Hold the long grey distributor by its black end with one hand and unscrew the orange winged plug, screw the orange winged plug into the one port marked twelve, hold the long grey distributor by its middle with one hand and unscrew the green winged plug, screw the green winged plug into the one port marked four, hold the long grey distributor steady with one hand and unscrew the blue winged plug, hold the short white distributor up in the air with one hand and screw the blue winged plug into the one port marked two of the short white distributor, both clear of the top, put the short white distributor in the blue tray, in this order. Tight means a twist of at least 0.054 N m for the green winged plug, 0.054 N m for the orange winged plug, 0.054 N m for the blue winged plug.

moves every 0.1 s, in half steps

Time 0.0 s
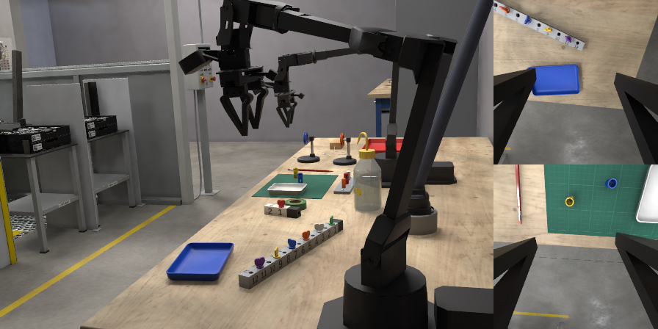C511 R529558689501600500473500404066 L497532483501600500473500404066

R498490500501500504482 L502492500502500502460
R500488490501492504500 L507500503503508504460
R503486473499478506500 L514510512503524504460
R508482444498452509500 L525532528503550506466
R510478413496424511500 L539556546503578506500
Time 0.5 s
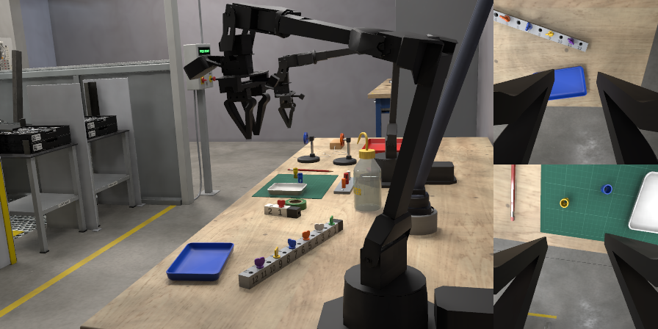C511 R530559685501600498486499401048 L498535486501600499459500409031

R515472383497398515500 L551582566503604506500
R517470361497378517500 L558606581501622504500
R521470346497366519500 L563618590498634502500
R521470338497360519500 L566624596496640503500
R518472332497356519500 L569628597496642503500
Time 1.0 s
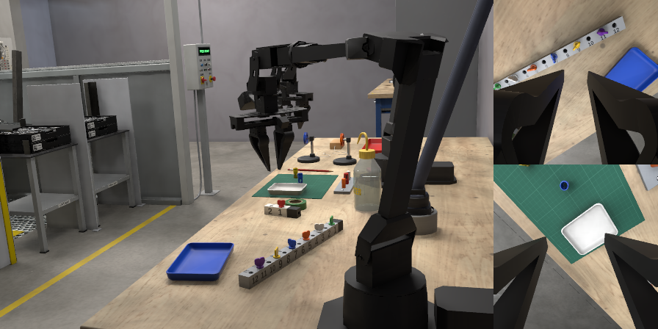C511 R532557658497600495565498424048 L509556502498600499405498470020

R514474331497356519500 L569628597496642503500
R512476331498356521500 L568628595496640503500
R510476331498358523500 L568628593496638501500
R511488335500360522500 L562620582496622501500
R511506339502362522500 L553608568496602501500
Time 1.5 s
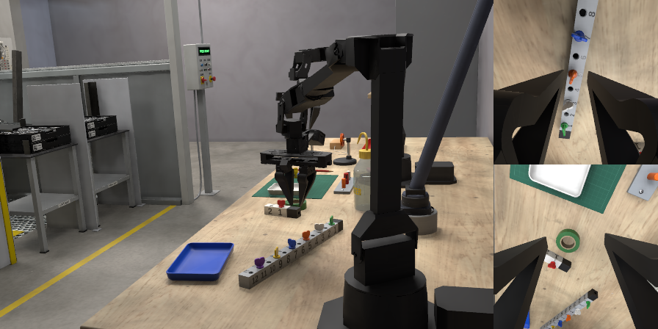C511 R536555628494599490599507511048 L521579519497600499419498558020

R512522343502366524500 L537586548496572503500
R512538345503370526500 L523564528498546502500
R512550345505372526500 L513540514
R512558345505372526500
R512562345505372526500 L503508504500504500500
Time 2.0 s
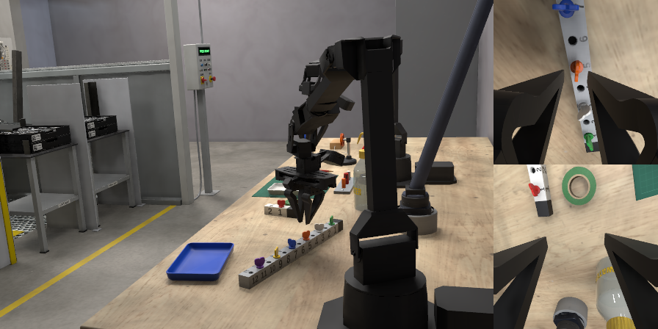C511 R539565599490599486552517584048 L525589524496600499436498577020

R515564347505374528500 L502504502
R515564347505374528500
R514564345507374529500
R515564347507376529500
R515564351508380531500
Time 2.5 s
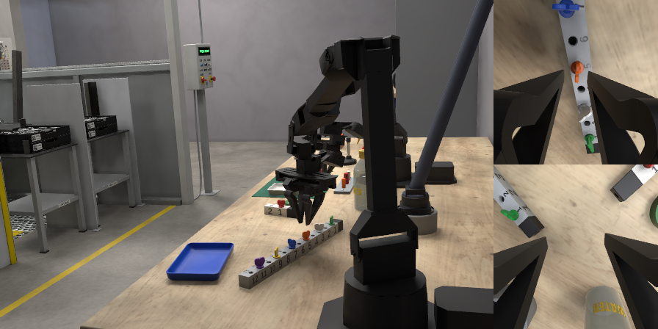C511 R542578575487598483476514596048 L525590524496600499436498577020

R514562365505394528500
R510558386504412524500
R507548417503438518500
R505536450502464510500
R503522473501482506500
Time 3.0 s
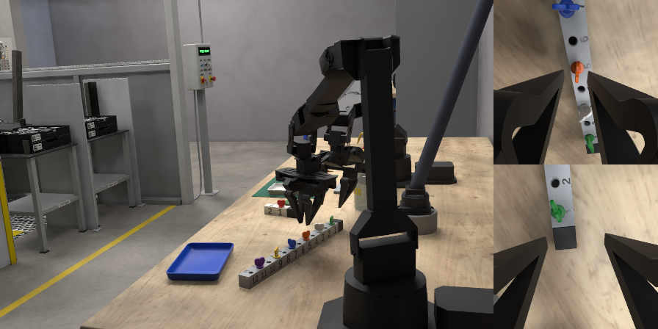C511 R544591556486597480427503568048 L525590524496600499436498577020

hold
hold
hold
R498490490
R502506489494502501500 L503510504502502498500
R508524490494504499500 L503522506504500497500
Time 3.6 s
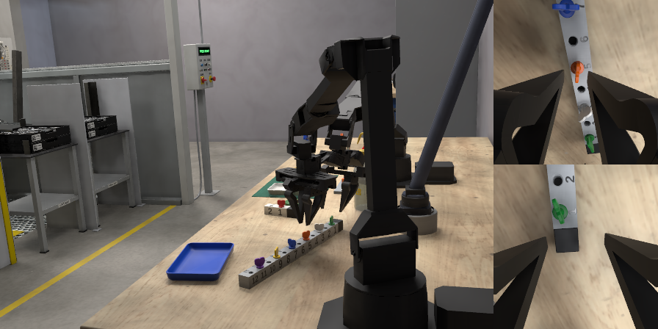C511 R545593555486597480425502566048 L525590524496600499437498577020

R511542492 L501532506503500495500
R511552494495504497500 L500534502
R507548495 L498530500502500498500
R505540495 L498526500
R504526497
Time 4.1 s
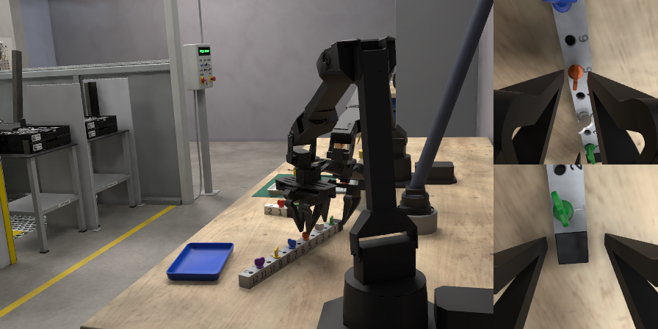C511 R546601554486597479426505567048 L525595525498600500437499578020

hold
hold
hold
R502498498500500500460 L500502498502500500480
R502496498500500500460
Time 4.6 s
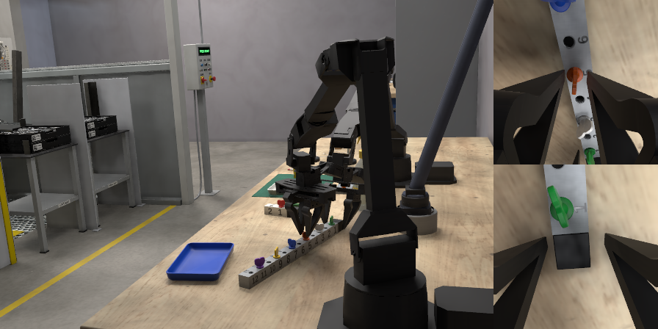C511 R546604554486597478426505568048 L525597525498600500437498578019

R502496498500500500460
R501494496498500500464
hold
hold
L500496500500490500500
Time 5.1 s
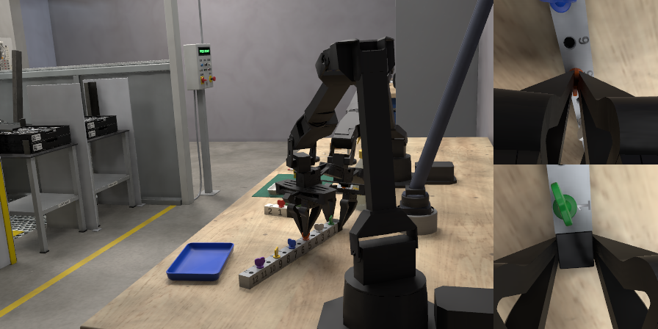C511 R546604554487597479426505567025 L525597525498600501437498578002

L498492502502450500500
L499486504504400499500
L499486506506362499500
L499486506506346499500
R500496498 L499486506508342499500
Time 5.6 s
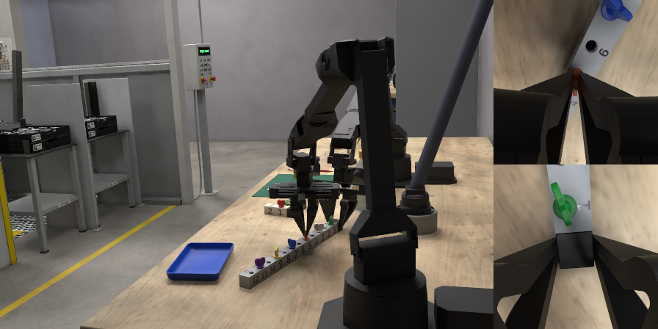C511 R546604554487597479426505567025 L525597525498600500403498525002

R500500498 L499486506508342499500
L499486506508342499500
L499486506508340499500
L499486506508340499500
L499486506508340499500
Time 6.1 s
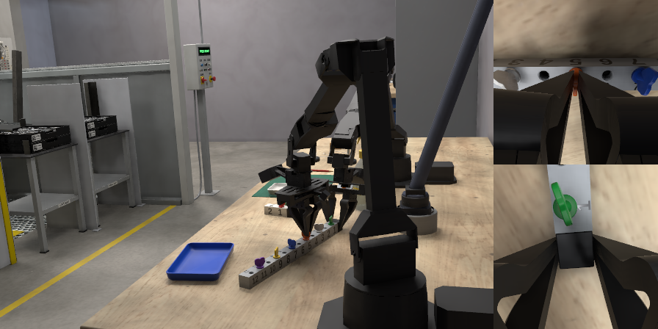C511 R546604554487597478426505567025 L525597525498600500434499425002

L499486506508340499500
L499484508508340499500
L499484508508342499500
L499484508508342499500
L499486508508342499500
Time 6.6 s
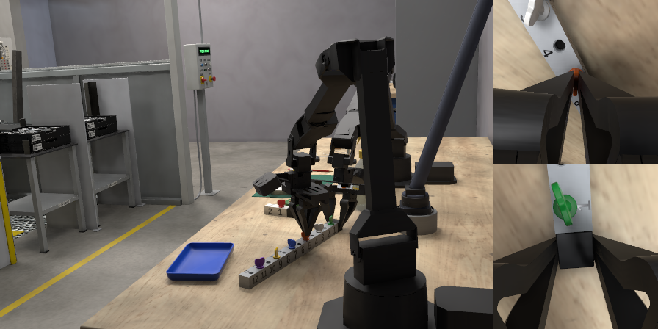C511 R546604554487597478426505567025 L525597525498600500549501413002

L499486508508340499500
L499486508508340499500
L499486508508348499500
L499486508506390501500
hold
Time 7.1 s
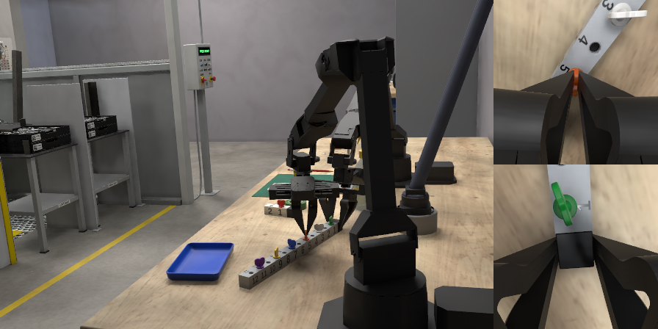C511 R546604554487597478426505567025 L525597525498600500600502493002

hold
L499486508504494501500
L499488506504500501500
hold
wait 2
L499490506504502501536
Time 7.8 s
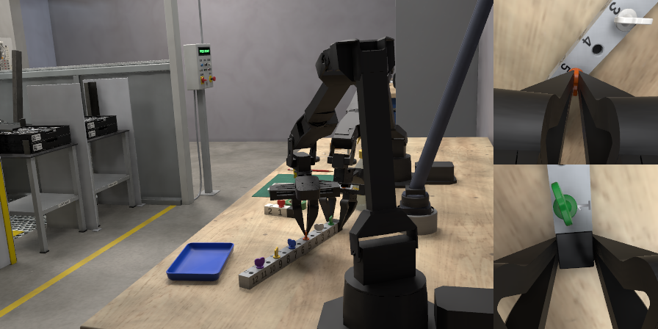C511 R546604554487597478426505567025 L525597525498600500600502498003

hold
hold
hold
hold
hold
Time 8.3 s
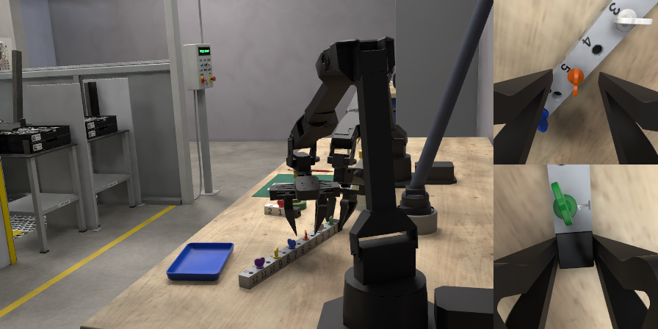C511 R546604554487597478426505567025 L525597525497600500600503497038

L499488504504504501500
L501484508504540501500
L502480510504588501500
L502480512502630502500
L502478512503650504500
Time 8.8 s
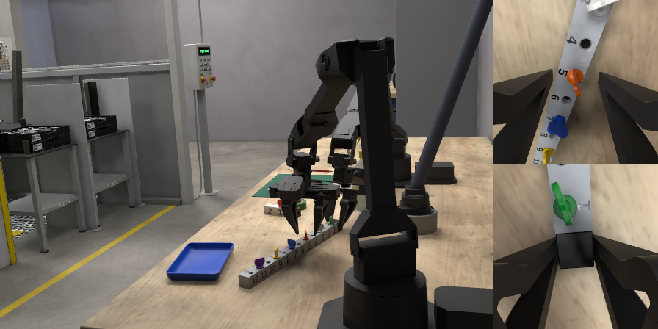C511 R546604554487597478426505567025 L525597525498600500592502461038

L502478512503658504500
L502480512503660504500
R500500500500502500500 L500480512503660504500
L500482510503658504500
L498482509503658504500
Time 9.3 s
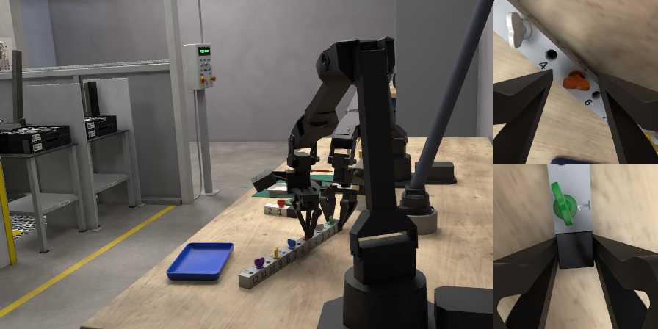C511 R546604554486597478426505567025 L525597525498600500506500400038

L498484509501658504500
L498484509501658504500
L499484508501658504500
L499484508501658504500
L499484506501658504500
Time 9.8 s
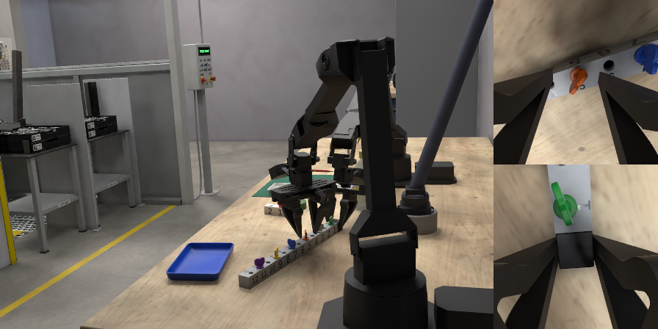C511 R546604554486597478426505567025 L525597525498600500409498460038

L499486506500658502500
L499486506500660502500
L499486506500660502500
L499486506500660502500
L497486507501658504500
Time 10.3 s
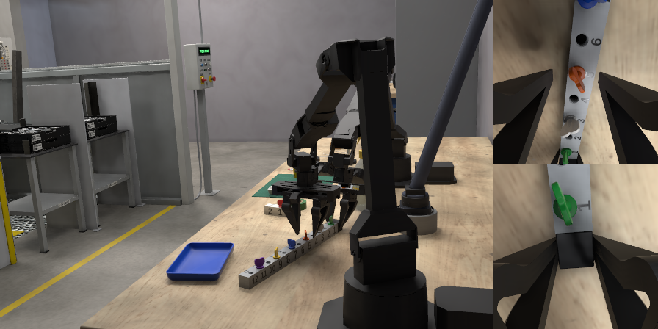C511 R546604554486597478426505567025 L525597525498600500417498556038

L497486507501658504500
L497486507501658504500
L497486507500660502500
L499486506500658502500
L499486506500658502500
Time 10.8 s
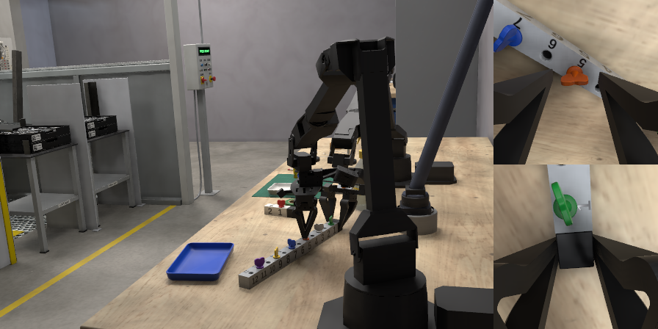C511 R546604554486597478426505567025 L525597525498600500524500597038

L497486507500658502500
L497486507500656502500
L497486507502618502500
L497486507502570502500
L497486507504528501500
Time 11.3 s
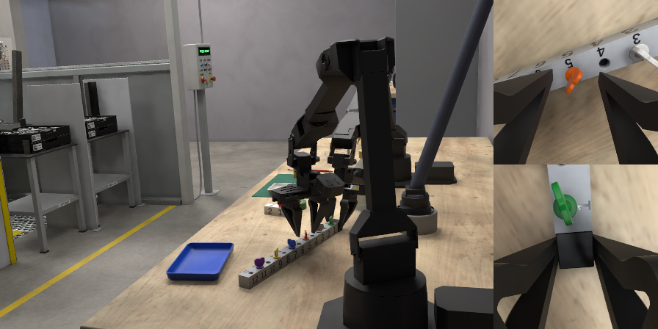C511 R546604554486597478426505567025 L525597525498600500588502548038

hold
L497486507504502501462
hold
hold
hold
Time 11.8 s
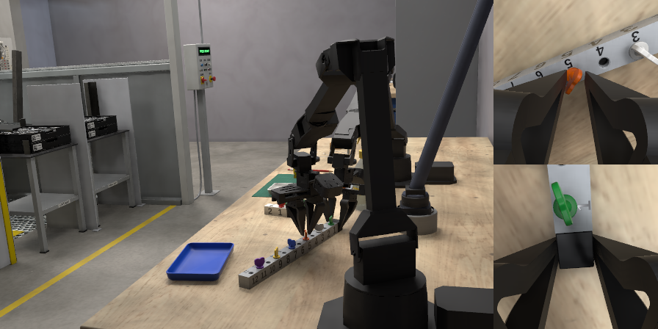C511 R546604554486597478426505567025 L525597525498600500589502545011

hold
hold
L501486508506496501500
L503488508506460499500
L503488506506410499500
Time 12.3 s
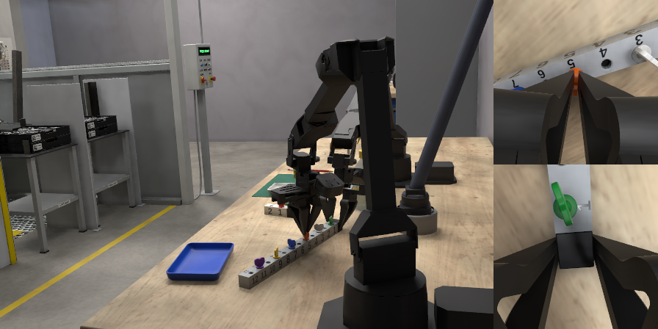C511 R546604554486597478426505567025 L525597525497600500584502553002

L503488506508368499500
L503490506508348499500
L503490506508342499500
L503490506508342499500
L503490506508342499500
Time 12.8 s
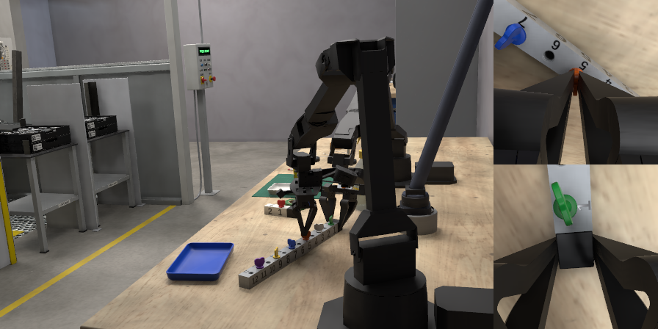C511 R546604554486597478426505567025 L525597525497600500496500600002

L503490506508342499500
L503490506508342499500
L503488506508342499500
L503488506508342499500
L503488506508342499500
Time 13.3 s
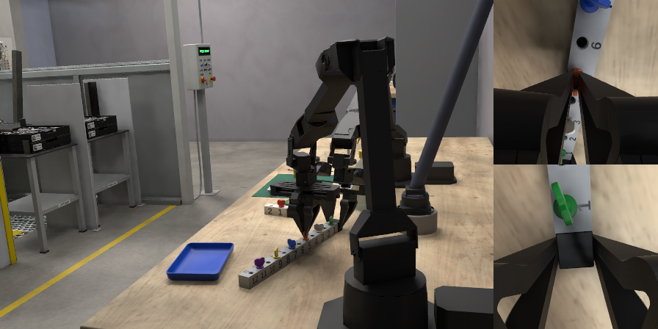C511 R546604554486597478426505567025 L525597525497600500409498541002

L503488508508342499500
L503488508508342499500
L503488508508342499500
L503488508508342499500
L503488508508342499500
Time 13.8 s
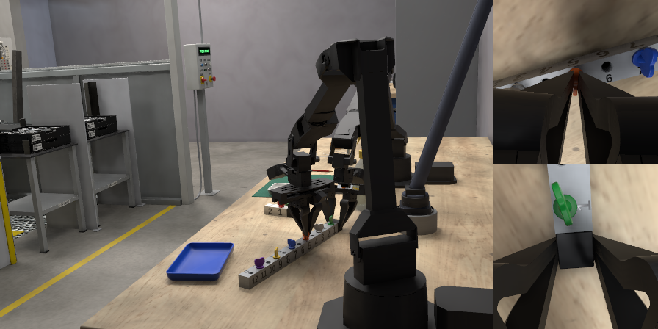C511 R546604554486597478426505567025 L525597525498600500416498446002

L503488508508342499500
L503488508508342499500
L503488508508342499500
L503488506508342499500
L503488506508342499500
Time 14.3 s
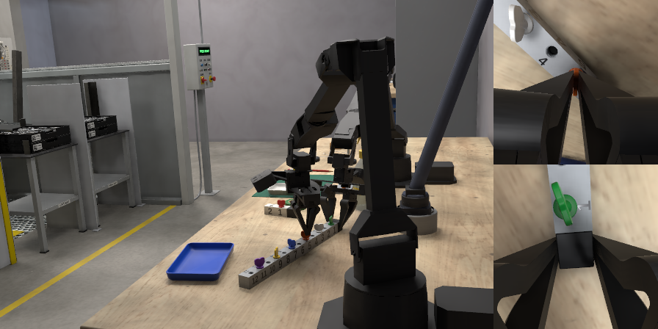C511 R546604554486597478426505567025 L525597525498600500522500403002

L503488506508342499500
L503488506508342499500
L503488506508342499500
L503488506508346499500
L503488506508382499500
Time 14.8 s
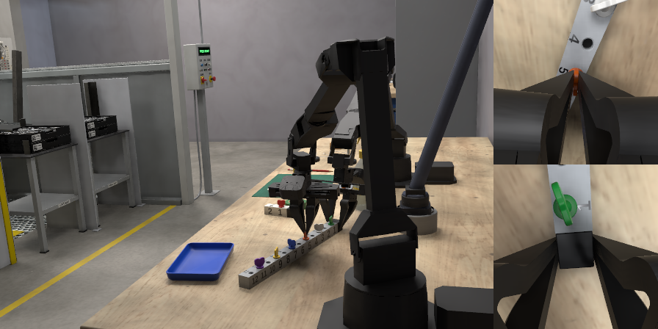C511 R546604554486597478426505567025 L525597525498600500594502465002

L503488506506430499500
hold
hold
L499488506504504501500
hold
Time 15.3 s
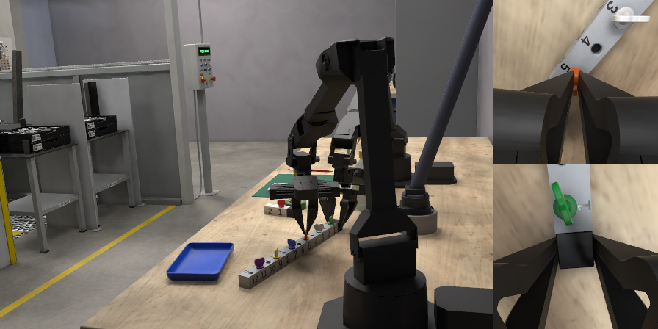C511 R546604554486597478426505567025 L525597525498600500600502494002

hold
hold
L499488506504500501500
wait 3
L499488506504500501536
hold
hold
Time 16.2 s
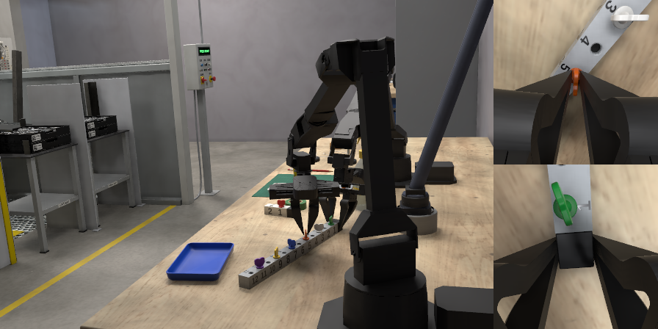C511 R546604554486597478426505567025 L525597525498600500600502493007

hold
hold
hold
L499488506504504501500
L499482506504540501500
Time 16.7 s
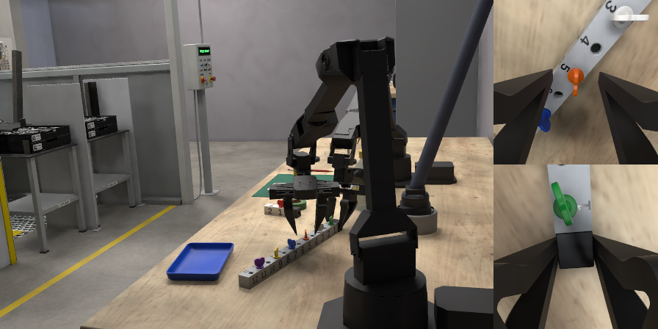C511 R546604554486597478426505567025 L525597525498600500600502493038

L499474506504588501500
L499472506502630502500
L497472507502650502500
L498472509505658503500
L496472511505660503500
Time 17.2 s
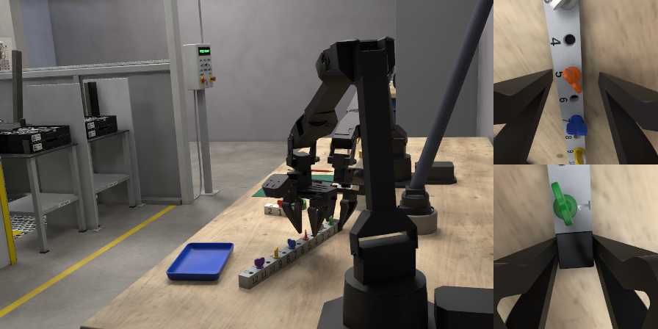C511 R546604554486597478426505567025 L525597524498600499571500430038

L496474511505660503500
L496476511505660503500
L496478511505660503500
L496480511505660503500
L496480511504658501500
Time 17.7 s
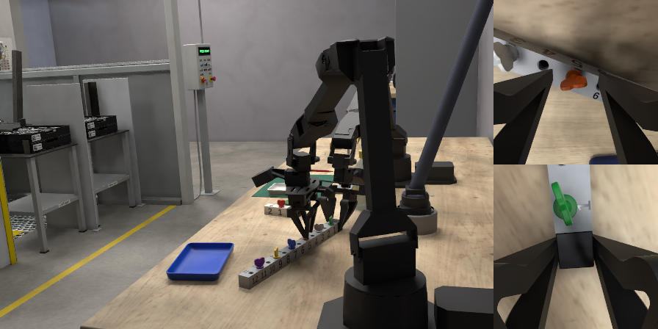C511 R546604554486597478426505567025 L525597524498600499457498410038

L496480511502658502500
L498482509502656502500
L498482509502658502500
L498482511502658502500
L498484511502658502500
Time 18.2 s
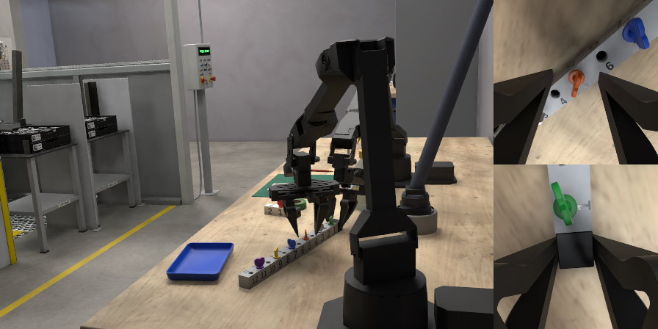C511 R546604554486597478426505567025 L525597524498600499400498498038

L498484511502658502500
L498484511503658504500
L498484509503658504500
L498484509502658502500
L498484509502658502500
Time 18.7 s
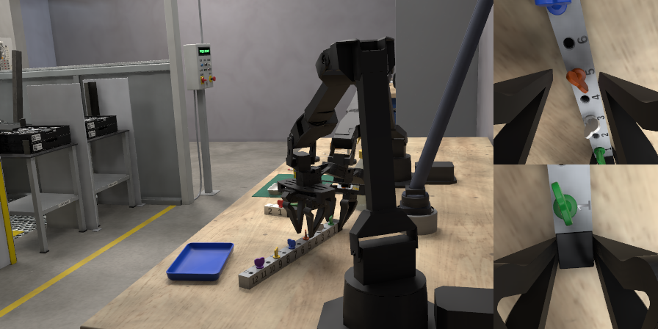C511 R546604554486597478426505567025 L525597524498600499444500583038

L498484509502658502500
L498484509502658502500
L498484509502658502500
L498484509502658502500
L499484508502652502500
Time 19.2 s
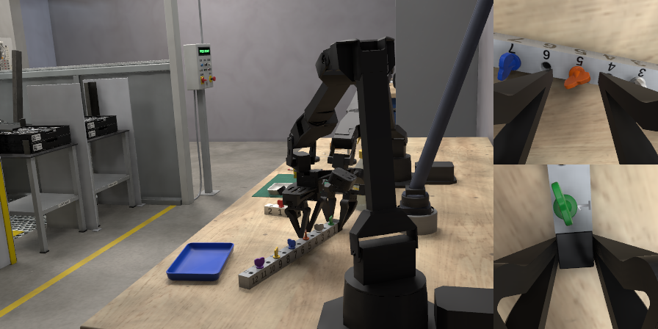C511 R546604554486597478426505567025 L525596524498600499559502581038

L499484508504612501500
L499484508504564501500
hold
hold
L499484508506502501462
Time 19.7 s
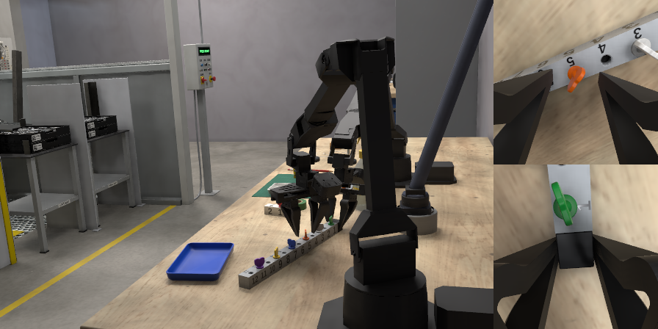C511 R546604554486597478426505567025 L525596524498600499590502543038

hold
hold
hold
hold
hold
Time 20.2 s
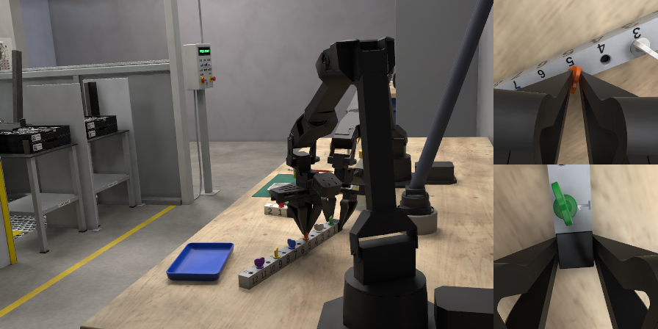C511 R546604554486597478426505567025 L525596524498600499590502543003

hold
hold
L499486506506478501500
L499488506506432501500
L501488504506384501500
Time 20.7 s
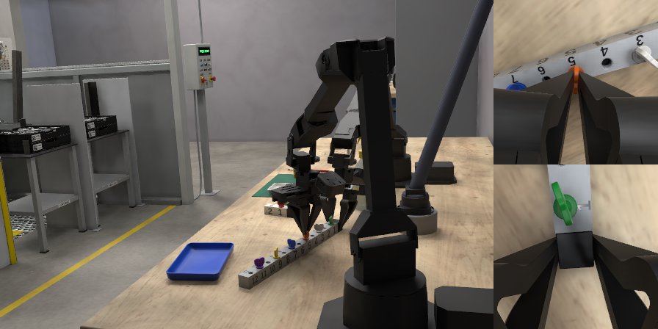C511 R546604554486597478426505567025 L525596524498600499585502552002

L501488504506354501500
L499488504506344501500
L499488504506340501500
L499488504506340501500
L498488502506340501500
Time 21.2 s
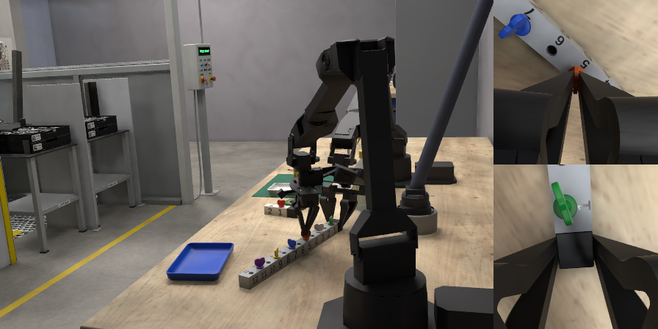C511 R546604554486597478426505567025 L525596525498600500484500599002

L498488502506342501500
L498488502506342501500
L496488503506342501500
L496488503506342501500
L496488503506342501500
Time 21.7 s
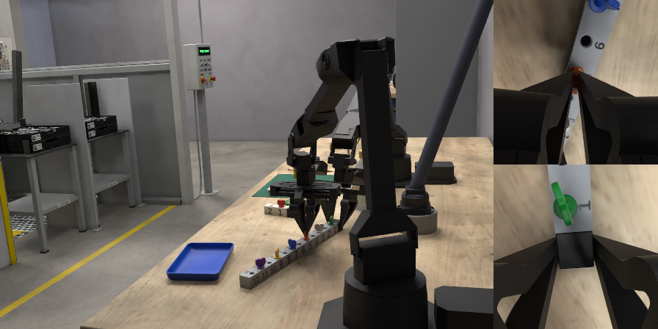C511 R546604554486597478425505566025 L525596525498600500409498541002

L496488503506342501500
L498488502506342499500
L498488502506342499500
L498488502506342499500
L498488502506342499500
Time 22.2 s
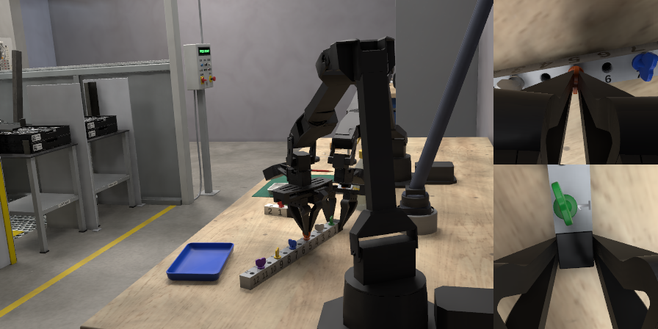C511 R546604554486597478425505566025 L525596525498600500430498429002

L500488502506342501500
L501488504506342501500
L501488504506342501500
L501488504506344501500
L501488504508344501500
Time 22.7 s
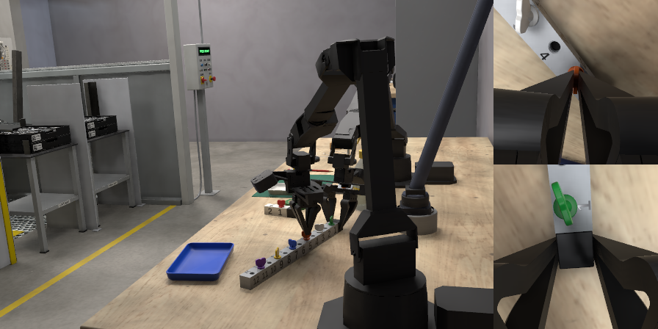C511 R546604554486597478425505566025 L525596524498600499522500402002

L501488504508344501500
L501488506508342501500
L501488506508342501500
L501488506508366501500
L501488506506412501500
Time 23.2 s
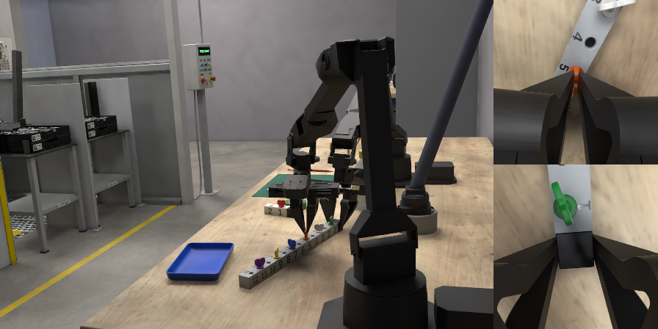C511 R546604554486597478426505567025 L525596524498600499598502481002

hold
hold
L499490506504502501500
hold
hold
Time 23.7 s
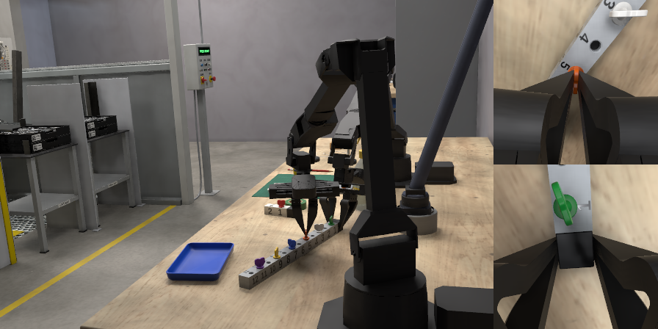C511 R546604554486597478426505567025 L525596524498600499600502490002

hold
L499490506504502501536
hold
hold
hold
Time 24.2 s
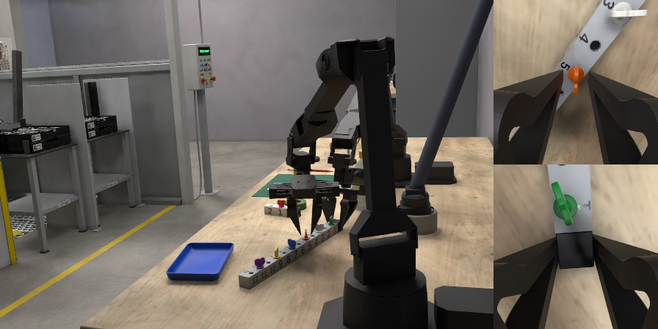C511 R546604554486597478426505567025 L525596524498600499599502490026

hold
hold
hold
L499484508506530501500
L498476511509578502500
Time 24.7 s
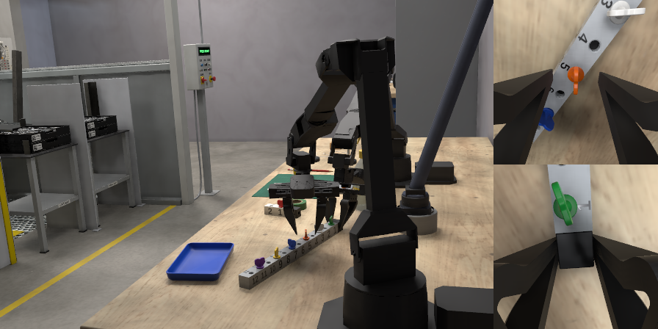C511 R546604554486597478426505567025 L525596524498600499598502482038

L498474513507624503500
L498474511507648503500
L498474511507658503500
L498474509505658503500
L498474509505658505500
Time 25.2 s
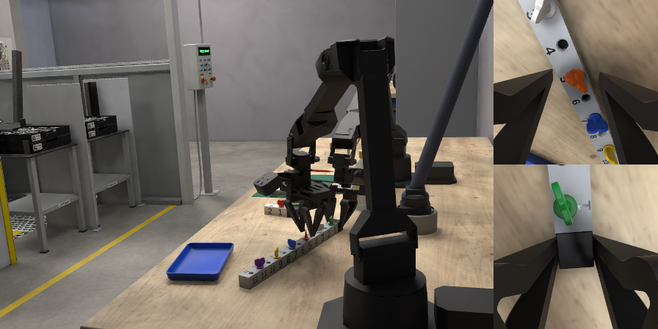C511 R546604554486597478426505567025 L525596525499600500535500406038

L498476509505658505500
L498478509503660504500
L497480507503662504500
L497480507503660504500
L497482507503660504500
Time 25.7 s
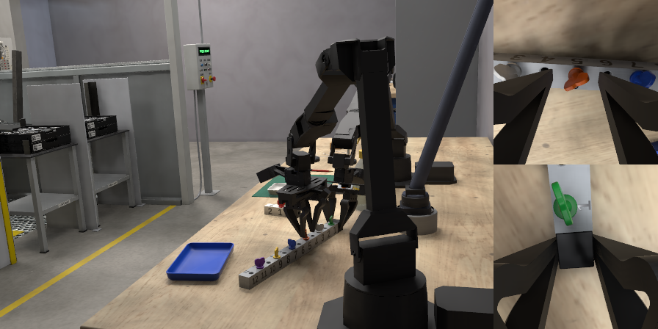C511 R546604554486597478426505567025 L525596525499600500431499428038

L497482507503658504500
L497482507503658504500
L497482507503658504500
L499482506503658504500
L499482506503658504500
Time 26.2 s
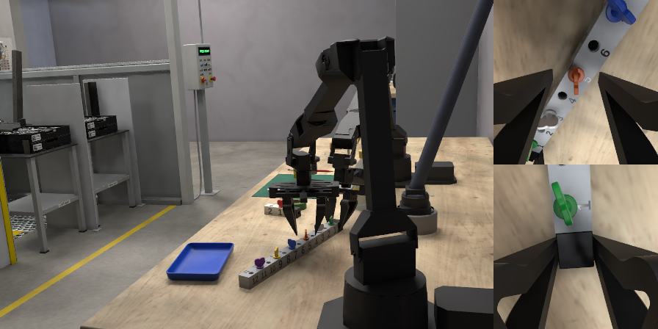C511 R546604554486597478426505567025 L525596525498600500404499529038

L499482506503658504500
L499482506503658504500
L497482507503658504500
L497482507503658504500
L499482506503660504500
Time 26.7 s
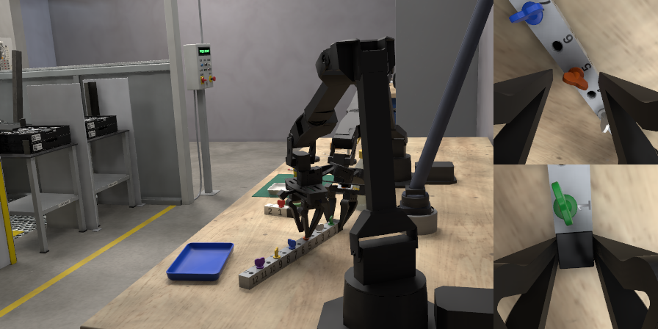C511 R546604554486597478426505567025 L525596525498600500483500599038

L499482506503660504500
L499482506503658504500
L499482506503656504500
L499484506503654504500
L499484506502620502500
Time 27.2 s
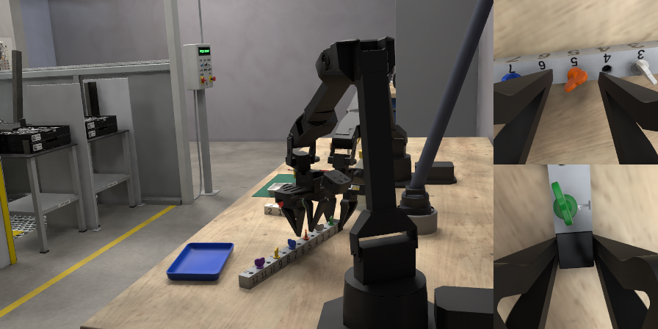C511 R546604554486597478426505567025 L525596525498600500580502560038

L499484508504574501500
hold
hold
L499484506504502501462
hold
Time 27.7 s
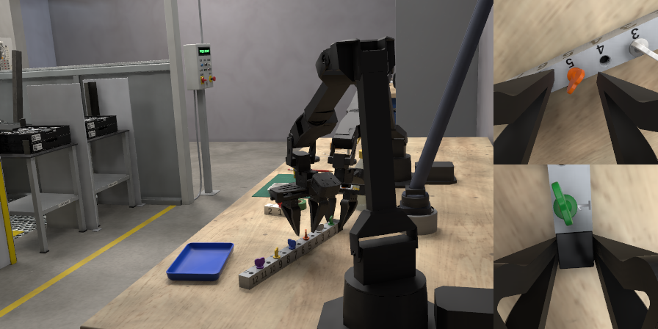C511 R546604554486597478426505567025 L525596525498600500591502541031

hold
hold
hold
hold
L498484509
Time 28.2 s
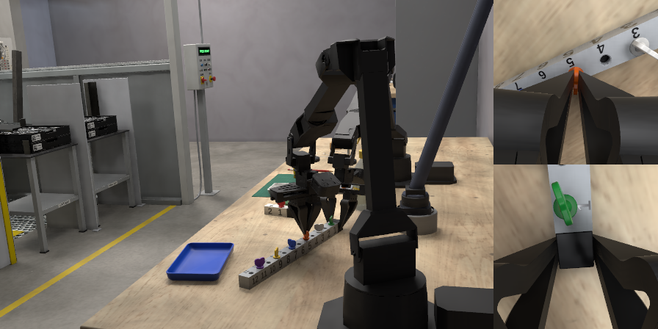C511 R546604554486597478426505567025 L525596524498600499591502541003

hold
L498484509506498501500
L499486508506464501500
L499488506506416501500
L499488506506372501500
L499488506508350499500
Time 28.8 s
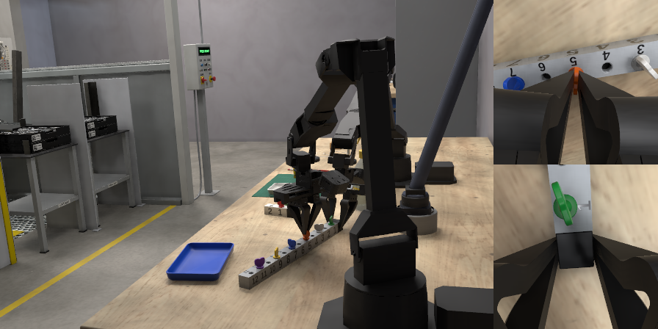C511 R546604554486597478426505567025 L525596524498600499571502570002

L499488506508342499500
L499488506508340499500
L497488507506338501500
L497488507506338501500
L497488507506340501500
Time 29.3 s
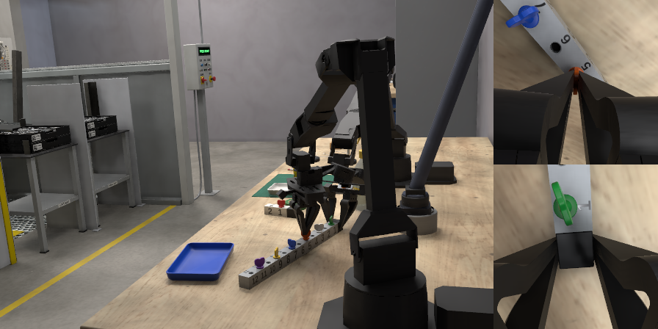C511 R546604554486597478426505567025 L525596525499600500469500595002

L499486506506340501500
L499486504506342501500
L499486504506342501500
L499486504506344499500
L499486504506344499500
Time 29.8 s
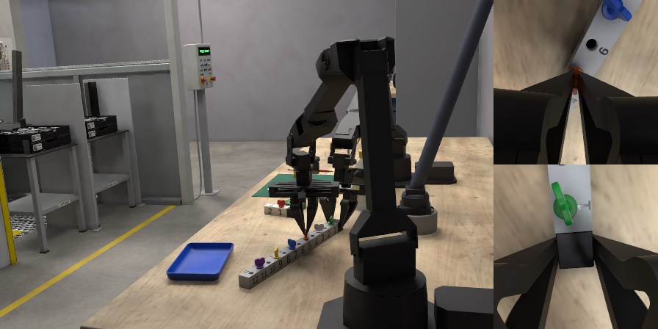C511 R546604554486597478426505567025 L525596525498600500403498524002

L499486504506342499500
L499486504506340499500
L499486504506340499500
L501486504506340499500
L501488504506340499500
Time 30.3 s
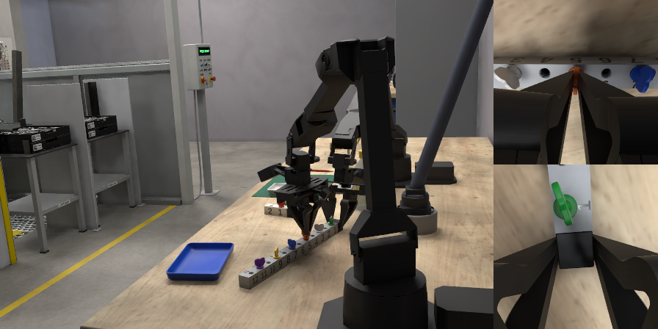C511 R546604554486597478426505567025 L525596525498600500444499417002

L501488506506340499500
L501488506506340499500
L501486506506340499500
L501486506506342501500
L499486506506342501500
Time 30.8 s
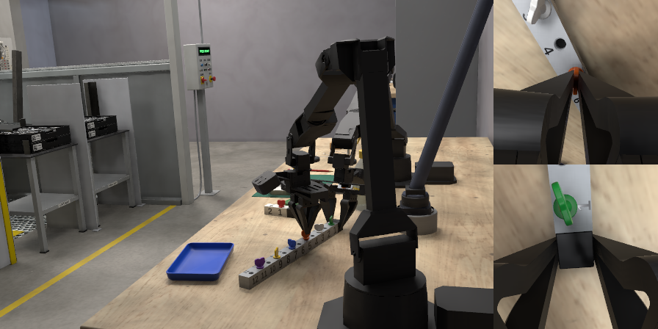C511 R546604554486597478426505567025 L525596524498600499540500408002

L499486506508342501500
L499486506508344501500
L499486506506376501500
L499486506506424501500
hold
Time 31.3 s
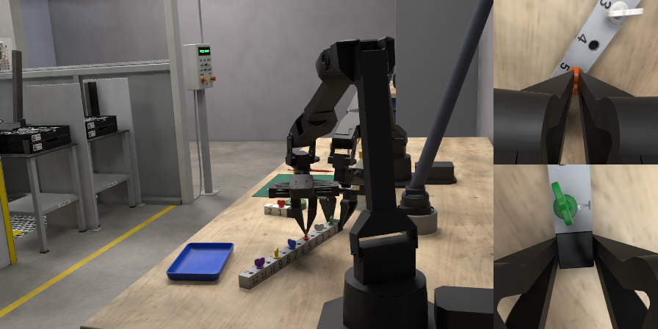C511 R546604554486597478426505567025 L525596524498600499599501486002

hold
L499486506504498501536
hold
hold
hold
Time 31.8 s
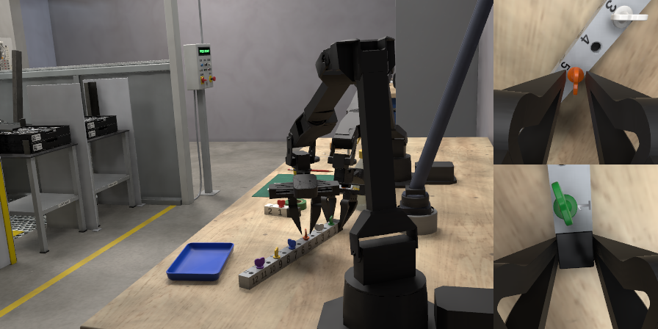C511 R546604554486597478426505567025 L525596524498600499600502494017

hold
hold
hold
hold
L499484508504514501500
L500478510507558503500
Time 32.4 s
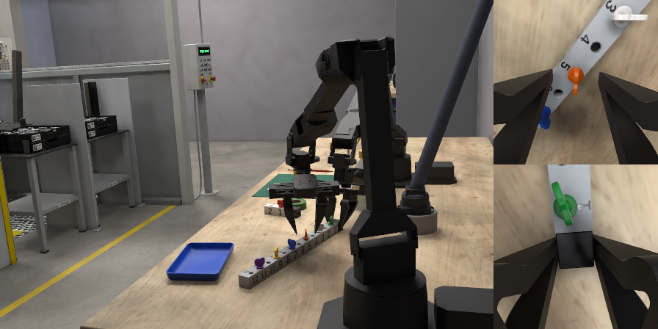C511 R546604554486597478426505567025 L525596524498600499600502493038

L499474514507606505500
L499472514507642505500
L499472514507656505500
L499472514507660505500
L498474513505660505500
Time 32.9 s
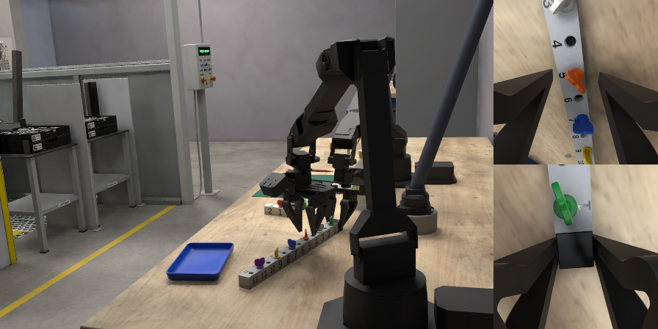C511 R546604554486597478426505567025 L525596525498600500557501418038

L498476513505660505500
L500476510505660503500
L500478510503660504500
L499480508503660504500
L499480508503660504500
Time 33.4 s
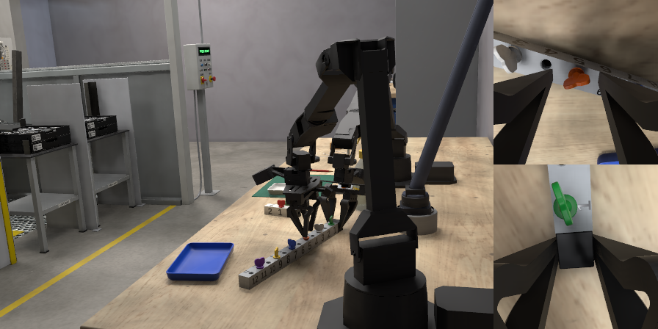C511 R546604554486597478426505567025 L525596525498600500451499413038

L499480508503660504500
L499482508503660504500
L499482508503646504500
L498482509502602502500
L498482509504554501500
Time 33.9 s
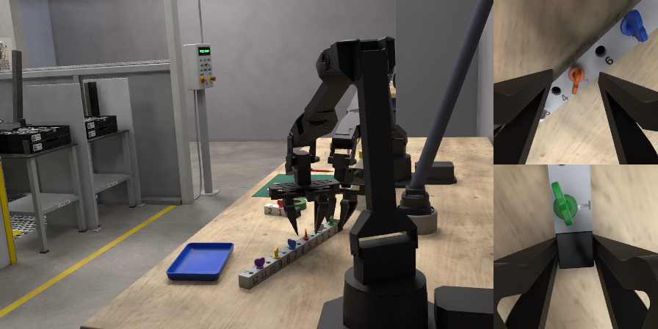C511 R546604554486597478426505567025 L525596525498600500400498491038

hold
L498482509
L498482509506502501462
hold
hold
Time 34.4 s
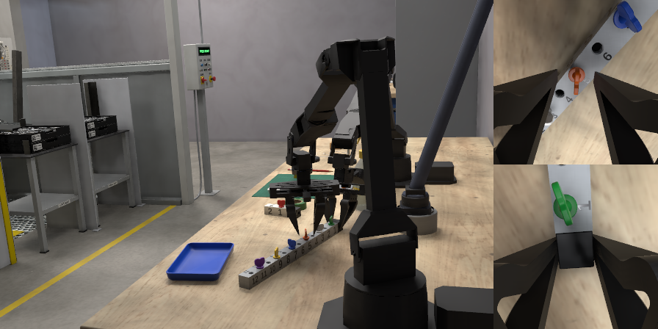C511 R546604554486597478426505567025 L525596525498600500400498506026

hold
hold
hold
hold
hold
L499482508506484501500
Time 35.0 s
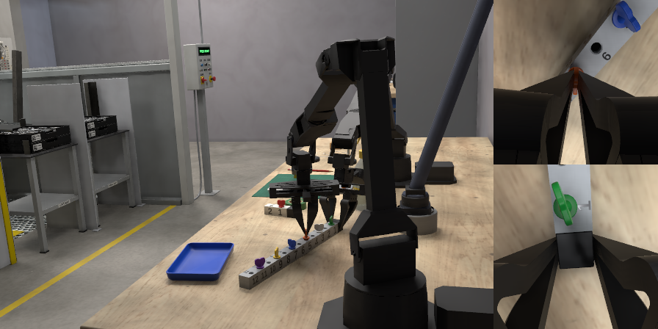C511 R546604554486597478426505567025 L525596525498600500400498506002

L499482508506442501500
L499482508506396501500
L499482508508366501500
L501482508508356501500
L501480508508354501500
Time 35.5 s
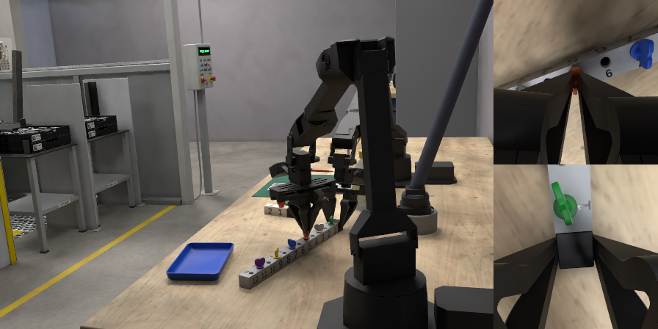C511 R546604554486597478426505567025 L525596525498600500417498444002

L501480508508354501500
L501480508508354501500
L501480508508354501500
L501480508508354501500
L501480508508354501500
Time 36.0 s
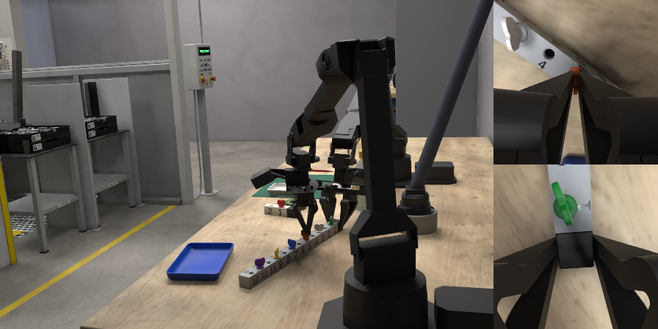C511 R546604554486597478426505567025 L525596524498600499505499400002

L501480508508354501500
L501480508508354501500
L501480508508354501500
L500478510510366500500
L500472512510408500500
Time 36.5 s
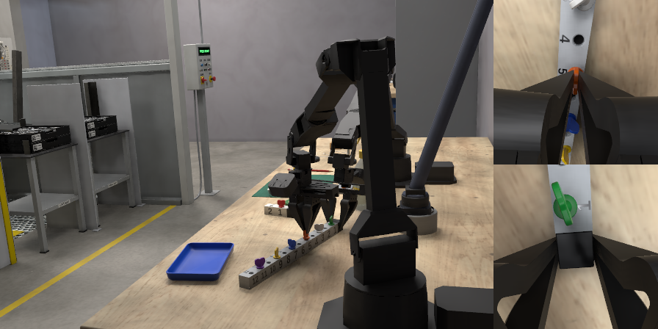C511 R546604554486597478426505567025 L525596524498600499588501452002

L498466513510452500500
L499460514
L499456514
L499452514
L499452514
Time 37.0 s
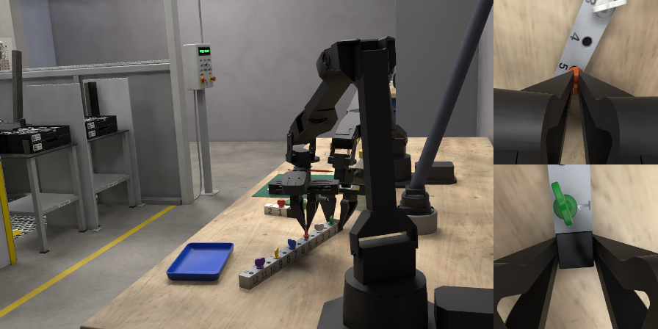C511 R546604554486597478426505567025 L525595524498600499596501470002

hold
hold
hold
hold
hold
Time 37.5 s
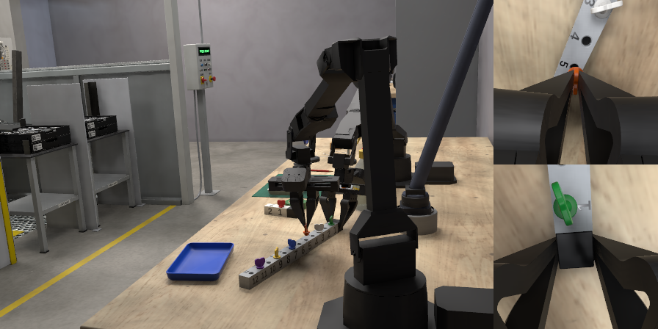C511 R546604554486597478426505567025 L525593525499600499596501471003

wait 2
L498462513
L498452509509498502500
L490442500509492502500
L481436487509484502500
L462440460507472503500
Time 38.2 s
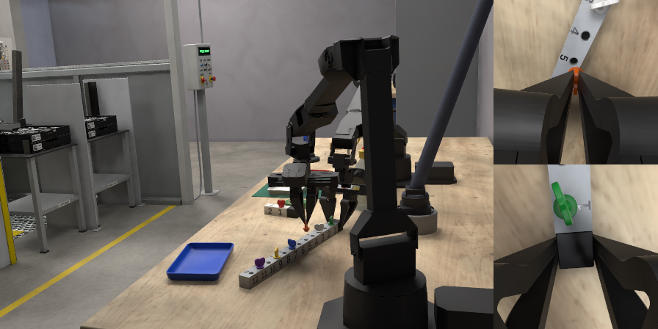C511 R546604554486597478426505567025 L525590523499600498596501473002

L445448435507458503500
L428462407507444503500
L415472393507432503500
L408476385507426505500
L403480381507424505500
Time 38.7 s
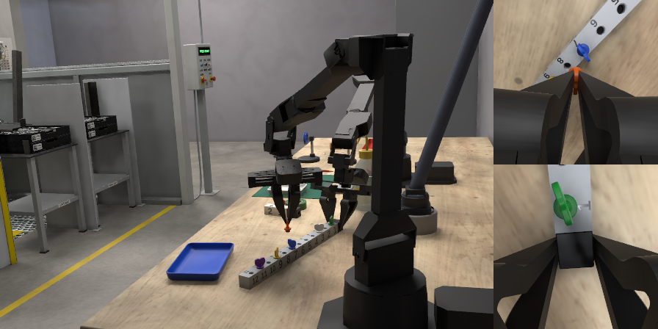C511 R546604554486597478426505567025 L512585508499600498600502509002

L405484381507426505500
L410490386507430505500
L425502402505440503500
L443514423502452502500
L462516450502468502500
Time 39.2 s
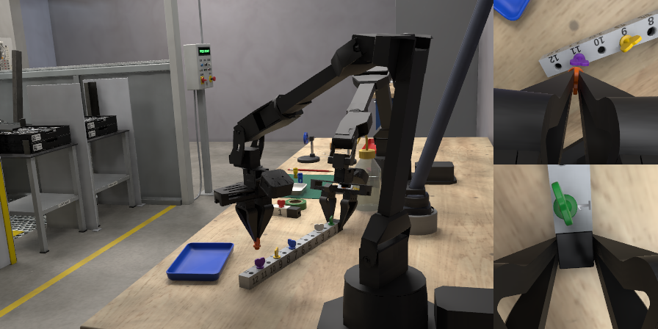C511 R546604554486597478426505567025 L497586487499600498587502550002

L479516471502480502500
hold
hold
hold
hold
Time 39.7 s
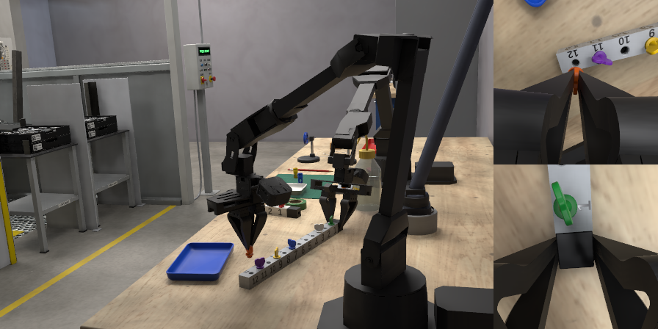C511 R546604554486597478426505567025 L494588484498600499582502557002

L502512498
L501522496498500498500
L501530496
L501534496
L502530498
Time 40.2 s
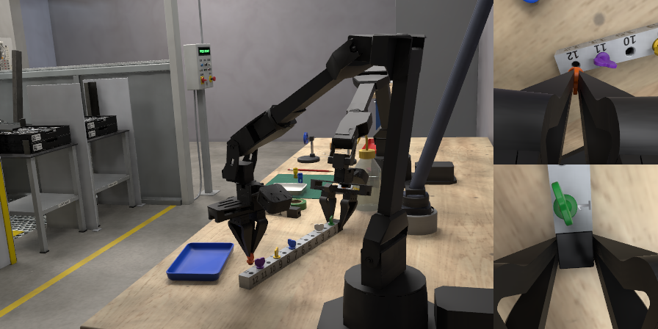C511 R546604554486597478426505567025 L494592483498600498583502556002

L502526498500498500500
hold
hold
L500506500
hold
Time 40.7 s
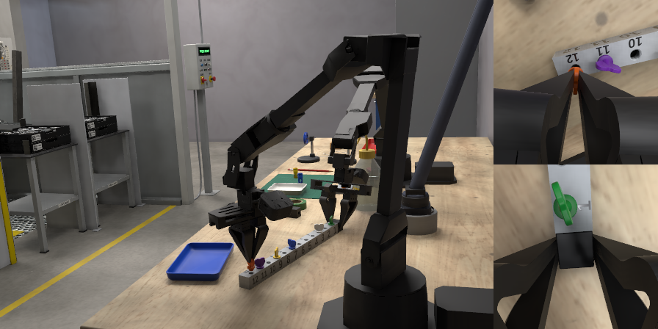C511 R546604554486597478426505567025 L494594483498600498582502557002

hold
L502504500500500500500
L502506500500502500500
L502510500
L502512502
L502512502500504500500
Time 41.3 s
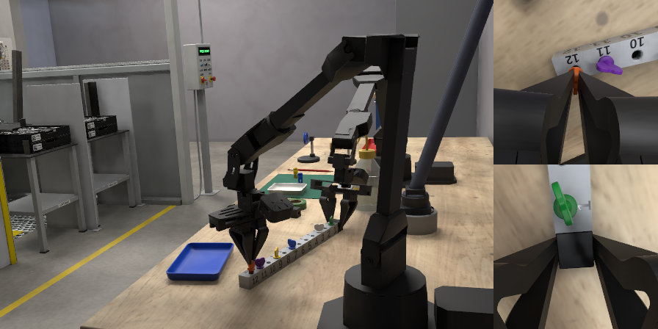C511 R546604554486597478426505567025 L494595483498600498582502557002

L502512502
L502510500500502498500
L506510497
L506510497
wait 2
L506510497497522496500
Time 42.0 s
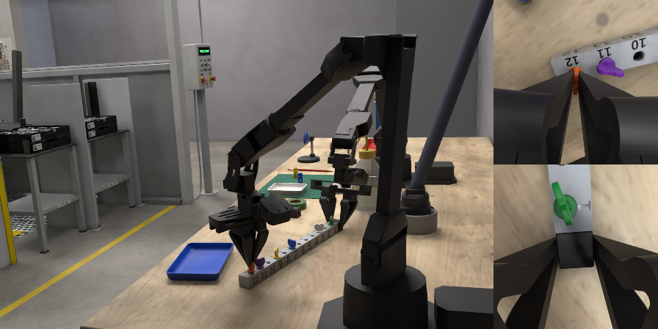C511 R546604554486597478426505567025 L494596484498600498583502556002

L506510497497546496500
L506510497497574496500
L506510497497594494500
L506510497497618494500
L506510497497632494500
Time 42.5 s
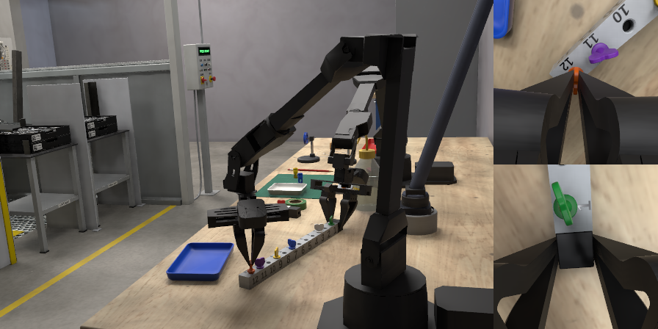C511 R546604554486597478426505567025 L494596484498600498600502500002

L506510497497616494500
L506510497497590494500
L506510497497568494500
L506510497497556494500
L506510497497554494500
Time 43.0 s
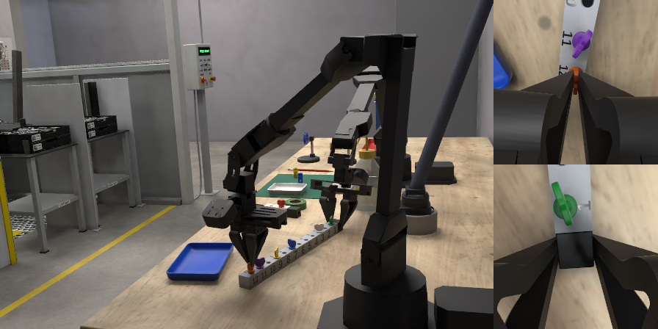C511 R546604554486597478426505567025 L494596484498600498583501444002

L506510497497558494500
L506510497497586494500
L506510497497616492500
L506510497497640492500
L506510497497652492500
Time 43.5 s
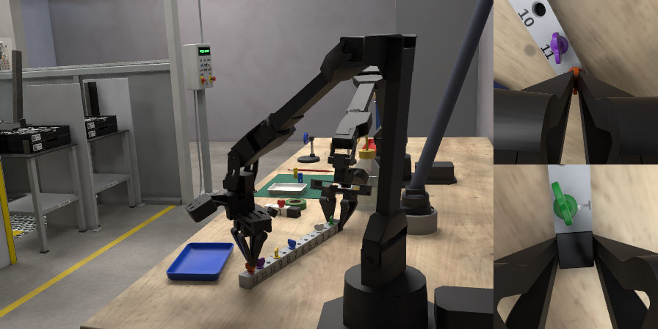C511 R546604554486597478426505567025 L494596484498600499526499403002

L506510497497654492500
L506510497497656492500
L506510497497656492500
L506512497497656492500
L506512497497656492500
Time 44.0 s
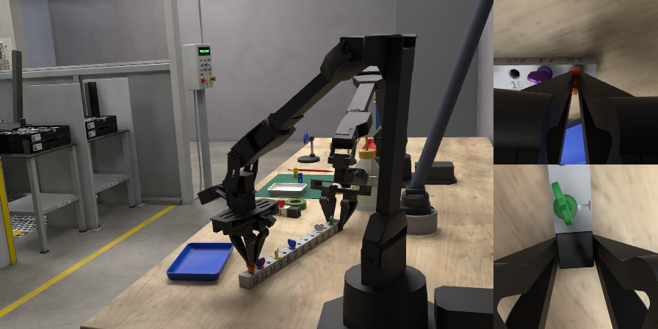C511 R546604554486597478426505567025 L494596484498600499426498433002

L506512497497656492500
L506512497497654492500
L506510497497654492500
L506510497497656494500
L506510497497656494500
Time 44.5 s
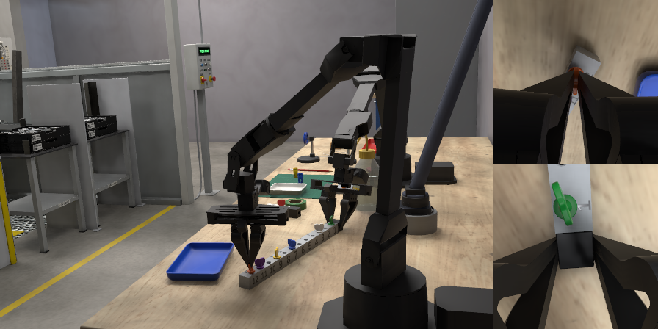C511 R546604554486597478426505567025 L494596484499600499407499536002

L505510495497656494500
L505510495497656494500
L505510495497656494500
L505510495497656494500
L506510497497656494500
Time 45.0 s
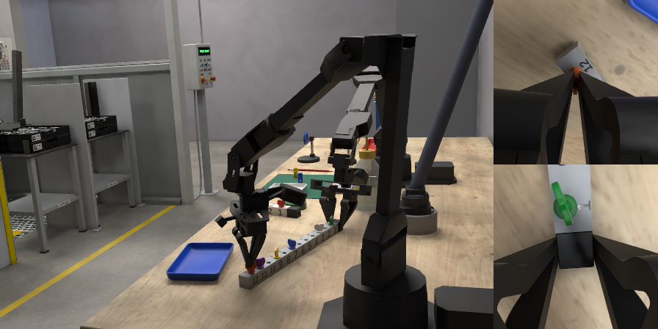C511 R546604554486597478426505567025 L494596484499600499489501599002

L506512497497648494500
L506512497497608494500
hold
L506510497497524496500
hold
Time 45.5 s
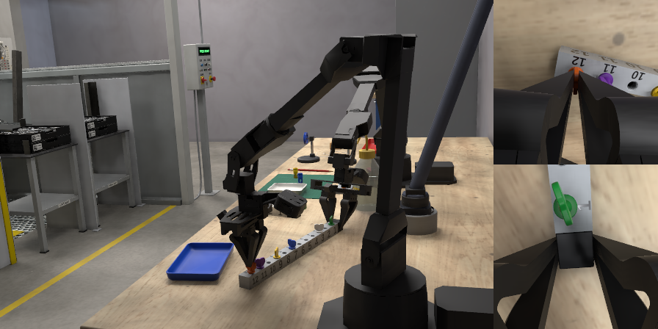C511 R546604554486597478426505567025 L494596484499600499546502589002

hold
L496492503502500502500
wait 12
L496494503502500502513
hold
hold
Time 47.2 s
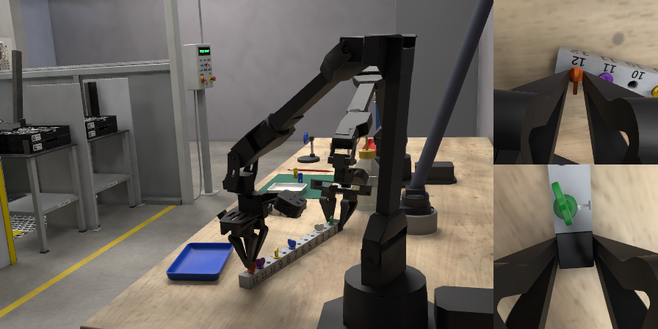C511 R546604554486597478426505567025 L494596484499600499546502589015

hold
L497482505
L495460507
L494446509505476505500
L490446512508430509500
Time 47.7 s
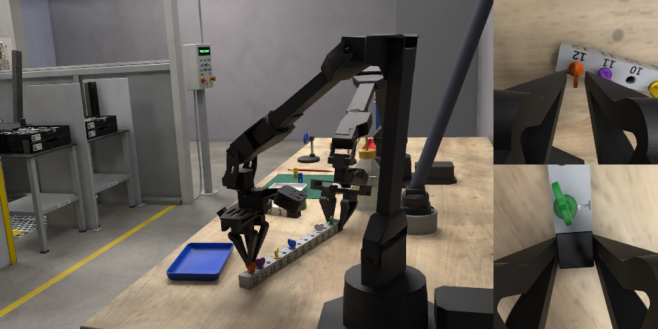C511 R546604554486597478426505567025 L495594483500600498541502591015

L488456512510384510500
L490468510510356508500
L489474508509344506500
L491476508509342506500
L491478508507342507500
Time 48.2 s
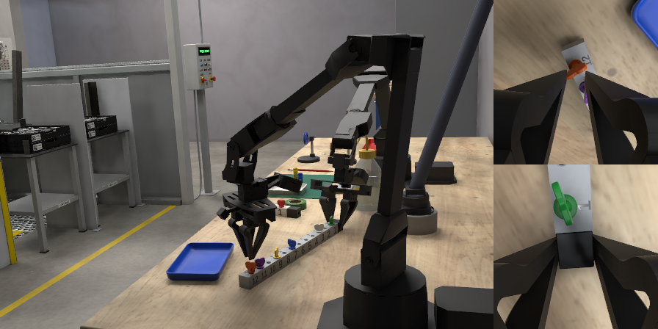C511 R546604554486597478426505567025 L495592484499600498445501584015

L493482507507342507500
L493484507507342507500
L493486507507342507500
L493488505507342505500
L493488505507342505500
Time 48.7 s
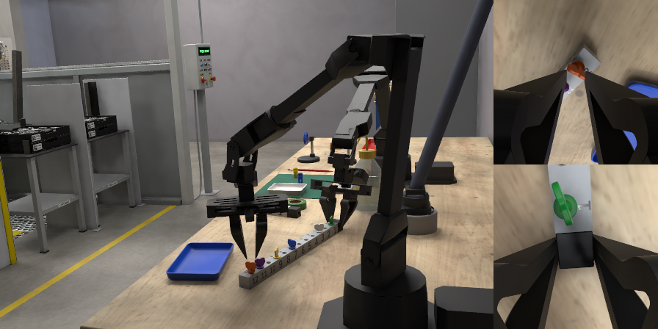C511 R546604554486597478426505567025 L495592484499600498401499488015

L495490505507342505500
L495490505505342505500
L495490505505342505500
L495490505505342505500
L495490505505342505500
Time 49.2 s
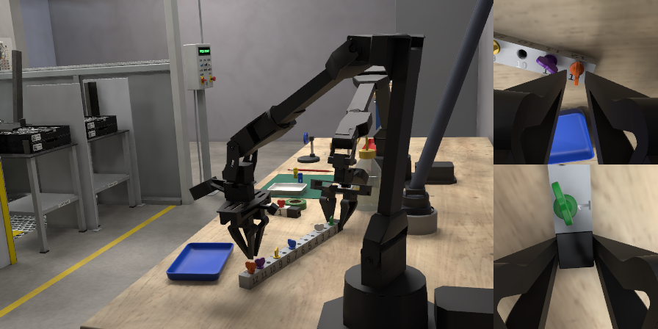C511 R546604554486597478426505567025 L494592484499600498466498406015

L495492505505342505500
L494492503505342505500
L494492503505342505500
L494492503505342505500
L494492503505342505500
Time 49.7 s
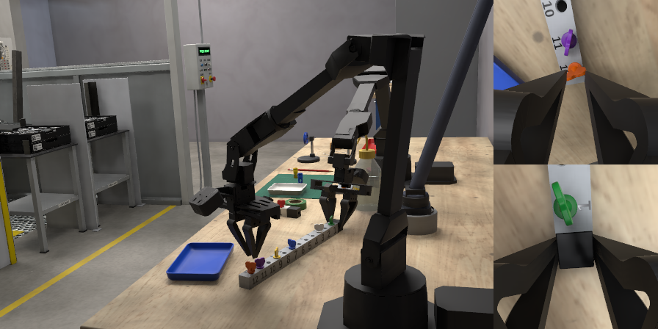C511 R546604554486597478426505567025 L494592484499600498570499428015

L494492503505342505500
L494492503505342505500
L494492503505342505500
L494492503505342505500
L494492503505364503500
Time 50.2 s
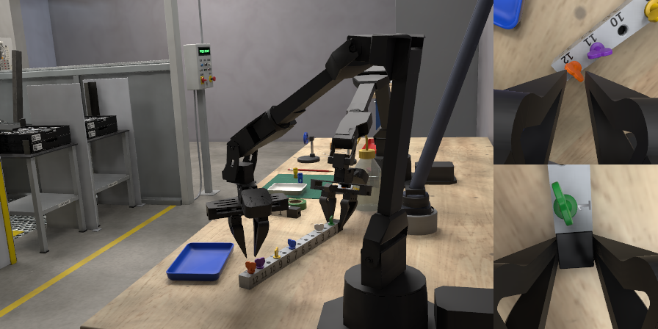C511 R546604554486597478426505567025 L494592484499600498595501530015

L495492505505412503500
L495492505505456503500
hold
hold
L498504500500494502503
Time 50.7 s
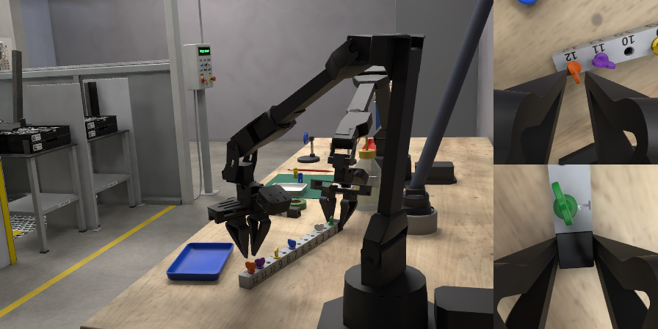C511 R546604554486597478426505567025 L494592484499600499583502555015

L500514498500492502500
L499522496498490500500
L501528496
L500524498
L500520498
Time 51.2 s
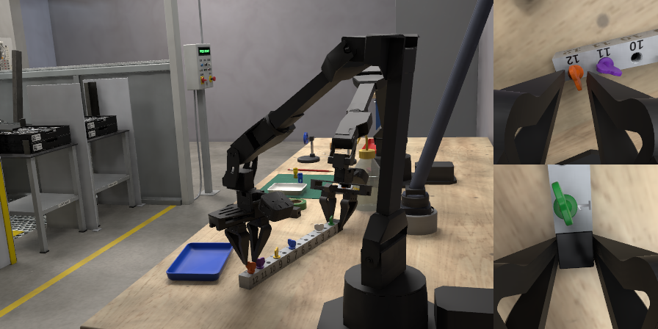C511 R546604554486597478426505567025 L494595484499600498581502559018

L500512498500498500500
hold
hold
hold
L500502498500498500482
hold
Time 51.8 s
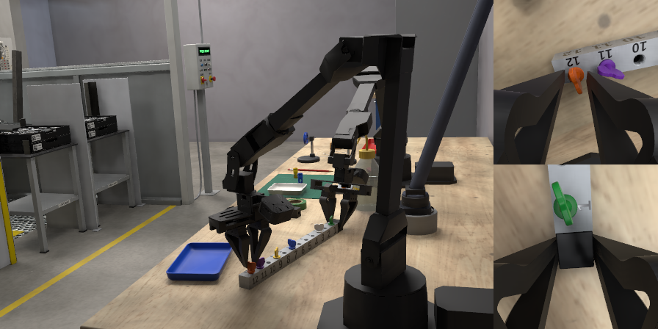C511 R546604554486597478426505567025 L494596484499600498580502559015

hold
L502502500500500500500
hold
hold
L500500498500526500500
L500498500500574500500
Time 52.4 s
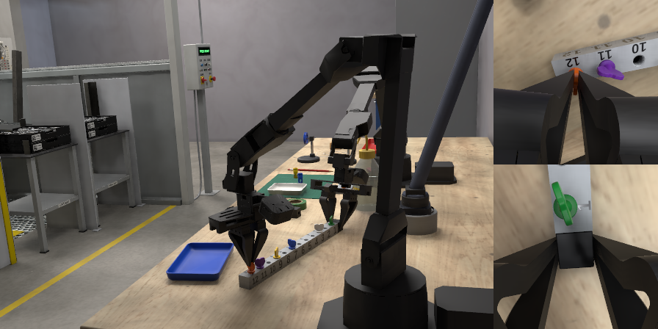C511 R546604554486597478426505567025 L494596484499600498581502558002

L498496500500620500500
L498496500498648498500
L498496500498658498500
L498496502498658498500
L498496502498660498500
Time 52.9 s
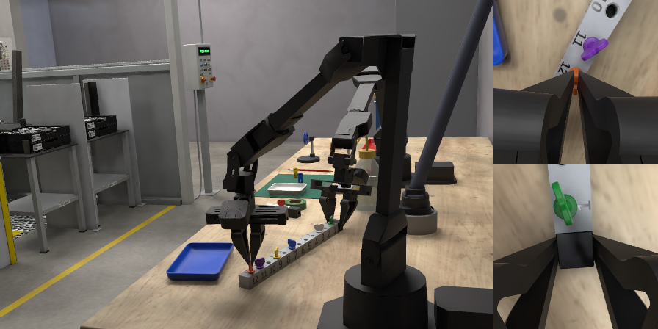C511 R546604554486597478426505567025 L494596484499600498595501468002

L498496502498660498500
L498496502498660498500
L498496502500660498500
L498496502500660498500
L498498502500660498500
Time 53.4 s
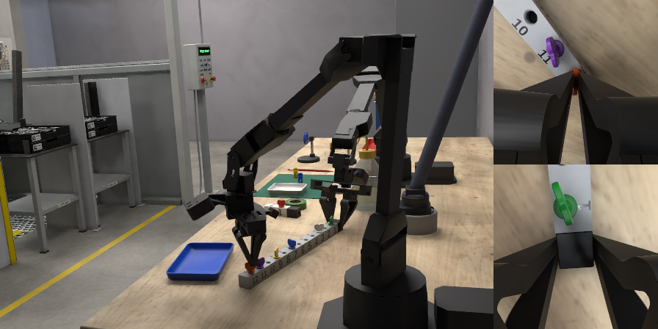C511 R546604554486597478426505567025 L494596484499600498523499403002

L498498502500658498500
L498498502500660498500
L498498502500660498500
L498498502500658498500
L498498502498658498500
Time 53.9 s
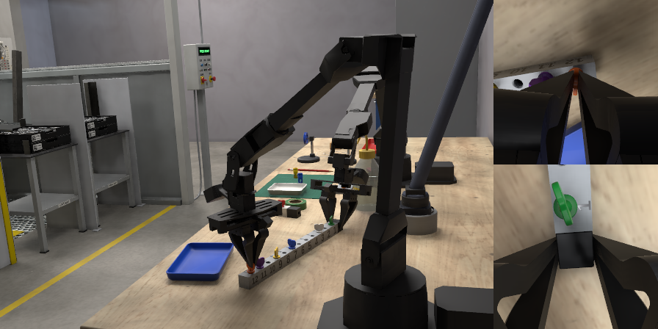C511 R546604554486597478426505567025 L494596484499600498422498438002

L498498502498658498500
L498498502498660498500
L498498502500660498500
L498498502500660498500
L498498502500660498500
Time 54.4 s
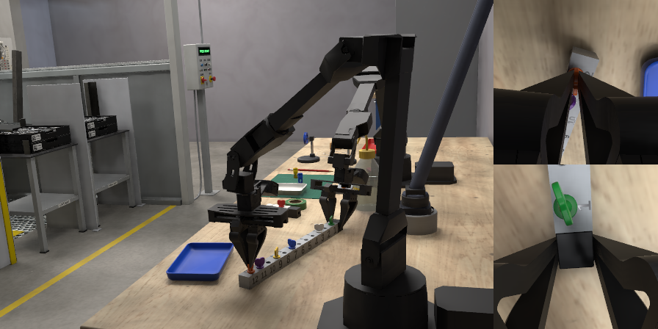C511 R546604554486597478426505567025 L494596483499600498415500552002

L498498502500660498500
L498498502498660498500
L498498502498658498500
L498498502498658498500
L498498502500634498500
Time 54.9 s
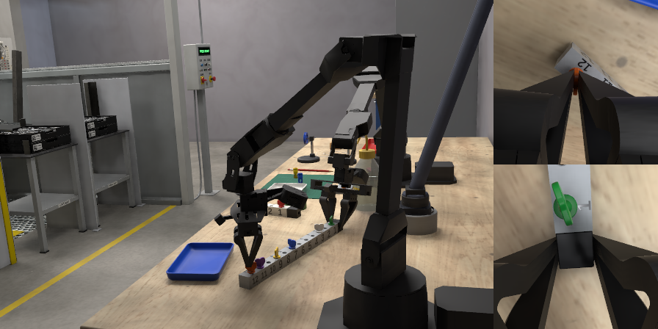C511 R546604554486597478426505567025 L494596484499600498510502600002

L498498502500586500500
hold
L498498502
hold
L498498502500502500513
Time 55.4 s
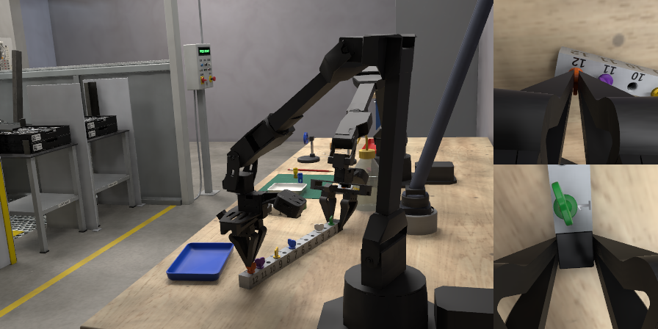C511 R546604554486597478426505567025 L494596484499600498545502589002

hold
hold
hold
L497484505502500502500
L496458509505498503500
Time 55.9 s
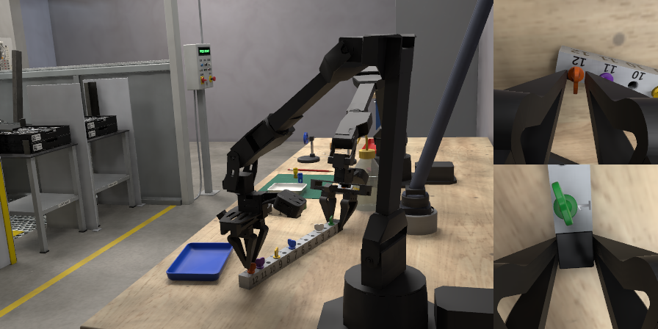C511 R546604554486597478426505567025 L494596484499600498545502589015

L494448509505470505500
L494452509507422507500
L495464507508378509500
L495476507507354507500
L495478507507344507500
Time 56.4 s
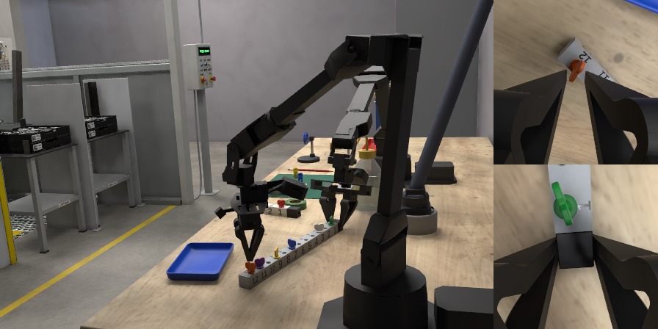C511 R546604554486597478426505567025 L495592483500600498482502598015

L495480505507342507500
L493482507507342507500
L493482507507342507500
L493484507507342507500
L493484507507342507500
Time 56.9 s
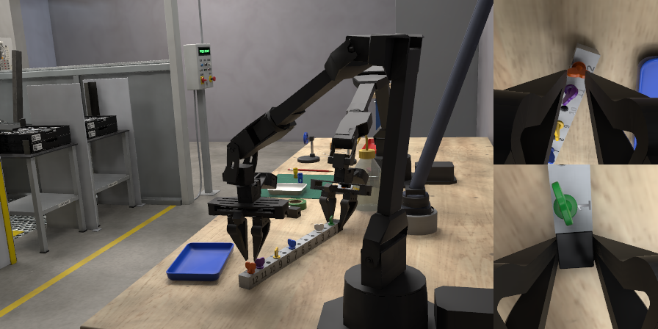C511 R546604554486597478426505567025 L495592483500600498404500528015

L493486507507342507500
L493486507507342507500
L493486505507342507500
L493488505507342507500
L493488505507342505500
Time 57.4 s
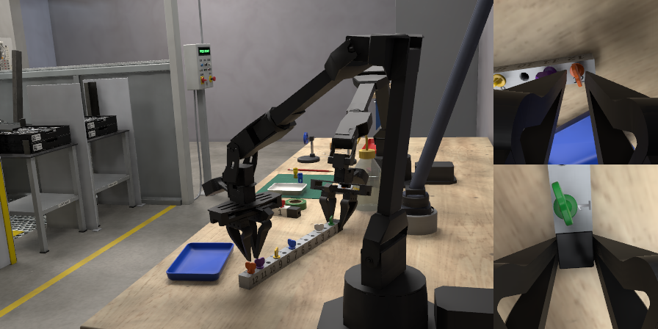C511 R546604554486597478426505567025 L495592484499600498432498427015

L495488505507342505500
L495488505505342505500
L495488505505340505500
L495488505505340505500
L495488505505342505500
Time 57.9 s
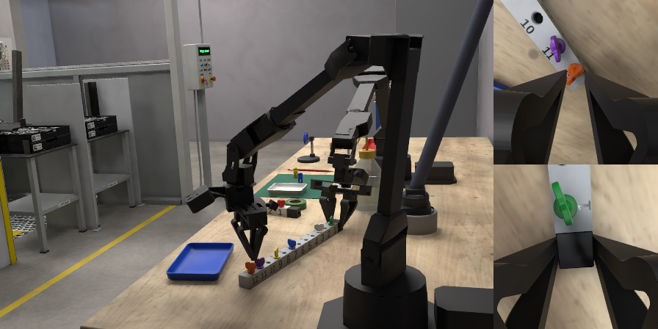C511 R546604554486597478426505567025 L495592484499600498536499407015

L495488505505344505500
L495488505505344505500
L494488503505342505500
L494488503505342505500
L494488503505342505500
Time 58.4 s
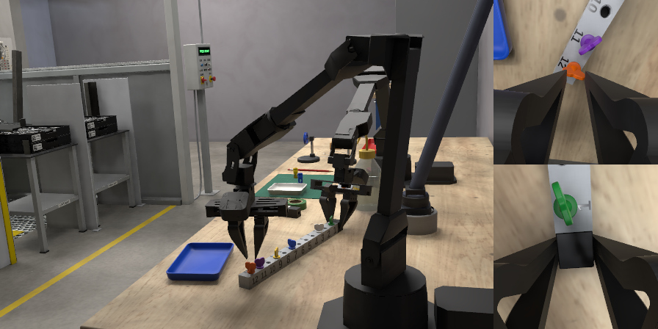C511 R546604554486597478426505567025 L495592484499600498600501490015

L495488505505342505500
L495488505505368505500
L495488505505416505500
hold
L494488503503488504500
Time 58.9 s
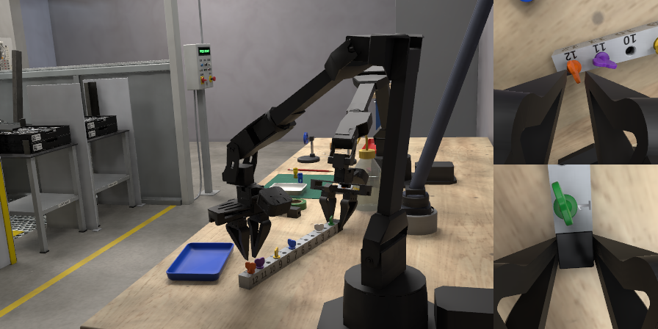C511 R546604554486597478426505567025 L495592484499600498583502556015

hold
hold
L496504503501498504503
L498518500
L500526500498500502500
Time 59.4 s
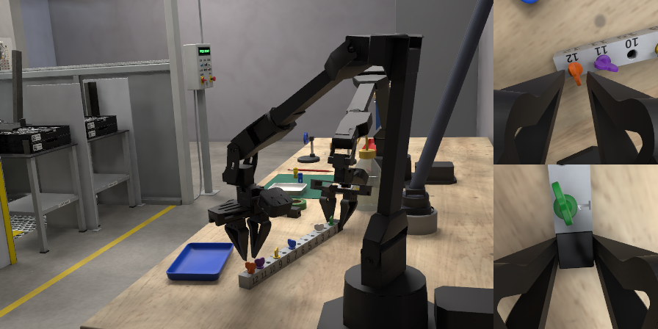C511 R546604554486597478426505567025 L494593484498600499582502557018

L502530498
hold
L502512500
hold
hold
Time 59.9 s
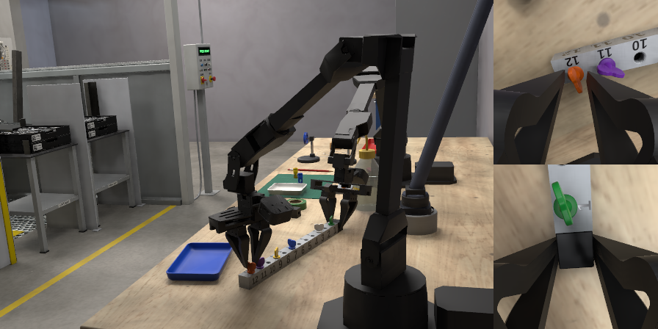C511 R546604554486597478426505567025 L494596484498600498582503557018

L502502500500500500482
hold
hold
hold
L502502500500508500500
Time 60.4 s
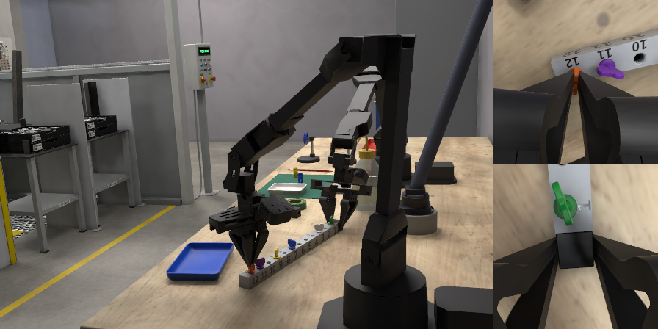C511 R546604554486597478426505567025 L494596484498600498582503557002

L500498502500550500500
L500496502500598500500
L498496502498636498500
L498496502498652498500
L498496502498658498500
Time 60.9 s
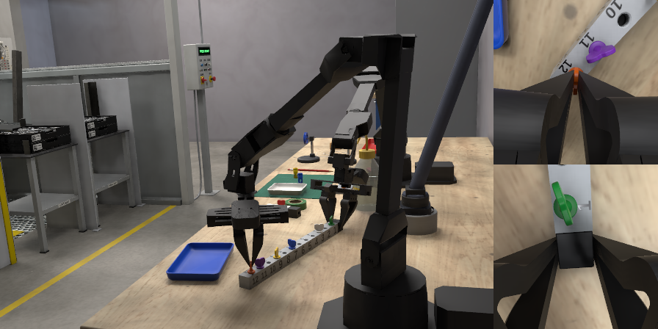C511 R546604554486597478426505567025 L494596484498600498599502487002

L498496502498660498500
L498496502498660498500
L498496502498660498500
L498496502498658498500
L498496502498658498500
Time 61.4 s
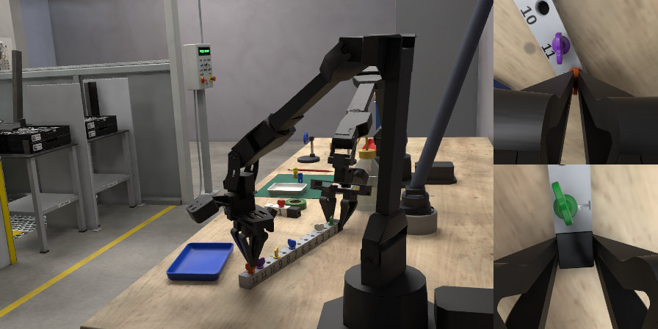C511 R546604554486597478426505567025 L494596484498600498532499405002

L498496502498658498500
L498496502498660498500
L498496502498660498500
L498496502498658498500
L498496502498658498500
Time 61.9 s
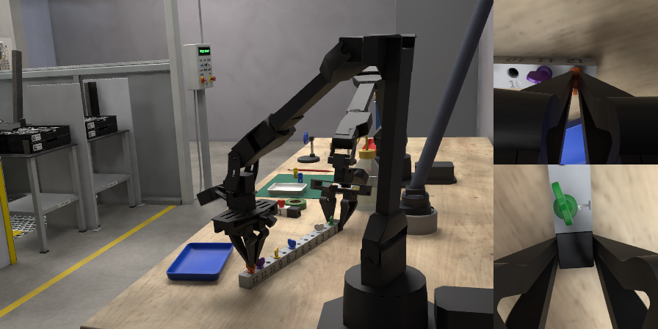C511 R546604554486597478426505567025 L494596484498600498428497430002

L498496502498658498500
L500496502498658498500
L500496502498660498500
L500496502498660498500
L500498502498660498500
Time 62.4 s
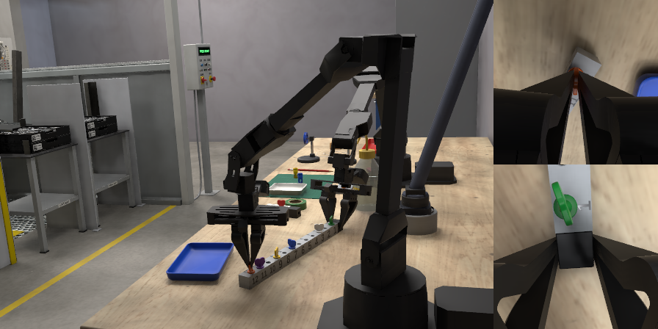C511 R546604554486597478426505567025 L494596484498600498406499533002

L500498502498658498500
L500498502498658498500
L500498502498658498500
L500498502498660498500
L500498502498660498500
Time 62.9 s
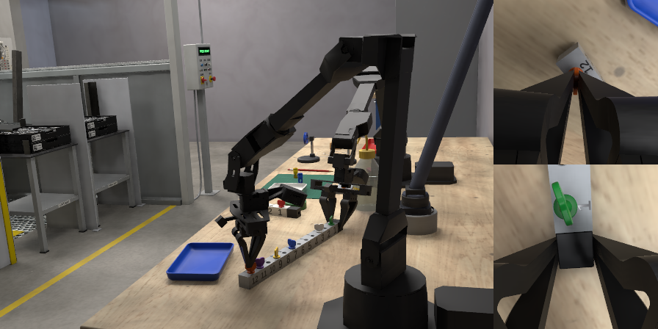C511 R546604554486597478426505567025 L494596484498600498477501597002

L500498500498652498500
L500498500498608498500
L500498500500562500500
hold
hold
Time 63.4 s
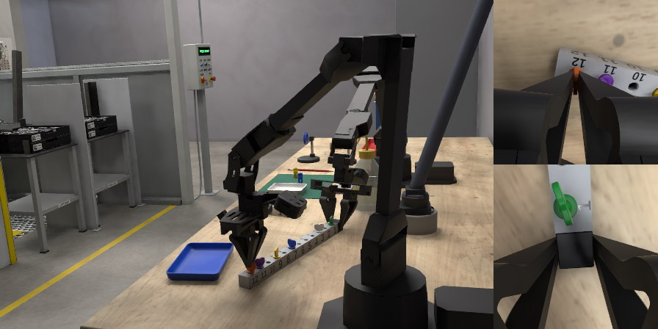C511 R546604554486597478426505567025 L494596484498600498546503589002

L496492503502498502500
hold
hold
hold
L496492503502500502500
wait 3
L496492503502500502513
hold
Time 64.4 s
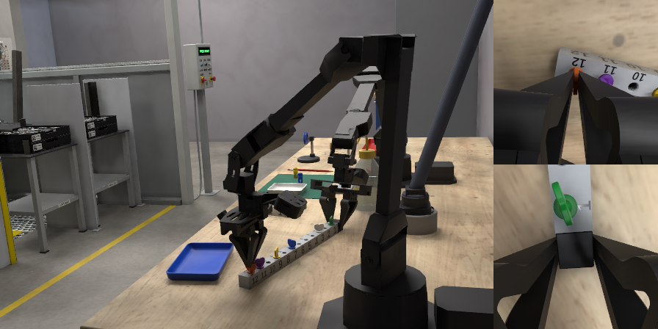C511 R546604554486597478426505567025 L494596484498600498546503589002

hold
hold
hold
L495478505
L496456509505498503500
L494450511505468505500
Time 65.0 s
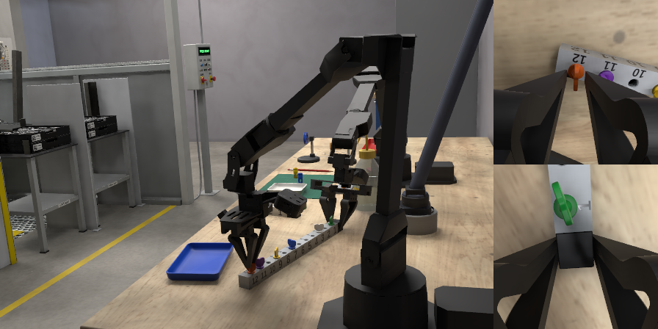C511 R546604554486597478426505567025 L495596483499600497546503589015

L492456510507420505500
L492468510507376505500
L491478508507350505500
L489480508507340507500
L489482508507340507500
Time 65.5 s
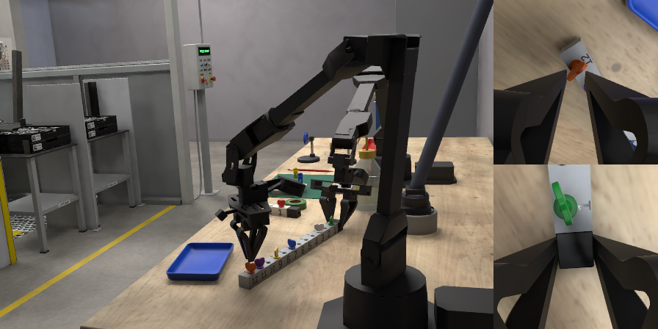C511 R546604554486597478426505567025 L495593484500600497460502592015

L491482506507340507500
L491484506507340507500
L493484505505340507500
L493484505505342507500
L493486505505342507500
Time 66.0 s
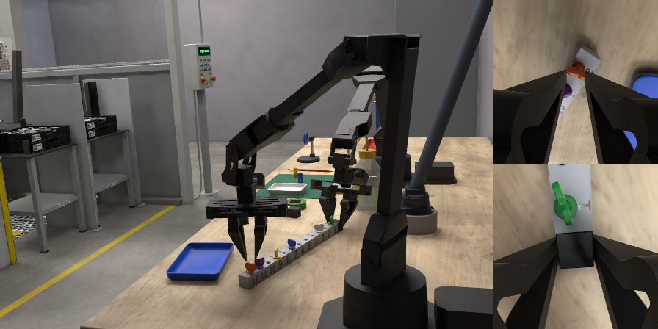C511 R546604554486597478426505567025 L494593484500600498401500516015

L495486505505342507500
L495486505505342507500
L495486505505342507500
L495486505505344507500
L495486505505342507500
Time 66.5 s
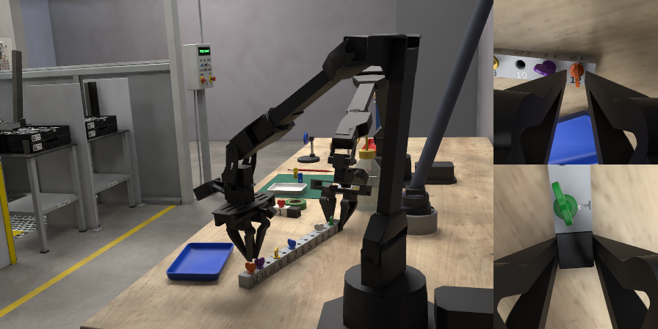C511 R546604554486597478426505567025 L494593484500600498451498413015

L495486505505342507500
L495486505505342507500
L495488505505344507500
L495488505505344507500
L495488505505342507500
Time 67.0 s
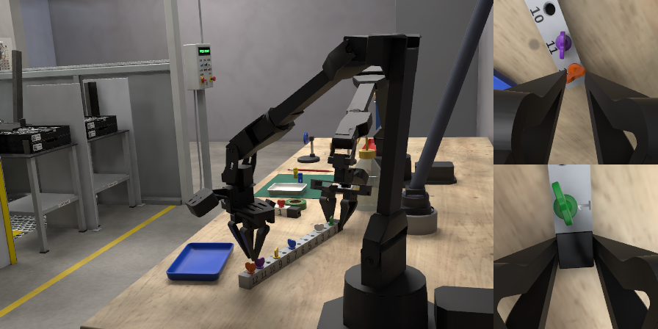C511 R546604554486597478426505567025 L494593484500600498557498418015

L495488505505342507500
L497488505505342507500
L497488505505342507500
L497488505505344507500
L497488505505344507500
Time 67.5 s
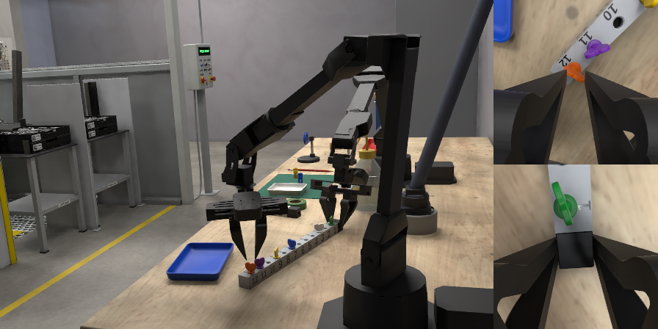C511 R546604554486597478426505567025 L494593484500600498600500504015

L496488503505374507500
L496488503505422505500
hold
hold
L498502500503490504503
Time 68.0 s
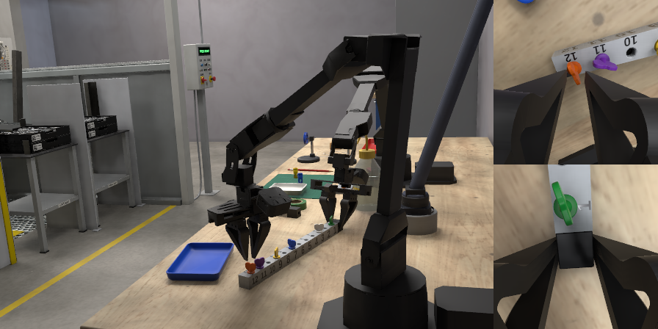C511 R546604554486597478426505567025 L494593484499600498583502556016

L497518496501486504500
L499524496
L499526496
hold
L502512498
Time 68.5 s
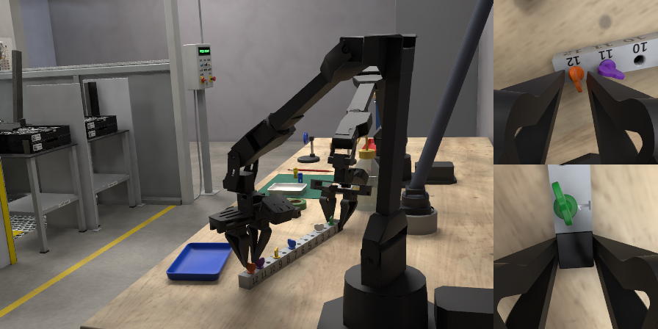C511 R546604554486597478426505567025 L494596484498600498580503560018

L502506498
hold
L500502498500500500482
hold
hold
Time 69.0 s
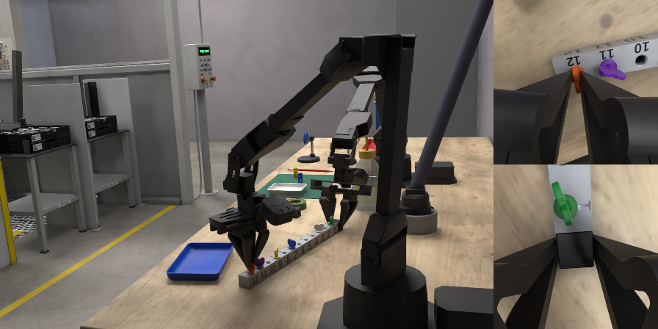C511 R546604554486597478426505567025 L494596484498600498580503560003

hold
L500502498500508500500
L500498500500546500500
L498496502500592500500
L498496502498626498500
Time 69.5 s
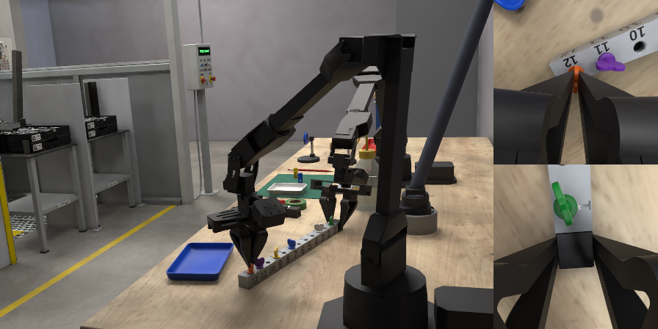C511 R546604554486597478426505567025 L494597483498600498590503543002

L498496502498642498500
L498496502498648498500
L501496504498648498500
L501496504498648498500
L501496504498648498500
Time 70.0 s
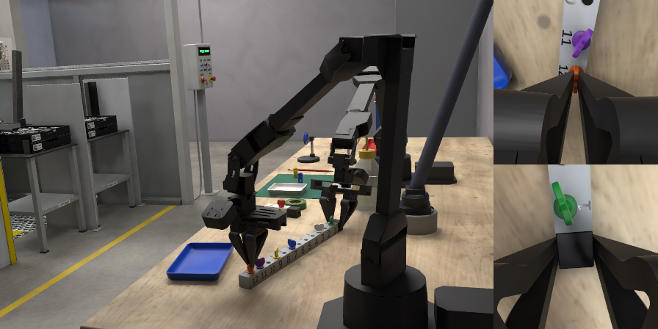C511 R546604554486597478426505567025 L494597483498600498579501438002

L501496504498650498500
L499496504498650498500
L499498504498650498500
L499498504498650498500
L499498504498650498500
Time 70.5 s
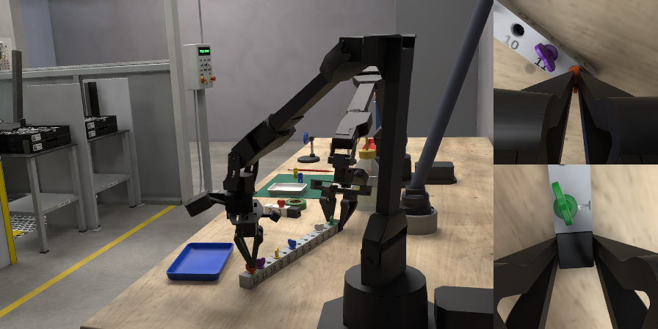C511 R546604554486597478425504566025 L494597483498600498486498401002

L499498504498650498500
L498498502498648498500
L498498502498648498500
L498498502498650498500
L498496502498650498500
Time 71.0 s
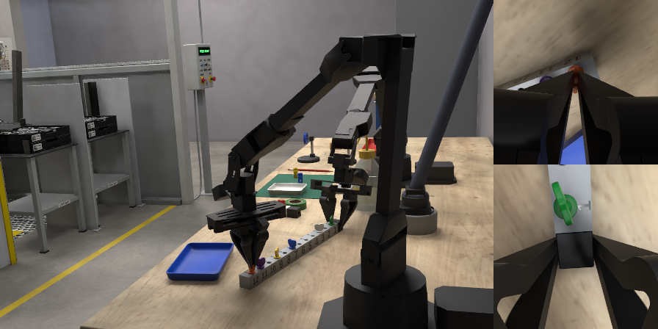C511 R546604554486597478425504566025 L494597484498600499412498453002

L498496502498650498500
L498496500498648498500
L498496500498648500500
L496498501498648500500
L496498501498648500500
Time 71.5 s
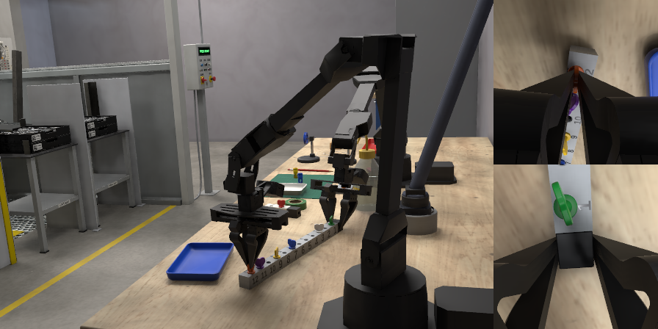C511 R546604554486597478426505567025 L494597484498600499415499553002

L496498501498650500500
L498498500498650500500
L498498500496650499500
L498498500496648499500
L498498500498640498500
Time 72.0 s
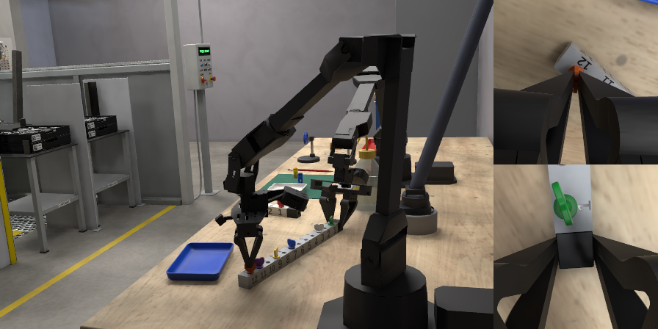C511 R546604554486597478426505567025 L494597484498600499513502599002

L498498500498602500500
L498498500500558500500
hold
hold
L498498502500500500513
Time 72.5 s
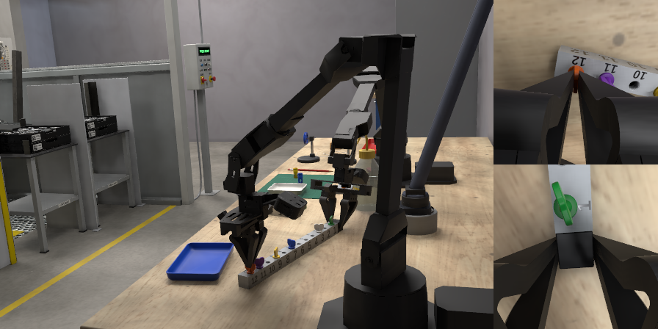C511 R546604554486597478426505567025 L494597484498600498547502588003

hold
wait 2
L498492502502500502500
L497472507503500504500
L494450511505490505500
L492452512505448503500
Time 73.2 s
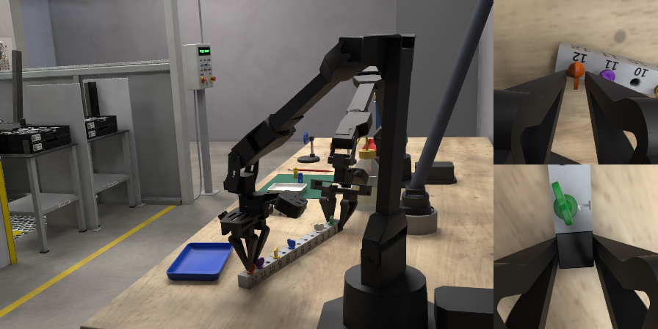C511 R546604554486597478426505567025 L495596483499600497545503589015

L490466510507400503500
L491480508505362503500
L491486506505346505500
L491486506505342505500
L493488505505340505500
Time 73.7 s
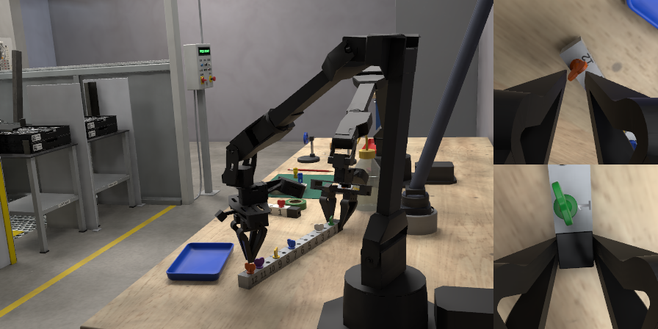C511 R546604554486597478426505567025 L495593484500600498463502593015

L493488505505340505500
L493488505505338505500
L493488505505338507500
L494486503505338507500
L494486503505340507500
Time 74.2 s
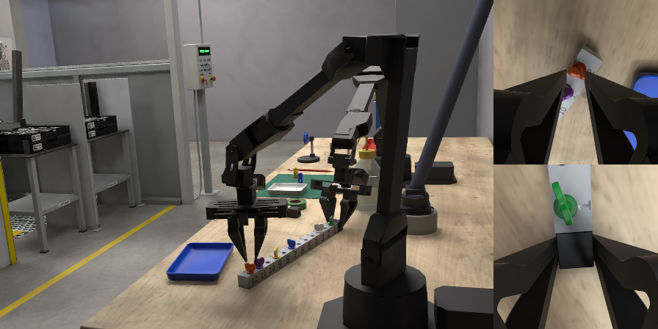C511 R546604554486597478426505567025 L494593484500600498400500506015

L494486503505340507500
L494486503505340507500
L494486503505348507500
L494486503505390505500
hold
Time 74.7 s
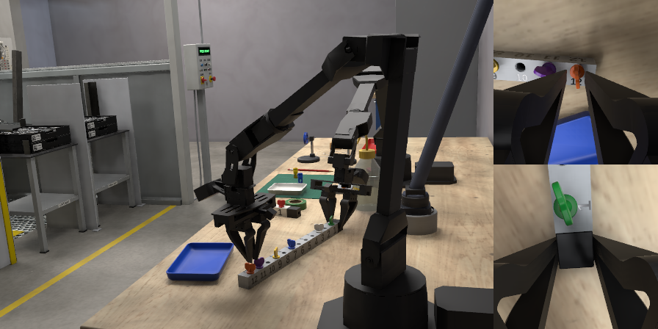C511 R546604554486597478426505567025 L494593484500600498440498420015

hold
hold
L496504503503492506500
L496518501501488506500
L498526500
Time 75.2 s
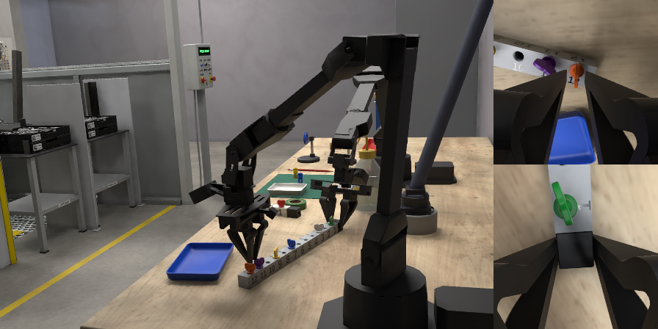C511 R546604554486597478426505567025 L494594484499600499457498410015

L500526500500494502500
L502520500
hold
hold
hold
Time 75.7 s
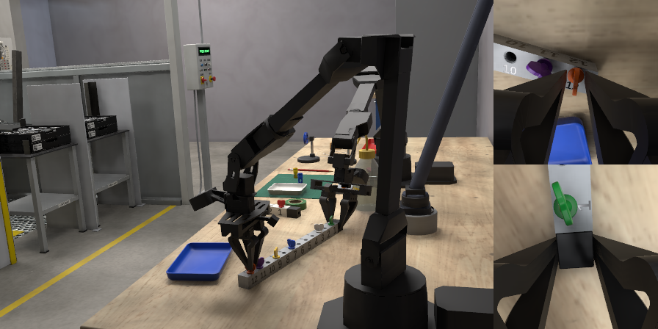C511 R546604554486597478426505567025 L494597484498600499459498409015

L500502500500500500485
hold
hold
hold
L500500500500506500500
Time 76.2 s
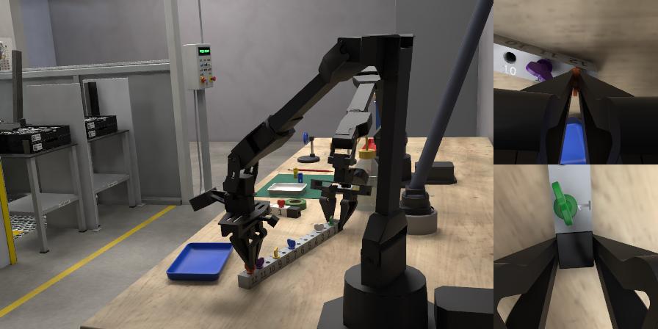C511 R546604554486597478426505567025 L494597484498600499459498409002

L500498500500534500500
L498496502500566500500
L498496502500576500500
L498496502500568500500
L498496502500548500500
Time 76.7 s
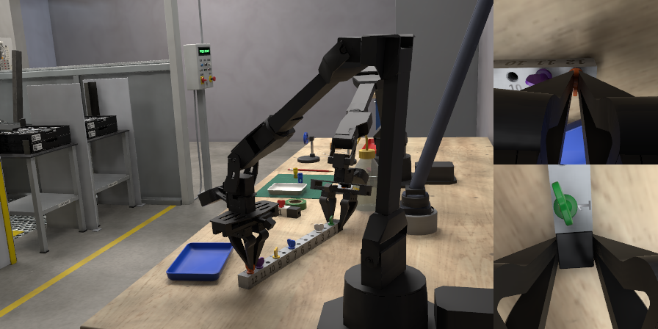C511 R546604554486597478426505567025 L494597484498600499429497429002

L498496502500534502500
L498496502500524502500
L498496502502520502500
L498496502502520502500
L498496502502520502500
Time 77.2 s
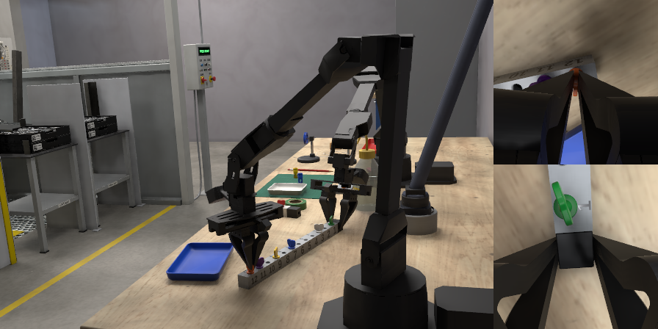C511 R546604554486597478426505567025 L494597484498600499418497443002

L498496502500518502500
L498496502500518500500
L498496502500518500500
L498496502500520500500
R497478492494500503500 L496492503502498502500
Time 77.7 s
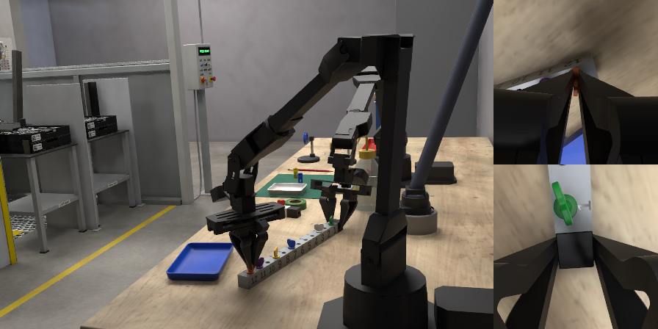C511 R546604554486597478426505567025 L494597484498600499413497451003

hold
hold
hold
hold
R494472491494500503515 L495490505503500504516
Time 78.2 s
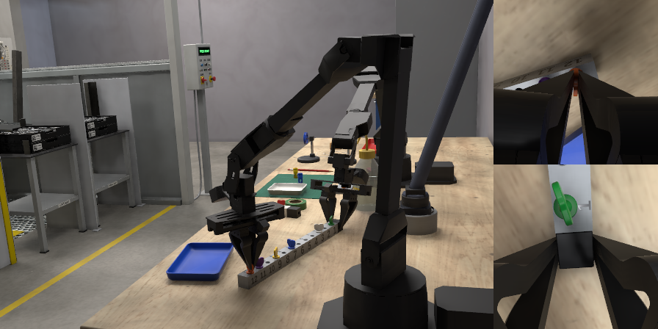C511 R546604554486597478426505567025 L494597484498600499414498449002

R494466489492500503500 L493488505
R492458487 L491482508505500505500
R491446485491500506500 L491476508
R491432485 L490464510505500507500
R491416483489500506500 L490450512
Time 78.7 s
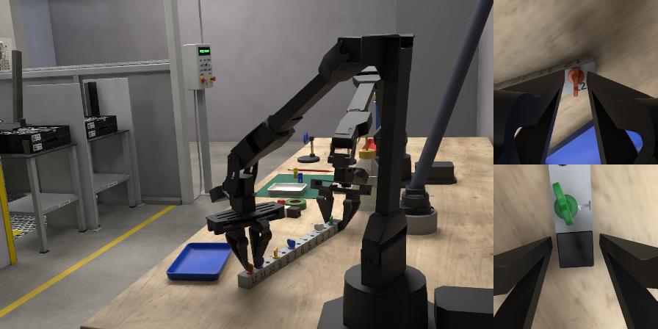C511 R546604554487597479426505567040 L494597484498600499414498449018

R491396485 L493434516507494507500
R493378485 L500424520511484504500
R494368487487506504500 L510426533514462499500
R494370489486518501500 L521436547519440494500
R492394489488542492500 L534458565522412486500
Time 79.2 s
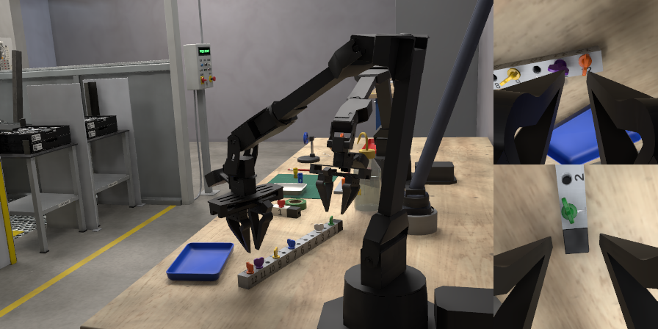C511 R546593554487597478428505569040 L496588487500600502424501435018

R488422490489568484500 L543476582523390480500
R486440488488598478500 L551486592521376472500
R485456486489618472500 L554492596520370466500
R487472484490632469500 L556498597515368459500
R489482484492638467500 L556500595512370453500
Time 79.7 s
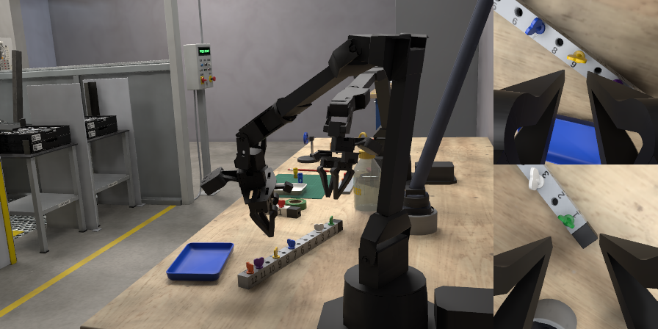C511 R545585552489598481476516596040 L505587500510598516489517402018

R489486484494642469500 L559506589507374450500
R489486484497642470500 L558508581503382449500
R487486484497642472500 L553516568500400453500
R487486484499644474500 L546524551499422460500
R487484484500644476500 L532526533499452474500
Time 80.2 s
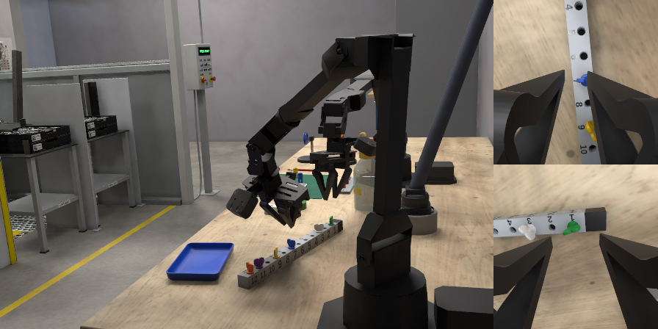C511 R544584550496599488576511564040 L516589516522592533571508430018

R489484486502644477500 L520524519499474484500
R489486486504640479500
R489490486507634482500 L505510503499494496500
R490496488506614487500
R490502490504590491500 L502502502
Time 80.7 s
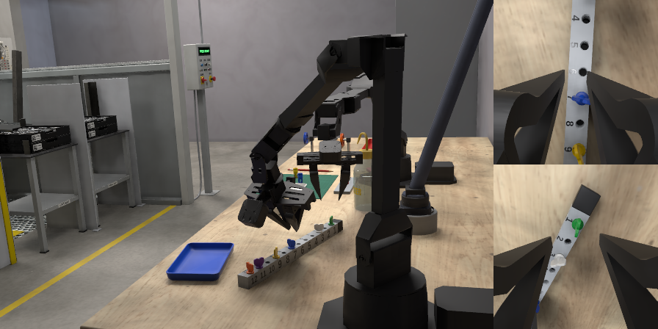C511 R543585548502600495597497475040 L518592518525590535579502439018

R493510493503560493500
R493516497
R495510497500516498500
hold
hold
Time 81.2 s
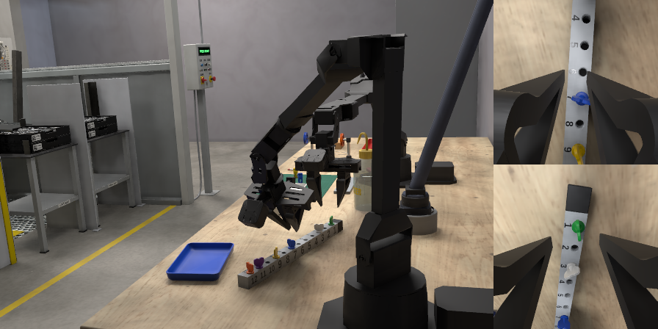C511 R542589548504600497587495451040 L518592518525590535579502439018

hold
R497478494494500503480 L498494502502500502529
R497470492495498505500 L497492505
R501486492495492505500 L505506507
R503508493497486505500 L514526512500502498500
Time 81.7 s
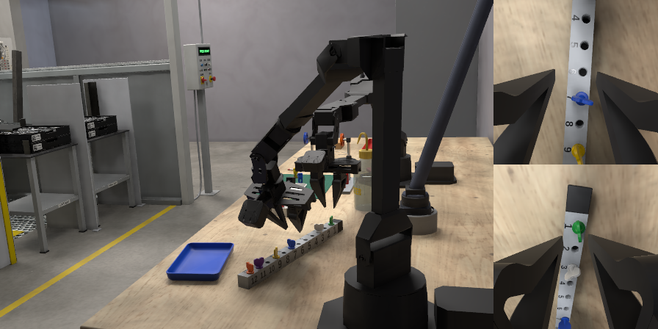C511 R542589548504600497587495451020 L518592518524590535579502439039

R504524491497484505500 L523546516
R505532493 L526560520497502496500
R505532495498492502500 L524558520
R504528497 L519550517
R504516497 L514536512
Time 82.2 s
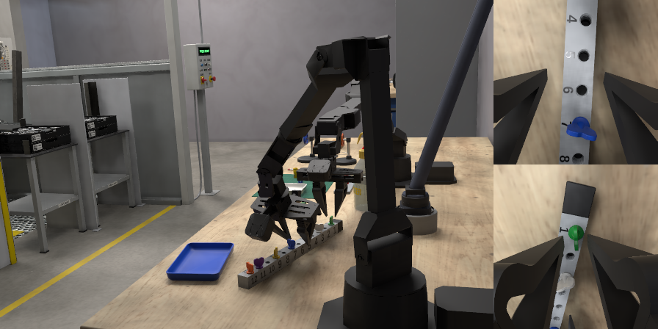C511 R543595547503600497590496457020 L521601521526590534579501438047

hold
hold
hold
R502496498500498500480 L502500500500498498460
L502500500500500498460
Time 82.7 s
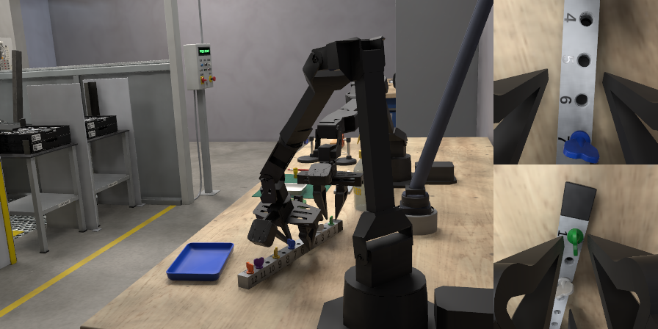C511 R543596547503600497590496458018 L522604522526590534579501438041

L502500500500500498460
R499490496498500502500
hold
hold
R499486494496492503500
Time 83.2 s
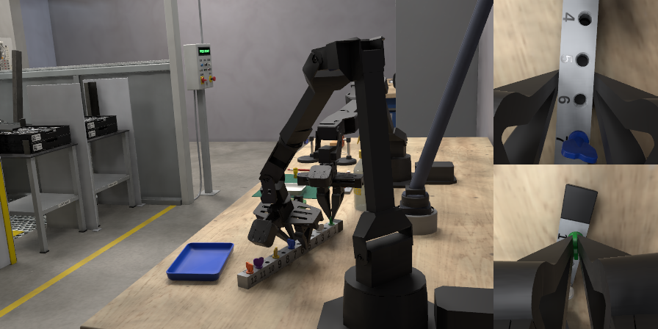C511 R543597547503600498590497457003 L523604522526590534579500438025

R497476492493456505500
R496468491491412508500
R496464491489378508500
R494464491490362510500
R494464491490356510500 L500502502
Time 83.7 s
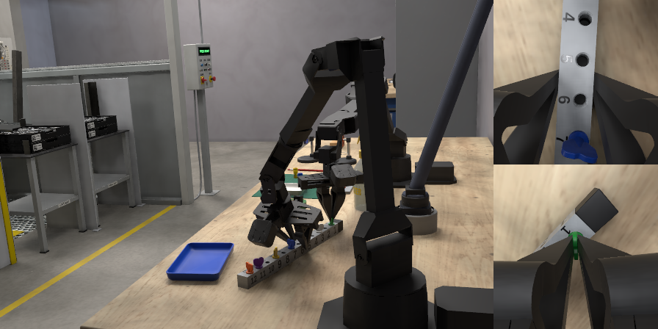C511 R543597547503600498598498522003 L522604522526590534579500438025

R494464491490356510500 L500504502
R494464491490358510500
R494464491490358510500
R494464491490358510500
R494464489490358510500
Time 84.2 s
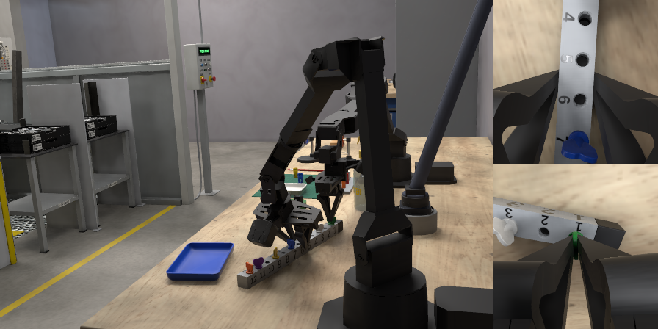C511 R543597547503600498543500590003 L522604522526590534579500438025

R494464489490358510500
R492464489490358510500
R492464489488358510500
R492464489488364510500 L500506502500498500500
R494464489489402508500
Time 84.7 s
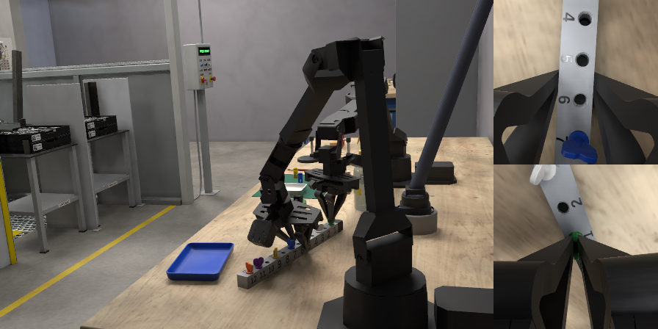C511 R543597547503600498441503581003 L522604522526590534579500438025

R494464489489444506500
hold
hold
R494464489491498506536
hold
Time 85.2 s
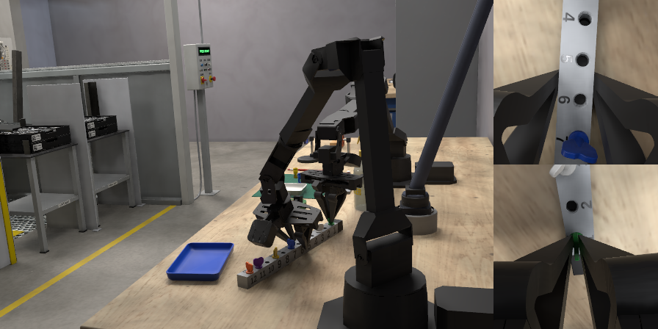C511 R543597547503600498429504571005 L522604522526590534579500438025

R494464489
hold
L502506500
hold
R494464491492508503500
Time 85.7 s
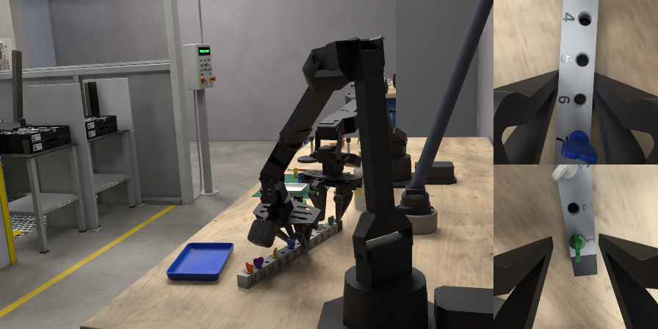C511 R543597547503600498429504571039 L522604522526590534579501438025

R494458489492550501500
R491454485492598499500
R491454485491638498500
R492456487493654497500
R492460491495660497500
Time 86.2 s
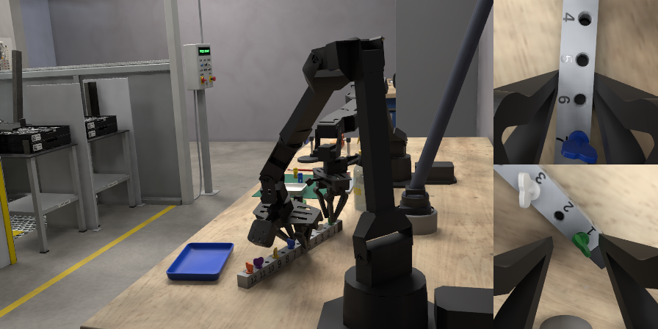C511 R543596546503600497484504599039 L522604522526590534579501438025

R492460491495660497500
R493464493495660497500
R495466495497660496500
R495468495497658496500
R497470496497658494500
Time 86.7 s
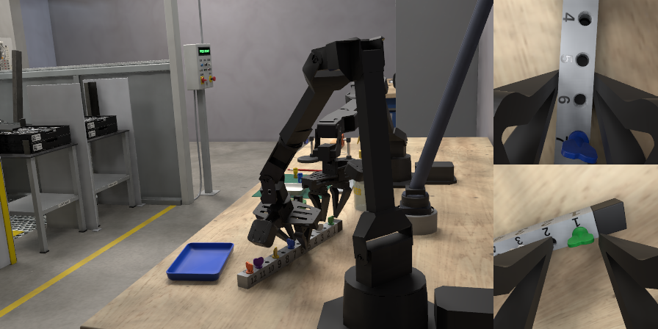C511 R543596546502600496582500557039 L522604522526590534579501438025

R497470496497658494500
R497472496497660494500
R497472496499660496500
R497472496499658496500
R497472496499658496500
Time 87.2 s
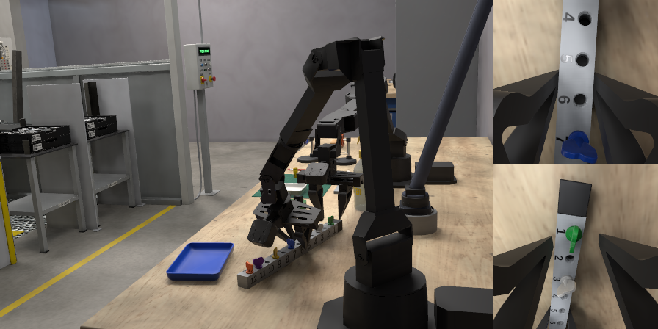C511 R543596546503600497587496451039 L522604522526590534579501439025

R497472496499658496500
R497472496497658496500
R497472494497658496500
R497472494497658496500
R497472494497658496500
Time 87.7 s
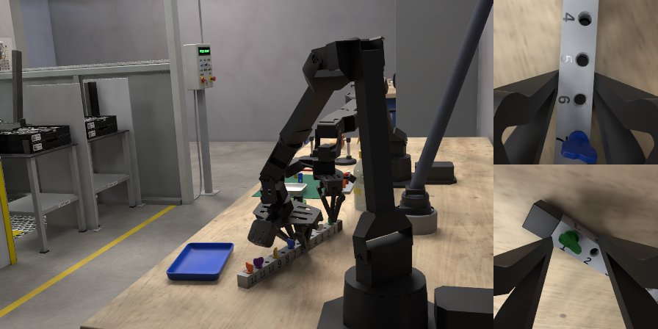C511 R543596546503600497495497400039 L522604522526590534579501439025

R497472494497658496500
R497472494497658496500
R497472496497658496500
R497472496499658496500
R497472496499658496500
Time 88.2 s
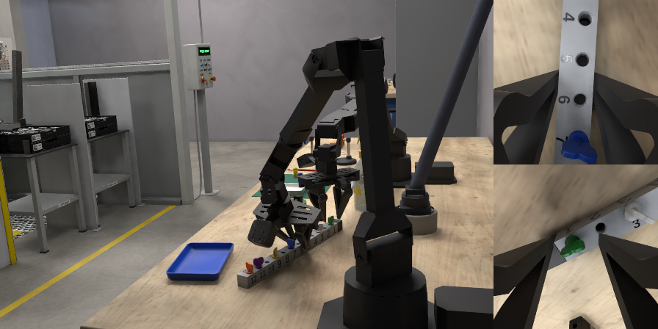C511 R543596546503600497405502470039 L522604522526590535579501439025

R497472496497650496500
R497472494498610498500
R497472494496562501500
hold
hold
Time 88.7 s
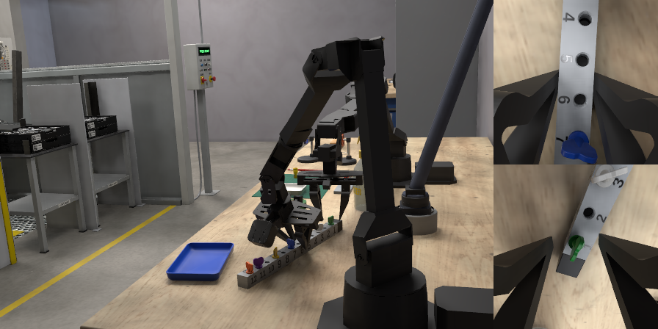C511 R543596547503600497404503528039 L522604522526590535579501439025

R495464497492504503500
R494456499
R494456501493506505500
R492454503493508505500
hold
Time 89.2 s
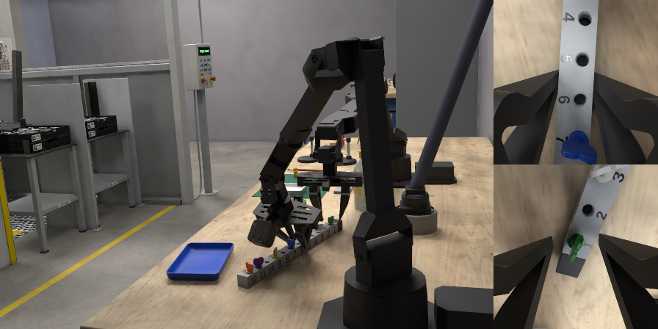C511 R543597547503600498405504531039 L522604522526590535579501439025

hold
hold
hold
R493446495491502506462
hold
hold
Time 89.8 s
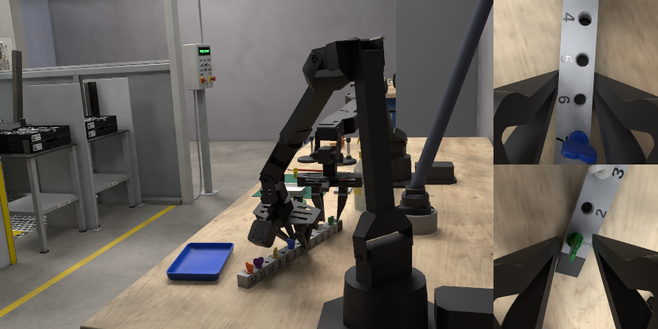C511 R543597548503600499405503532028 L522604522526590535579501439025

hold
hold
R493446493
hold
hold
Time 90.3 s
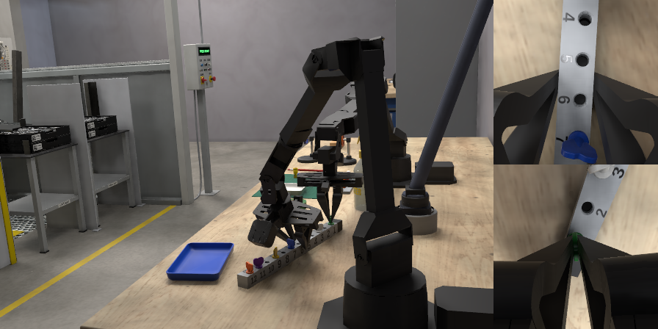C511 R543597548503600499405504532003 L522604522526590535579501439025

R493452493491474506500
R495464493491426506500
R495468493491380508500
R497470492491352508500
R497470492491342508500
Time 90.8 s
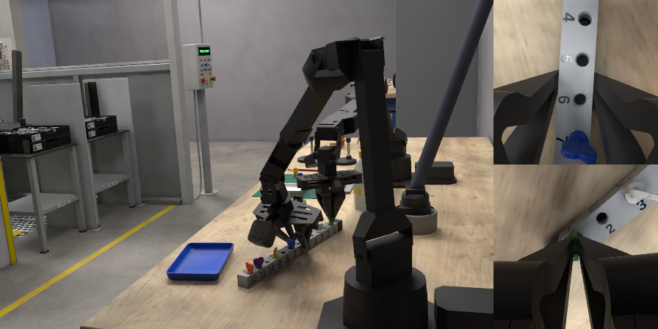C511 R543597548503600499402503481003 L522604522526590535579501439025

R497470492491340508500
R497470492491340508500
R497470492491340508500
R497470492491340508500
R497470492491340508500
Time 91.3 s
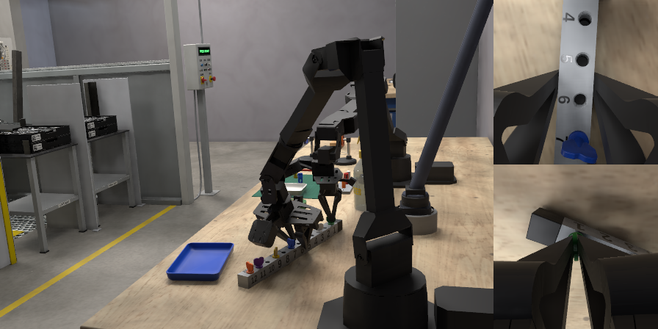C511 R543597548503600499485499401003 L522604522526590535579501439025

R497470492491340508500
R497470492491340508500
R497470492491340508500
R497470492491340508500
R497470492491340508500
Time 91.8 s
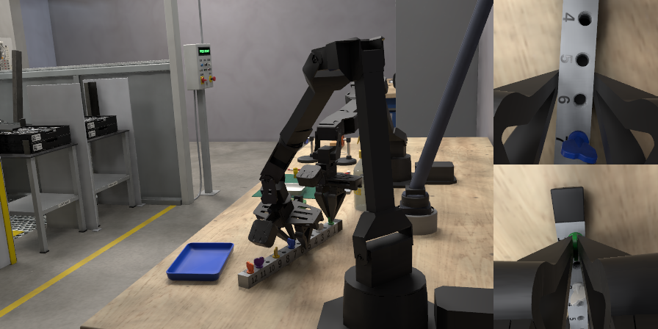C511 R543597548503600498582497443003 L523604522526590535579501439025

R497470492491340508500
R497470492491340508500
R497468492491340508500
R495468493491340508500
R495468493491340508500
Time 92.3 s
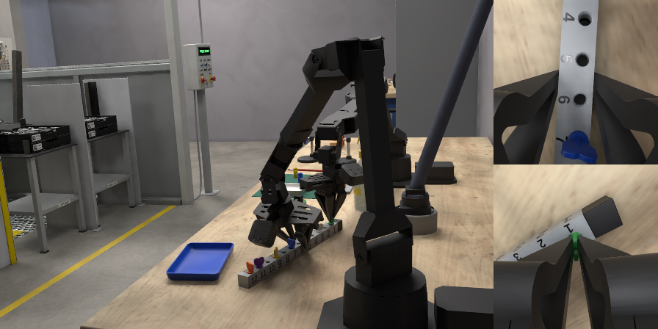C511 R543597548503600499587498550003 L523604522526590535579501439025

R495468493491340508500
R495468493491340508500
R495468493489340508500
R495468493489340508500
R493468493489340508500
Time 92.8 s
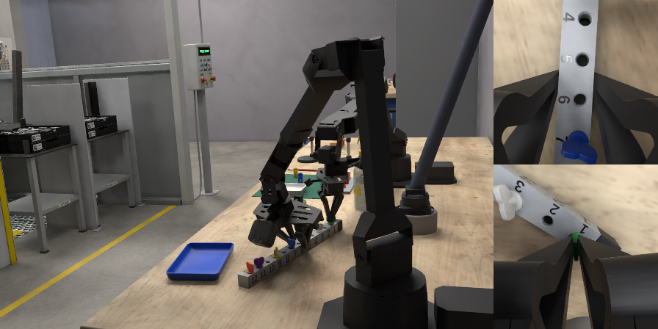C511 R543597548503600499493501600003 L523604522526590535579501439025

R493468493489340508500
R494468491489368508500
R494468491491416506500
hold
R494468491492486503500
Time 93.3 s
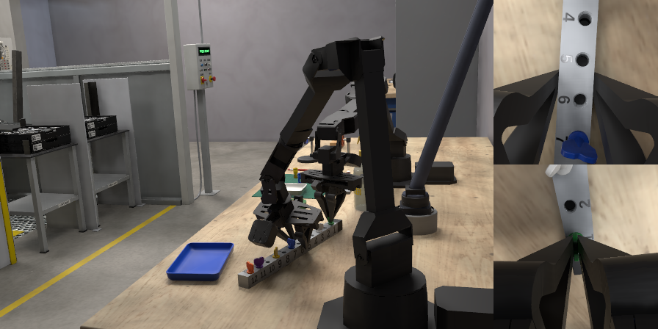C511 R543597548503600499431503572003 L523604522526590535579501439025

hold
hold
R494468491492500503536
hold
hold
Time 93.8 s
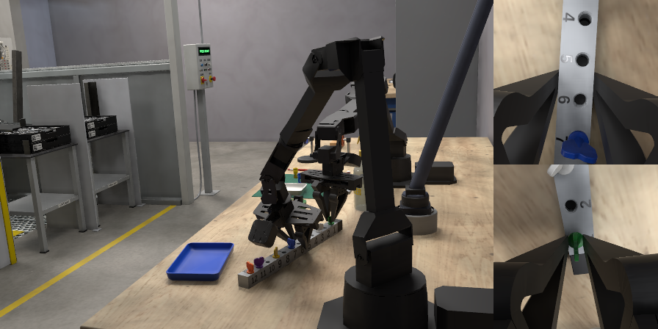C511 R543597548504600499430503571017 L523604522526590535579501439025

hold
hold
hold
hold
hold
R494462491492526503500
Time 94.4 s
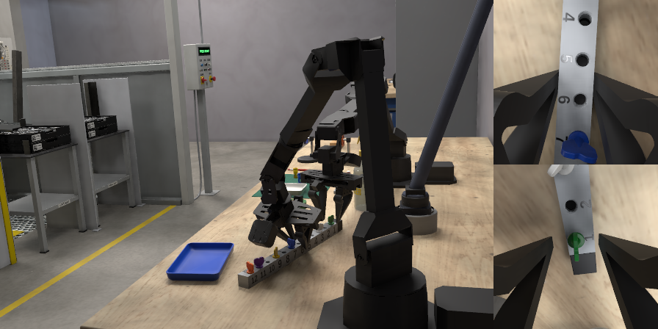C511 R543597548504600499430503571039 L523604522526590535579501439025

R495450493491574504500
R495442493490620502500
R495442493492648501500
R493438493492656499500
R493442493492660499500
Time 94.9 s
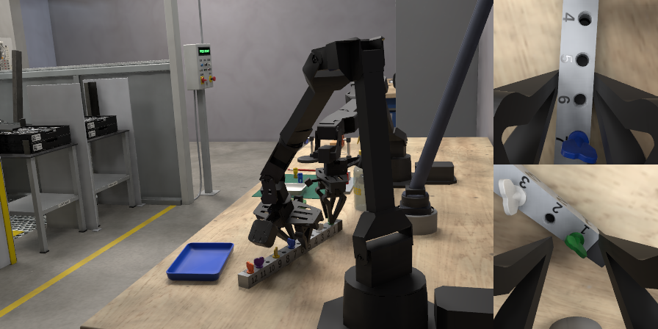C511 R543597548503600498496502600039 L523604522526590535579501439025

R493444493494660499500
R493448493494660499500
R495450493496660499500
R495452493496660499500
R494454491496660499500
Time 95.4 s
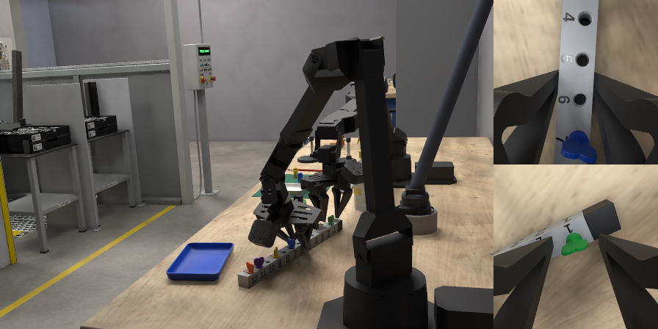C511 R543597548503600499588498547039 L523604522526590535579501439025

R494456489496658501500
R492456489496658501500
R494460491496658499500
R494462491496658499500
R494464491496660499500
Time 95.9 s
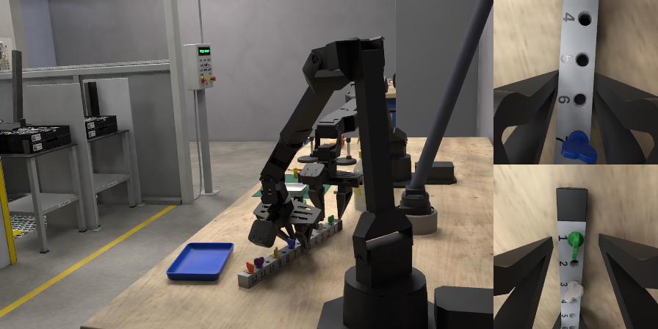C511 R543596548503600498575497433039 L523604522526590535579501439025

R494464491496660499500
R494464491496660499500
R494464491496658499500
R495464493496658499500
R495464493496658499500
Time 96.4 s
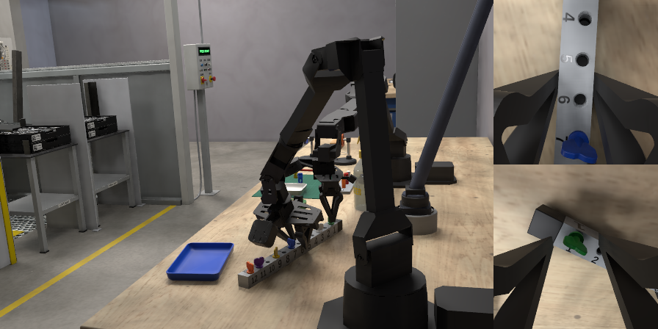C511 R543596548503600498473499404039 L523604522526590535579501439025

R495466493496658499500
R497466492496658499500
R497466494496658499500
R497466494498660498500
R497464494498660498500
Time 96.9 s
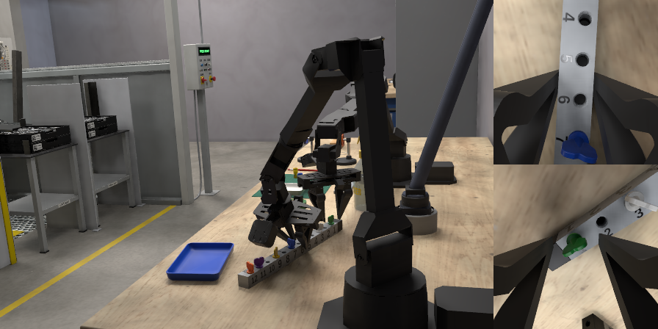C511 R543596548503600498402502482039 L523604522526590535579501439025

R497464494496632499500
R497464492494584501500
hold
hold
R497464494492504503462
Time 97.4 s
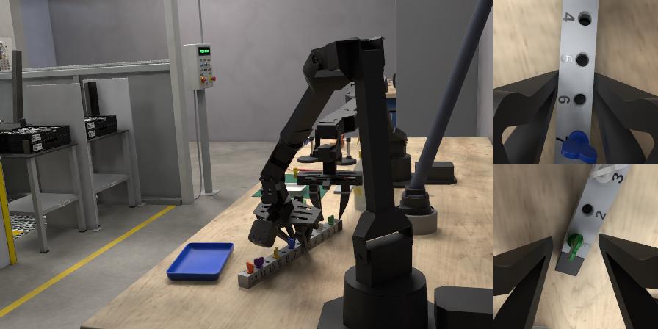C511 R543596548503600498404503529039 L523604522526590535579501439025

hold
hold
hold
hold
hold
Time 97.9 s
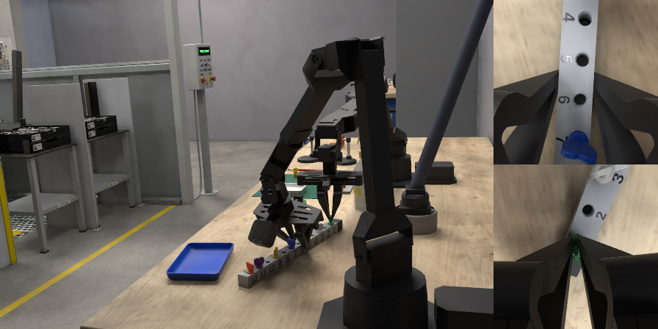C511 R543596547503600498404504529004 L523604522526590535579501439025

hold
hold
R497464494495492505500
R497466494493452505500
R497468494493402507500
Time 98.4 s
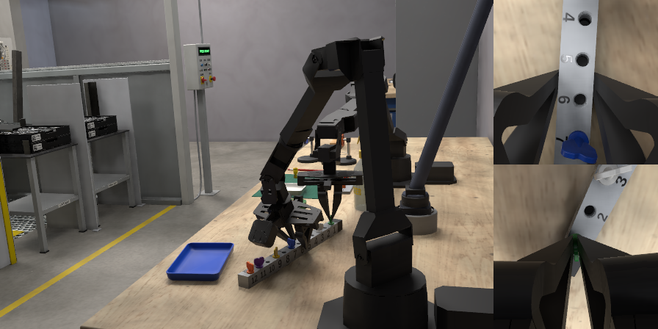C511 R543596548503600498403503524003 L523604522526590535579501439025

R497468494491362508500
R495468495492346510500
R495468495492342510500
R495468495492340510500
R495468493492340510500
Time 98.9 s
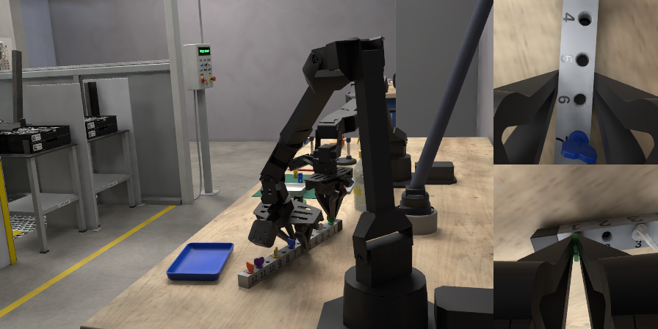C511 R543596548503600498429501430003 L523604522526590535579501439025

R493468493492342510500
R493468493490342510500
R493468493490342510500
R492468491490342510500
R492468491490342510500
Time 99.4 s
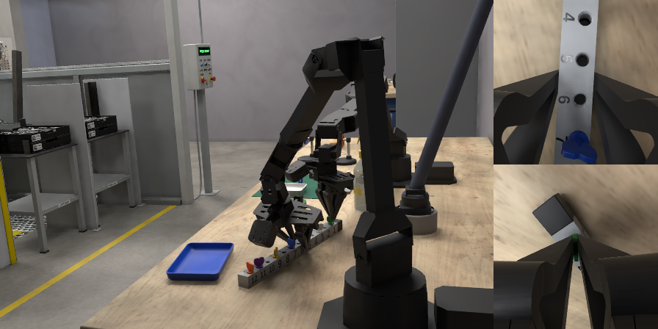C511 R543596548503600499542498409003 L523604522526590535579501439025

R492468491489344508500
R494468491489344508500
R494468489489344508500
R494468489489344508500
R496468489489342508500
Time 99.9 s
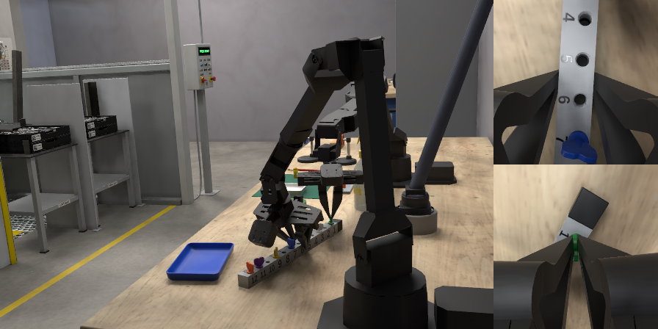C511 R543596548503600499599497485003 L523604522526590535579501439025

R496468489489342508500
R496468489489342508500
R496466489489342508500
R498468490489344508500
R498468490489342508500
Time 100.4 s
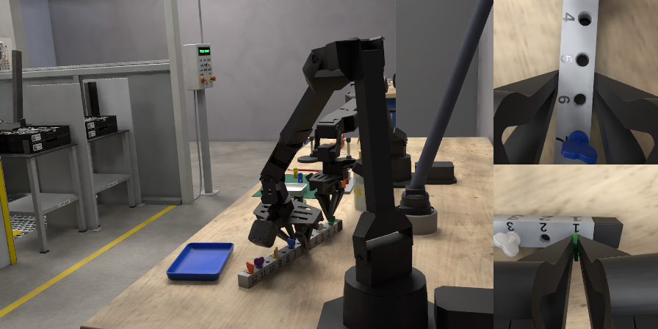C511 R543596548503600499549500587003 L523604522526590535579501439025

R498468490489344508500
R498468490489342508500
R499468492491342508500
R499468492491350508500
R499468492491392508500
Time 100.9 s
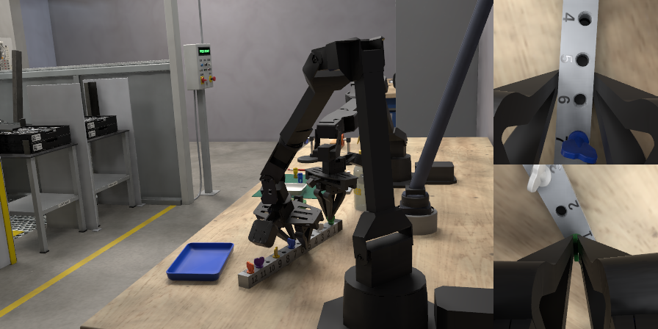C511 R543596548503600498446503584003 L523604523526590535579501439025

R499468494493440505500
hold
hold
R499468494494496503536
hold
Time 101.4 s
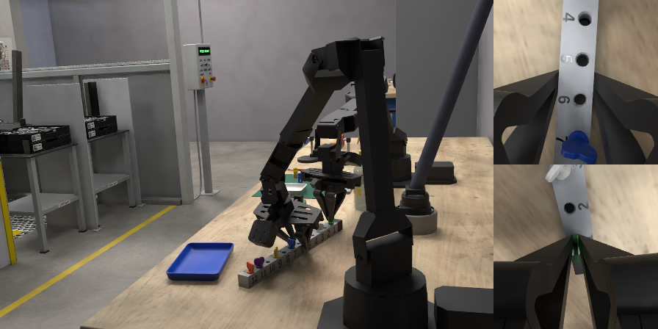C511 R543596548503600498433503574010 L523604523526590535579501439025

hold
hold
hold
hold
R497466494494508503500
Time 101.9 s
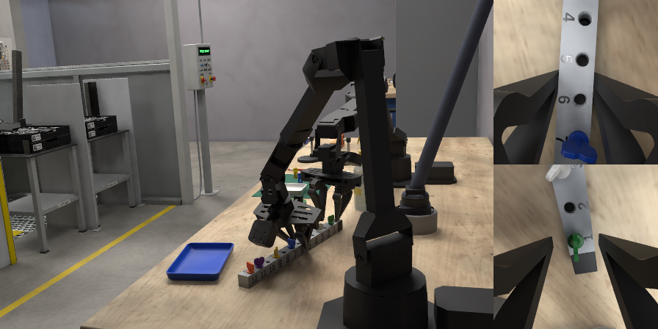C511 R543596548503600498433503574039 L523604523526590535579501439025

R499458494492550501500
R499448494492598499500
R499448494492636499500
R497446494492654499500
R497444494492660499500
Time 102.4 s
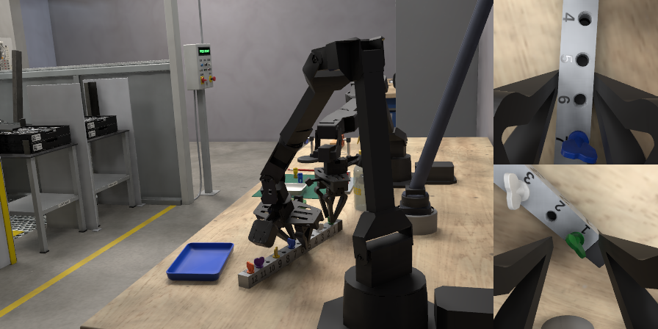C511 R543597548503600498501502600039 L523604523526590535579501439025

R495444493494660499500
R495448493494660499500
R495450493494660499500
R494452491494660499500
R494454491496658499500
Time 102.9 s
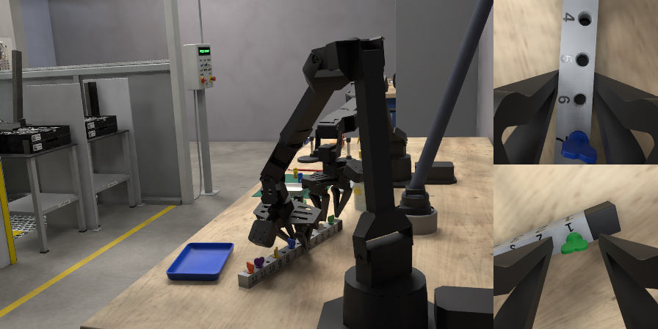C511 R543596548503600498590498543039 L523604523526590535579501439025

R494456491496658499500
R494456491496658499500
R494460491496658499500
R494460491496658499500
R494460491496658499500
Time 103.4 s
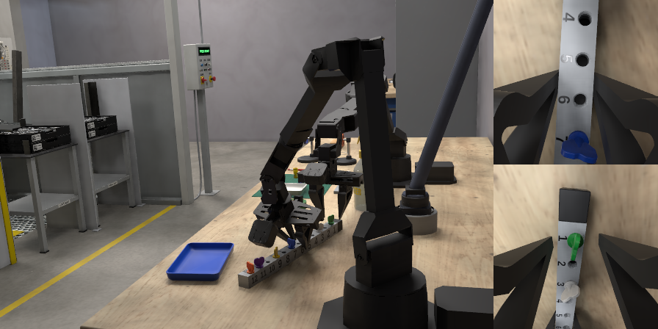C511 R543596548503600498579496438039 L523604523526590535579501439025

R494462491496658499500
R494462491496658499500
R494462491496660499500
R494462491496660499500
R494462491496660499500
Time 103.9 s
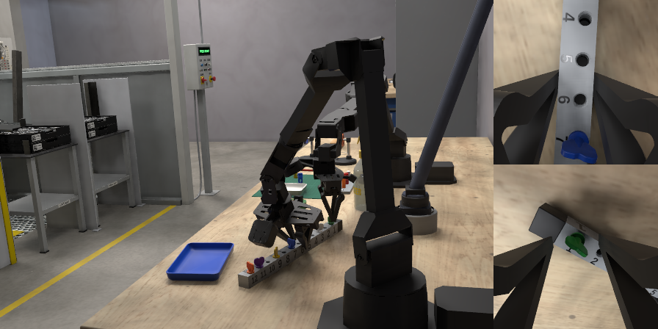C511 R543596548503600498479499402039 L523604523526590535579501439025

R494462491496658499500
R494462491496658499500
R494464491496658499500
R494464491496658499500
R494464491496658499500
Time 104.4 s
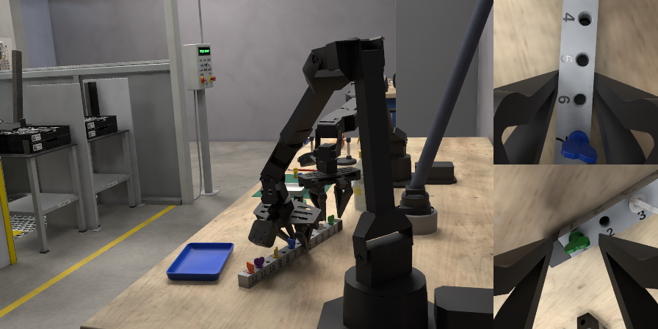C511 R543596548503600498407502465039 L523604523526590535579501439025

R494464491496650499500
R494464491494608501500
R494464491494562503500
R494464491492524503500
hold
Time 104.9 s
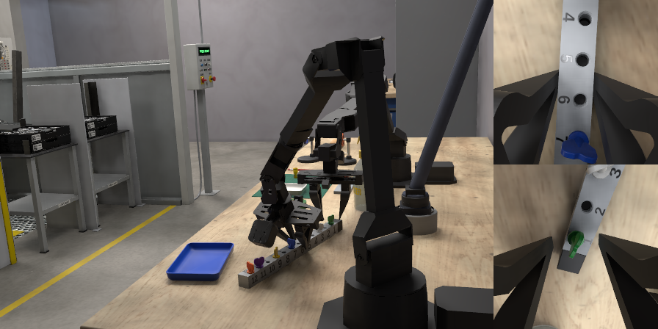C511 R543596548503600498406503533039 L523604523526590535579501439025

hold
R494464491492500503462
hold
hold
hold
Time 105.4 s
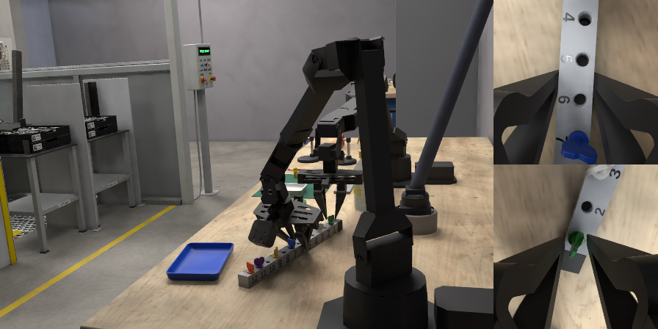C511 R543596548503600498406504533015 L523604523526590535579501439025

R495466493
hold
hold
hold
R497466492493492505500
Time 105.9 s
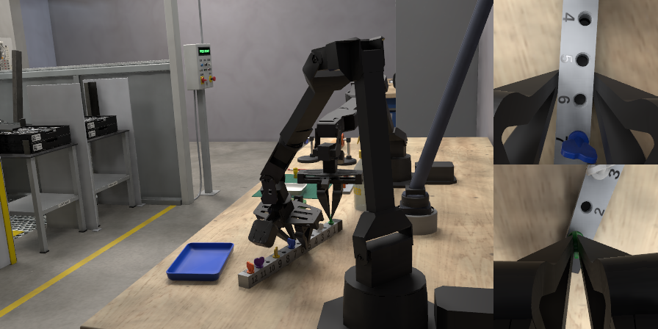C511 R543596548503600498406504533003 L523604523526590535579501439025

R497468494493454505500
R497470494493408507500
R497470494493372507500
R497470494492356510500
R497470494491352508500
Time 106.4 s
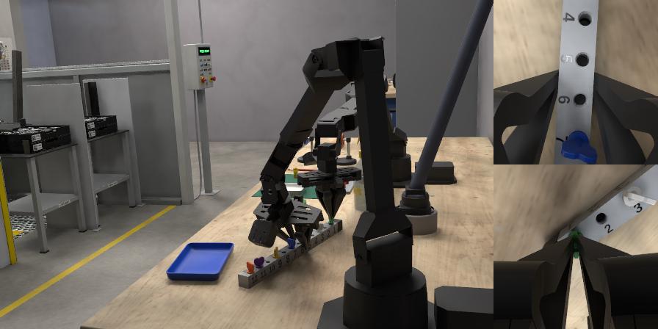C511 R543596548503600498406502466003 L523604523526590535579501439025

R497470494491350508500
R497470494491350508500
R497470494491352508500
R497470494491352508500
R497470494491352508500
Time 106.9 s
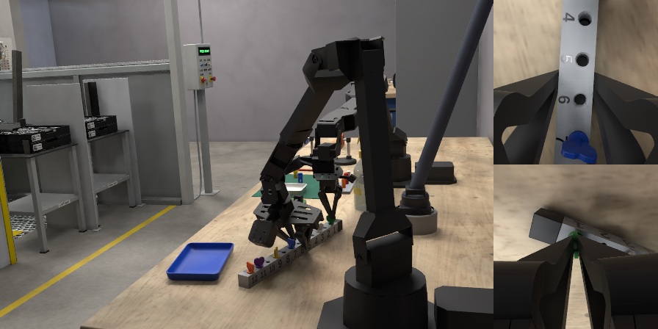C511 R543596548503600498483498401003 L523604523526590535579501439025

R497470496491352508500
R497470496491352508500
R497470496491352508500
R497470494491352508500
R497470494492350510500
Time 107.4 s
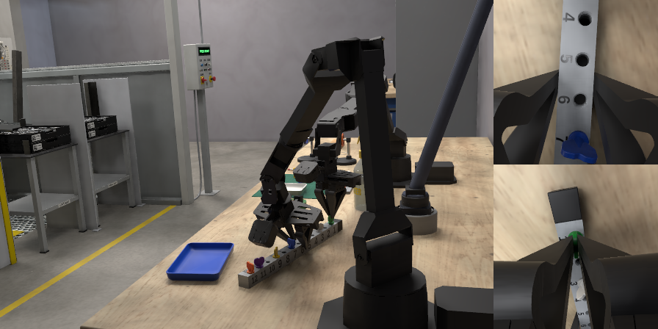C511 R543596548503600498576496435003 L523604523526590535579501439025

R497470494492350510500
R497470494492352510500
R497470494491352508500
R497470494491352508500
R497470494491352508500
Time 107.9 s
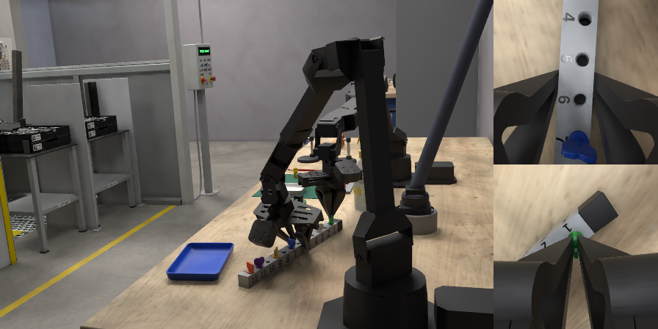C511 R543596548503600498594498533003 L523604523526590535579501439025

R497470496491352508500
R497470496491350508500
R497470496491350508500
R497470496491352508500
R497470496491352508500
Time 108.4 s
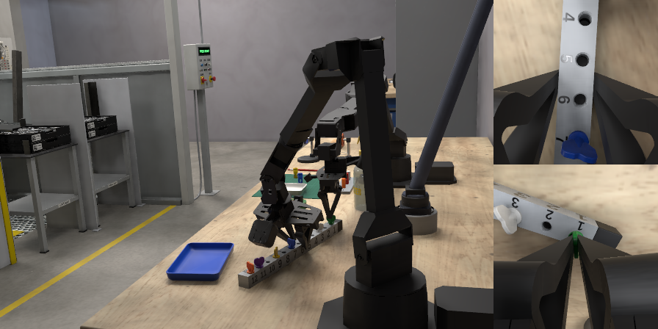C511 R543596548503600498529501596003 L523604523526590535579501439025

R497470496491352508500
R497470494491352508500
R497470494491360508500
R497470494493398507500
R497470494493442505500
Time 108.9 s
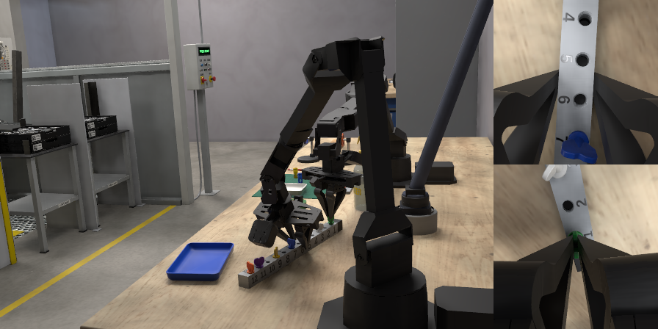C511 R543596548503600498434504575003 L523604523526590535579501439025

hold
hold
R497470494494498503536
hold
hold
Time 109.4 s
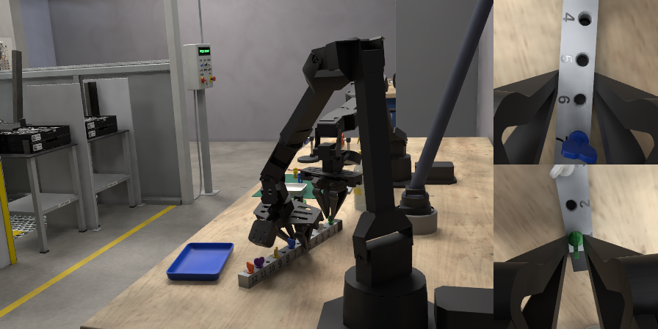C511 R543595548503600498430504571017 L523604523526590535579501439025

hold
hold
hold
R497468494494506503500
R497460496494548503500
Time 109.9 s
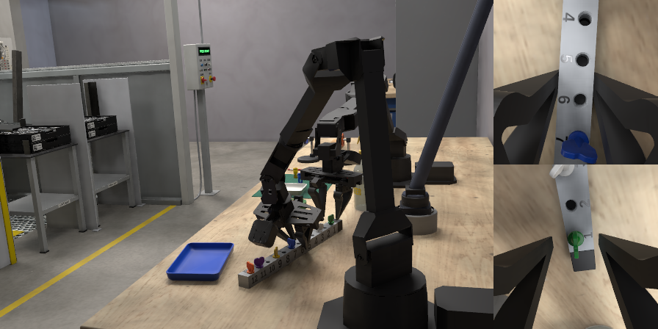C511 R543595548503600498431504572039 L523604523526590535579501439025

R495452497492598501500
R495452497494638499500
R495450497494654499500
R495446495494660499500
R495446495494660499500
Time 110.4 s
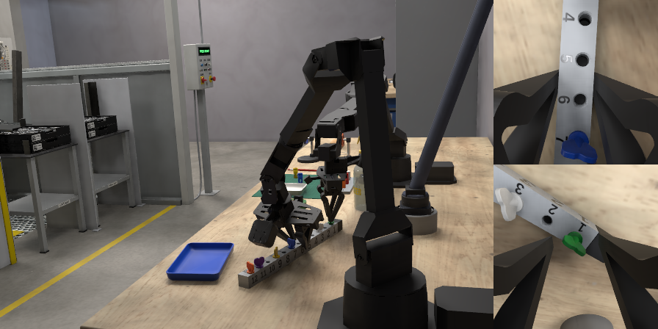C511 R543596548503600498519501598039 L523604523526590535579501439025

R495450495494660499500
R495452495494660499500
R495454495496660499500
R495454495496658499500
R495456495496658499500
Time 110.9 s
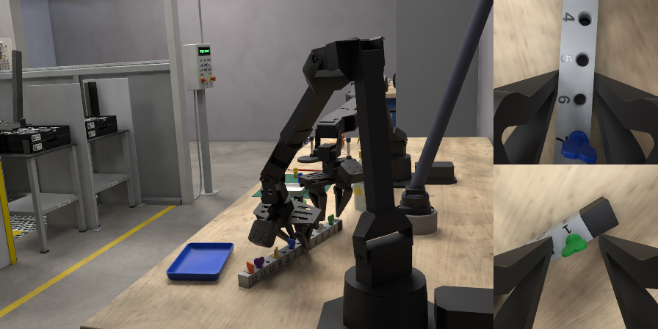C511 R543596548503600498596497527039 L523604523526590535579501439025

R495458493496658499500
R495458493496660499500
R495458493496660499500
R495458493496660499500
R495460493496658499500
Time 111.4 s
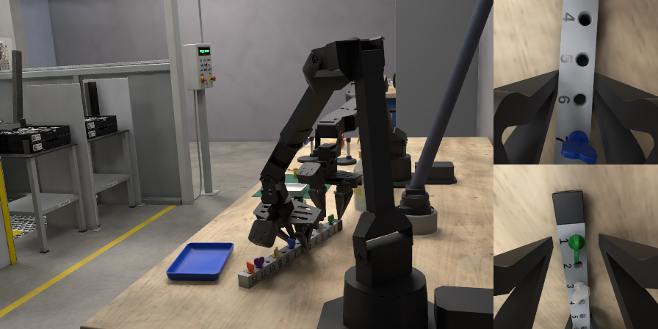C511 R543596548503600498567497425039 L523604523526590535579501439025

R495460493496658499500
R495460493496660499500
R495460493496658499500
R495460493496658499500
R495460493496658499500
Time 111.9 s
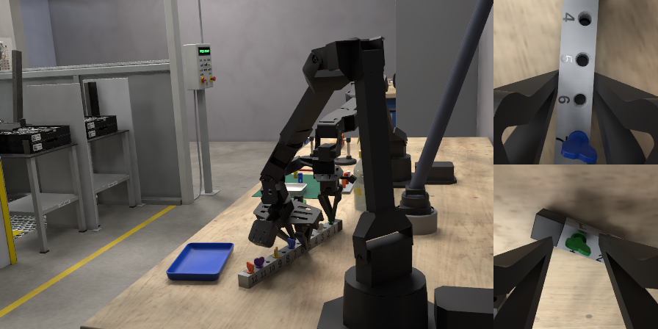C511 R543596548503600498463500407039 L523604523526590535579501439025

R495460493496658499500
R495460493496660499500
R495460493496660499500
R495460493496658499500
R495460493496650499500
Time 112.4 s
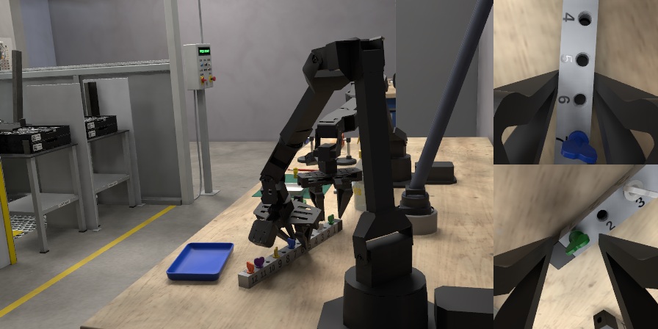C511 R543596548503600498400503492039 L523604523526590535579501439025

R495460493494610501500
hold
R495460493492524503500
hold
R495460493492504503462
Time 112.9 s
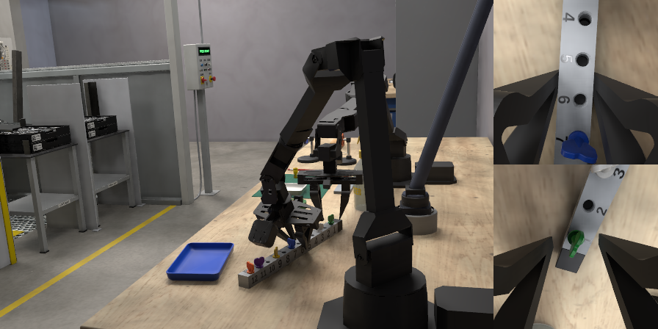C511 R543596548503600498404503528039 L523604523526590535579501439025

hold
hold
hold
hold
hold
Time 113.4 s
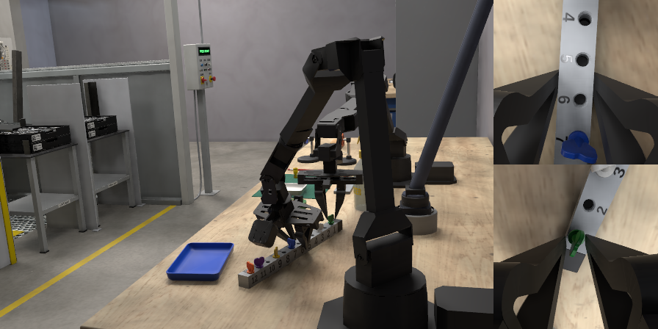C511 R543596548503600498404504529012 L523604523526590535579501439025

hold
hold
R496460491491492506500
R496458491491450508500
R496456491489402508500
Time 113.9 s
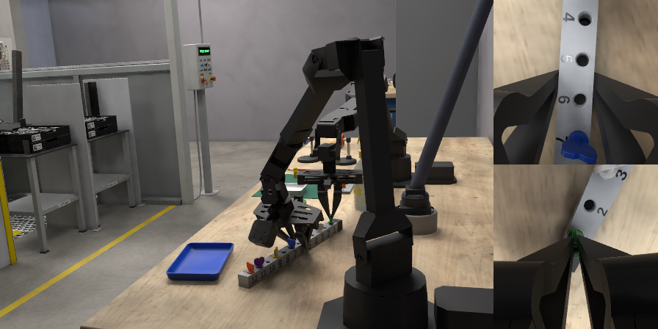C511 R543596549503600498402503517003 L523604523526590535579501439025

R496456491490362510500
R496456491490346510500
R498456490490340510500
R498456490490340510500
R498456490489340508500
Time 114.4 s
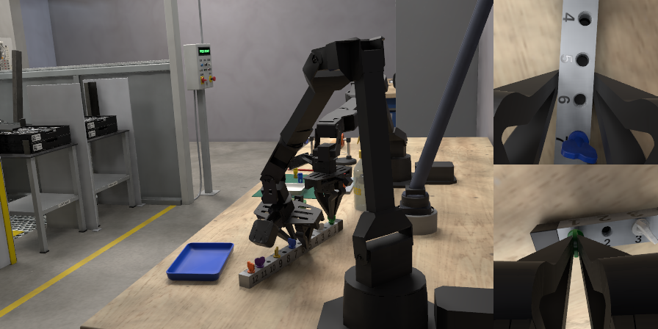C511 R543596549503600498437501422003 L523604523526590535579501439025

R498456490489340508500
R499456492489338508500
R499458492489338508500
R499458492490340510500
R499458492490340510500
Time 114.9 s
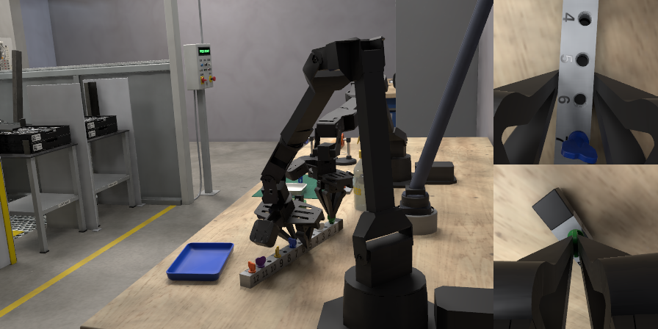C511 R543596548503600498533497406003 L523604523526590535579501439025

R497458494490340510500
R497458494492340510500
R497458496492342510500
R497456496492352510500
R495450495491392508500
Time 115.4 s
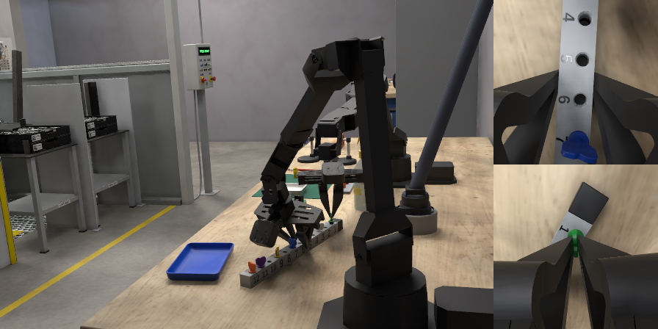C511 R543596548503600498600497496003 L523604523526590535580500439025

R493444493491438508500
R493434493489476508500
R490428492
R490424492
R490418492
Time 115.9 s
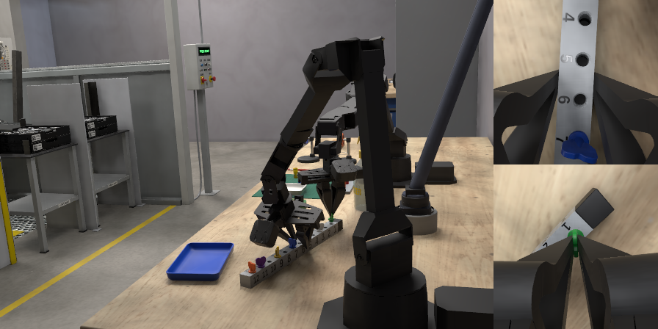C511 R544594548503600499599497514003 L523604523526590535580500439025

hold
R490426492
hold
hold
R492426491 L496496501500500502523
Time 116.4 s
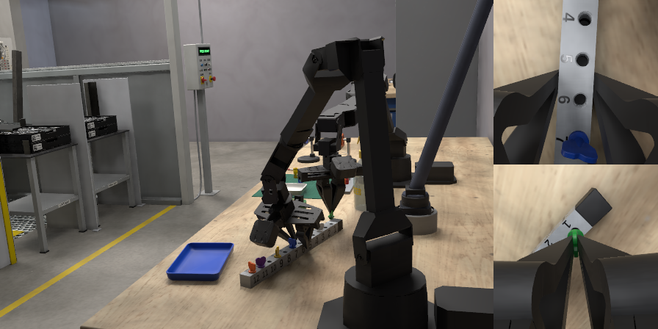C511 R544593548503600499599497514003 L523604523526590535580500439025

R494416491487498506500 L495488507502500502500
R493404493487488508500 L496482509505500503500
R489396496487472508500 L494474509
R486398499485444509500 L490464510507500505500
R482406503486418511500 L485450509
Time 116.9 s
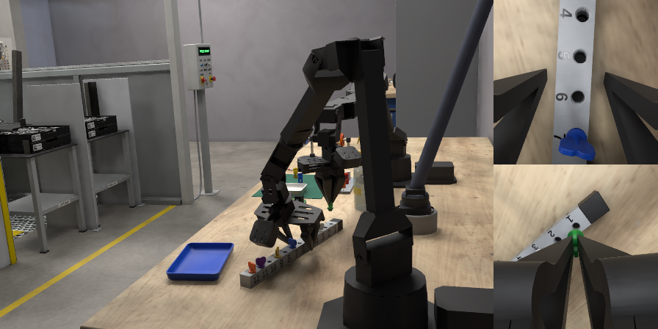C511 R543588549503600499596497527003 L523604522527590534579499439048

R481422508486392511500 L478434504
R481436509486376511500 L475420496
R481442509486366511500 L476412490
R482446511488362510500 L475408486
R482446511486360511500 L473416476509500504500
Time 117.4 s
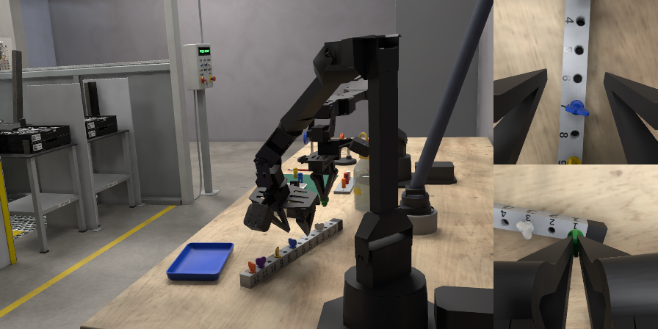C511 R540585551504600498535501594003 L520593519526590534579500439048

R481446509486362513500 L467430461509500502500
R481446509486366513500 L453452445510500498500
R481448509486372513500 L445476431511498496500
R483458509488390510500 L446502428509496492500
R485468507490414510500 L454520437506496491500
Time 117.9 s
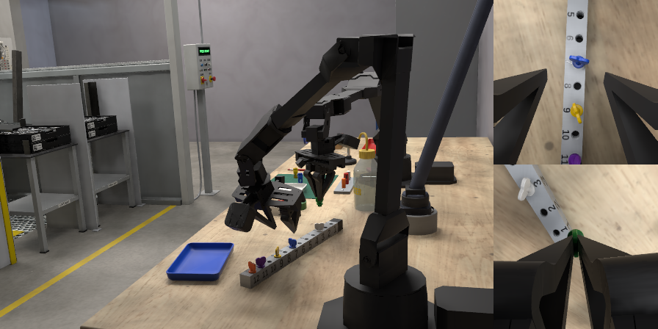C511 R538586553504600497449504586003 L512589508529588538579500439048

R489480504491446506500 L468522457
R492486501493470505500 L481524475501496496500
R494484501 L492518487
R496480499
R496476499
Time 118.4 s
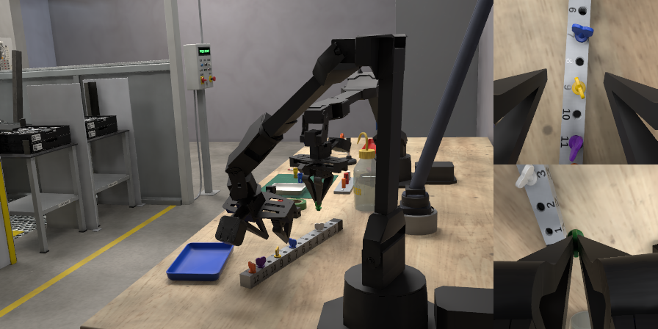C511 R537588554503600497434504575003 L509593504530587539580499440048

R496472499494500503500
hold
L500504500
L505514505500500500500
L510528510498500500500
L517544517
L520554521498502500500
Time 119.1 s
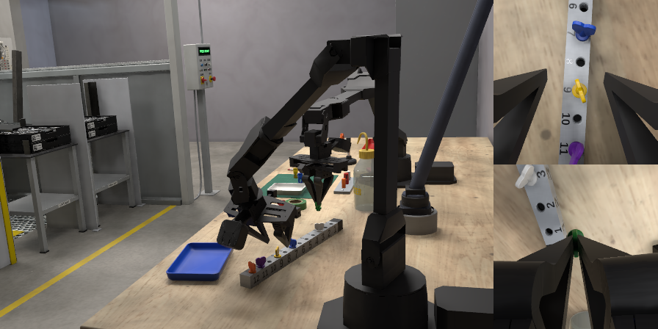C511 R537588554503600497434505575003 L509596505530587538580499440048

L520554521
L518546519
L513532514
hold
hold
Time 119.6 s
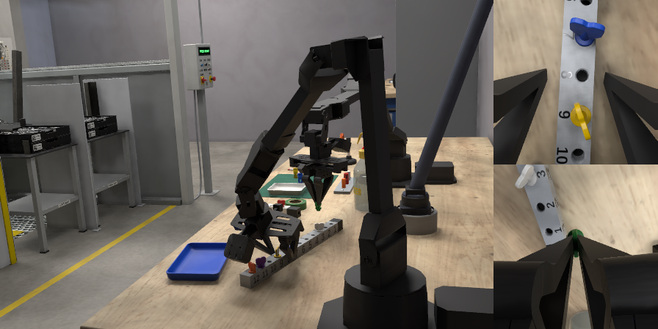C511 R537588554503600497434505575003 L512604508530588537579499439048

hold
L504502501500500500460
L504502499500500500460
L504502499500500500460
L502500500500500500462
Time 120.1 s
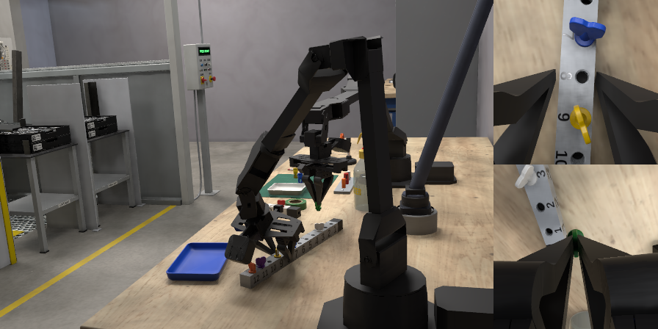C511 R537588554503600497434505575003 L512604508530588537579499439029

L502500502
hold
L503498504
L499494514502498502500
L498492531503498504500
L501492551
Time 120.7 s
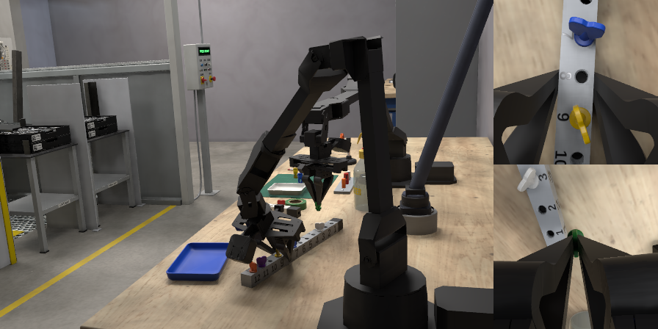C511 R537588554504600497434505575003 L513604509529588537580499440025

L507492570
L511494581
L516496589
L518496588
L517498584
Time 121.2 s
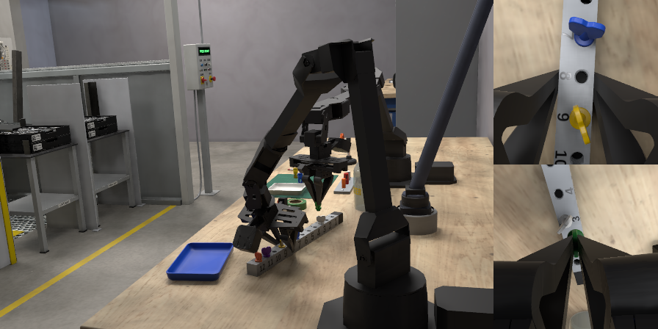C511 R537588554504600497434505575003 L515604521529588538580499440025

L515498572
L510500557
L507500537503502504500
hold
hold
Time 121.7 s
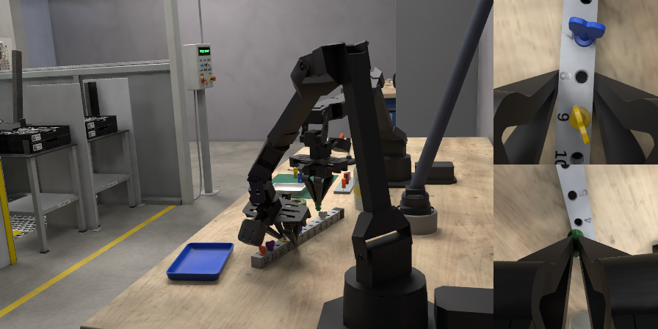C511 R537588554504600497434505575003 L517604530528588538580501440025

hold
R489482494494502503500
R484494493497504505500
R485510495498504502500
R488524500
R492524501500502502500
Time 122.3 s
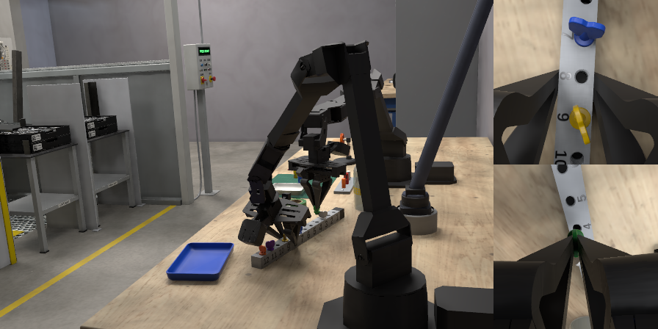C511 R536591553503600497435504576003 L517604530528588538580501440025

R494516503
R496510503
hold
hold
R498496500498500500500
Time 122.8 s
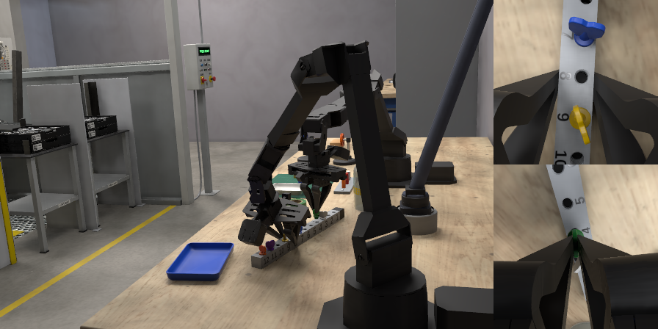C511 R536593554503600498435503576003 L517604530528588538580501440025

hold
hold
R500492498496500501500
R503492495
R504500497
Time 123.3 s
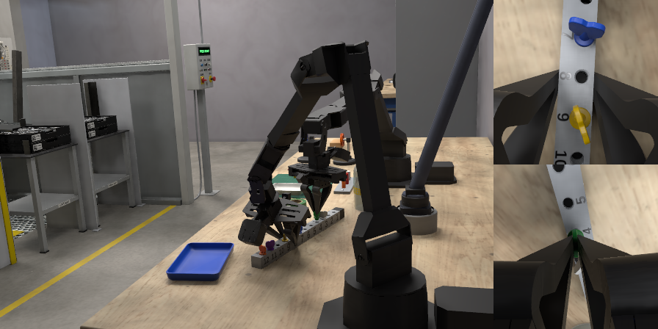C511 R536594554503600498435504576003 L517604530528588538580501440025

R504506499498498500500
R504512499500498498500
R504512501
hold
hold
R504508501502522498500
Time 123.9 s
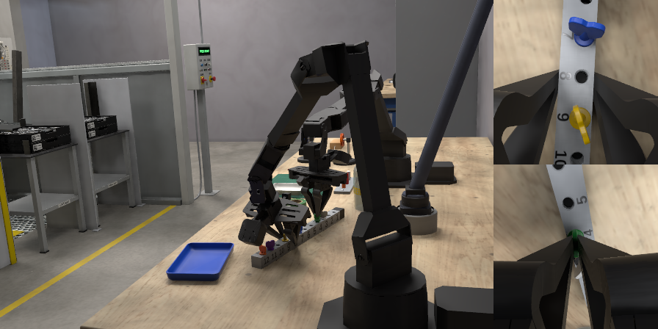C511 R536596554503600498435504576003 L518604530528588538580501440025

R504508501504546497500
R504508501504574497500
R504508499506594497500
R504508499506618497500
R504508499505636495500
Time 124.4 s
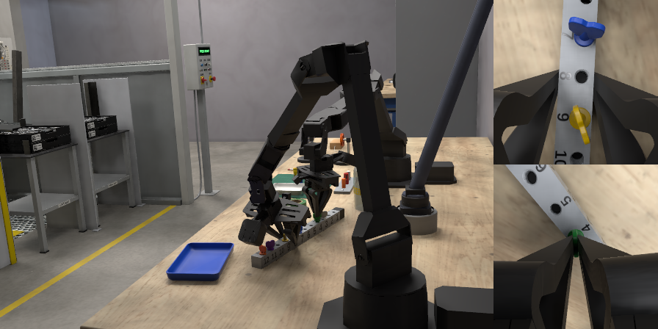C511 R536596554503600497479503598003 L518604530528588538580501440025

R502508498507650495500
R502508498507654495500
R502508498507656495500
R502508500507656495500
R502508500507658495500
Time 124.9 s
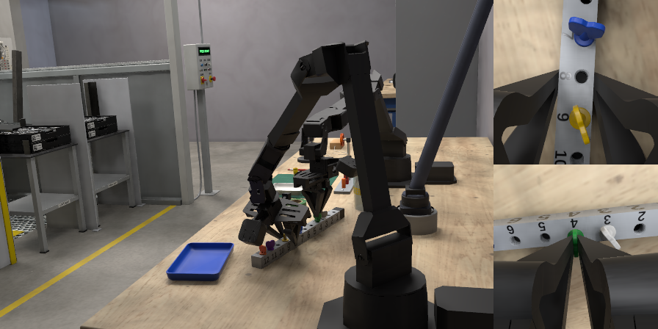C511 R536596553503600497575500566003 L518604531528588538580501440025

R500508500507658495500
R500508500507658495500
R500508500507656495500
R500508500507656495500
R500508502507656495500
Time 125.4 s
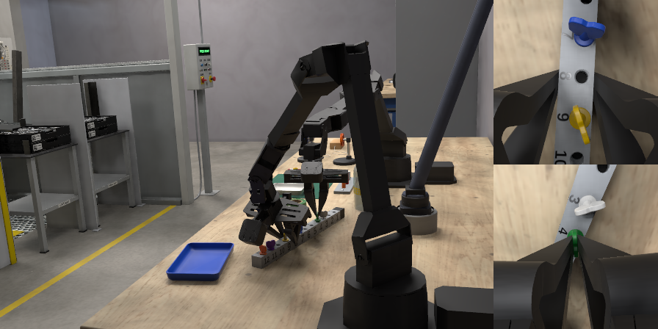C511 R536596553503600497596497473003 L518604531528588538580501440025

R500508502507658493500
R500508502507658493500
R502508502507658493500
R502508502507658495500
R504508501507658495500
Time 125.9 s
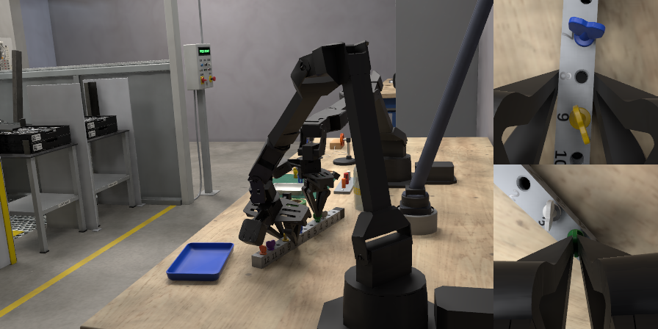C511 R535596554503600498508497400003 L518604531528588538580501440025

R504508501505658495500
R504508501505656495500
R504508501505656495500
R506508501505658495500
R506508499505658495500
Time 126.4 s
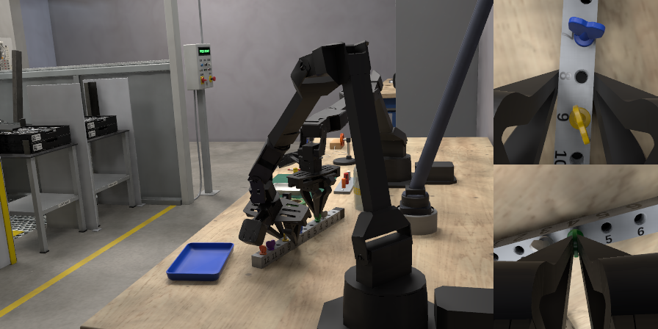C511 R535596554503600498421501438003 L518604531528588538580501440025

R506508499505658495500
R506508499504650497500
R506508497504608497500
R504508497502560500500
hold
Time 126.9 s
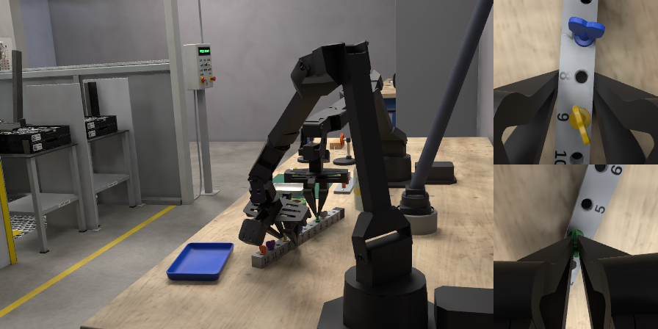C511 R536596554504600498406504533003 L518604531528588538580501440025

R504508497500508500500
hold
hold
R502508498500500500518
hold
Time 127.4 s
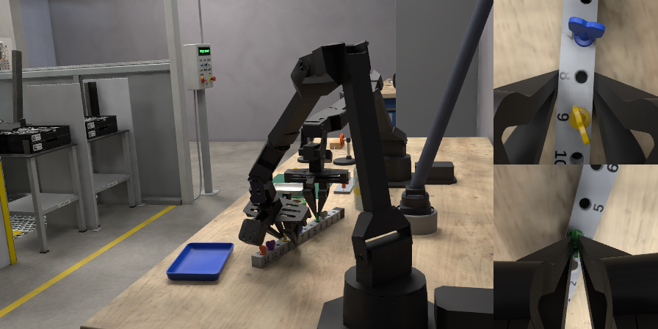C511 R536597554504600498407504536008 L518604531528588538580501440025

R502502498
hold
R501486496
R497442492493500505500
R494402489489492508500
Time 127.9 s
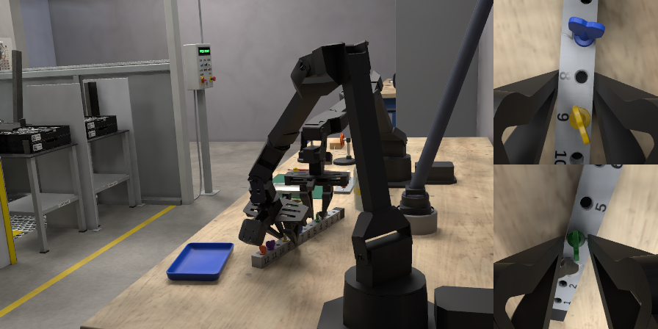C511 R536598555504600499407504536021 L518604531528588538580501440025

R493406485487450508500
R497426482489400508500
R497444484487362508500
R499454486489346508500
R498462490489342508500
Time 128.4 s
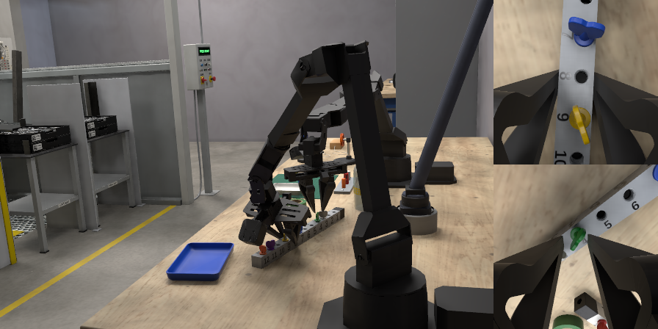C511 R536593554504600499407504463021 L518604531528588538580501440025

R496464491489340508500
R497464492487340508500
R495462493487340508500
R495460493487342508500
R495460493487342508500
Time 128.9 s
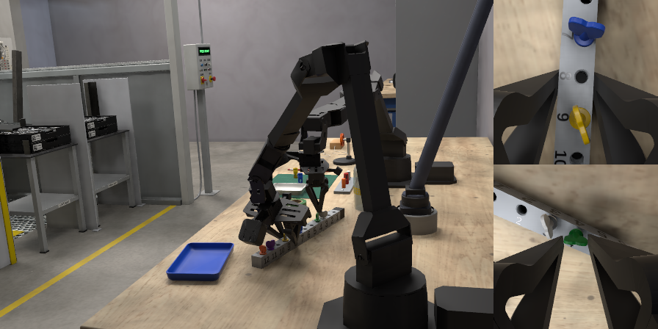C511 R536592554504600499481500402021 L518604531528588538580501440025

R495458495488344510500
R495458495488344510500
R495458495488342510500
R495456495488342510500
R495454495488340510500
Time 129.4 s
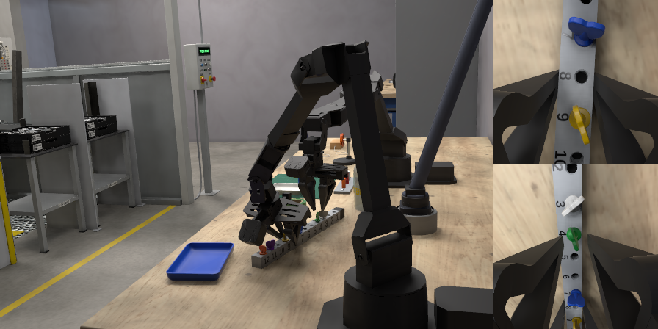C511 R536593554504600499586496448021 L518604531528588538580501440025

R495454495488342510500
R495454495488342510500
R495454495488342510500
R495454495488342510500
R495454495488342510500
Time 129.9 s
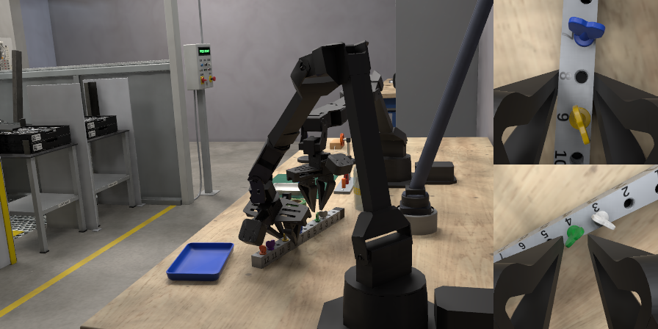C511 R536593554504600499584497554021 L518604531528588538580501440025

R495454495488342510500
R495454495488342510500
R495454495488342510500
R495454495488342510500
R495454495488342510500
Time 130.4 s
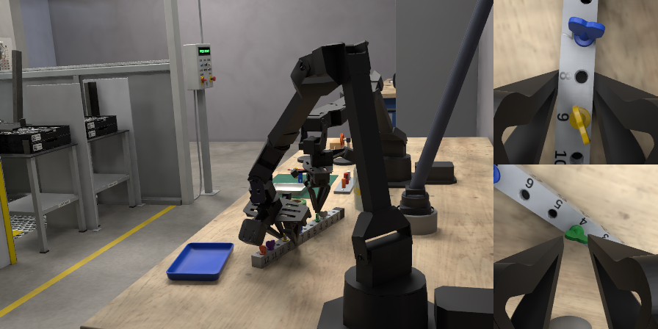C511 R536593554504600499489501599021 L518604531528588538580501440025

R495454495488350510500
R495454495489390508500
hold
R495454497491476506500
hold
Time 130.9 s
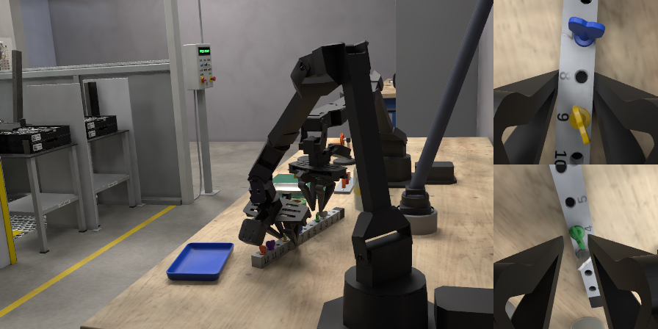C511 R536592554504600499436503576021 L518604531528588538580501440025

R495454495
R495454495491500506509
R493458497489498506500
R493466497487498508500
R494480499489498506500
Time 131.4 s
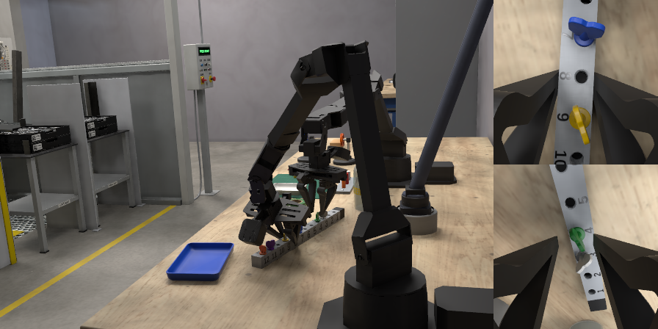C511 R536594554504600499435504576030 L518604531528588538580501440025

R494488499491500506500
R494482499492500503500
hold
R495470497
hold
R495468497494500503471
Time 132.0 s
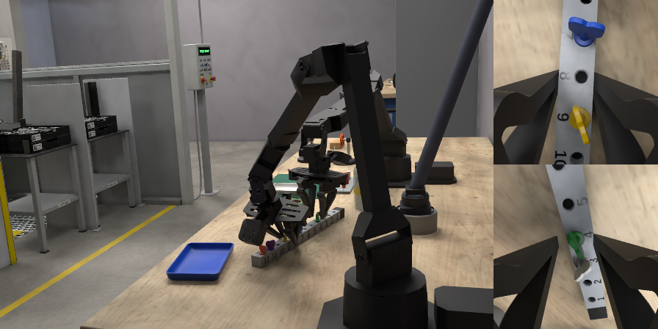C511 R536597554504600498435504576030 L518604531528588538580501440025

hold
hold
hold
R495468495
hold
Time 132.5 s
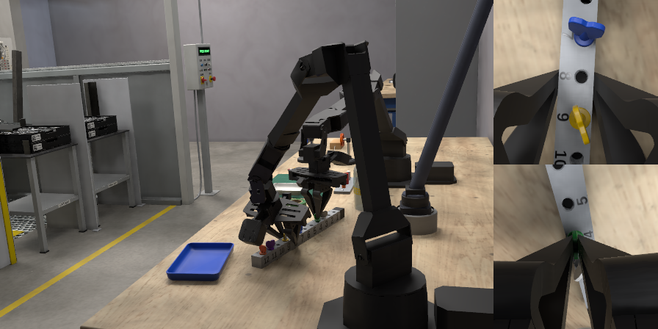C511 R536597554504600498435504576003 L518604531528588538580501440025

R495470495494508503500
R497472494496548503500
R499476494498598500500
R499476494500636498500
R499476494502652498500
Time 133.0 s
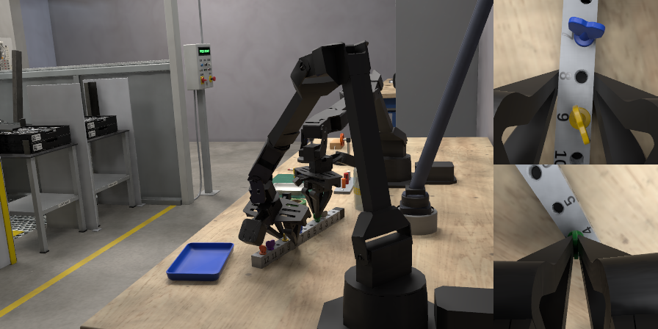C511 R536597554504600498470503595003 L518604531528588538580501440025

R499476494502656498500
R497476494502658498500
R497476496502660498500
R495476497502660498500
R495478497502660498500
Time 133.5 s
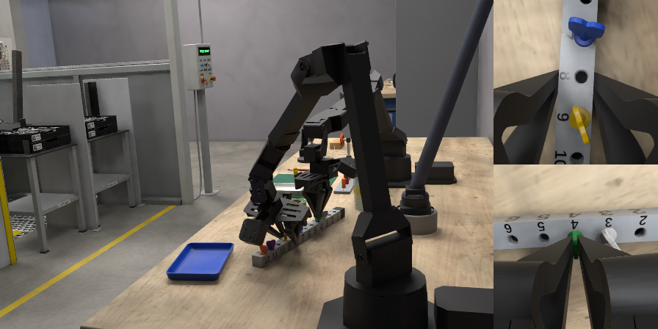C511 R537597554504600497572499569003 L518604531528588539580501440025

R495478497502660498500
R495478497502660498500
R496478499502660498500
R496478499502658498500
R498478498501658496500
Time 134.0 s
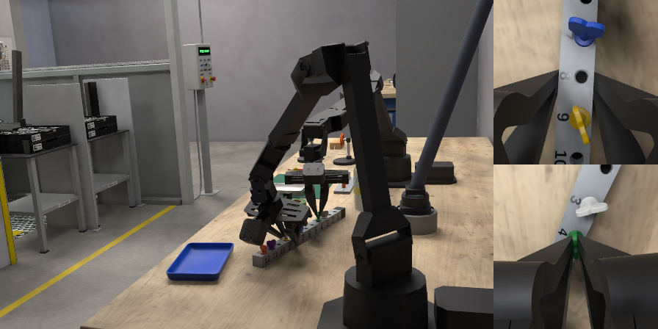C511 R536597554503600497594496466003 L518604531528588539580501440025

R498478498501658496500
R500478498501660496500
R499478496501658496500
R501478496501660496500
R501478496501658496500
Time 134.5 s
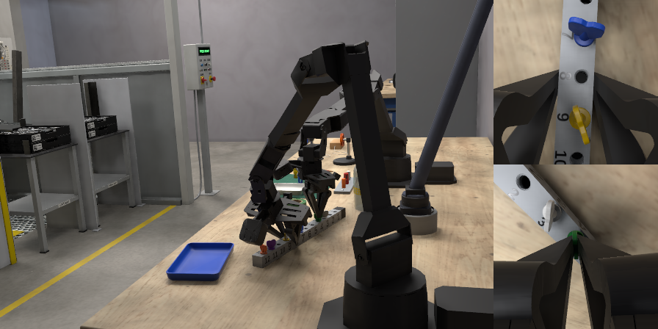C511 R536597554503600498510497401003 L518604531528588538580501440025

R501478494501658496500
R501478494501658496500
R501478492501660496500
R501478492500660498500
R500478490500658498500
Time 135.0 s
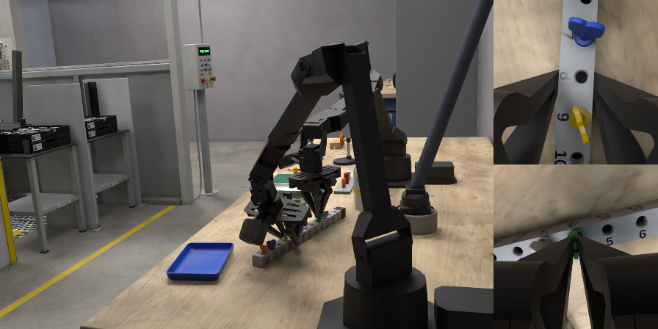C511 R536597555504600499415503447003 L518604531528588538580501439025

R500478490500658498500
R500478490500650498500
R500478490498610500500
R500478490496562501500
hold
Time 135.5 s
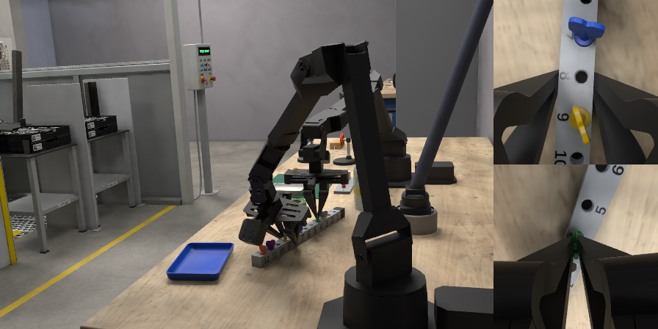C511 R536597555504600499406504534003 L518604531528588539580501440025

hold
R498478490494502503518
hold
hold
hold
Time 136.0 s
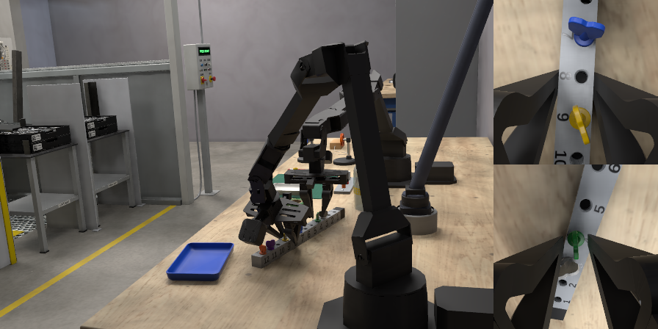C511 R536597555504600498407504536021 L518604531528588538580501440025

R496458491493498505500
R492422491491496506500
R490402490488468510500
R489400486482422513500
R489408484481378516500
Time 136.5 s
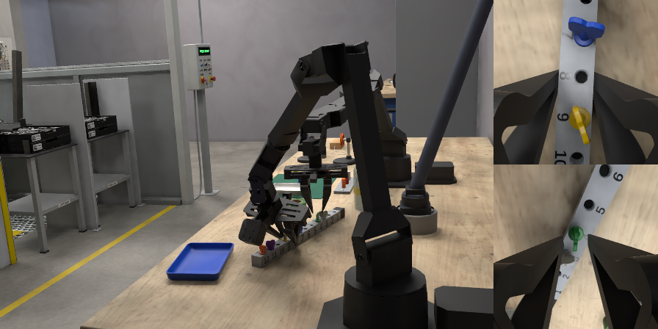C511 R536593554504600498401504514021 L518604531528588538580501440025

R489420484481354518500
R489430486483344517500
R492436489485342517500
R492438491487342517500
R493446493489342516500
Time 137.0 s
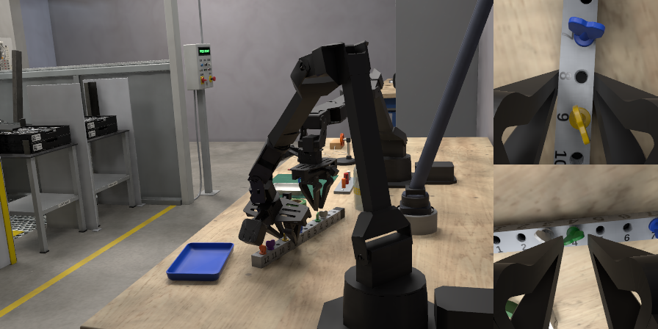C511 R536591553503600496442499419021 L518604531528588538580501440025

R493450493488342514500
R495454495488342514500
R495458495490342514500
R495460495490344512500
R497462494490344512500
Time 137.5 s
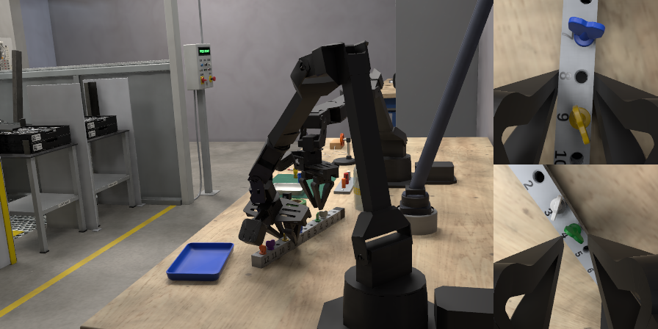C511 R536591554503600497547495412021 L518604531528588538580501440025

R497464494490342512500
R495466495490342512500
R495466495490342512500
R495466495490342512500
R495466495490342512500
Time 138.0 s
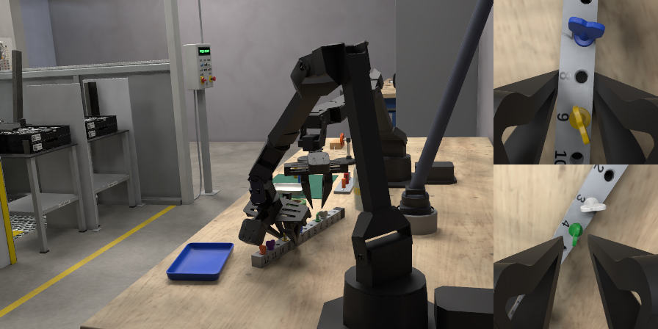C511 R536591554504600497600497502021 L518604531528588538580501440025

R495468495490342512500
R495468495490342512500
R497468494490342512500
R497468494490342512500
R497468494490342512500
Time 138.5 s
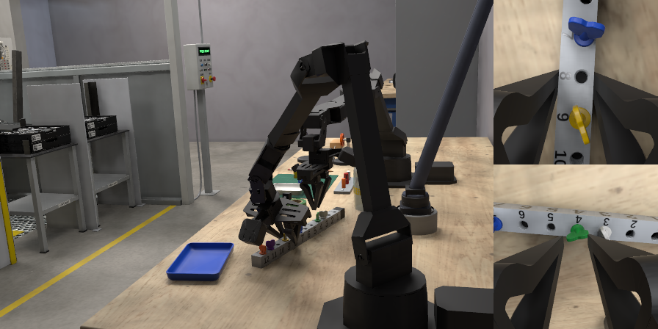C511 R536591554503600497552501585021 L518604531528588538580501440025

R497468496490342512500
R497468496490342512500
R497468496492342512500
R497466496492370510500
R497466496493416507500
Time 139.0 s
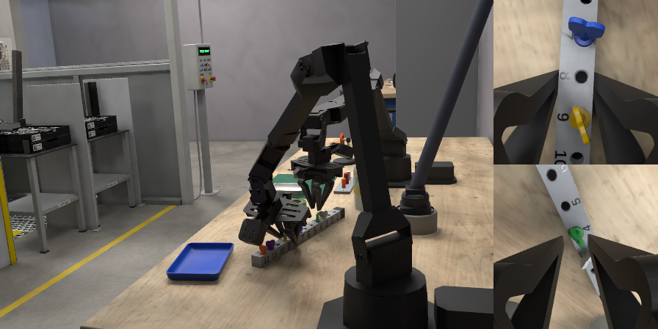C511 R536591554503600497443504582021 L518604531528588538580501440025

R497466496493460505500
R497466494
hold
R497472494495496505510
R500482498495494505500
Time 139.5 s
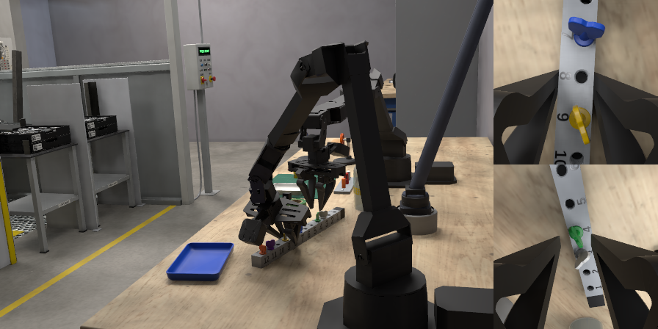C511 R536591554503600497435504576030 L518604531528588538580501440025

R502498498497492505500
R504512499498494502500
R504514497
R504512497498496500500
R504510497
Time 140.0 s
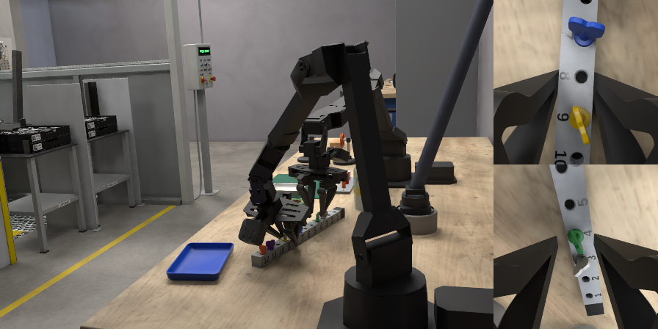C511 R536595554503600497433504574031 L518604531528588538580501440025

hold
hold
hold
hold
R502494498498500500470
hold
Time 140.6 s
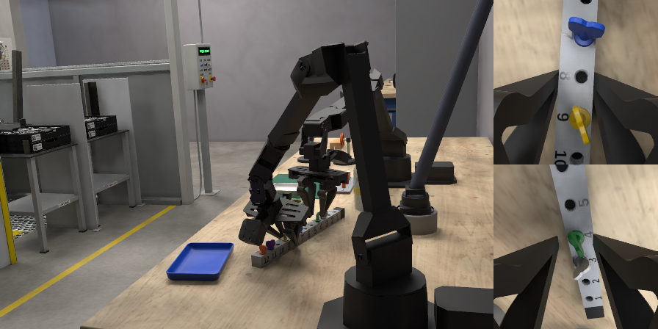C511 R536596554503600497432504574024 L518604531528588538580501440025

hold
hold
hold
hold
R501490496498524500500
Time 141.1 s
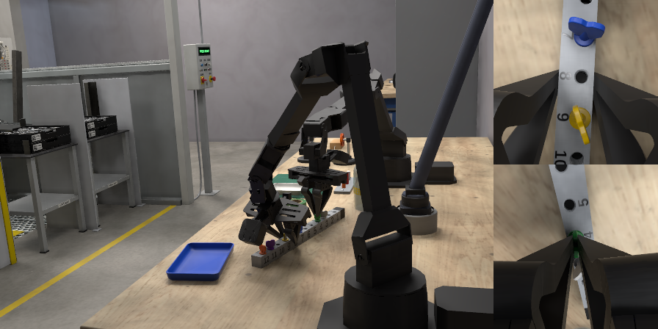C511 R536596554503600497432504574003 L518604531528588538580501440025

R501482494498568500500
R501478494500612498500
R499478494499638496500
R499478494499646496500
R499478494499648496500
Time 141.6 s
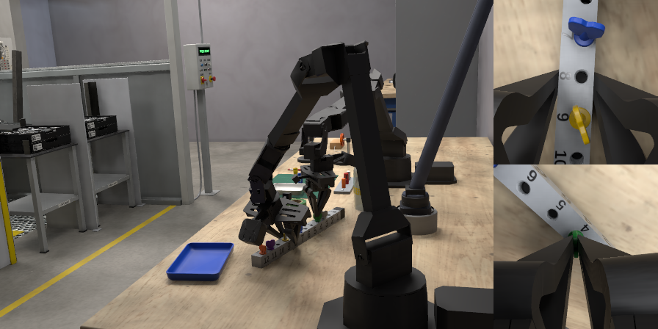C511 R536596554503600497485503599003 L518604531528588538580501440025

R499478494499648496500
R499478494499648496500
R499478494499648496500
R499478494499648496500
R499478496499648496500
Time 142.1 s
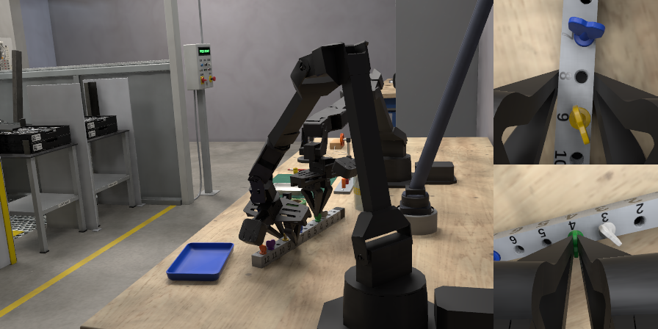C511 R536596554503600497584499555003 L518604531528588538580501440025

R499478496499648496500
R499478496501648496500
R499478496501648496500
R499478496501650496500
R499478494499650496500
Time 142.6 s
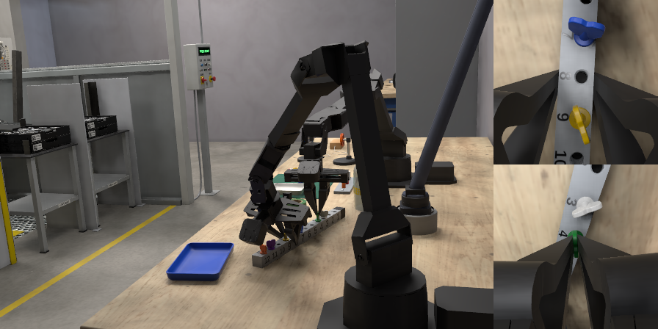C511 R536596554503600497590496456003 L518604531528588539580501440025

R499478494499650496500
R499478494499648496500
R499478494499648496500
R499478494499648496500
R499478494499648496500
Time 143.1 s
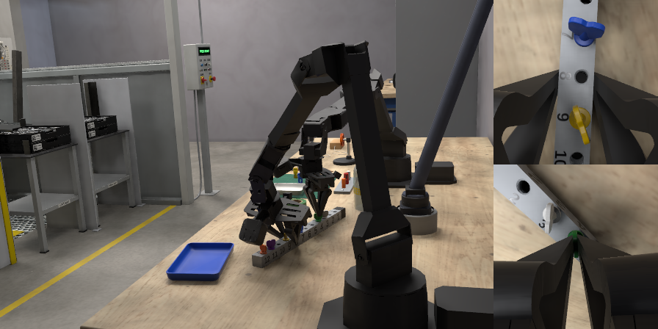C511 R536596554503600497507497400003 L518604531528588538580501439025

R499478494499648496500
R499478494499648496500
R499478492499648496500
R499478492499650496500
R501478492499650496500
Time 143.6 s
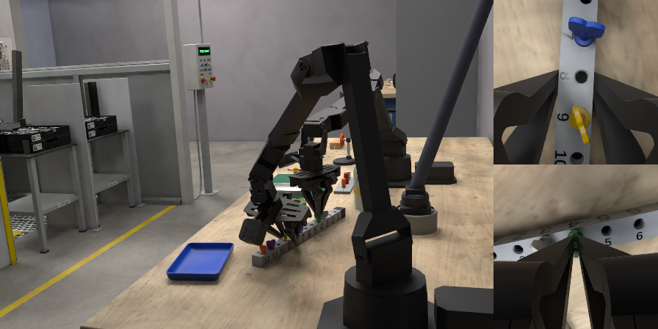C511 R536596554503600497418501443003 L518604531528588539580501439025

R499478492500650498500
R499478492500648498500
R499478492498622498500
R499478492498578500500
R499478492496538501500
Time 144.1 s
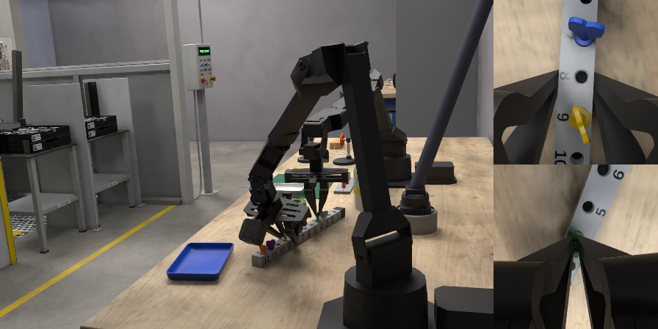C511 R536596554503600498405504532003 L518604531528588539580501440025

hold
hold
R499478492494502503518
hold
hold
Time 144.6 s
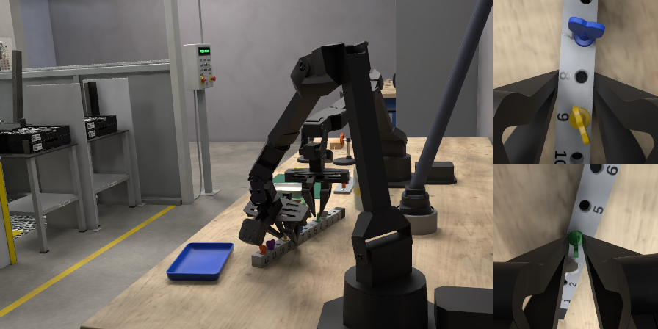C511 R536596554503600497407504537016 L518604531528588538580501440025

hold
R499458492494500503500
R495422493491498506500
R494414491489470508500
R494434489489422508500
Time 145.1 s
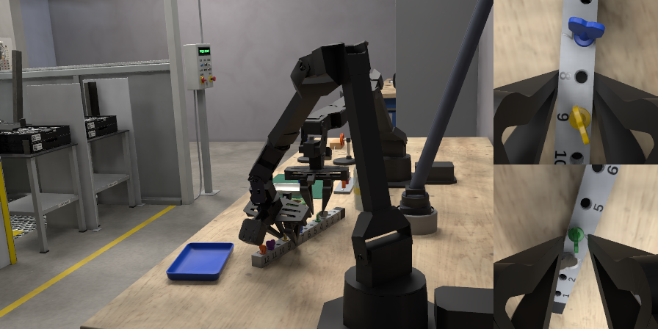C511 R536594555504600498405504530021 L518604531528588538580501440025

R494450487490378510500
R494458487490354510500
R496464489490346510500
R496468491490342510500
R498470490490342510500
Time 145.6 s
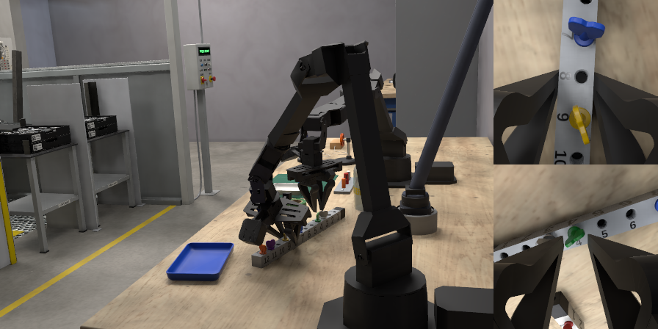C511 R536592554503600498424501435021 L518604531528588538580501440025

R499468492490340510500
R499466492490340510500
R499466492490342510500
R499464494490342510500
R499464494490342510500
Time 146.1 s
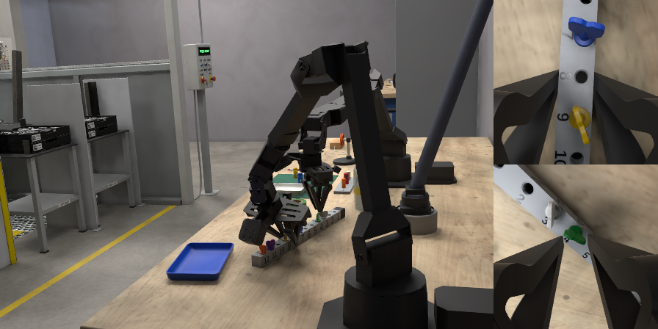C511 R536592554503600498525497403021 L518604531528588538580501440025

R499464494490342510500
R499464494490342510500
R499464494490342510500
R499464494490342510500
R499464494490342510500
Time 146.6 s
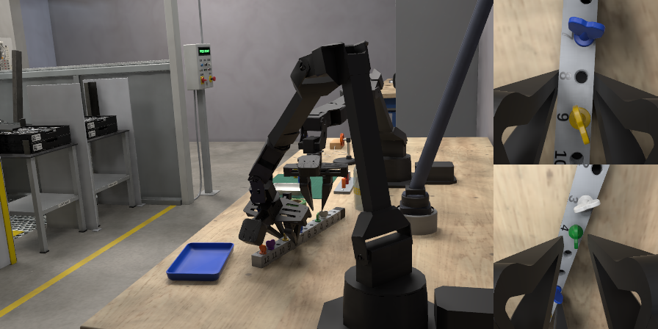C511 R536592554503600498598496479021 L518604531528588538580501440025

R499464494490342510500
R499464494490342510500
R499464494490340510500
R499464494490340510500
R499464494490342510500
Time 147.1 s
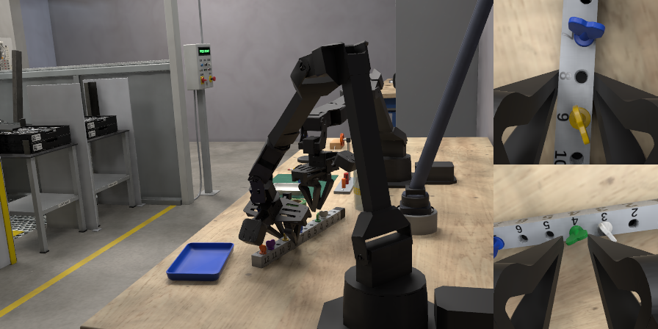C511 R536592554503600498562500579021 L518604531528588538580501440025

R499464494490342510500
R499464494490342510500
R499464494490342510500
R499464494490342510500
R499464494490368510500
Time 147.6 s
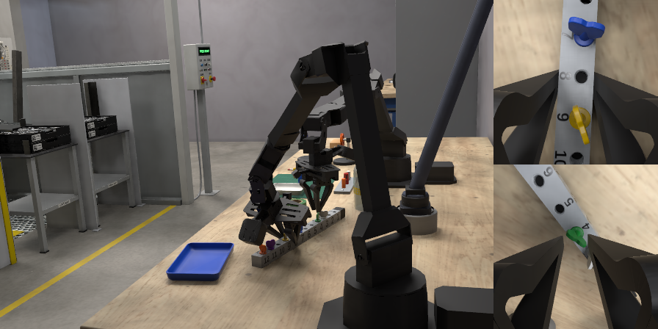C511 R536592554503600498458504591021 L518604531528588538580501440025

R499464494491414508500
hold
hold
R499470496492490503509
R500480498494488503500
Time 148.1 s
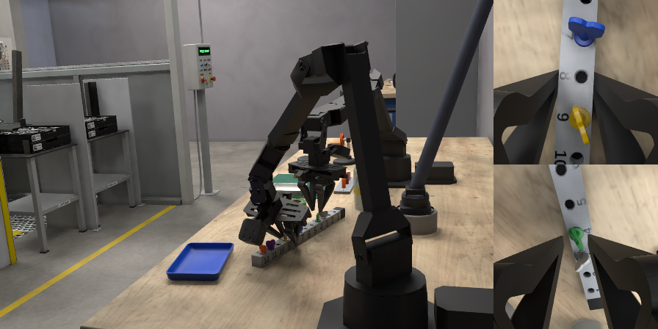C511 R536593554504600498435504576025 L518604531528588538580501440025

R502496498496488503500
R500510500498490502500
R500514498
R502512498498496500500
R502508498
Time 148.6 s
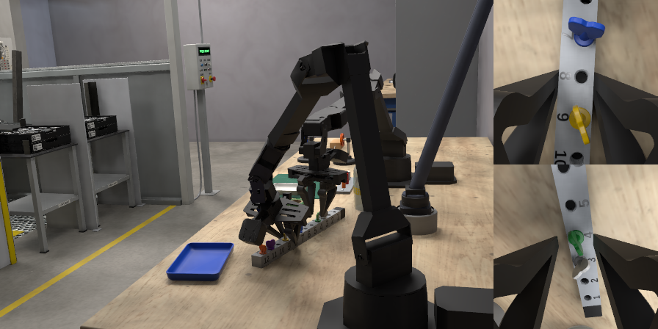C511 R536596554503600498431504572030 L518604531528588538580501440025

hold
hold
hold
R500494498498498500471
hold
hold
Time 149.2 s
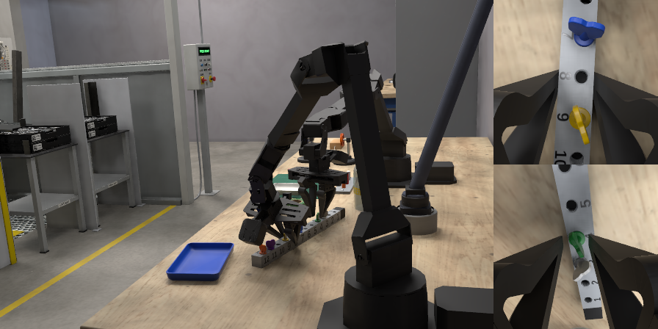C511 R536596554504600497431504572017 L518604531528588538580501440025

hold
hold
R502494498
R502494498498508500500
R501488496500546500500
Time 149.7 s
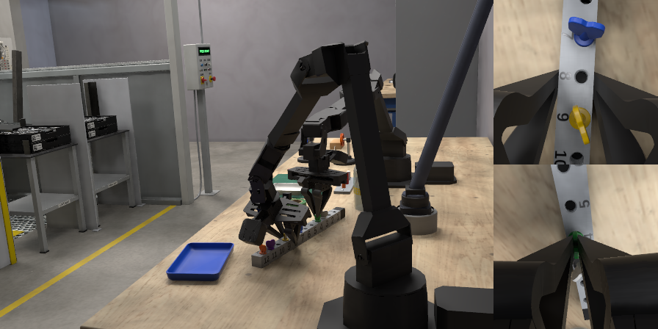C511 R536596554504600497431504572003 L518604531528588538580501440025

R501480494500594498500
R501480494500628498500
R501480494502644498500
R501480494502648498500
R501480494501648496500
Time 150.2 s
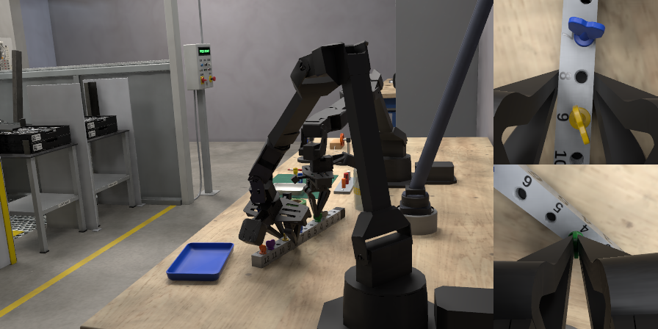C511 R536596554503600497504502600003 L518604531528588538580501440025

R501480494501648496500
R501480494501648496500
R501480494501650496500
R501480494501650496500
R501480494501650496500
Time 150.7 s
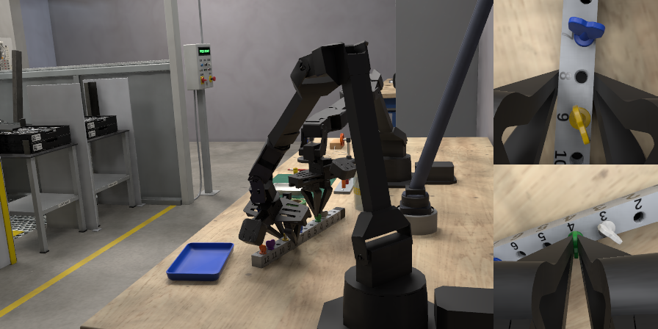C511 R536596554503600497588498547003 L518604531528588538580501440025

R501480494501650496500
R501480494501648496500
R501480494501648496500
R501480494501648496500
R501480494501650496500
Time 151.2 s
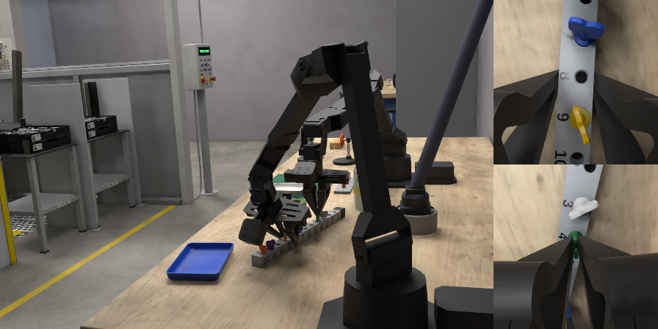C511 R536596554503600497585496447003 L518604531528588538580501439025

R501480494501650496500
R501480494501650496500
R501480494501648496500
R501480494501648496500
R501480494501648496500
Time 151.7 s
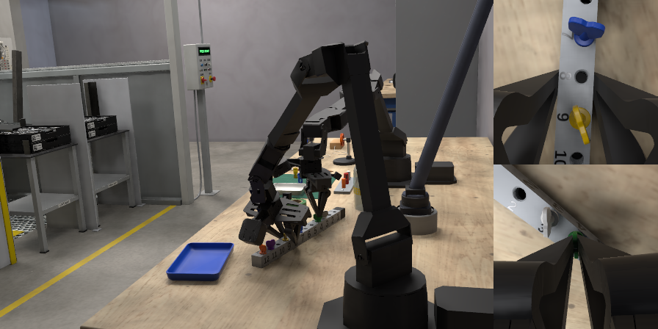C511 R536596554503600498497498400003 L518604531528588538580501439025

R501480494499648496500
R501480494499650496500
R501480494499650496500
R501480494499650496500
R501480494499648496500
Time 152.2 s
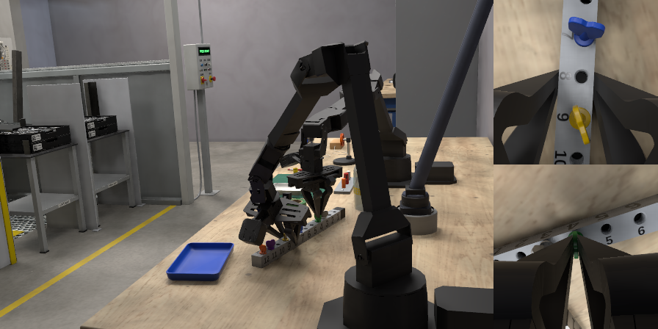C511 R536596554503600498412502452003 L518604531528588538580501439025

R501480494499648496500
R501480494500642498500
R501480494500604498500
hold
hold
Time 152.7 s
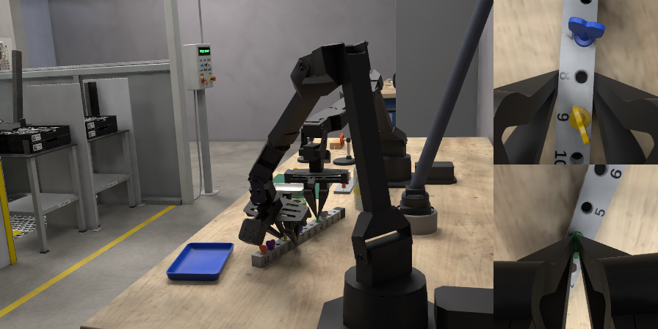C511 R536596554504600498406504534003 L518604531528588538580501439025

hold
R501480494496502503518
hold
hold
hold
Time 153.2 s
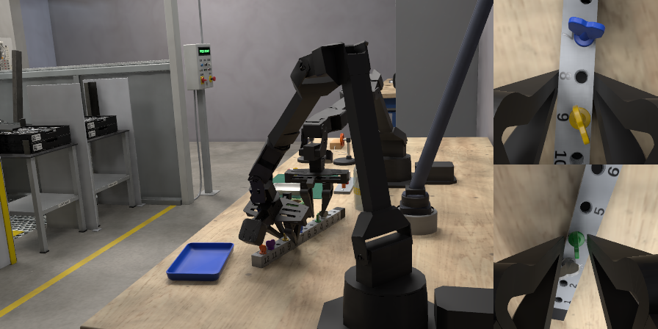C511 R536596554504600498407504537021 L518604531528588538580501439025

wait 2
R497460492494500503500
R494424491491498506500
R492408491489470508500
R495418493488422512500
R497430492486378513500
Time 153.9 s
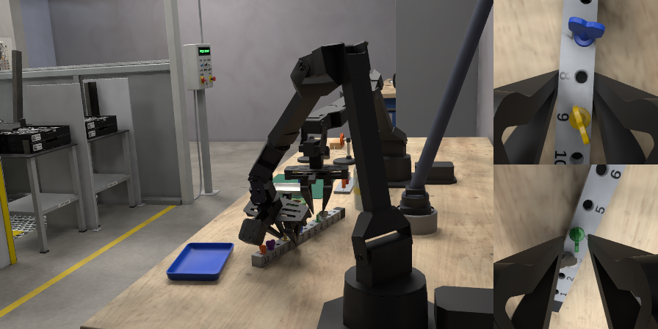C511 R536594554504600498403504523021 L518604531528588538580501439025

R497440492486352515500
R499446494486342515500
R499448494488340514500
R499448492488340514500
R499452492488340512500
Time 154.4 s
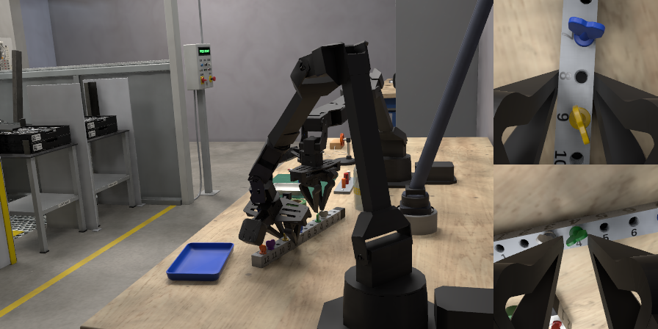C511 R536593554503600498433500426021 L518604531528588538580501439025

R497454492488338512500
R497456492490338512500
R497458492490340510500
R497458492490340510500
R497460492490340510500
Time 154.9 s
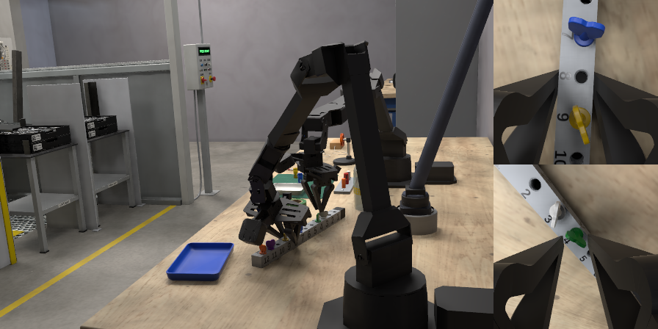C511 R536593554503600498528497404021 L518604531528588538580501439025

R495462493488340510500
R495462493490368510500
R495464493489414508500
hold
hold
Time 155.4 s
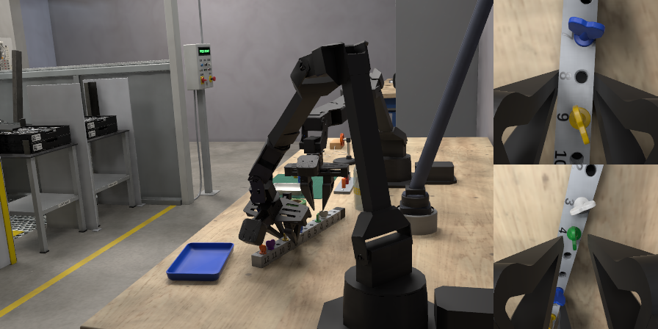C511 R537592554503600498593496463021 L518604531528588538580501439025

hold
R495488497496496503500
R496508499498492502500
R496518499
R498524500
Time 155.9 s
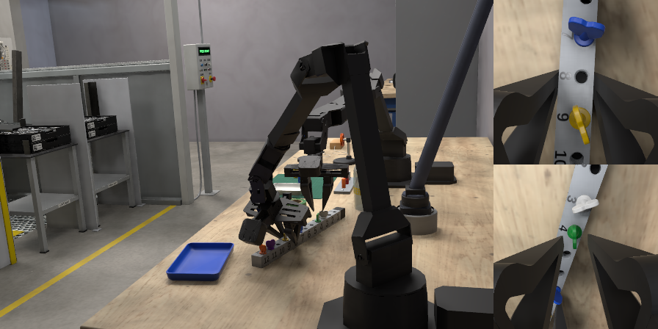C511 R536593554503600497595496468021 L518604531528588538580501439025

R498518500
hold
hold
hold
R498496500498498500480
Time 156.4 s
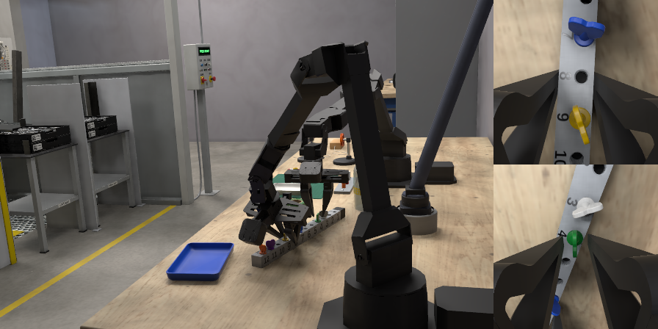C511 R536596554503600497595496469021 L518604531528588538580501439025

hold
hold
hold
R500492498498508500500
R501486496498548500500
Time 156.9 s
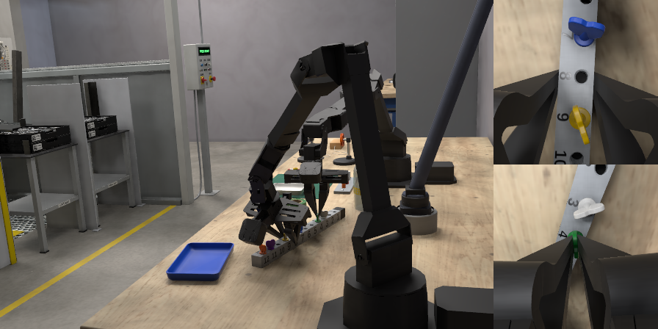C511 R536597554503600497595496469003 L518604531528588538580501439025

R501480494498588498500
R501478494498598498500
R501478494498580498500
R501478494498554500500
R501478494496536501500
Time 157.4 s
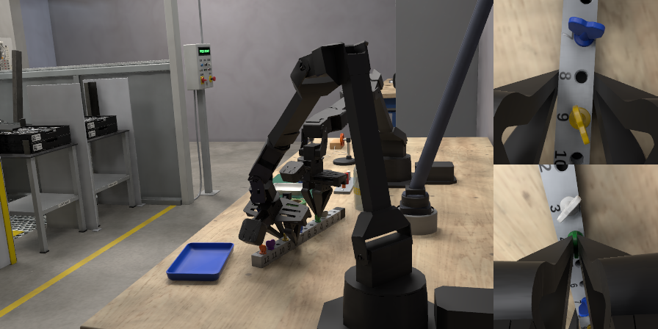C511 R536597554503600497567496426003 L518604531528588538580501439025

R501478494496524501500
R501478494496520501500
R501478494496518501500
R497474494494500503500 L497488507504500501500
hold
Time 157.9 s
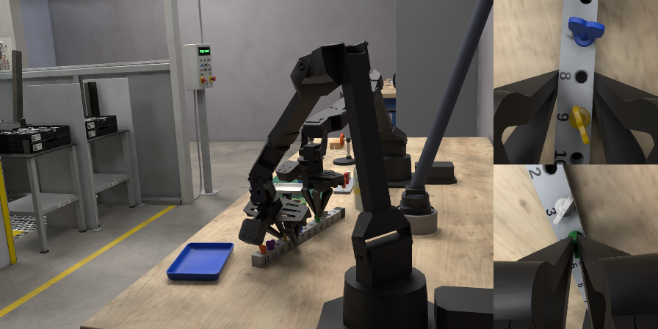C511 R536597554503600497558496419003 L518604531528588538580501439025

hold
hold
hold
R497472494494500503521
R497468492 L497486507
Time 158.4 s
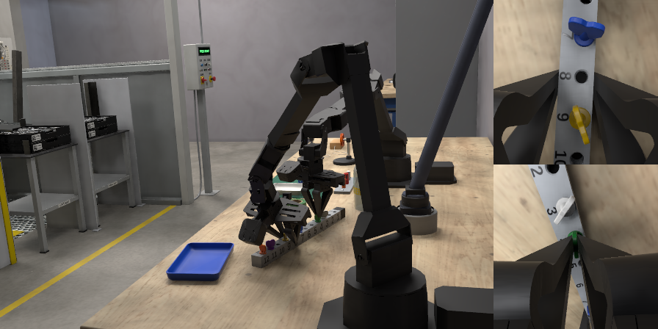C511 R536596554503600497560496420008 L518604531528588539580501439025

R497462492493500505500 L497484507
R496454491
R494444489491500506500
R494428489489500508500
R494410489487500508500
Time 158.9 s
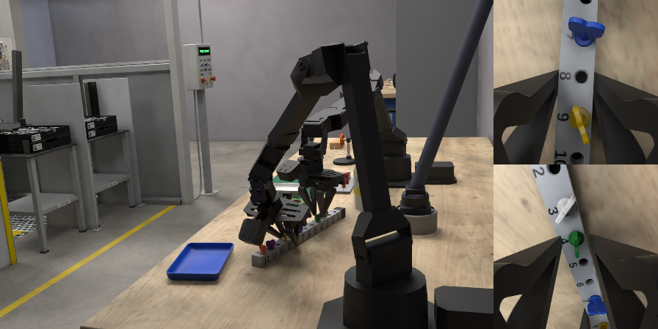C511 R536596554503600498560496420024 L518604531528588538579501439025

R494392489486492511500
R494378489486480513500
R496388487484456515500
R499406486483430519500
R501424482480402526500 L495482497
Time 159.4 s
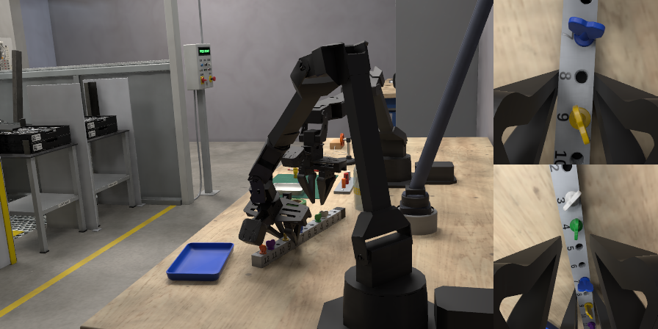C511 R536588554501600496574496433024 L518604531528588538579501439025

R498436478479380530500 L491480485
R498444478482368536500 L485480464
R496448476485364539500 L478480447
R498448476488362543500 L472484434
R498448476488364547500 L469486428
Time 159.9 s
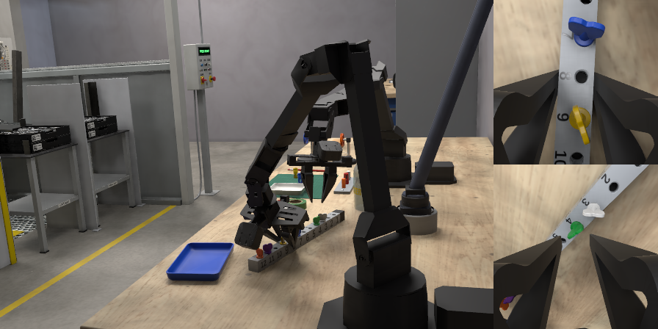C511 R535587550492599485598510515024 L516604524529588538579501439025

R498448478491364550500 L468486427504500501500
R498448478493366552500 L469488428
R496448478498366555500 L475488440
R496448476501368559500 L479488453
R496448476503368562500 L486488470
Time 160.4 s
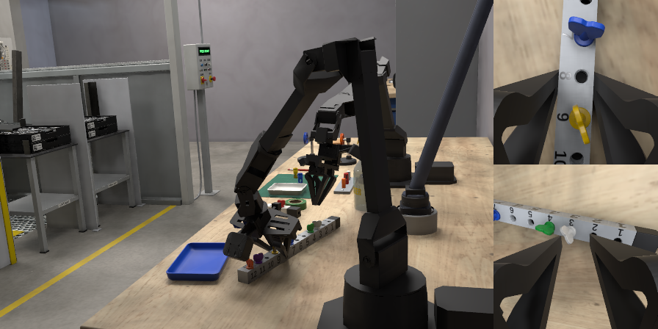C511 R535587547482595474540531586024 L511604512529587539579500439025

R498446476506370564500
R498448478508372566500
R498448478508378568500
R498450478508392564500
R498456480506410556500
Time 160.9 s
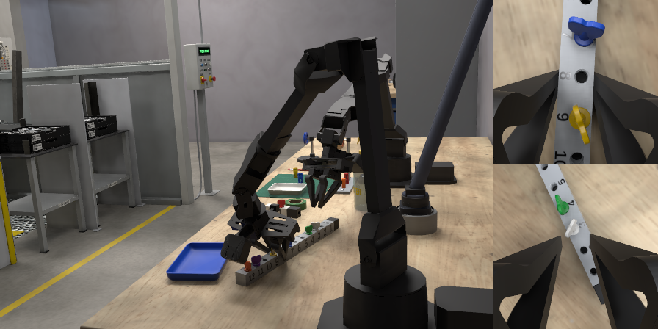C511 R534587544474590465456521587024 L510604510529587539579500439025

R499468486506436542500
R500478490503460528500
R501476494499478516500
hold
hold
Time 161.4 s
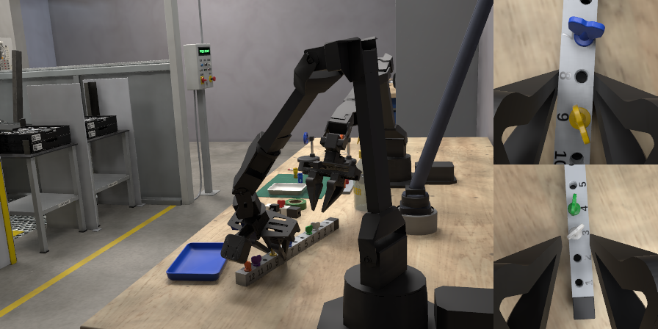C511 R534589543470587460424503565024 L510604510529587539579500439025

hold
R500482498494500503525 L498488502503500504515
R498494500496500501500 L497486507
R496500501 L495480507505498503500
R496500501 L491472508
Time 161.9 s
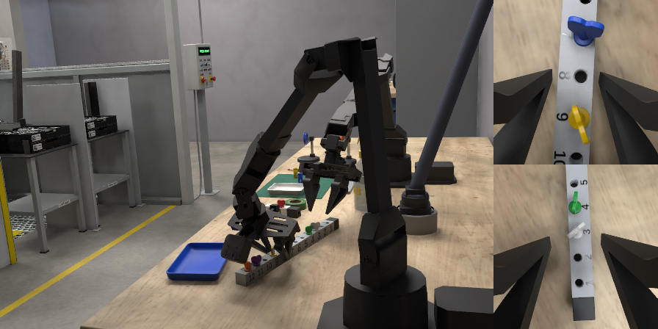C511 R535590543470587460424503565042 L510604510529587539579500439039

R494500501496500501500 L487460504507498505500
L480446500
L472430493
L470416489508500509500
L471408487508504509500
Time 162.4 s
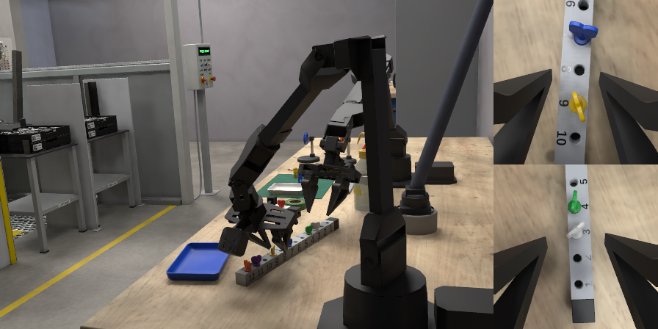C511 R534591543470586459424504565049 L509600509530587539580500440040

L476404492508510513500
L486410499512530522500
L493422507517554536500
L499440514523584549500
L499456518527608560500
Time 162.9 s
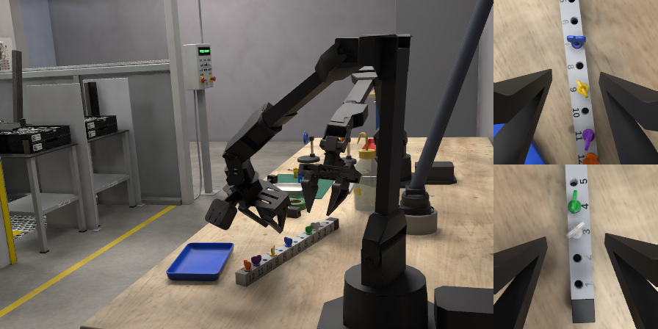C511 R534591543470586459424504565049 L507587506528588538567510427040

L500466520528622564500
L500472520528630566500
L502472522528634564500
L502474522526636562500
L502476522523638559500
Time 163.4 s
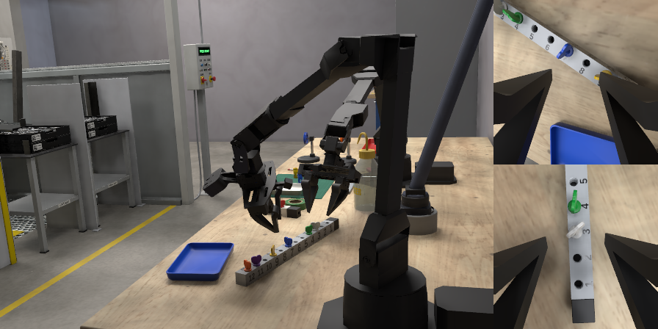C511 R534591543470586459424504565049 L509586509522593529472535410040

L502480522523638557500
L504486520520638551500
L506490519517640546500
L505490517512642543500
L507492517510642541500
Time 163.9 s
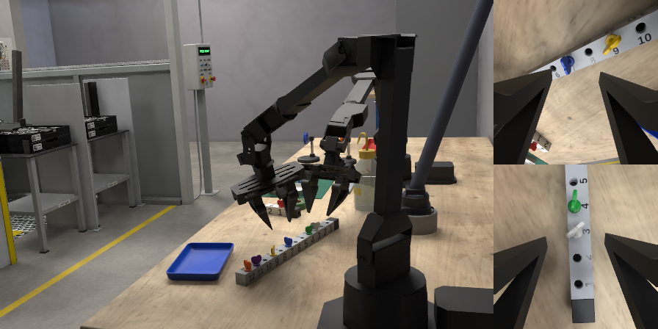C511 R534591543470586459424504565049 L510585511516596521404520479040

L507494515507644537500
L507492517506644535500
L507492517506644531500
L508492519503644530500
L508492519501644528500
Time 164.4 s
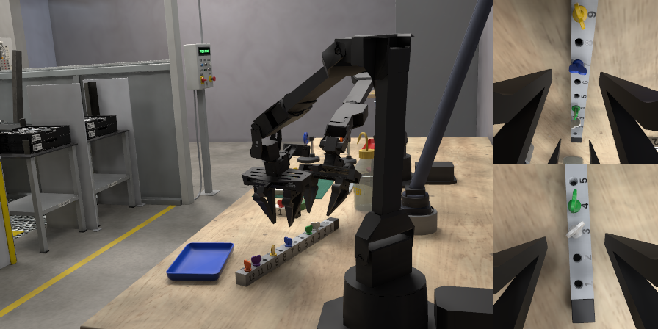C511 R534591543470586459424504565049 L512586512510599512429498570040

L508492519499646527500
L508490519498648523500
L506490519495648519500
L505492517493644516500
L505496517492636514500
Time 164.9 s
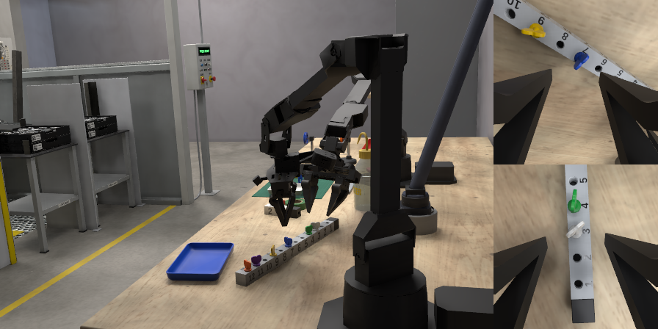C511 R534591543470586459424504565049 L514585514503600503522497597040

L505504517492618512500
L505512515494594509500
L504518509495562505500
L501520504498534502500
L500516500500516502500
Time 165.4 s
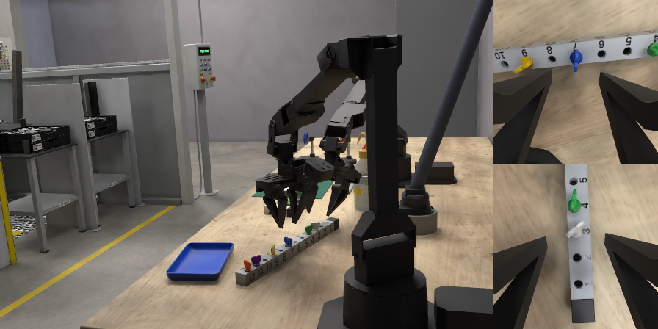C511 R534591543470586459424504565049 L515588516498600498574503567040

hold
hold
hold
R494504501498500500500 L500494502502500502480
R494518503498500498500 L499490504504498501500
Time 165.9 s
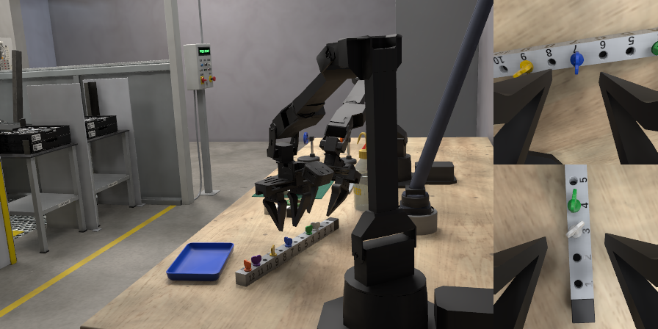C511 R534591543470586459424504565049 L515589515498600498576503565040

R493538505 L497502507504496501500
R493550505 L497520505504494499500
R494552503498502498500 L497534505
R496544503 L498544500
R496528501498502500500 L498540500
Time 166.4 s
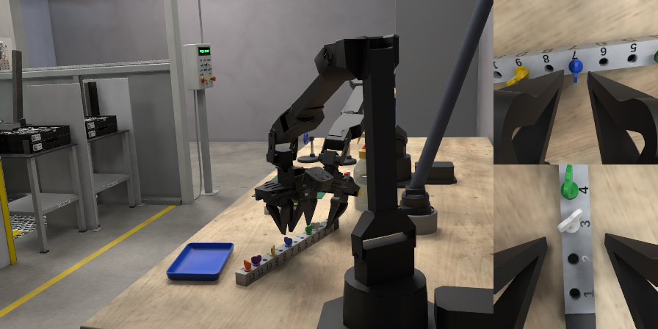C511 R534600544472587459424506565049 L515593516498600499574502567020

L498532500
hold
hold
hold
hold
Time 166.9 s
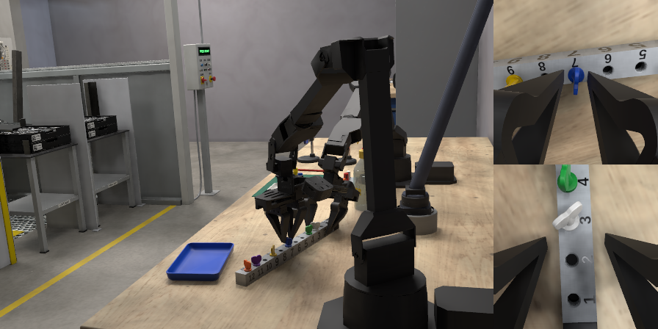C511 R534603544471587459424506565049 L514597516498600499574502567020

R498494500498502500460 L500502498500498500480
R498494500498502500460
R498494500498500500460
R498494498498500500463
hold
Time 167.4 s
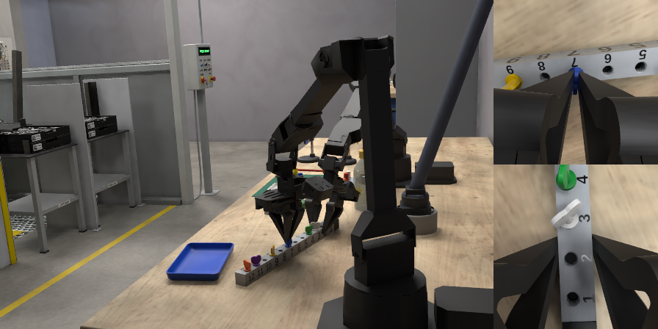C511 R534603544472587459424506565025 L514597516498600499574502567002

hold
L500500500500492500500
L498494502502452500500
L499490504504404501500
L499488506506366501500
L499488506506348501500
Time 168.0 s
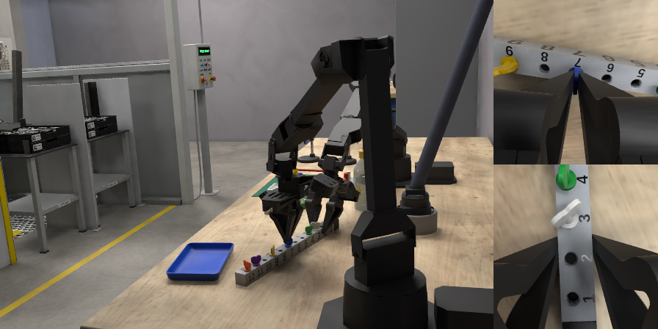C511 R534603544472587459424506565025 L514597516498600499542502591002

R498496498 L499488506506344501500
R498498498 L499488506506344501500
L499488504506344501500
L499488506506344501500
L497488507506344501500
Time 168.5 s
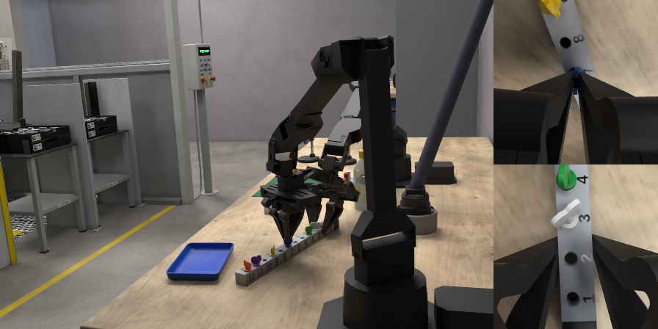C511 R534603544471587459424506565025 L514597516498600499448500586002

L497488507506344501500
L497488507506344501500
L497488507507342503500
L497488507507342503500
L499488506506344501500
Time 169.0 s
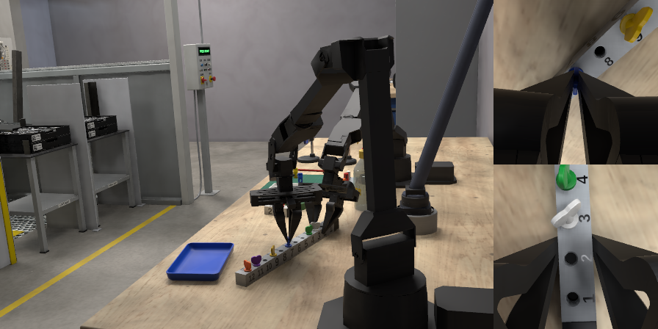C511 R534603544471586459424506565025 L514597516498600499402498482002

L499488506506346501500
L499488506508344501500
L499488506508344501500
L499488506508344501500
L499488506508344501500
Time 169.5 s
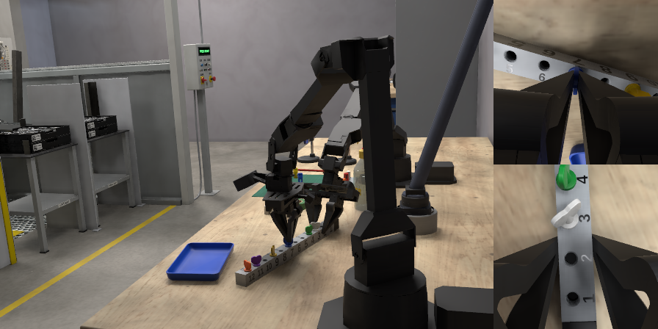C511 R534603544471586459424506565025 L514597516498600499470498405002

L499488506508344501500
L499488506508342501500
L499486506509342502500
L499486506509342502500
L499486506509344502500
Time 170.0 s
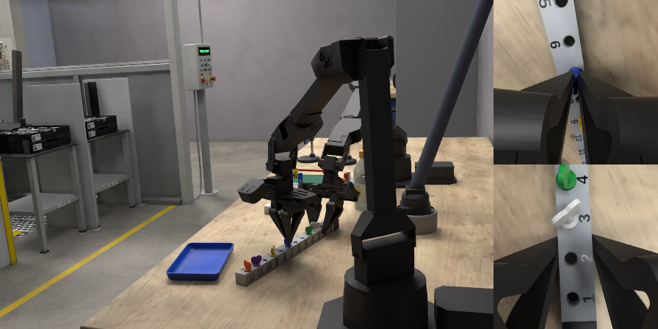C511 R534603544471586459424506565025 L514597516498600499571501430002

L499486506509346502500
L499486506509354502500
L499486506506394501500
L499486506506440501500
hold
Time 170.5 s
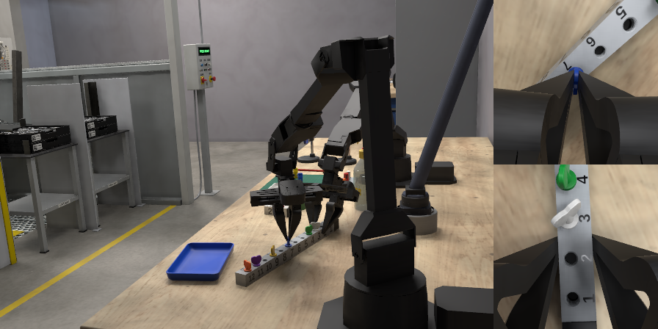C511 R534603544471586459424506565025 L514597516498600499600502508002

hold
L499486506504498501536
hold
hold
hold
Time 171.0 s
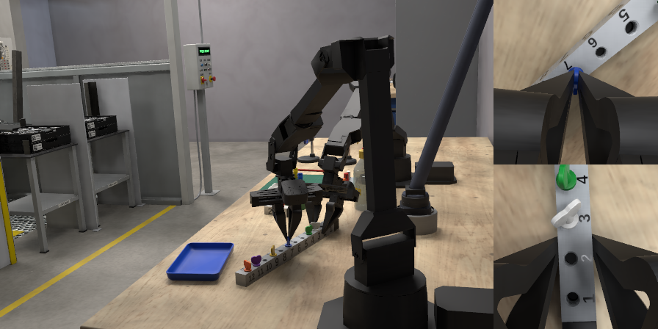C511 R534603544471586459424506565025 L514597516498600499599502513007

hold
hold
hold
hold
L499488506504506501500
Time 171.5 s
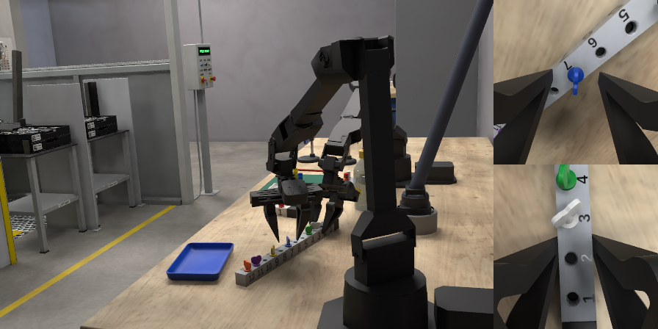C511 R534603544471586459424506565025 L514597516498600499599502513038

L499488508504548501500
L500490510502598502500
L500490510502638500500
L499490508502654500500
L498490509502658500500
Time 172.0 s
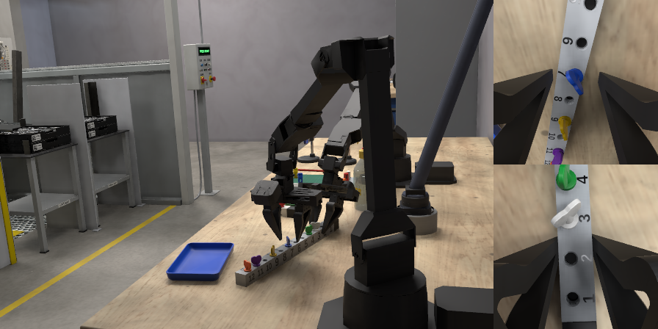C511 R534603544471586459424506565025 L515597516498600499587501451038

L498490509500658502500
L495490507500658502500
L495488507500658502500
L497488507500660502500
L497488507500658502500
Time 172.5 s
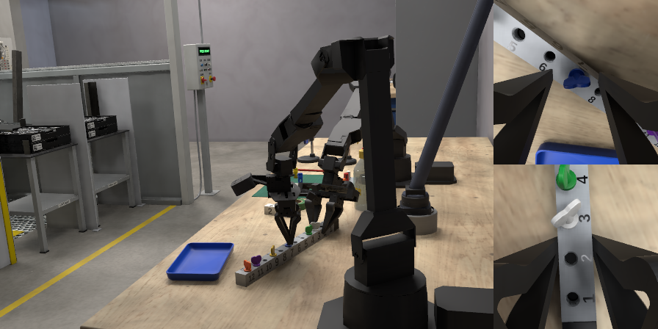C511 R534603544471586459424506565025 L515597516498600499495499400038

L497486507500658502500
L497486507500658502500
L497486507500660502500
L497486507500660502500
L497486507500660502500
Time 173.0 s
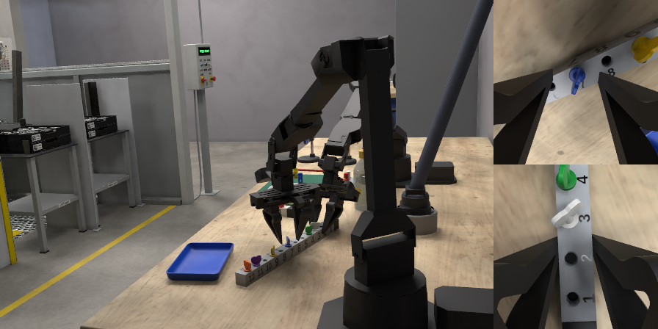C511 R534603544471586459424506565025 L515597516498600499404498471038

L497486507500658502500
L497486507500658502500
L497486507500658502500
L497486507500658502500
L497486507500658502500
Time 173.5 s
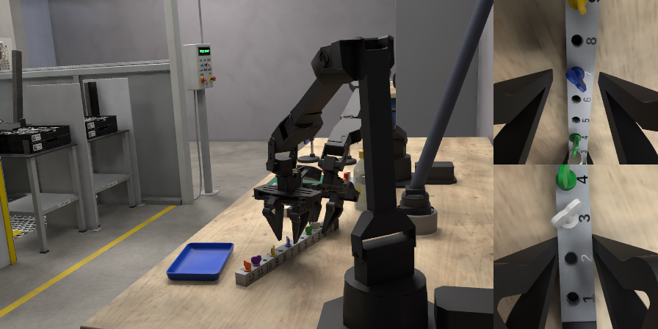C511 R534603544471586459424506565025 L515597516498600499431500572038

L498486509500660502500
L499486508500660502500
L499486508502658502500
L499486508502658502500
L498486509502658502500
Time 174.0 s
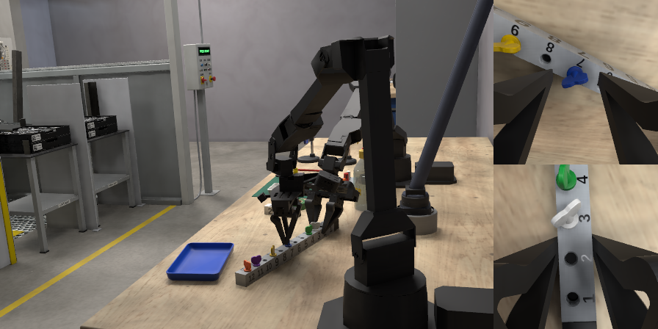C511 R534603544471586459424506565025 L515597516498600499535502594038

L497486507502650502500
L497486507502610502500
hold
hold
hold
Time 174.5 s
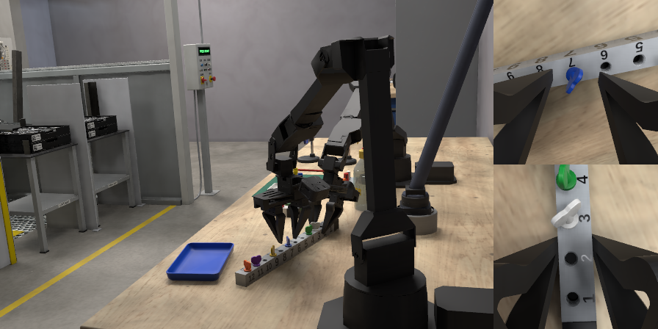C511 R534603544471586459424506565025 L515597516498600499581502559038

L497486507504502501462
hold
hold
hold
hold
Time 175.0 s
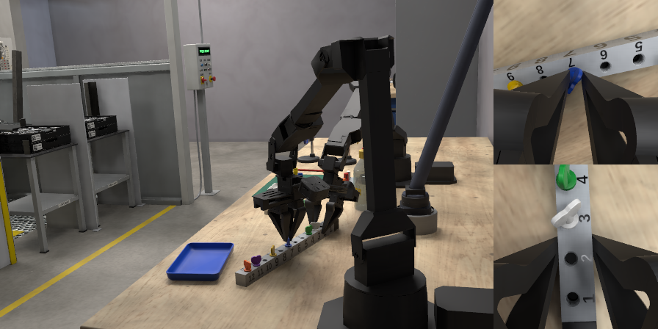C511 R534603544471586459424506565025 L514597516498600499581502558006

R498500500
hold
hold
L499486508504474501500
L501488508506426501500
L501488506506380501500
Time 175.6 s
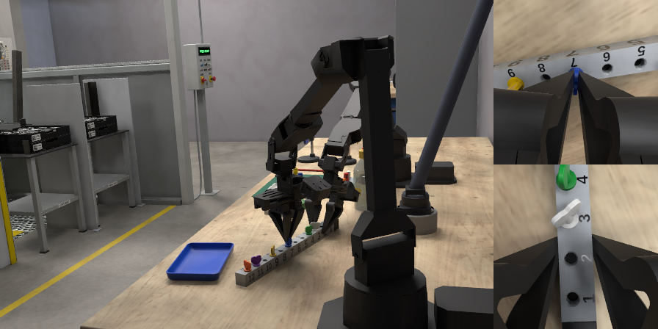C511 R534603544471586459424506565025 L514597516498600499573502568002

L501488506506352501500
L501488506506344501500
L501488506506340501500
L501488506506340501500
L501488506506342501500
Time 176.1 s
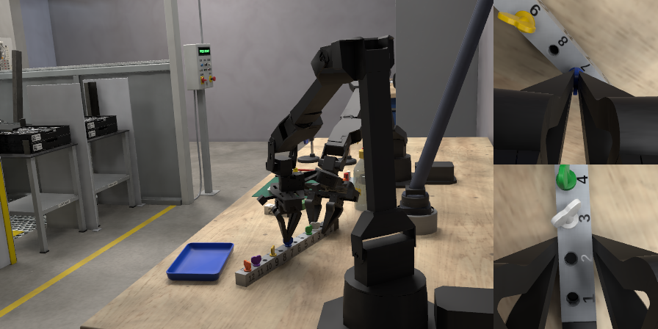C511 R534603544471586458424506565025 L514597516498600499486501599002

L501488506506344501500
L501488508506344501500
L501488508506342501500
L501488506506342501500
L501488506506344501500
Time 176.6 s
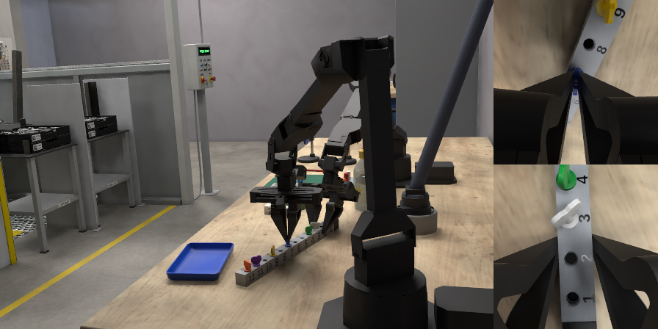C511 R534603544471586458424506565025 L514597516498600499402499522002

L501488506506344501500
L501488506506342501500
L501488506506342501500
L501488506506342501500
L501488506506344501500
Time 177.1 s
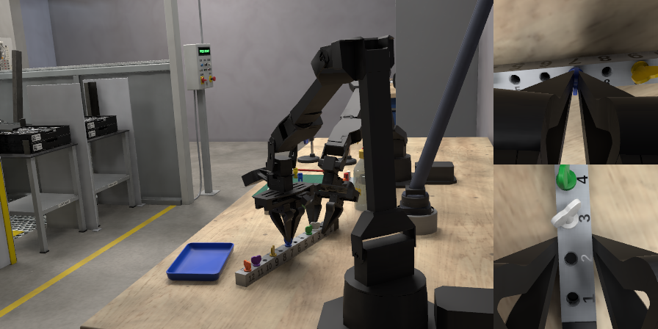C511 R534603544471586458424506565025 L514597516498600499436498423002

L501488506506344501500
L501488506506342501500
L501488506506342501500
L501488506506342501500
L501488506507344503500
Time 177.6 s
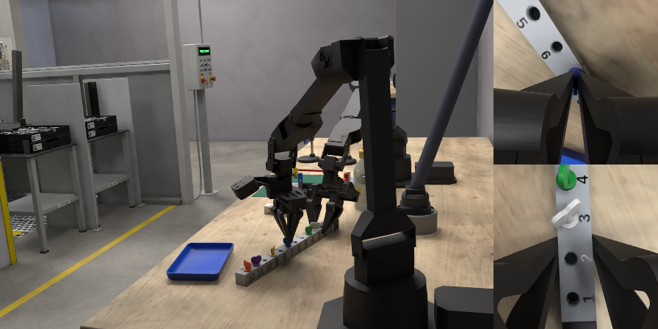C511 R534603544471586458424506565025 L514596516498600499540500408002

L501488506507344503500
L501486506507344503500
L501486506506344501500
L501486506506370501500
L501488506506416501500
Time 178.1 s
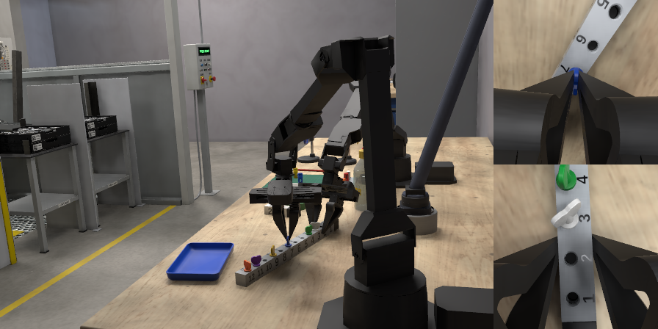C511 R534603544471586458424506565025 L514596516498600499600502491002

hold
hold
L501488506504496501536
hold
hold
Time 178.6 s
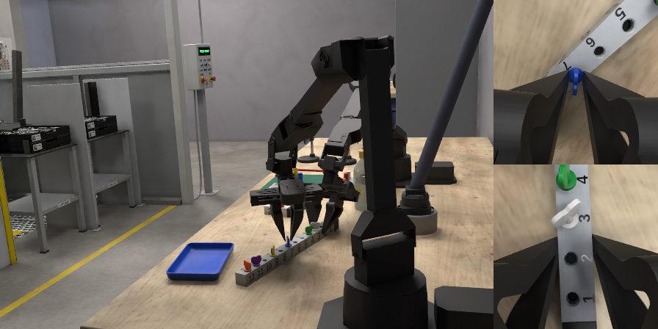C511 R534603544471586458424506565025 L514596516498600499600502508011

hold
L501488506
hold
L501486506504508501500
L499484504504550501500
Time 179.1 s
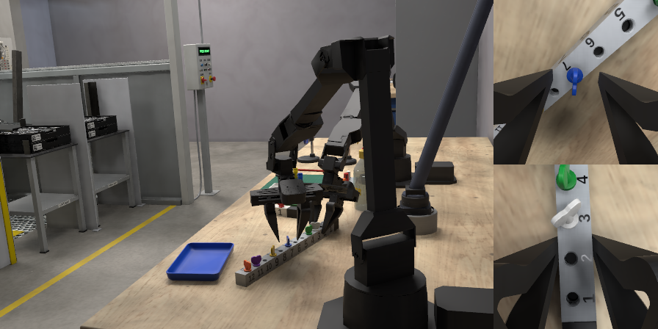C511 R534603544471586458424506565025 L515596516498600499600502508038

L498480502504600501500
L498478502504638501500
L498478500505652503500
L498480500505656503500
L496480503503658504500
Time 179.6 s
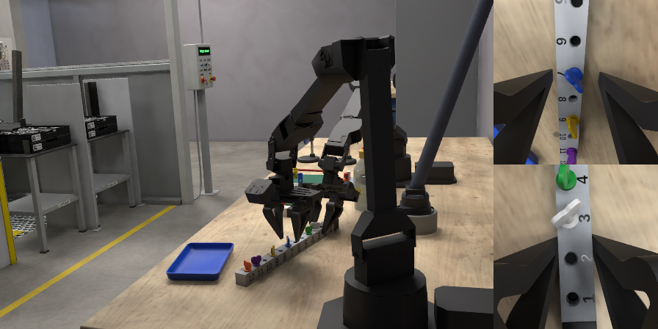C511 R534603544471586458424506565025 L515596516498600499571501430038

L497482505503658504500
L497482505503658504500
L497484507502660502500
L497484507500660502500
L497484507500658502500
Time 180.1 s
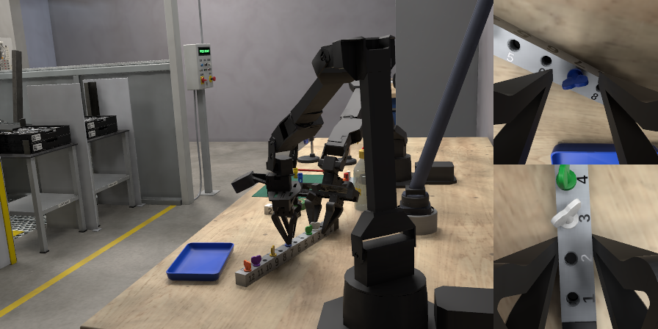C511 R534603544471586458424506565025 L515596516498600499468499405038

L495484507500658502500
L496484509502658502500
L496484509503658504500
L496484509503658504500
L496484509503658504500
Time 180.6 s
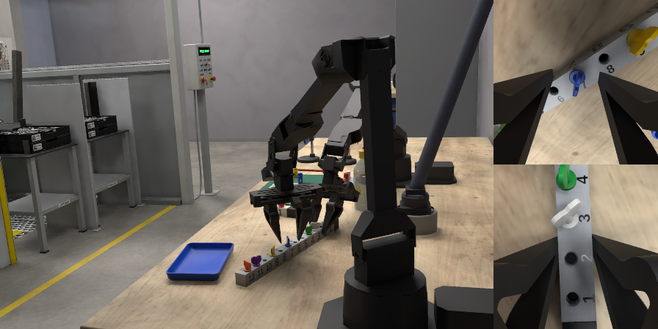C511 R534603544471586458424506565025 L515596516499600499401499486038

L496484509502660502500
L496486509502658502500
L496486509502658502500
L496486509502658502500
L496486509502656502500
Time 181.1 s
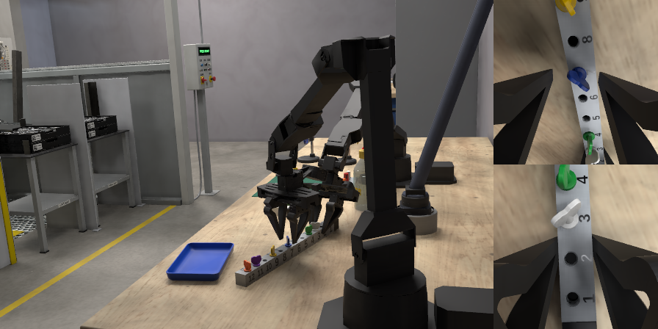C511 R534603544471586458424506565025 L515596516499600499445500583038

L496486511502656502500
L496486511502656502500
L496486511502658502500
L496486511502656502500
L496486511502648502500
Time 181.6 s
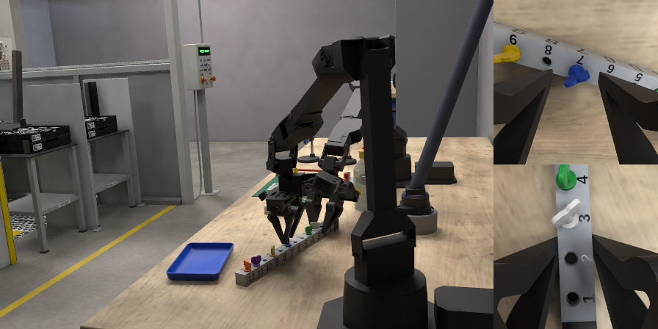C511 R534603544471586458424506565025 L515596516499600499550502587038

L496486509503608504500
hold
hold
L498486511
L498486511504504501462
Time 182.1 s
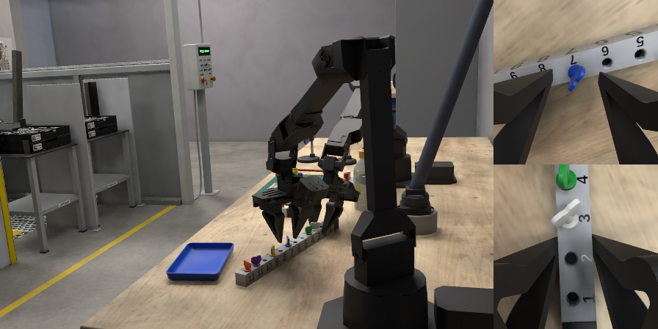C511 R534603544471586458424506565025 L515596516498600499583502555038

hold
hold
hold
hold
hold
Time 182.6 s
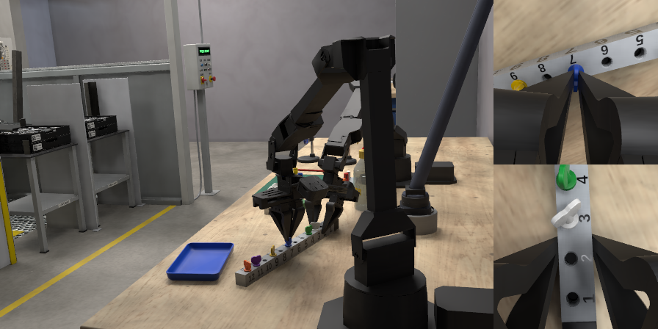C511 R534603544471586458424506565025 L515596516498600499584502554003

hold
hold
L498486511506492501500
L498486509506450501500
L499488506507400503500
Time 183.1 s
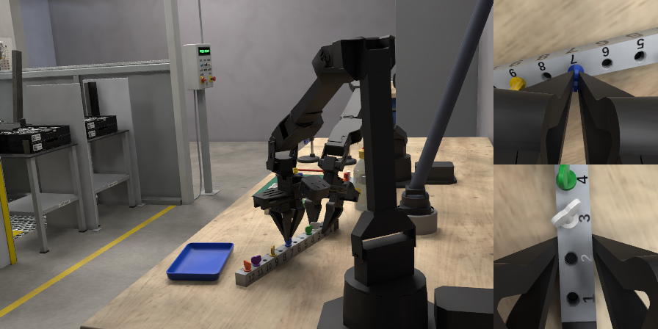C511 R534603544471586458424506565025 L515596516498600499577502564002

L499488504507362503500
L499486504507346503500
L499486504507342503500
L496486503507340503500
R498500500500502500500 L496486503507340503500
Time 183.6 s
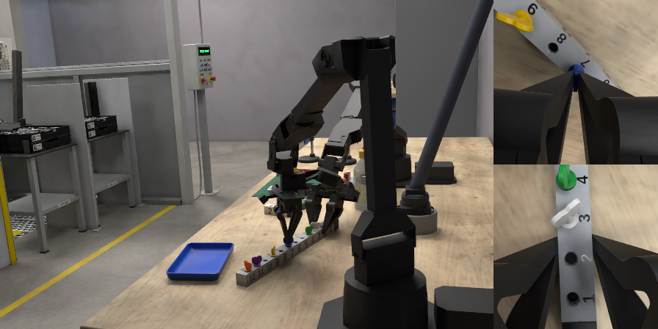C511 R534603544471586458424506565025 L515596516498600499480501598002

L494486503507340503500
L494486503507340503500
L494486503507338503500
L494486501507340503500
L494486501507340503500
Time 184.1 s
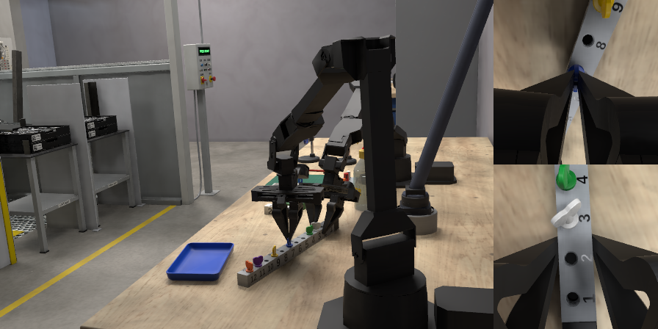C511 R534603543471586458423505564025 L515596516498600499406499535002

L494486501507342503500
L496486501506340501500
L496486501506340501500
L496486503506340501500
L498486502506340501500
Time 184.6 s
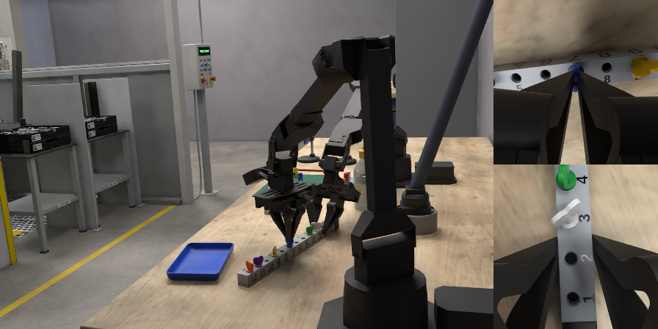C511 R534603543471586458423505564025 L515596516498600499435498424002

L498486502506340501500
L499486504506340501500
L501486504507342503500
L501486506507342503500
L501486506507342503500
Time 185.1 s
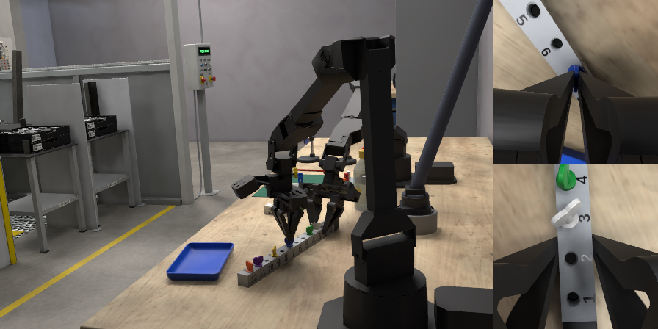C511 R534603543471586458424505564025 L514596515498600498540499409002

L499486508509342502500
L499486508509342502500
L499486508509342502500
L499486508509350502500
L499486508509390502500
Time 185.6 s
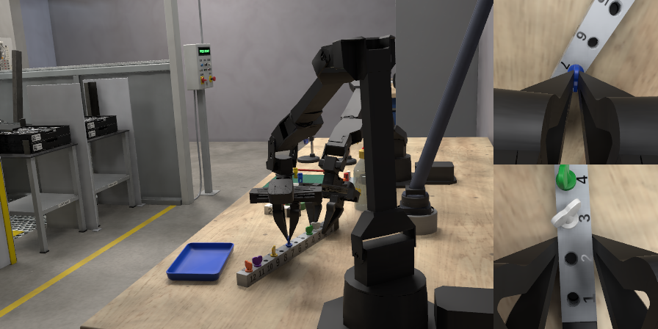C511 R534603543471586458424506565025 L515596515498600498600501493002

L499486508507438503500
hold
hold
L499486508506498501536
hold
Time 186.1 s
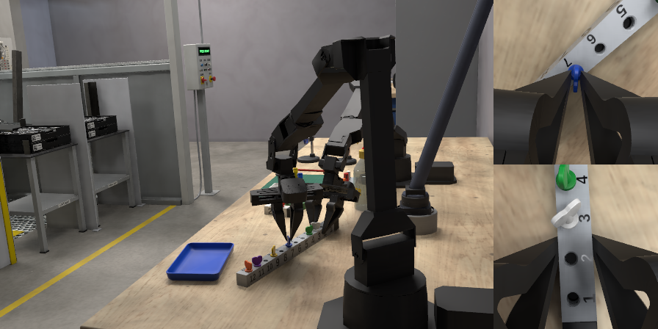C511 R534603543471586458424506565025 L515596515499600498599502510012

hold
hold
L497486507505500503500
hold
L497486507505508503500
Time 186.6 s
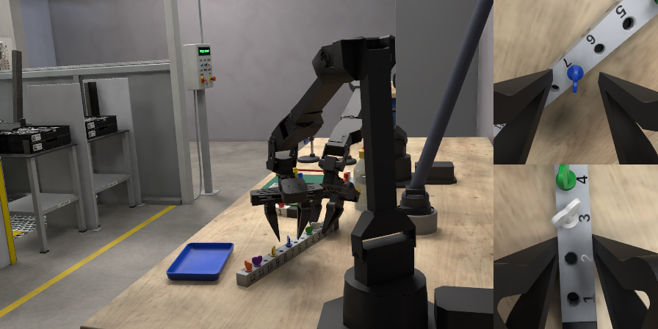C511 R534603543471586458424506565025 L515596515498600498599502511038

L496488511504550501500
L494490513504600501500
L494490513502638502500
L494490513502654502500
L494490511502658502500
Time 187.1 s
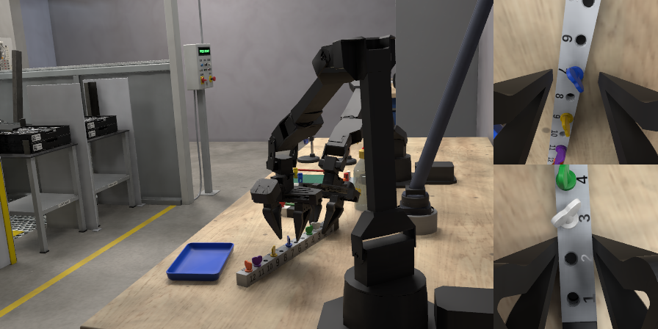C511 R534603543471586458424506565025 L515596516498600499580501440038

L496490511502660502500
L496490509500660502500
L496488509500658502500
L497488507500658502500
L497488507500658502500
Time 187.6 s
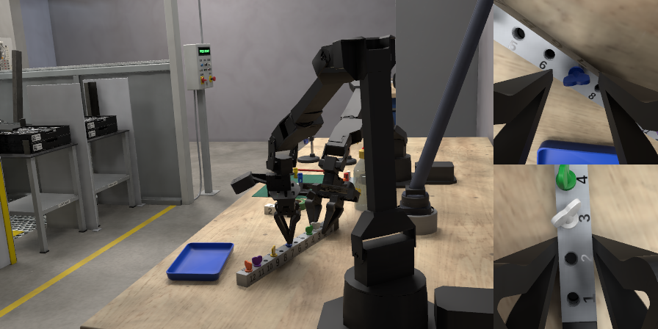C511 R534603543471586458424506565025 L514596516498600499482499402038

L497486507500660502500
L497486507500660502500
L497486507500660502500
L497486507500658502500
L497486507500658502500
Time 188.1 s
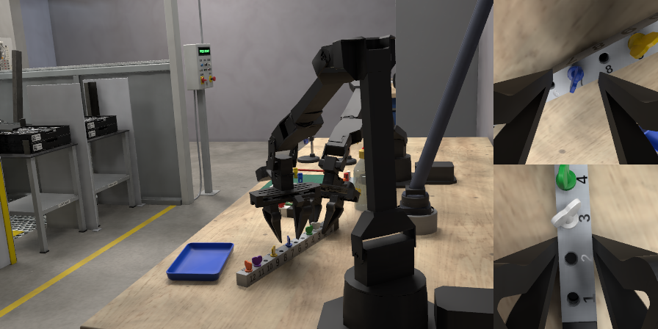C511 R534603543471586458424506565025 L514596516498600499404498473038

L497486507500658502500
L497486507500658502500
L497486507500658502500
L497486507500658502500
L497486507500658502500
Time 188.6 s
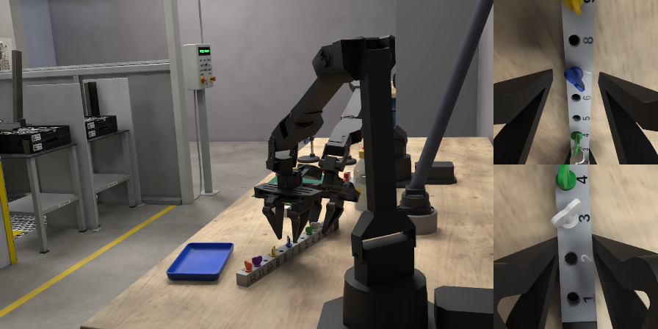C511 R534603543471586458424506565025 L514596516498600499433499574038

L497486507500660502500
L497486507500660502500
L497486507500660502500
L497486507500658502500
L497486507500658502500
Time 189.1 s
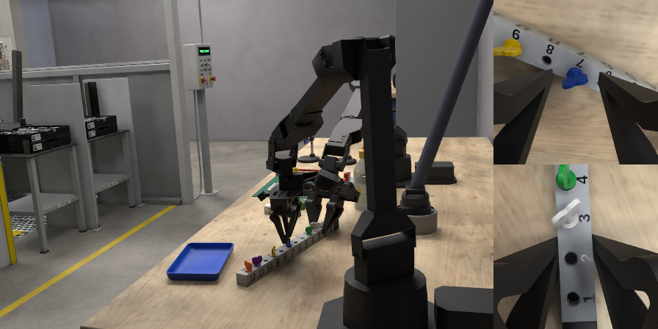C511 R534603543471586458424506565025 L514596516498600499538502593038

L497486507500650502500
L497486507502608502500
L497486507502562502500
hold
hold
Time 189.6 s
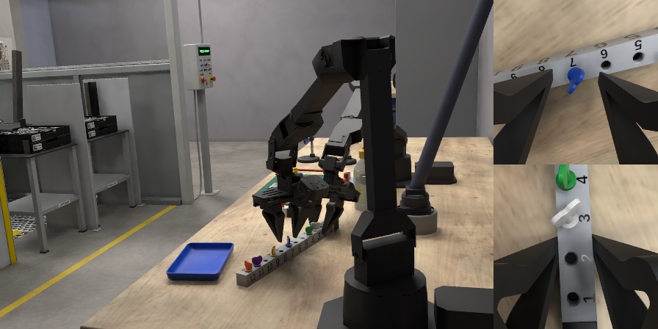C511 R534603543471586458424506565025 L515596516498600499583502556038

L497486507504502501462
hold
hold
hold
hold
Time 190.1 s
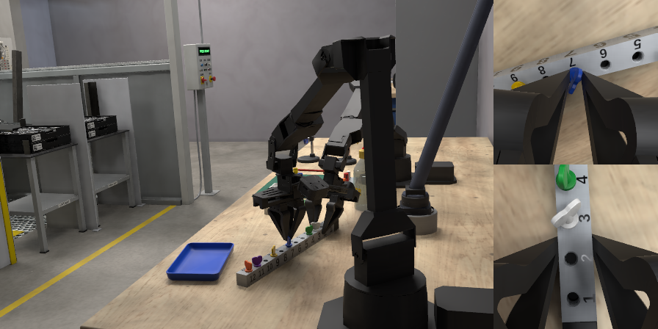C511 R534603543471586458424506565025 L515596516498600499583502556010

hold
hold
hold
L497486507505492503500
L499486506504450501500
L499486504506404501500
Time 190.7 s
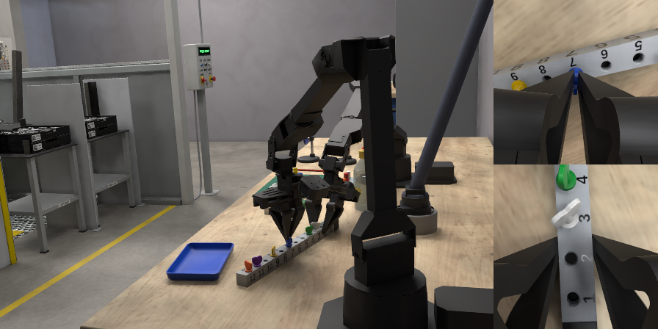C511 R534603543471586458424506565025 L515596516498600499582502558002

L501486504506368501500
L501486504506352501500
L501486504506348501500
L501486506506346501500
L501486506507346503500
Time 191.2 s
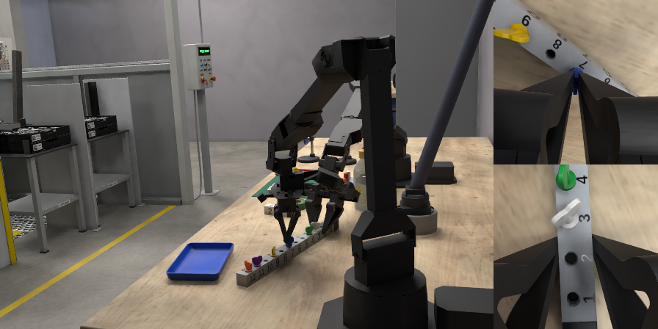C511 R534603543471586458424506565025 L514596516498600499504501600002

L501486506507348503500
L499486506507350503500
L499486506509350502500
L499486506509348502500
L499486506509348502500
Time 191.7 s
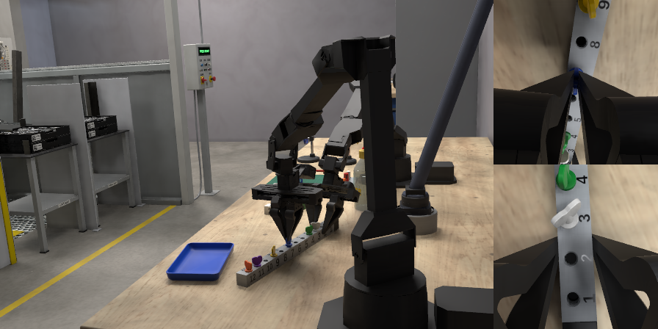C511 R534603543471586458424506565025 L515596515498600499409499542002

L499486506509348502500
L499486506509348502500
L499486506509348502500
L499486506508348501500
L499486506508348501500
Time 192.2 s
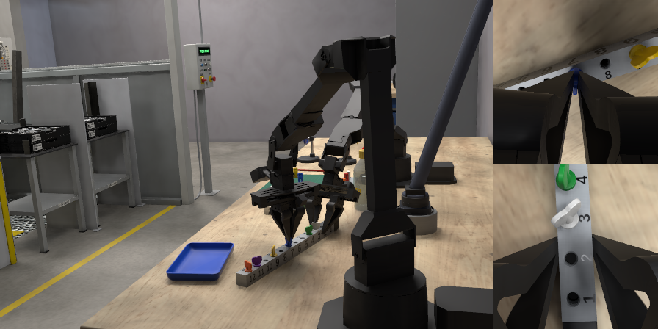C511 R534603543471586458424506565025 L515596516498600499419498441002

L499486506508346501500
L499486506509346502500
L499486506507346503500
L499486506507348503500
L499486506507348503500
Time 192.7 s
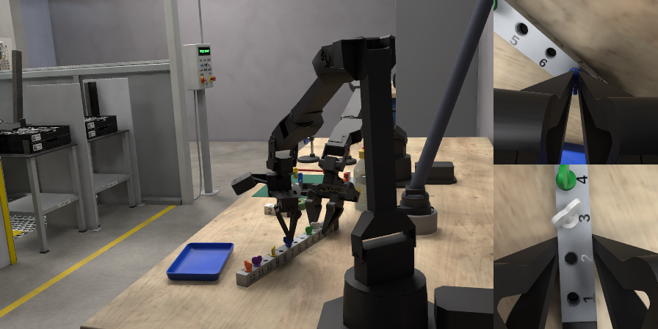C511 R534603543471586458424506565025 L515596516498600499514499401002

L497486507507348503500
L497486507507356503500
L497486507506396501500
hold
L497486507504478501500
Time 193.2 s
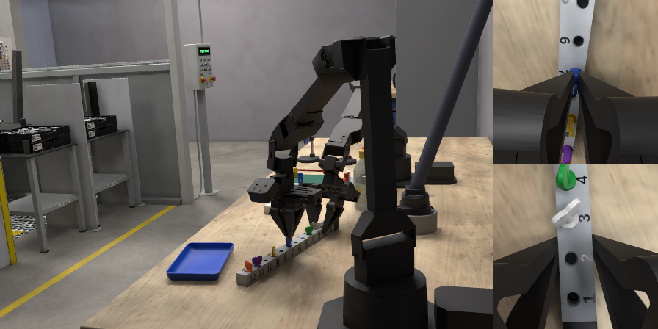C511 R534603543471586458424506565025 L515596516498600499584501445002

hold
hold
L497486507504498501536
hold
hold
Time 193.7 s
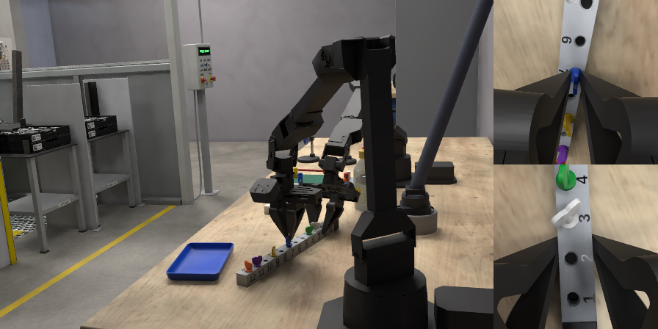C511 R534603543471586458424506565025 L515596516498600499585501448008

hold
hold
hold
L499486506504508501500
L501488504502548502500
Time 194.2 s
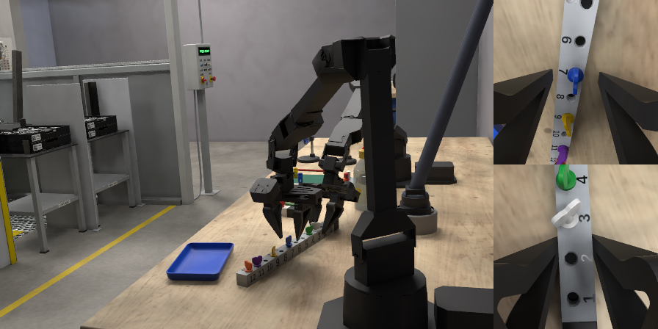C511 R534603543471586458424506565025 L515596516498600499585501447038

L502490502502598500500
L502492502500636500500
L502492502500654500500
L502492502500660500500
L502492502500660500500
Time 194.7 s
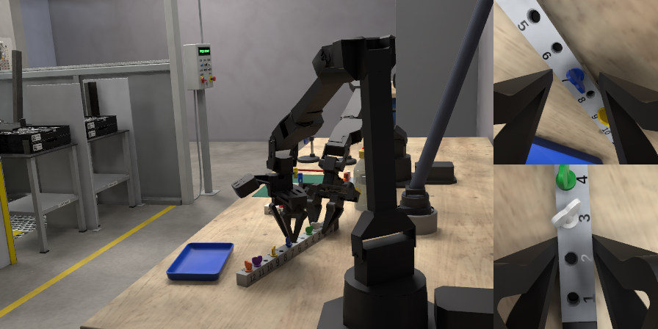C511 R534603543471586458424506565025 L515596516498600499516499401038

L500490502500660500500
L501488504500660502500
L501488504500660502500
L499486504500662502500
L499486506500662502500
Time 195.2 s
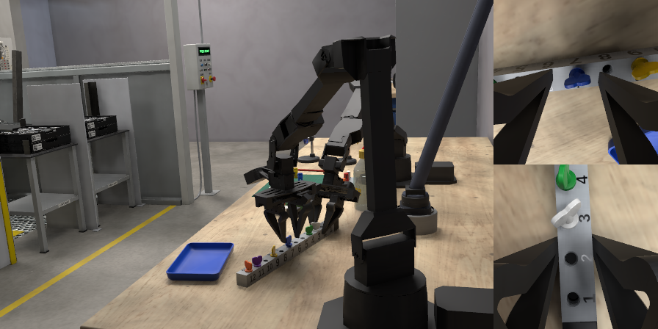C511 R534603543471586458424506565025 L515596516498600499418498442038

L499486506500662502500
L499486506502660502500
L499484506502652502500
L499484506502610502500
L499484506504562501500
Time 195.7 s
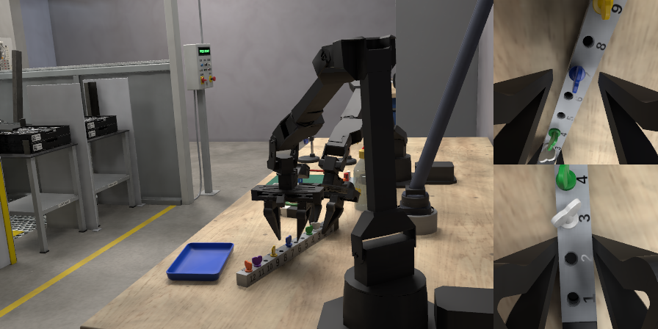C511 R534603543471586458424506565025 L515596516498600499410499543038

L499484506504524501500
hold
L499484506504502501462
hold
hold
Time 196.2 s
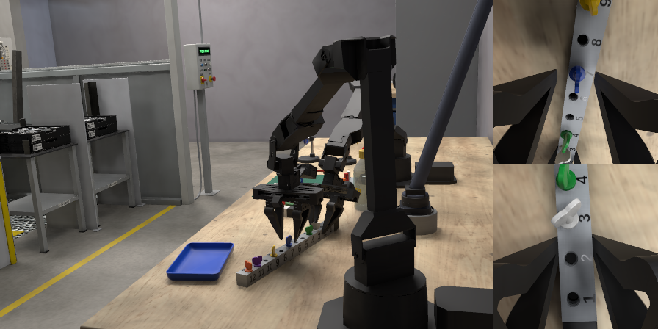C511 R534603543471586458424506565025 L515596516498600498415499552027

hold
hold
hold
L497484507506494501500
L498482509507456503500
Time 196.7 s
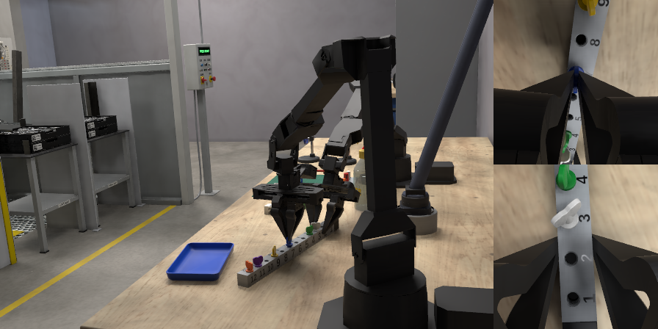C511 R534603543471586458424505564025 L515596516498600498415499552002

L498480509509414502500
L498480511509382502500
L499480508509370502500
L499480508509366502500
L499480508509366502500
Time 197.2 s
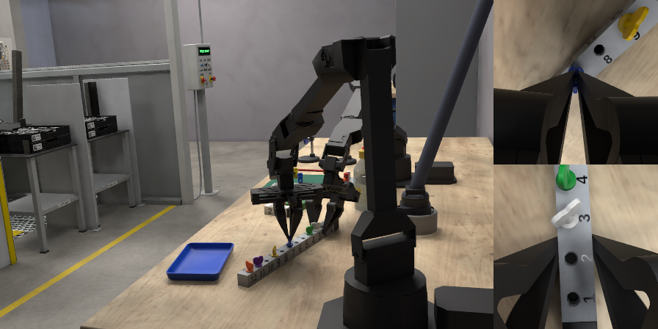C511 R534603543471586458424505564025 L515596516498600498402498482002

L499480508509366502500
L500480510509368502500
L500480510509366502500
L500478510509374502500
L498472513511408502500
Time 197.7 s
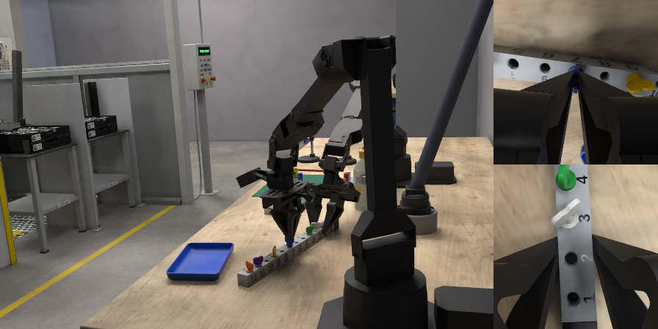C511 R534603543471586458424505564025 L515596515498600498456497410002

L499466514511448502500
L497462517
L497458517511494504500
L499454516
L499454514
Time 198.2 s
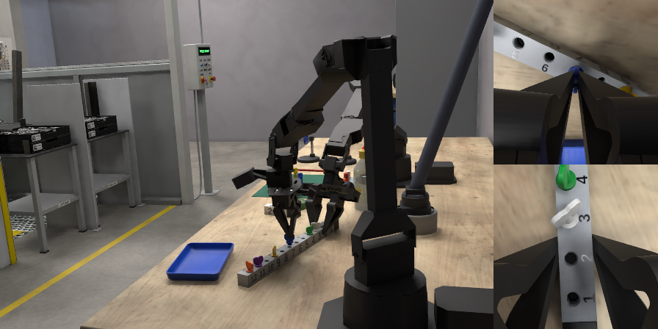C511 R534603543471586458424505564025 L515594516498600498477498403002

L499458514
hold
L496468513509500502500
hold
hold
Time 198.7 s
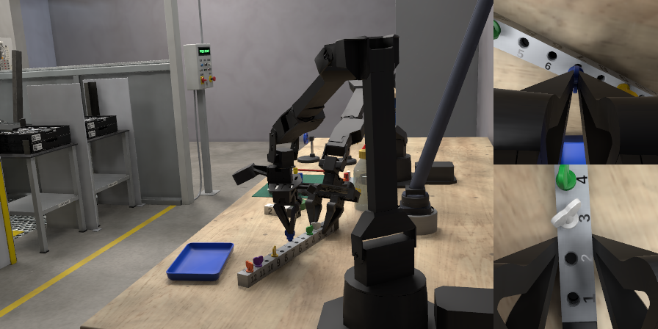C511 R534603543471586458424505564025 L515592516498600498477498403002

R495482497496502501523 L496462513
R495464493494500503500 L495452515509498502500
R494446489491500506500 L490442524507490503500
R492432487 L485434539504478501500
R491414485489500508500 L475424564504458501500
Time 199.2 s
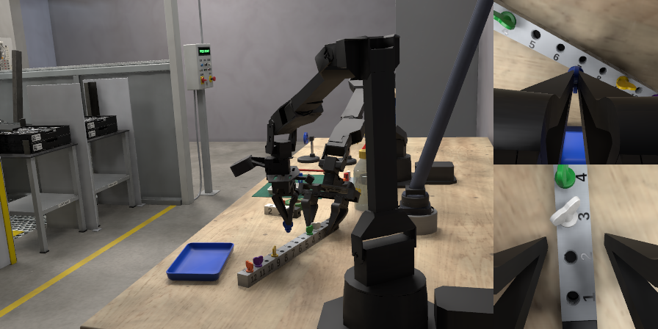C511 R534603544471587459424506565048 L514586519498600498483498401002

R491396483 L465418588504442501500
R491376483 L455418610504426501500
R493364485 L449418623504418501500
R493360495489506506500 L447420623506418501500
R493364505490518502500 L452428615504426501500
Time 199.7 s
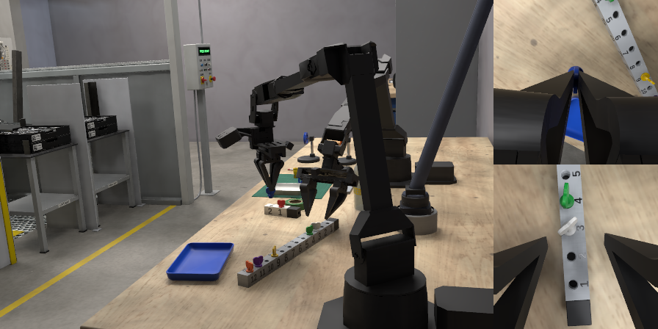C511 R533592544471587460425505566048 L506572539498600499534500406002

R488382525496538499500 L460440591504442501500
R484404546499556496500 L472454568504458501500
R482430568505574495500 L481468542504474501500
R481454585509586496500
R481480595513594502500
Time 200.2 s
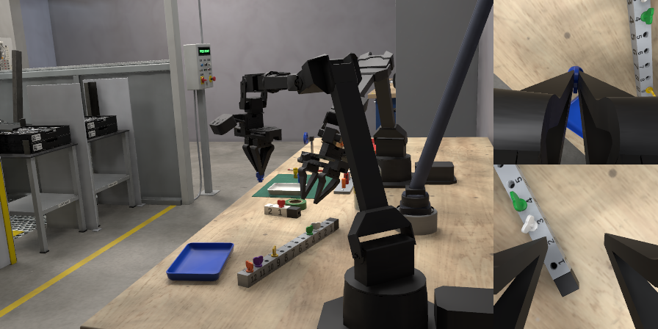C511 R531587556464591482462503592048 L502567549498600499555500416002

R480500599516596507500
R480506601515598516500
R480506601514596522500
R480508601513594528500
R481508597512588532500
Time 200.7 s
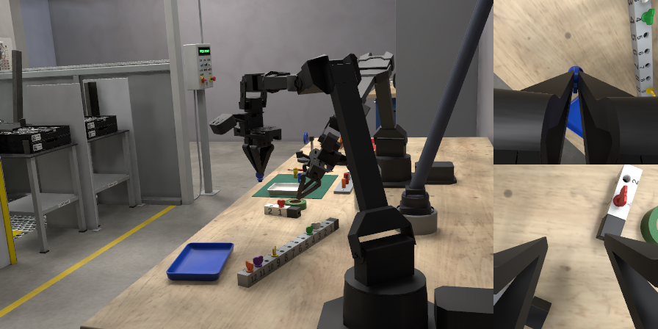C511 R527589575454587518528495596048 L501567549498600499555500416002

R483510584510574533500
R486516568507558529500
R488518545504538522500
R490518524
hold
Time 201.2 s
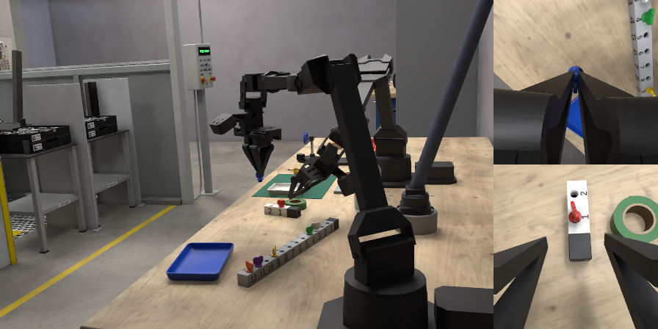C511 R525593585450579536558499582048 L501567549498600499555500416002

R495506507
hold
R496498503
R496498503498500502500
R498508502497500505500
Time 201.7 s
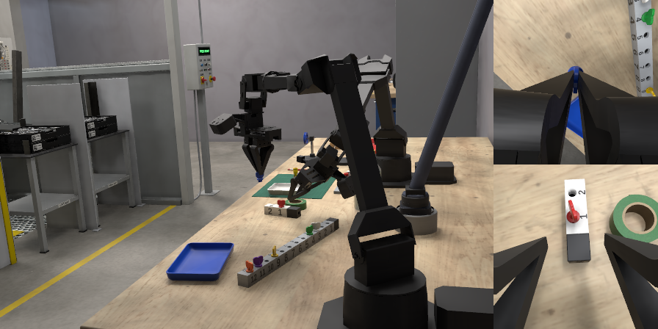C511 R525594586450579537558499581048 L501567549498600499555500416002

R503520504495500505500
R503536504
R504548501497498505500
R502550500
R502544500
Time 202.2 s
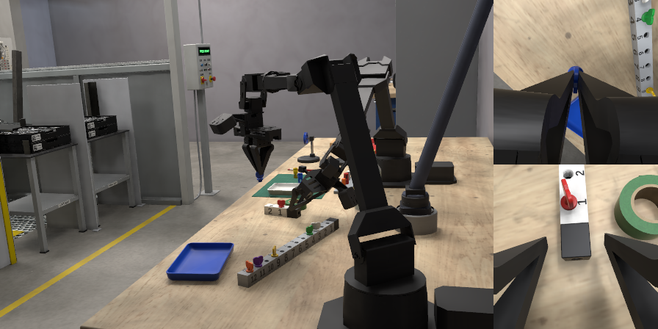C511 R525602586448578535558502581048 L501567549498600499555500416002

hold
hold
R500502498
hold
R500498498498500502460
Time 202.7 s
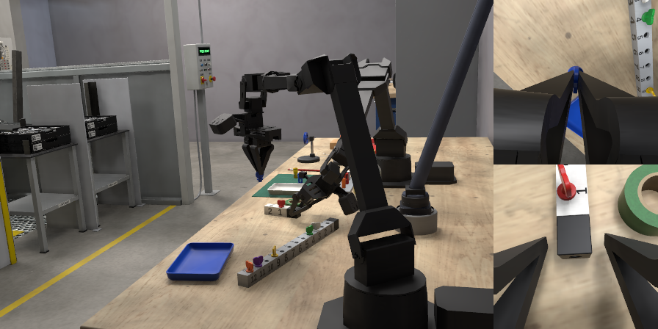C511 R525604586448578535558502581048 L501567549498600499555500416002

R500498498498500502460
R500498498498500502460
R500498498500498500463
hold
R500496498500498500500
R499492496
R497468492494500503500 L500484500504500501500
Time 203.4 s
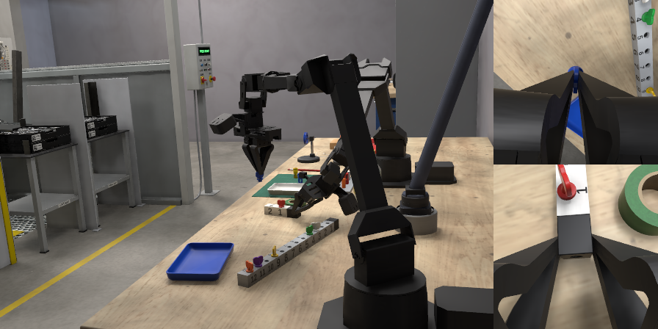C511 R525604586448578535558503581024 L501567549498600499555500416002

R494440487491500504500 L500482498507500503500
R493422483491496506500 L502482498
R489406476489490506500 L502482498509502504500
R485400464490472510500
R483404450492454510500
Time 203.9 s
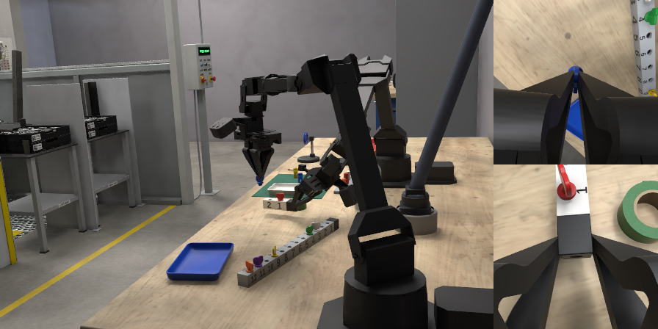C511 R525599586447578533555502584024 L501569549498600499555500416002

R478408433492432512500
R475412421492416512500
R474414411490406512500
R473414405488402512500
R469408406486406515500
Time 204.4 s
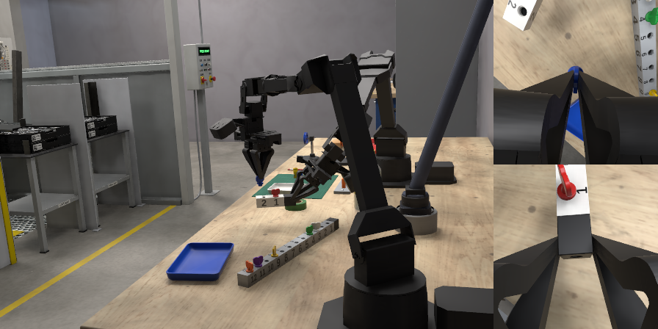C511 R521590570436577496497503600024 L501569549498600499555500416002

R467404410484416515500
R473408428484434515500
R478414445484454513500
R483420462484474511500
hold
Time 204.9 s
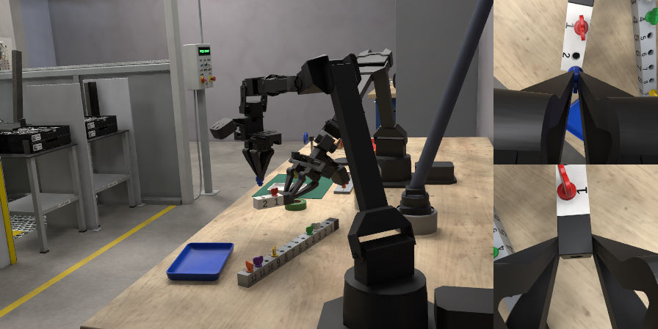C511 R518586559441575470460504592024 L501569549498600499555500416002

hold
R490434490487498508500
R490434490
hold
R492438491 L502464500
R495450493491500506500 L506470499508500509500
R495464497495500505500 L512480498506498513500
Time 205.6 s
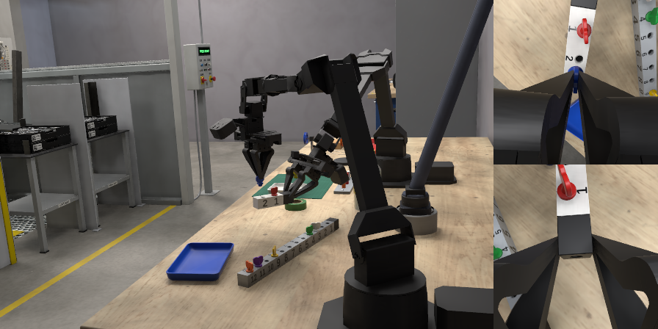C511 R518585559441575469459505591024 L501569549497600499555501416002

R496466499 L514488499506498513500
L512494500
L506498499505500507500
R497468496 L502498500
L500492500505500503500
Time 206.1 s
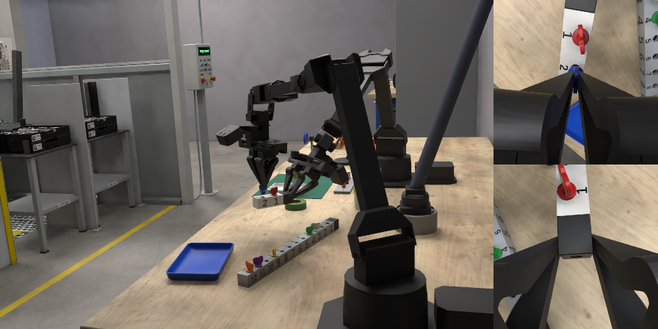C511 R517585559441575469459505591024 L503575549493600497555502417002

R497468496494500503500
hold
hold
L500478500509500502500
L498474498510500500500
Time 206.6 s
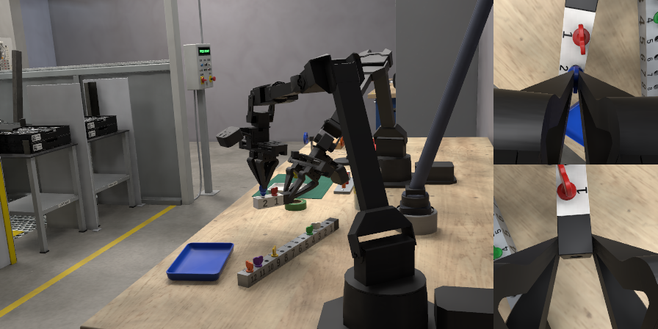C511 R518585559441575469459505591024 L503575549493600498555502417002

L496474499
L496472499512500500500
L496472499
L496472499
R495466497 L496472499509500502500
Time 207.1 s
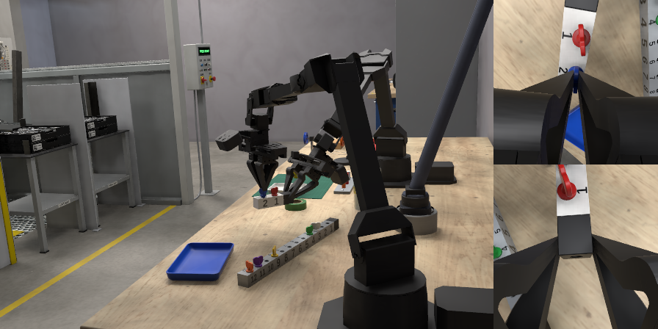C511 R518586559441575470459505591024 L503577549494600500555503417002

L495472497507500503500
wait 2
L498470498505522503500
L498472498503546504500
L498472498501572504500
L498472498501592504500
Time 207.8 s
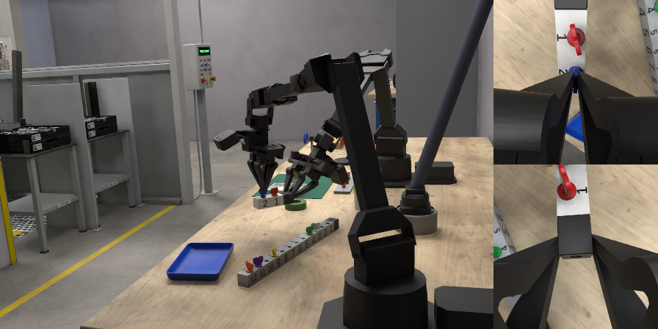C511 R518586559441575470459505591024 L503577549494600500538502408002

L498472498499614504500
L498472498496632503500
L498472498496642503500
L498472498496646503500
L498472500496648503500
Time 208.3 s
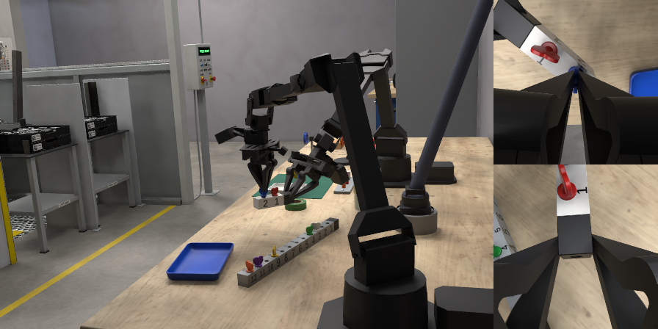C511 R518586559441575469458504591024 L503577549494600500452497413002

L498472500497648505500
L496472501497648505500
L496472501497648505500
L496472501497650505500
L496472501497650505500
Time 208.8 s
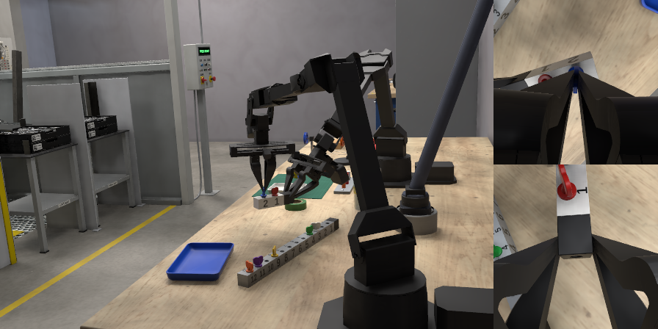C511 R518585559441575469458504591024 L503577549495600500401495488002

L496472501497650505500
L496472501497648505500
L496472501497648505500
L496472501497648505500
L496472501497650505500
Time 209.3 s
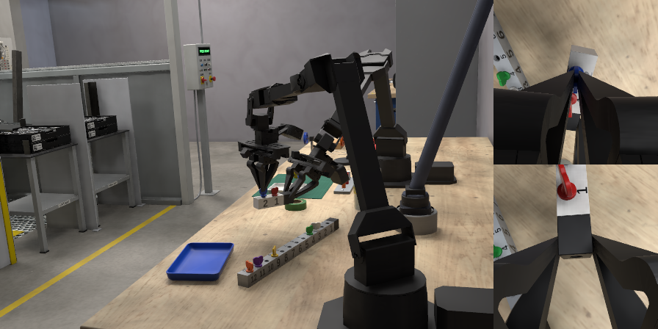C511 R518585559441575469458504591024 L503577549495600500440497580002

L496472499497648505500
L496472499497650505500
L496472499497650505500
L496474499497650505500
L496474499497642505500
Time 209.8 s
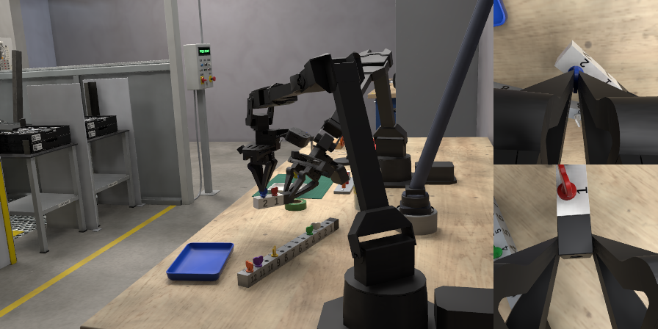C511 R518585559441575469459505591024 L503577549495600500549503587002

L496474499499602504500
L498474498503558504500
hold
hold
L498480502504498501500
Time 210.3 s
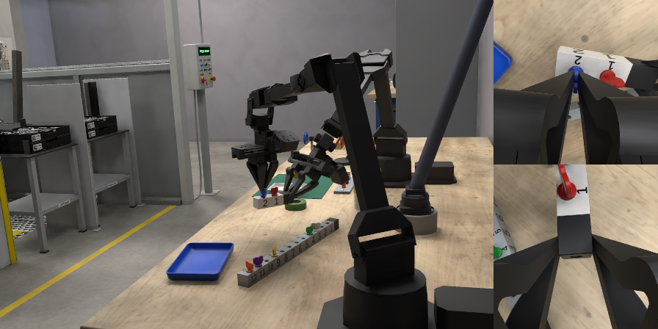C511 R518585559441575469459505591024 L503577549494600500582505557002

hold
hold
hold
L498480502504500501500
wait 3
L498480502504500501515
hold
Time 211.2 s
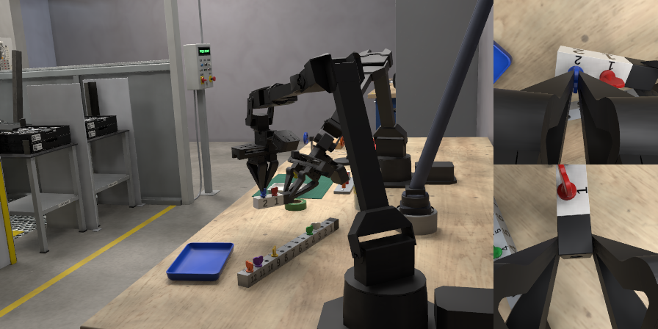C511 R518585559441575469459505591024 L503577549495600500582505557002

hold
hold
hold
L499462504507502503500
L501432506509500504500
L501426506513470504500
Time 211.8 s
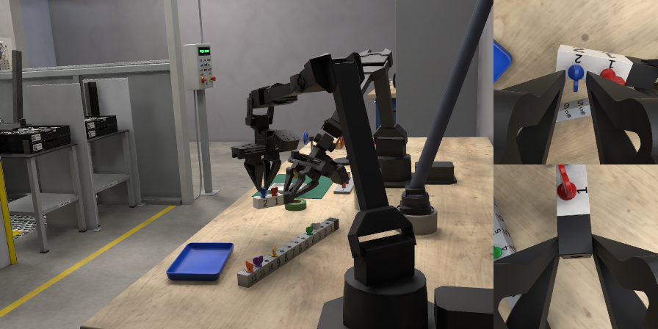C511 R518585559441575469459505591024 L503576548495600499582505557017

L503436504515422505500
L502450502519376505500
L502456502521354504500
L502458502521346504500
L502460500521344502500
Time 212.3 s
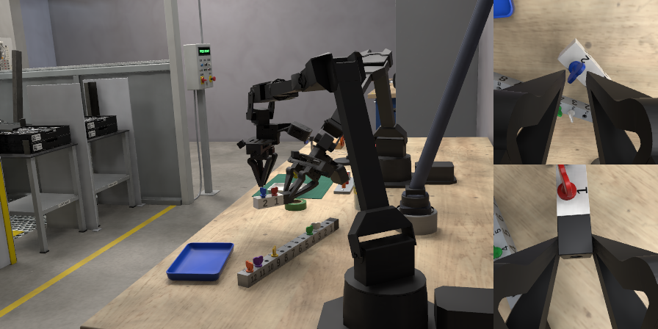C511 R518585559441575469459505591024 L503573549493600500519502598017

L502462500521344502500
L500464500520344500500
L500466500518344501500
L500466500518342501500
L500468502518342501500
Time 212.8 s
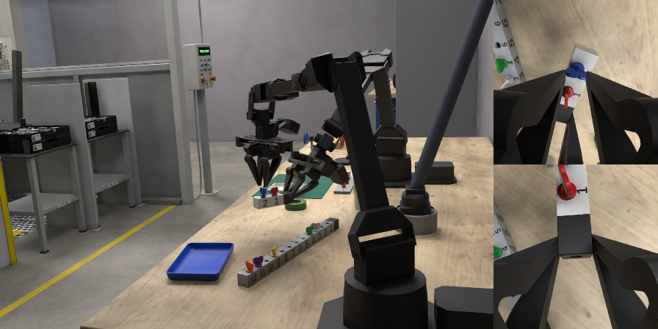C511 R518585559441575469459505591024 L503573549493600499421495561017

L500468502518342501500
L500468502518342501500
L500468502518342501500
L500470502518344501500
L498470502518344501500
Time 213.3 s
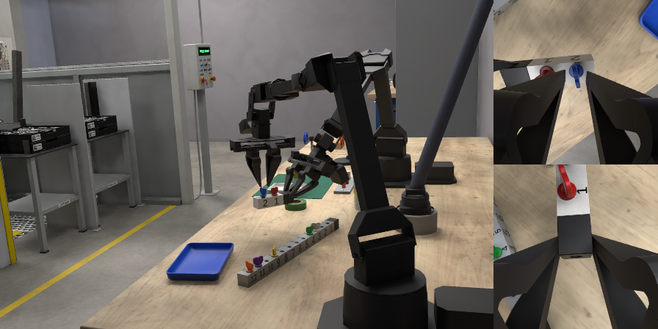C511 R518585559441575469459505591024 L503573548493600499410494456017

L499470504518342501500
L499470504518342501500
L499470504518342501500
L499470504518342501500
L499470504518342501500
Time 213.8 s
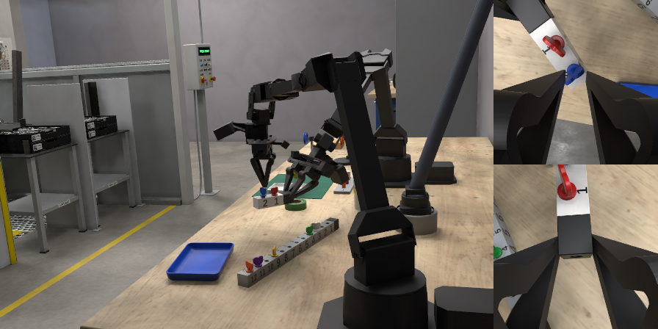C511 R518585559441575469459505591024 L503573548493600499488498401017

L499472504518342501500
L499472504518344501500
L499472504518342501500
L499472504518342501500
L499472504518342501500
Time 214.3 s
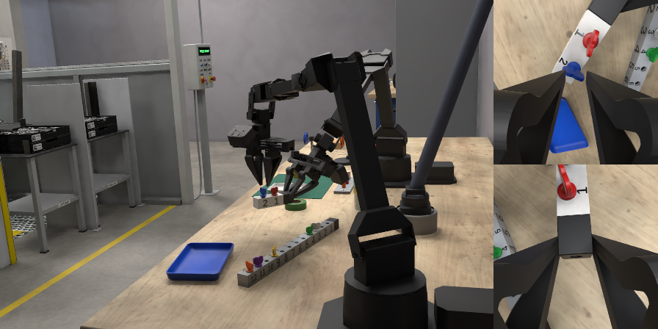C511 R518585559441575469459505591024 L504573548493600499589505455017

L499472504516374501500
L499472504513422502500
hold
L499472504509488502500
hold
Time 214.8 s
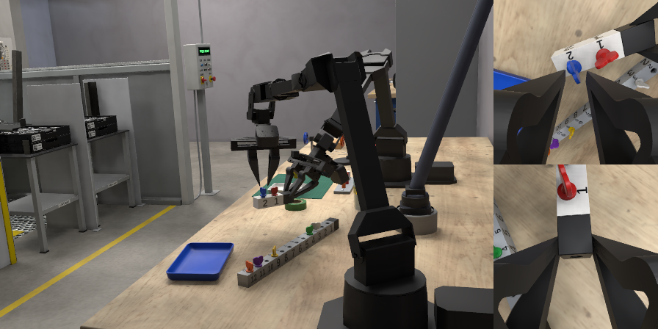C511 R518585559441575469459505591024 L504573548493600499599507509017

L498472502507498503503
L496486503504496501500
L496508501502492500500
L494520499500490500500
L494526499
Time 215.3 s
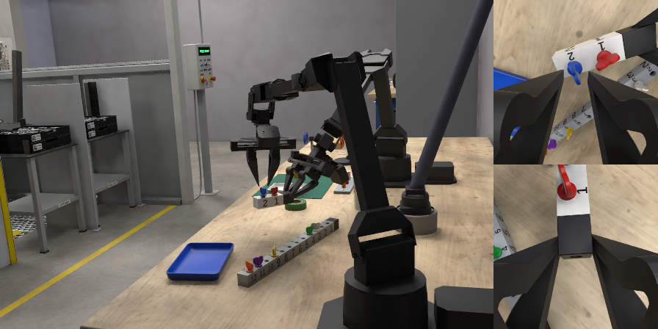C511 R518585559441575469459505591024 L503574549493600499599507512020

L496522499
hold
hold
hold
L498498498500498500480
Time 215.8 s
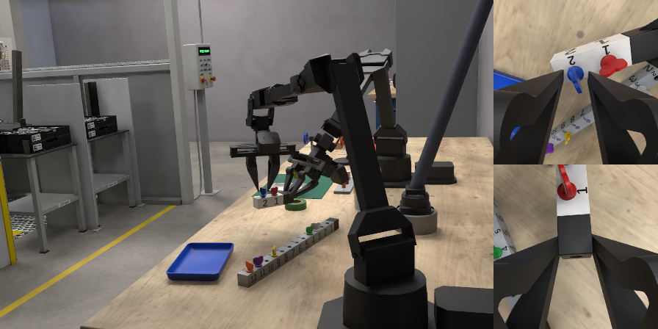C511 R518585559441575469459505591024 L503577549494600499599506514020

hold
hold
hold
hold
L498494500500530500500
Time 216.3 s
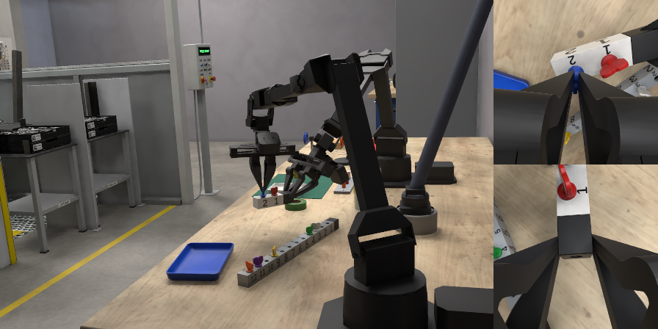C511 R518585559441575469459505591024 L503577548494600498599506514002

L500488502498578500500
L500486502496624501500
L500486502494650501500
L500486502494658499500
L502486502492658499500
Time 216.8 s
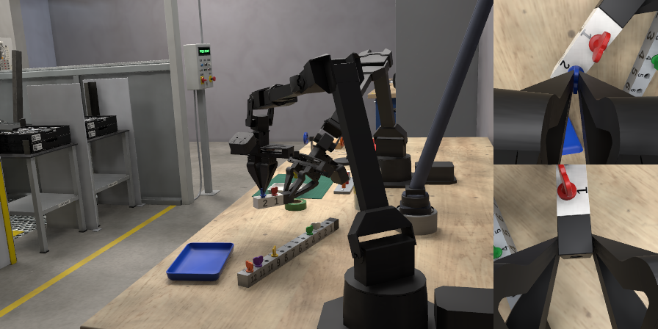C511 R518585559441575469459505591024 L503577548494600498587505451002

L502486502492660499500
L502488502492658499500
L502488502492660499500
L502488502492660499500
L502488502492660499500
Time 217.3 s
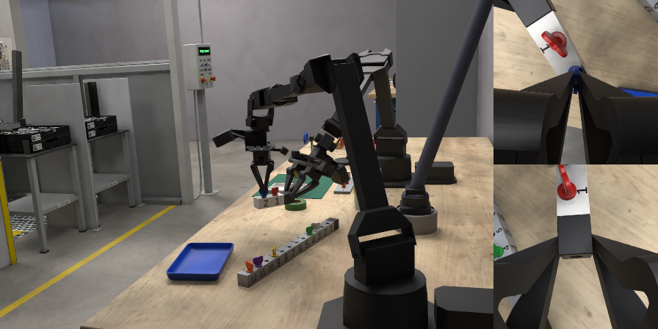C511 R518585559441575469458505591024 L503577549493600498483497401002

L502488502492658499500
L500488502492658499500
L500488500492658499500
L500488500492660499500
L498488500492660499500
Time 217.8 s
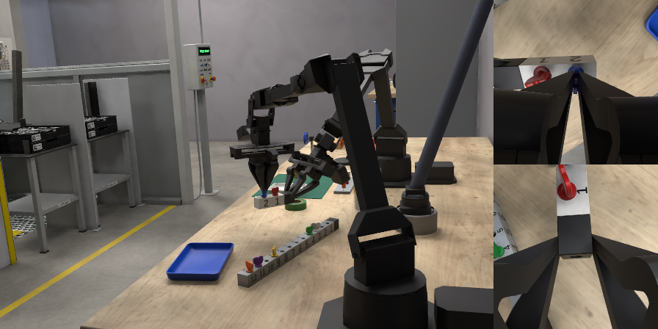C511 R518585558441575469458505591024 L503577549494600499404494471002

L498488500492660499500
L496488499492658499500
L496488499492658501500
L496488499492658501500
L496488499492658501500
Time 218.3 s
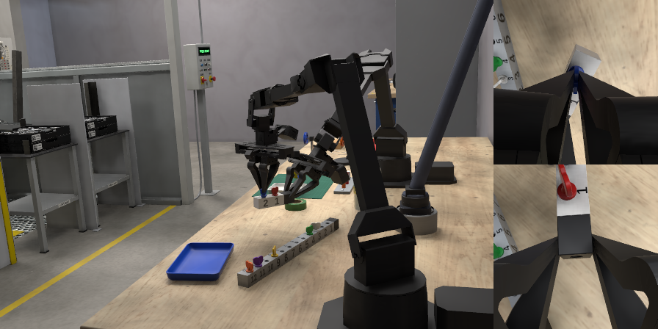C511 R518585559441575469459505591024 L504577549494600499433497574002

L496488499492658501500
L496488499492658501500
L496488499492658501500
L496488499492658501500
L496488501492658499500
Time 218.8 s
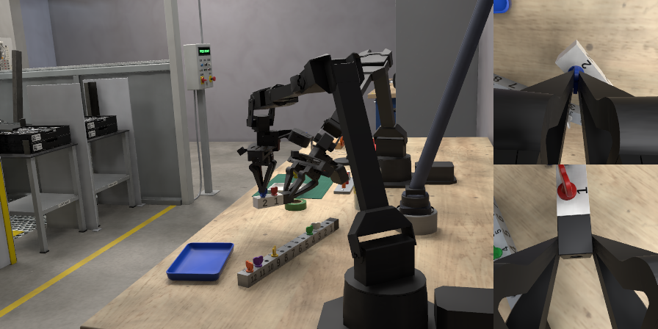C511 R518585559441575469459505591024 L503577549494600499526503597002

L498488500494628501500
L498488500498580500500
hold
hold
L498480502504500501500
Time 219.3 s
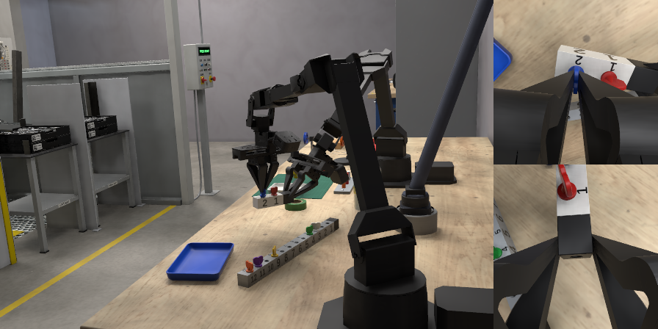C511 R518585559441575469459505591024 L503577549494600498581506559002

hold
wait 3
L498480502504498501514
hold
hold
hold
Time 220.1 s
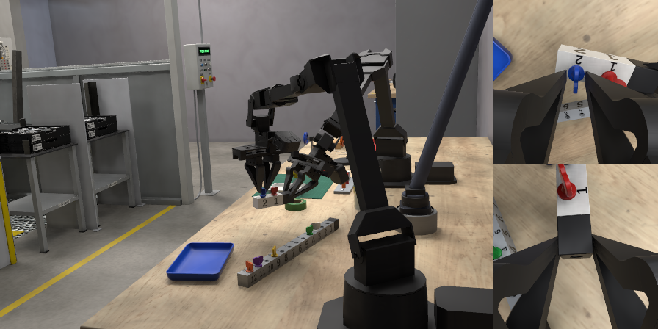C511 R518585559441575469459505591024 L503577548494600498580506559016

L501466504507502503500
L503438506509502502500
L503422508513478504500
L502424510517432503500
L500436510519384505500
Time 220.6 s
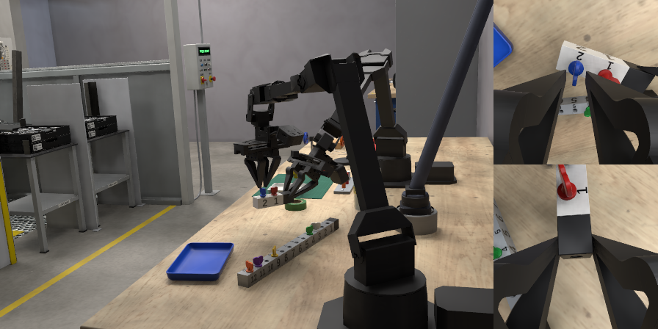C511 R518585559441575469459505591024 L503574549494600498567506574016

L499446508521356504500
L499452506521346504500
L501456506521344504500
L501458504521344504500
L501462504521344502500
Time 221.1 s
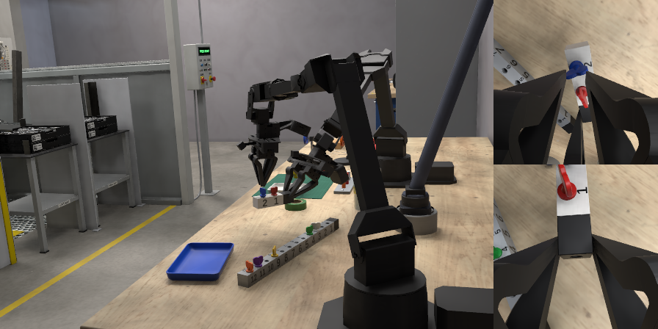C511 R518585559441575469459505591024 L503573549494600498467500594016

L499464504519344503500
L498468502519344503500
L498468502519342503500
L498470502519342503500
L498472502519342503500
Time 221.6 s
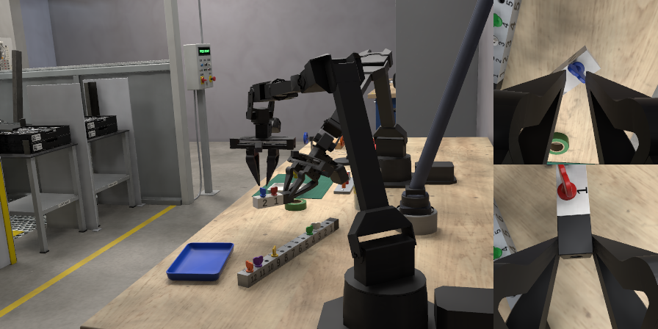C511 R518585559441575469459505591024 L503573549494600498401494513016

L498472502519342503500
L498474502517342503500
L498474500517342503500
L498474500517342503500
L498474500517344503500
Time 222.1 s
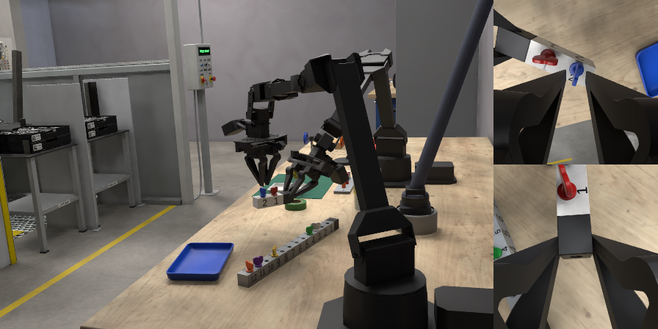C511 R518585559441575469459505591024 L503573549493600498444495417016

L498476500517344503500
L498476500517342503500
L498476500517342503500
L498476500517342503500
L498476500517342503500
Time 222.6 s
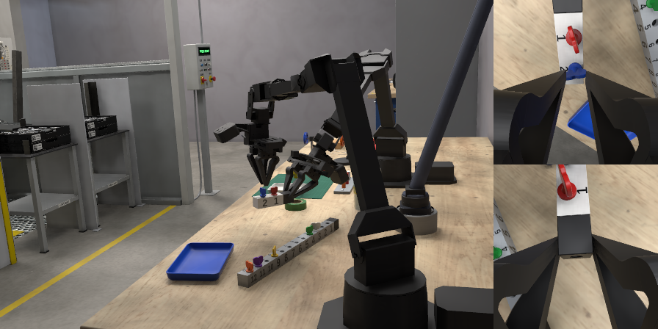C511 R518585559441575469459505591024 L503573549493600498548502413016

L498476500517342503500
L498476500517342503500
L498476500517342503500
L498476500517364503500
L498476500513410502500
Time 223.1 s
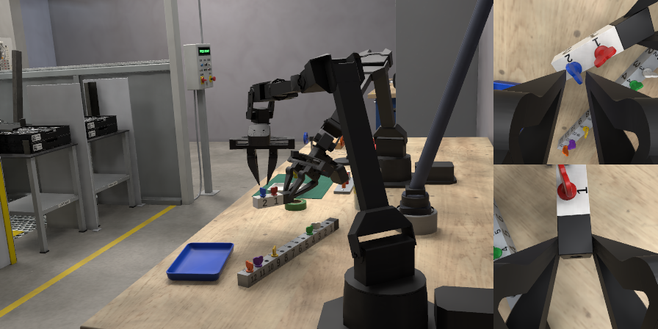C511 R518585559441575469459505591024 L503573549493600498600507499016

hold
hold
L498496498504490501505
L497512496502486500500
L495522497
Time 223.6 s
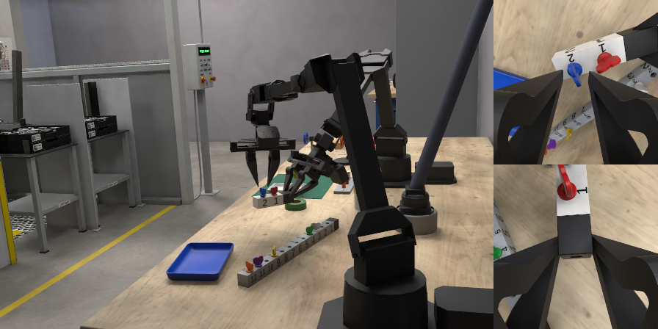C511 R518585559441575469459505591024 L503574549494600498599507513021

L495522497
L496518499
hold
hold
hold
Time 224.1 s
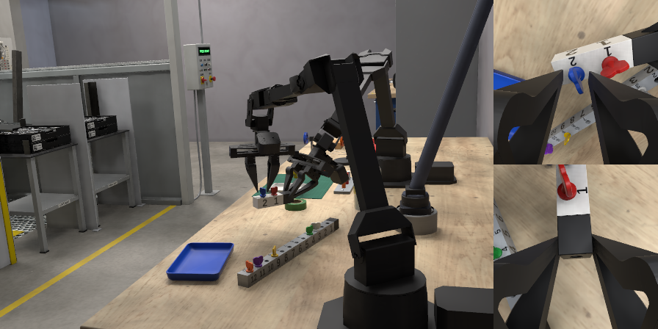C511 R518585559441575469459505591024 L503577549494600498599506515021

L498498500502498500479
hold
hold
hold
hold
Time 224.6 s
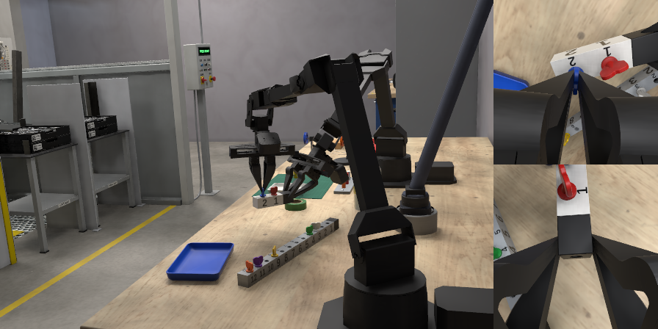C511 R517585559441575469459505591024 L503577549494600499599506515003

hold
L498496498500506500500
L498492500498546500500
L498488500496592501500
L498486500494628501500
L498486500494642501500
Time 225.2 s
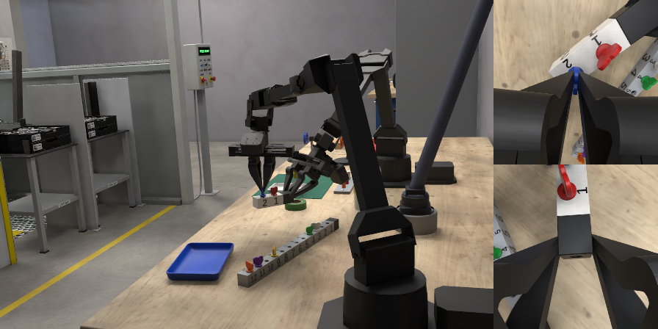C511 R518585559441575469459505591024 L503577549494600499594505467002

L500488502494648501500
L500488502494648501500
L500488502494648499500
L500486502492648499500
L500488500492648499500
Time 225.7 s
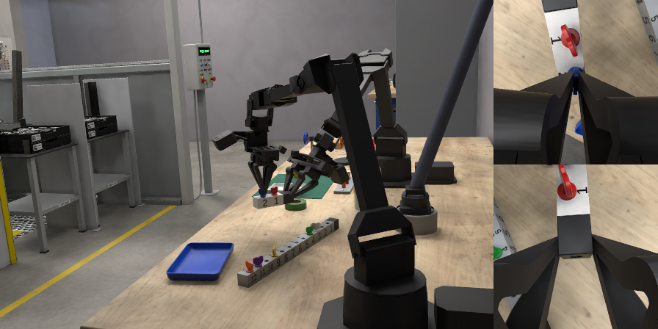C511 R518585559441575469459505591024 L503577549494600499520500402002

L500488502492648499500
L500488502494650499500
L498488502494648501500
L498488500494648501500
L498488500494648501500
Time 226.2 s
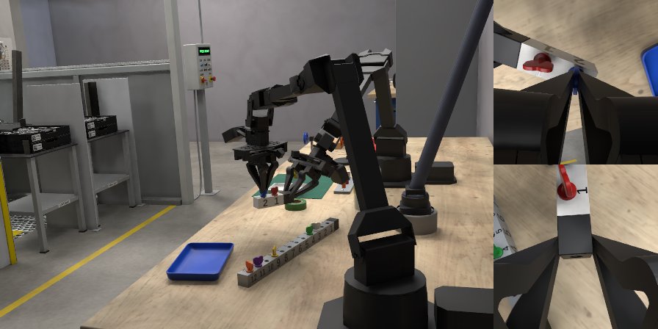C511 R518585559441575469459505591024 L503577549494600499425495434002

L498488500492650501500
L498488498492650501500
L498488498492648501500
L498488498492648501500
L498488498492648501500
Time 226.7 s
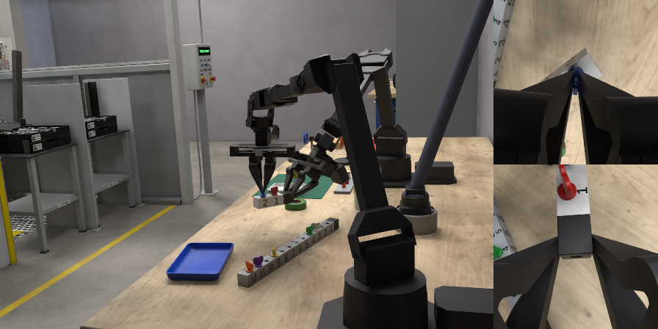C511 R518585559441575469459505591024 L503578549494600499403494522002

L498488498492648501500
L496488499492650501500
L496488499492650501500
L496488499492650501500
L496488499492648501500
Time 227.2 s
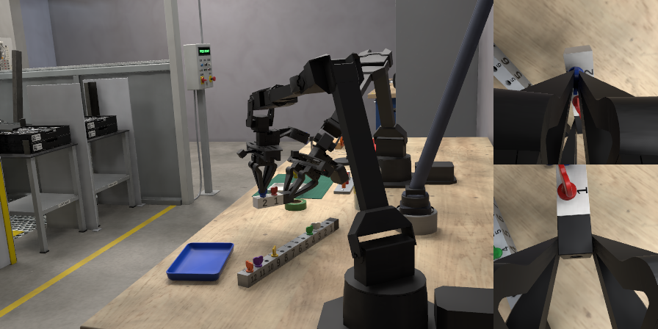C511 R518585559441575469459505591024 L503578549494600499470499595002

L496488499492648501500
L496488499492648501500
L498488500492648499500
L498488500494642499500
L498488500496602501500
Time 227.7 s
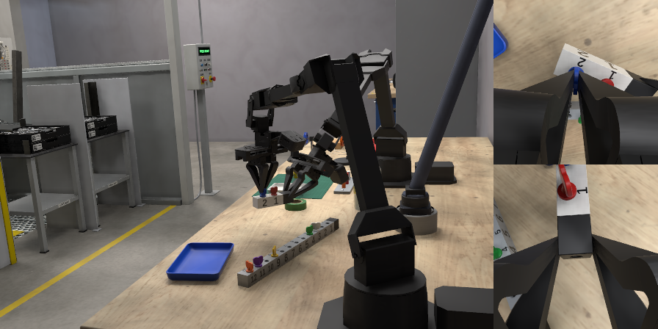C511 R517585559441575469459505591024 L503578549494600499573506568002

L498488500500556500500
hold
L498488502502506502500
hold
hold
L498488502502502502515
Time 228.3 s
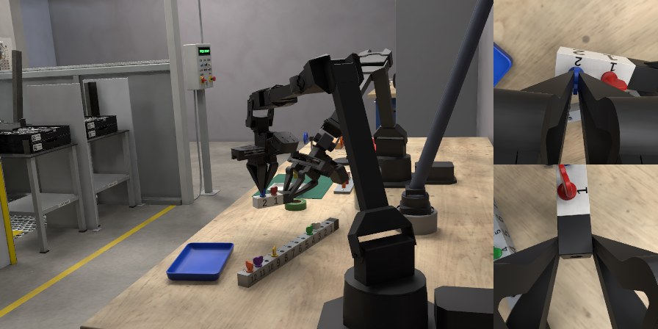C511 R517585559441575469459505591024 L503578549494600499583506556002

hold
hold
hold
L498482502
L501454504507500503500
L503428508511492504500
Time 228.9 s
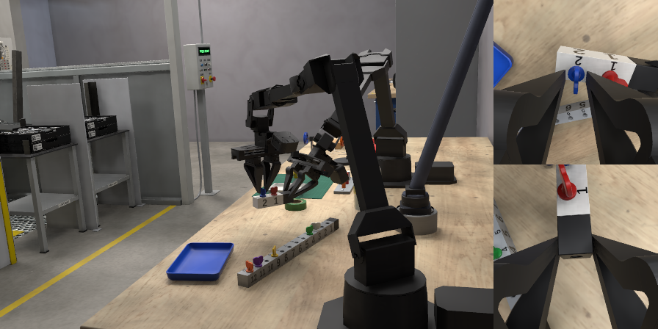C511 R517585559441575469459505591024 L503578549494600498583506556017

L502428510513450504500
L502442510515402503500
L499454508517364503500
L499462506519348503500
L499464506519342503500
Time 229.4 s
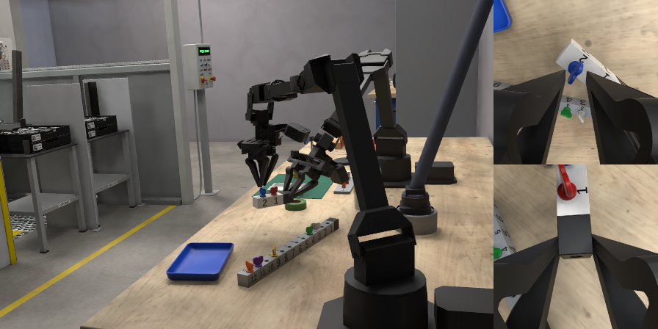C511 R517585559441575469459505591024 L503574549494600498534504594017

L499466504519342503500
L499468504517340503500
L499468504517340503500
L499470504517340503500
L499470504517342503500
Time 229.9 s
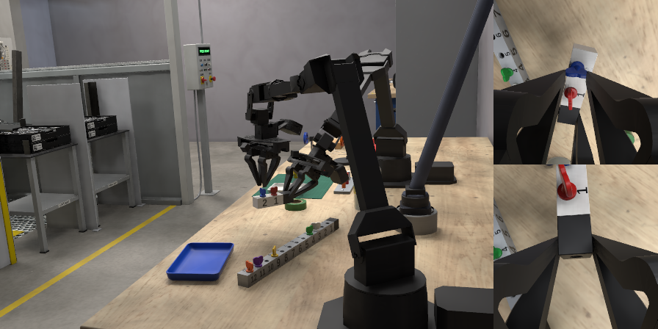C511 R517585559441575469459505591024 L503574549494600498430498572017

L499472504517342503500
L499472504517342503500
L498472502517342503500
L498472502517342503500
L498472502517342503500
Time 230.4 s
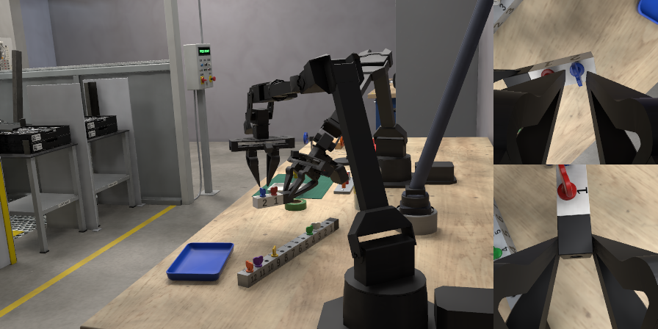C511 R517585559441575469459505591024 L503574549494600498405494469017

L498472502517342503500
L498472502517340503500
L498474502517340503500
L498474502517340503500
L498474502517342503500
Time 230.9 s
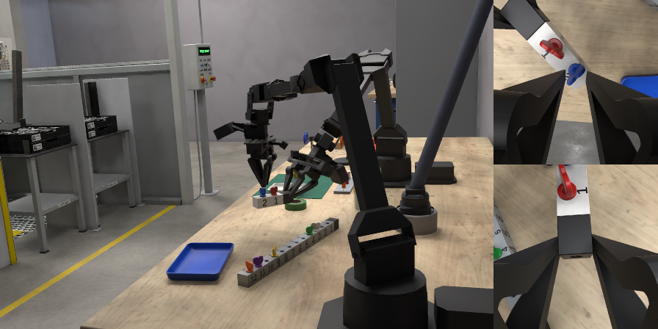C511 R517585559441575469459505591024 L503574549494600498486497401017

L498474502517342503500
L498474502517342503500
L498474502517342503500
L498474502517342503500
L498474502517342503500
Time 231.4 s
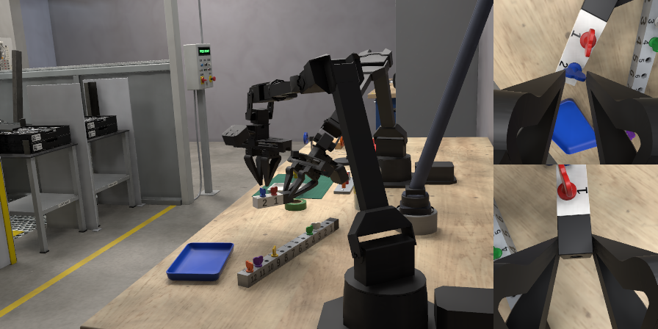C511 R517585559441575469459505591024 L503574549494600498582504443017

L498474502517350503500
L498474502515390503500
hold
L498474500509476502500
L500474500
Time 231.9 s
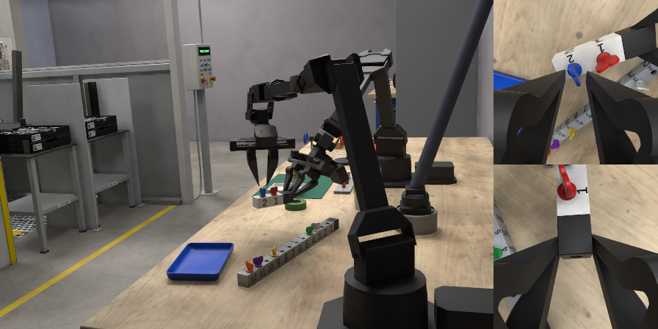C511 R517585559441575469459505591024 L503574549494600498599506509017

hold
L500476500507498503503
L498488498504498501500
L497502496
L495514495502498500500
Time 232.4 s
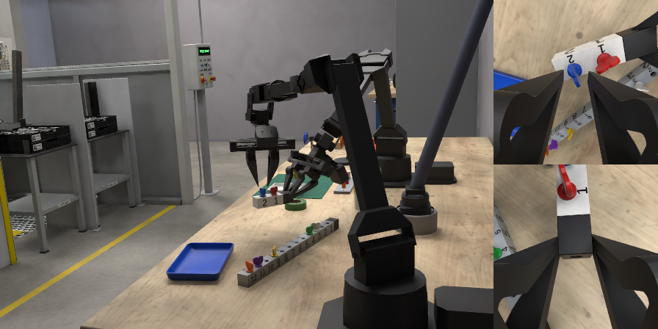C511 R518585559441575469459505591024 L503574549494600498599506511020

L495522497
L495516497
L498510498500498500500
hold
hold
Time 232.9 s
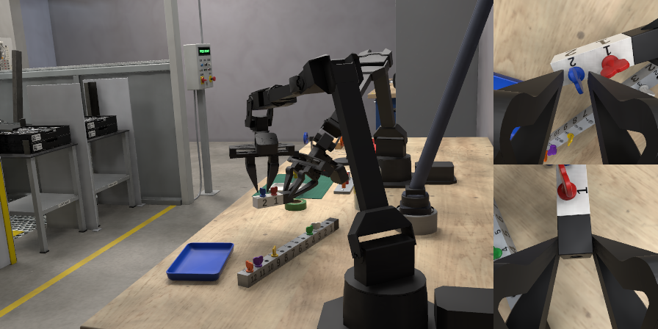C511 R518585559441575469459505591024 L503578549494600498599506511020

L498498500500498500480
hold
hold
L498494500502500500500
L498492500502508500500
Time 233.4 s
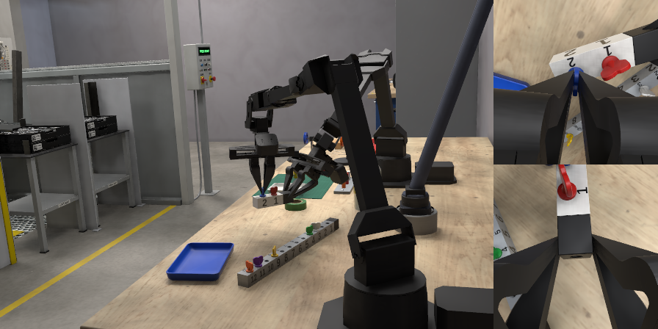C511 R517585559441575469459505591024 L503578549494600498599506512003

L498488502500550500500
L498484502498598500500
L500482502496636501500
L500482502496652501500
L500482502496658499500
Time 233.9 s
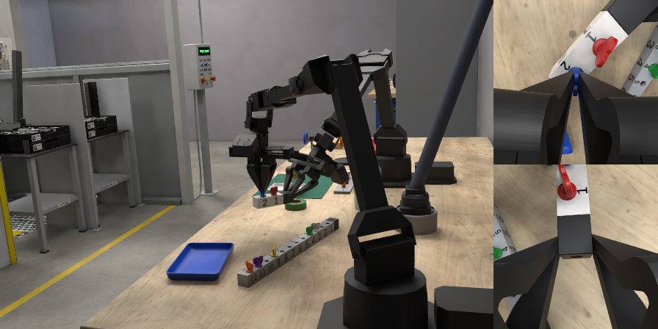C511 R518585559441575469459505591024 L502578549494600498587504451002

L500482502496660499500
L502482502496660499500
L502482502496658499500
L502482502494658499500
L502482502494658499500
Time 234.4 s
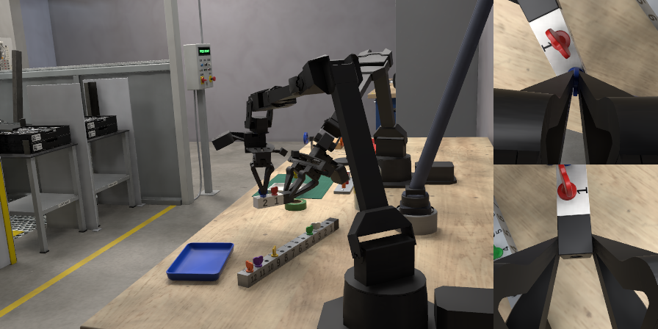C511 R518585559441575469459505591024 L502578549494600498505498400002

L502482502494660499500
L500482500494660499500
L500482500494658499500
L500482500494658499500
L498482500494658499500
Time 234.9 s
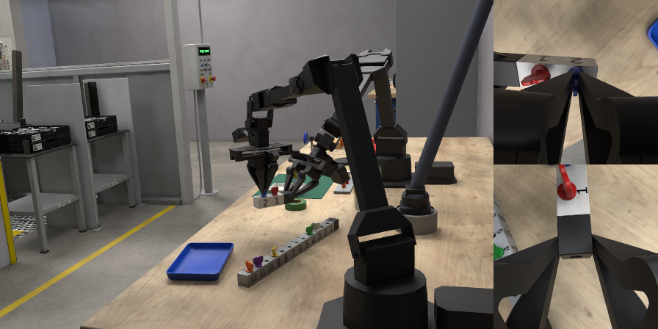C511 R518585559441575469459505591024 L503578549495600498413494452002

L498482500494658501500
L498482500494658501500
L496482501494660501500
L496484499494660501500
L496484499494660501500
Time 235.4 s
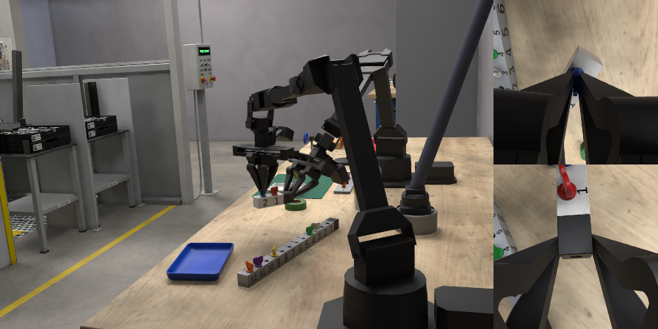C511 R518585559441575469459505591024 L503578549495600498425497566002

L496484499494658501500
L496484501494658501500
L496484501494658501500
L496484501494658501500
L496484501494658501500
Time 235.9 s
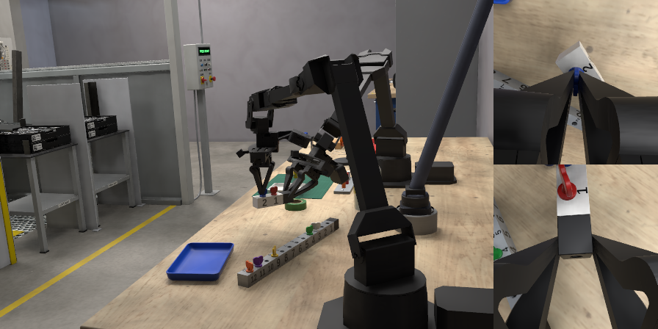C511 R517585559441575469459505591024 L503578549495600498515503599002

L498484500496652499500
L498484500498610500500
L498484500500562500500
hold
hold
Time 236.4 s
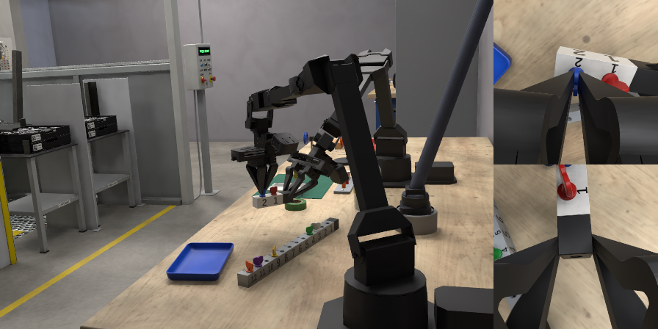C511 R517585559441575469459505591024 L503578549494600498582506557002

L498480502504498501500
hold
hold
hold
L498480502504500501515
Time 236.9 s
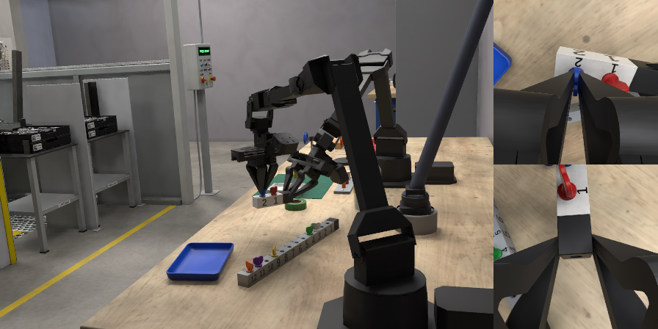C511 R517585559441575469459505591024 L503578549494600498582506557002

hold
hold
hold
L499478504
L501456504507500503500
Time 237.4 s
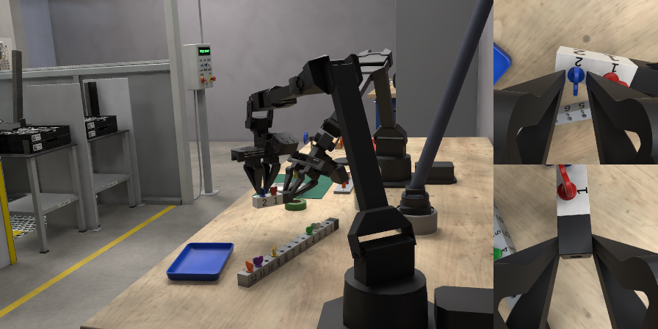C511 R517585559441575469459505591024 L503578549495600498582506557017

L503430508511498504500
L502420510515460503500
L502422510519412505500
L501430508521368504500
L501440506521348504500
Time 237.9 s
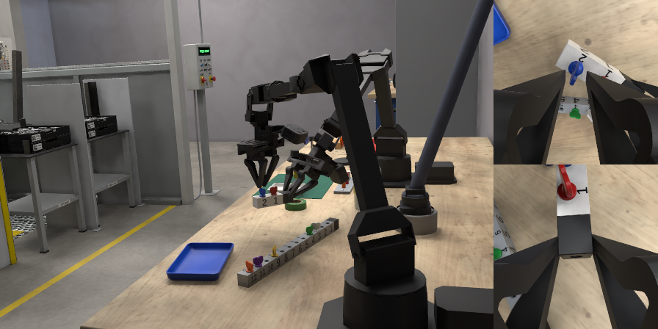C511 R517585559441575469459505591024 L503574549494600498546505588017

L501446506521342504500
L501450506521340504500
L501456506521342504500
L501460504519340505500
L501464504519342505500
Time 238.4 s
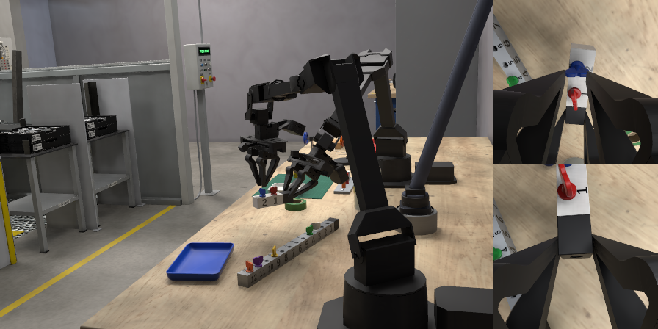C511 R517585559441575469459505591024 L503574549494600498440498580017

L501466504519340503500
L501468504517342503500
L500470502517342503500
L500472502517342503500
L500472502517344503500
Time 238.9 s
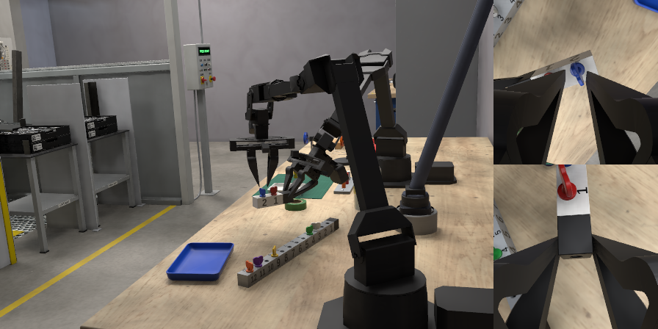C511 R517585559441575469459505591024 L503574549494600498402494481017

L500472502515380503500
L500472502511428502500
L500472502509470502500
hold
L500474502
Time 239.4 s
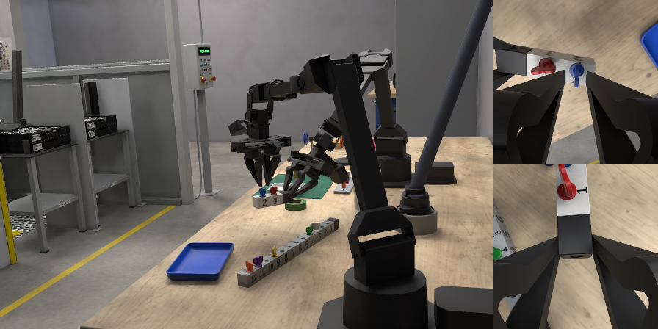C511 R517585559441575469459505591024 L503574549494600498418494443017

L498486502507496503500
L498502502505492503500
L498514500505490503500
L498520498
L498516500500496502500
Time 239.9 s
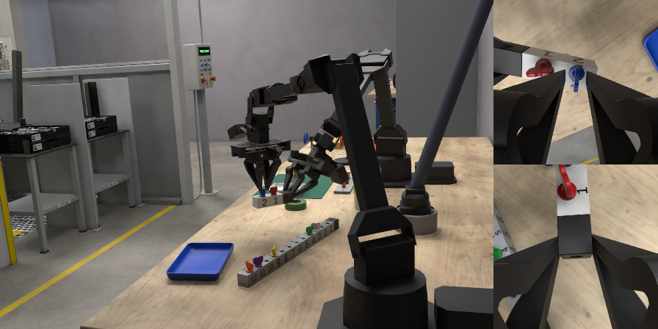C511 R517585559441575469459505591024 L503576549494600499421494439017

L498508500
hold
hold
L498496500502500502483
hold
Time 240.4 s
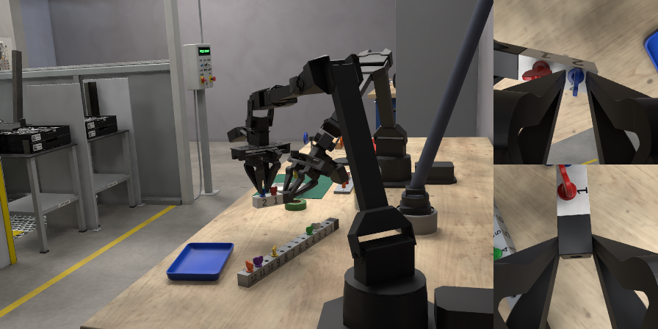C511 R517585559441575469459505591024 L503578549493600498421494439017

hold
hold
L500494502502504502500
L500490502500534500500
L500484502498574500500
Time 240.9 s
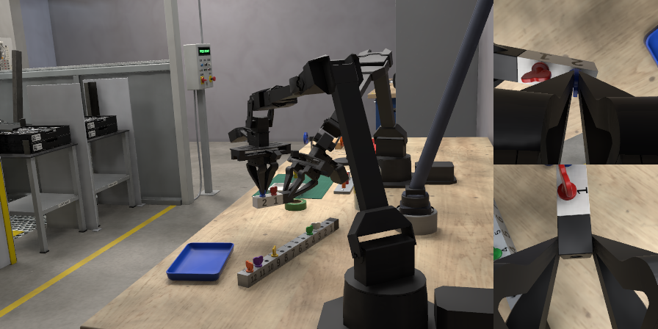C511 R517585559441575469459505591024 L503578549493600498416493446002

L500484502496608501500
L500484502496624499500
L500484502496608501500
L500484502498584500500
L500484502500560500500
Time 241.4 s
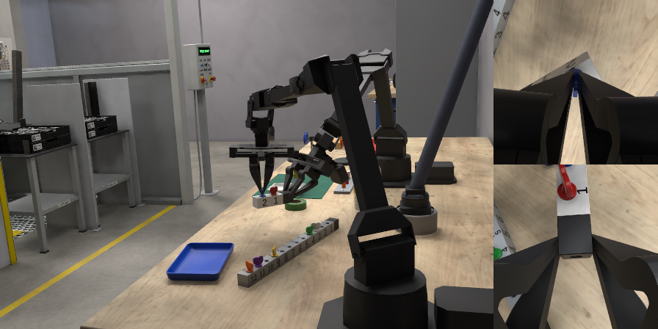C511 R517585559441575469459505591024 L503578549493600498401494514002

L500484502500550500500
L501484504500546500500
L501484504500546500500
L501484504498566500500
L501484504498592500500
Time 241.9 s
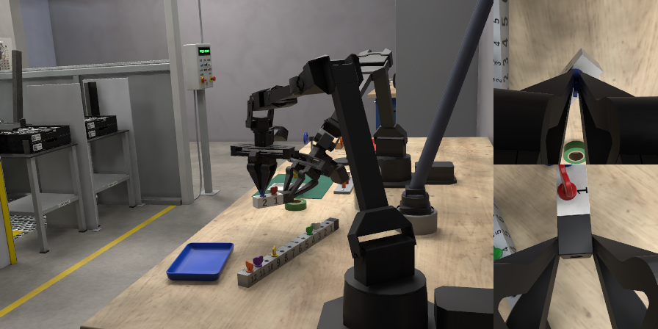C511 R518585559441575469459505591024 L503578549493600498413495549002

L501484504498598500500
L501484504498584500500
L501484504500566500500
L501484504500556500500
L501484504500544502500
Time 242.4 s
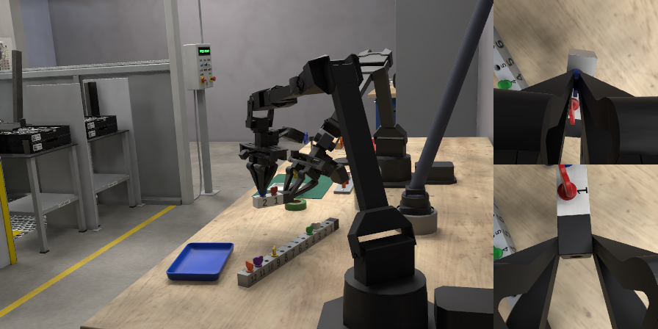C511 R518585559441575469459505591024 L503578549493600498450499586002

L501484504502534502500
L501484504502526502500
R497474496 L498480502504494501500
hold
hold
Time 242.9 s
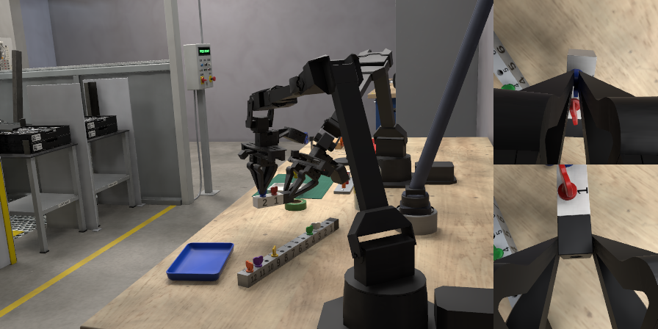C511 R518585559441575469460506591024 L503578549494600498453499588003

hold
hold
L499474504507502503540
R495474497496500503500 L501470506509502502540
L499470504510504500540
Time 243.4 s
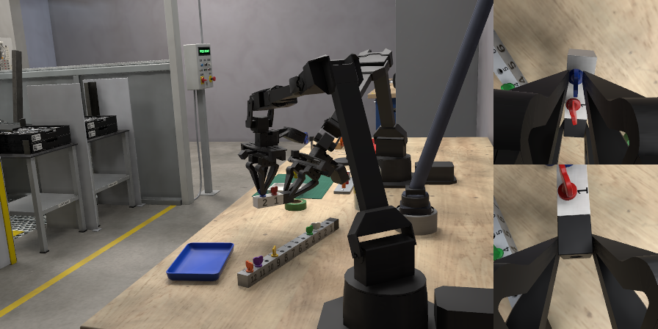C511 R518585559441575469459505591024 L503578549494600498452499588016

L499472504511504496535
R495474497 L495482505518502485500
L492490503521502472500
L489494504522500465500
L488494502520500466500
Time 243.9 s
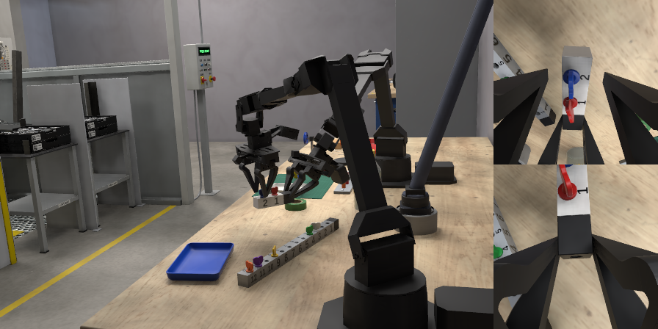C511 R518585559441575470459505591024 L502579550508599506454498589046

L492494503516498477500
L494496503510498486500
L498498502
hold
L500498500
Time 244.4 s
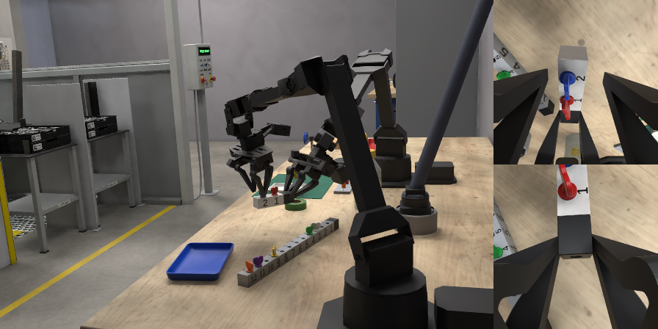C511 R518585559441575470459505591024 L501579550516598511453498588046

L504504499503500495500
L506512501502500491500
L508518501
L511524502501500494500
L509522502
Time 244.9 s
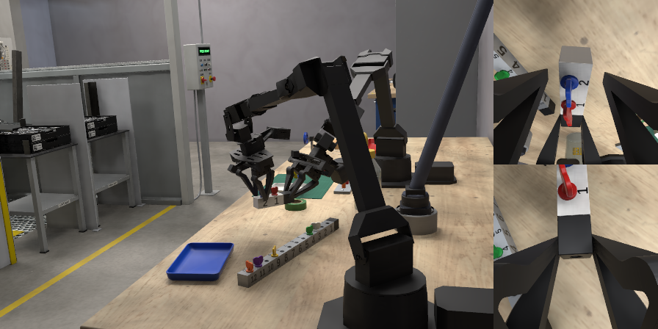C511 R518585559441575470459505591024 L502581550519597511453499588046

L509518504
L507510503502502500500
L507504503
hold
hold
L505498503502500500460
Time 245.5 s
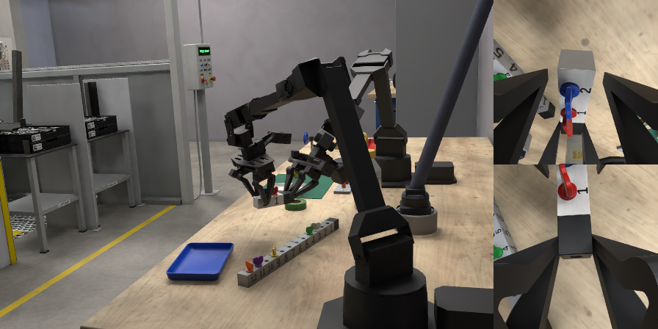C511 R518585559441575470459505591024 L503584550520597511453499589046

L505498503502500500460
L505496503502500500460
L504496501502500500463
hold
hold
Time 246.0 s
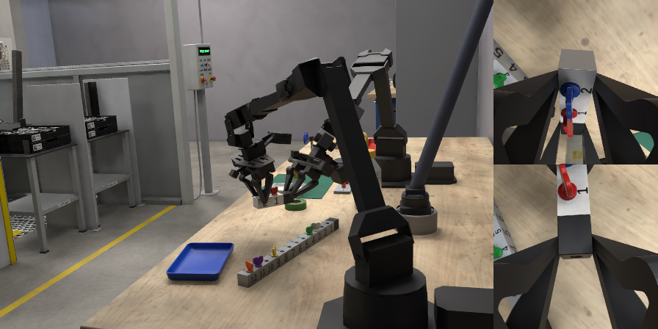C511 R518585559441575470460505591024 L503584550520597511453499588025

hold
hold
R495472495495500505522 L501484504504500501500
R495470497 L499476504507500503500
R495464497 L499474504
R498458498
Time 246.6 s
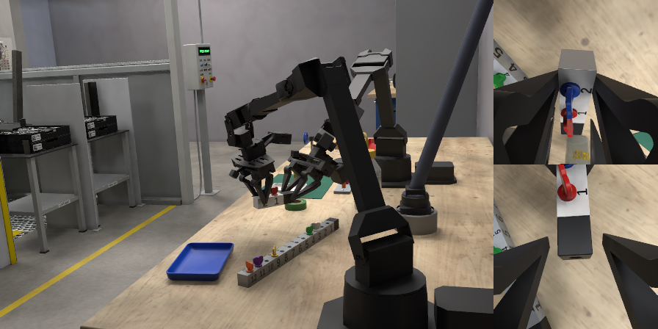C511 R518585559441575470460505591046 L503584550520597512453499588024

R507452503
R514442508494498503500 L499472504
R521424516 L496468503509498502500
R527408526493498505500 L493464497509496502500
R527398538 L485464484509488502500
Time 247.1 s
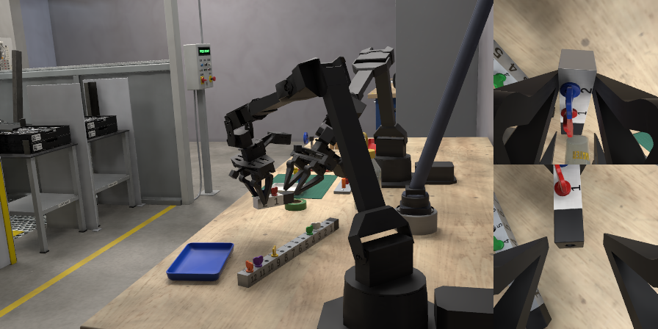C511 R520582562442576470459505591046 L503585550520597512453499588024

R523398547 L470464469511478502500
R517406546 L451464444511462504500
R509418539 L431468421511450504500
R503436528 L415472400511438504500
R501448518 L404474387511432504500
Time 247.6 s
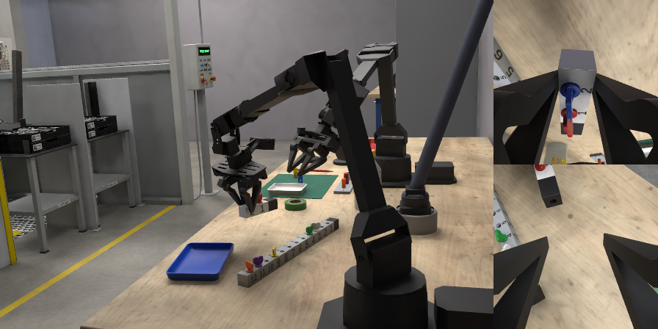C511 R523573568442576470459505591046 L495586539518597516434499575024

L401476380511428504500
L400478378511428504500
L403482380509428504500
L406486385509432504500
L417494399507440505500
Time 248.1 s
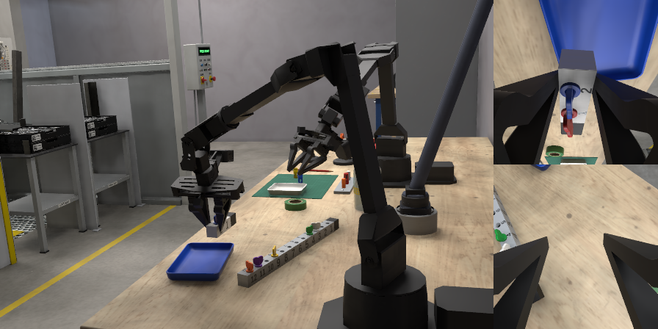C511 R523572569442576470459505591046 L475588514508597524406499534024

L430500417507450503500
L451508442504466501500
L471512465502478502500
L485510482
L495506493502494500500
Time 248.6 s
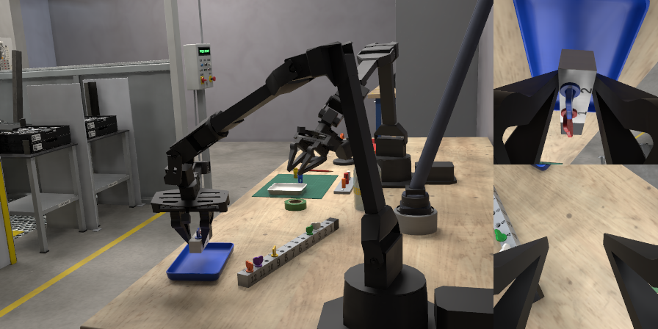C511 R523572569442576470459505591046 L468592504503597526401499515024

hold
hold
L500508500502500500500
L500518500
L498532500502502502500
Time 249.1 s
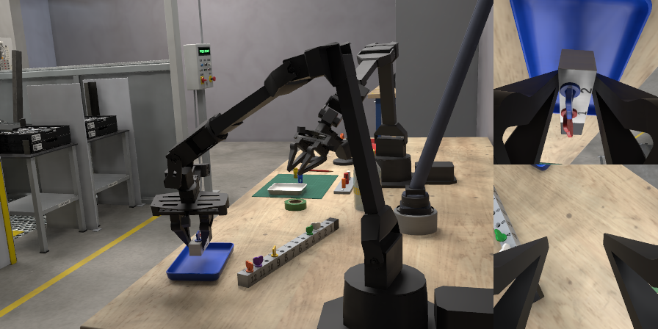C511 R523572569442576470459505591046 L468593504503596526401499515024

L496542499
L496542499
L498536498
L498528498
L498522498
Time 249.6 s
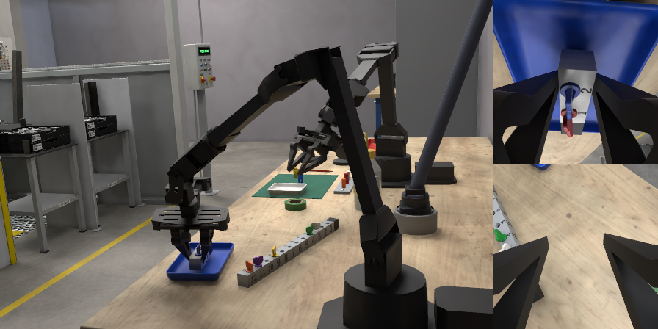C511 R523572569442576470459505591046 L467600504503596526401499516024

L500518498
L500514500
L500510500
hold
hold
hold
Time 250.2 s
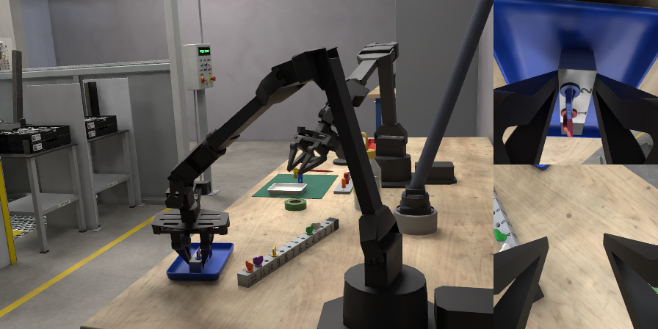C511 R523572569442576470459505591046 L467602504502596527401498516024

L498494502502500502520
L495482507505500503500
L491470508507500505500
L489458506507500507500
L486444501
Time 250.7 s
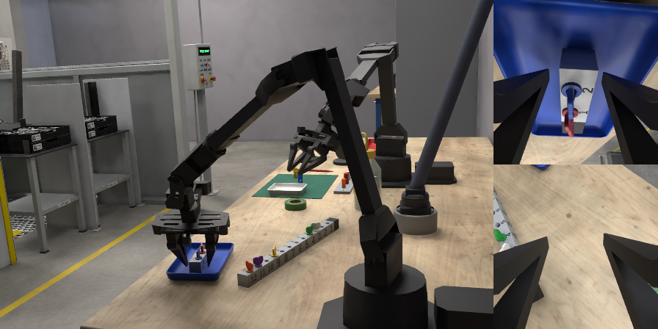C511 R523572569442576470459505591046 L467602504503596528401499516044

L483426497506498509500
L482402493
L484382491
L486366490
L488358492
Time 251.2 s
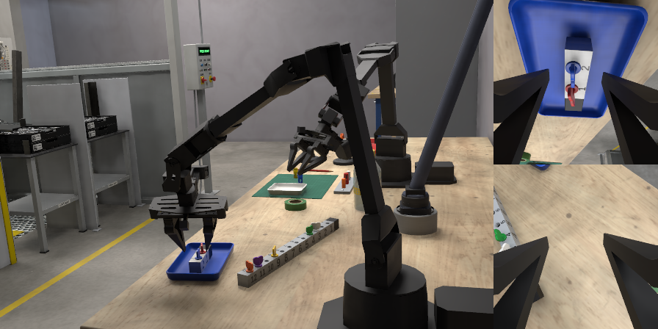C511 R523572569442576470459505591046 L467592502503596528401499515044

L489368494
L491386498
L492414499
hold
hold
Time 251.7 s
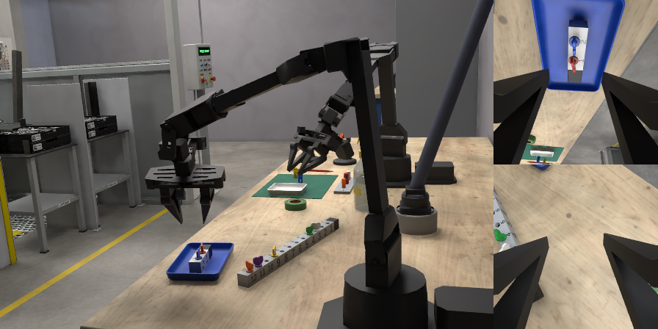C511 R524572570442576470459505591046 L467578501503596528401499516044

hold
hold
hold
hold
hold
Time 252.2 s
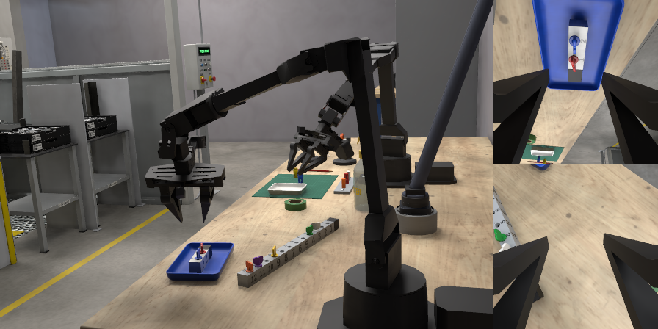C511 R524572570442576470459505591046 L467578501503596528401499516044

hold
hold
hold
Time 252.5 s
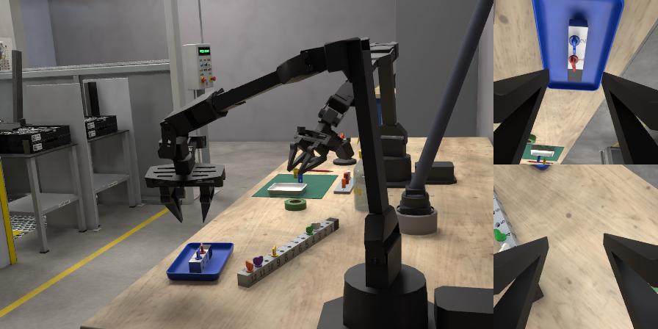C511 R524572570442576470459505591046 L467578501503596528401499516044

hold
hold
hold
hold
hold
hold
hold
hold
hold
hold
L492464501
done
